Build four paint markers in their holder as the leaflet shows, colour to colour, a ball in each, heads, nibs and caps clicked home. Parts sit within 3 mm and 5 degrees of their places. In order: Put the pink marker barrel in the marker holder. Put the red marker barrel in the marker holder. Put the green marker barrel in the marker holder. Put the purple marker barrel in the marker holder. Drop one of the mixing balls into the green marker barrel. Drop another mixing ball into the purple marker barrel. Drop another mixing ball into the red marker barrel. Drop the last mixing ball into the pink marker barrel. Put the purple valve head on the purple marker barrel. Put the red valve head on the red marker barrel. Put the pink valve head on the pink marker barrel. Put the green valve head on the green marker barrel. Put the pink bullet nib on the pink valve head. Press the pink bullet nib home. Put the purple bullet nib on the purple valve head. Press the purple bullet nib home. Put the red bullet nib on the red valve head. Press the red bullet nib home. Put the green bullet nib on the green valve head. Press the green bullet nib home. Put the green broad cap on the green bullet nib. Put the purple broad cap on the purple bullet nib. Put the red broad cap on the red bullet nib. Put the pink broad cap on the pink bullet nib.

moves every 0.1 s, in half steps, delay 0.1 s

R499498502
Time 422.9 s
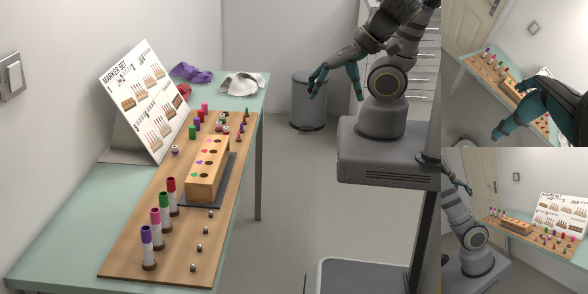C527 R560601499500600500402500521081t513490603i518589604m503590605e626556564

B502504501
B507514502
B514527504
B520540506
R495502497 B524549508
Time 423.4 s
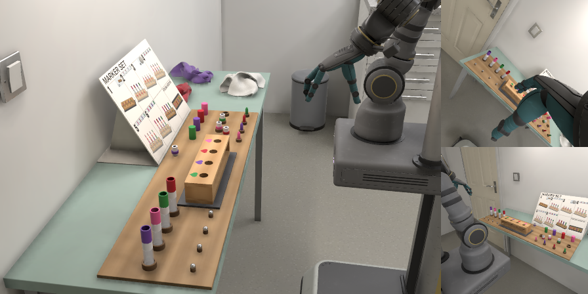C527 R555600492500600500402500520081t513490603i518589604m503590605e622556559

B527555509
B527555509
B526551508
B522543507
B516532506
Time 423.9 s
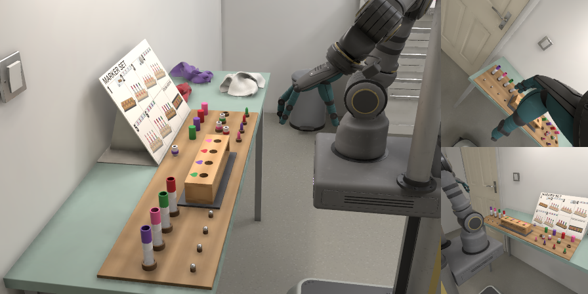C527 R539601466500600500401500517081t513490603i518589604m503590605e605556536

B509518503
hold
hold
hold
hold
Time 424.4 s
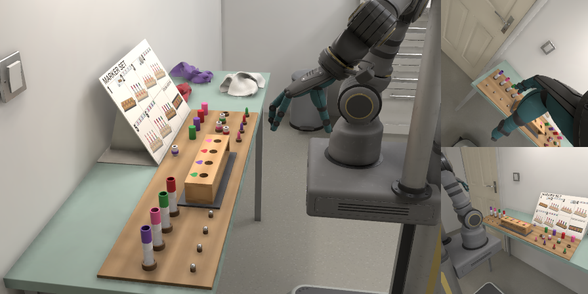C527 R536600460500600500401500516081t513490603i518589604m503590605e599556528

hold
hold
hold
R483504506500498500500t500505501i500495501m500494500
R465510509t500511501i500489501m500489500
R437528514500496500500i500488501m500488500
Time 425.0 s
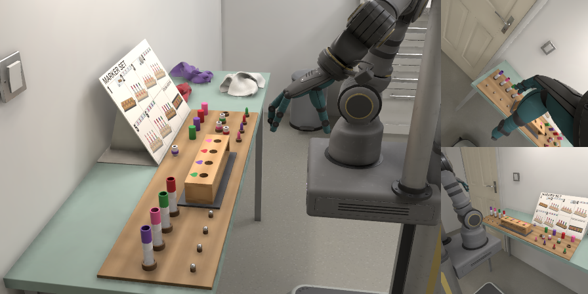C527 R535601460500600500401500516081t513492604i518586605m503587605e599556528

R418544517500494500500t500513500i500488500m500488500
R402560521500492500500t500512500i500489500m500488500
R394566523498490500500t500512500i500489500m500488500
R392568523498490500500t500502500i500500499m500498500
R390566524498490500500t500511499i500494499m500497499
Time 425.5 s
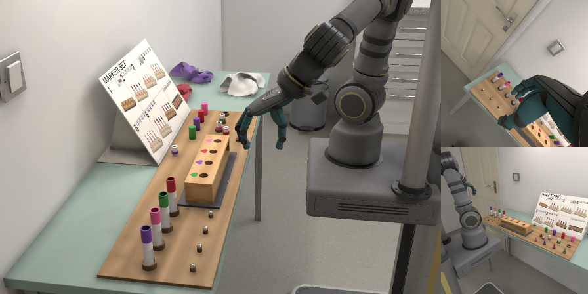C527 R516612464500600501401500510046t513510605i518568606m503568605e590555527

R390568524498492500500t500501500i500497500m500498500
R388570522498492500500t500504500i500495500m500495500
R389570524498492500500t500501500i500497500m500495500
R389570524498492500500t501511498i500494499m500497499
R389570524499492502500t502523494i500486497m500494498
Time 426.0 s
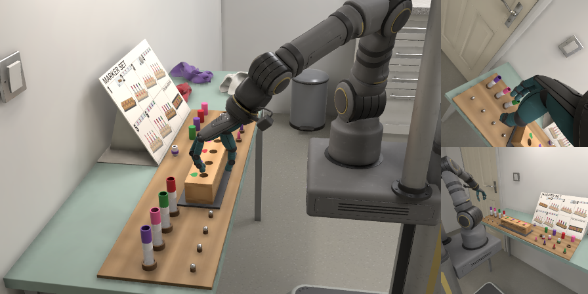C527 R493627468501600500400501504037t513514604i518564605m503564605e584559513

R389570524499492502500t500502500i500499500m500499500
R390570524499492502500t499493501i500504501
R396570522498492500500t499487503e418550461
R410566521498490500500e429554464
R426562517498490500500e441552470
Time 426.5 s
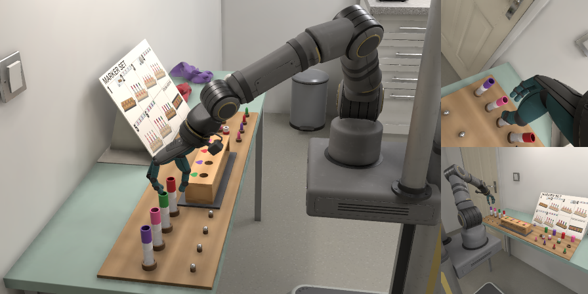C527 R470642473500600500400501499033t513517604i518562605m503563605e567568503

R452552512e460538479
R475540506498494500500e476524486
R492524502e490512492
Re497506497
R499502502500500502500
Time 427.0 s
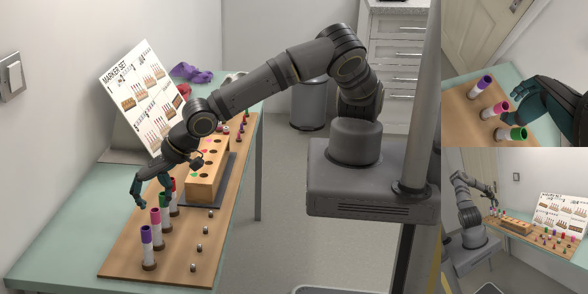C527 R462651475501600500400501494035t513515604i518563605m503563605e559576498

hold
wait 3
R500500502
hold
R504504499
R505510497500500498500
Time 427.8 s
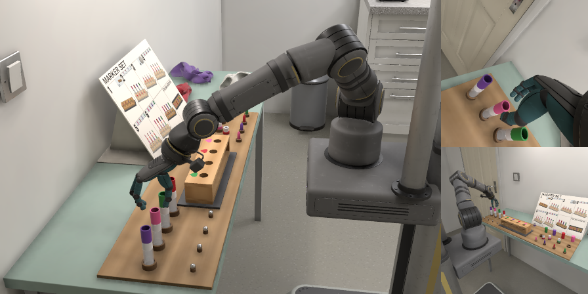C527 R462651475500600500400500494035t513515604i518563605m503563605e559576498

R505522497
R502530500
R500530502
R499522502
R499512502e500508492
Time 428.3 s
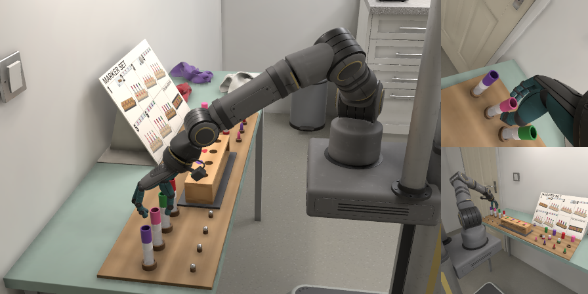C527 R463656474501600500400501494035t513515604i518563605m503563605e558578497

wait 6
R500498502
hold
hold
Rt500506501i501497501m500497501
R499498502t500510499i501493499m500494498
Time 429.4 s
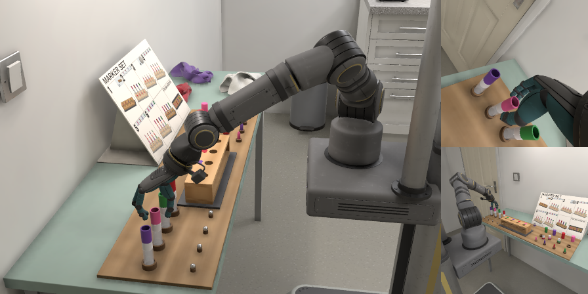C527 R463657474501600500400501494035t513515604i518563605m503563605e558579496

Rt501511499m500494498
Rt501511498i500493499m500494498
Rt502511498i500493499m500494498
Rt501510497i500494498m500494497
Rt501510497i500494498m500494497
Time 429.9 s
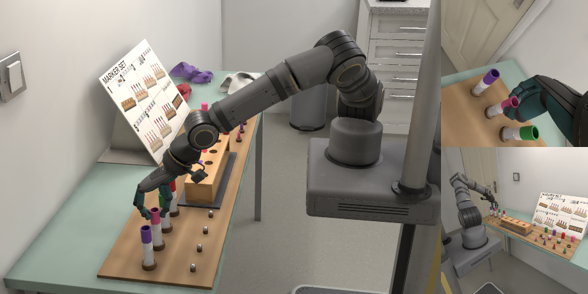C527 R463657474501600500400501494016t514527604i519556605m503555603e558579496

Rt500510497m500494497
Rt499510497
Rt499511497
hold
hold
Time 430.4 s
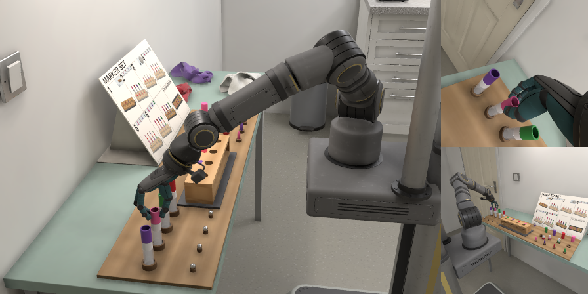C527 R463657474501600500400501494015t513527604i519555604m503554602e558579496

R500490502
R500482502
R500468502
R500458502
R498444500
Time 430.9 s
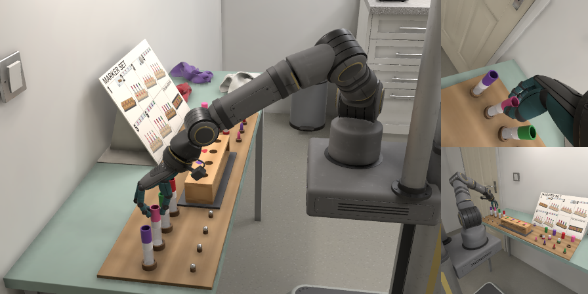C527 R463655474501600500400501494015t513527604i519555604m503554602e559578496

R500430502500502502500
R499408504500504502500
R502390510500506500500
R510388531500508500500
R518398555500508500500
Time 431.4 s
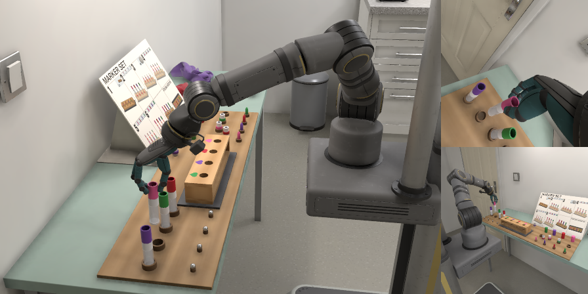C527 R463639475500600500400500495015t513527604i519555604m503554602e563574499

R528430588500510500500
R536462609500508500500
R541492620500508500500
R542506624500508500500e541454570
R542512625500508500500e535458574
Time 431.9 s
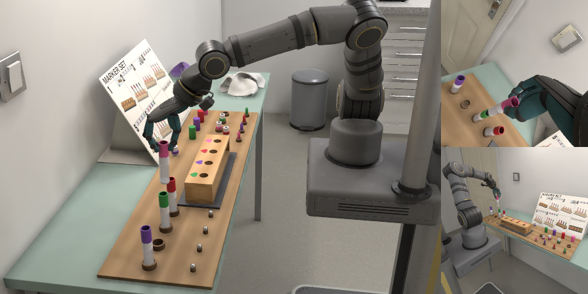C527 R469625492499600500400499502015t513527604i519555604m503554602e572563509

R540514626500508500500e534464576
R542516625500508500500
R542516624502510500500
R542516624502510500500
R542516624502508500500
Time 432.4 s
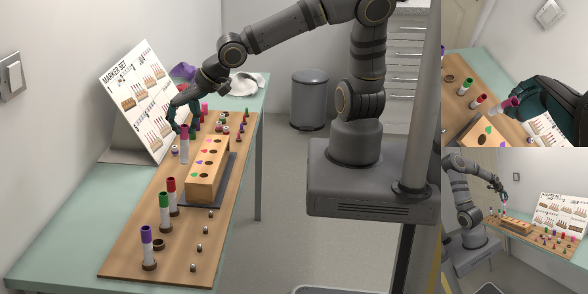C527 R478627519498600499400498508015t513527604i519555604m503554602e579556524

R542514624500508500500
R542514625500508500500
R542512625500510500500
R542512625500510500500
R540514624500510500500
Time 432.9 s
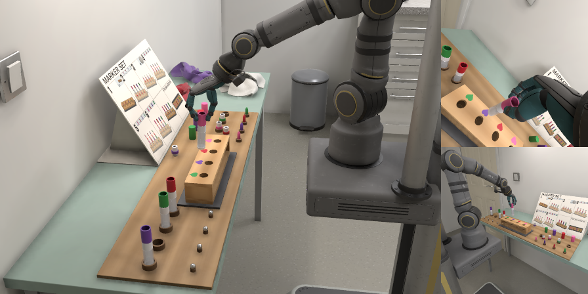C527 R487631545498600499401498514015t513527604i519555604m503554602e586554530

R539516620502508500500
R535520607502508500500
R531522589502508500500
R521526559500508500500
R510528532
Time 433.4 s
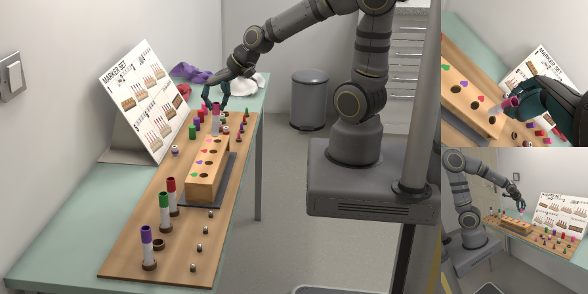C527 R496634569497600500402497520015t513527604i519555604m503554602e586554535

R503522514
R501512504502502500500
hold
hold
hold
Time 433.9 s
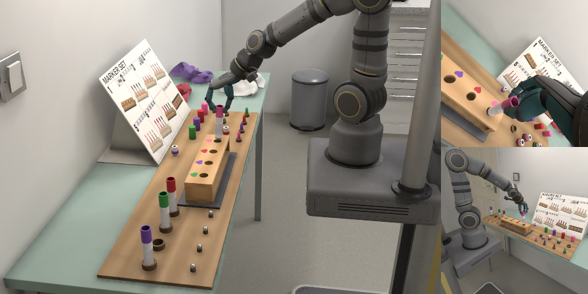C527 R497639573497600500403497523015t513527604i519555604m503554602e584554537

hold
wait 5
R496500501
hold
hold
hold
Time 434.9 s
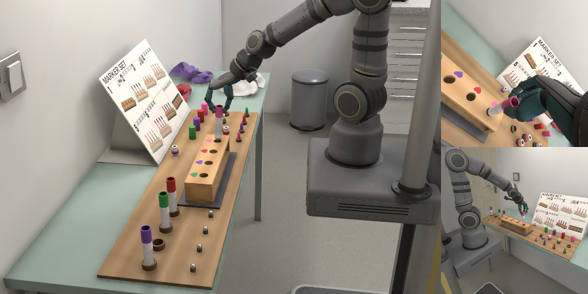C527 R497639573497600500403497523015t513527604i519555604m503554602e584554537

hold
R499506502497500503500
R497512505497500505500
R497518505
R497516503
R496514501
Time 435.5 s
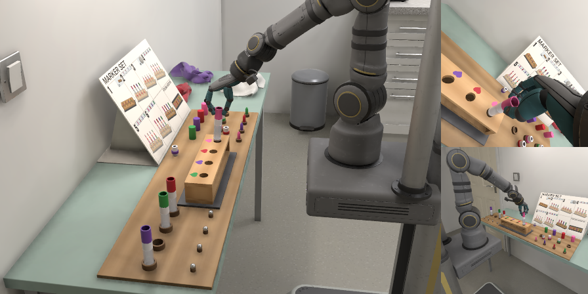C527 R497641573495600499403496523015t513527604i519555604m503554602e583554539

R496510501
R496512501
R497516503
R494528501499500494500
R491540504497500488500
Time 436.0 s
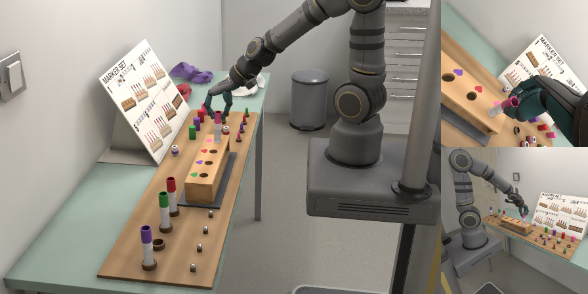C527 R496644573495600499403496523015t513527604i519555604m503554602e582554540

R490552502497500486500
R492554502498500490500
R496538501499500494500
R498518500
hold
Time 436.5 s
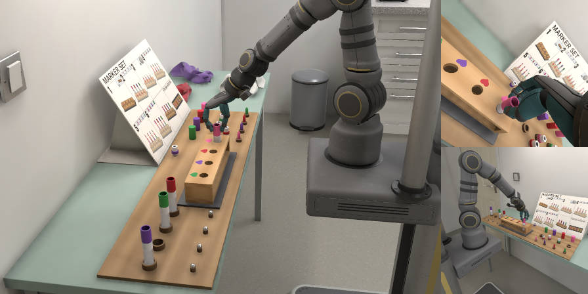C527 R495653574503600497403504523015t513527604i519555604m503554602e574555547

hold
Rt500508498i500496499m500496498
R498498500t500503500i500499500m500499500
Rt500499500i500501500m500501500
R498496500t500499500i500502500
R499492502t500498500i500502500m500502500
R499484502t500498500i500503500m500502500
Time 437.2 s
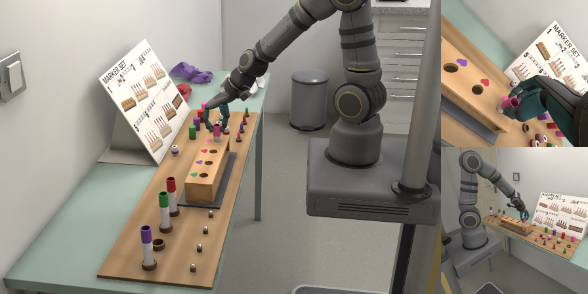C527 R495653574503600497403504523018t513525605i520556604m503555602e574555547

R500472502t500493500i500506501m500506501
R499462496t500492500i499505501m500507502
R490464476500498500500t500493500
R479474450500496500500t500495500m501503502
R467488418500492500500i499501500
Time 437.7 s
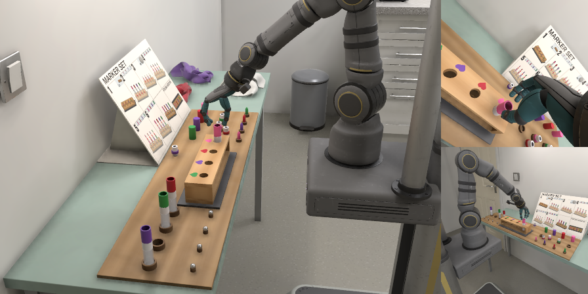C527 R495647573503600497403503523031t513518605i519562605m503562604e577554544

R457496395500490502500
R452500382500490502500
R450500376500490502500
R450500375500490502500
R450502375500490502500
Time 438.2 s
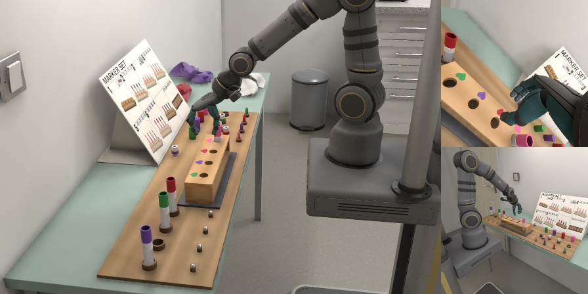C527 R486646551503600498401503516035t513516605i518563605m504563605e575554542

R450502377500490502500
R450502377499490504500
R451500378499490504500e441518494
R453502380500490502500
R456506393500490502500
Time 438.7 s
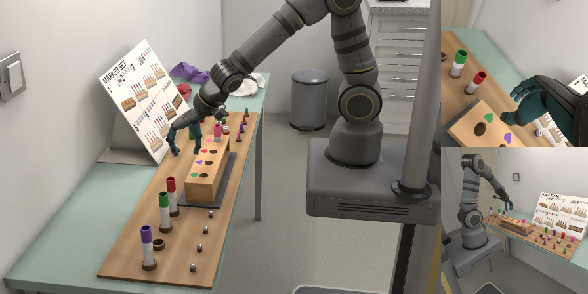C527 R475646524501600499400501508035t513516605i518563605m504563605e565557542

R465512412500490502500
R477522442500490502500
R488526470499492502500
R496520491
hold
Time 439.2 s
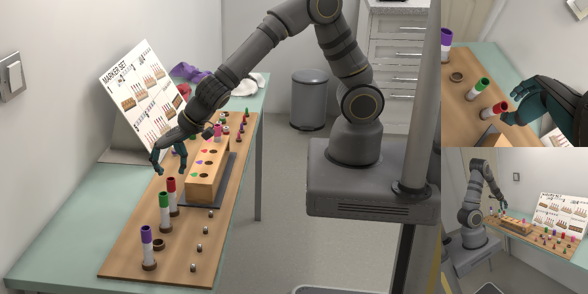C527 R468650507501600500400501501035t513516605i518563605m504563605e554561539

R500502502
hold
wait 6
R501498504
hold
hold
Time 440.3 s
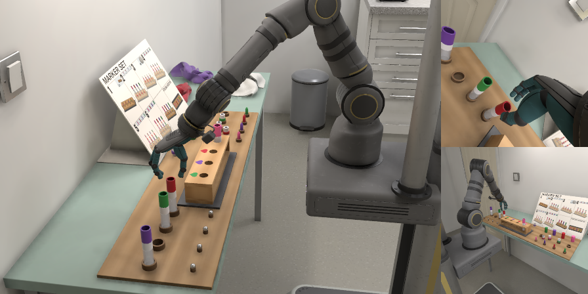C527 R468651507500600499400500500035t513516605i518563605m504563605e553561539

hold
R500518502
R501534504502500500500
R503540503
R501530504
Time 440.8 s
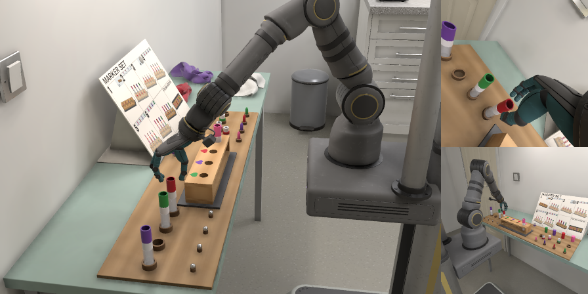C527 R468654507500600500400500500035t513516605i518563605m504563605e552562538

R500516502
hold
hold
hold
Rt501507500i500496500m500496500
Rt500507501i501497501m499497501
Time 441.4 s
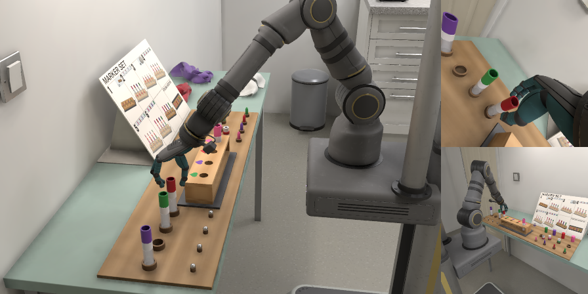C527 R468657507500600500400500500035t513516605i518563605m504563605e551563537

R500500502t501511499i501493499m500494498
Rt501511498i501493499m500494498
Rt501511498i500493499m500494498
Rt501511497i500493498m500494497
Rt500511497m500494497
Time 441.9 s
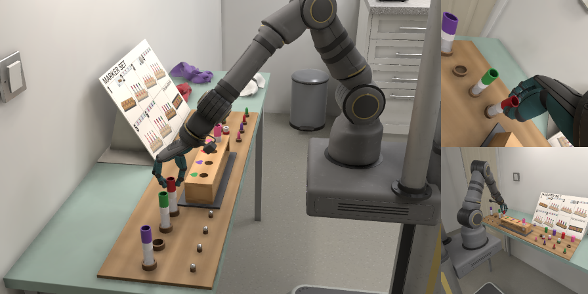C527 R468658507500600500400500500016t514527604i519557605m503555603e551563537

Rt500511497m500494497
Rt499511497i499494499m500494497
Rm501494497
hold
hold
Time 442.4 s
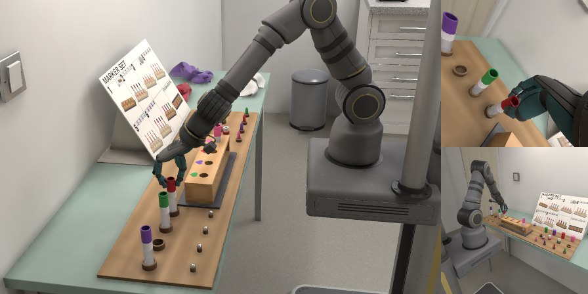C527 R468658507500600500400500500014t513528604i520556605m503553602e551563537

R500490500
R500482500
R500468500
R500460502
R499444502500502500500
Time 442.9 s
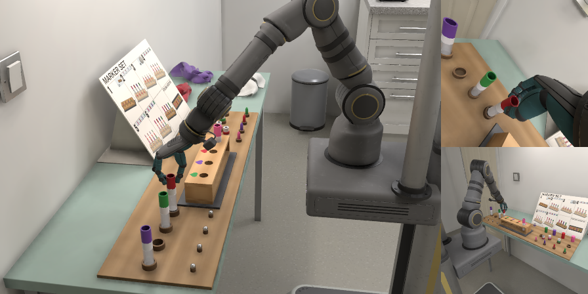C527 R468654507500600500400500500015t512527604i519556605m504553602e552562538

R501428504498504500500
R505408511498506500500
R513396526500506502500
R527416557500506502500
R543446586500508500500
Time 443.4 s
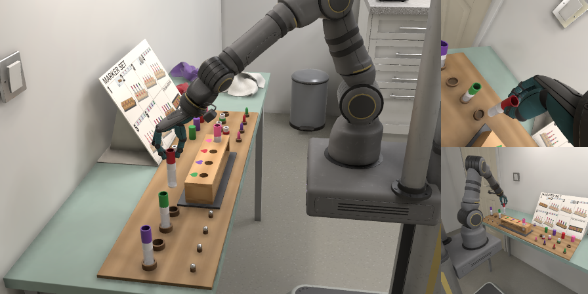C527 R470637509499600500400499504015t512527604i519556605m504553602e560558540

R555480610500508500500
R559496617500508500500
R560504621500508500500
R558506622500508500500
R557506620500508500500
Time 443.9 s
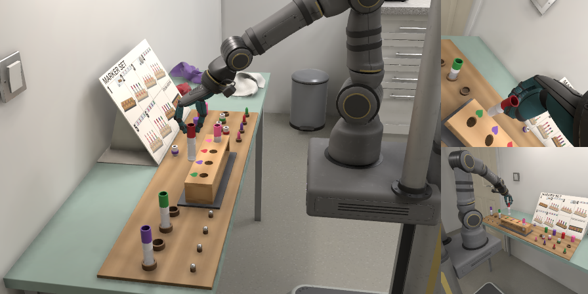C527 R482633533498600500400498509014t512527604i519556605m504553602e578554539

R556506616500508502500
R551510605500508502500
R545516588500508500500
R529524557
R514528531502504500500
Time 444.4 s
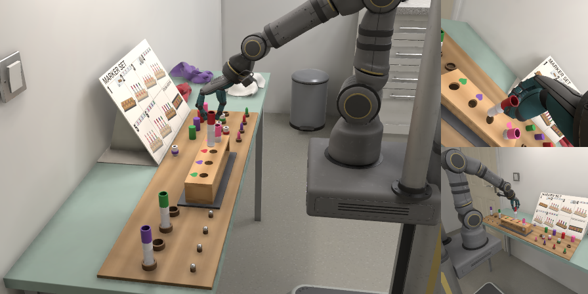C527 R493635555497600499401497515014t512527604i519556605m504553602e588554538

R503524512
hold
hold
hold
hold
hold
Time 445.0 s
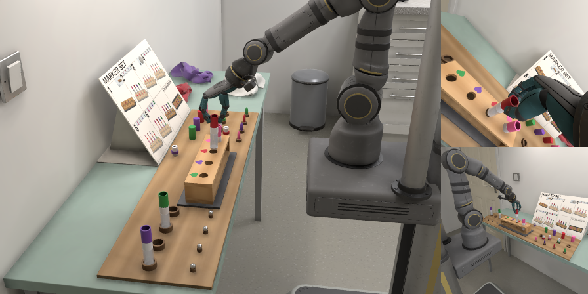C527 R494639557497600500401497517014t512527604i519556605m504553602e587554539

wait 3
R503506503495500505500
R505512505494500508500
R506516507494500508500
R501516506
R497514503
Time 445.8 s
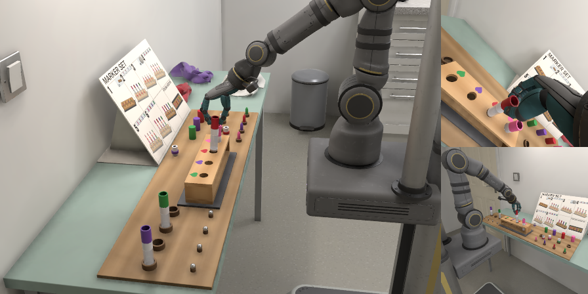C527 R495640558493600498402494517014t512527604i519556605m504553602e588554540

R494512501
R496512501
R499516502
R495528503499500494500
R490542502499500488500
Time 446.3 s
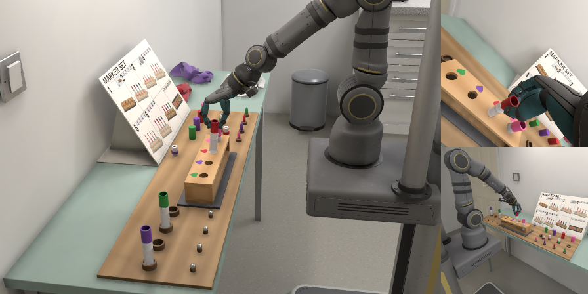C527 R494643558493600497402493517014t512527604i519556605m504553602e586554542

R488552501498500486500
R492552500498500490500
R496536501499500494500
R499518502
hold
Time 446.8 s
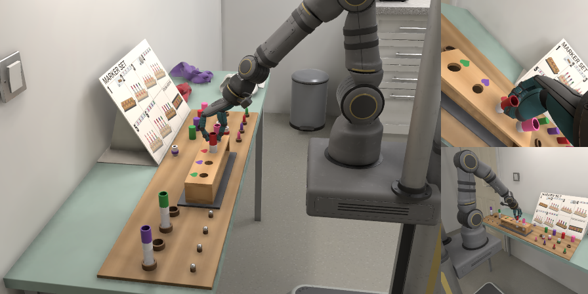C527 R493653558500600496401501517014t512527604i519556605m504553602e576554543

hold
hold
Rt500506499i500497500m500497499
R500498500t501500500i500499500m500499500
Rt500499500i500501500m500501500
R500496500t500498500i500502500m500502500
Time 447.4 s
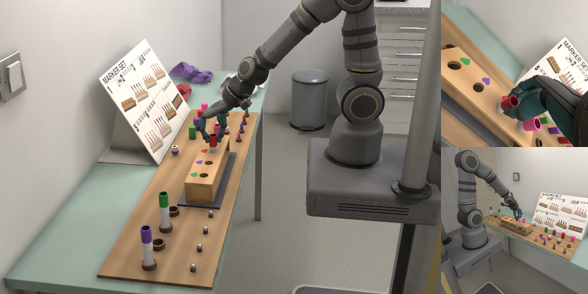C527 R493653558501600496401501517016t513526605i520556606m504553602e575554543

R498492500t500498500i500503500m500503500
R499482502t500498500i500503500m500503500
R499470502t500491500i499506500m500508502
R500462498i499504500
R490464478500498500500i498503500
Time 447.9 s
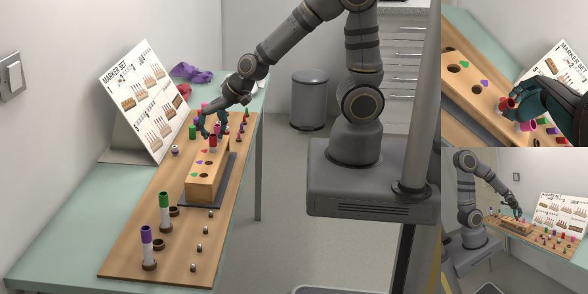C527 R493650558500600496401501517027t512521605i519562606m504559603e577554543

R479474450m500502502
R465486418502494500500m500501501
R457496395502492500500
R453500380502490501500
R451502374500490502500
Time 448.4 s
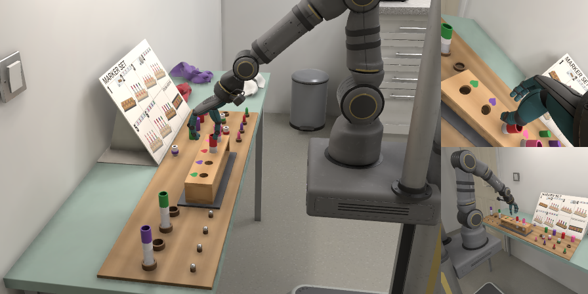C527 R487646544501600497401501513034t512516605i518563606m504563605e578554541

R451502374500492502500
R450502377500492502500
R450500377500492502500
R450500377500490502500
R451500378500490502500
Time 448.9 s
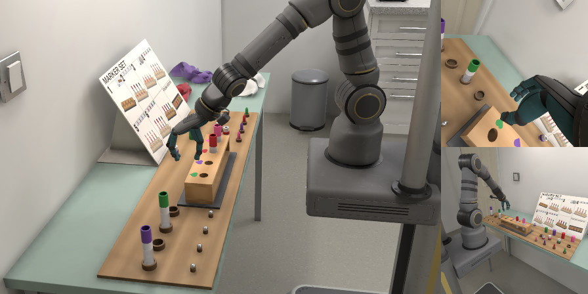C527 R476646517500600498400501506035t512516605i518563606m504563605e567556538

R453502380500490502500
R458508393500490502500
R465514410500492500500
R477522442500492500500
R486524470500494500500
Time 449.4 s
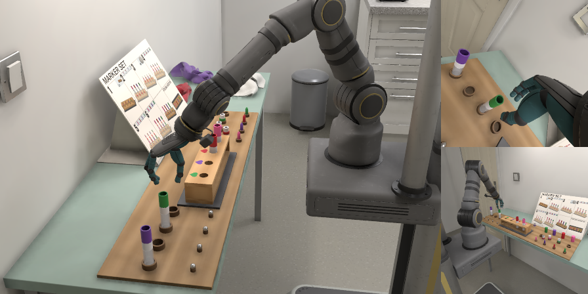C527 R467648493500600500400500499035t512516605i518563606m504563605e554562530

R496520491500496502500
hold
hold
hold
hold
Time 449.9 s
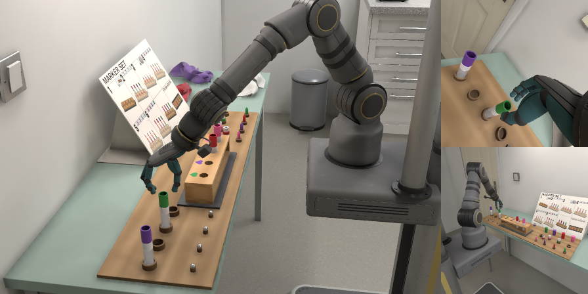C527 R466651490500600500400500497035t512516605i518563606m504563605e551564527

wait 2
R499516502
R499532502
R499538502
R500530502
R500516502
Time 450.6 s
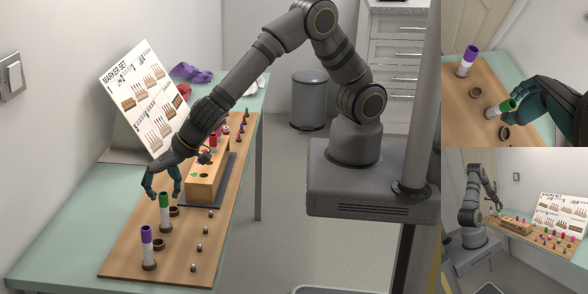C527 R465656490500600500400500497035t512516605i518563606m504563605e549566526

hold
hold
hold
Rt500506501i501497501m499497501
Rt501511499i501493499m500494498
Rt501511498m500494498
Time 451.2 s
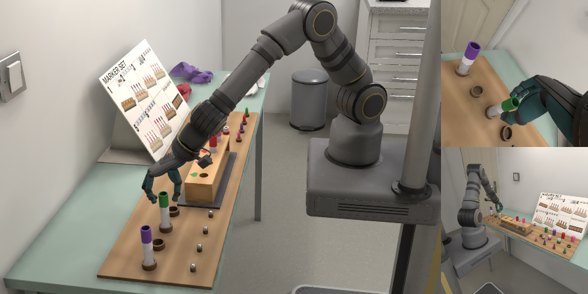C527 R466658490500600500400500497032t512518605i518562606m503562605e549566525

Rt502512498i501493499m500494498
Rt502511498i500493499m500494498
Rt501510498m500494498
Rt500510497m500494497
Rt499511497m500494497
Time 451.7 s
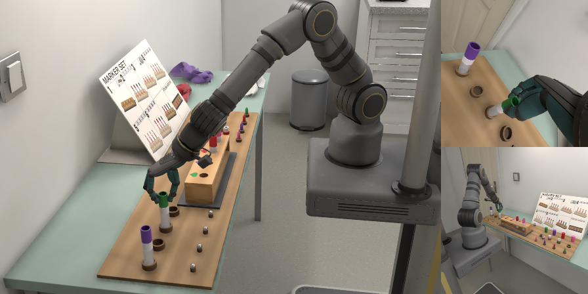C527 R466657490500600500400500497015t514528604i519556605m503555603e549566525

Ri500494498m501494497
hold
hold
R500490502
R500482502
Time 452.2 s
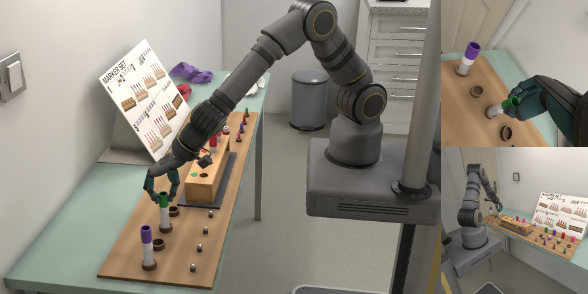C527 R466658490500600500400500497015t513528604i520555605m504554602e549566525

R499470502
R499460502
R504446509
R514434521500502500500
R534432551
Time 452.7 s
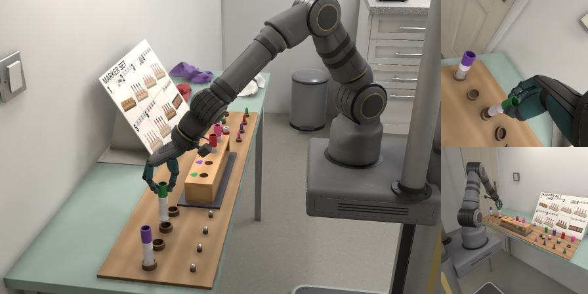C527 R466650491500600500400500497015t513527605i520555605m504554602e551564527

R551436580500504502500
R565444601500506502500
R571448608
R571450610500506500500
R571456608500506500500
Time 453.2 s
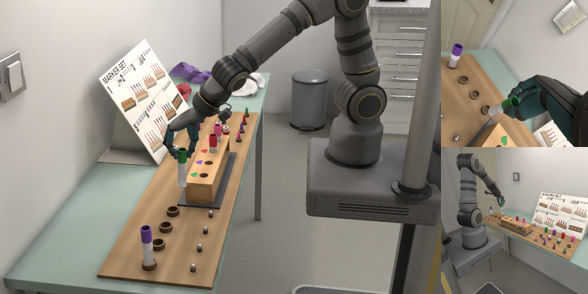C527 R478637509498600500400498500015t513527605i520555605m504554602e568556536

R560482592498506500500
R547512571500506500500
R525534543500504500500
R510538522500504500500
R501526506
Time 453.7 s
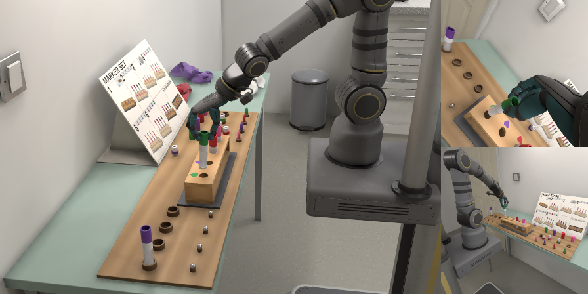C527 R489636524497600499400497504015t513527605i520555605m504554602e584553540

hold
hold
hold
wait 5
R500506502
R503514503498500500500
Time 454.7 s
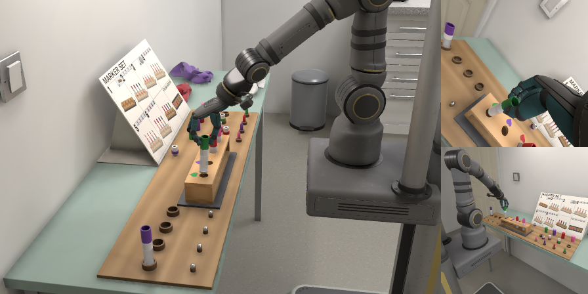C527 R489639525497600499400497505015t513527605i520555605m504554602e583554540

R503518503
R500516502
R497512503
R495510503
R495512503
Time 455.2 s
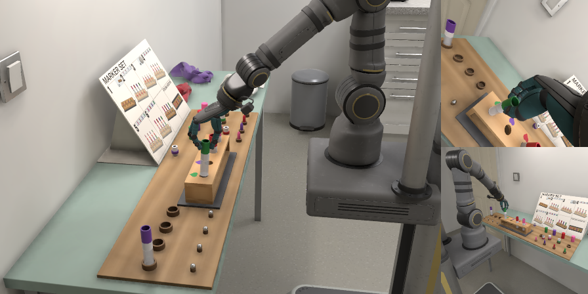C527 R489642525497600498400497505015t513527605i520555605m504554602e582554539

R496516501
R496528501500500494500
R492540500499500488500
R490552502498500486500
R492554502499500490500
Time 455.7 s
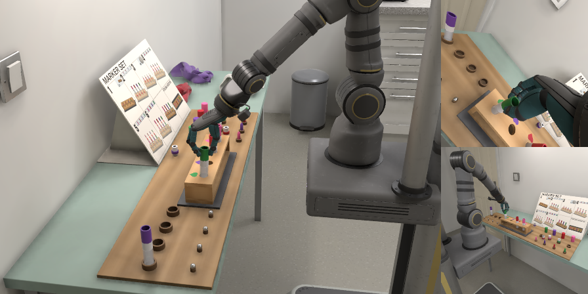C527 R488648525501600498400501505015t513527605i520555605m504554602e577554539

R496538501
R498518500500500498500
hold
hold
hold
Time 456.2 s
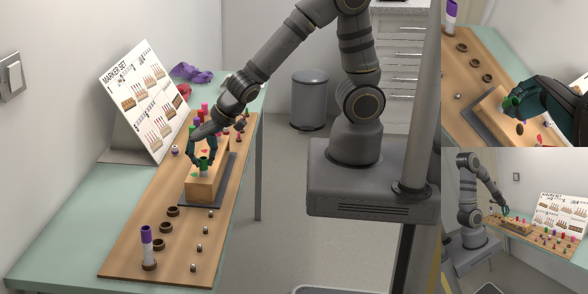C527 R487654525504600498400504505015t513527605i520555605m504554602e570555539

Rt500509498i499496499m500496498
R500498502t500503499i500499499m500499499
Rt500499500i500501500m500501500
R499496502t500499500i500501500m500501500
R498490500t500498500i500502500m500502500
R498482500t500498500i500503500m500503500
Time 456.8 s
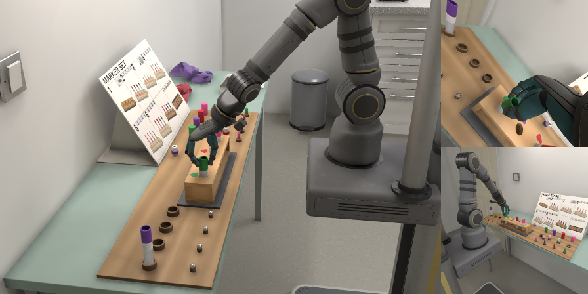C527 R487653525504600498400504505018t513526605i520556605m504556602e570555539

R500470500t500493500i500506500m500506501
R500462498t500490500i499506501m500508502
R490464478500498500500t500492500
R479474452i498502501m500503502
R467486418500496500500i499500500m500499502
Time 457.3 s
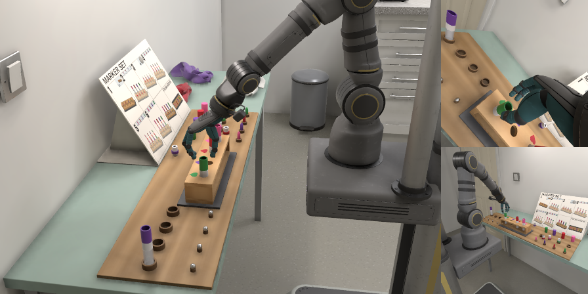C527 R487647523504600498400504505034t513517605i519563606m504564604e574554539

R457494395500494502500i499500500m500499501
R452500382501492504500
R451502378501492504500
R450502377501494504500
R452500378500494502500
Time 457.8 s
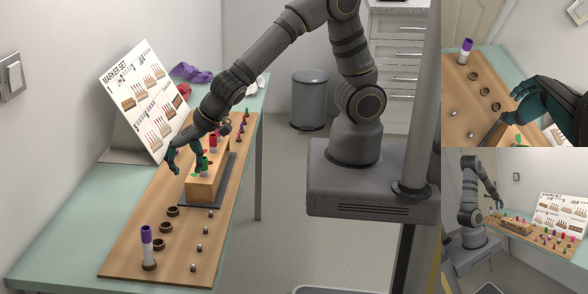C527 R477646500503600499400503500035t513516605i518563606m504563605e563557535

R452500376499492502500
R452500378499492502500
R451502378499492504500
R452502382499492504500
R457506395499492504500
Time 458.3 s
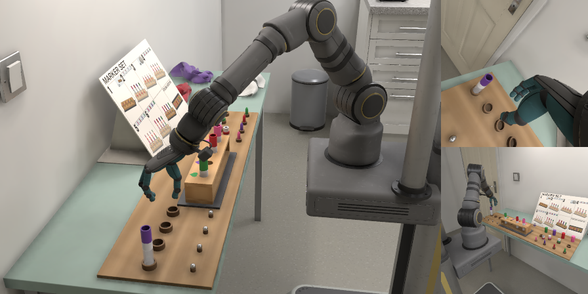C527 R466646473502600500400502495035t513516605i518563606m504563605e549567524

R465512412e456560456
R477522444501494504500
R486526470
R496520491
R500510498498498500500
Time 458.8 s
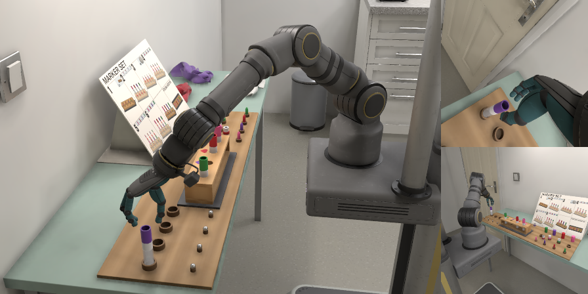C527 R460650458500600501400500491035t513516605i518563606m504563605e540578515

hold
hold
hold
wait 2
R499516502
R499532502
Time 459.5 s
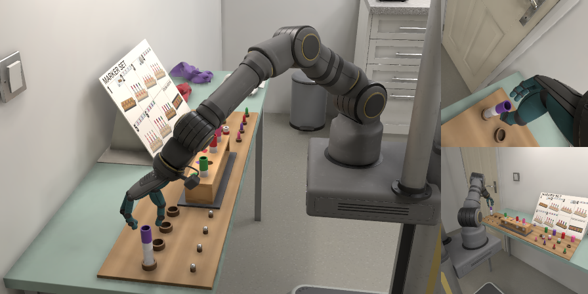C527 R460651458500600500400500490035t513516605i518563606m504563605e539579515

R499538502
R500530502
R500516502
R500506502
hold
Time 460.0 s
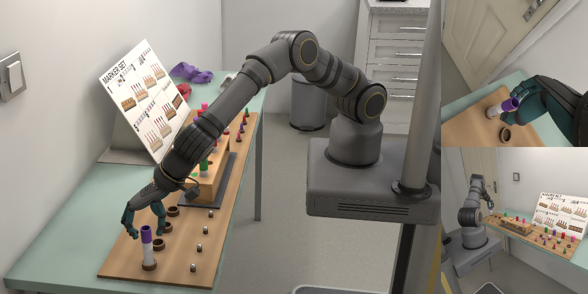C527 R460657458500600500400500490035t513516605i518563606m504563605e538581514

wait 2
Rt500507500i500497500m499497501
Rt500511499i501493499m500494498
Rt501511499m500494498
Rt501511498i501493499m500494498
Rt502511498i500493499m500494498
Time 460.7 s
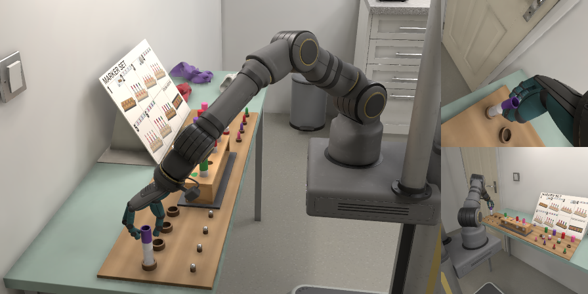C527 R460658458500600500400500490021t513524604i519557605m503558604e538581514

Rt501511497i500494498m500494497
Ri499494498m500494497
Rt500511497i499494498m500494497
Rt499511497
hold
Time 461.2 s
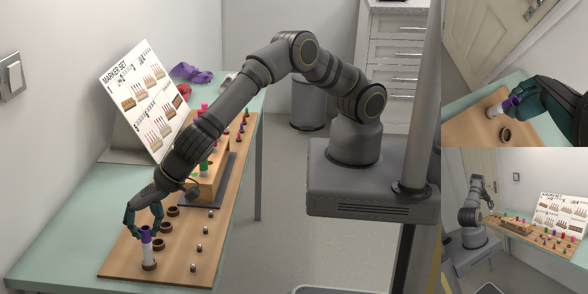C527 R460658458500600500401500490014t514528604i519555604m503554602e538581514

hold
R500490502500500502500
R500482502
R500468502
R501460504
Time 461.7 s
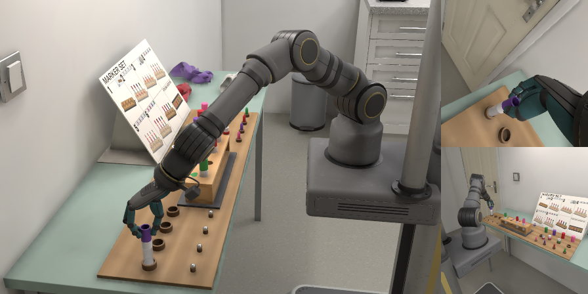C527 R460656458500600500400500490014t513528604i519555604m503554602e539580514

R503446512500502500500
R509438527
R521434559500504500500
R533440589500506500500
R541446613500506500500
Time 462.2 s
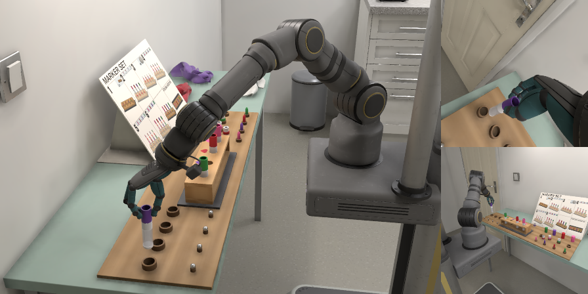C527 R461645462499600500400499491014t513528604i519555604m503554602e542574518

R544452623500508500500
R546454624500508500500
R546456624500508500500
R546456624500506500500
R544456625502506500500
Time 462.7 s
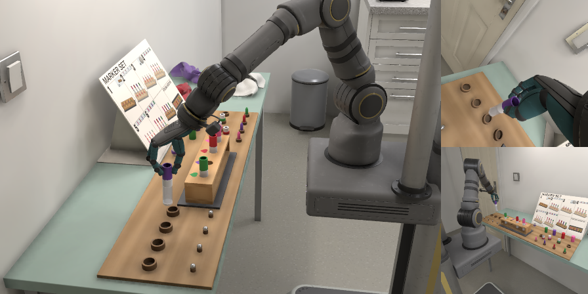C527 R471635487498600499400498496014t513528604i519555604m503554602e559559531

R544456625502508500500
R544456625502508500500
R547456626500508500500
R546458624500506500500
R545462627500506498500
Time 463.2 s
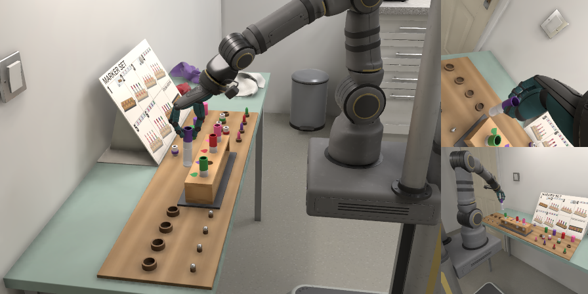C527 R481625513497600500400497501014t513528604i519555604m503554602e579554538

R544472623500508498500
R538508610500508500500
R531548589500508500500
R519580557500506500500
R509588529500506500500
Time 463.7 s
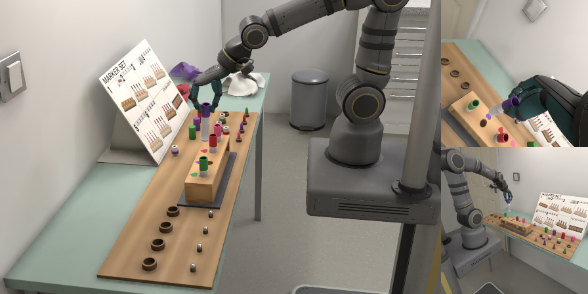C527 R490623537497600500400497507014t513528604i519555604m503554602e593554541

R502576510500506500500
R500556502
R498530500
hold
hold
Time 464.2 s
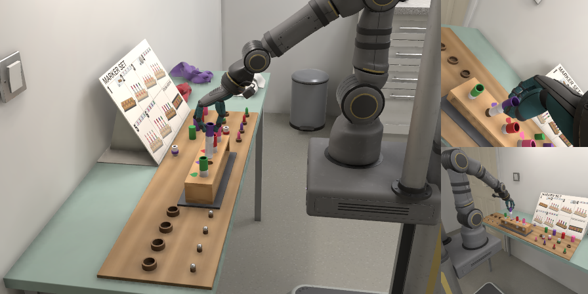C527 R492638541497600500401497510014t513528604i519555604m503554602e587553540

hold
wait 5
R500508502498500500500
R502514501496500501500
R502518501
R500516502
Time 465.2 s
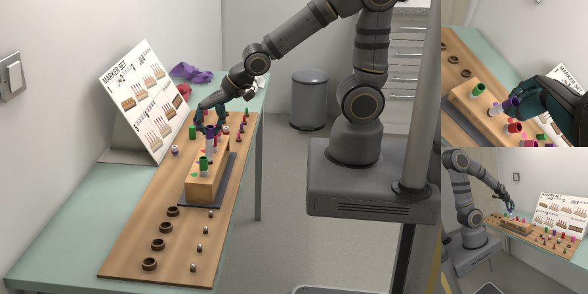C527 R492640541496600498401497510014t513528604i519555604m503554602e587553540

R499514502498500500500
R497512503
R496512501
R496516501
R494528501500500494500
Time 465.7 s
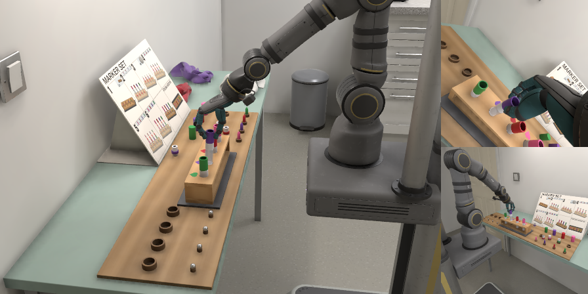C527 R491643541496600497401496510014t513528604i519555604m503554602e585553541

R492540502499500488500
R490550502498500486500
R492552502
R494538501499500494500
R498520500500500498500
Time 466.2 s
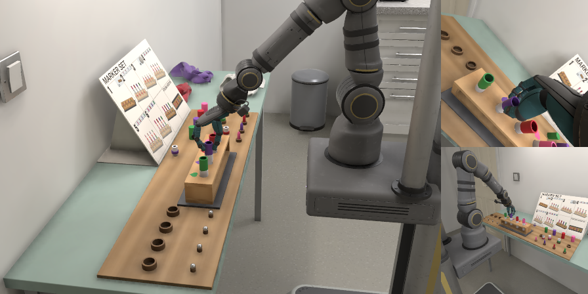C527 R490652541503600497401503510014t513528604i519555604m503554602e576554541

hold
hold
hold
R499498502t500508498i500496499m500496499
Rt500503500i500499500m500499500
Rt500499500i500501500m500501500
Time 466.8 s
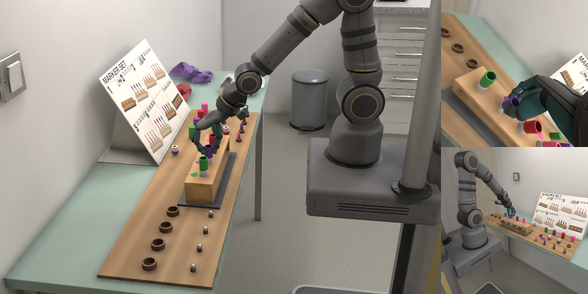C527 R490654541504600497401504510015t513528604i519555604m503554602e574554541

R498496500t500499500
R498490500t500498500i500502500m500502500
R500482500t500498500i500503500m500503500
R500470502t500493499i500506500m500506500
R501462498t500492500m500507502
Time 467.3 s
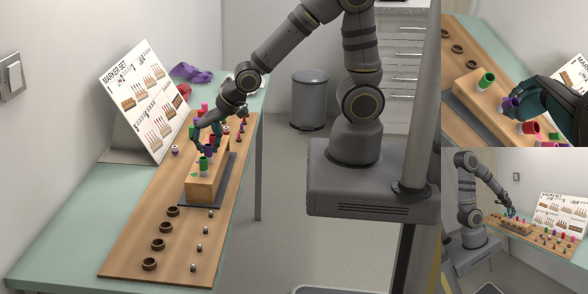C527 R490652541504600497401504510019t513525605i519557605m503557603e575554541

R500458475t500493500i499503501m501505502
R501462446500498500500m501502502
R503466413502496501500t500498500m501499501
R504470387502494501500
R505470373502492501500
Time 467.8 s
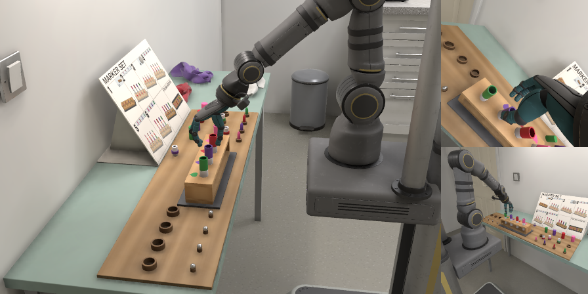C527 R490644533503600497401504509033t513517605i518562606m503563605e580553540

R506476369500492502500
R505506381500492502500
R504544402500494502500
R501586438500494502500
R500612467499494504500
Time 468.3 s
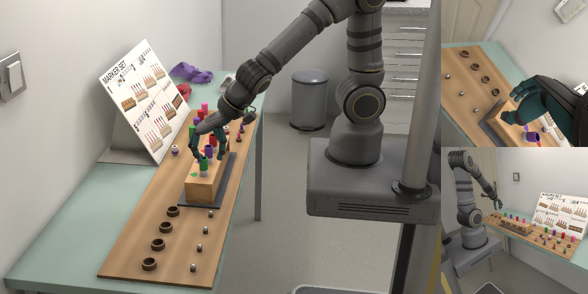C527 R491643507502600500400502504032t513517605i518562606m504562605e577554537

R501616487499492502500
R503606495499492502500
R502580500500492502500
R500556502
R500530502
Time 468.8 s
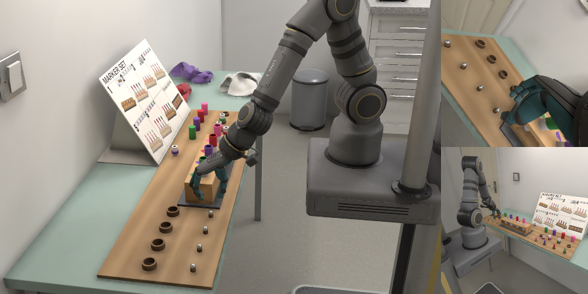C527 R491665503501600500400501499032t513517605i518562606m504562605e560558534

hold
hold
hold
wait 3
R499516502t500505500i499494500m500495500
R498532500
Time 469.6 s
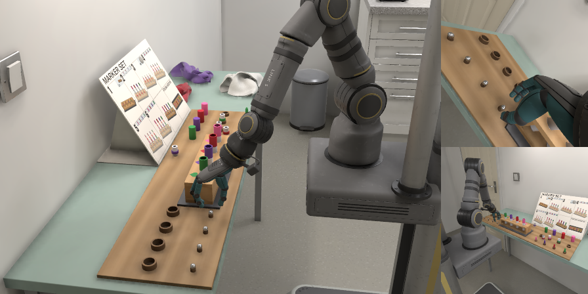C527 R491669503500600500400500498032t513517605i518562606m504562605e557560533

R498538500t500505500i500494500
R500530500t500505500i500493500m500495500
R500516502t500504500i500494500m500495500
R500508502t500504500i500493500
Rt500505500i500493499m500495500
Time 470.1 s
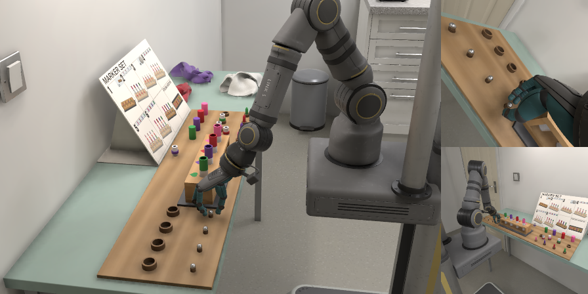C527 R491675503500600500400500498018t513524605i518553606m504555605e552563532

Rt500505500i500493499m500495500
Rt500505500i500499499m500495500
Rt500505500m500495500
Rt500500499m500495500
R500498500t500503499i500497500m500500499
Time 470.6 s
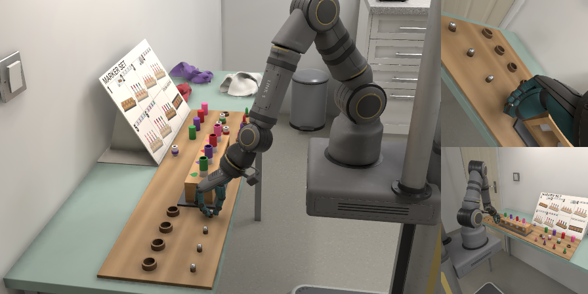C527 R491676503500600500400500498007t513529605i518548605m504548605e551563532

R500490500t500507498i500495499m500499499
R498476500t500506498i500496499m500500499
R499456502t500505499i500498499
R499434502i499498499m500498499
R500408506500502500500t500505499i499497499
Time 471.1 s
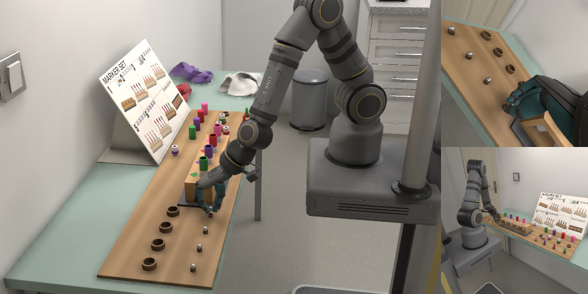C527 R491672503500600500400500498005t513530604i518547605m503548605e554561533

R497388513500504500500
R493388539500506500500
R488398565t500506498i500496499m500497499
R481414589500504498500t500507498
R479428596500504498500t500508497i500495498
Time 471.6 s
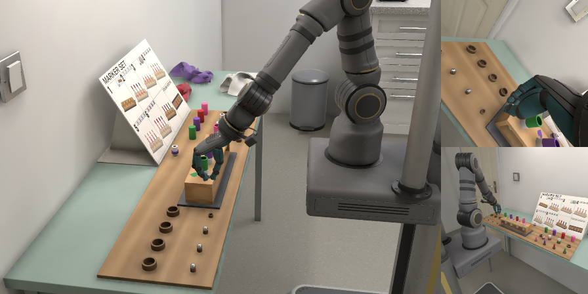C527 R490651508499600500400499501005t513530605i518547605m503548605e572555537

R480464584500506498500
R485502564
R491528537500504500500t500507498m501496498
R496534517
R499524504
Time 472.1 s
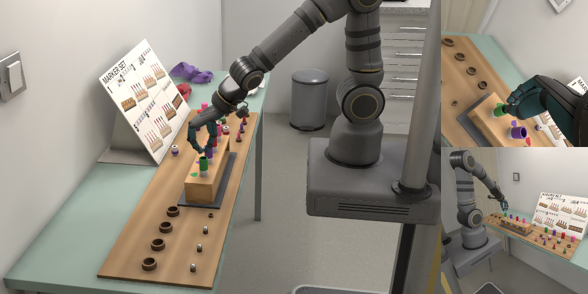C527 R487644524500600500400500504004t513531604i518546605m503548605e577554539

hold
R500504502
hold
R500500502500502500500
hold
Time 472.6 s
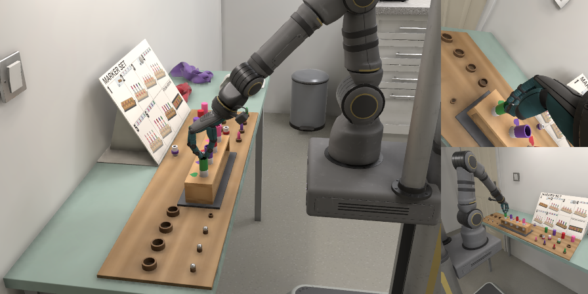C527 R487648525500600500400500504004t513530604i518546605m504548605e575554539

hold
hold
hold
R500500500
hold
R500500498
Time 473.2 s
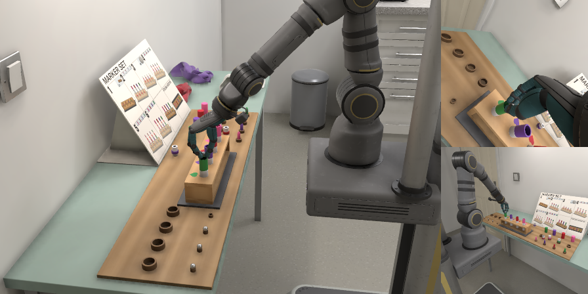C527 R487648525500600500400500505004t513530604i518546605m504548605e575554539

hold
hold
hold
R500498502t501505498i500497499m500497498
Rt500502500i500499500m500499500
R500496502t500499500i500501500m500501500
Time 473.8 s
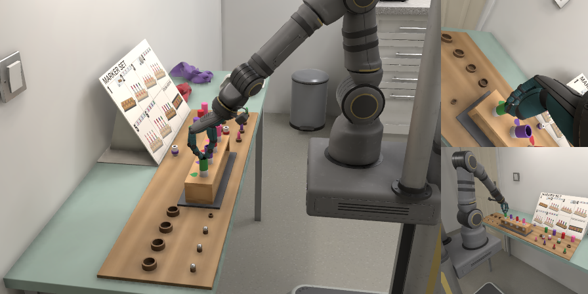C527 R487648524500600500400500505004t513530604i518546605m504548605e575554539

Rt500499500i500501500
R499492502t500498500i500502500m500502500
R500486498t500498500i500503500m500503500
R501474487500498500500t500494500i500507500m500506500
R501472471500496500500t500493500i500509500m500508500
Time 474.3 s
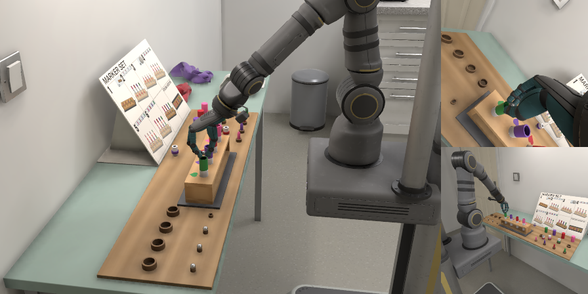C527 R487646524500600500400500505009t513528605i518548605m504550605e576554539

R502496442500494500500
R503532415500494500500
R505560398500492500500i500502501
R505572391500492500500t500499500
R505572391500490500500
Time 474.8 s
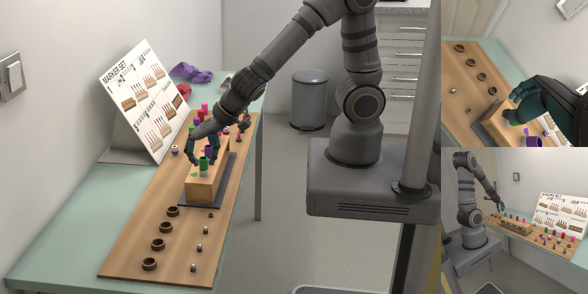C527 R488648511500600501400500502024t513521605i518557605m504558605e572555538

R504572396498492500500
R504566408498492500500
R504562427498492500500
R503552454
R500542477498494500500
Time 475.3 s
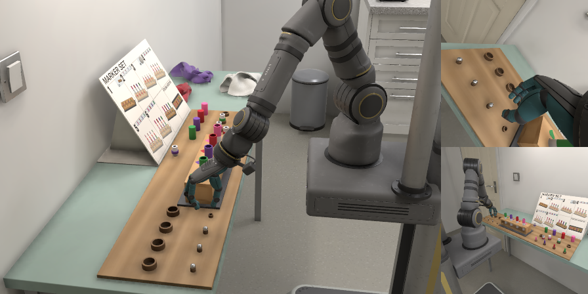C527 R488664490500600501400500495025t513521605i518558606m504558605e556561529

R500524494
R500510500
hold
hold
hold
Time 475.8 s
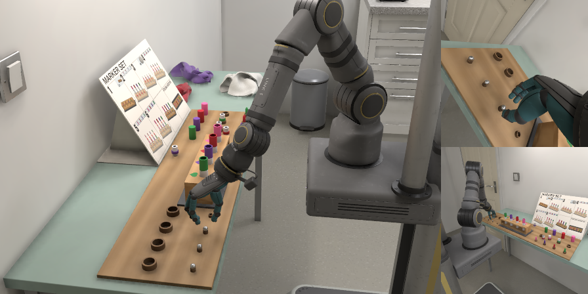C527 R489669486500600500400500492025t513521605i518558606m504558605e552563527

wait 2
R499516502t500505500i499493500m500495500
R498532500
R498538500t500505500i500493499m500495500
R500530502t500505500i500492499m500495500
R500516502t500504500i500493500m500495500
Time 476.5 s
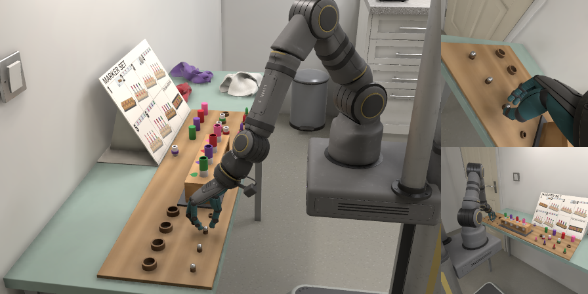C527 R488674486500600500400500493014t513525605i518551605m504553605e550565525

Rt500504500i500495500m500495500
R500502502t500505500i500500499m500494500
Rt500500499i500501499m500494500
Rt500501499i500499499m500498499
R500498502t500505498i499492498
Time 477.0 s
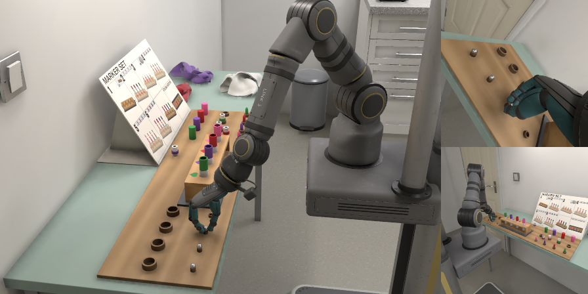C527 R489676486500600500400500493007t513529605i518549606m504547606e549566525

R500490502t500507498
R500478502
R499456502
R499434502500502500500m500498499
R498408509500506500500
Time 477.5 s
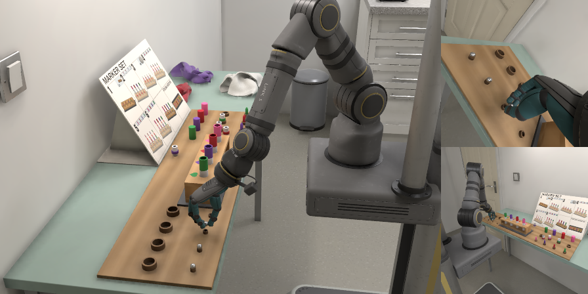C527 R489671486500600500400500492006t512529604i518546606m504548605e551565526

R500390523500508500500
R501394551500508500500t502507498
R502408582500506500500t502508498
R502430607502506500500t502509498i500494498
R501442617500508500500
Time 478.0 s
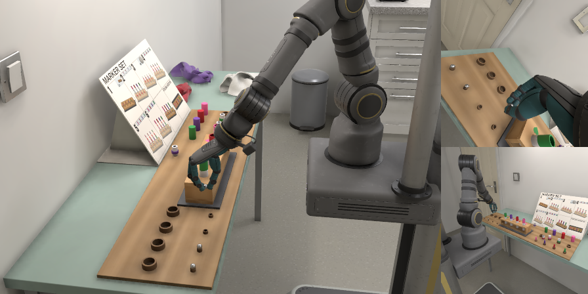C527 R489650496500600500400500498005t512529604i518546606m503547605e565557534

R500450624501508498500
R499452626500508498500i499493498m500497499
R499452626500508500500
R501456626500508500500
R500470622502506500500
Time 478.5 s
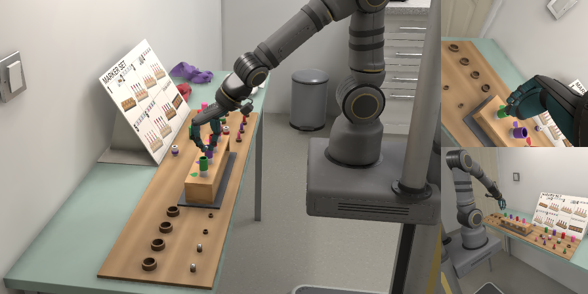C527 R489639522500600499400500504005t512530604i518546606m503547605e581553539

R502492613501506498500
R500528582502506500500
R499556546502508500500
R498562517
R499552504500504500500
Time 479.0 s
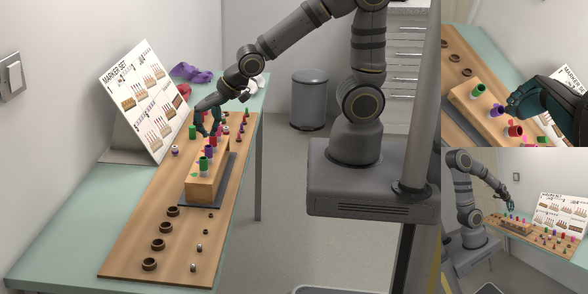C527 R490642541500600500400500509005t512529605i518546606m503547605e583553541

R500528502
R500512502500502500500
hold
hold
hold
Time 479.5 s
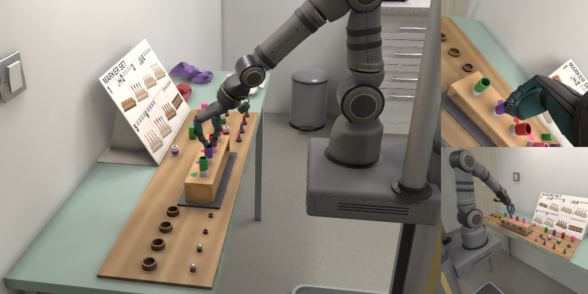C527 R490647541500600500401500511005t512529605i518546606m503547605e579554541

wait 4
Rt501504499i500497499m500499500
Rt499500500i500499500m500499500
R500498502t500499500i500501500m500501500
R500496502t500498500i500502500m500502500
R500492502t500498500i500503500m500503500
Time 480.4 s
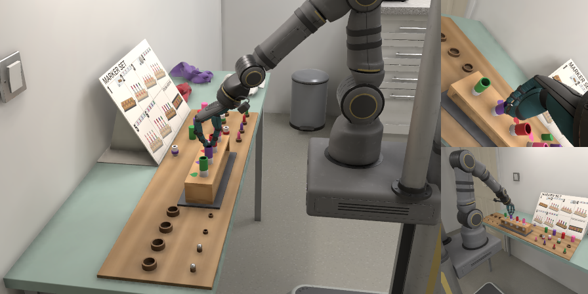C527 R490647541500600500401500511007t512528605i518547606m503547606e579554541

R498484500t500497500i500503500m500503500
R498460499t500493500i500510500m500508500
R498440490500496500500i500510499m500508499
R497448457500494500500t501496500i500508499m500507500
R496472420500492500500
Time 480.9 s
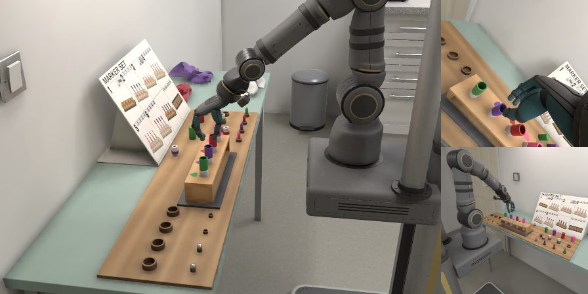C527 R490642540500600501401500510020t512522605i518555606m503555605e582553540

R495510392500492500500i500501500
R493534382498492500500
R494550378498490500500
R494554378498490500500
R494554378498490500500
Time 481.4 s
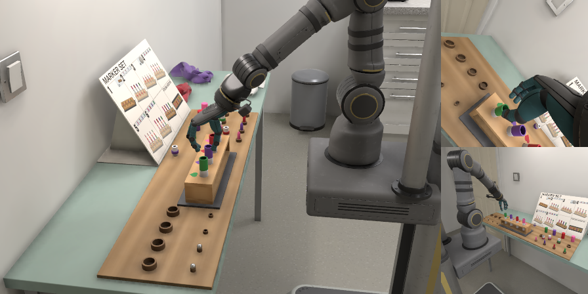C527 R488643519500600501400500504025t513521605i518559605m503558606e578554538

R494554378498492500500
R494554378498492500500
R494554378498492500500
R494554380498490500500
R495552384498490500500
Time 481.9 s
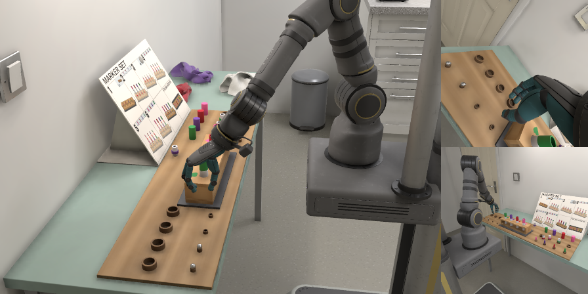C527 R487655493500600500400500497025t513521605i518559605m503558606e561558533

R495552398498490500500
R495548417500492500500
R497544447500492500500
R497536474
R500524494498496500500
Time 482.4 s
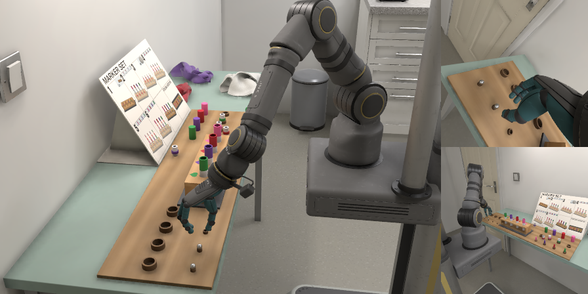C527 R486666471501600501400501490025t513521605i518559605m503558606e548567523

hold
hold
hold
hold
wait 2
R499516502t500506500i500495500m500494500
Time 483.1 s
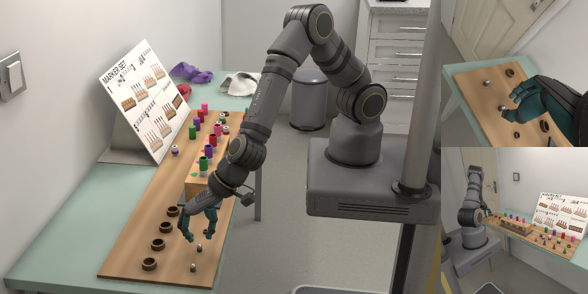C527 R486669470500600500401500489025t513521605i518559605m503558606e547569522

R499532502
R498538500t500506500i500494500m500494500
R498530500t500506500i500494500m500494500
Rt500505500i500494500m500494500
R500506502t500506500i500494500m500494500
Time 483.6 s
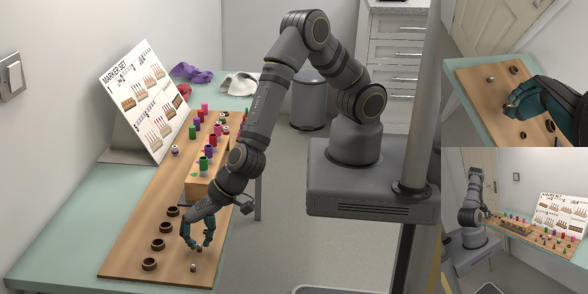C527 R486675470501600500401501489013t513527605i518553606m503552606e544571520

Rt500501500i500494500m500494500
Rm500494499
Rt500506498i499496499m501498499
Rt501511496i499495497m501498498
R500492502t501512496i499495497
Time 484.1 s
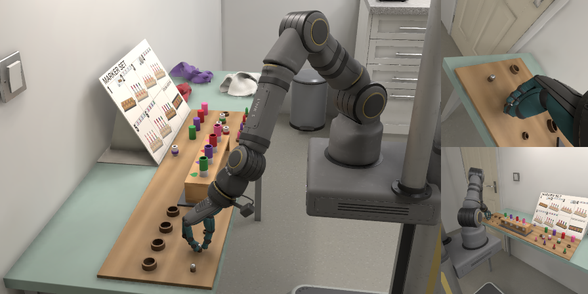C527 R486675470500600500401500489005t513529605i518547606m503545606e544572519

R500478502
R499452502500502502500t500509497m500497498
R499428504500504502500i499493498m500496498
R500404516500506500500
R501390537500508500500
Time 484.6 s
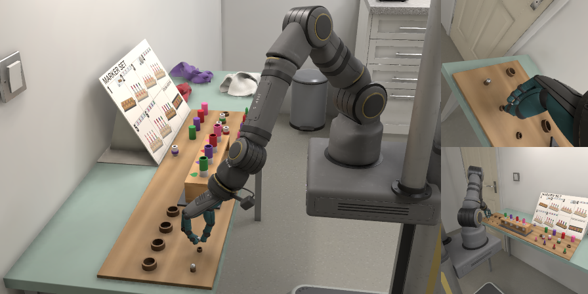C527 R486669470500600500401500490004t513531604i518548606m503547606e547569521

R505398569500508500500
R507418601500510500500
R509444624500510498500
R509458634500510498500
R508466638500510498500
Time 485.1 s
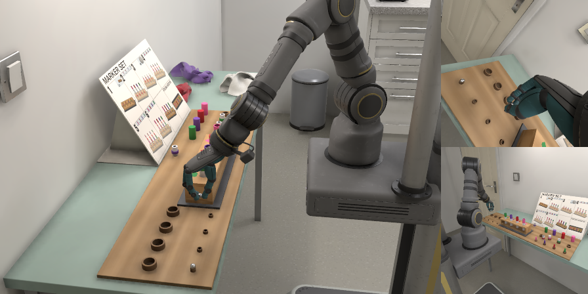C527 R487650485499600500400499496004t513531604i518548606m503547605e561558532

R508466638502510500500
R508468638502510500500
R508468638502510500500
R508468638500510500500
R508466638500508500500
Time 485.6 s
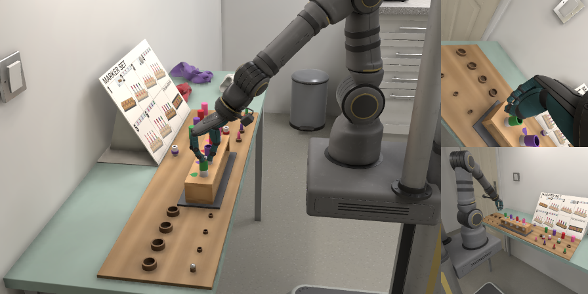C527 R489642515500600500400500503004t513531604i518548606m503547605e578554538

R508466636500508500500
R508468636502508500500
R508482636501510498500
R508500630501510498500
R506534597501510498500
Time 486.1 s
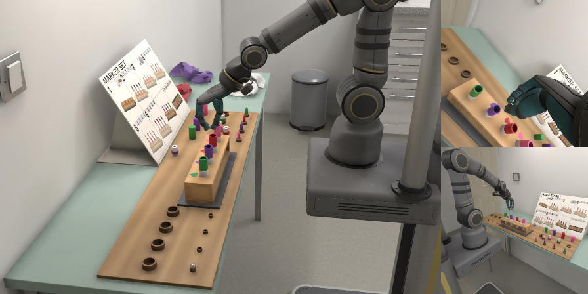C527 R491636544499600500401499510004t513531604i518548606m503547605e587553541

R503560559502508500500
R501566527502506500500
R501554510502506501500
R501532504
R500516502500502500500
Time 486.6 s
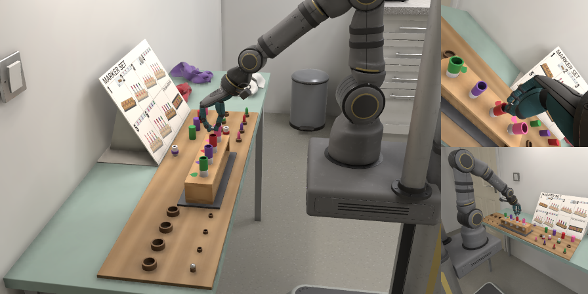C527 R492646557500600500401500516004t513531604i518548606m503547605e581553543

hold
R498500500
Rt500508497i500493497
hold
hold
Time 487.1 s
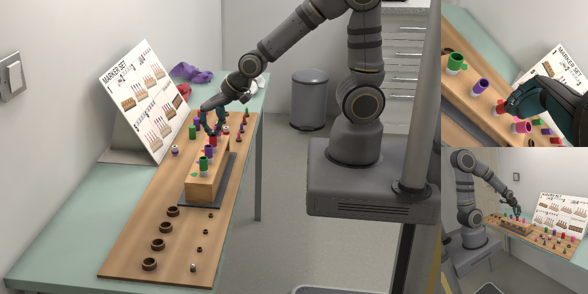C527 R492648557500600500401500517004t513531604i518548606m503547605e580554543

hold
hold
hold
Rt500506499i499496499m500498499
R500498500t500502500i500499500m500499500
Rt500499500i500501500m500501500
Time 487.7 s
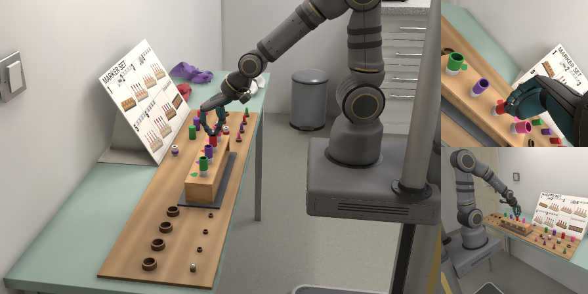C527 R492648557500600500401500517004t513530604i518547605m503547605e580554543

R500496500i500501500
R499492502t500498500i500502500m500502500
R499482502t500498500i500502500m500503500
R498460500500498500500t500494500i500506500m500508500
R498440490500496500500t500492500i500508500m500510500
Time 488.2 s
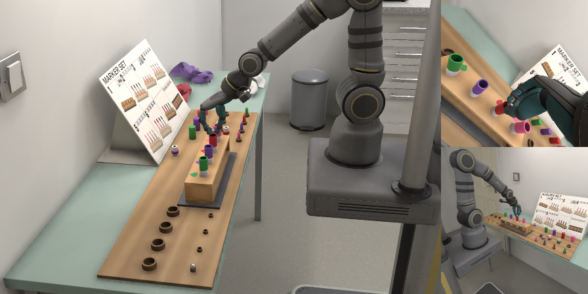C527 R492646557500600500401500517009t512528605i518550606m503549606e581553543

R497442457500494500500t500494500m500508500
R494460419500492500500i499504500
R490490389500492500500
R489512377500492500500
R488526373500492500500
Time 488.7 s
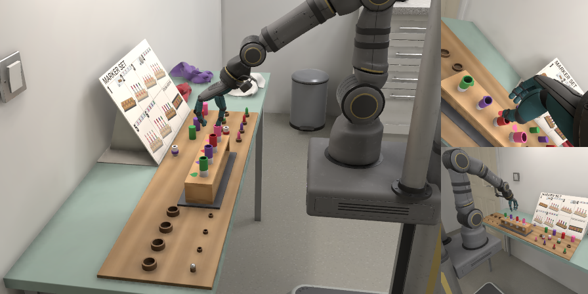C527 R491637546500600500401500512025t512521605i518558606m503559606e587553541

R488530371498490500500
R488532371498490500500
R490534372498490500500
R490534372498490500500
R488534373498490500500
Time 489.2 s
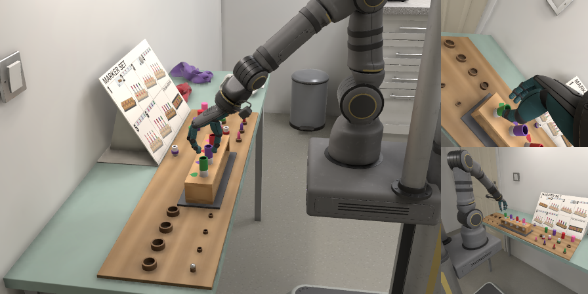C527 R489643518500600501400500506025t512521605i517558606m503559606e578554538

R488532373498490500500
R488532373498492500500
R489532375498492500500
R490532372498492500500
R489532375498490500500
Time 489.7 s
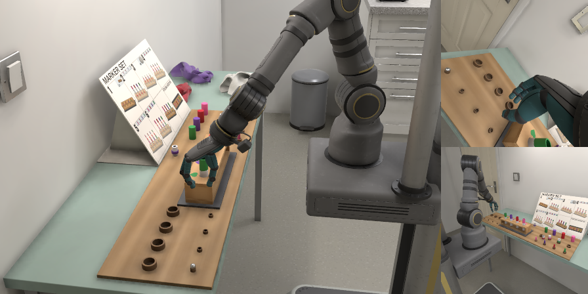C527 R486650490500600501400500499025t512521605i517558606m503559606e561558534

R491534374498490500500
R489536377498490500500
R491542383498490500500
R491550407498490500500
R493558434499490502500
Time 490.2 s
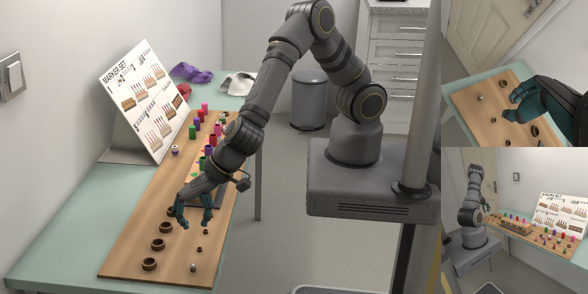C527 R484658463500600500400501492025t512521605i517558606m503559606e546568523

R496554466499492502500
R498542486500494502500
R500524498500496500500
hold
hold
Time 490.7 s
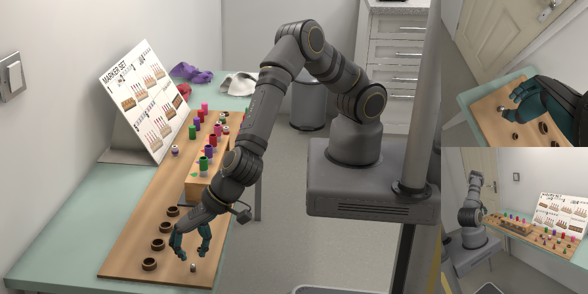C527 R483669454500600501401500486025t512521605i517558606m503559606e541576515

hold
hold
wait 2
R500516500t500507500i500494500m500494500
R500534500
R500540500i500494500m500494500
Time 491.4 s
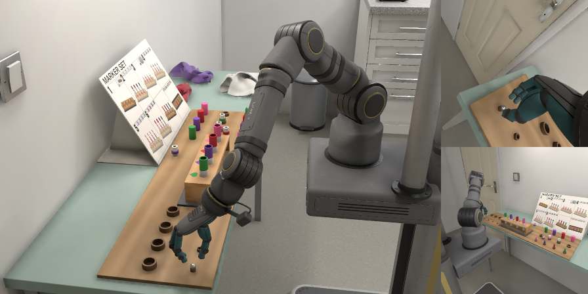C527 R483670454500600500401500486020t512523605i517555606m503556606e541577515

R500530502t500506500i500493500m500494500
R500516502498500500500t500505500i500494500m500494500
Rt500505500i500493500m500494500
Rt500500499i500496499m501493499
Rt501503499m501498499
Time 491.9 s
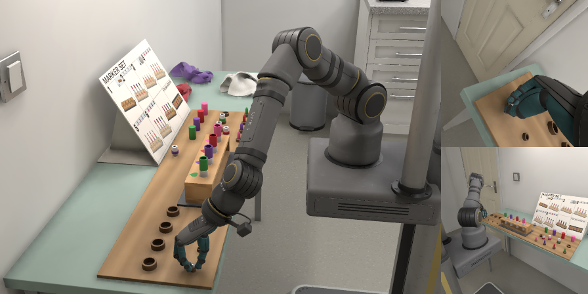C527 R483676454500600500401500486006t512529605i518548606m503548606e540579513

Rt501508497i500495497m501498498
R500498502t501512497i500493498m500498498
R500490502
R499476502t501510497m500496498
R499454502500502500500
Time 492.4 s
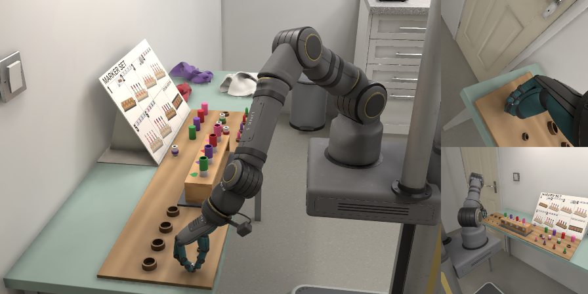C527 R483675454500600500401500486004t513531605i519547606m503548606e540579513

R499432504500504500500i499494497
R500408516500506500500
R503394536500508500500
R507402568500508500500
R511424598500510500500
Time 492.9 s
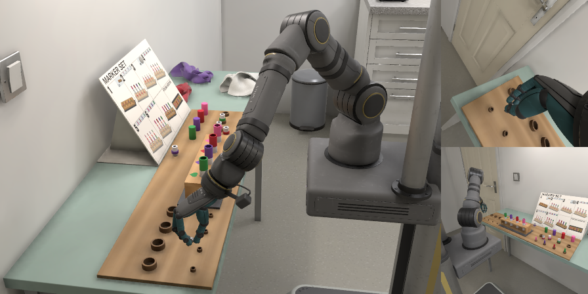C527 R483658457500600500401499489004t513531605i519546605m503548605e544572518

R510448621500510500500
R511464631500510498500
R512472635501510498500
R512476637501510498500
R512476637502510500500
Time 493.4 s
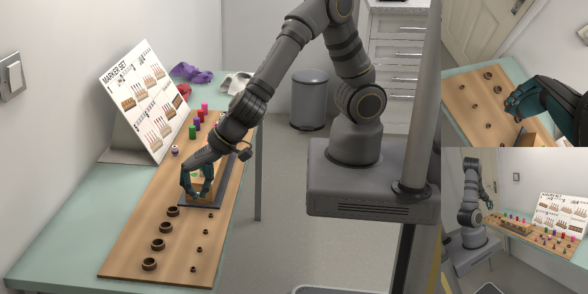C527 R486648483500600499400500496004t513531605i519546605m503548605e559559531

R512476637502510500500
R512476635500510500500
R512478635500510498500
R510476636500510500500
R510476636502510500500
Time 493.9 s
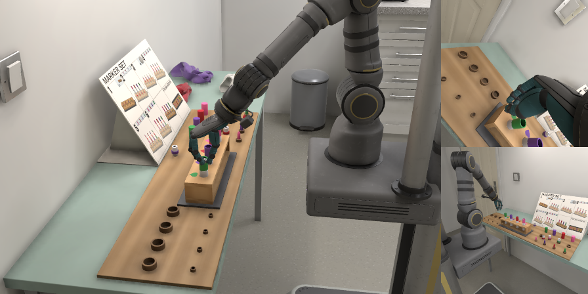C527 R489643512500600499400500504004t513531605i519546605m503548605e576554538

R512476635502510500500
R512476635501510498500
R512476635501508498500
R511476633500508500500
R512478635500508500500
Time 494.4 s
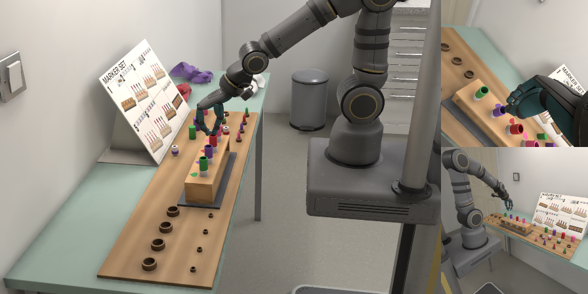C527 R492638541500600500401500511004t513531605i519546605m503548605e586553540

R512482635502510500500
R511494633502510500500
R511512623502510500500
R507540591502510500500
R504564557502508500500
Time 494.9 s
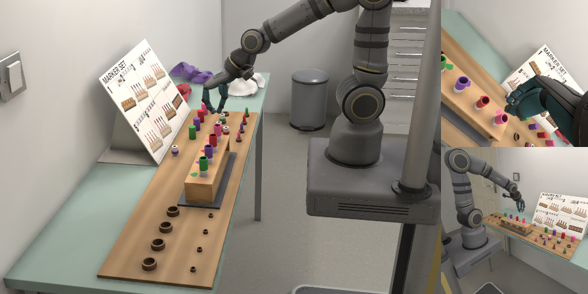C527 R495636569500600499402500518004t513531605i519546605m503548605e587553544

R502566524502508500500
R501554510
R501530504
R500514502500502500500
hold
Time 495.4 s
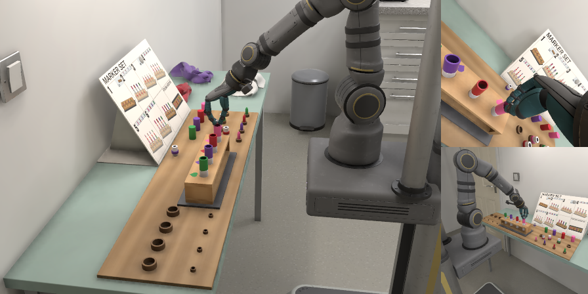C527 R495647573500600500403500522004t513531605i519546605m503548605e579554545

hold
R498500500
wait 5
R500500500
R500500498
hold
hold
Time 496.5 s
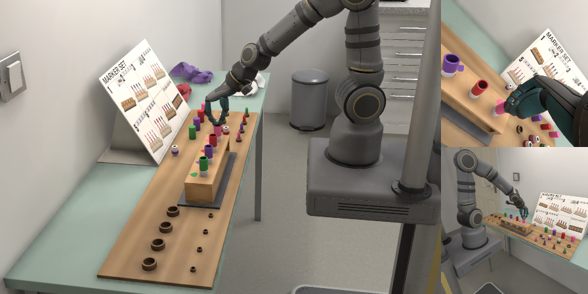C527 R495648573500600500403500523004t513531605i519546605m503548605e578554545

R498500500
hold
hold
Rt502507498i499496499m500496499
R499498502t501502500i500499500m500499500
Rt500499500i500501500m500501500
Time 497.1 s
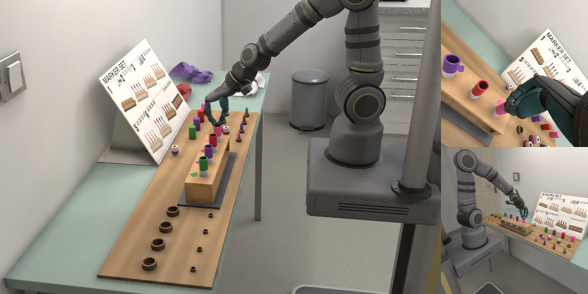C527 R495648573500600500403500523004t513531605i518547606m503548606e578554545

R500496502t499499500m500502500
R500492500t499498499i500502499m500502499
R498484500t500498500i500502500m500503500
R486470503t500494500i500507500m500506500
R471462509t500490500i500512500m500510500
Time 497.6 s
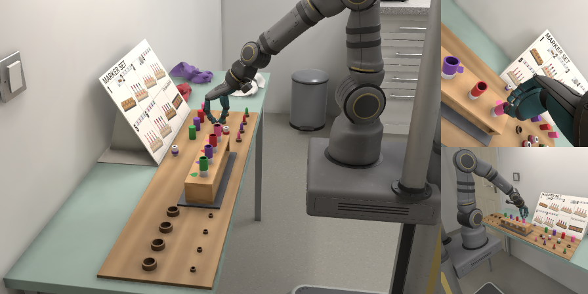C527 R495646573500600500403500523010t513528605i519549605m503551605e579554545

R439480520
R408506529i499507500
R385530535t500497500
R379542537
R389556532500498502500
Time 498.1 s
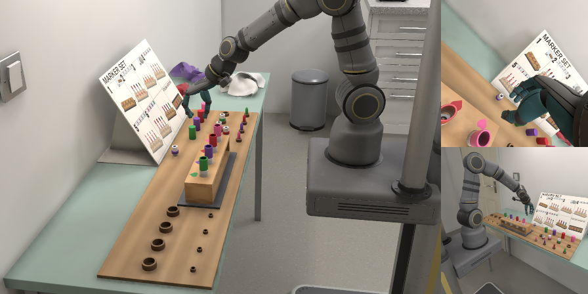C527 R479645578501600500403501523029t512519605i518560605m503560605e566556544

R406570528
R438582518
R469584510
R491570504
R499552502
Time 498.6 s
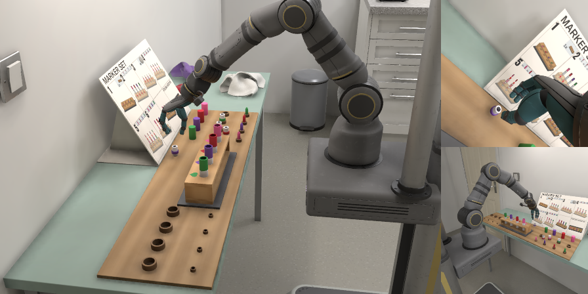C527 R463661583500600500402500522030t512518605i518560605m503560605e546567550

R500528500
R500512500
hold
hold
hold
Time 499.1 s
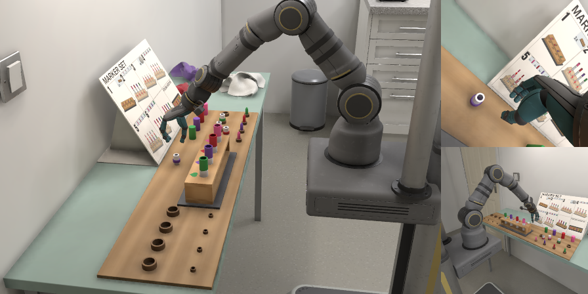C527 R463666583500600500403500522030t512518605i518560605m503560605e544569554

hold
hold
R502492491
R503484479500498500500
R508480457
R509482440500496500500
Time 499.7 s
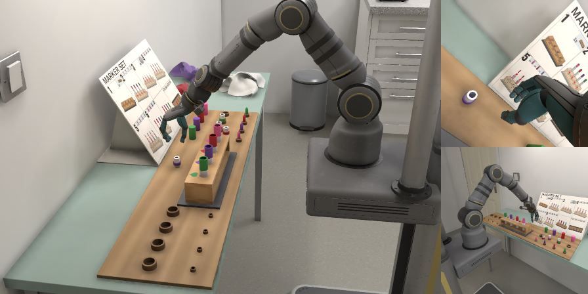C527 R463665582500600500402500522030t512518605i518560605m503560605e544568553

R511492437
R509504444500496498500
R506514466
R504520484
R501516496500498500500
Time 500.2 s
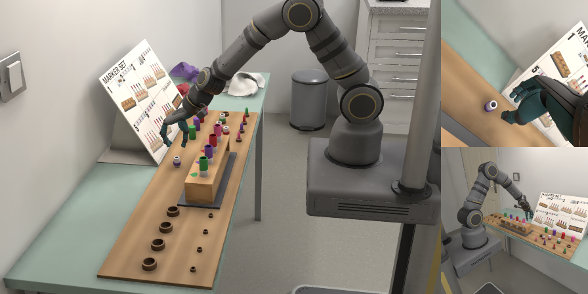C527 R465663570500600500402500520030t512518605i518560605m503560605e547565547

hold
R500502500
hold
R500500502
hold
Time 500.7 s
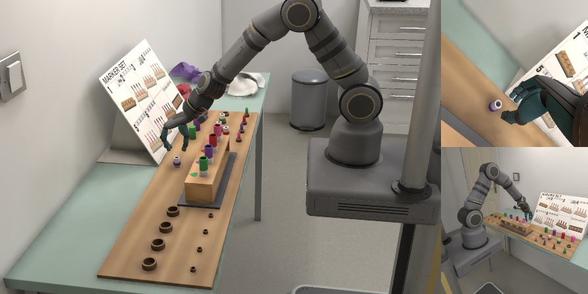C527 R465666569500600500402500519030t512518605i518560605m503560605e546566549

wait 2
R501490496
R503480489
R503482481
R505494478500498500500
R502510485
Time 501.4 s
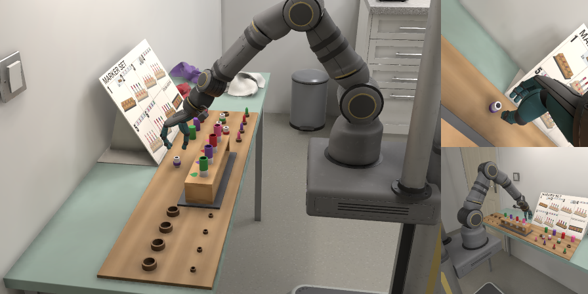C527 R466663568500600500402500519030t512518605i518560605m503560605e548565547

R502516491
R500514498
hold
hold
R500500502
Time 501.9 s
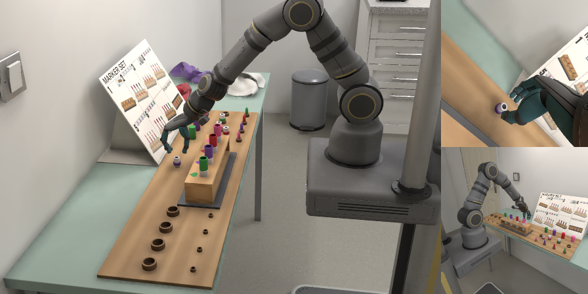C527 R466666566500600500402500518030t512518605i518560605m503560605e547565547

hold
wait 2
R500518500
R502534500
R502540500
R500530502
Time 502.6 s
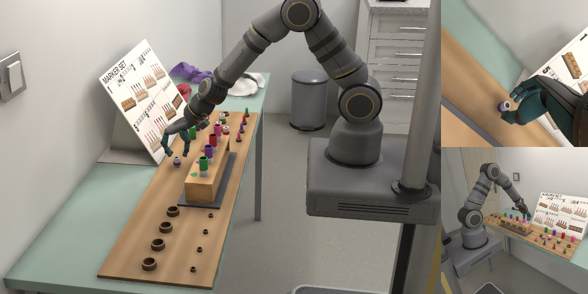C527 R466669566500600500402500518030t512518605i518560605m503560605e546566550

R500516500
hold
R500502500
hold
hold
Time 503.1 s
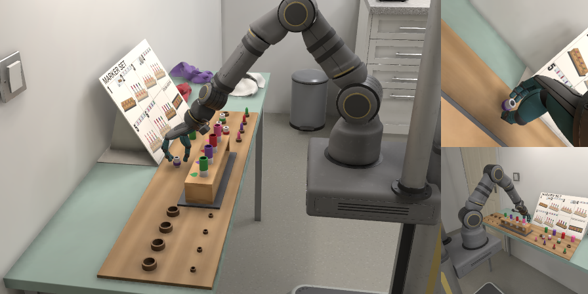C527 R466672565500600500402500518030t512518605i518560605m503560605e545568555

Rt501507500i500496500m500496500
Rt501508500i501495500m500494499
Rt501512498i501493499m500493498
Rt502513497i501493498m500493497
Rt502512497i500493498m500493497
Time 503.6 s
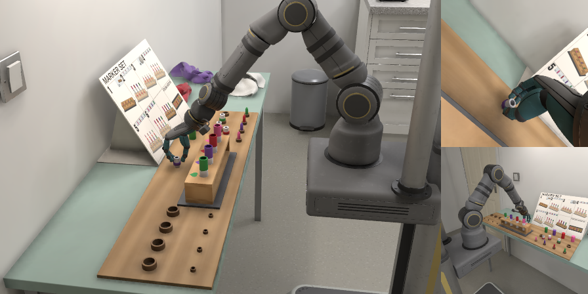C527 R466672566500600500402500518015t513527604i519555605m503554604e545568555

Rt502511497i500493498m501493497
Rt501512496i499493498
Rt500512496m501494497
hold
hold
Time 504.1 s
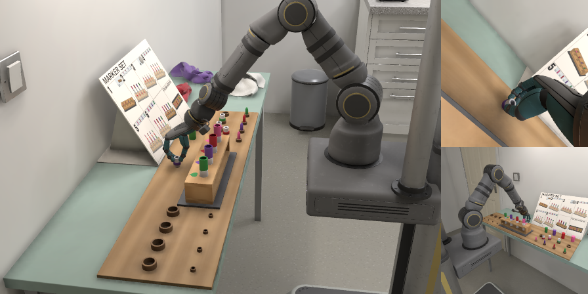C527 R466672566500600500402500518009t515531604i519552604m504552603e545568555

R500492500t499513495
R500484500
R500474500
R500466500
R503450497500498500500
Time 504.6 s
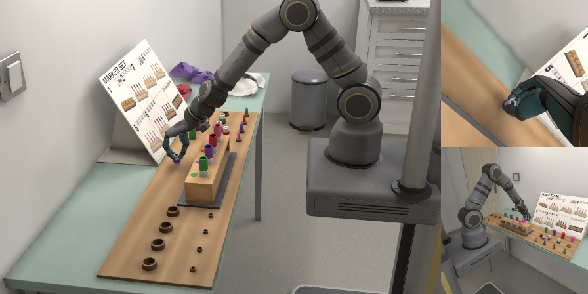C527 R466670565500600500402500518009t514531603i519552604m504552603e546567552

R510438491
R528426472500496500500
R548422453
R564420436500496500500
R569422431500496498500
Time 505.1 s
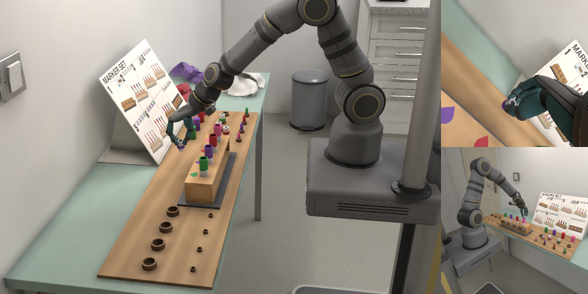C527 R472655560499600500401499516009t513531603i519552604m504552603e554561542

R566432434500496498500
R558444442500496498500
R551452450500496498500
R548456453500496498500
R544460456
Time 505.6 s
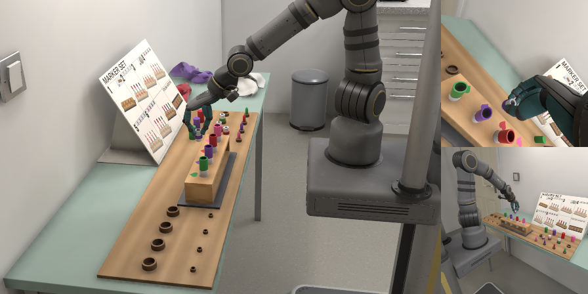C527 R485642546500600500401500512009t513531603i519552604m504552603e576554542

R533482469500498500500
R518504483500498500500
R507514494
R501510498
hold
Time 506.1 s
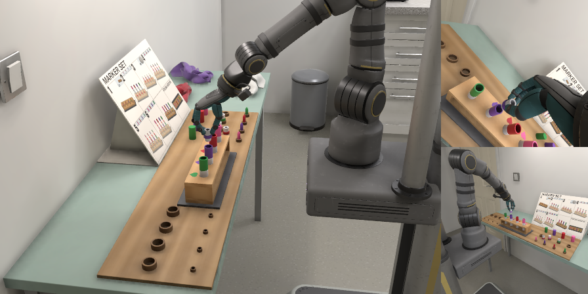C527 R490640541500600500401500511009t513531603i519552604m504552603e584554549

hold
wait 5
R500502500
R500508500500500498500
R500512502
R499514502498500499500
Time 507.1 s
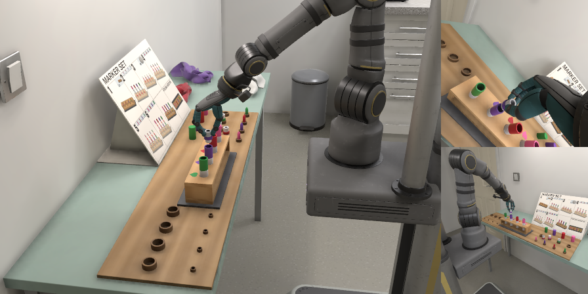C527 R490641541501600500401501511009t513531603i519552604m504552603e584554548

R499514502
R500514502
R500514500
R500512500
hold
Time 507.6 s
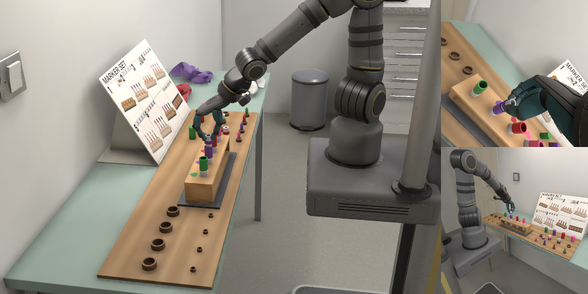C527 R490644541501600499401501511009t513531603i519552604m504552603e582554547

hold
hold
hold
hold
hold
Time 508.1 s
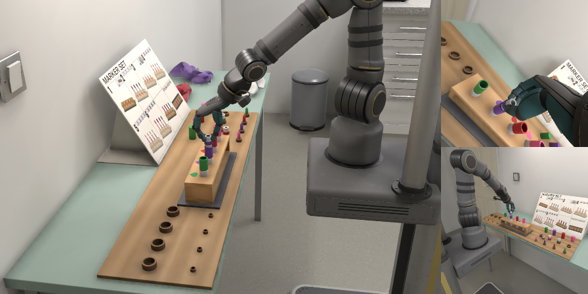C527 R490644541501600499401501511009t513531603i519552604m504552603e581554546

R500504502
R500510502497500503500
R503514503493500506500
R503518503493500506500
R502520501
R500522502
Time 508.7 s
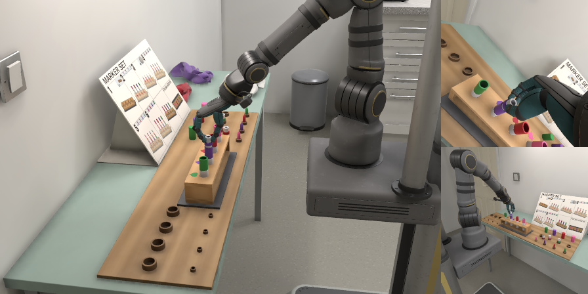C527 R490645541498600496401498511009t513531603i519552604m504552602e581554547

R502524500
R502526501t500510496
R502530501
R502528501m500496499
R504532499
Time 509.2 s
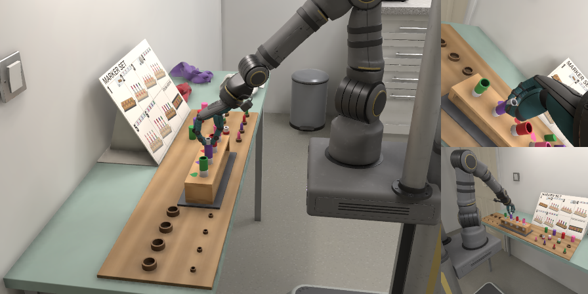C527 R490647541496600495401497511009t513531603i519552604m504552602e580554545

R506536500i500497499
R496502501500500500500t500506498
hold
hold
Rm500498499
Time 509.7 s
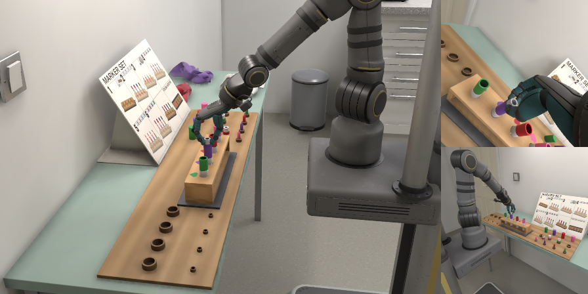C527 R489647541496600495401496511009t513530603i519552604m503552602e580554545

hold
hold
hold
R498502500t500505499m500498500
R499498502t500502500i500499500m500499500
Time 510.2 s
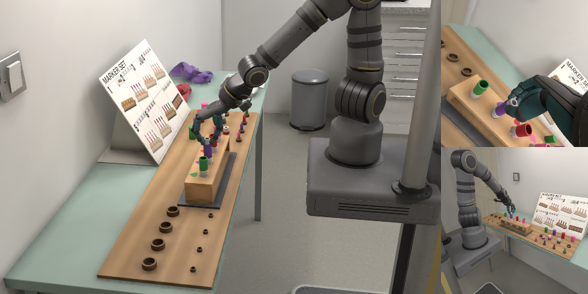C527 R489647541495600495401496511009t513530603i519552604m503552602e580554545

Rt500499500i500501500m500501500
R500498502t500499500
R500494500t500498500i500502500m500502500
R500488500t500498500i500503500m500503500
R498478500t500497500i500503500m500503500
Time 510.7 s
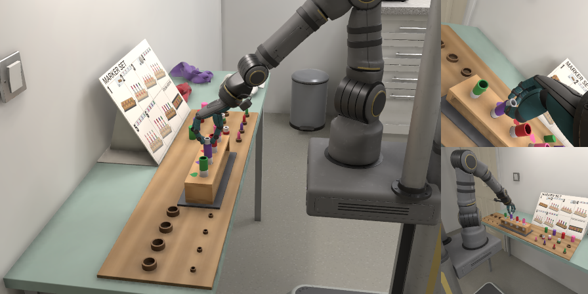C527 R489646541496600495401496511013t513528603i519554604m503554602e580554546

R499470504t500495500
R502458514500498500500t500494501i499503501m500503502
R504454530501496498500t500494501i499503501m500503503
R510468564501494498500t500495501i499504501m500503503
R513492594501492498500t500496501m500502502
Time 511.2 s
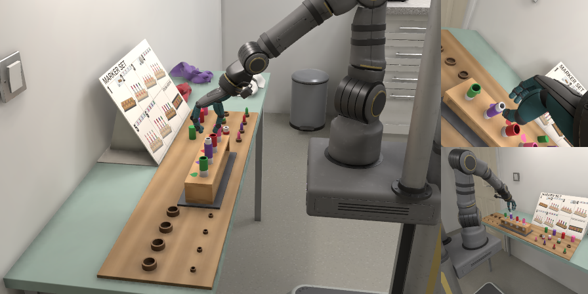C527 R490638544496600495401496509024t513521604i518558605m503558604e585554550

R517512615502490500500e521520575
R517520624502490500500m500501500e519526584
R519524623501490498500e521534590
R519526623503490497500e522542587
R519526623503490497500
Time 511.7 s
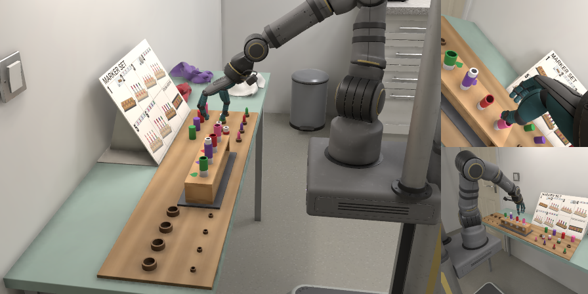C527 R494641568497600496400497502030t513518605i518560605m503560605e591559566

R519526623504492499500
R519526623501492498500
R519526623501492498500
R519528623503490497500
R520530621504490499500
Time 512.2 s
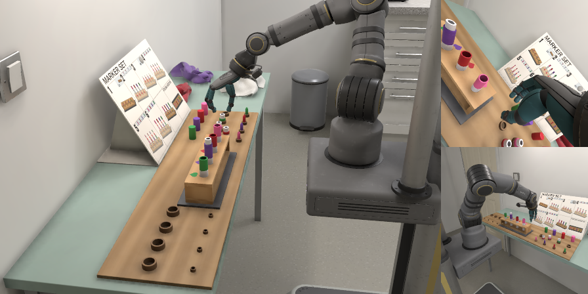C527 R498646595499600497400499495030t513518605i518560605m503560605e596571584

R517546609504490499500
R515562593504490499500
R508574562503490497500
R504576532503492497500
R501564510502492500500
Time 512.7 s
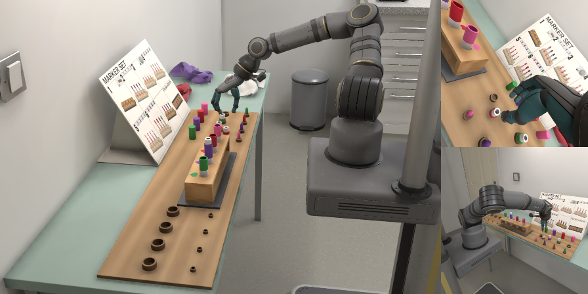C527 R502658615500600499401500487030t513518605i518560605m503560605e598586596

R500546500502494500500
R498524500
R498510500
hold
hold
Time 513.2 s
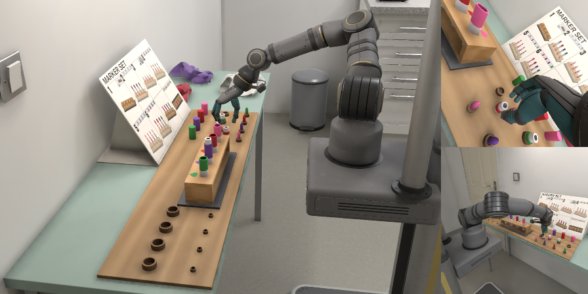C527 R502666616501600500401500484030t513518605i518560605m503560605e596591599

R500500498
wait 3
R498514499
R498528499
R498534499500500502500
R500528500
R500518498
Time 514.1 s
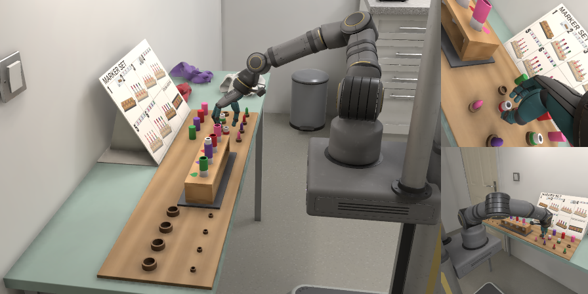C527 R502670616500600500401500484030t513518605i518560605m503560605e595592600

hold
hold
hold
hold
Rt500506501i501497501m500497501
Rt501512498i501493499m500493498
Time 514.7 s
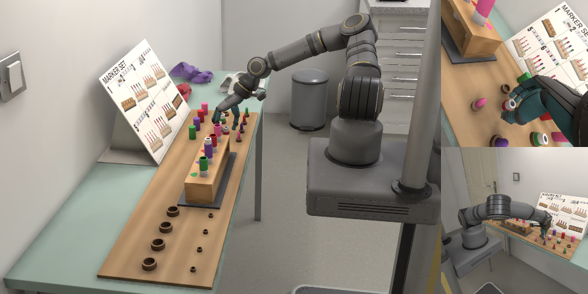C527 R502672616500600500401500484030t513518605i518560605m503560605e595593600

Rt501513498
Rt502513497i500493498m501493497
Rt502511497i499493498m501493497
Rt501512496i499493498m501493497
Rt500512496
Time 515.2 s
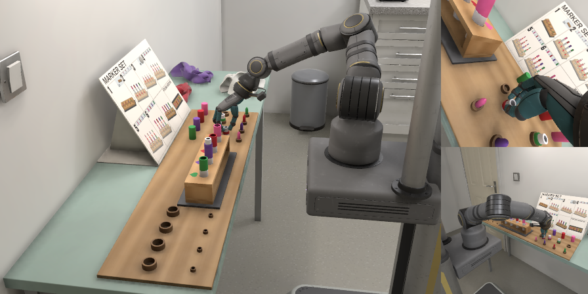C527 R502672616500600500401500484010t515531603i519553604m504553603e595593600

Rt499512496m500493497
hold
hold
R500492500m500495497
R500484500
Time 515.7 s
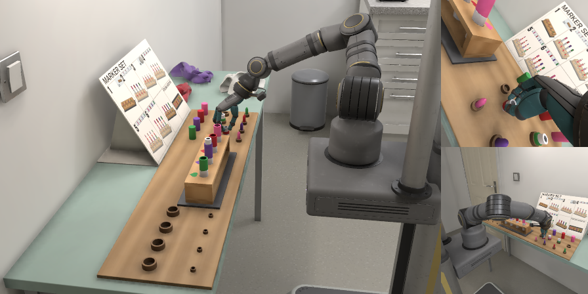C527 R502672616500600500401500484008t514531603i519552604m503552603e595593600

R500474500
R498466500500502498500
R498450500
R498434499500506498500
R498410492500508500500
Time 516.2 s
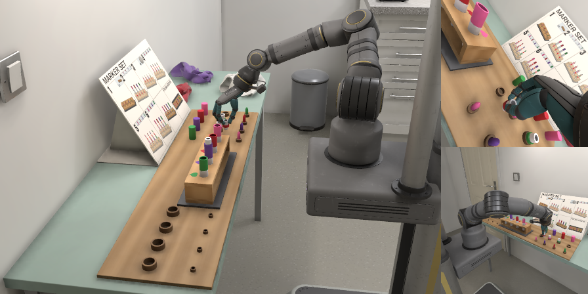C527 R502665616500600500401500485008t514532603i519552604m503553602e596591599

R497396480500512500500
R492400451500512500500
R488416419500514500500
R483438393500514500500
R482454381498514500500
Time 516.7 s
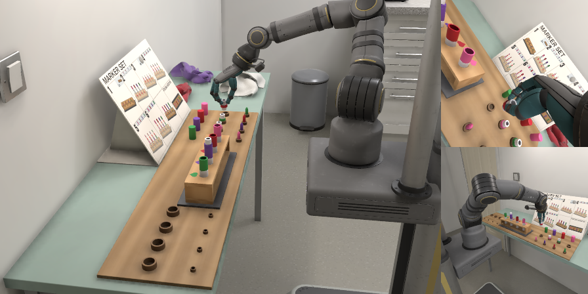C527 R501645606500600501400500494008t514532603i519552604m503553602e598577590

R481464377498514500500
R481468377498512500500
R481468377500512500500
R481466377500512500500
R481470377500514498500
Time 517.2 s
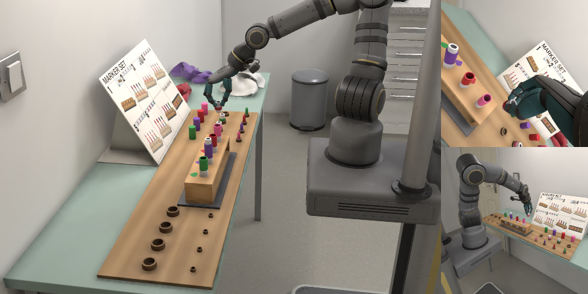C527 R496637580500600501400500504008t514532603i519552604m503553602e595562572

R482476381498514499500
R486500403498514499500
R490524428498512500500
R494540460498510500500
R498538482500508500500
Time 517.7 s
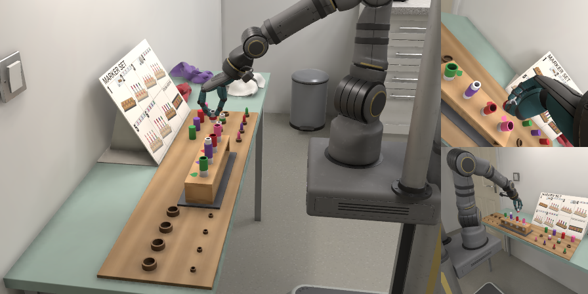C527 R493636558500600500401500514008t514532603i519552604m503553602e591555555

R499524496
R500510500500502500500
R499502502
hold
hold
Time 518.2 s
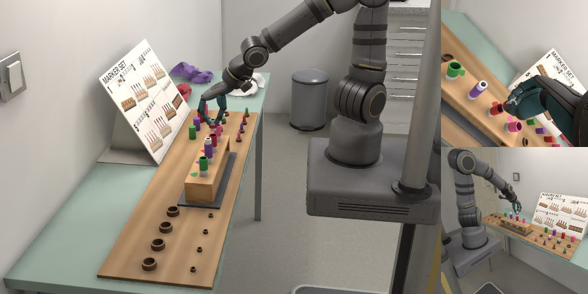C527 R493640557500600500401500517008t514532603i519552604m503553602e587554551

hold
hold
R500500500
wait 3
R498502500498500500500
R498506500492500500500
R500512500490500501500
R500514500
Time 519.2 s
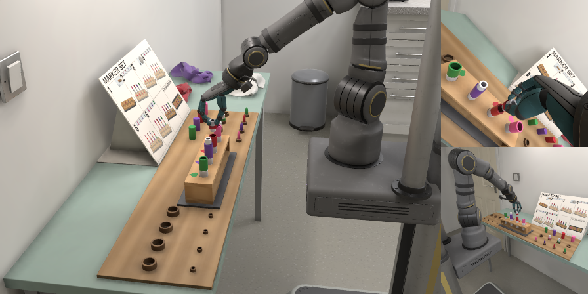C527 R493641557500600498401500517008t514532603i519552604m503553602e587554552

R500514502496500501500
R498514500
R498514500
R498514500
hold
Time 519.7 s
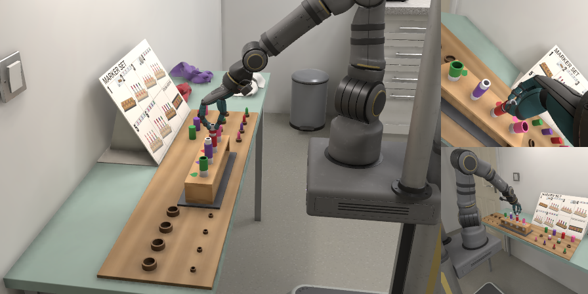C527 R493644557499600495401500517008t514532603i519552604m503553602e585554552

hold
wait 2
R502508501499500502500
R502512501497502505500
R504516501495502505500
R502520501
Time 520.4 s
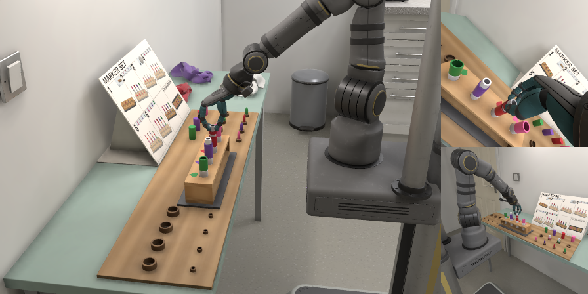C527 R493645557498600495401499517008t514532603i519552604m503553602e585554552

R502522501
R502522500
R502524501i500497499
R504528501t499507497
R502526500m500496499
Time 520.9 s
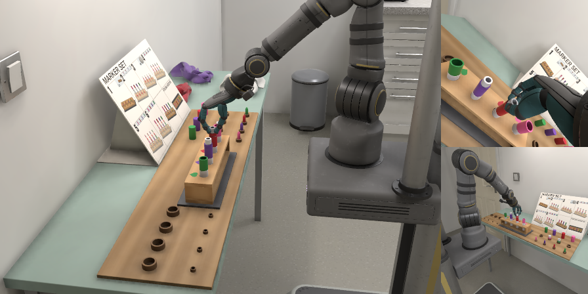C527 R493647557496600493402497518007t515533603i519552604m503553602e583554552

R504528499i499497499
R504532501t499508498
R497502503500500500500
R494504501
R492504502
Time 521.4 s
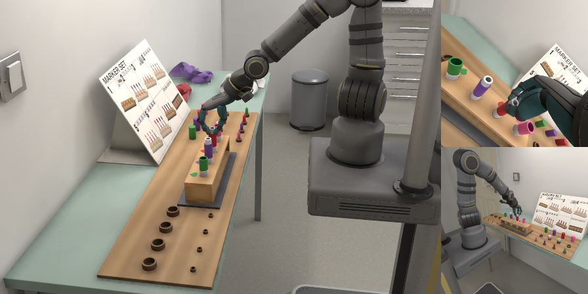C527 R492647557495600493402497517007t515532602i519551603m502552601e581554552

R496506501
hold
hold
R498502500t499505499i500499500m500499500
R498498500t500501500i500499500m500499500
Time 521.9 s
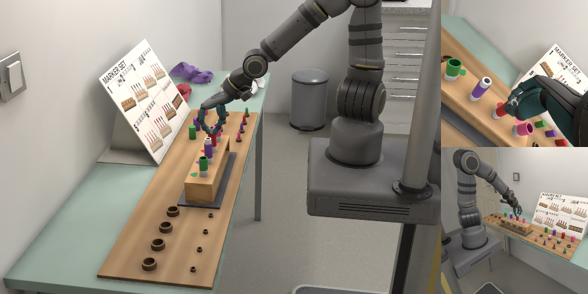C527 R492647557495600493402497518007t515531603i518550603m502551601e582554552

Rt500499500i500501500m500501500
R499498502t500498500i500502500m500502500
R499494502t500498500i500503500m500503500
R499488502t500498500i500504500m500503500
R498480500t499492500i500506501m500505501
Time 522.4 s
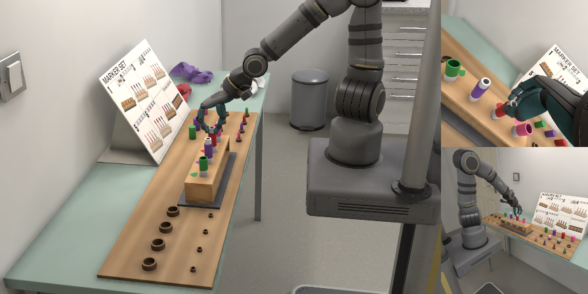C527 R492646557495600493402496518013t516528604i519552603m502554602e583554552

R499472502t498490500m501505502
R499462513t497491501i499505502m501504503
R502460531501502498500t498495500m501503502
R504476563501506498500i499503501m501502502
R505502594501508498500
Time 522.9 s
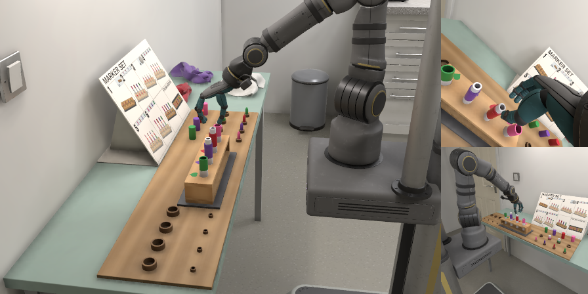C527 R492639560496600493402497518029t513518604i518559605m503559604e587555554

R504524613501508498500i500501500
R504534621503508497500
R504536623503508497500t500500501
R506538622504508499500
R506538622504508499500
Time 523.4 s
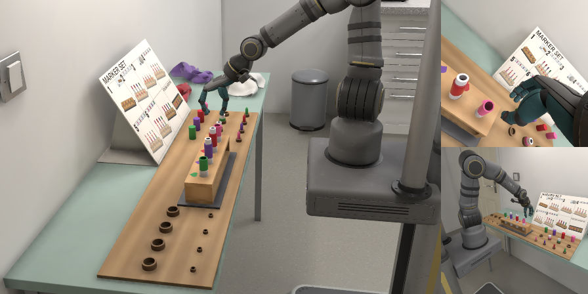C527 R493644584497600495403498524030t513518604i518560605m504560605e585557563

R506540622503508497500
R506538622503510497500
R508540622503510497500
R507542618506510499500
R507546610506508499500
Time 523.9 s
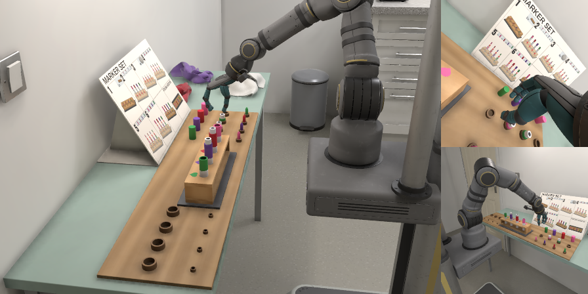C527 R495653610498600497405499530030t513518605i518560605m504560605e583565578

R503554586503508497500
R503558559503508497500
R501554529503508497500
R501542510504506499500
R499524502
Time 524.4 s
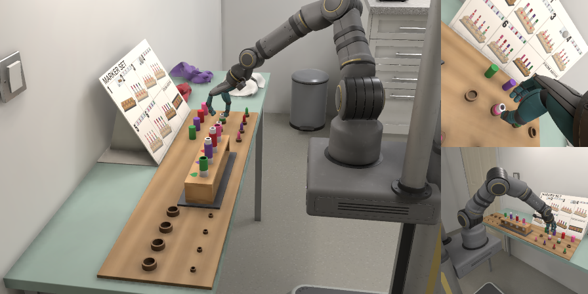C527 R496664625500600499406501535030t513518605i518560605m504560605e579574588

hold
hold
hold
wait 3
R501512498
R501526496
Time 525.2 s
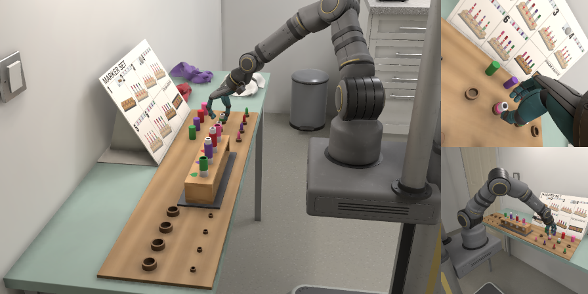C527 R496667626500600500407500536030t513518605i518560605m504560605e577574588

R501532496
R500526498
R500516498
hold
hold
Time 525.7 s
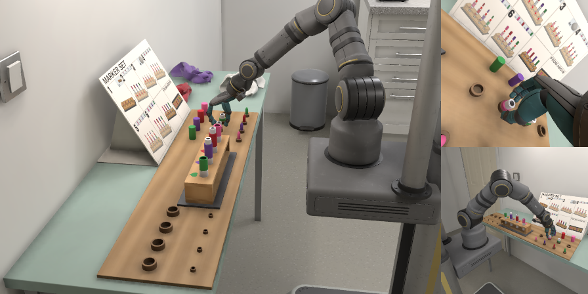C527 R496672625500600500407500536030t513518605i518560605m504560605e575576589

hold
Rt501508500i500496500m500496500
Rt500510499i501494499m500494498
Rt501513498i501493499m500493498
Rt501513497i501493498m500493497
Rt502512497i500493498m500493497
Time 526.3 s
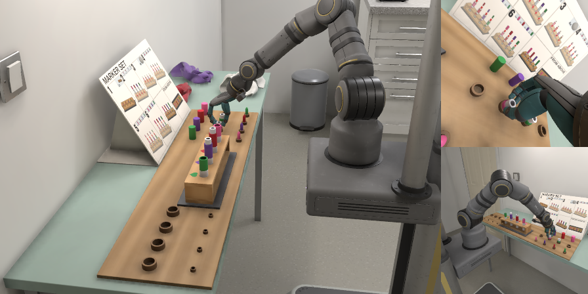C527 R496672625500600500407500536014t514528604i518554605m504554604e575576589

Rt502512496i500493498m500493497
Rt501512496i499493498
Rt500513496m500493497
hold
hold
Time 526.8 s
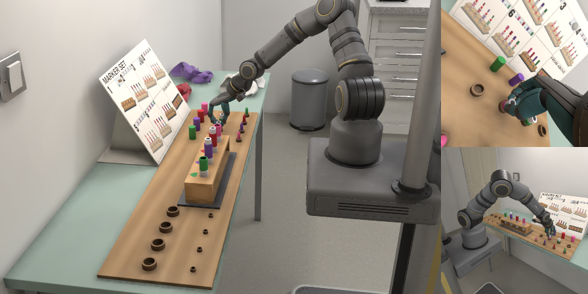C527 R496672625500600500407500536008t515531604i519552604m503552603e575576589

hold
R500492500
R500484500
R498474500
R500468498
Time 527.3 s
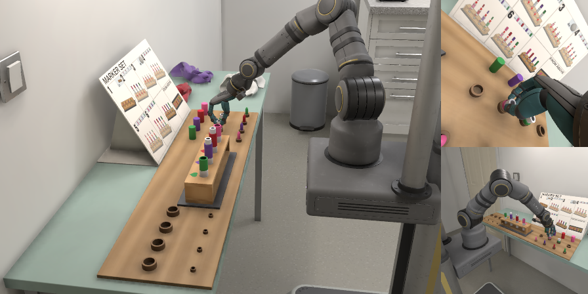C527 R496670625500600500407500536008t515531604i519552604m503552603e576575589

R499460482
R500454459500498502500
R499446430500496502500
R499440407500494500500
R498434393500492500500
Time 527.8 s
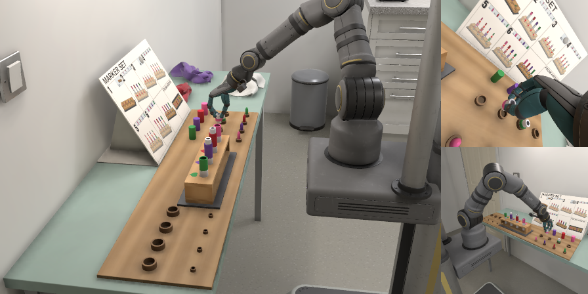C527 R496661617499600500406499535008t515531604i519552604m503552603e578569583

R500434386500492498500
R500434385498492499500
R500436386498492499500
R499438389498492500500
R500440393500490500500e535476433
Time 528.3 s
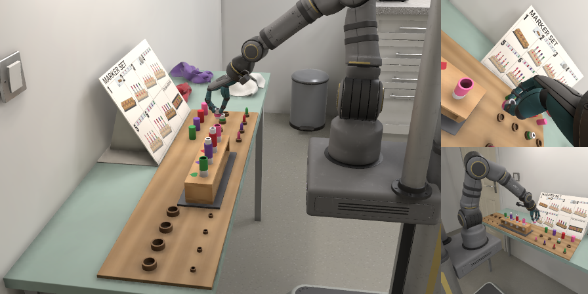C527 R496646593499600500404499530008t515531604i518552604m503552603e582558565

R500450401500492498500e538486453
R501460413500492498500e536494472
R501484440498494499500e521498484
R499504465498494500500
R498514486
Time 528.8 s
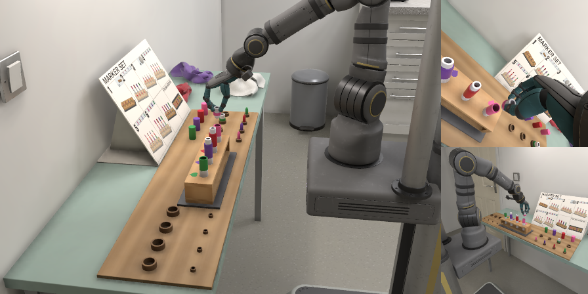C527 R496638574500600500403500524008t515531604i518552604m503552603e589555555

hold
hold
hold
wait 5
R500502502498500499500
R500506502494500500500
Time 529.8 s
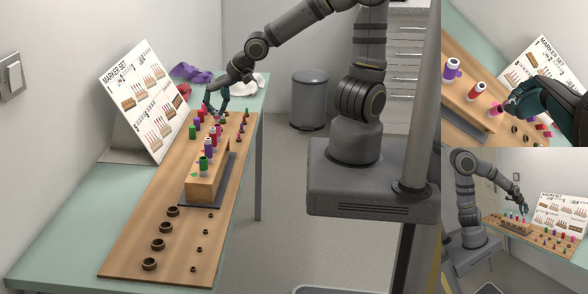C527 R496640573500600500403500523008t515531604i519552604m503552603e588555554

R499510504489500499500
R499514502
R499514502
R500514500
R500514500
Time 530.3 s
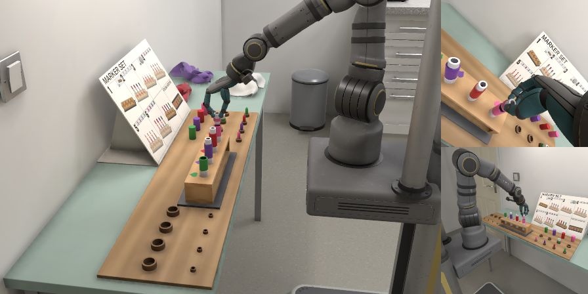C527 R496642573500600495403501523008t515531604i519552604m503552603e587555557

R498512500
R499510502
hold
R500504500
hold
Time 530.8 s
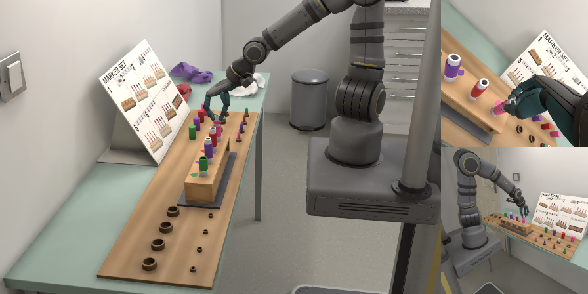C527 R496644573500600495403501523008t515531604i518552604m503552603e586555557

hold
R500504500
R502508501499500502500
R504514501498500507500
R504518501
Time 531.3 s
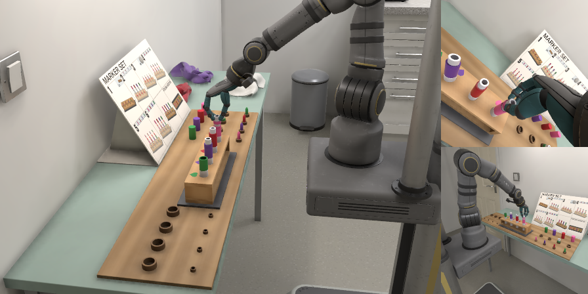C527 R496644573499600495403500523008t515531604i518552604m503552602e586555557

R502520501
R500522500498500500500
R502524500
R504524499i500496499
R504526499t499509497
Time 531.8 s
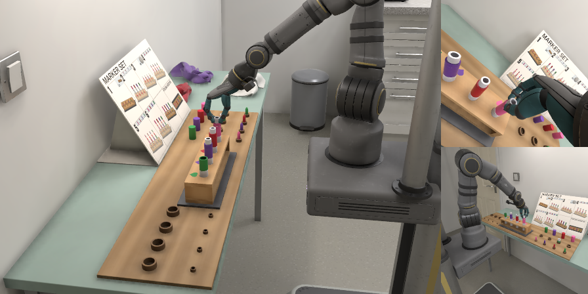C527 R496647574496600494403497523008t515531604i519552604m503552602e586556559

R502526500m500496499
R504530499
R504534499
R496502501500500500500
hold
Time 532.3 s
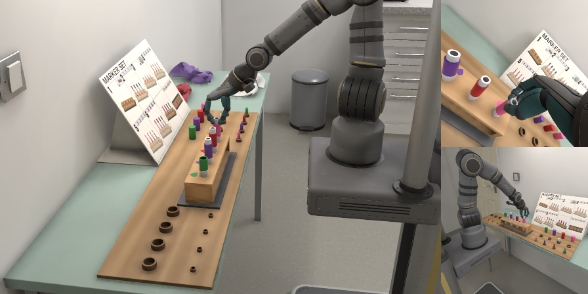C527 R495647574495600494403496523008t516531603i519552604m503551601e584556560

R495504503m500498499
R496506501m500498499
hold
hold
Rt499506498
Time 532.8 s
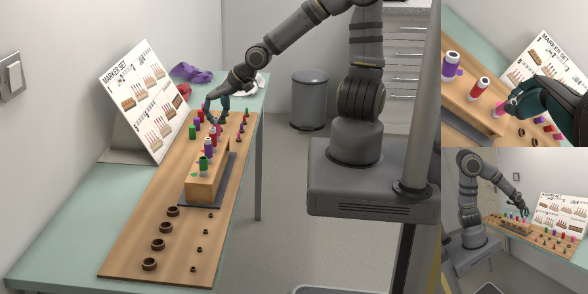C527 R495647574495600494403497523008t516531604i519552604m502551601e585556560

Rt500504499i500498500m500499500
R497500503t500501500i500499500m500499500
R499498502t500499500i500501500m500501500
Rt500499500i500502500m500502500
R498498500t500499500i500503500m500503500
R498494500t500498500i500503500m500503500
R498486500t499491500i500506500m500507501
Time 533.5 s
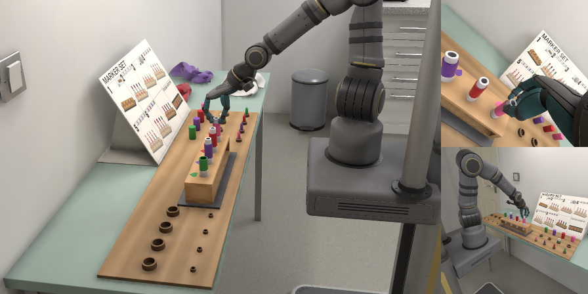C527 R495647574495600494403497523012t516528604i519553604m502552602e585556559

R499476502t497489500i499505501m501507503
R501476510t497491500i499504501m501505503
R500484533500502500500t498496500i499502501
R503500561500504498500i499501500m501501501
R503516592501506498500
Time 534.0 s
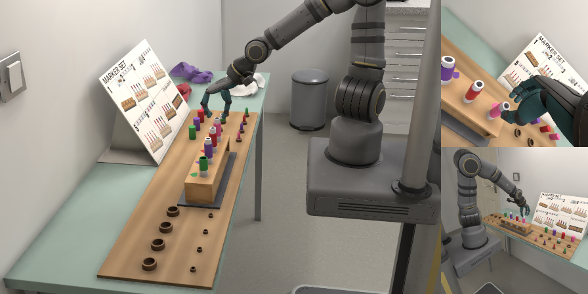C527 R495643576495600494403497523029t513518604i518560605m503560605e588556559

R504530613503508497500i500501500
R504538623503508497500
R505540627503508497500
R505540627503508497500
R505540627503510497500
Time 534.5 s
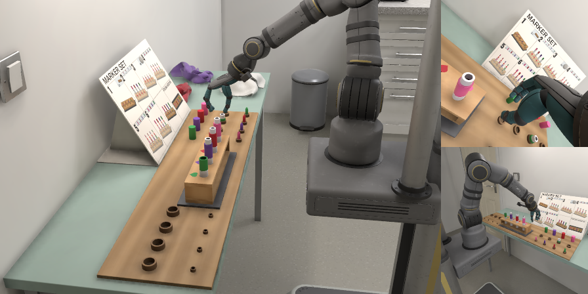C527 R496648599497600495404498528030t513518604i518560605m504560605e585561572

R507540626503510497500
R507540626504510499500
R507540624506508499500
R505540616506508499500
R503540602505508497500
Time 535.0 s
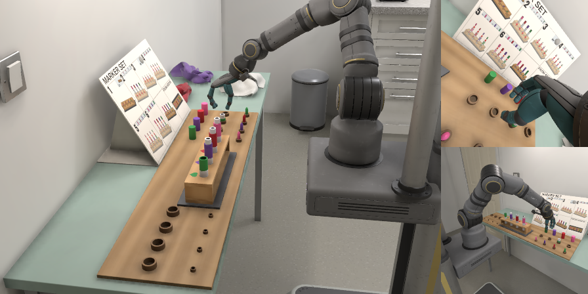C527 R498657626498600497406499534030t513518604i518561605m504560605e584572587

R502538580503510497500
R502536549
R500530523502506500500
hold
hold
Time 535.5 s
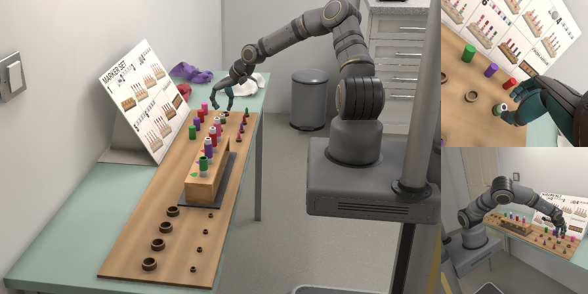C527 R498666642500600499408501539030t513518604i518561605m504560605e580582595

hold
hold
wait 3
R500514498
R501526496502500501500
R501534496
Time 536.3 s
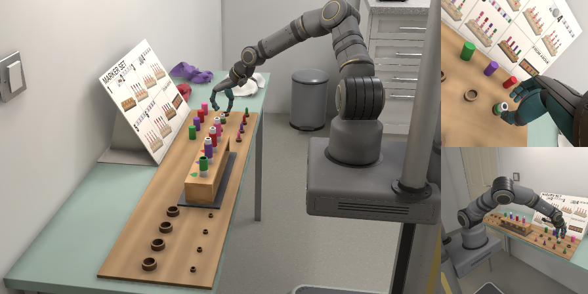C527 R498667642500600500408500540030t513518604i518561605m504560605e580582595

R501528498
hold
hold
hold
hold
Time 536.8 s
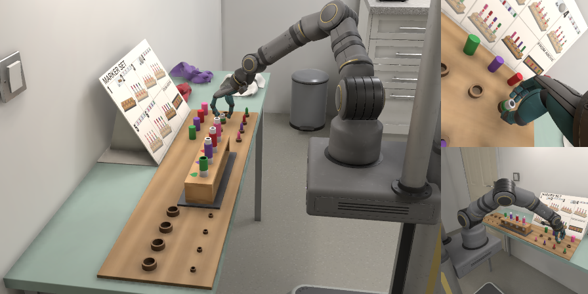C527 R499672641499600501408499540030t513518604i518561605m504560605e579583596

Rt499505501i501497501m499496501
Rt500511499i501493499m500493498
Rt501511498
Rt502513497i500493498m500493497
Rt502511497i499493498m500493497
Rt501509498i499493498m500493497
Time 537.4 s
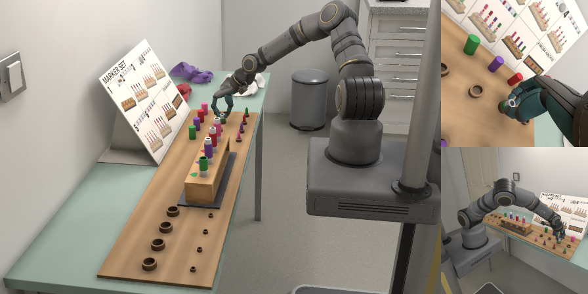C527 R499672641499600501408499540011t514530603i519553604m503553603e579583596

Rt500510498i499493498m501494497
Rt500511497
Rt499512496
hold
hold
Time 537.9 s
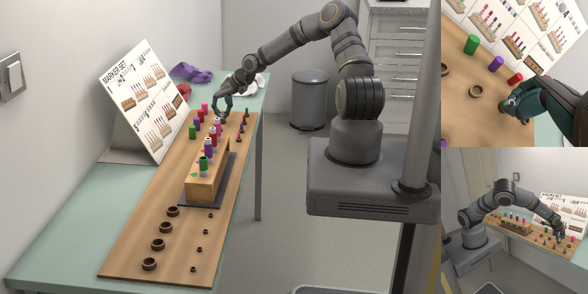C527 R499672641499600501408499540009t514530604i518552604m504551602e579583596

R500494500
R500486500500500498500
R500476500
R497468497
R490462478500498500500
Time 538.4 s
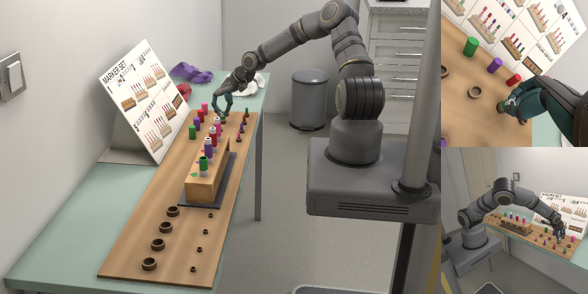C527 R499669641500600500408500540009t513530604i519552604m504552602e579583595

R480462455500496500500
R466458424500492500500
R456458400498492500500
R450456385498490500500
R451456380500490500500
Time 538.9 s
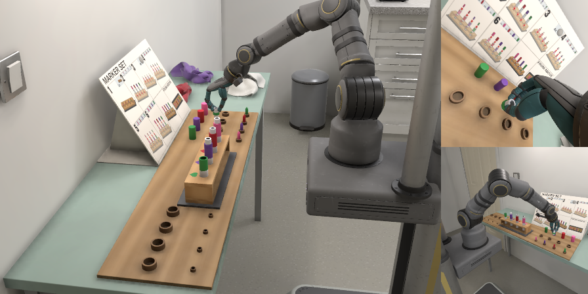C527 R493661628500600500407500536009t513531604i519552604m504552603e578575589

R455456379500490500500
R458456376500490498500
R464456375498490499500
R470456374500490500500
R476456374500490500500
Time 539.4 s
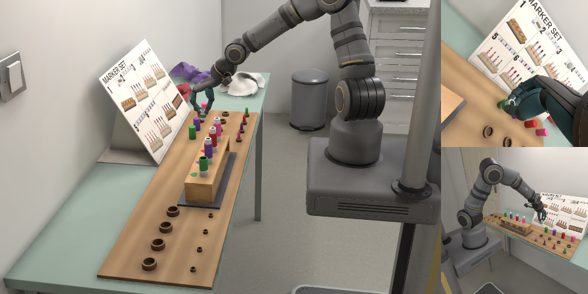C527 R483651601500600500404500529009t513531604i519552604m504552603e572564575

R482454372500490500500
R486454372498490499500e505468422
R492454372498490500500
R496454371498490500500
R502456371500490500500
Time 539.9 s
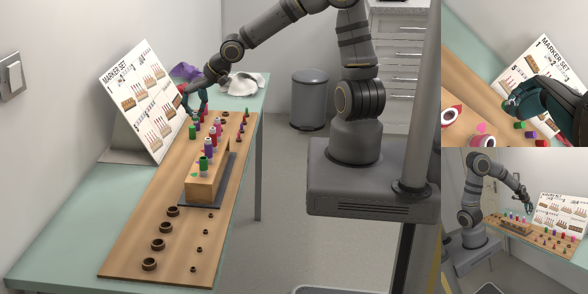C527 R480641573500600500402500522009t513531604i519552604m504552603e573556558

R511458371500490498500e523484379
R515460372500490498500
R521458373500488498500
R524458374498488500500
R528470373498488500500
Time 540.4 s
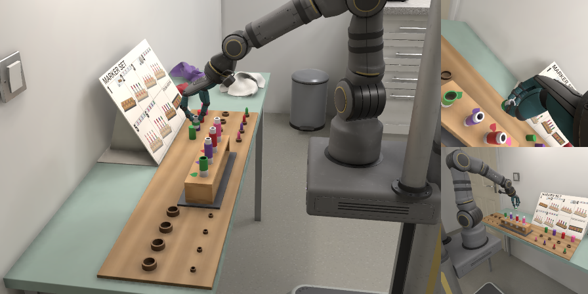C527 R483632546500600501401500515009t513531604i519552604m504552603e578554532

R527488380498490500500
R521524410498490500500
R513554445498492500500
R505562478498492499500
R500550494
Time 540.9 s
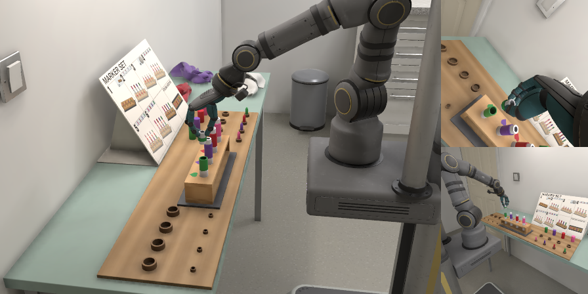C527 R487635525500600500400500507009t513531604i519552604m504552603e586556519

R498528500500496500500
hold
hold
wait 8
R500502502
hold
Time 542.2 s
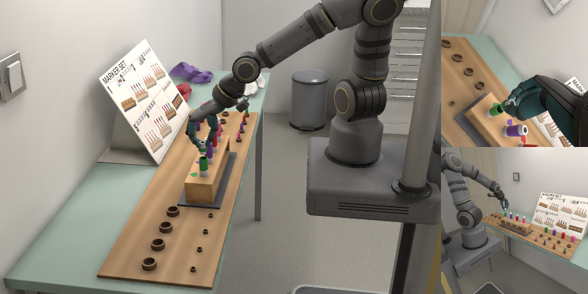C527 R487640524500600500400500505009t513531604i519552604m504552603e582556522

hold
R499500502
hold
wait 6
R499502502500500498500
R499506502501500496500
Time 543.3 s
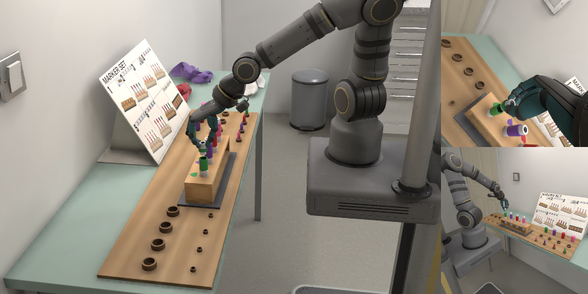C527 R487640525500600500400500505009t513531604i519552604m504552603e582556522

R499510502
R499514502501500496500
R500514502
R500514502
R500514502
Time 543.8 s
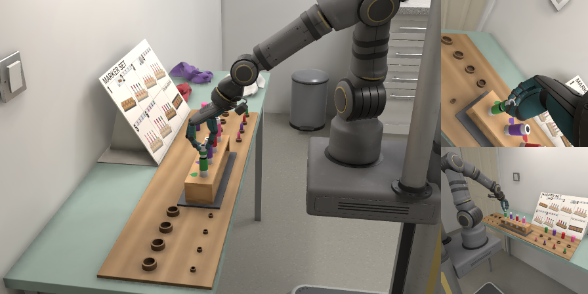C527 R487643525503600501400503505009t513531604i519552604m504552603e580556522

hold
hold
hold
hold
R500506502497500503500
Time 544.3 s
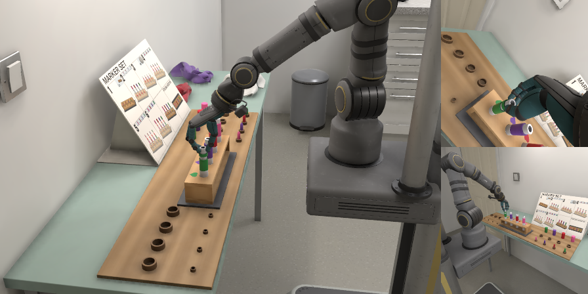C527 R487644525502600501400502505009t513531603i519552604m504552602e579556522

R501512504491500506500
R503516503489500507500
R503520503
R502522501
R502524501
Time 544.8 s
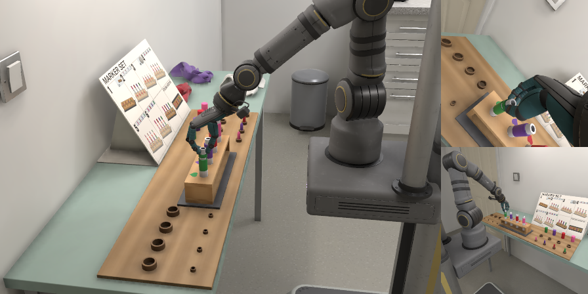C527 R487645525498600496400499505008t513531603i519552604m504552602e579554527

R504524499
R506526500t500509497
R504524501m500496499
R506530500
R506534500i500497500
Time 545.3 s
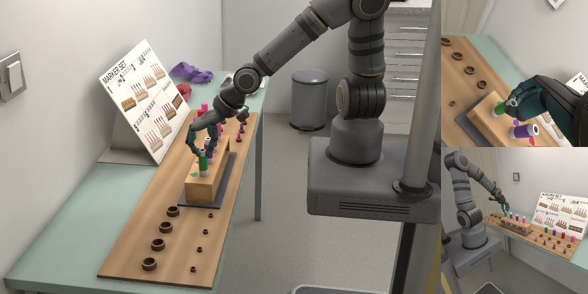C527 R487647525497600496400497505009t513529603i518551603m504550601e577554528

R498502500500500498500
R494502501500500500500
R494504500
hold
hold
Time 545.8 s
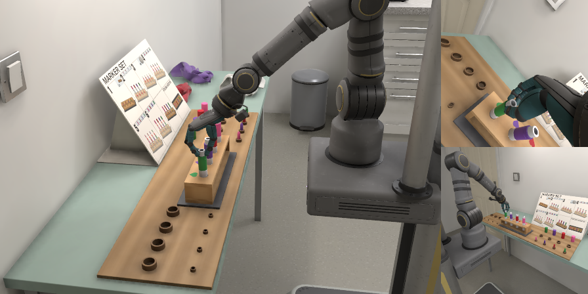C527 R486647525497600496400497505009t512528604i519550604m504550602e576555528

hold
R496500501t500507498m500498499
R496496501t500501500i500499500m500499500
Rt500499500i500501500m500501500
R499496502t500499500i500502500m500502500
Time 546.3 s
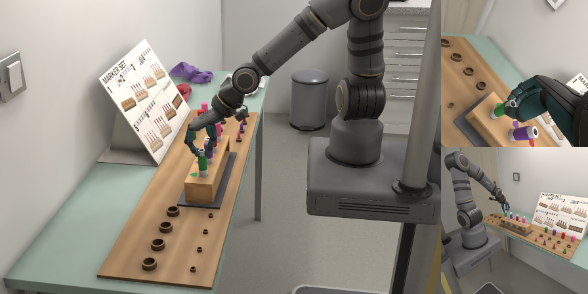C527 R486646525497600496400497505010t512527604i519550604m503549602e577555528

R499494502t500499499i500503500m500503500
R499490502t500499499i500504500m500503500
R498482500t500497499m500503500
R501472504t500497500m500501500
R504458516500502498500
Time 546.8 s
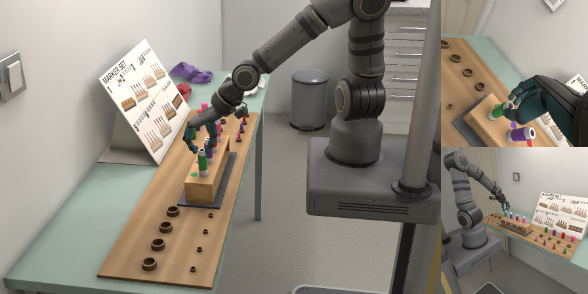C527 R485644525497600496400497505018t512523603i519554604m503553602e578554528

R511450534500504498500t500498501i500502501m500502502
R522456569501506498500t501498500i499503501m500504502
R531472599502508500500t501498501i499504502m500505503e534500496
R537488623502510500500i499503501m500504502e523500492
R540494632500510500500i500502500e510502489
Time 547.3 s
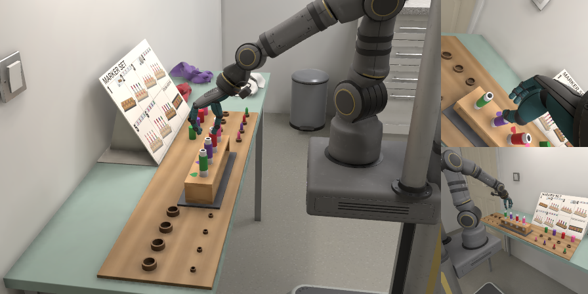C527 R490636537497600497400498509025t513520604i518558605m503557604e585554527

R540498634501510498500t500499500i500501500e495502489
R540498634501510498500i500501500m500501500e484502494
R540498632503510497500e475500500
R540498632501512498500e468498510
R542498632501512498500e462496522
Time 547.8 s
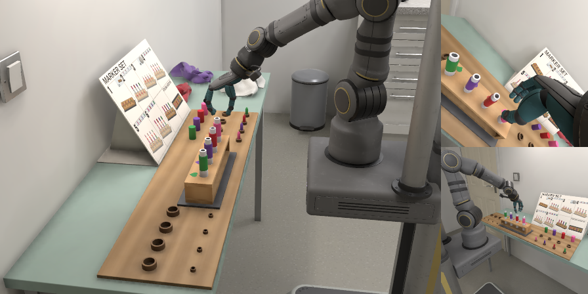C527 R499635566498600497401499516028t513519604i518559605m503559605e584554526

R540500632502510500500e461494535
R542502632504510499500e468494552
R539508630504510499500e476494570
R536534617501512498500e496496598
R531564599501510498500
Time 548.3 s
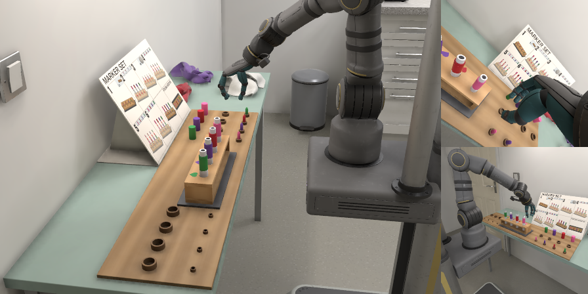C527 R508636594499600498403499524028t513519604i518559605m503559605e577553535

R522594569501510498500
R510612541504510499500
R502616516504512499500
R499606502504510499500
R498582499501508498500
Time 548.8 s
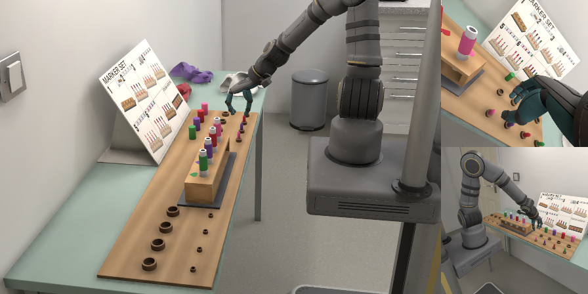C527 R512657606500600499405500531028t513519604i518559605m503559605e584557563

R499558496501506498500
R498532499
hold
hold
R500500500
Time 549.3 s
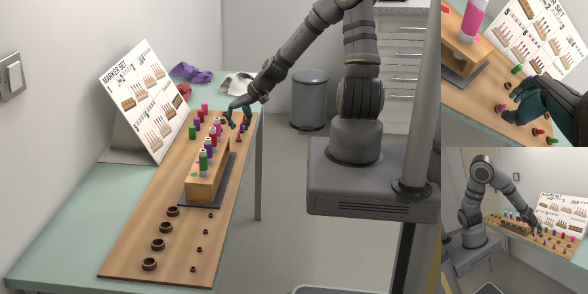C527 R512667606501600500406501535028t513519604i518559605m503559605e584562574

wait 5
R500500498
hold
hold
hold
R500514500500502502500
R500528498
R500534498
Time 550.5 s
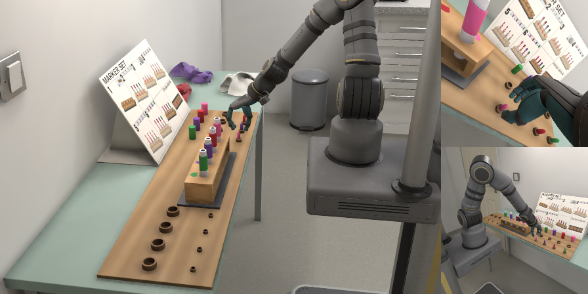C527 R512668605500600500406500535028t513519604i518559605m503559605e584562575

R498528499
R498516500
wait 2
R500500500
hold
Rt500503500i500498500m500498500
Ri501498500
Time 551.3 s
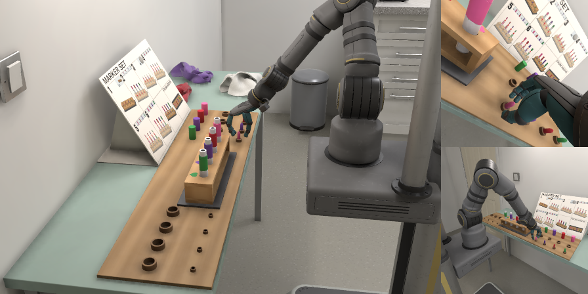C527 R512672605500600500407500535028t513519604i518559605m503559605e585566581

Rm500498500
Rt500503500i501498500m500497500
Rt500503500
Rt500503500i500498500m500497500
Rt500503500i500498500m500497499
Rt500503500m500497499
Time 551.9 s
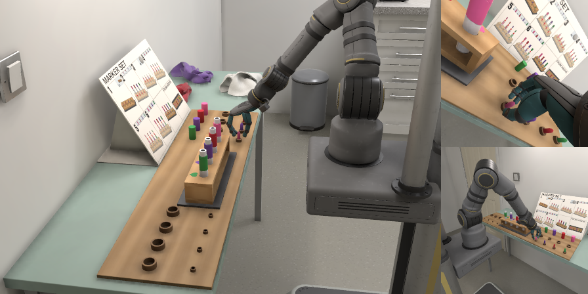C527 R512672605500600500407500535019t513524604i519556605m503555605e585566581

Rt500503500i500498500m500497499
Rt500503500i500498500m500497500
Rt500504500i500498500
Ri499497500m500497500
Rt501504500m500497499
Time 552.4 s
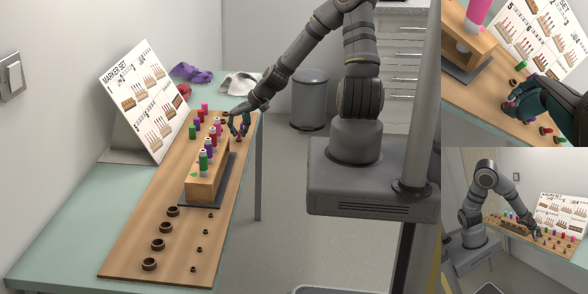C527 R512672605500600500407500535011t513529604i519553605m503551604e585566581

Rt501504500i499497500m500497499
Rt501505499i500496499m500497499
Rt501505499i500496499m500497499
Rt500506498i500496499m500497499
R500494500t500506498m500497498
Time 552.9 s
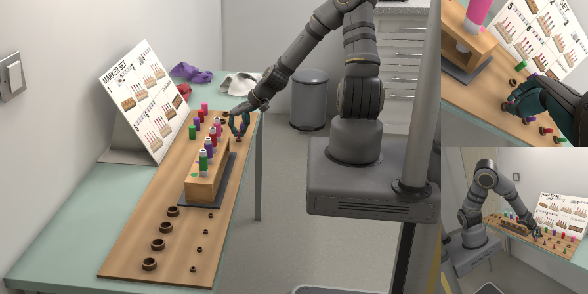C527 R512672605500600500407500535004t514532604i518550605m503547603e585566581

R500486500t499507498i500496499m500496498
R500476500m501496498
R497468497
R492456485500498500500
R484444471
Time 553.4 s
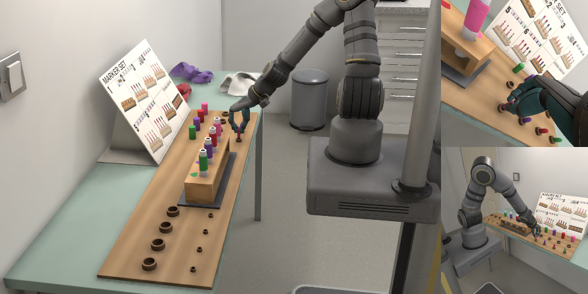C527 R512668605500600500406500535002t514533604i519549605m504547603e585564577

R473426449498494500500
R464412431500492500500e469452370
R459406420500492498500
R456404414500492498500
R456406414498490499500
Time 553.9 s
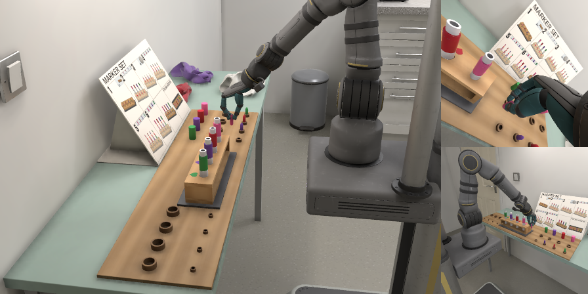C527 R505651592500600501405500531002t514533604i519549605m504547603e580554555

R456408416498490500500
R459416422498490500500
R466430432500492500500
R476464454500492500500
R485496475
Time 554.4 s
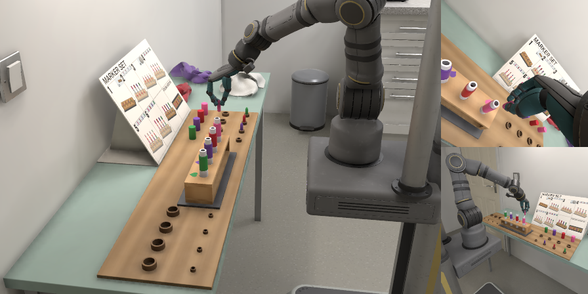C527 R497633575500600500403500525002t514533604i519549605m504547603e573557521

R494512491498496500500
hold
hold
hold
hold
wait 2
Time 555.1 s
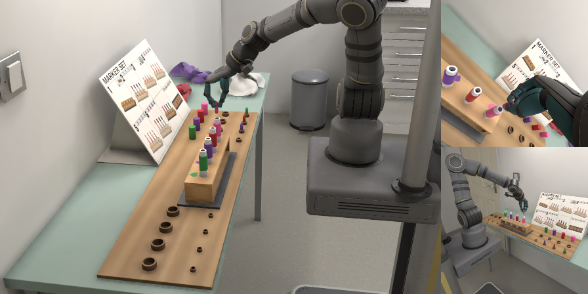C527 R495634573500600500403500523002t514533604i519549605m504547603e573557520

hold
hold
hold
hold
R499500502
hold
hold
R499500502
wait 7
R500502502
R501506504496500499500
R501512504493500498500
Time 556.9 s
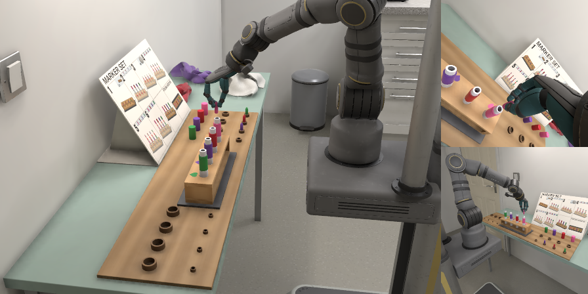C527 R495634573500600500403500523002t514533604i519549605m504547603e573557520

R499514504
R499514502
R500514502
R500514500
R500514502
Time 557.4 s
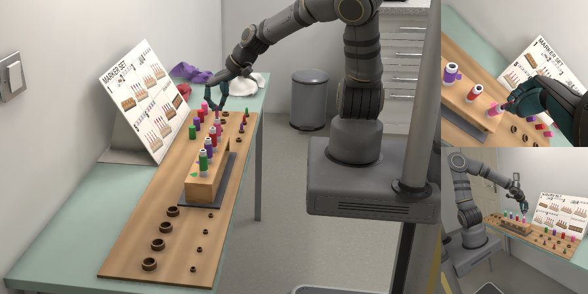C527 R496637574501600497403502523002t514533604i519549605m504547603e573556524

R499514502
R499514502
R499514502
R500510500
R500506500
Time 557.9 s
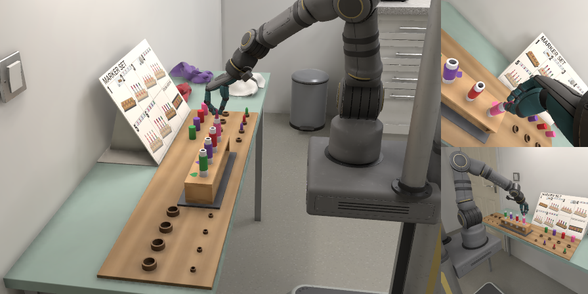C527 R496640574501600497403502523002t514533604i519549605m504547603e573555527

hold
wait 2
Rt500503499i500498499m500498499
Rt500499500i500501500m500501500
hold
Rt500498500i500502500m500502500
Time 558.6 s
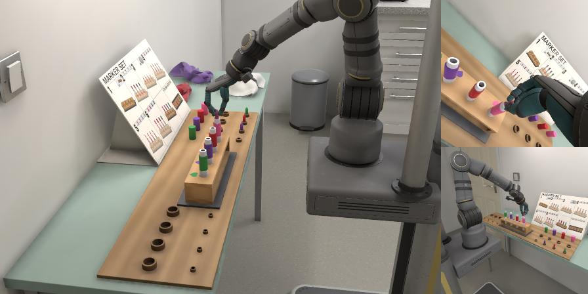C527 R496641574501600497403502523003t514533604i519550605m504547603e573555528

Rt500498500i500502500m500502500
Rt500497500i500504500m500504500
Rt500496500i500504500m500504500
Rt499495500i499502500m500504501
Rm500502502
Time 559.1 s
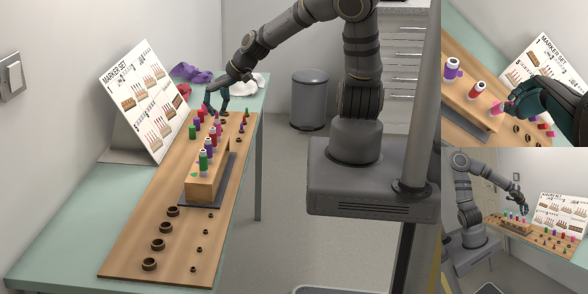C527 R496641574501600497403502523011t514529605i519554605m504551603e573555528

Rt499497500
Rm500501501
R498496500
R496486501502500500500e504502491
R490472502505500503500
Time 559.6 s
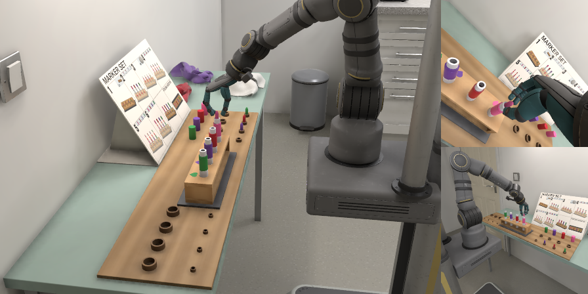C527 R496640574501600497403502523016t513525604i518554605m504554605e573555528

R483468504507500502500
R473474507
R473486507
hold
R493498504
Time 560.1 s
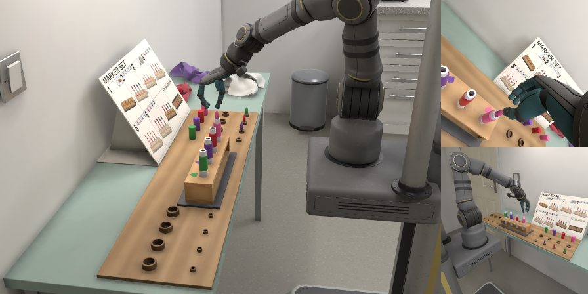C527 R491635575500600500403500523016t513525604i518554605m504554605e572556526

hold
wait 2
R498504500
R498510500
R500514502
R500514502
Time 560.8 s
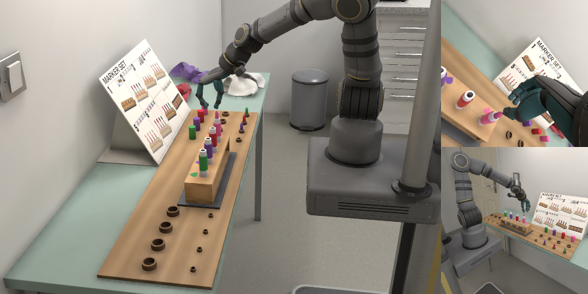C527 R491636575500600500403500523016t513525604i518554605m504554605e572555527

R500514502
R500514500
R500520500t500498500
R500524500
R498500500
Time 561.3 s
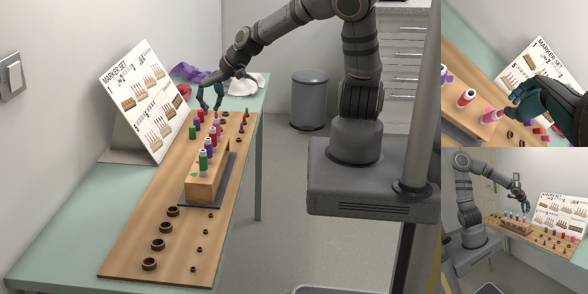C527 R491638575500600500403500523014t513527603i518554605m504554605e572555529

Rt500495502
Rt500494502
Rt500496502
Rt500497501
hold
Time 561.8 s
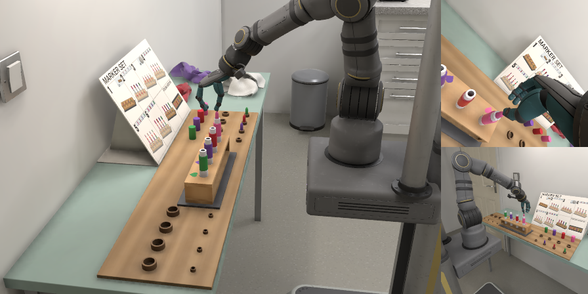C527 R491637575500600500403500523018t513524604i518554605m504554605e572555529

Rt500495500i500502500m499503500
R500496502t500495500i500503500
R503486503t500495500
R508474515500502500500
R516470529500504500500t500501500
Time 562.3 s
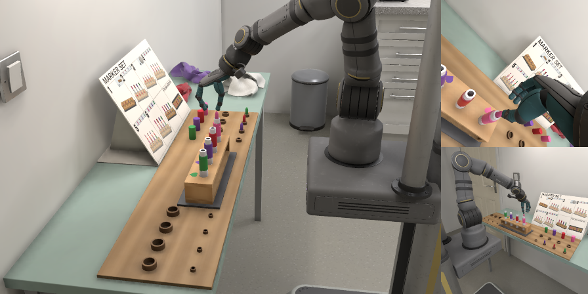C527 R491637575500600500403500523024t512520605i518556605m503556605e572555528

R527496559500506500500t500502500
R540532585500508500500t500503500
R551562603500510498500e538484641
R554568608500510500500e563496674
R552568607500510502500
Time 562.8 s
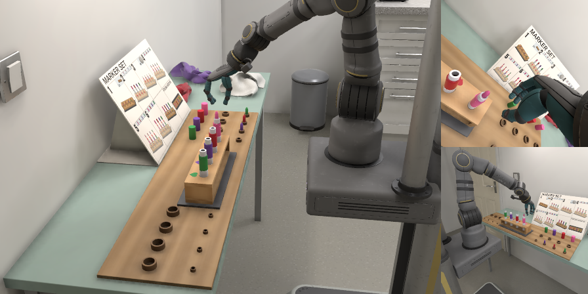C527 R498639588501600500404501527023t512521605i518557605m503557605e574554538

R549570605500510502500
R549576605500510500500
R551576603500510500500
R546572593502510500500
R541566578502510500500
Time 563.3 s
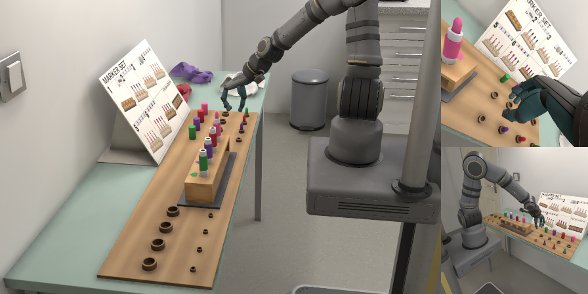C527 R509654611500600499406500534023t512522605i518557605m503557605e585559569

R525556551502508500500
R513546528
R504528509502504500500
R500514502
hold
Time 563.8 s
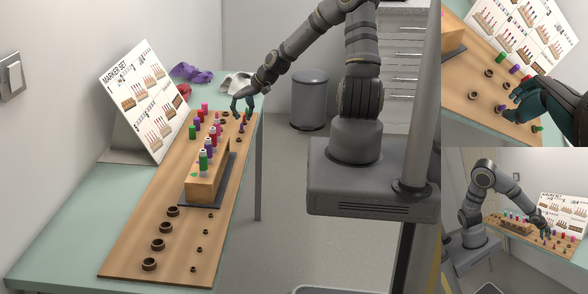C527 R515666622499600500408500539023t512522605i518557605m503557605e587566580

hold
hold
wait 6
R498516499
R498530499
R498536500
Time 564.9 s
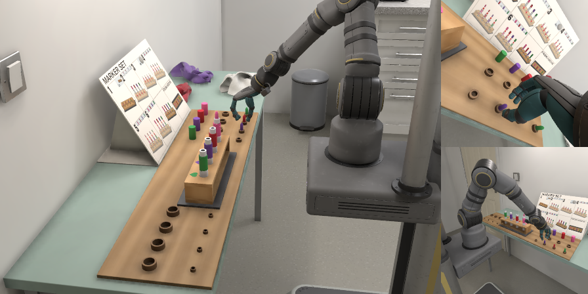C527 R515667621500600500408500540023t512522605i518557605m503557605e586566581

R498530500
R498518500
hold
R500502500
hold
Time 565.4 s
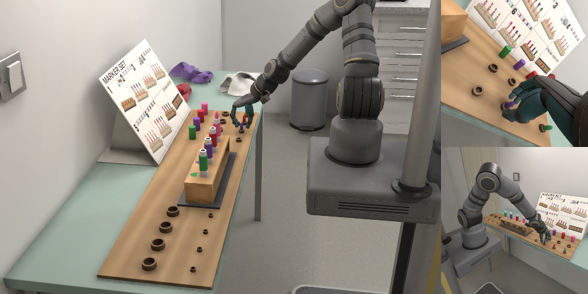C527 R514672621500600500408500540023t512522605i518557605m503557605e586569584

hold
Rt500504500i500498500m500498500
Ri501498500m500497500
Rt500504500
Rt500505499i500498500m500497499
Rt501505499i500498500m500497499
Rt501505499m500497499
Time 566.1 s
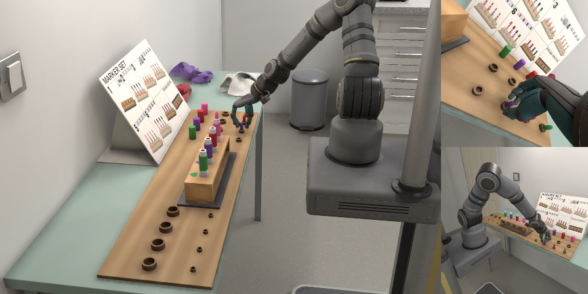C527 R515672621500600500408500540016t513526605i519555605m503554605e586569584

Ri500498500m500497500
Rt500503500i500498500m500497500
Rt500503500i500498500m500497499
Rt500503500i500497500m500497499
Rt501504500m501497499
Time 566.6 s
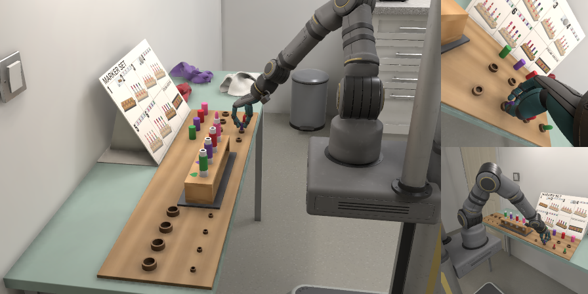C527 R515672621500600500408500540007t513531604i519552605m503549604e586569584

Rt501504499i499496499m501497499
Rt500505499i499496499
Rt500506498m500497499
R498494500498498499500m500496498
R498486500t499507498
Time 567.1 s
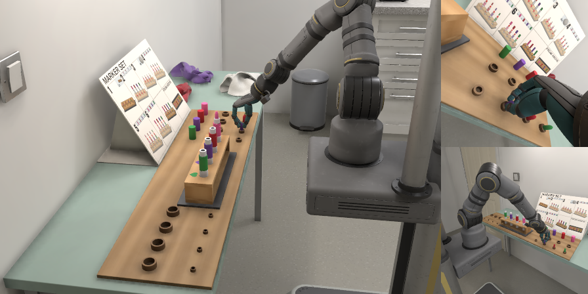C527 R515672621500600500408500540003t514533604i518550605m504547603e586569584

R498476500m500496498
R500466500500500500500
R500450500
R500432500500498500500
R497408497500494500500
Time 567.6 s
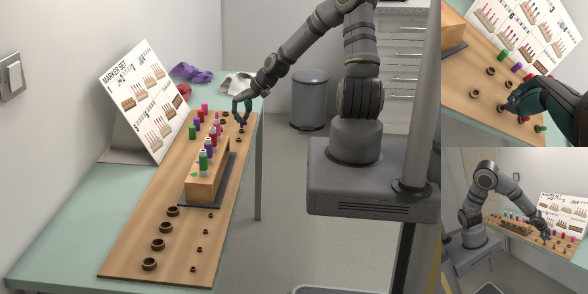C527 R515667622500600499408500539002t513534604i518551605m503546603e586566581

R496388493500492500500e508456428
R492378475500492500500e500454411
R487384458500492500500e491456399
R479408435500492500500e477462394
R477438419498492499500e446470377
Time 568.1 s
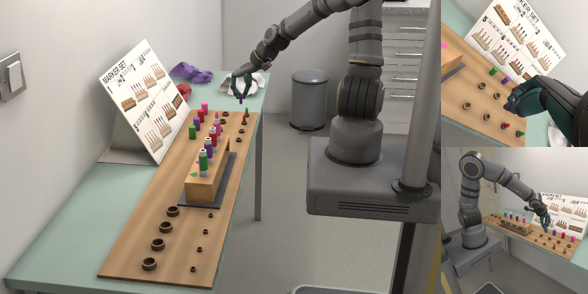C527 R514644618500600500406500535002t513534604i518551605m503546603e587557565

R474460406498492499500e408482348
R467470393498490499500e397504330
R460466384500490502500e422522332
R461464378500490502500e462534349
R463466377499492502500
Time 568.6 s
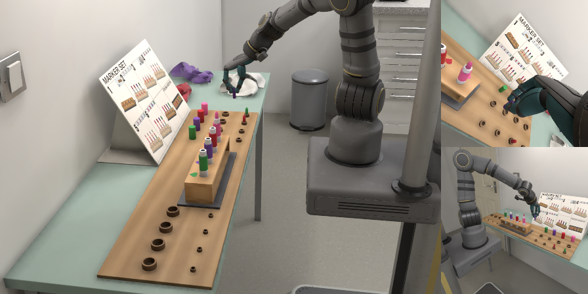C527 R507633598501600500404501529002t513534604i518551605m503546603e571555533

R462468375498490500500
R463468377498490500500
R465468377498490500500
R465468377498492500500
R463470377498492500500
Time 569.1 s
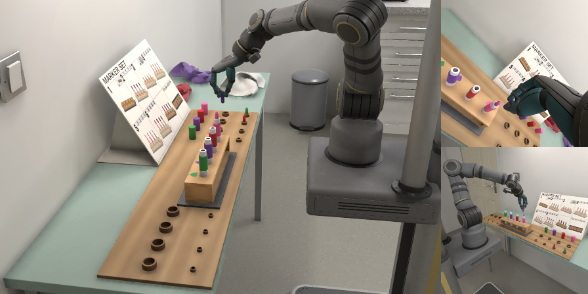C527 R499626571500600500402500522002t513534604i518551605m503546603e571564507

R463478377498492499500
R464494381498490499500
R470518398500490500500
R479550435500490500500
R490564469500492500500
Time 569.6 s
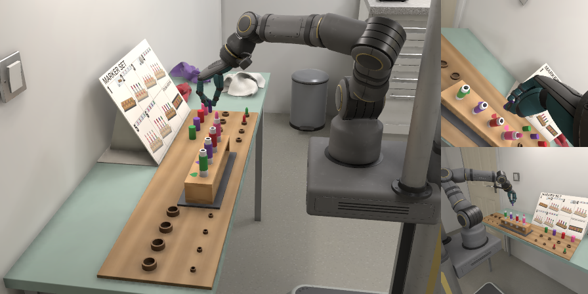C527 R491623545500600500401500515002t513534604i518551605m503546603e578573494

R496560493498494500500
R498542500498496500500
hold
R499508502500498500500
hold
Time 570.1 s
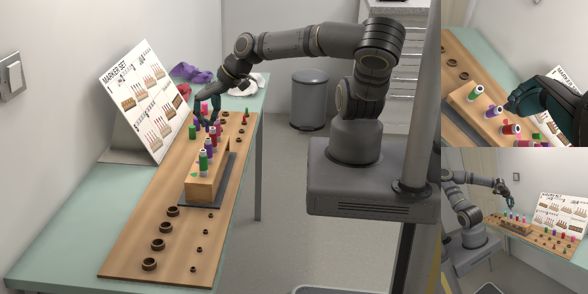C527 R490634541500600500401501511002t513534604i518551605m503546603e578572495

hold
R500500502
hold
hold
hold
hold
hold
hold
hold
R499500502
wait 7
R499502504496500499500
R500504506489500499500
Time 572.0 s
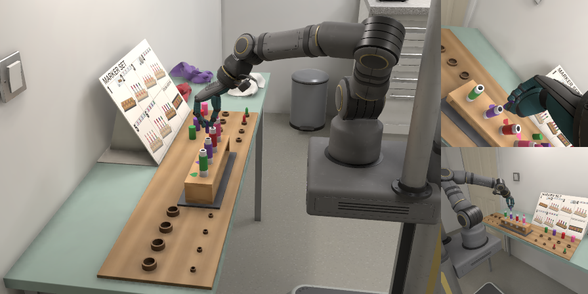C527 R490634541500600500401500511002t513534604i518551605m503546603e578572495

R500506508483500498500
R500508508479500499500
R500510508483500498500
R499512504489500499500
R500512502
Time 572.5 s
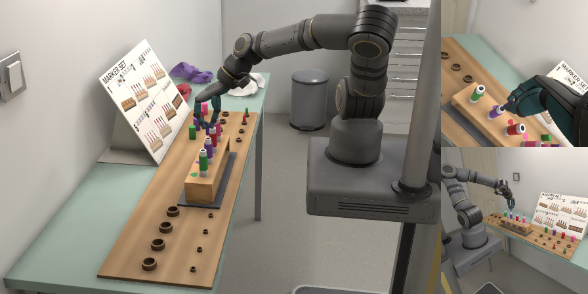C527 R490636541501599488401503510002t513534604i518551605m503546603e575567501

R500512502
R500514502
R499514502
R499514502
R499514502
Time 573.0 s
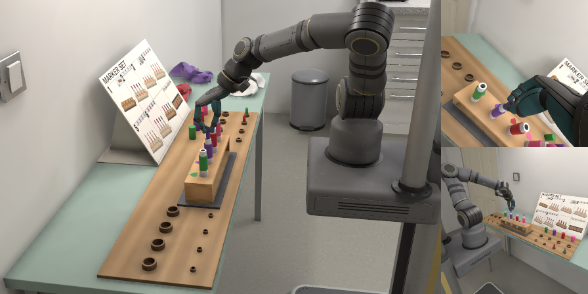C527 R490639541502599487401503510002t513534604i518551605m503546603e574566502

R500514502
hold
hold
hold
hold
Rt500503499i500498499m500499499
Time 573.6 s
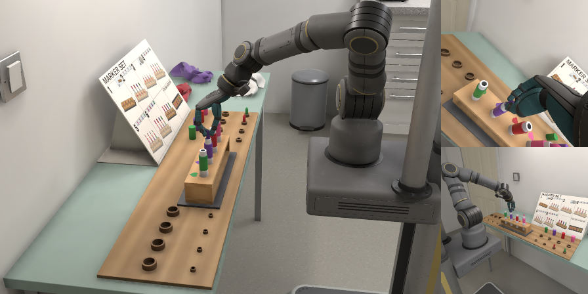C527 R490641542501599487401503510002t513534604i518551605m503546603e573566503

Rt499500500i500499500m500499500
Rt500499500i500501500m500501500
Rt500498500i500502500m500502500
Rt500498500i500503500m500503500
Rt500497500i500503500m500503500
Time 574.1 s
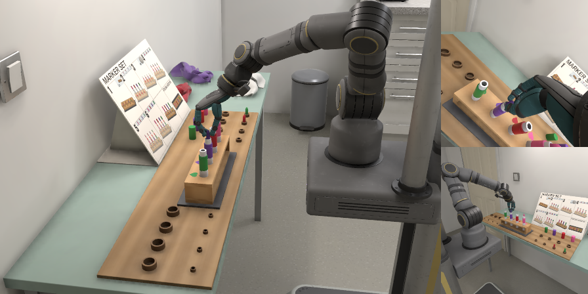C527 R490641542502599487401503510005t513532604i518552606m503547603e573566503

Rt500493500i500504500m500507501
Rm500506502
Rm500505502
Ri499499500
R498498500i499498500m500500501
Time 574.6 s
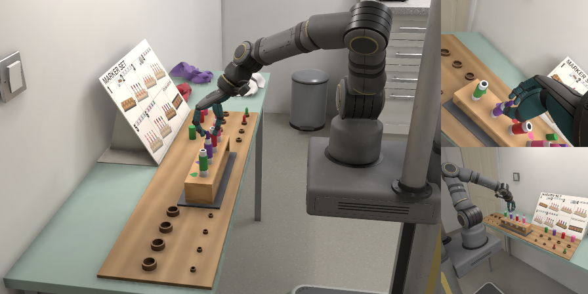C527 R490641542502599487401503510017t513525604i518556606m503555605e573566503

hold
R496488501507500502500
R490474501521500503500t499499500
R482466501526500504500
R471472501519500501500
R470484504
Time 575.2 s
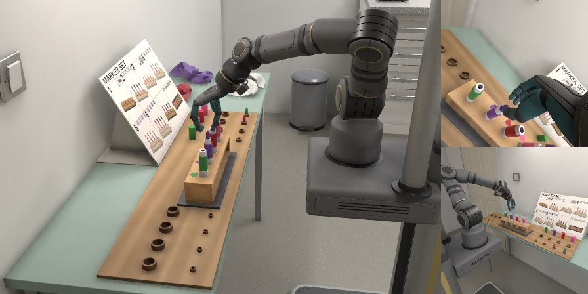C527 R488637541500600498401500510017t513525604i517555605m503554605e575569499

hold
hold
hold
hold
R500502502
R500508502
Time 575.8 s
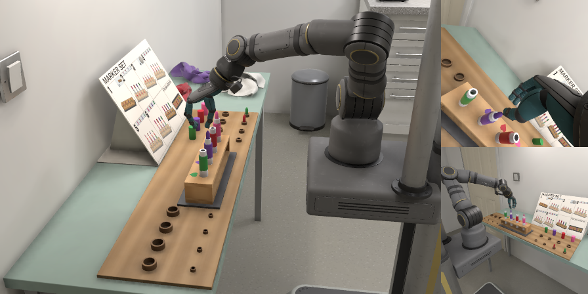C527 R485635542500600499401500511017t512524604i517555605m503554605e573570498

R499512502
R499514502
R499514502
R500514502
R500516502
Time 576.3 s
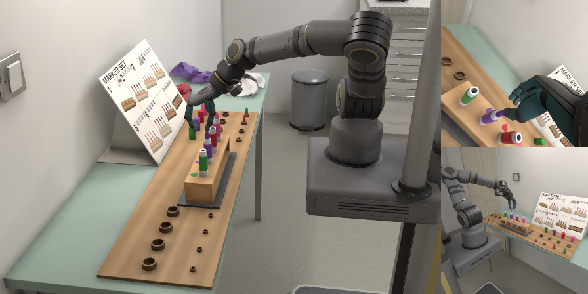C527 R485638542500600499401500511017t512525604i517555605m503554605e573570498

R500520500t501499501
R500522500502500500500
R498526500t502497502
R496500501500500500500t502495502
hold
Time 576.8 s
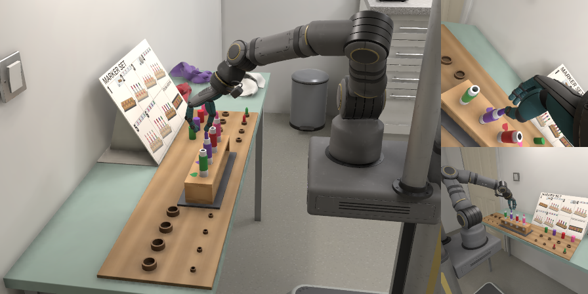C527 R486638542500600500401500511014t512528603i517555605m503554605e572570498

Rt502493502
hold
hold
hold
hold
R500496502t500495500i500503500m500503500
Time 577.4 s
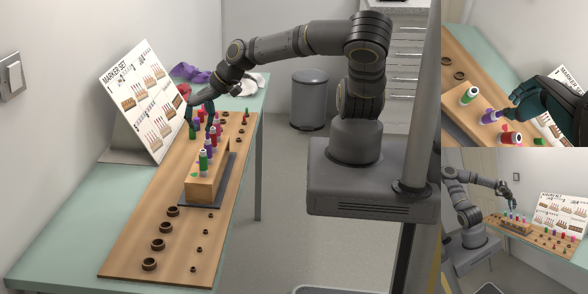C527 R485638542500600500401500511018t514523605i517555605m503554605e572570499

R500482502t500494500
R500456502
R501430506500502500500t499499500
R507414527500506500500t499503499
R516416554500510500500
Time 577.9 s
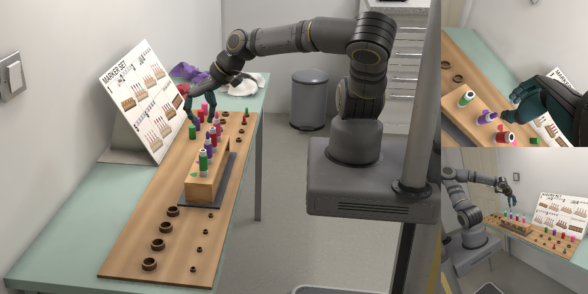C527 R485630542500600500401500511026t513518605i517557606m503557605e574570498

R526452586500510500500
R536496609500510500500t500501500
R539532622500510500500
R540548626500510500500
R540552626502510500500
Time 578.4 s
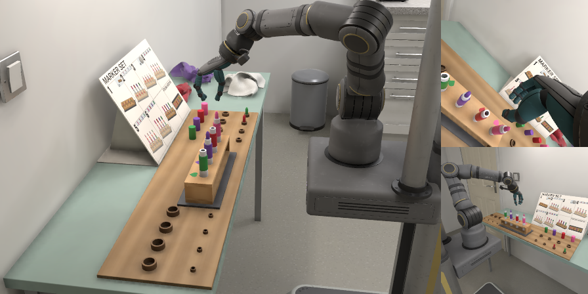C527 R492625562499600499402499519023t513521604i517557606m503557605e572566503

R540552624502510500500
R539552622502510500500
R539552620500510498500e488466615
R536548610500510498500e499472618
R531542599500510500500e507480610
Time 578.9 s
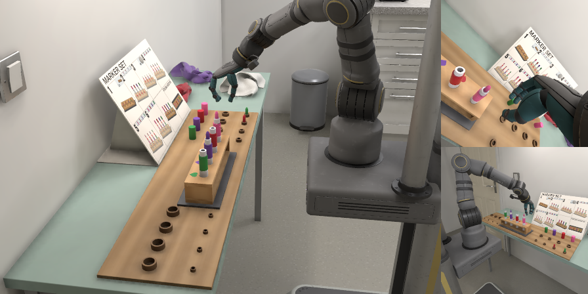C527 R501636589500600499403500526023t513521605i517557606m503557605e568557524

R528536592502508501500e490494581
R529538598502508501500e450512556
R534542609502508500500
R538552618500510500500
R541556622500510500500
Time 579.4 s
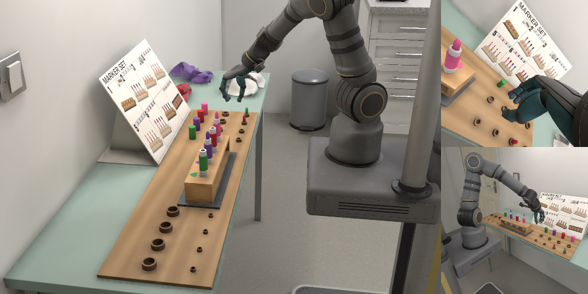C527 R508645610500600500405500531023t513521605i517557606m503557605e561557542

R541560622500512500500
R540562618500512500500
R533566597500512502500
R525568572502510501500e460556564
R515562542502510501500
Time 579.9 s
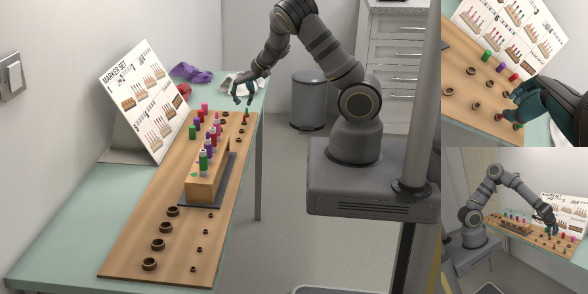C527 R516658634500600499408500539023t513521605i517557606m503557605e545569559

R507548519502508500500
R503528505
hold
R500504500
hold
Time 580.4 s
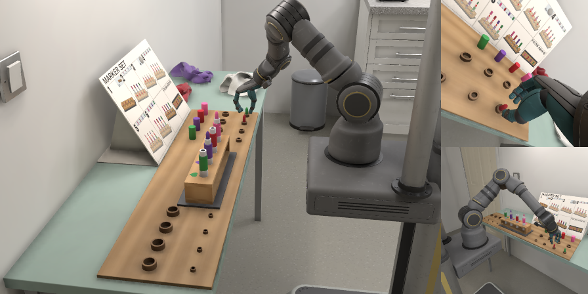C527 R517666637500600500409500542023t513521605i517557606m503557605e541575565

R500500500
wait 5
R500498498
hold
hold
hold
R499516502
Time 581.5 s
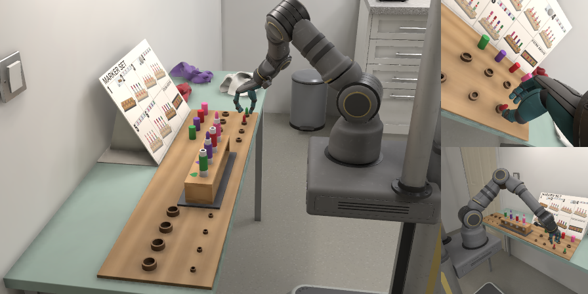C527 R517666637500600500409500542023t513521605i517557606m503557605e541575565

R497530503
R499536504
R499530502500502500500
hold
hold
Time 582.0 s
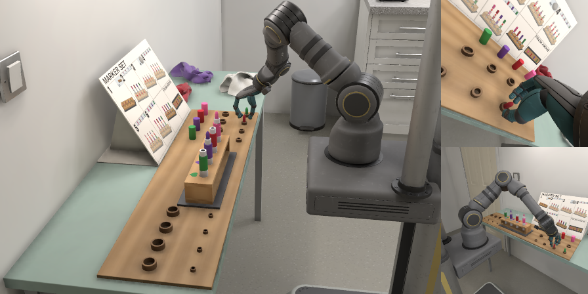C527 R517672638500600500410500543023t513521605i517557606m503557605e539578567

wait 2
R500500500t499502500i501498500m500498500
Rt500503500m500497499
Rt500503500i501498500m500497499
Rt500504500i501497500m500497499
Rt500504500m500497500
Rt500504500i500497500m500497500
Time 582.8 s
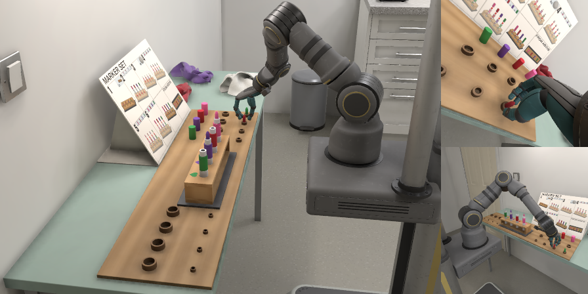C527 R517672638500600500410500543018t513524605i518555606m503554604e539578567

Rt501504500i500497500m500497500
Rt501504500i499497499m500497499
Rt501504500i499496499m500497499
Rt501505500i499496499m500497499
Rt501505499m500497499
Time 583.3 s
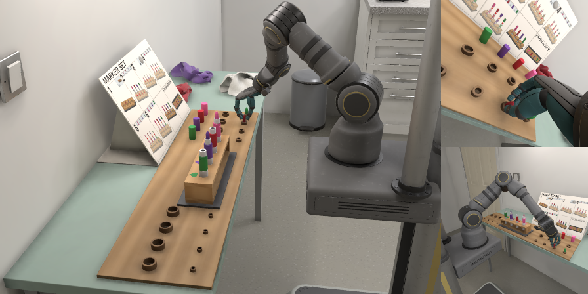C527 R517672638500600500410500543007t513530605i518551605m503550604e539578567

Rt501507498i500497499m500497499
Rt500507498i500496499m501497499
Rt500507498m501497499
R500494500t499507498m501496498
R500486500t499508497
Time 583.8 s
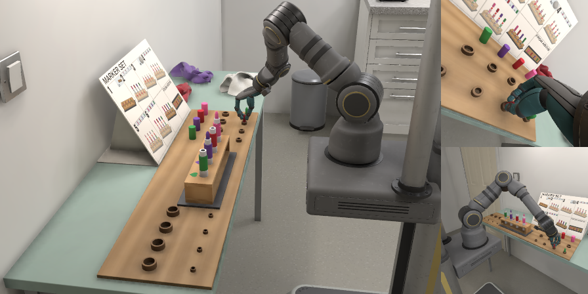C527 R517672638500600500410500543003t514533604i518549605m504548604e539578567

R500476500
R500466500m500497498
R500450498500498500500
R498434492500496500500
R490418469500494500500e527454452
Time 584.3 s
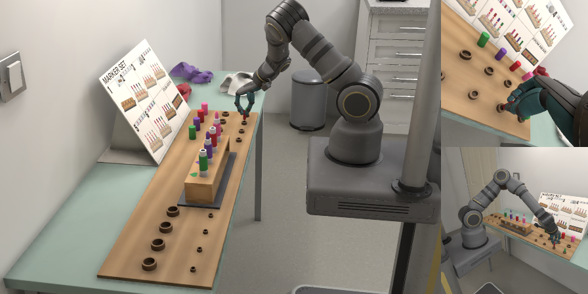C527 R517667638500600500410500543002t514534604i518549605m504548603e541575565

R481410443500492500500e536444431
R474416414500492500500
R470428396500490500500
R465438385500490500500
R465446385500490498500e597446434
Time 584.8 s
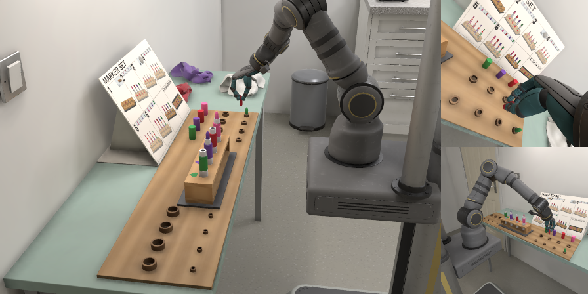C527 R513650625500600501408499538002t514534604i518549605m504548603e550563551

R471456400498492499500e594458456
R476466422498494499500e588470480
R479472435498494500500e569480487
R480474437e536492464
R475468420500494498500
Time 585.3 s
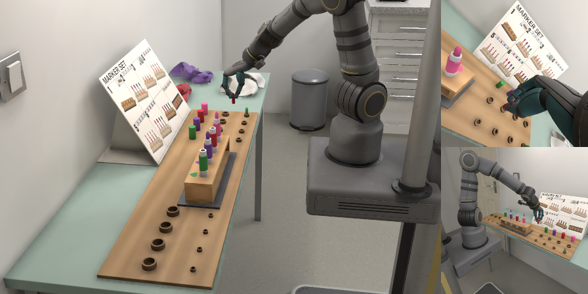C527 R507640605500600501406500533002t514534604i518549605m504548603e570554542

R471456400500492498500
R465444387500490500500
R464442381499490502500
R464444381498490500500
R463450379498490500500
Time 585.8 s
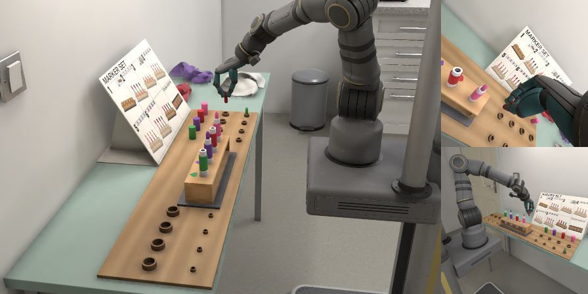C527 R501631584500600501404500528002t514534604i518549605m504548603e568559518

R463462379500490500500
R465482385500490500500
R474520416500490500500
R484552453498490499500
R494562483498492499500
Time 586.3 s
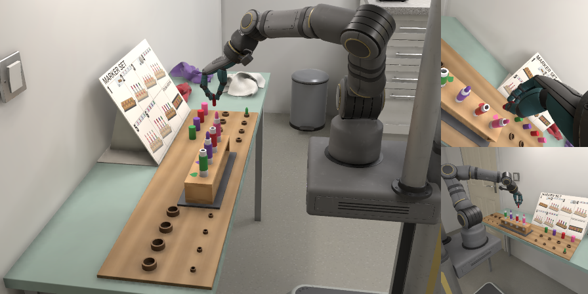C527 R494624559500600501402499521002t514534604i518549605m504548603e573568500

R497552497498494500500
R500530500
hold
hold
hold
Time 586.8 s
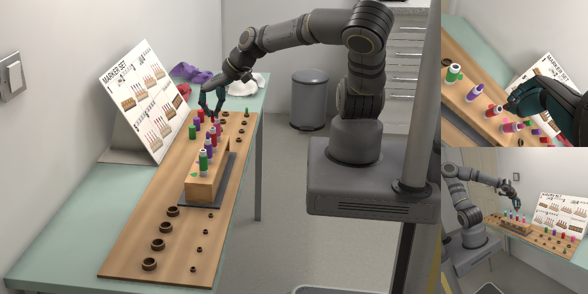C527 R493634557500600500401500517002t514534604i518549605m504548603e573566503

R499500502
hold
hold
hold
hold
hold
hold
R499500502
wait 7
R500502502498500500500
R501508504497500503500
R501512504495500503500
R500514502497500503500
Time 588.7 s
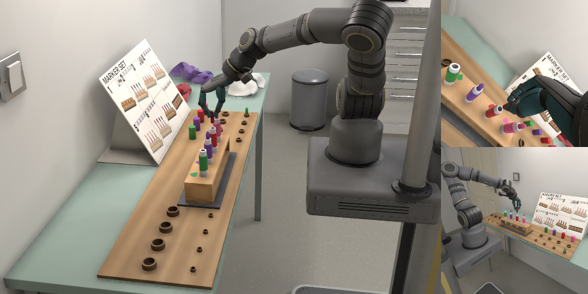C527 R493635557499600499401499517002t514534604i518549605m504548603e573565504

R500514502
R500514502
R500514502
R500514500
R498514500
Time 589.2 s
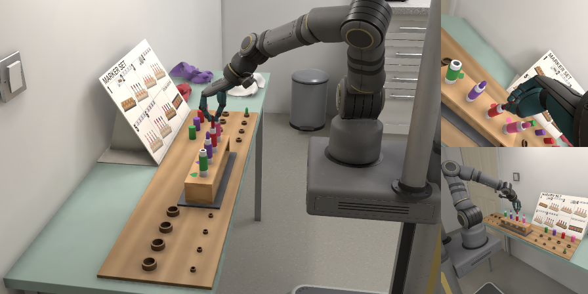C527 R493638557498600498401498517002t514534604i518549605m504548603e573564506

R498514500
R499514502
R500510502
hold
hold
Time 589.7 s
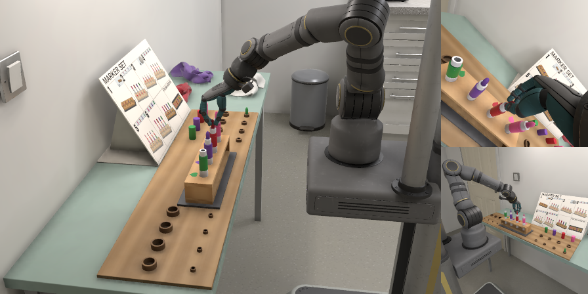C527 R493641557498600498401498517002t514534604i518549605m504548603e572563507

hold
hold
Rt500505498i500498499m500498499
Rt500501500i500499500m500499500
Rt500499500i500501500m500501500
Rt500498500i500502500m500502500
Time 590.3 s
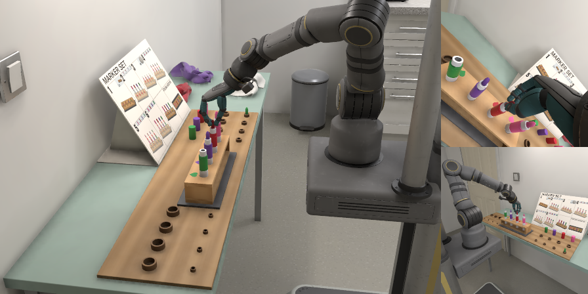C527 R493641557498600498401498517004t514533604i518549605m504549604e572563507

Rt500498500i500502500m500503500
Rt500498500i500503500m500503500
Rt500497500i500504500m500504500
Rt500495500i500502500m500503501
Rt500495500m500501501
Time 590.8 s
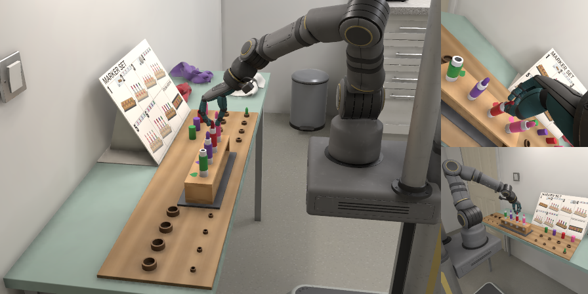C527 R493641557498600498401498517011t513530604i518553605m504553604e572563507

Rt499496500i499500500
Rm500500501
R499498502
R497492503t500499500
R490476502501500498500
R484466504505500495500
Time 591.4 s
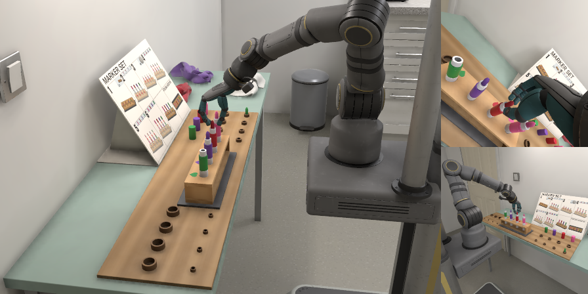C527 R493640557498600498401498517016t513525604i518554605m504554605e572563507

R473470507
R469482510
hold
R489498505
hold
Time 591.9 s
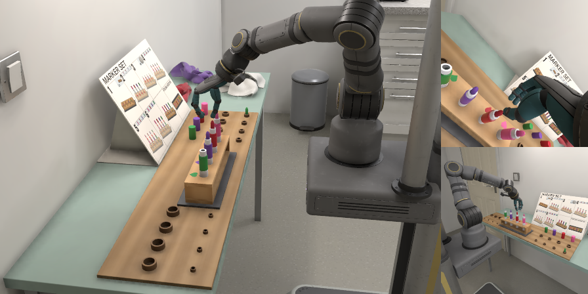C527 R488635558500600500401500517016t513525604i517554605m504554605e569564506

hold
hold
R498502500
R498508500
R498512500
R500514502
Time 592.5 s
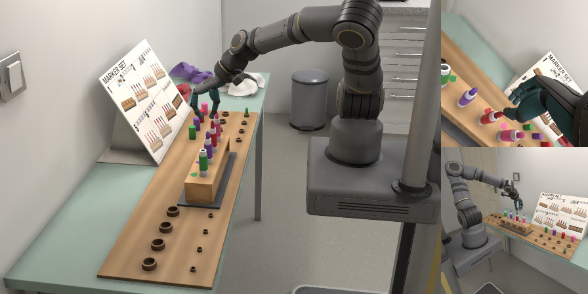C527 R488636558500600500401500517016t513525604i517554605m504554605e569564507

R500514502
R500514502
R500518502
R500524502t500497501
R500526502
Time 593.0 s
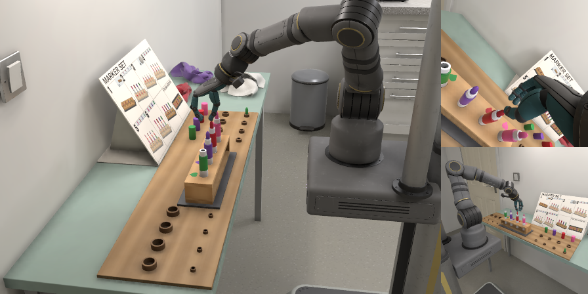C527 R488638558500600500401500517014t513528603i517554605m504554605e568564508

R498500500t500495502
Rt499493503
Rt499492503
Rt499494502
Rt500496501
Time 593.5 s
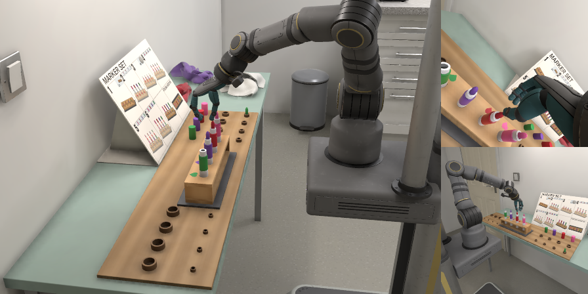C527 R488637558500600500401500517017t512524605i517554605m504554605e568564508

hold
R500500502t500493500i500504500m500503500
R502490501
R502472501t500493500i500503500
R501446504500502500500t500499499
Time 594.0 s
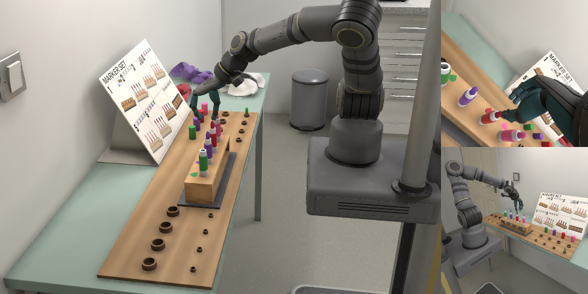C527 R488636558500600500401500517025t512519605i518557605m504556605e569564507

R506442525500504500500t500503499
R517456560500508500500
R530486594498508500500t500503500
R535512613498510500500
R538532618500510500500
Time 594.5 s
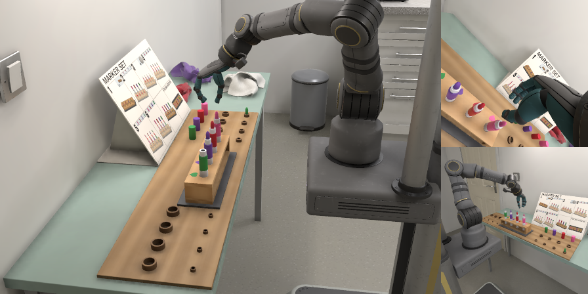C527 R491628569500600500402500521024t512521605i518557605m504557605e569563508

R538542616502510500500
R538548616502508500500
R538548616500508500500e492476614
R536544617500510500500e478490599
R535542615500510500500e453508574
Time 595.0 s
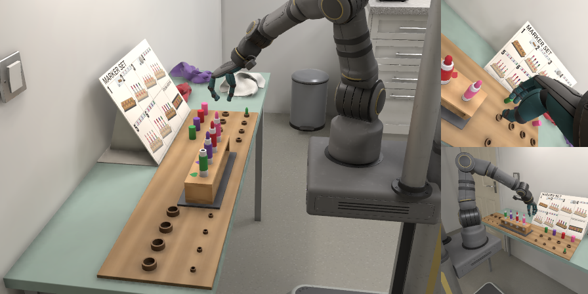C527 R500638594500600499404500527023t513521605i518557605m504557605e566556530

R536544617502510500500e430524559
R538548616502510500500e418536560
R540548618500510500500e420544566
R540548618500510502500e426550574
R540548618500510502500
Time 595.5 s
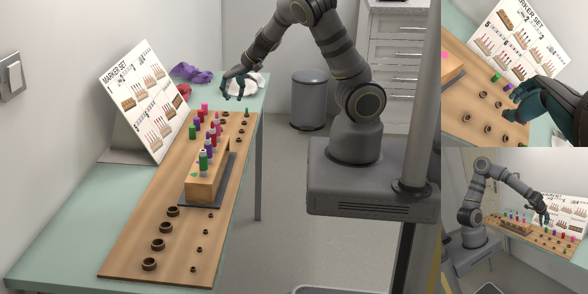C527 R508647618500600499406501534023t513521605i518557605m504557605e552561545

R540548616500510502500
R539546614500510500500
R539546614502510500500
R535546605502510500500
R529546590502510500500e489560571
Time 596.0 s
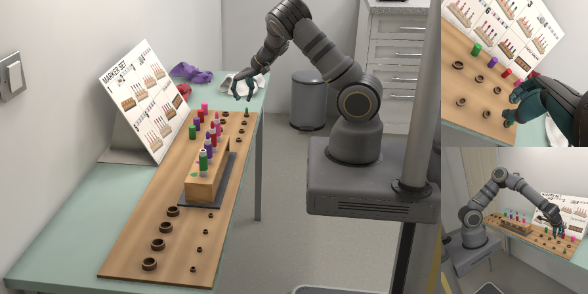C527 R516658643500600499408500540023t513521605i518557605m504557605e542574564

R521542565502510500500e492550551
R514538538502508500500e494536533
R506528517502506501500
hold
hold
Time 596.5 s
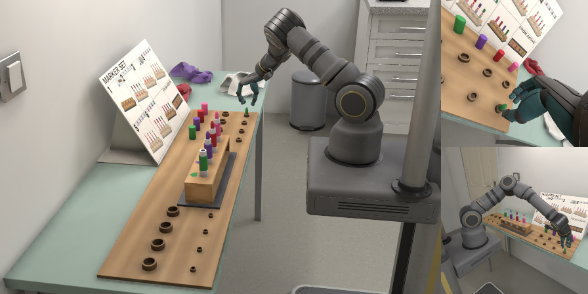C527 R520666654500600500411500545023t513521605i518557605m504557605e540584575

hold
hold
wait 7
R498514499
R496530501500500498500
R496536501
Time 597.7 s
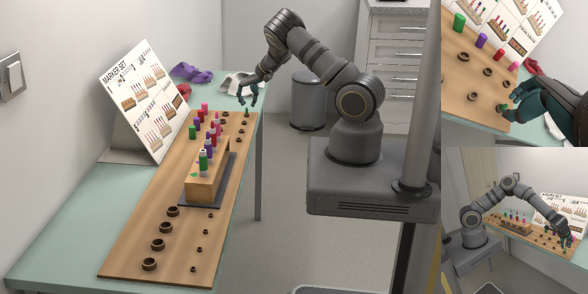C527 R520668654500600500411500545023t513521605i518557605m504557605e540584575

R498530500
hold
hold
R500502500
hold
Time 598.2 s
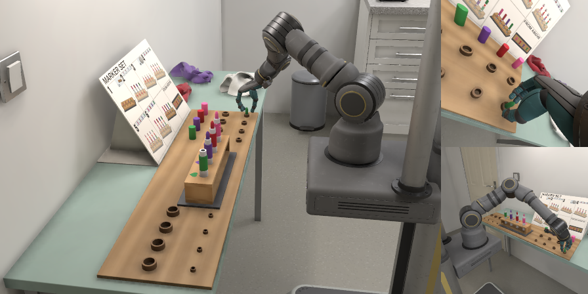C527 R520672654500600500411500545023t513521605i518557605m504557605e540587577

hold
Rt500504500i501498500m500498500
Rm500497499
Rt500504500
Rt500504500i500498500m500497499
Rt500504499i500498500m500497499
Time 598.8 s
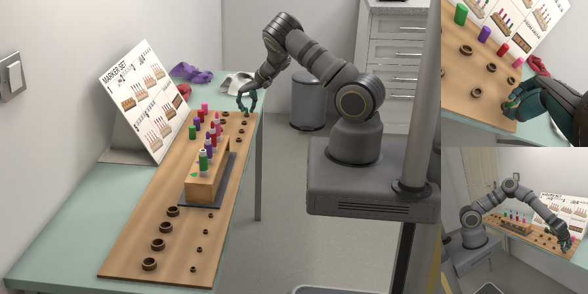C527 R520672654500600500411500545017t513525605i518555605m504554605e540587577

Rt500505500
Rt501505500i500498500m500497500
Rt501504500i500498500
Rt501505499i500498500m500498500
Rt501506499i500498500m500497499
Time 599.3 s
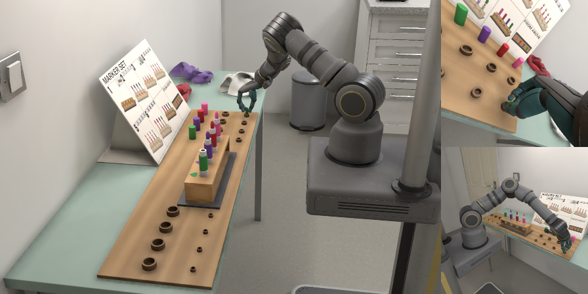C527 R520672654500600500411500545008t513531605i518552605m504551604e540587577

Ri500497500m500497499
Rt500506499
Rt500506498i500496499m500496498
R500498500t499507498
R500492500i499496499
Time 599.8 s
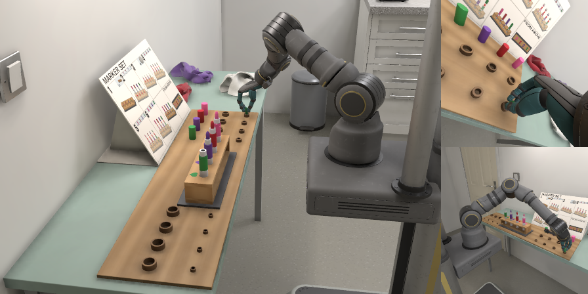C527 R520672654500600500411500545002t514535604i519550605m503550604e540587577

R500484500t499507497i499497499m500497499
R500476500500502500500
R500466500
R500450500500500500500
R498432500500496500500
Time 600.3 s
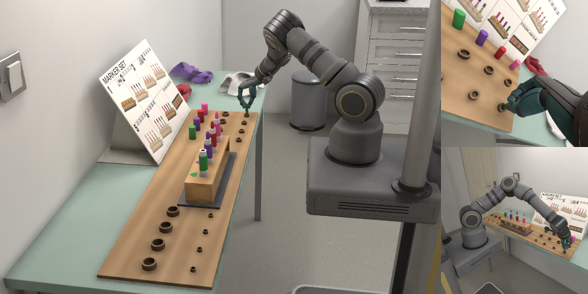C527 R520668654500600500411500546002t514535604i518550605m503550604e540585576

R498406499500494500500e511466477
R498386490500492500500e513460470
R493380471500490500500
R487388448500490500500
R479412417498490500500
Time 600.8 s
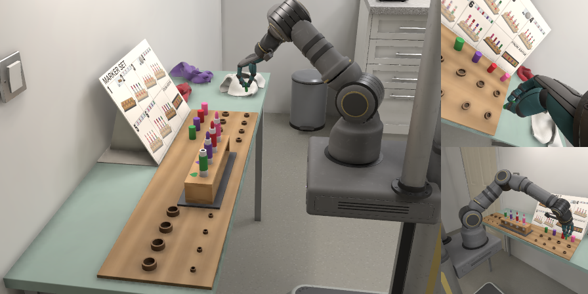C527 R519647651500600500409500541002t514536604i518550605m503550604e543577570

R473436395498490500500e530436408
R469458380498490500500e539440401
R468472374500490498500e550444403
R469478370500490498500e565448407
R469480370500490498500e576454417
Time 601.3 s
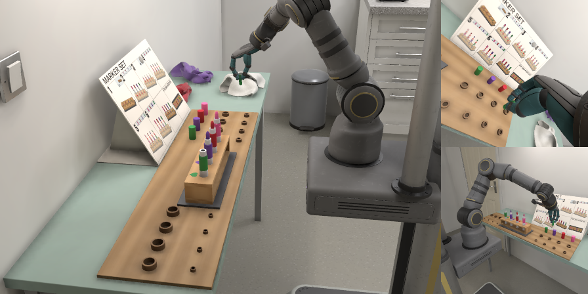C527 R513634628500600501406500535002t514536604i518550605m503550604e550563551

R469482372498490500500e575464423
R468486374498490499500e555482418
R468486374498490499500e527502402
R467482372498490499500
R467478370498492500500
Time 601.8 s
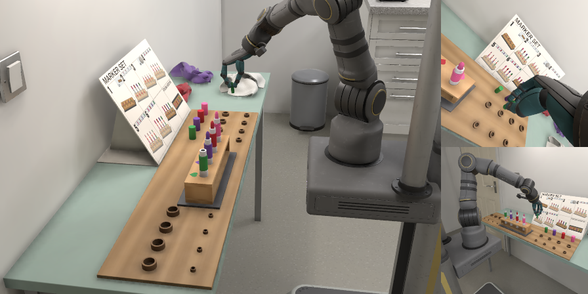C527 R506631601500600500404500528002t514536604i518550605m503550604e563557532

R467478372500492500500
R467478372500490500500
R467480372500490500500
R467480372498490500500
R467482372498490500500
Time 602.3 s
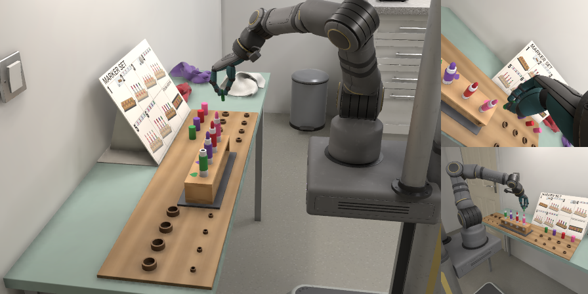C527 R499626573500600501402500522002t514536604i518550605m503550604e566565507

R467480372498490500500
R467480372498490499500
R468480374498490499500
R468484374498490500500
R468496376500490500500
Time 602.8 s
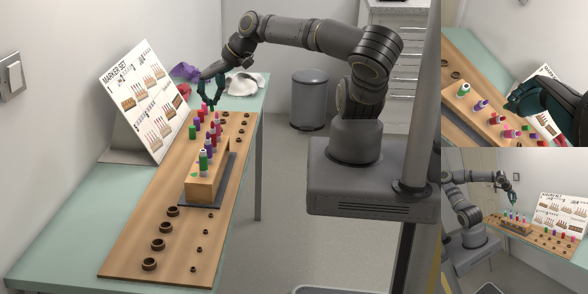C527 R492622545500600500401500515002t514536604i518550605m503550604e575575492

R470514382500490500500
R478542413500490500500
R487564450498490500500e509518487
R495566481498492500500
R499554496498494500500
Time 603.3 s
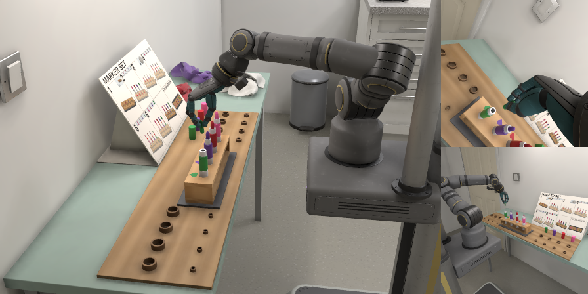C527 R487629525500600500400500508002t514536604i518550605m503550604e581582486

R499530502
R499514504
hold
hold
hold
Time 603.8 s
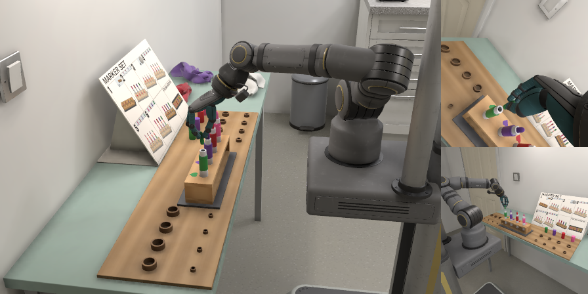C527 R487634524500600500400500506002t514536604i518550605m503550604e580582486

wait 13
R500502502499500502500
R503506503496500507500
R505510503494500510500
R503512503494500510500
R501514504
R501514504
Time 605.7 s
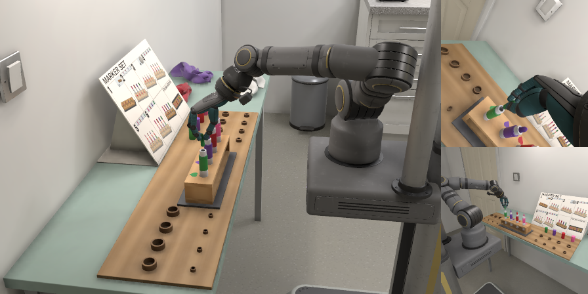C527 R488636525495600497400495506002t514536604i518550605m503550604e582581487

R500514502
R500514502
R499514502
R499514502
R499514502
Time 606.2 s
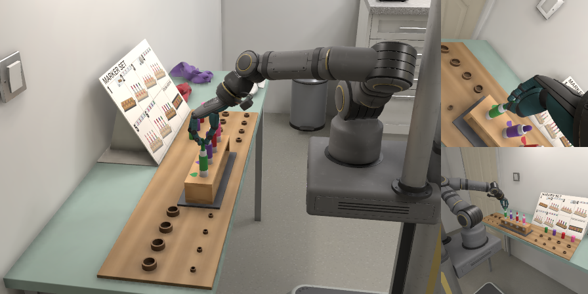C527 R488639525494600497400494506002t514536604i518550605m503550604e582581487

R500512502
hold
hold
hold
hold
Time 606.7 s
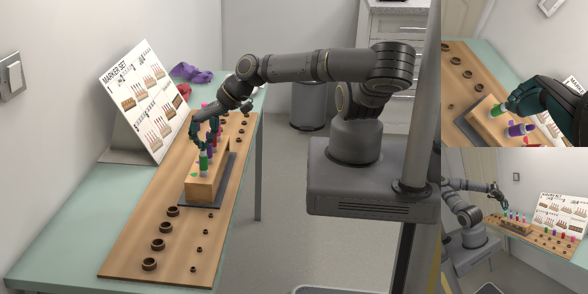C527 R488641525494600497400494506002t514536604i518550605m503550604e582581487

hold
hold
R499500502
hold
Rt499502499i500498499m500497499
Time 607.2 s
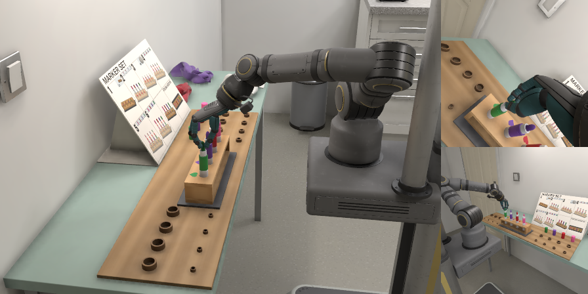C527 R488641525494600497400494506002t514536604i518550605m503550604e582581487

Rt500501500i500499500m500499500
Rt500499500i500501500m500501500
R498498500i500502500m500502500
Rt500499500i500502500m500502500
Rt500498500i500503500m500503500
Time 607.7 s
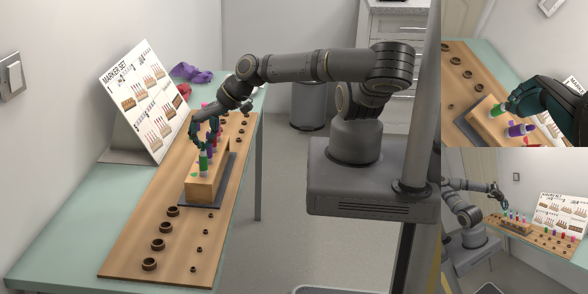C527 R488641525494600497400494506005t514534604i518551605m503551604e582581487

Rt500497500i500504500m500504500
Rt500496500i500503500
Rt500494500i500501500m500501500
Rt499494500i500499500
Rm501499501
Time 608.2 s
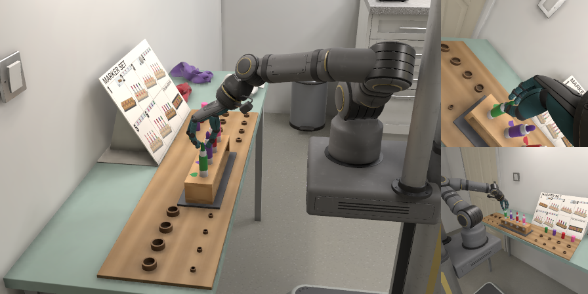C527 R488641524494600497400494506013t514529604i518555605m503555604e582581487

Rt499497500
R499496502
R492482502502500493500
R484468504505500488500
R473468507505500488500
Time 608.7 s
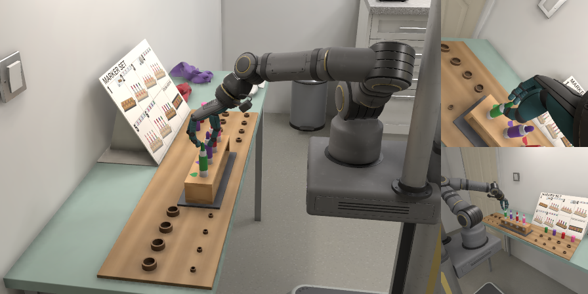C527 R487639524496600498400496506016t513525604i518554605m504554605e582581487

R467478508504500493500
R473488507
hold
R494498501
hold
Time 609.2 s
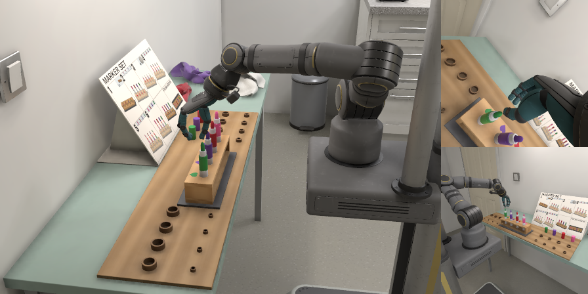C527 R483635525501600500400501505016t513525604i518554605m504554605e576581488

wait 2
R500504502
R500508502
R500512502
R499514502
R499514502
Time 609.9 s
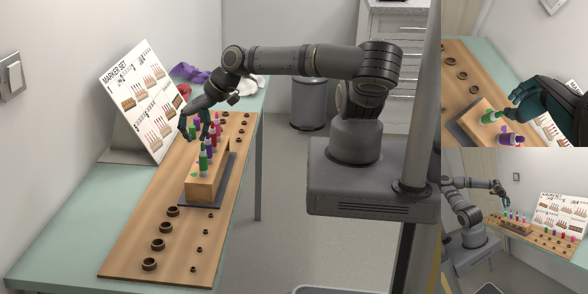C527 R483637525500600500400500505016t513525604i518554605m504554605e576581488

R499514502
R500518502t500498501
R500524502
R500526502500500500500t500496502
R498500500t500495502
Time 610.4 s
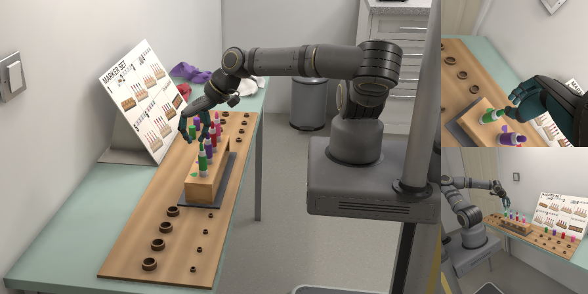C527 R483638526500600500400500506013t513528603i518554605m504554605e575581488

R496500501t500493503
Rt500492503
Rt500494502
hold
hold
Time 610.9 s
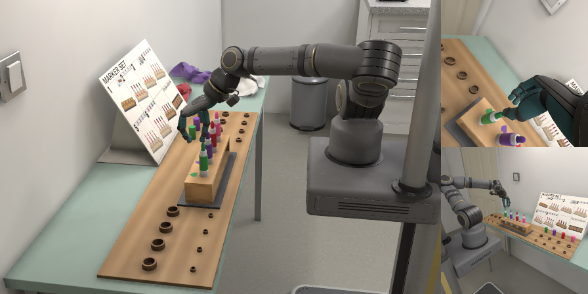C527 R482637526500600500400500506018t512523605i518554605m504554605e575581488

Rt500497500
R500500502t501493499i500504500m500504500
R500490502t501488499i500509500m500509500
R496478509t501487499
R489464523500502500500t500494499
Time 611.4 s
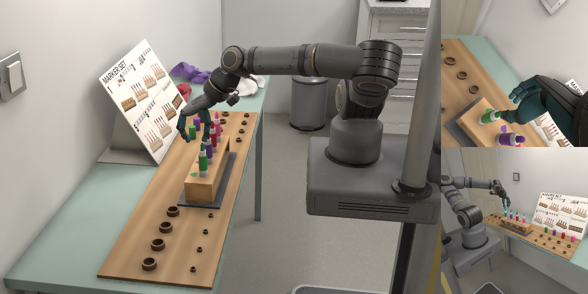C527 R482636526500600500400500506031t513516605i518559605m504559605e575581488

R474472552500504500500t499501500
R457494583500508500500t499504500
R447522606500508500500e408484542
R443536618498510500500t500502500e397492551
R446542621499510502500e399498557
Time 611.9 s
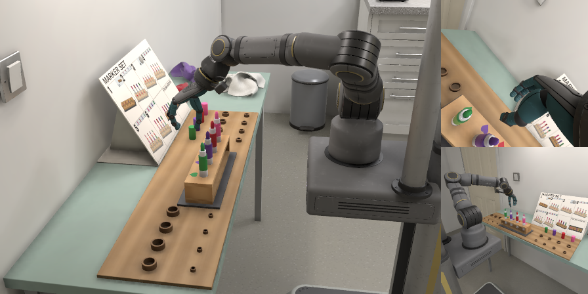C527 R475635540501600500400501510035t513515605i518563605m504563605e566577493

R453544623500510502500e403504564
R462544625500508502500e410510566
R472546627500508502500e416516569
R484546630500510502500e423520571
R496546631500510502500e432520573
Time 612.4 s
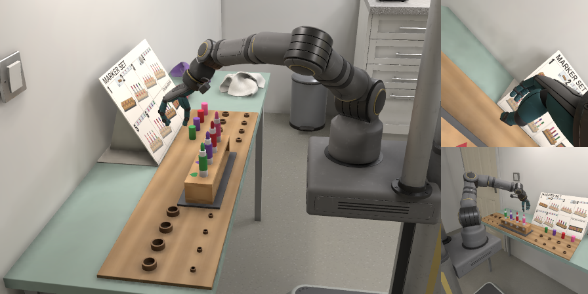C527 R467644566500600500401500516035t513515605i518563605m504563605e545578507

R508546630500510500500e439522575
R518546629500510500500e445524578
R526546627500510500500e452526578
R532544626500510502500e459526581
R533544615500508502500e464528577
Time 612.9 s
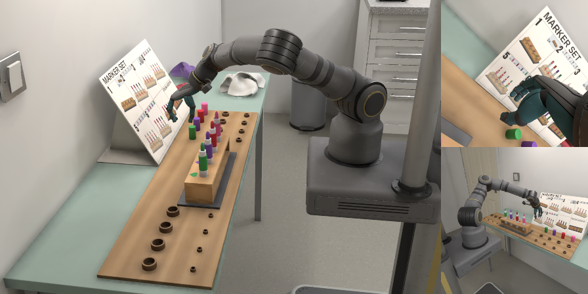C527 R469654594500600499403501524035t513515605i518563605m504563605e531583523

R530544602500510502500
R521542575500508500500
R514540546502508500500
R507530521
hold
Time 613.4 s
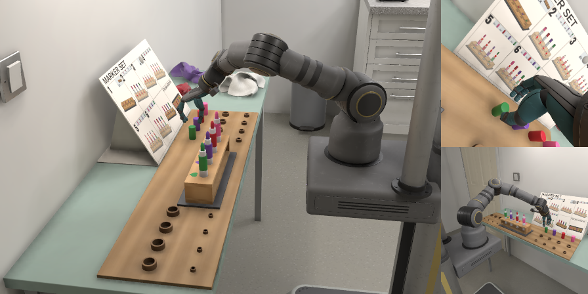C527 R475664612500600500404500529035t513515605i518563605m504563605e525589538

R500506502
R500502500
hold
hold
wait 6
R500514498
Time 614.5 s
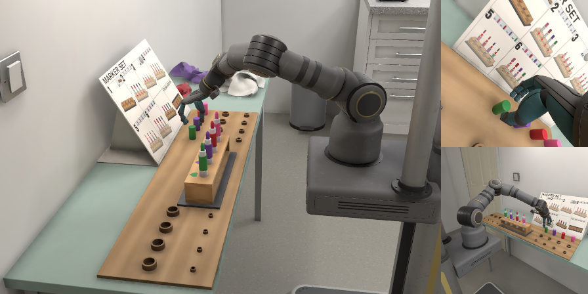C527 R475665612500600500405500530035t513515605i518563605m504563605e525590538

R500528498
R500536500
R500528502
R500516500
R500506500
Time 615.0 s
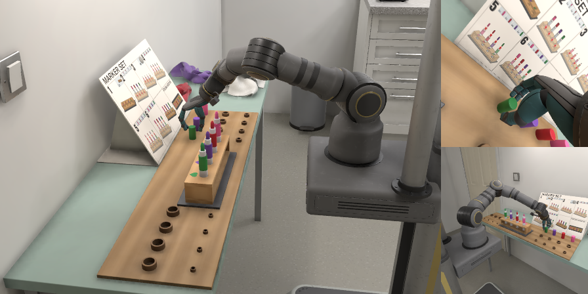C527 R475670612500600500405500530035t513515605i518563605m504563605e524592539

hold
hold
R500500502t501506500i500496500m500495500
Rt500507501i501496501m499496501
Rt501513498i501492498m500492497
Rt501513497i500492498m500492497
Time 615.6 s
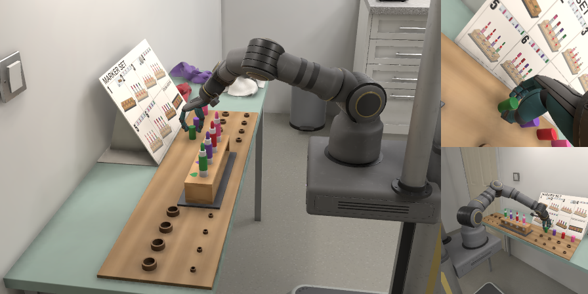C527 R475671612500600500405500530027t513520605i519560606m503559606e524593539

Rt502514497i500492498m500492497
Rt502513497i499492498m500493497
Rt501512497m500493497
Rt499513497m500493497
Rt498513496
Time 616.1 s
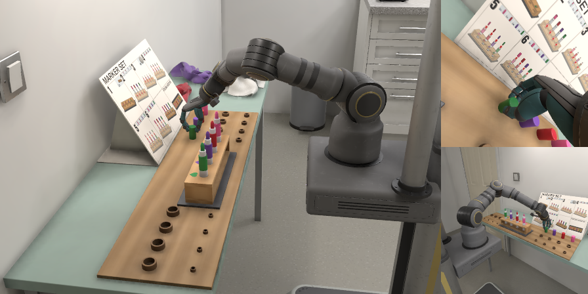C527 R475671612500600500405500530016t514526604i519555604m503554603e524593539

hold
Rt500514496
hold
hold
R500492500
R500482502
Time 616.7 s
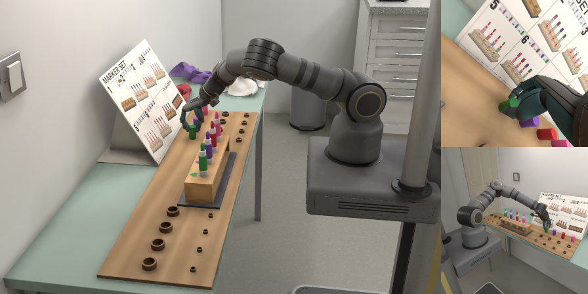C527 R475671612500600500405500530015t513527605i519554604m503554603e524593539

R500470502e505492495
R500462498e506488490
R495458481e511482477
R489454457498498500500e515474463
R484452428500496500500
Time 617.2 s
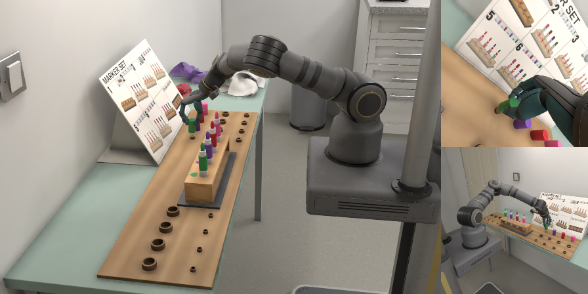C527 R474664610500600500405500530015t513527605i519554604m503554603e525590537

R478448406500492500500
R477448392500492498500
R477448386498490499500e544468423
R481446385500492498500e551472423
R486446382500492500500e555476424
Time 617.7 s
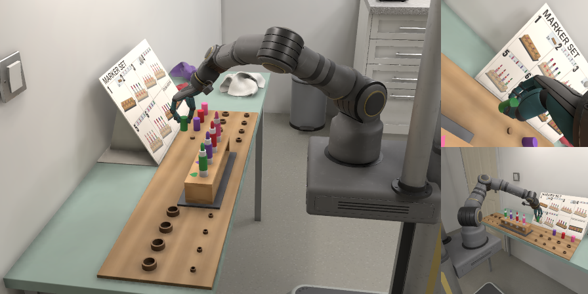C527 R470653589500600500403500525015t513527605i519554604m503554603e532582523

R495444384500492500500e562474428
R501444384500490500500e567476431
R512444385498490499500e574478436
R521444387498490499500e579484437
R532444389498492499500
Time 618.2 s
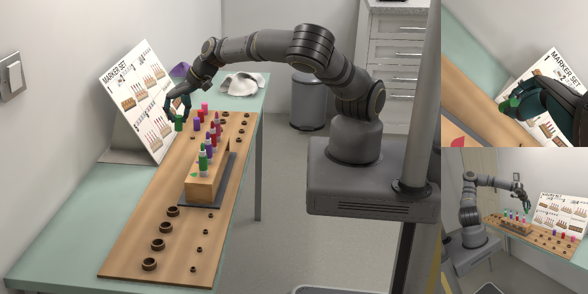C527 R469641564500600500402500518015t513527605i519554604m503554603e546577507

R538444391500492500500
R547446393500492500500
R554446396500492498500e596510447
R557450399500492498500e594520449
R557458401500490498500e590526455
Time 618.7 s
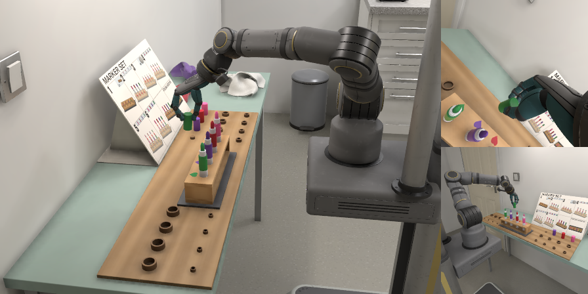C527 R479629540500600500401500513015t513527605i519554604m503554603e566576494

R549482415500490498500
R538508437500492498500
R522528464500494498500
R509532485500494500500
R501522498
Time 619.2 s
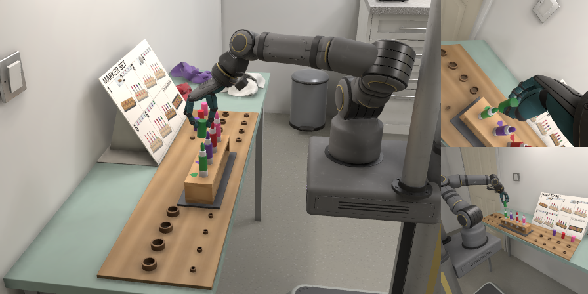C527 R487628525500600500400500507015t513527605i519554604m503554603e581581487

hold
R499502502498500499500
hold
hold
R500500502500500500500
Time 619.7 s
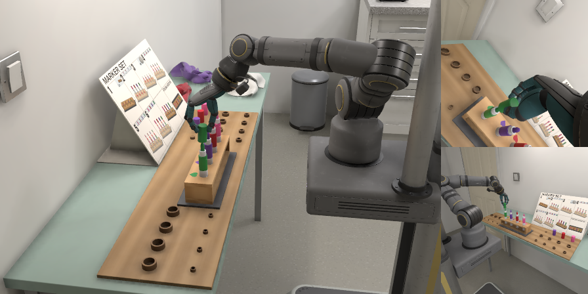C527 R487630524500600499400500505015t513527605i519554604m503554603e581580487

hold
hold
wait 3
R497500503
hold
hold
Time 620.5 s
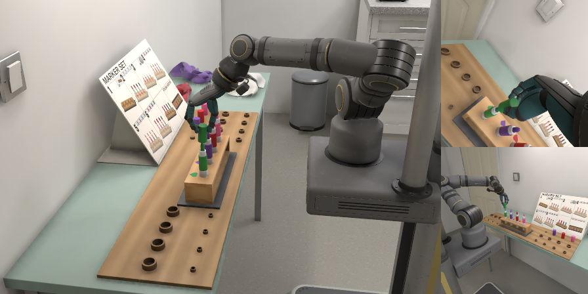C527 R487630524500600500400500505015t513527605i519554604m503554603e581580487

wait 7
R500502502500500502500
R500506502499500504500
R502510501500500506500
R503512503500500508500
R505514503500500508500
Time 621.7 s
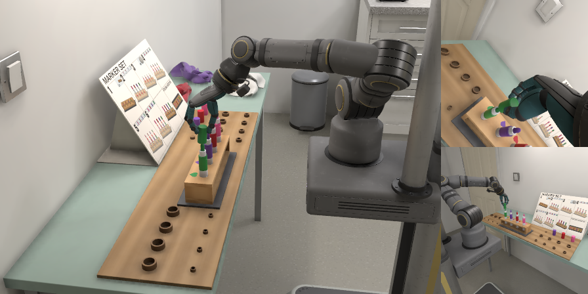C527 R487631524498600499400498505015t513527605i519554604m503554603e582580487

R505514503500500508500
R505514503500500506500
R504514501500500508500
R504514501500500508500
R503512503500500506500
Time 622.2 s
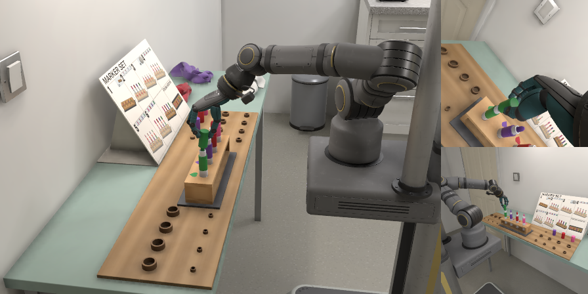C527 R488634524492600500400492505015t513527605i519554604m503554603e585581487

R501512504
R497510503
R492506502
R490504502500500498500
R490502502499500494500
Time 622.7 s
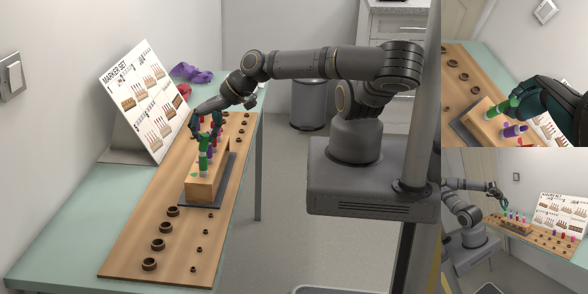C527 R488637524490599500401490505015t513527605i519554604m503554603e586581487

R492504502499500488500
R492508502499500482500
R492512502500500477500
R495512503498500478500
R497508503498500484500
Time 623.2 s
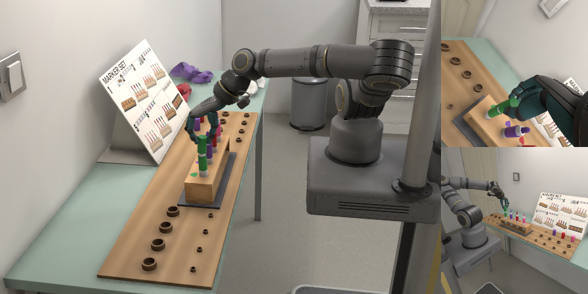C527 R487638525499600499400499505015t513527605i519554604m503554603e580580487

hold
hold
hold
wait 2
R499504502
R499510502
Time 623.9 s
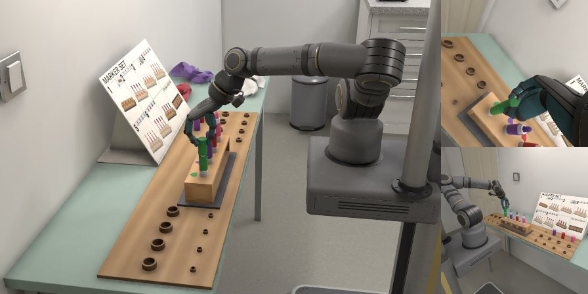C527 R487639525506600498400506505015t513527605i519554604m503554603e577580488

R500514502
R500514502
R500518500
R498520500
R500522502
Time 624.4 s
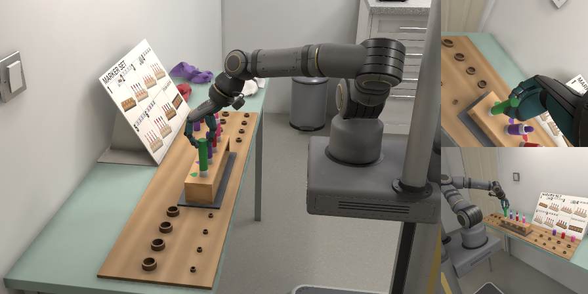C527 R487641525506600498400506505015t513527605i519554604m502554603e577580488

R500522502
hold
hold
hold
R500506502t500512497i499495499m501496499
R500500502t500505499i500498500m500498500
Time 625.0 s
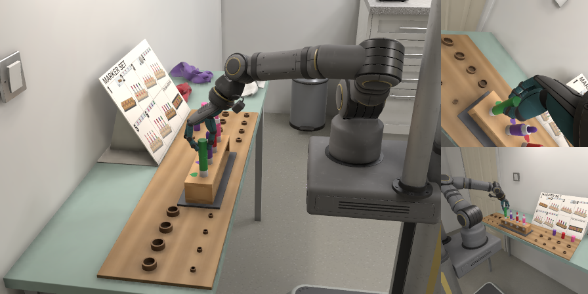C527 R487642525505600498400506505015t513526605i519554604m502554602e576580488

Rt500499500i500501500m500501500
R499500502t500499500i500501500
R499492502t500498500i500502500m500502500
R499480502t500498500i500502500m500503500
R500462502t500495499i500505500m500505500
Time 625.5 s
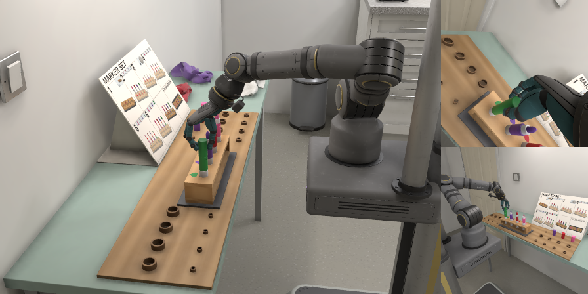C527 R487642525506600499400506505019t513524605i519556604m502555603e577580488

R500446502t500491500i500508501m500508502e508502498
R499432504500502500500i499507501m501506502
R493426514500504500500t500495500i499503501
R478442545500506500500
R463470582500508500500
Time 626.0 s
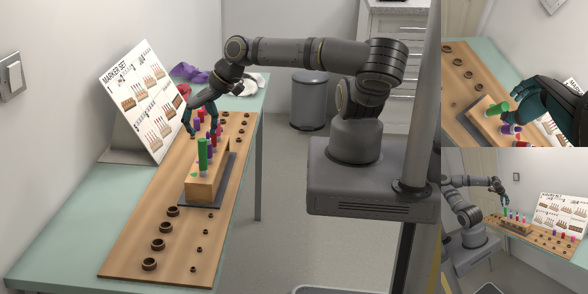C527 R487630525506600499400506506035t513516605i518564605m503563605e578579488

R451502609500508502500
R448524619500508502500e412476551
R450536620500508502500e409484556
R452542621501508504500e410492560
R457546622501508504500e413496563
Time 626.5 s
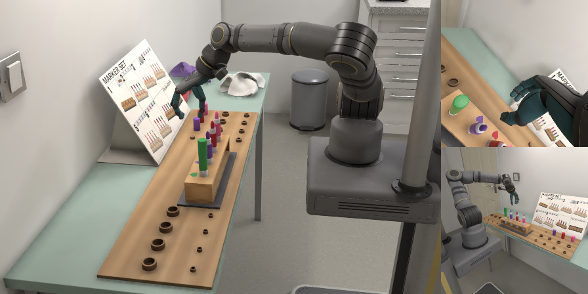C527 R478630546506600498401506512035t512515605i518563605m503563605e562574498

R464546625501510504500e416504567
R470546625500510502500e419510570
R477546628503510503500e426516573
R487548627503508503500e430520575
R496548629503508503500e437524576
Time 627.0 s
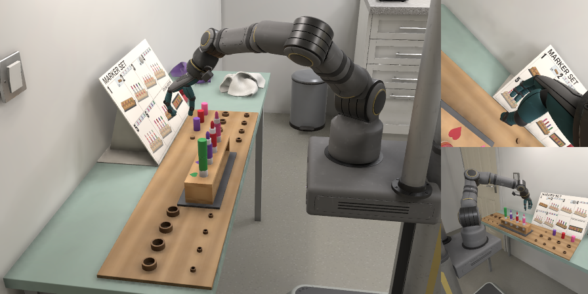C527 R470639572504600498402504519035t512515605i518563605m503563605e544575513

R503548627500508502500e442526581
R510546628500510502500e449528583
R518546628501510504500e455532584
R522546627501510504500e460536586
R526546626501508504500e467538589
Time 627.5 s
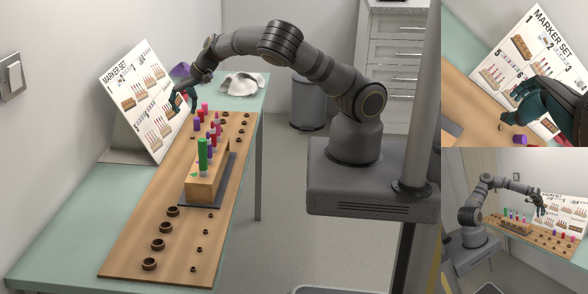C527 R471649600503600499403503525035t512515605i518563605m503563605e531581530

R527546621500508502500e473540589
R525544607502508501500e481538581
R521544590502508501500e486538567
R515540558503508503500
R508536531500506502500
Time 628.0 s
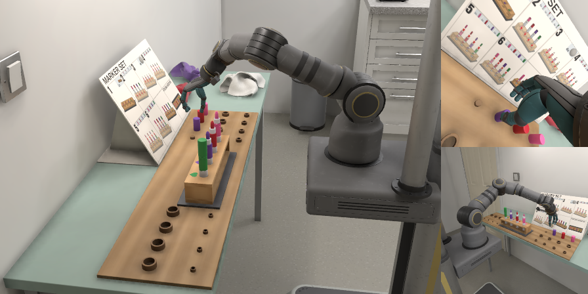C527 R476659624501600499405501531035t512515605i518563605m503563605e526589549

R503524512500504502500
hold
hold
hold
hold
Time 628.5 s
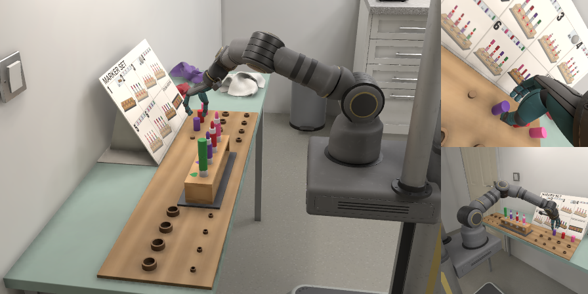C527 R477664628500600500406500534035t512515605i518563605m503563605e525592552

R500498500
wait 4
R502500500
hold
hold
hold
R502516500
R502532500
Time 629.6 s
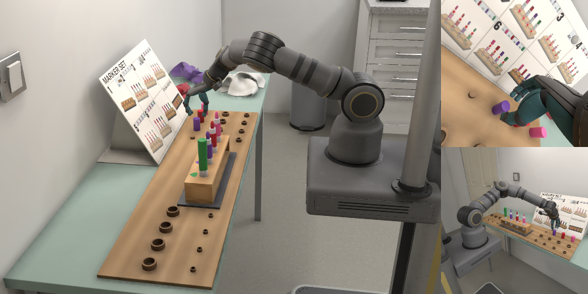C527 R478664628500600500406500533035t512515605i518563605m503563605e525592552

R502538500
R500532500
R500518500
hold
hold
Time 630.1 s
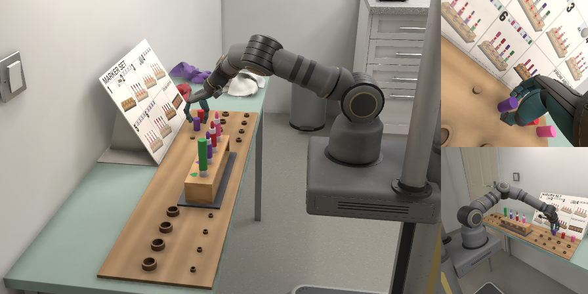C527 R478671628500600500406500534035t512515605i518563605m503563605e524594553

hold
Rt501507501i501496501m500496501
Rt501512499i501492499m500492498
Rt501514498
Rt502514497i500492498m500492497
Rt502513497i500492498m500493497
Rt501512497m500493497
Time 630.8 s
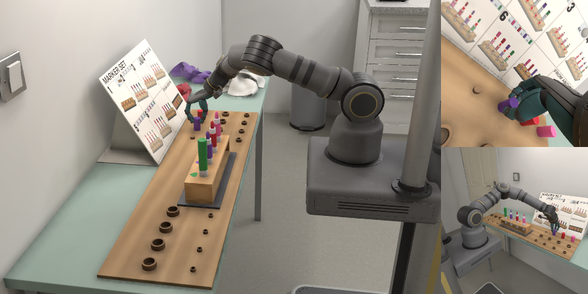C527 R478671628500600500406500534017t514526604i519556605m503556603e524594553

Rt500513497
Rt499513496
hold
hold
R500492500
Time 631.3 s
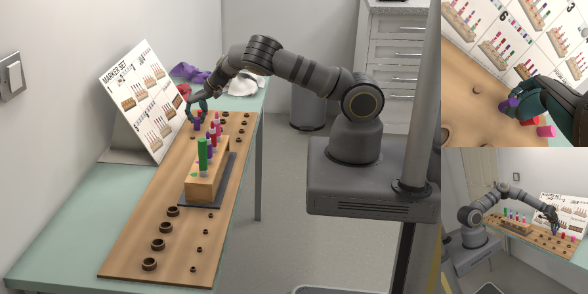C527 R478671628500600500406500534015t514527604i520555604m503555602e524594553

R500482500
R500470500
R499462496
R495458481e504482474
R492456459500498500500
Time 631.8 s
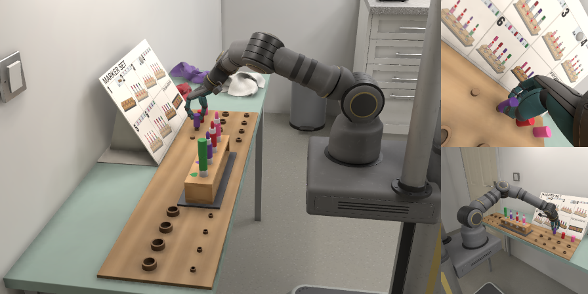C527 R478667628500600500406500534015t513527604i520555604m503555602e525592552

R484452428500496500500
R478450406500494500500
R476446390500492500500e526456415
R477446386500492500500e532458414
R481446383500492500500e540460414
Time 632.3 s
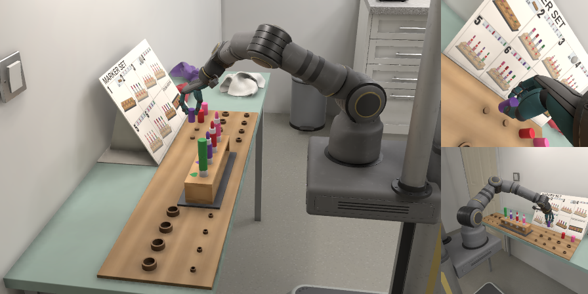C527 R474656613500600500405500531015t513527604i520555604m503555602e528584539

R487446384500492498500e547460418
R493446384498492499500e555462422
R501444384498492499500e561464425
R512444385498492500500e570466426
R523444387500492500500e578470426
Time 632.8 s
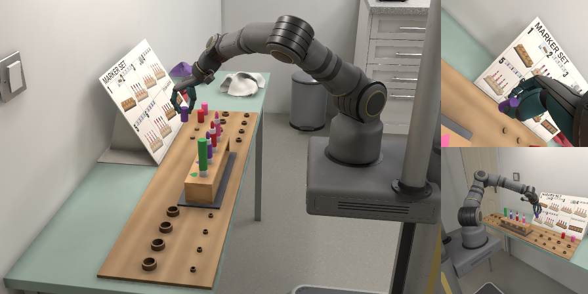C527 R471644587500600500403500525015t513527604i520555604m503555602e538576521

R532444389500492498500e585476429
R538444391500492498500e589484430
R547444393500492498500e592494431
R551446394500492498500e593504429
R556450397500492498500e594516431
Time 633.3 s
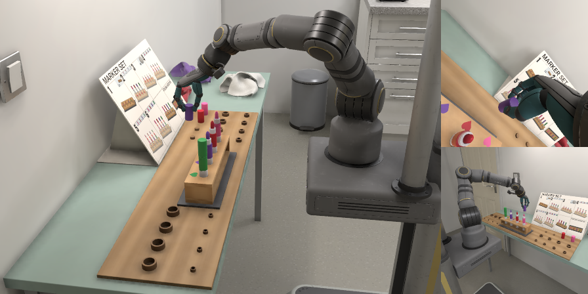C527 R478632563499600500402499519015t513527604i520555604m503555602e557571505

R555458401498492499500e591524438
R549480417498492499500e578528449
R537506435500492498500
R521526462500492498500
R510532483
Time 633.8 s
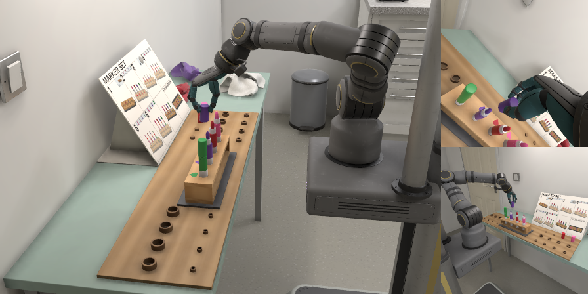C527 R489626543500600500401500514015t513527604i520555604m503555602e575575492

R503524497
R500512502500498500500
hold
hold
hold
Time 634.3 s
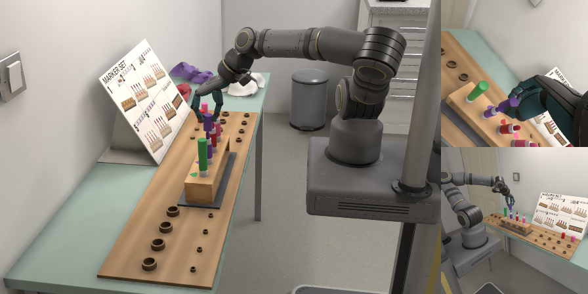C527 R490630540500600500401500511015t513527604i520555604m503555602e577576491

hold
hold
hold
hold
hold
hold
R497500505
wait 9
R500502500500500502500
R500506500499500504500
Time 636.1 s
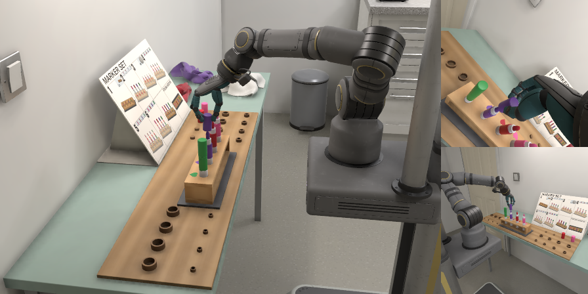C527 R490630541500600500401500511015t513527604i520555604m503555602e577575492

R502510500500500508500
R504512501501500510500
R507514502502500510500
R507514502502500510500
R504514501502500508500
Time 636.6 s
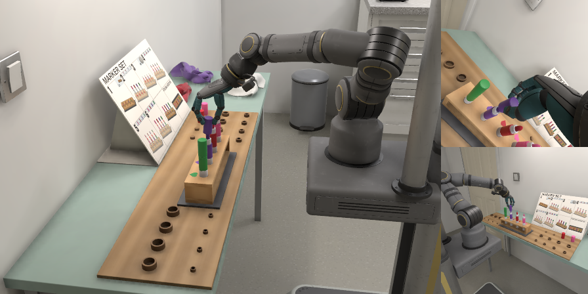C527 R491632541494600501401494511015t513527604i520555604m503555602e579576491

R504514501500500508500
R504514501500500508500
R504512501500500508500
R502512501501500506500
R500510502
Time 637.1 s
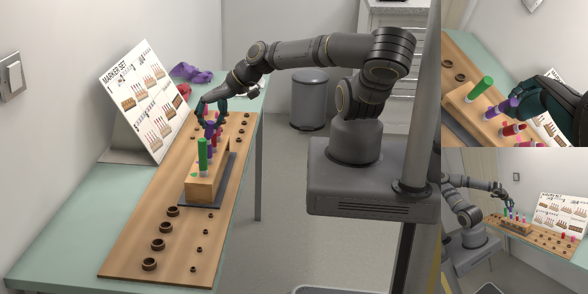C527 R492635540488599502401487511015t513527604i520555604m503555602e582576491

R495508503
R490504502500500498500
R488502503499500494500
R490504502499500490500
R493508504498500482500
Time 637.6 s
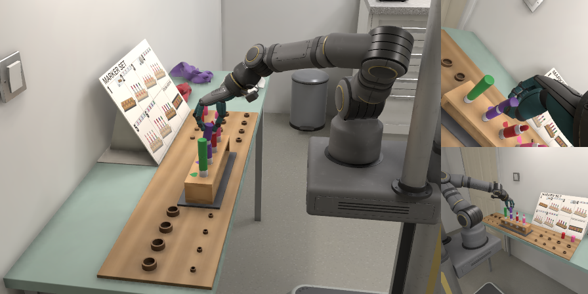C527 R491637540489599502401488511015t513527604i520555604m503555602e581575491

R494512501498500478500
R495512503498500476500
R494508501498500482500
hold
R499500502
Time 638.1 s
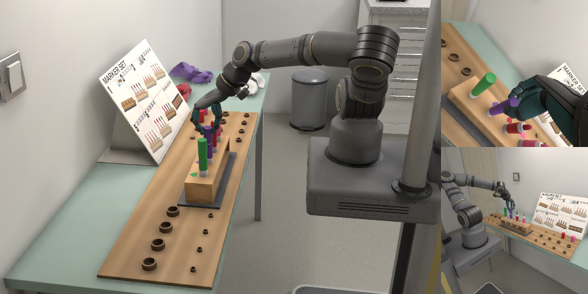C527 R490639541503600501401503511015t513527604i520555604m503555602e575575492

hold
hold
hold
hold
hold
R500502502
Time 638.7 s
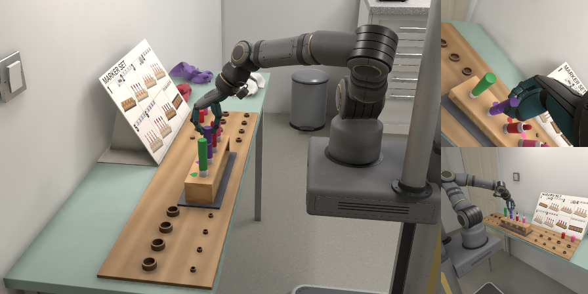C527 R490639541504600500401504511015t513527604i520555604m503555602e574575493

R500508502
R500512502
R499514502
R499516502
R498518500
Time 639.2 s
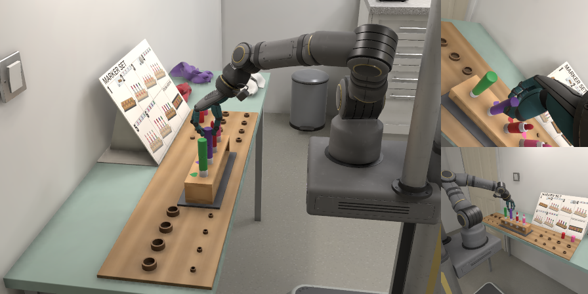C527 R490640541503600500401503511015t513527604i520555604m503555602e574575493

R500522500
R500522502
R500520502
hold
hold
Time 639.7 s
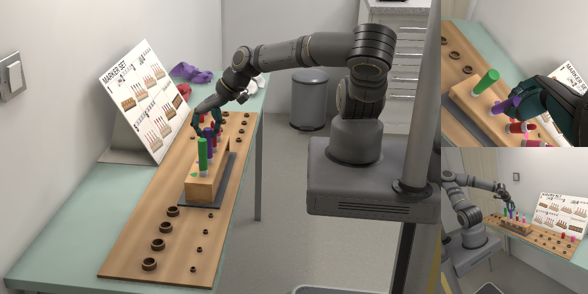C527 R490642541503600500401503511015t513527604i520554604m503554602e573574493

hold
R500506500t500508498i499496499m500497499
R500500500t500502500i500499500m500499500
Rt500499500i500501500m500501500
R499498502t500499500i500502500m500501500
R499492502t500498500i500502500m500502500
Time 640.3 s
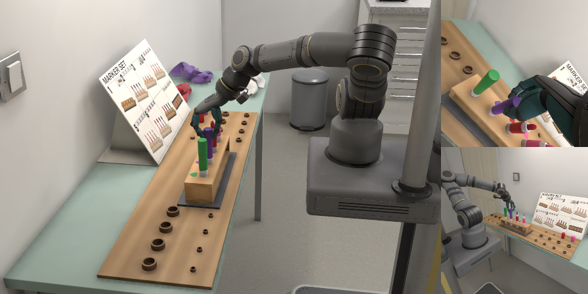C527 R490642541503600500401503511017t513526605i520555604m502555602e573575493

R499480502t500498500i500503500m500503500
R500464502t500491500i500506501m500508502
R499448502i499506501m501508503
R499432504500502500500
R498424515500504500500i498502500m501501501
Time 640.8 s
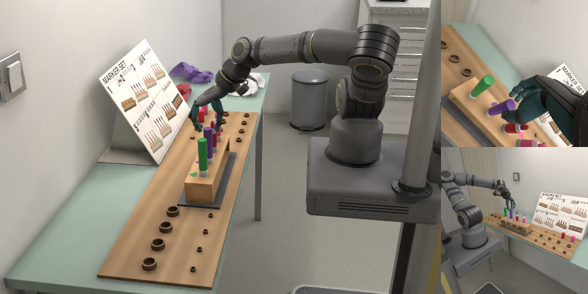C527 R490635541504600500401503511032t512518605i519562605m503563604e575575493

R494438551500506502500
R490462591500508502500t500499500
R487492621500508500500m500499501
R486514633500508500500
R485528636500508502500e429462584
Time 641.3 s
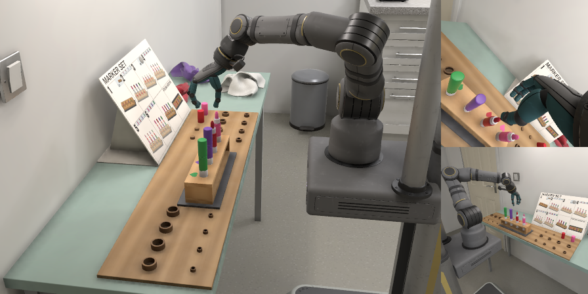C527 R489626556503600500401503515035t512516605i518563605m503563605e570571498

R487534635500508502500e430470590
R487534635500508502500e431478594
R486534633500508502500e432488598
R485534634500508502500e431502594
R484534634500508502500e426518591
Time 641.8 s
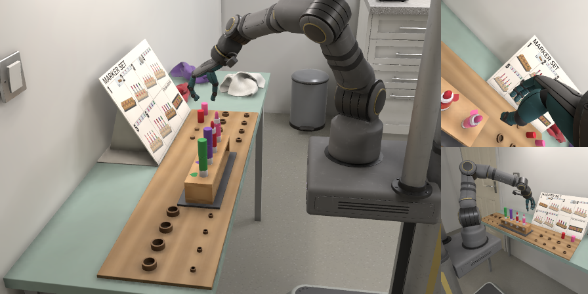C527 R486633585503600500402503521035t512516605i518563605m503563606e555564518

R485534636500508502500e426532589
R487536635500508502500e428542589
R486538633500510502500e432552591
R486538633500510502500e440558596
R486540633500508502500e449564600
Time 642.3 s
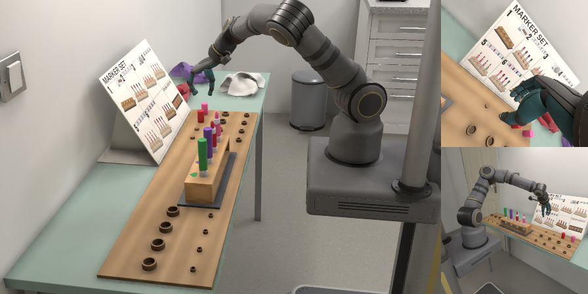C527 R483640614502600499404502527035t512516605i518563605m503563606e539571538

R486542632501508504500e461568605
R486554625501508504500e471574604
R487568613501508504500e481578598
R492582581500508502500
R495588547500508502500
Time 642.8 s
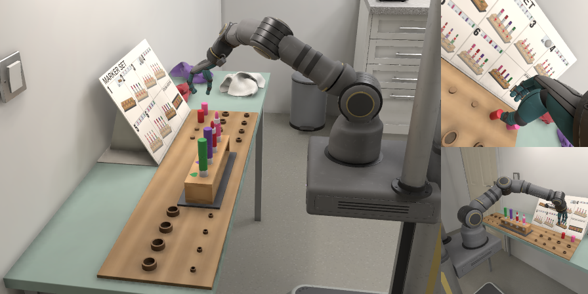C527 R481651640501600500405501533035t512516605i518563605m503563606e531586561

R496576517500508502500
R497556505
R498532500500504502500
hold
hold
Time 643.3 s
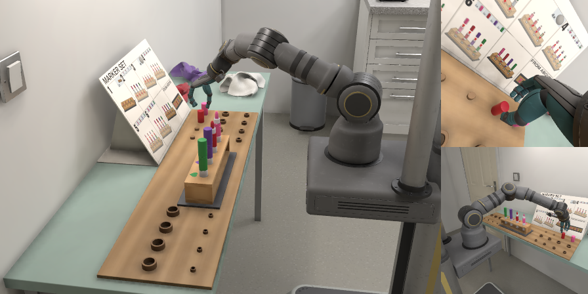C527 R480664644500600499407500537035t512516605i518563605m503563606e529594567

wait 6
R501500498
hold
hold
hold
hold
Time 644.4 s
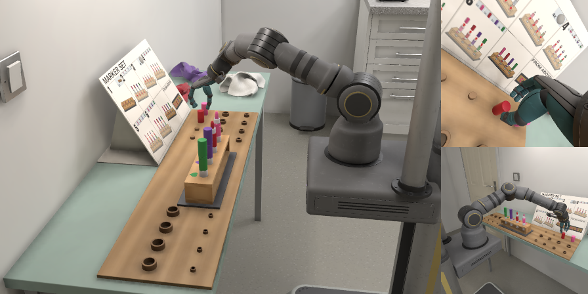C527 R480664644499600500407500537035t512516605i518563605m503563606e529594567

R500516500
R502532500
R502538500
R500530500
R500516500502500500500
R500508500
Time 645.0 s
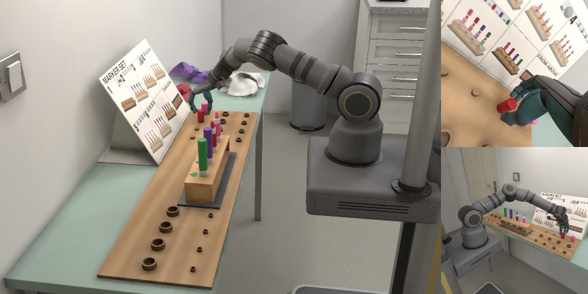C527 R480670644499600500407500537035t512516605i518563605m503563606e529596568

hold
hold
Rt501507500i500496501m500495500
Rt500508500i501496501m500496501
Rt501513498i501492499m500492498
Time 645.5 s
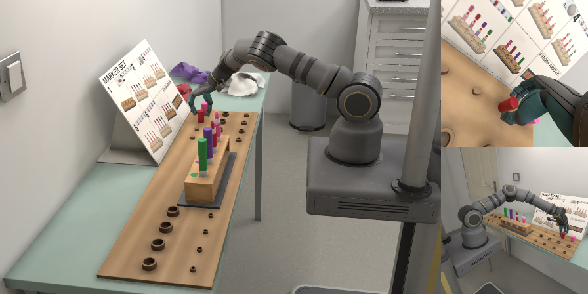C527 R480671644500600500407500537031t513518605i518562606m503561606e528596567

Rt502513497i501492498m500492497
Rt502513497i500492498m500492497
Rt502512497i500492498m500493497
Rt500512497m500493497
Rt499512497
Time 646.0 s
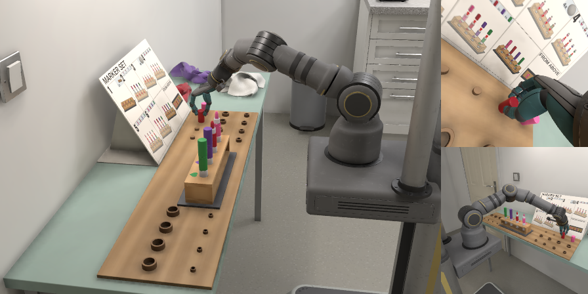C527 R480671644500600500407500537015t514527604i519555605m503555604e528596567

Rt498513496
hold
hold
R500492500
R500482500
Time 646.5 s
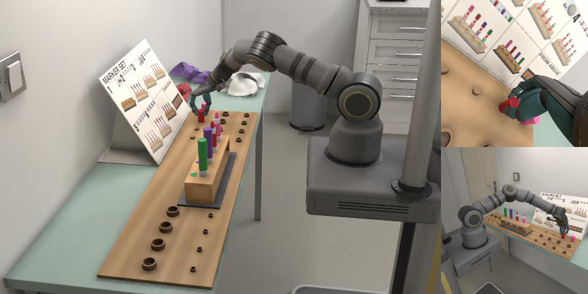C527 R480671644500600500407500537015t512527604i520555605m503555604e528596567

R500470500e499494494
R500460498
R501454481
R506450457500498500500
R512446427500496498500
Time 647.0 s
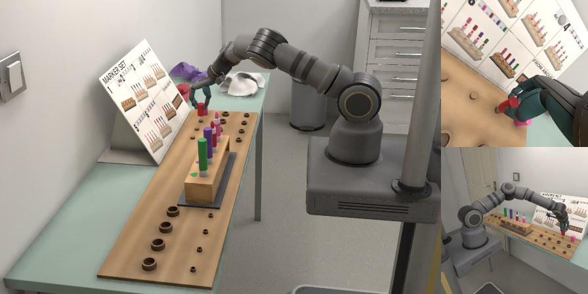C527 R481664643500600500407499537015t512527604i520555605m503555604e529594565

R515440405500494498500
R518436390498492499500e526424409
R518434386498492500500e538424406
R518436384498492499500e549428407
R518436384500492498500e560430411
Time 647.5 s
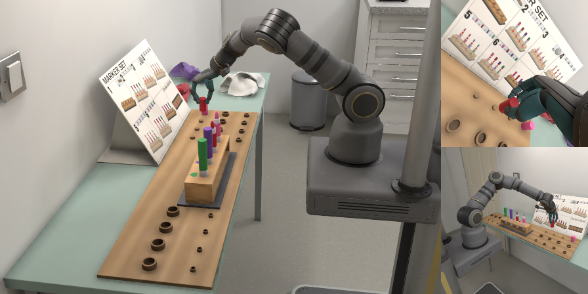C527 R484650621499600500405499533015t512527604i520555605m503555604e533578548

R518436384500492498500e571436414
R518434384500492498500e580442418
R518434384498494499500e588452422
R518436384498494499500e588464422
R518436386498492499500e582480417
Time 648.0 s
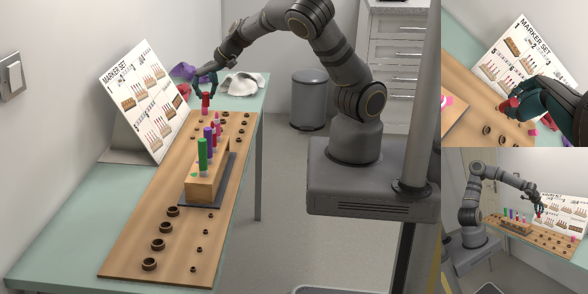C527 R487636596500600501404500528015t512527604i520555605m503555604e548564530

R518436386500492498500e571498408
R516434384500492498500e563516399
R516436383500492500500e559530398
R517448382
R517468386498494500500
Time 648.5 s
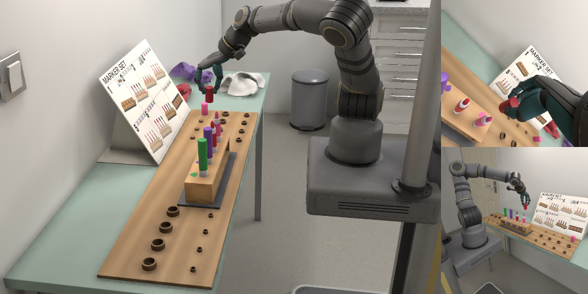C527 R491623571500600501403500522015t512527604i520555605m503555604e564564509

R511508415498492499500
R506544449500492498500
R503558481500494498500
R501548496500496500500
R500528500
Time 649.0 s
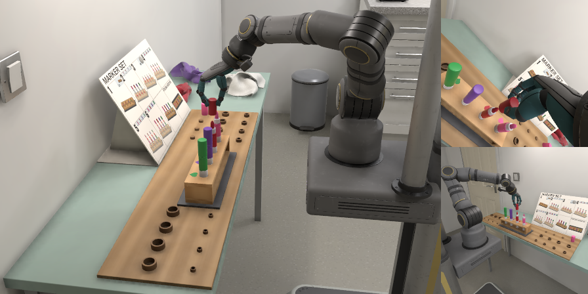C527 R493628557500600500402500518015t512527604i520555605m503555604e572570498

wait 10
R499500502
hold
hold
R499500502
hold
hold
hold
hold
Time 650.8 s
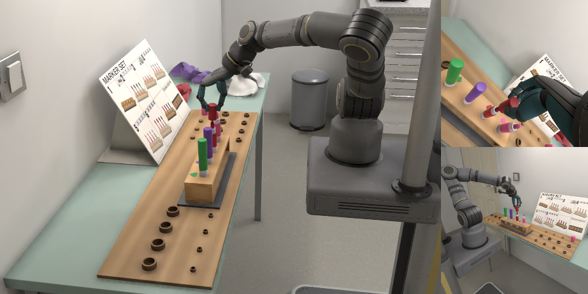C527 R493630557500600500401500517015t512527604i520555605m503555604e572569499

R500502502
R500506502499498504500
R502510501498498507500
R502512501496500509500
R504514501496500509500
R504514501497500511500
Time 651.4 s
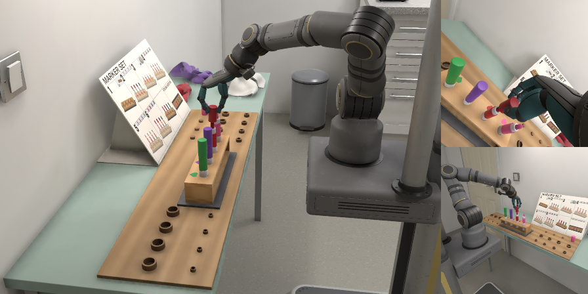C527 R493632557496600499401496516015t512527604i520555605m503555604e573568500

R505514503499500511500
R504514501498500509500
R505514503498500509500
R502514501498500509500
R503512503
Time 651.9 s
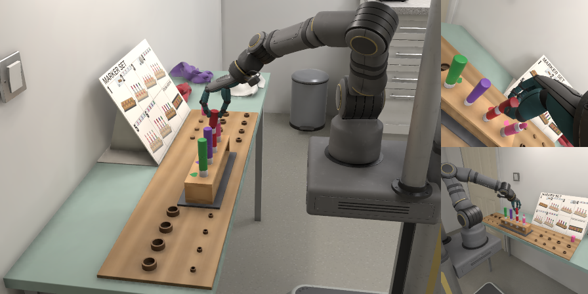C527 R494635557489599497402489516015t512527604i520555605m503555604e575566502

R500510502
R495508503
R490506502
R488504503499500496500
R490504502498500490500
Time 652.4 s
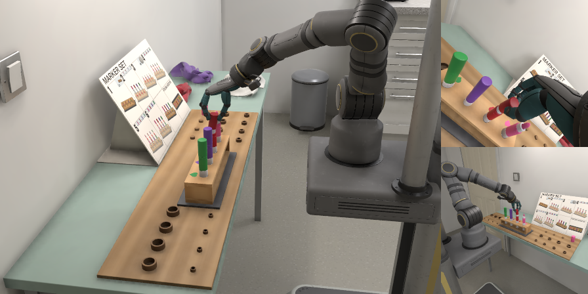C527 R494637557487599497402487516015t512527604i520555605m503555604e575565503

R492506502496500483500
R492510502497500478500
R495512503496500476500
R497510503498500482500
hold
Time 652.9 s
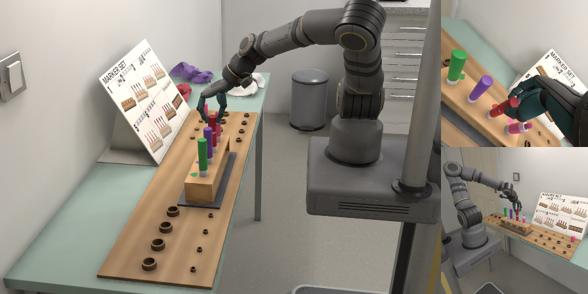C527 R493639557500600495401501517015t512527604i520555605m503555604e570565505

R498502500499500496500
hold
hold
R500498502
hold
R500502502
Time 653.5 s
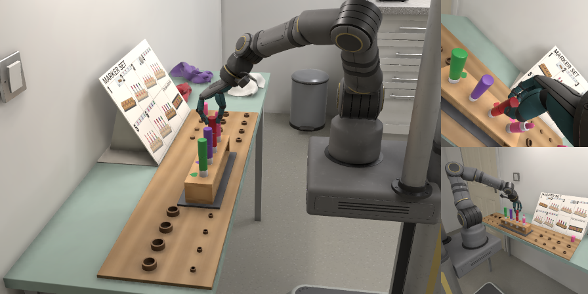C527 R492639557503600494401504517015t512527604i520555605m503555604e568565505

R499508502
R499514502
R500514502
R500516500
R500520500
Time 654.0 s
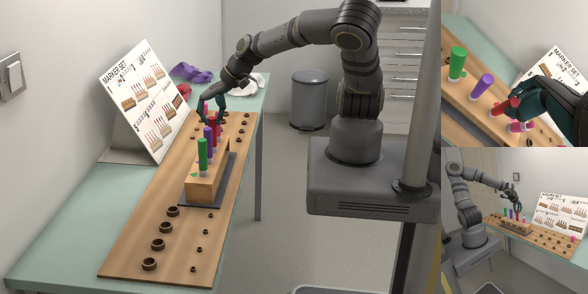C527 R492640557503600494401504517015t512527604i520554605m503555604e568565506

R500522500
R500522500
hold
hold
hold
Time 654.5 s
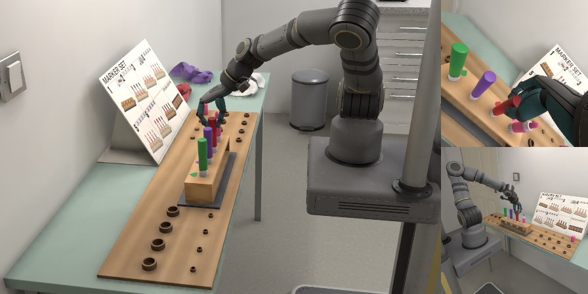C527 R492643557503600494401503517015t511527604i520554604m502554603e567565507

R502506500t501510497i499496499m501495499
R500502502t500503500i500499500m500498500
R500500502t500499500i500501500m500501500
R500500502t500499500i500501500
R500492500t500499500i500502500m500502500
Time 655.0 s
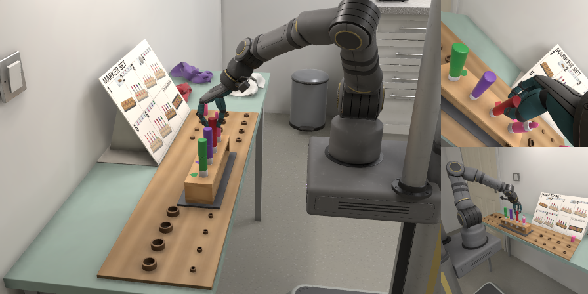C527 R492642557503600494401504517016t511526605i520555605m502555603e567565507

R500480500t500498500i500503500m500503500
R500462500t500492499i500507500m500507500
R500446502t501491500i499507501m500508501
R499432504500502500500i498505501m501505502
R497426513
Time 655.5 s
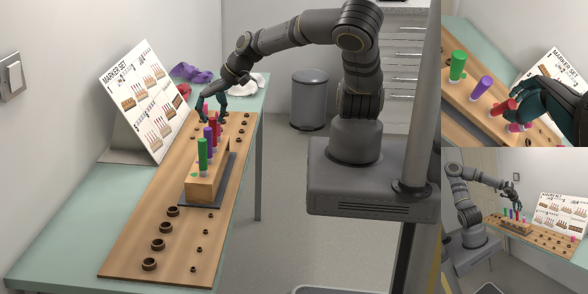C527 R493637557503600494401504517029t511520604i520561605m502561604e569566505

R495442545502504500500
R490468583502506500500
R487502613502508500500
R486524625502508500500
R489538627502508501500
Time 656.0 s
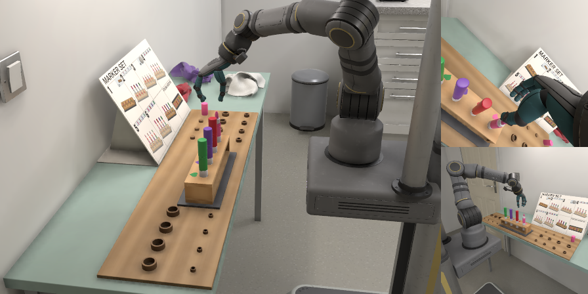C527 R491627568503600495402504520035t512516604i518563606m503563605e565563510

R489542627502508501500e448486602
R488544625503508503500e436504590
R486544625e423524579
R486546625502506501500
R486548625502508501500
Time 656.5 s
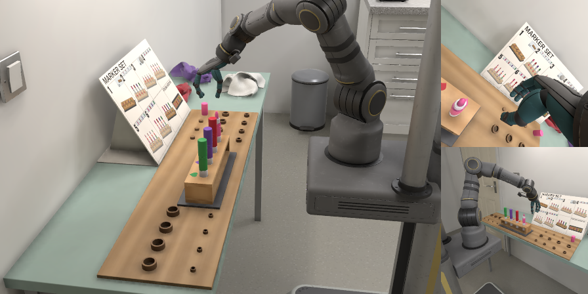C527 R489635595502600496403503525035t512516604i518563606m503563605e552562531

R488548625502508501500
R488548625502508501500
R488548625503508503500e442568587
R488550623503508503500
R488550623502508501500
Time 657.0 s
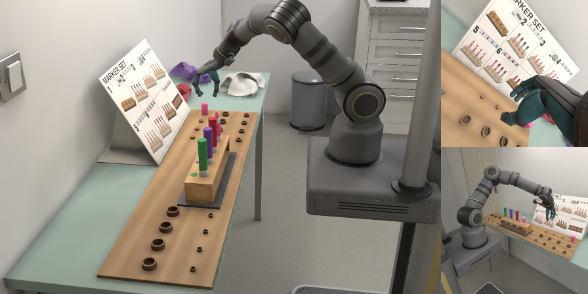C527 R487645622502600497405503530035t512516604i518563606m503563605e537573549

R488548623502508501500
R488548623502508501500
R487550619503508503500
R489550604503506503500
R491548585503506503500
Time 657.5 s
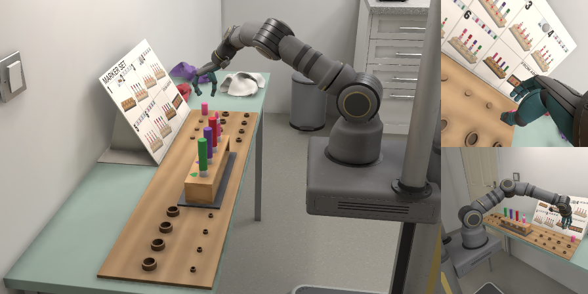C527 R484655649501600498407502536035t512516604i518563606m503563605e533590571

R493544555502506501500
R495538530502506501500
R497526511
hold
hold
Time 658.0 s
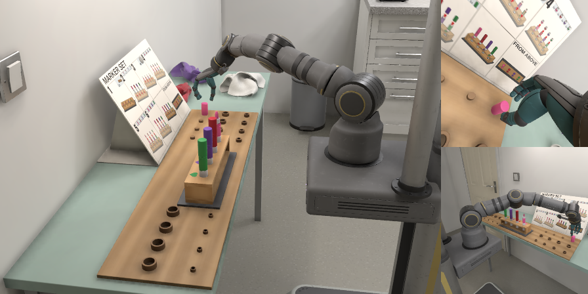C527 R483664661501600499408501540035t512516604i518563606m503563605e536602582

hold
hold
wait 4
R501500498
hold
hold
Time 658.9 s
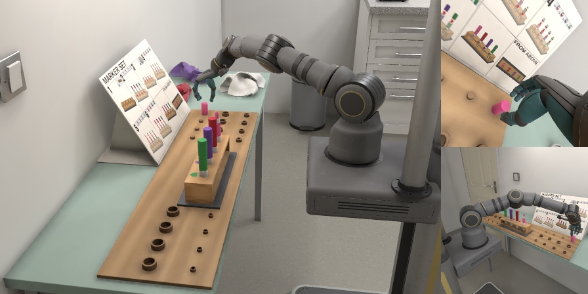C527 R483664661500600500408500540035t512516604i518563606m503563605e535602582

hold
R500516498
R500532498e494518500
R501538498
R500530500
R500516500
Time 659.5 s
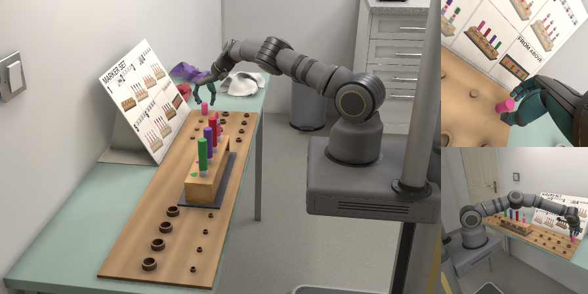C527 R483669660500600500408500540035t512516604i518563606m503563605e535604581

R500508500
hold
hold
hold
Rt501508500i500495500m500495500
Ri501496501m500496501
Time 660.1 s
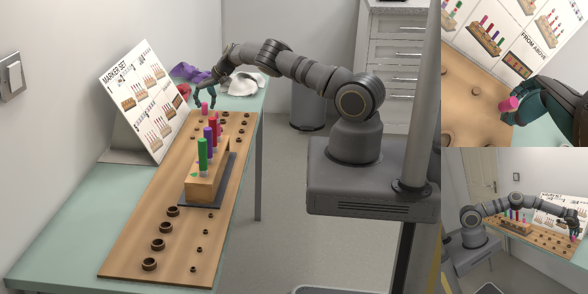C527 R483671660500600500408500540035t512516604i518563606m503563605e535605582

Rt501513499i501492499m500492498
Rt502513497i501492498m500492497
Rt502513497i500492498m500492497
Rt502513497i500492498m500493497
Rt500512497m500493497
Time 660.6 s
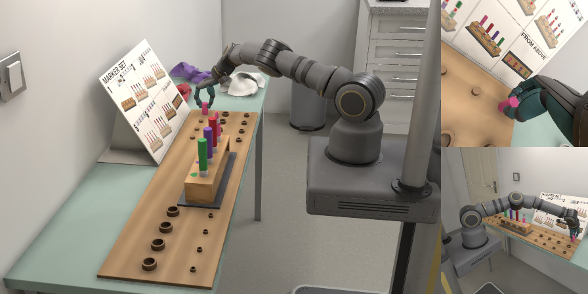C527 R483671660500600500408500540016t514527604i519556605m503555604e535605582

Rt499513497
Rt498514496i499493498
hold
hold
R500490500
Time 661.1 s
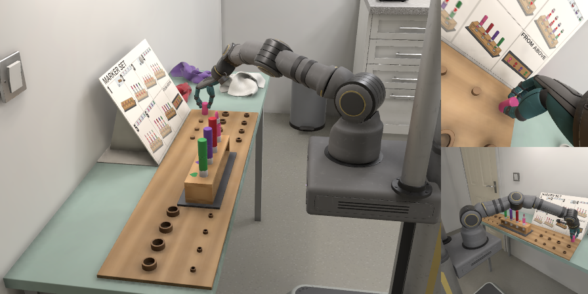C527 R483671660500600500408500540015t513527605i520555605m503555603e535605582

R500482498
R500468498
R501462496
R503456479500498500500
R507452455
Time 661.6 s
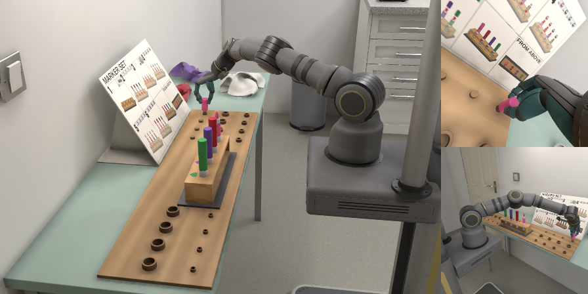C527 R483666660500600500408500540015t512527605i520555605m503555603e535603581

R511446421500496500500
R515442397500494500500e488410402
R517438380500492500500e499406391
R518438376e513410389
R518438376500494498500e529412394
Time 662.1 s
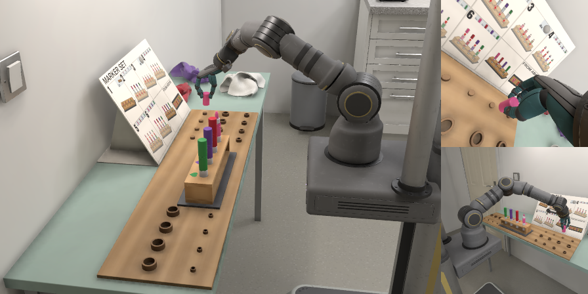C527 R486654641499600501407499536015t512527605i520555605m503555603e532586565

R520440375500494498500e542418398
R520440375498492499500e556422403
R520440375498492499500e571428408
R518438376498492499500e584434415
R518440376500492498500e595442420
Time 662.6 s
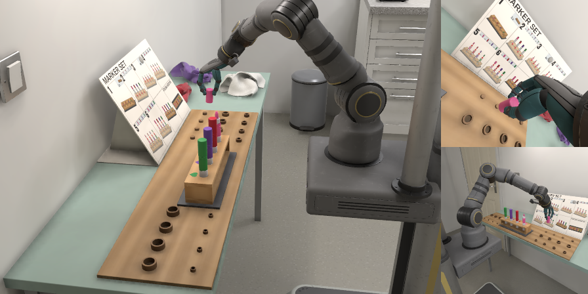C527 R490641614499600501405499532015t512527605i520555605m503555603e542568543

R518440376498494499500e600452423
R518442378498494499500e592470417
R518444378498494499500e572494401
R519448380500492498500
R516468393500492498500
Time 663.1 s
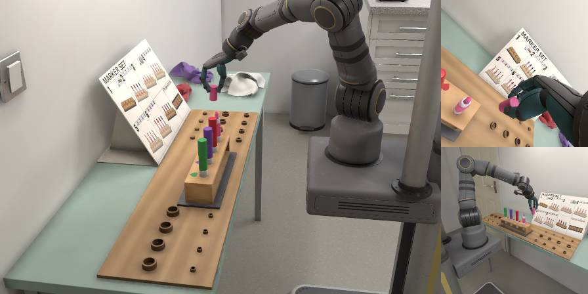C527 R494628588500600500404499527015t512527605i520555605m503555603e561559524

R513494412
R507518447498494500500
R502530475
R499524494
hold
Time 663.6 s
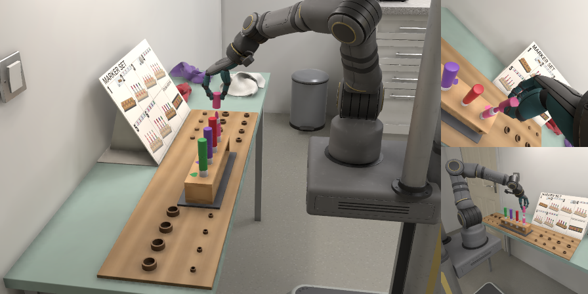C527 R496629573499600500403499523015t512527605i520555605m503555603e568563510

hold
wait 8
R499500504
hold
hold
hold
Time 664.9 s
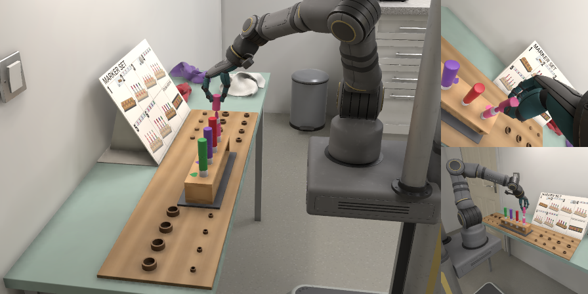C527 R496630573500600500403500523015t512527605i520555605m503555603e568562511

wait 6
R500502500
R502506500501500504500
R502510500501500506500
R504512501500500508500
R504514501500500508500
R506514500500500508500
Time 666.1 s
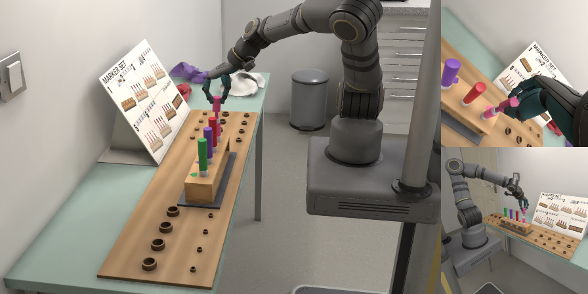C527 R496631573497600500403497523015t512527605i520555605m503555603e569562511

R504514499500498508500
R504514501500500508500
R504514501502500508500
R504514501501500506500
R504512499501500504500
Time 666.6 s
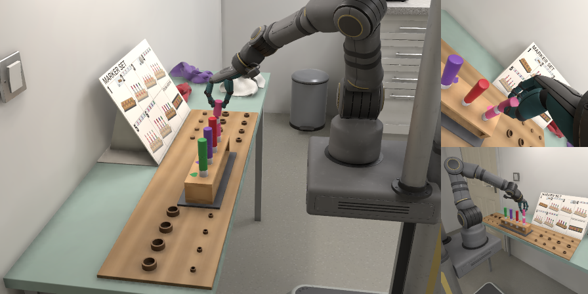C527 R497635573490600501403490523015t512527605i520555605m503555603e571560513

R500512502
R494508501
R490504502
R488502503499500496500
R491504504498500490500
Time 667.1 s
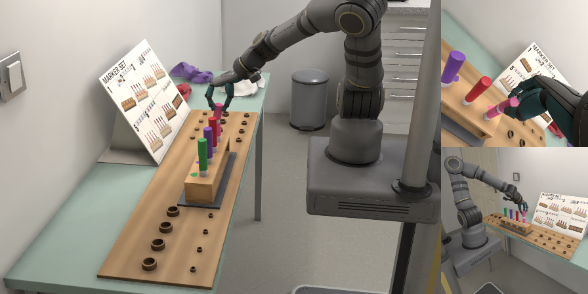C527 R497637573489599501403489522015t512527605i520555605m503555603e572559514

R493508504496500484500e483498515
R493510504495500479500e477500514
R494512501494500477500e472504511
R497510503495500481500e475504506
Re486502502
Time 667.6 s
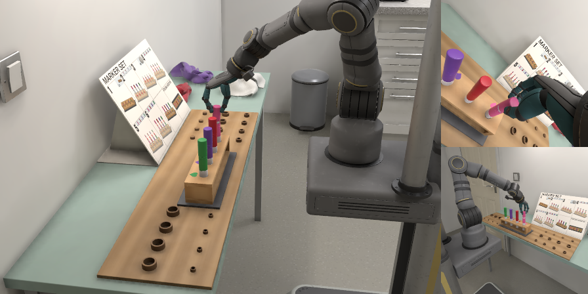C527 R495638573500600498403501523015t512527605i520555605m503555603e568559517

hold
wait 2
R498500500
R498504500
R498508500
R500512500
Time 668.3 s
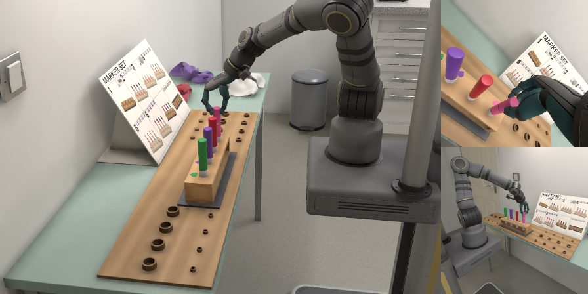C527 R495639573505600497403505523015t512527605i520555605m503555603e566560517

R500514500
R500516500
R500520502
R500522502
R500522500
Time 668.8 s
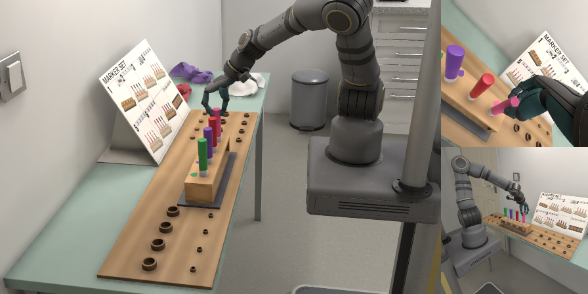C527 R495641573504600497403505523015t512527605i520554605m503555603e566559519

hold
hold
hold
R500504500t501510497i499496499m501496499
R500500500t500503500i500499500m500499500
R500498500t500499500i500501500m500501500
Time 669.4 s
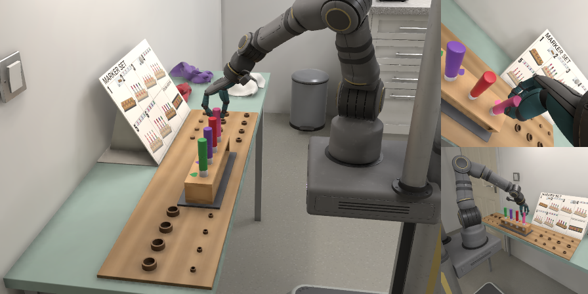C527 R495643573504600497403505523015t511527605i520554605m502555603e565559520

R500498502t500499500i500501500m500501500
R500490502t500498500i500502500m500502500
R500480502t500498500i500503500m500503500
R498462500t500492499i500507500m500507500
R498448500t501486499i499513500m500514501
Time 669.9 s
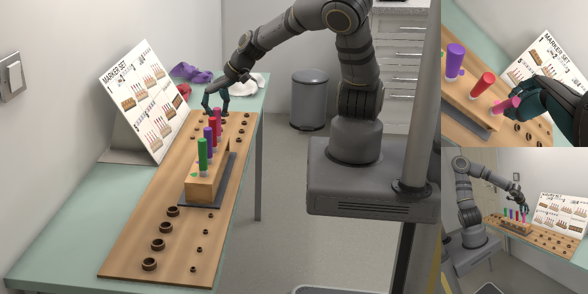C527 R495641573505600497403505523020t511524605i520557605m502557603e566559518

R500436500t501487500i499510501m501511502
R505430505502500501500t501491500i498505501
R521426519i499501500m501500501
R540426537503500503500
R561438555
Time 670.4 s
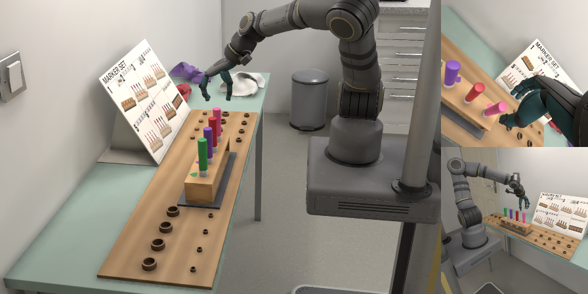C527 R496628574504600498403504523045t512511604i518568606m503569605e568561512

R573454566501500504500
R573472566
R564482558500500502500
R548488543500500502500
R535490530502500501500
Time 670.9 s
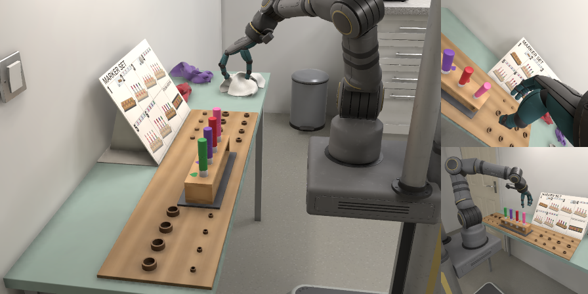C527 R511618586501600499403501522045t512510604i518568605m503568605e570560514

R519494518
hold
hold
hold
hold
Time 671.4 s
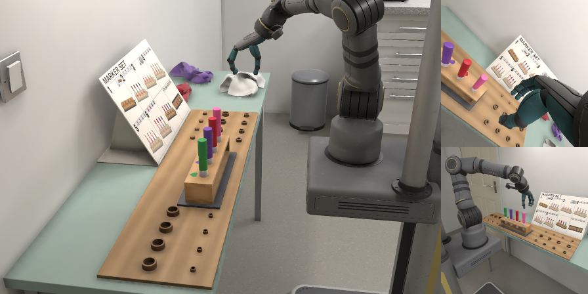C527 R515617590501600500403500522045t512510604i518568605m503568605e570559516

hold
hold
hold
hold
hold
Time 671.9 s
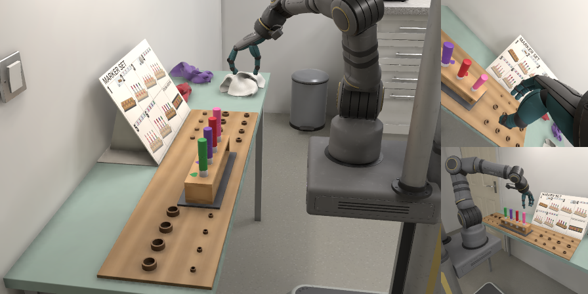C527 R515617590501600500403501522045t512510604i518568605m503568605e570559516

hold
hold
hold
hold
hold
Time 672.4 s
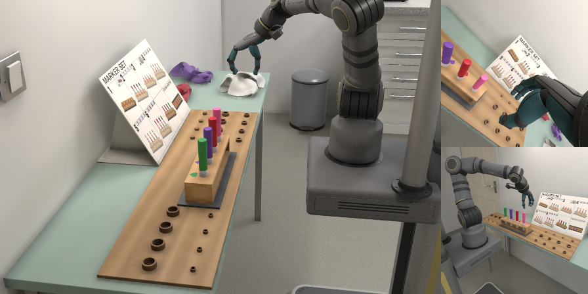C527 R515617590501600500403501522045t512510604i518568605m503568605e570559516

done
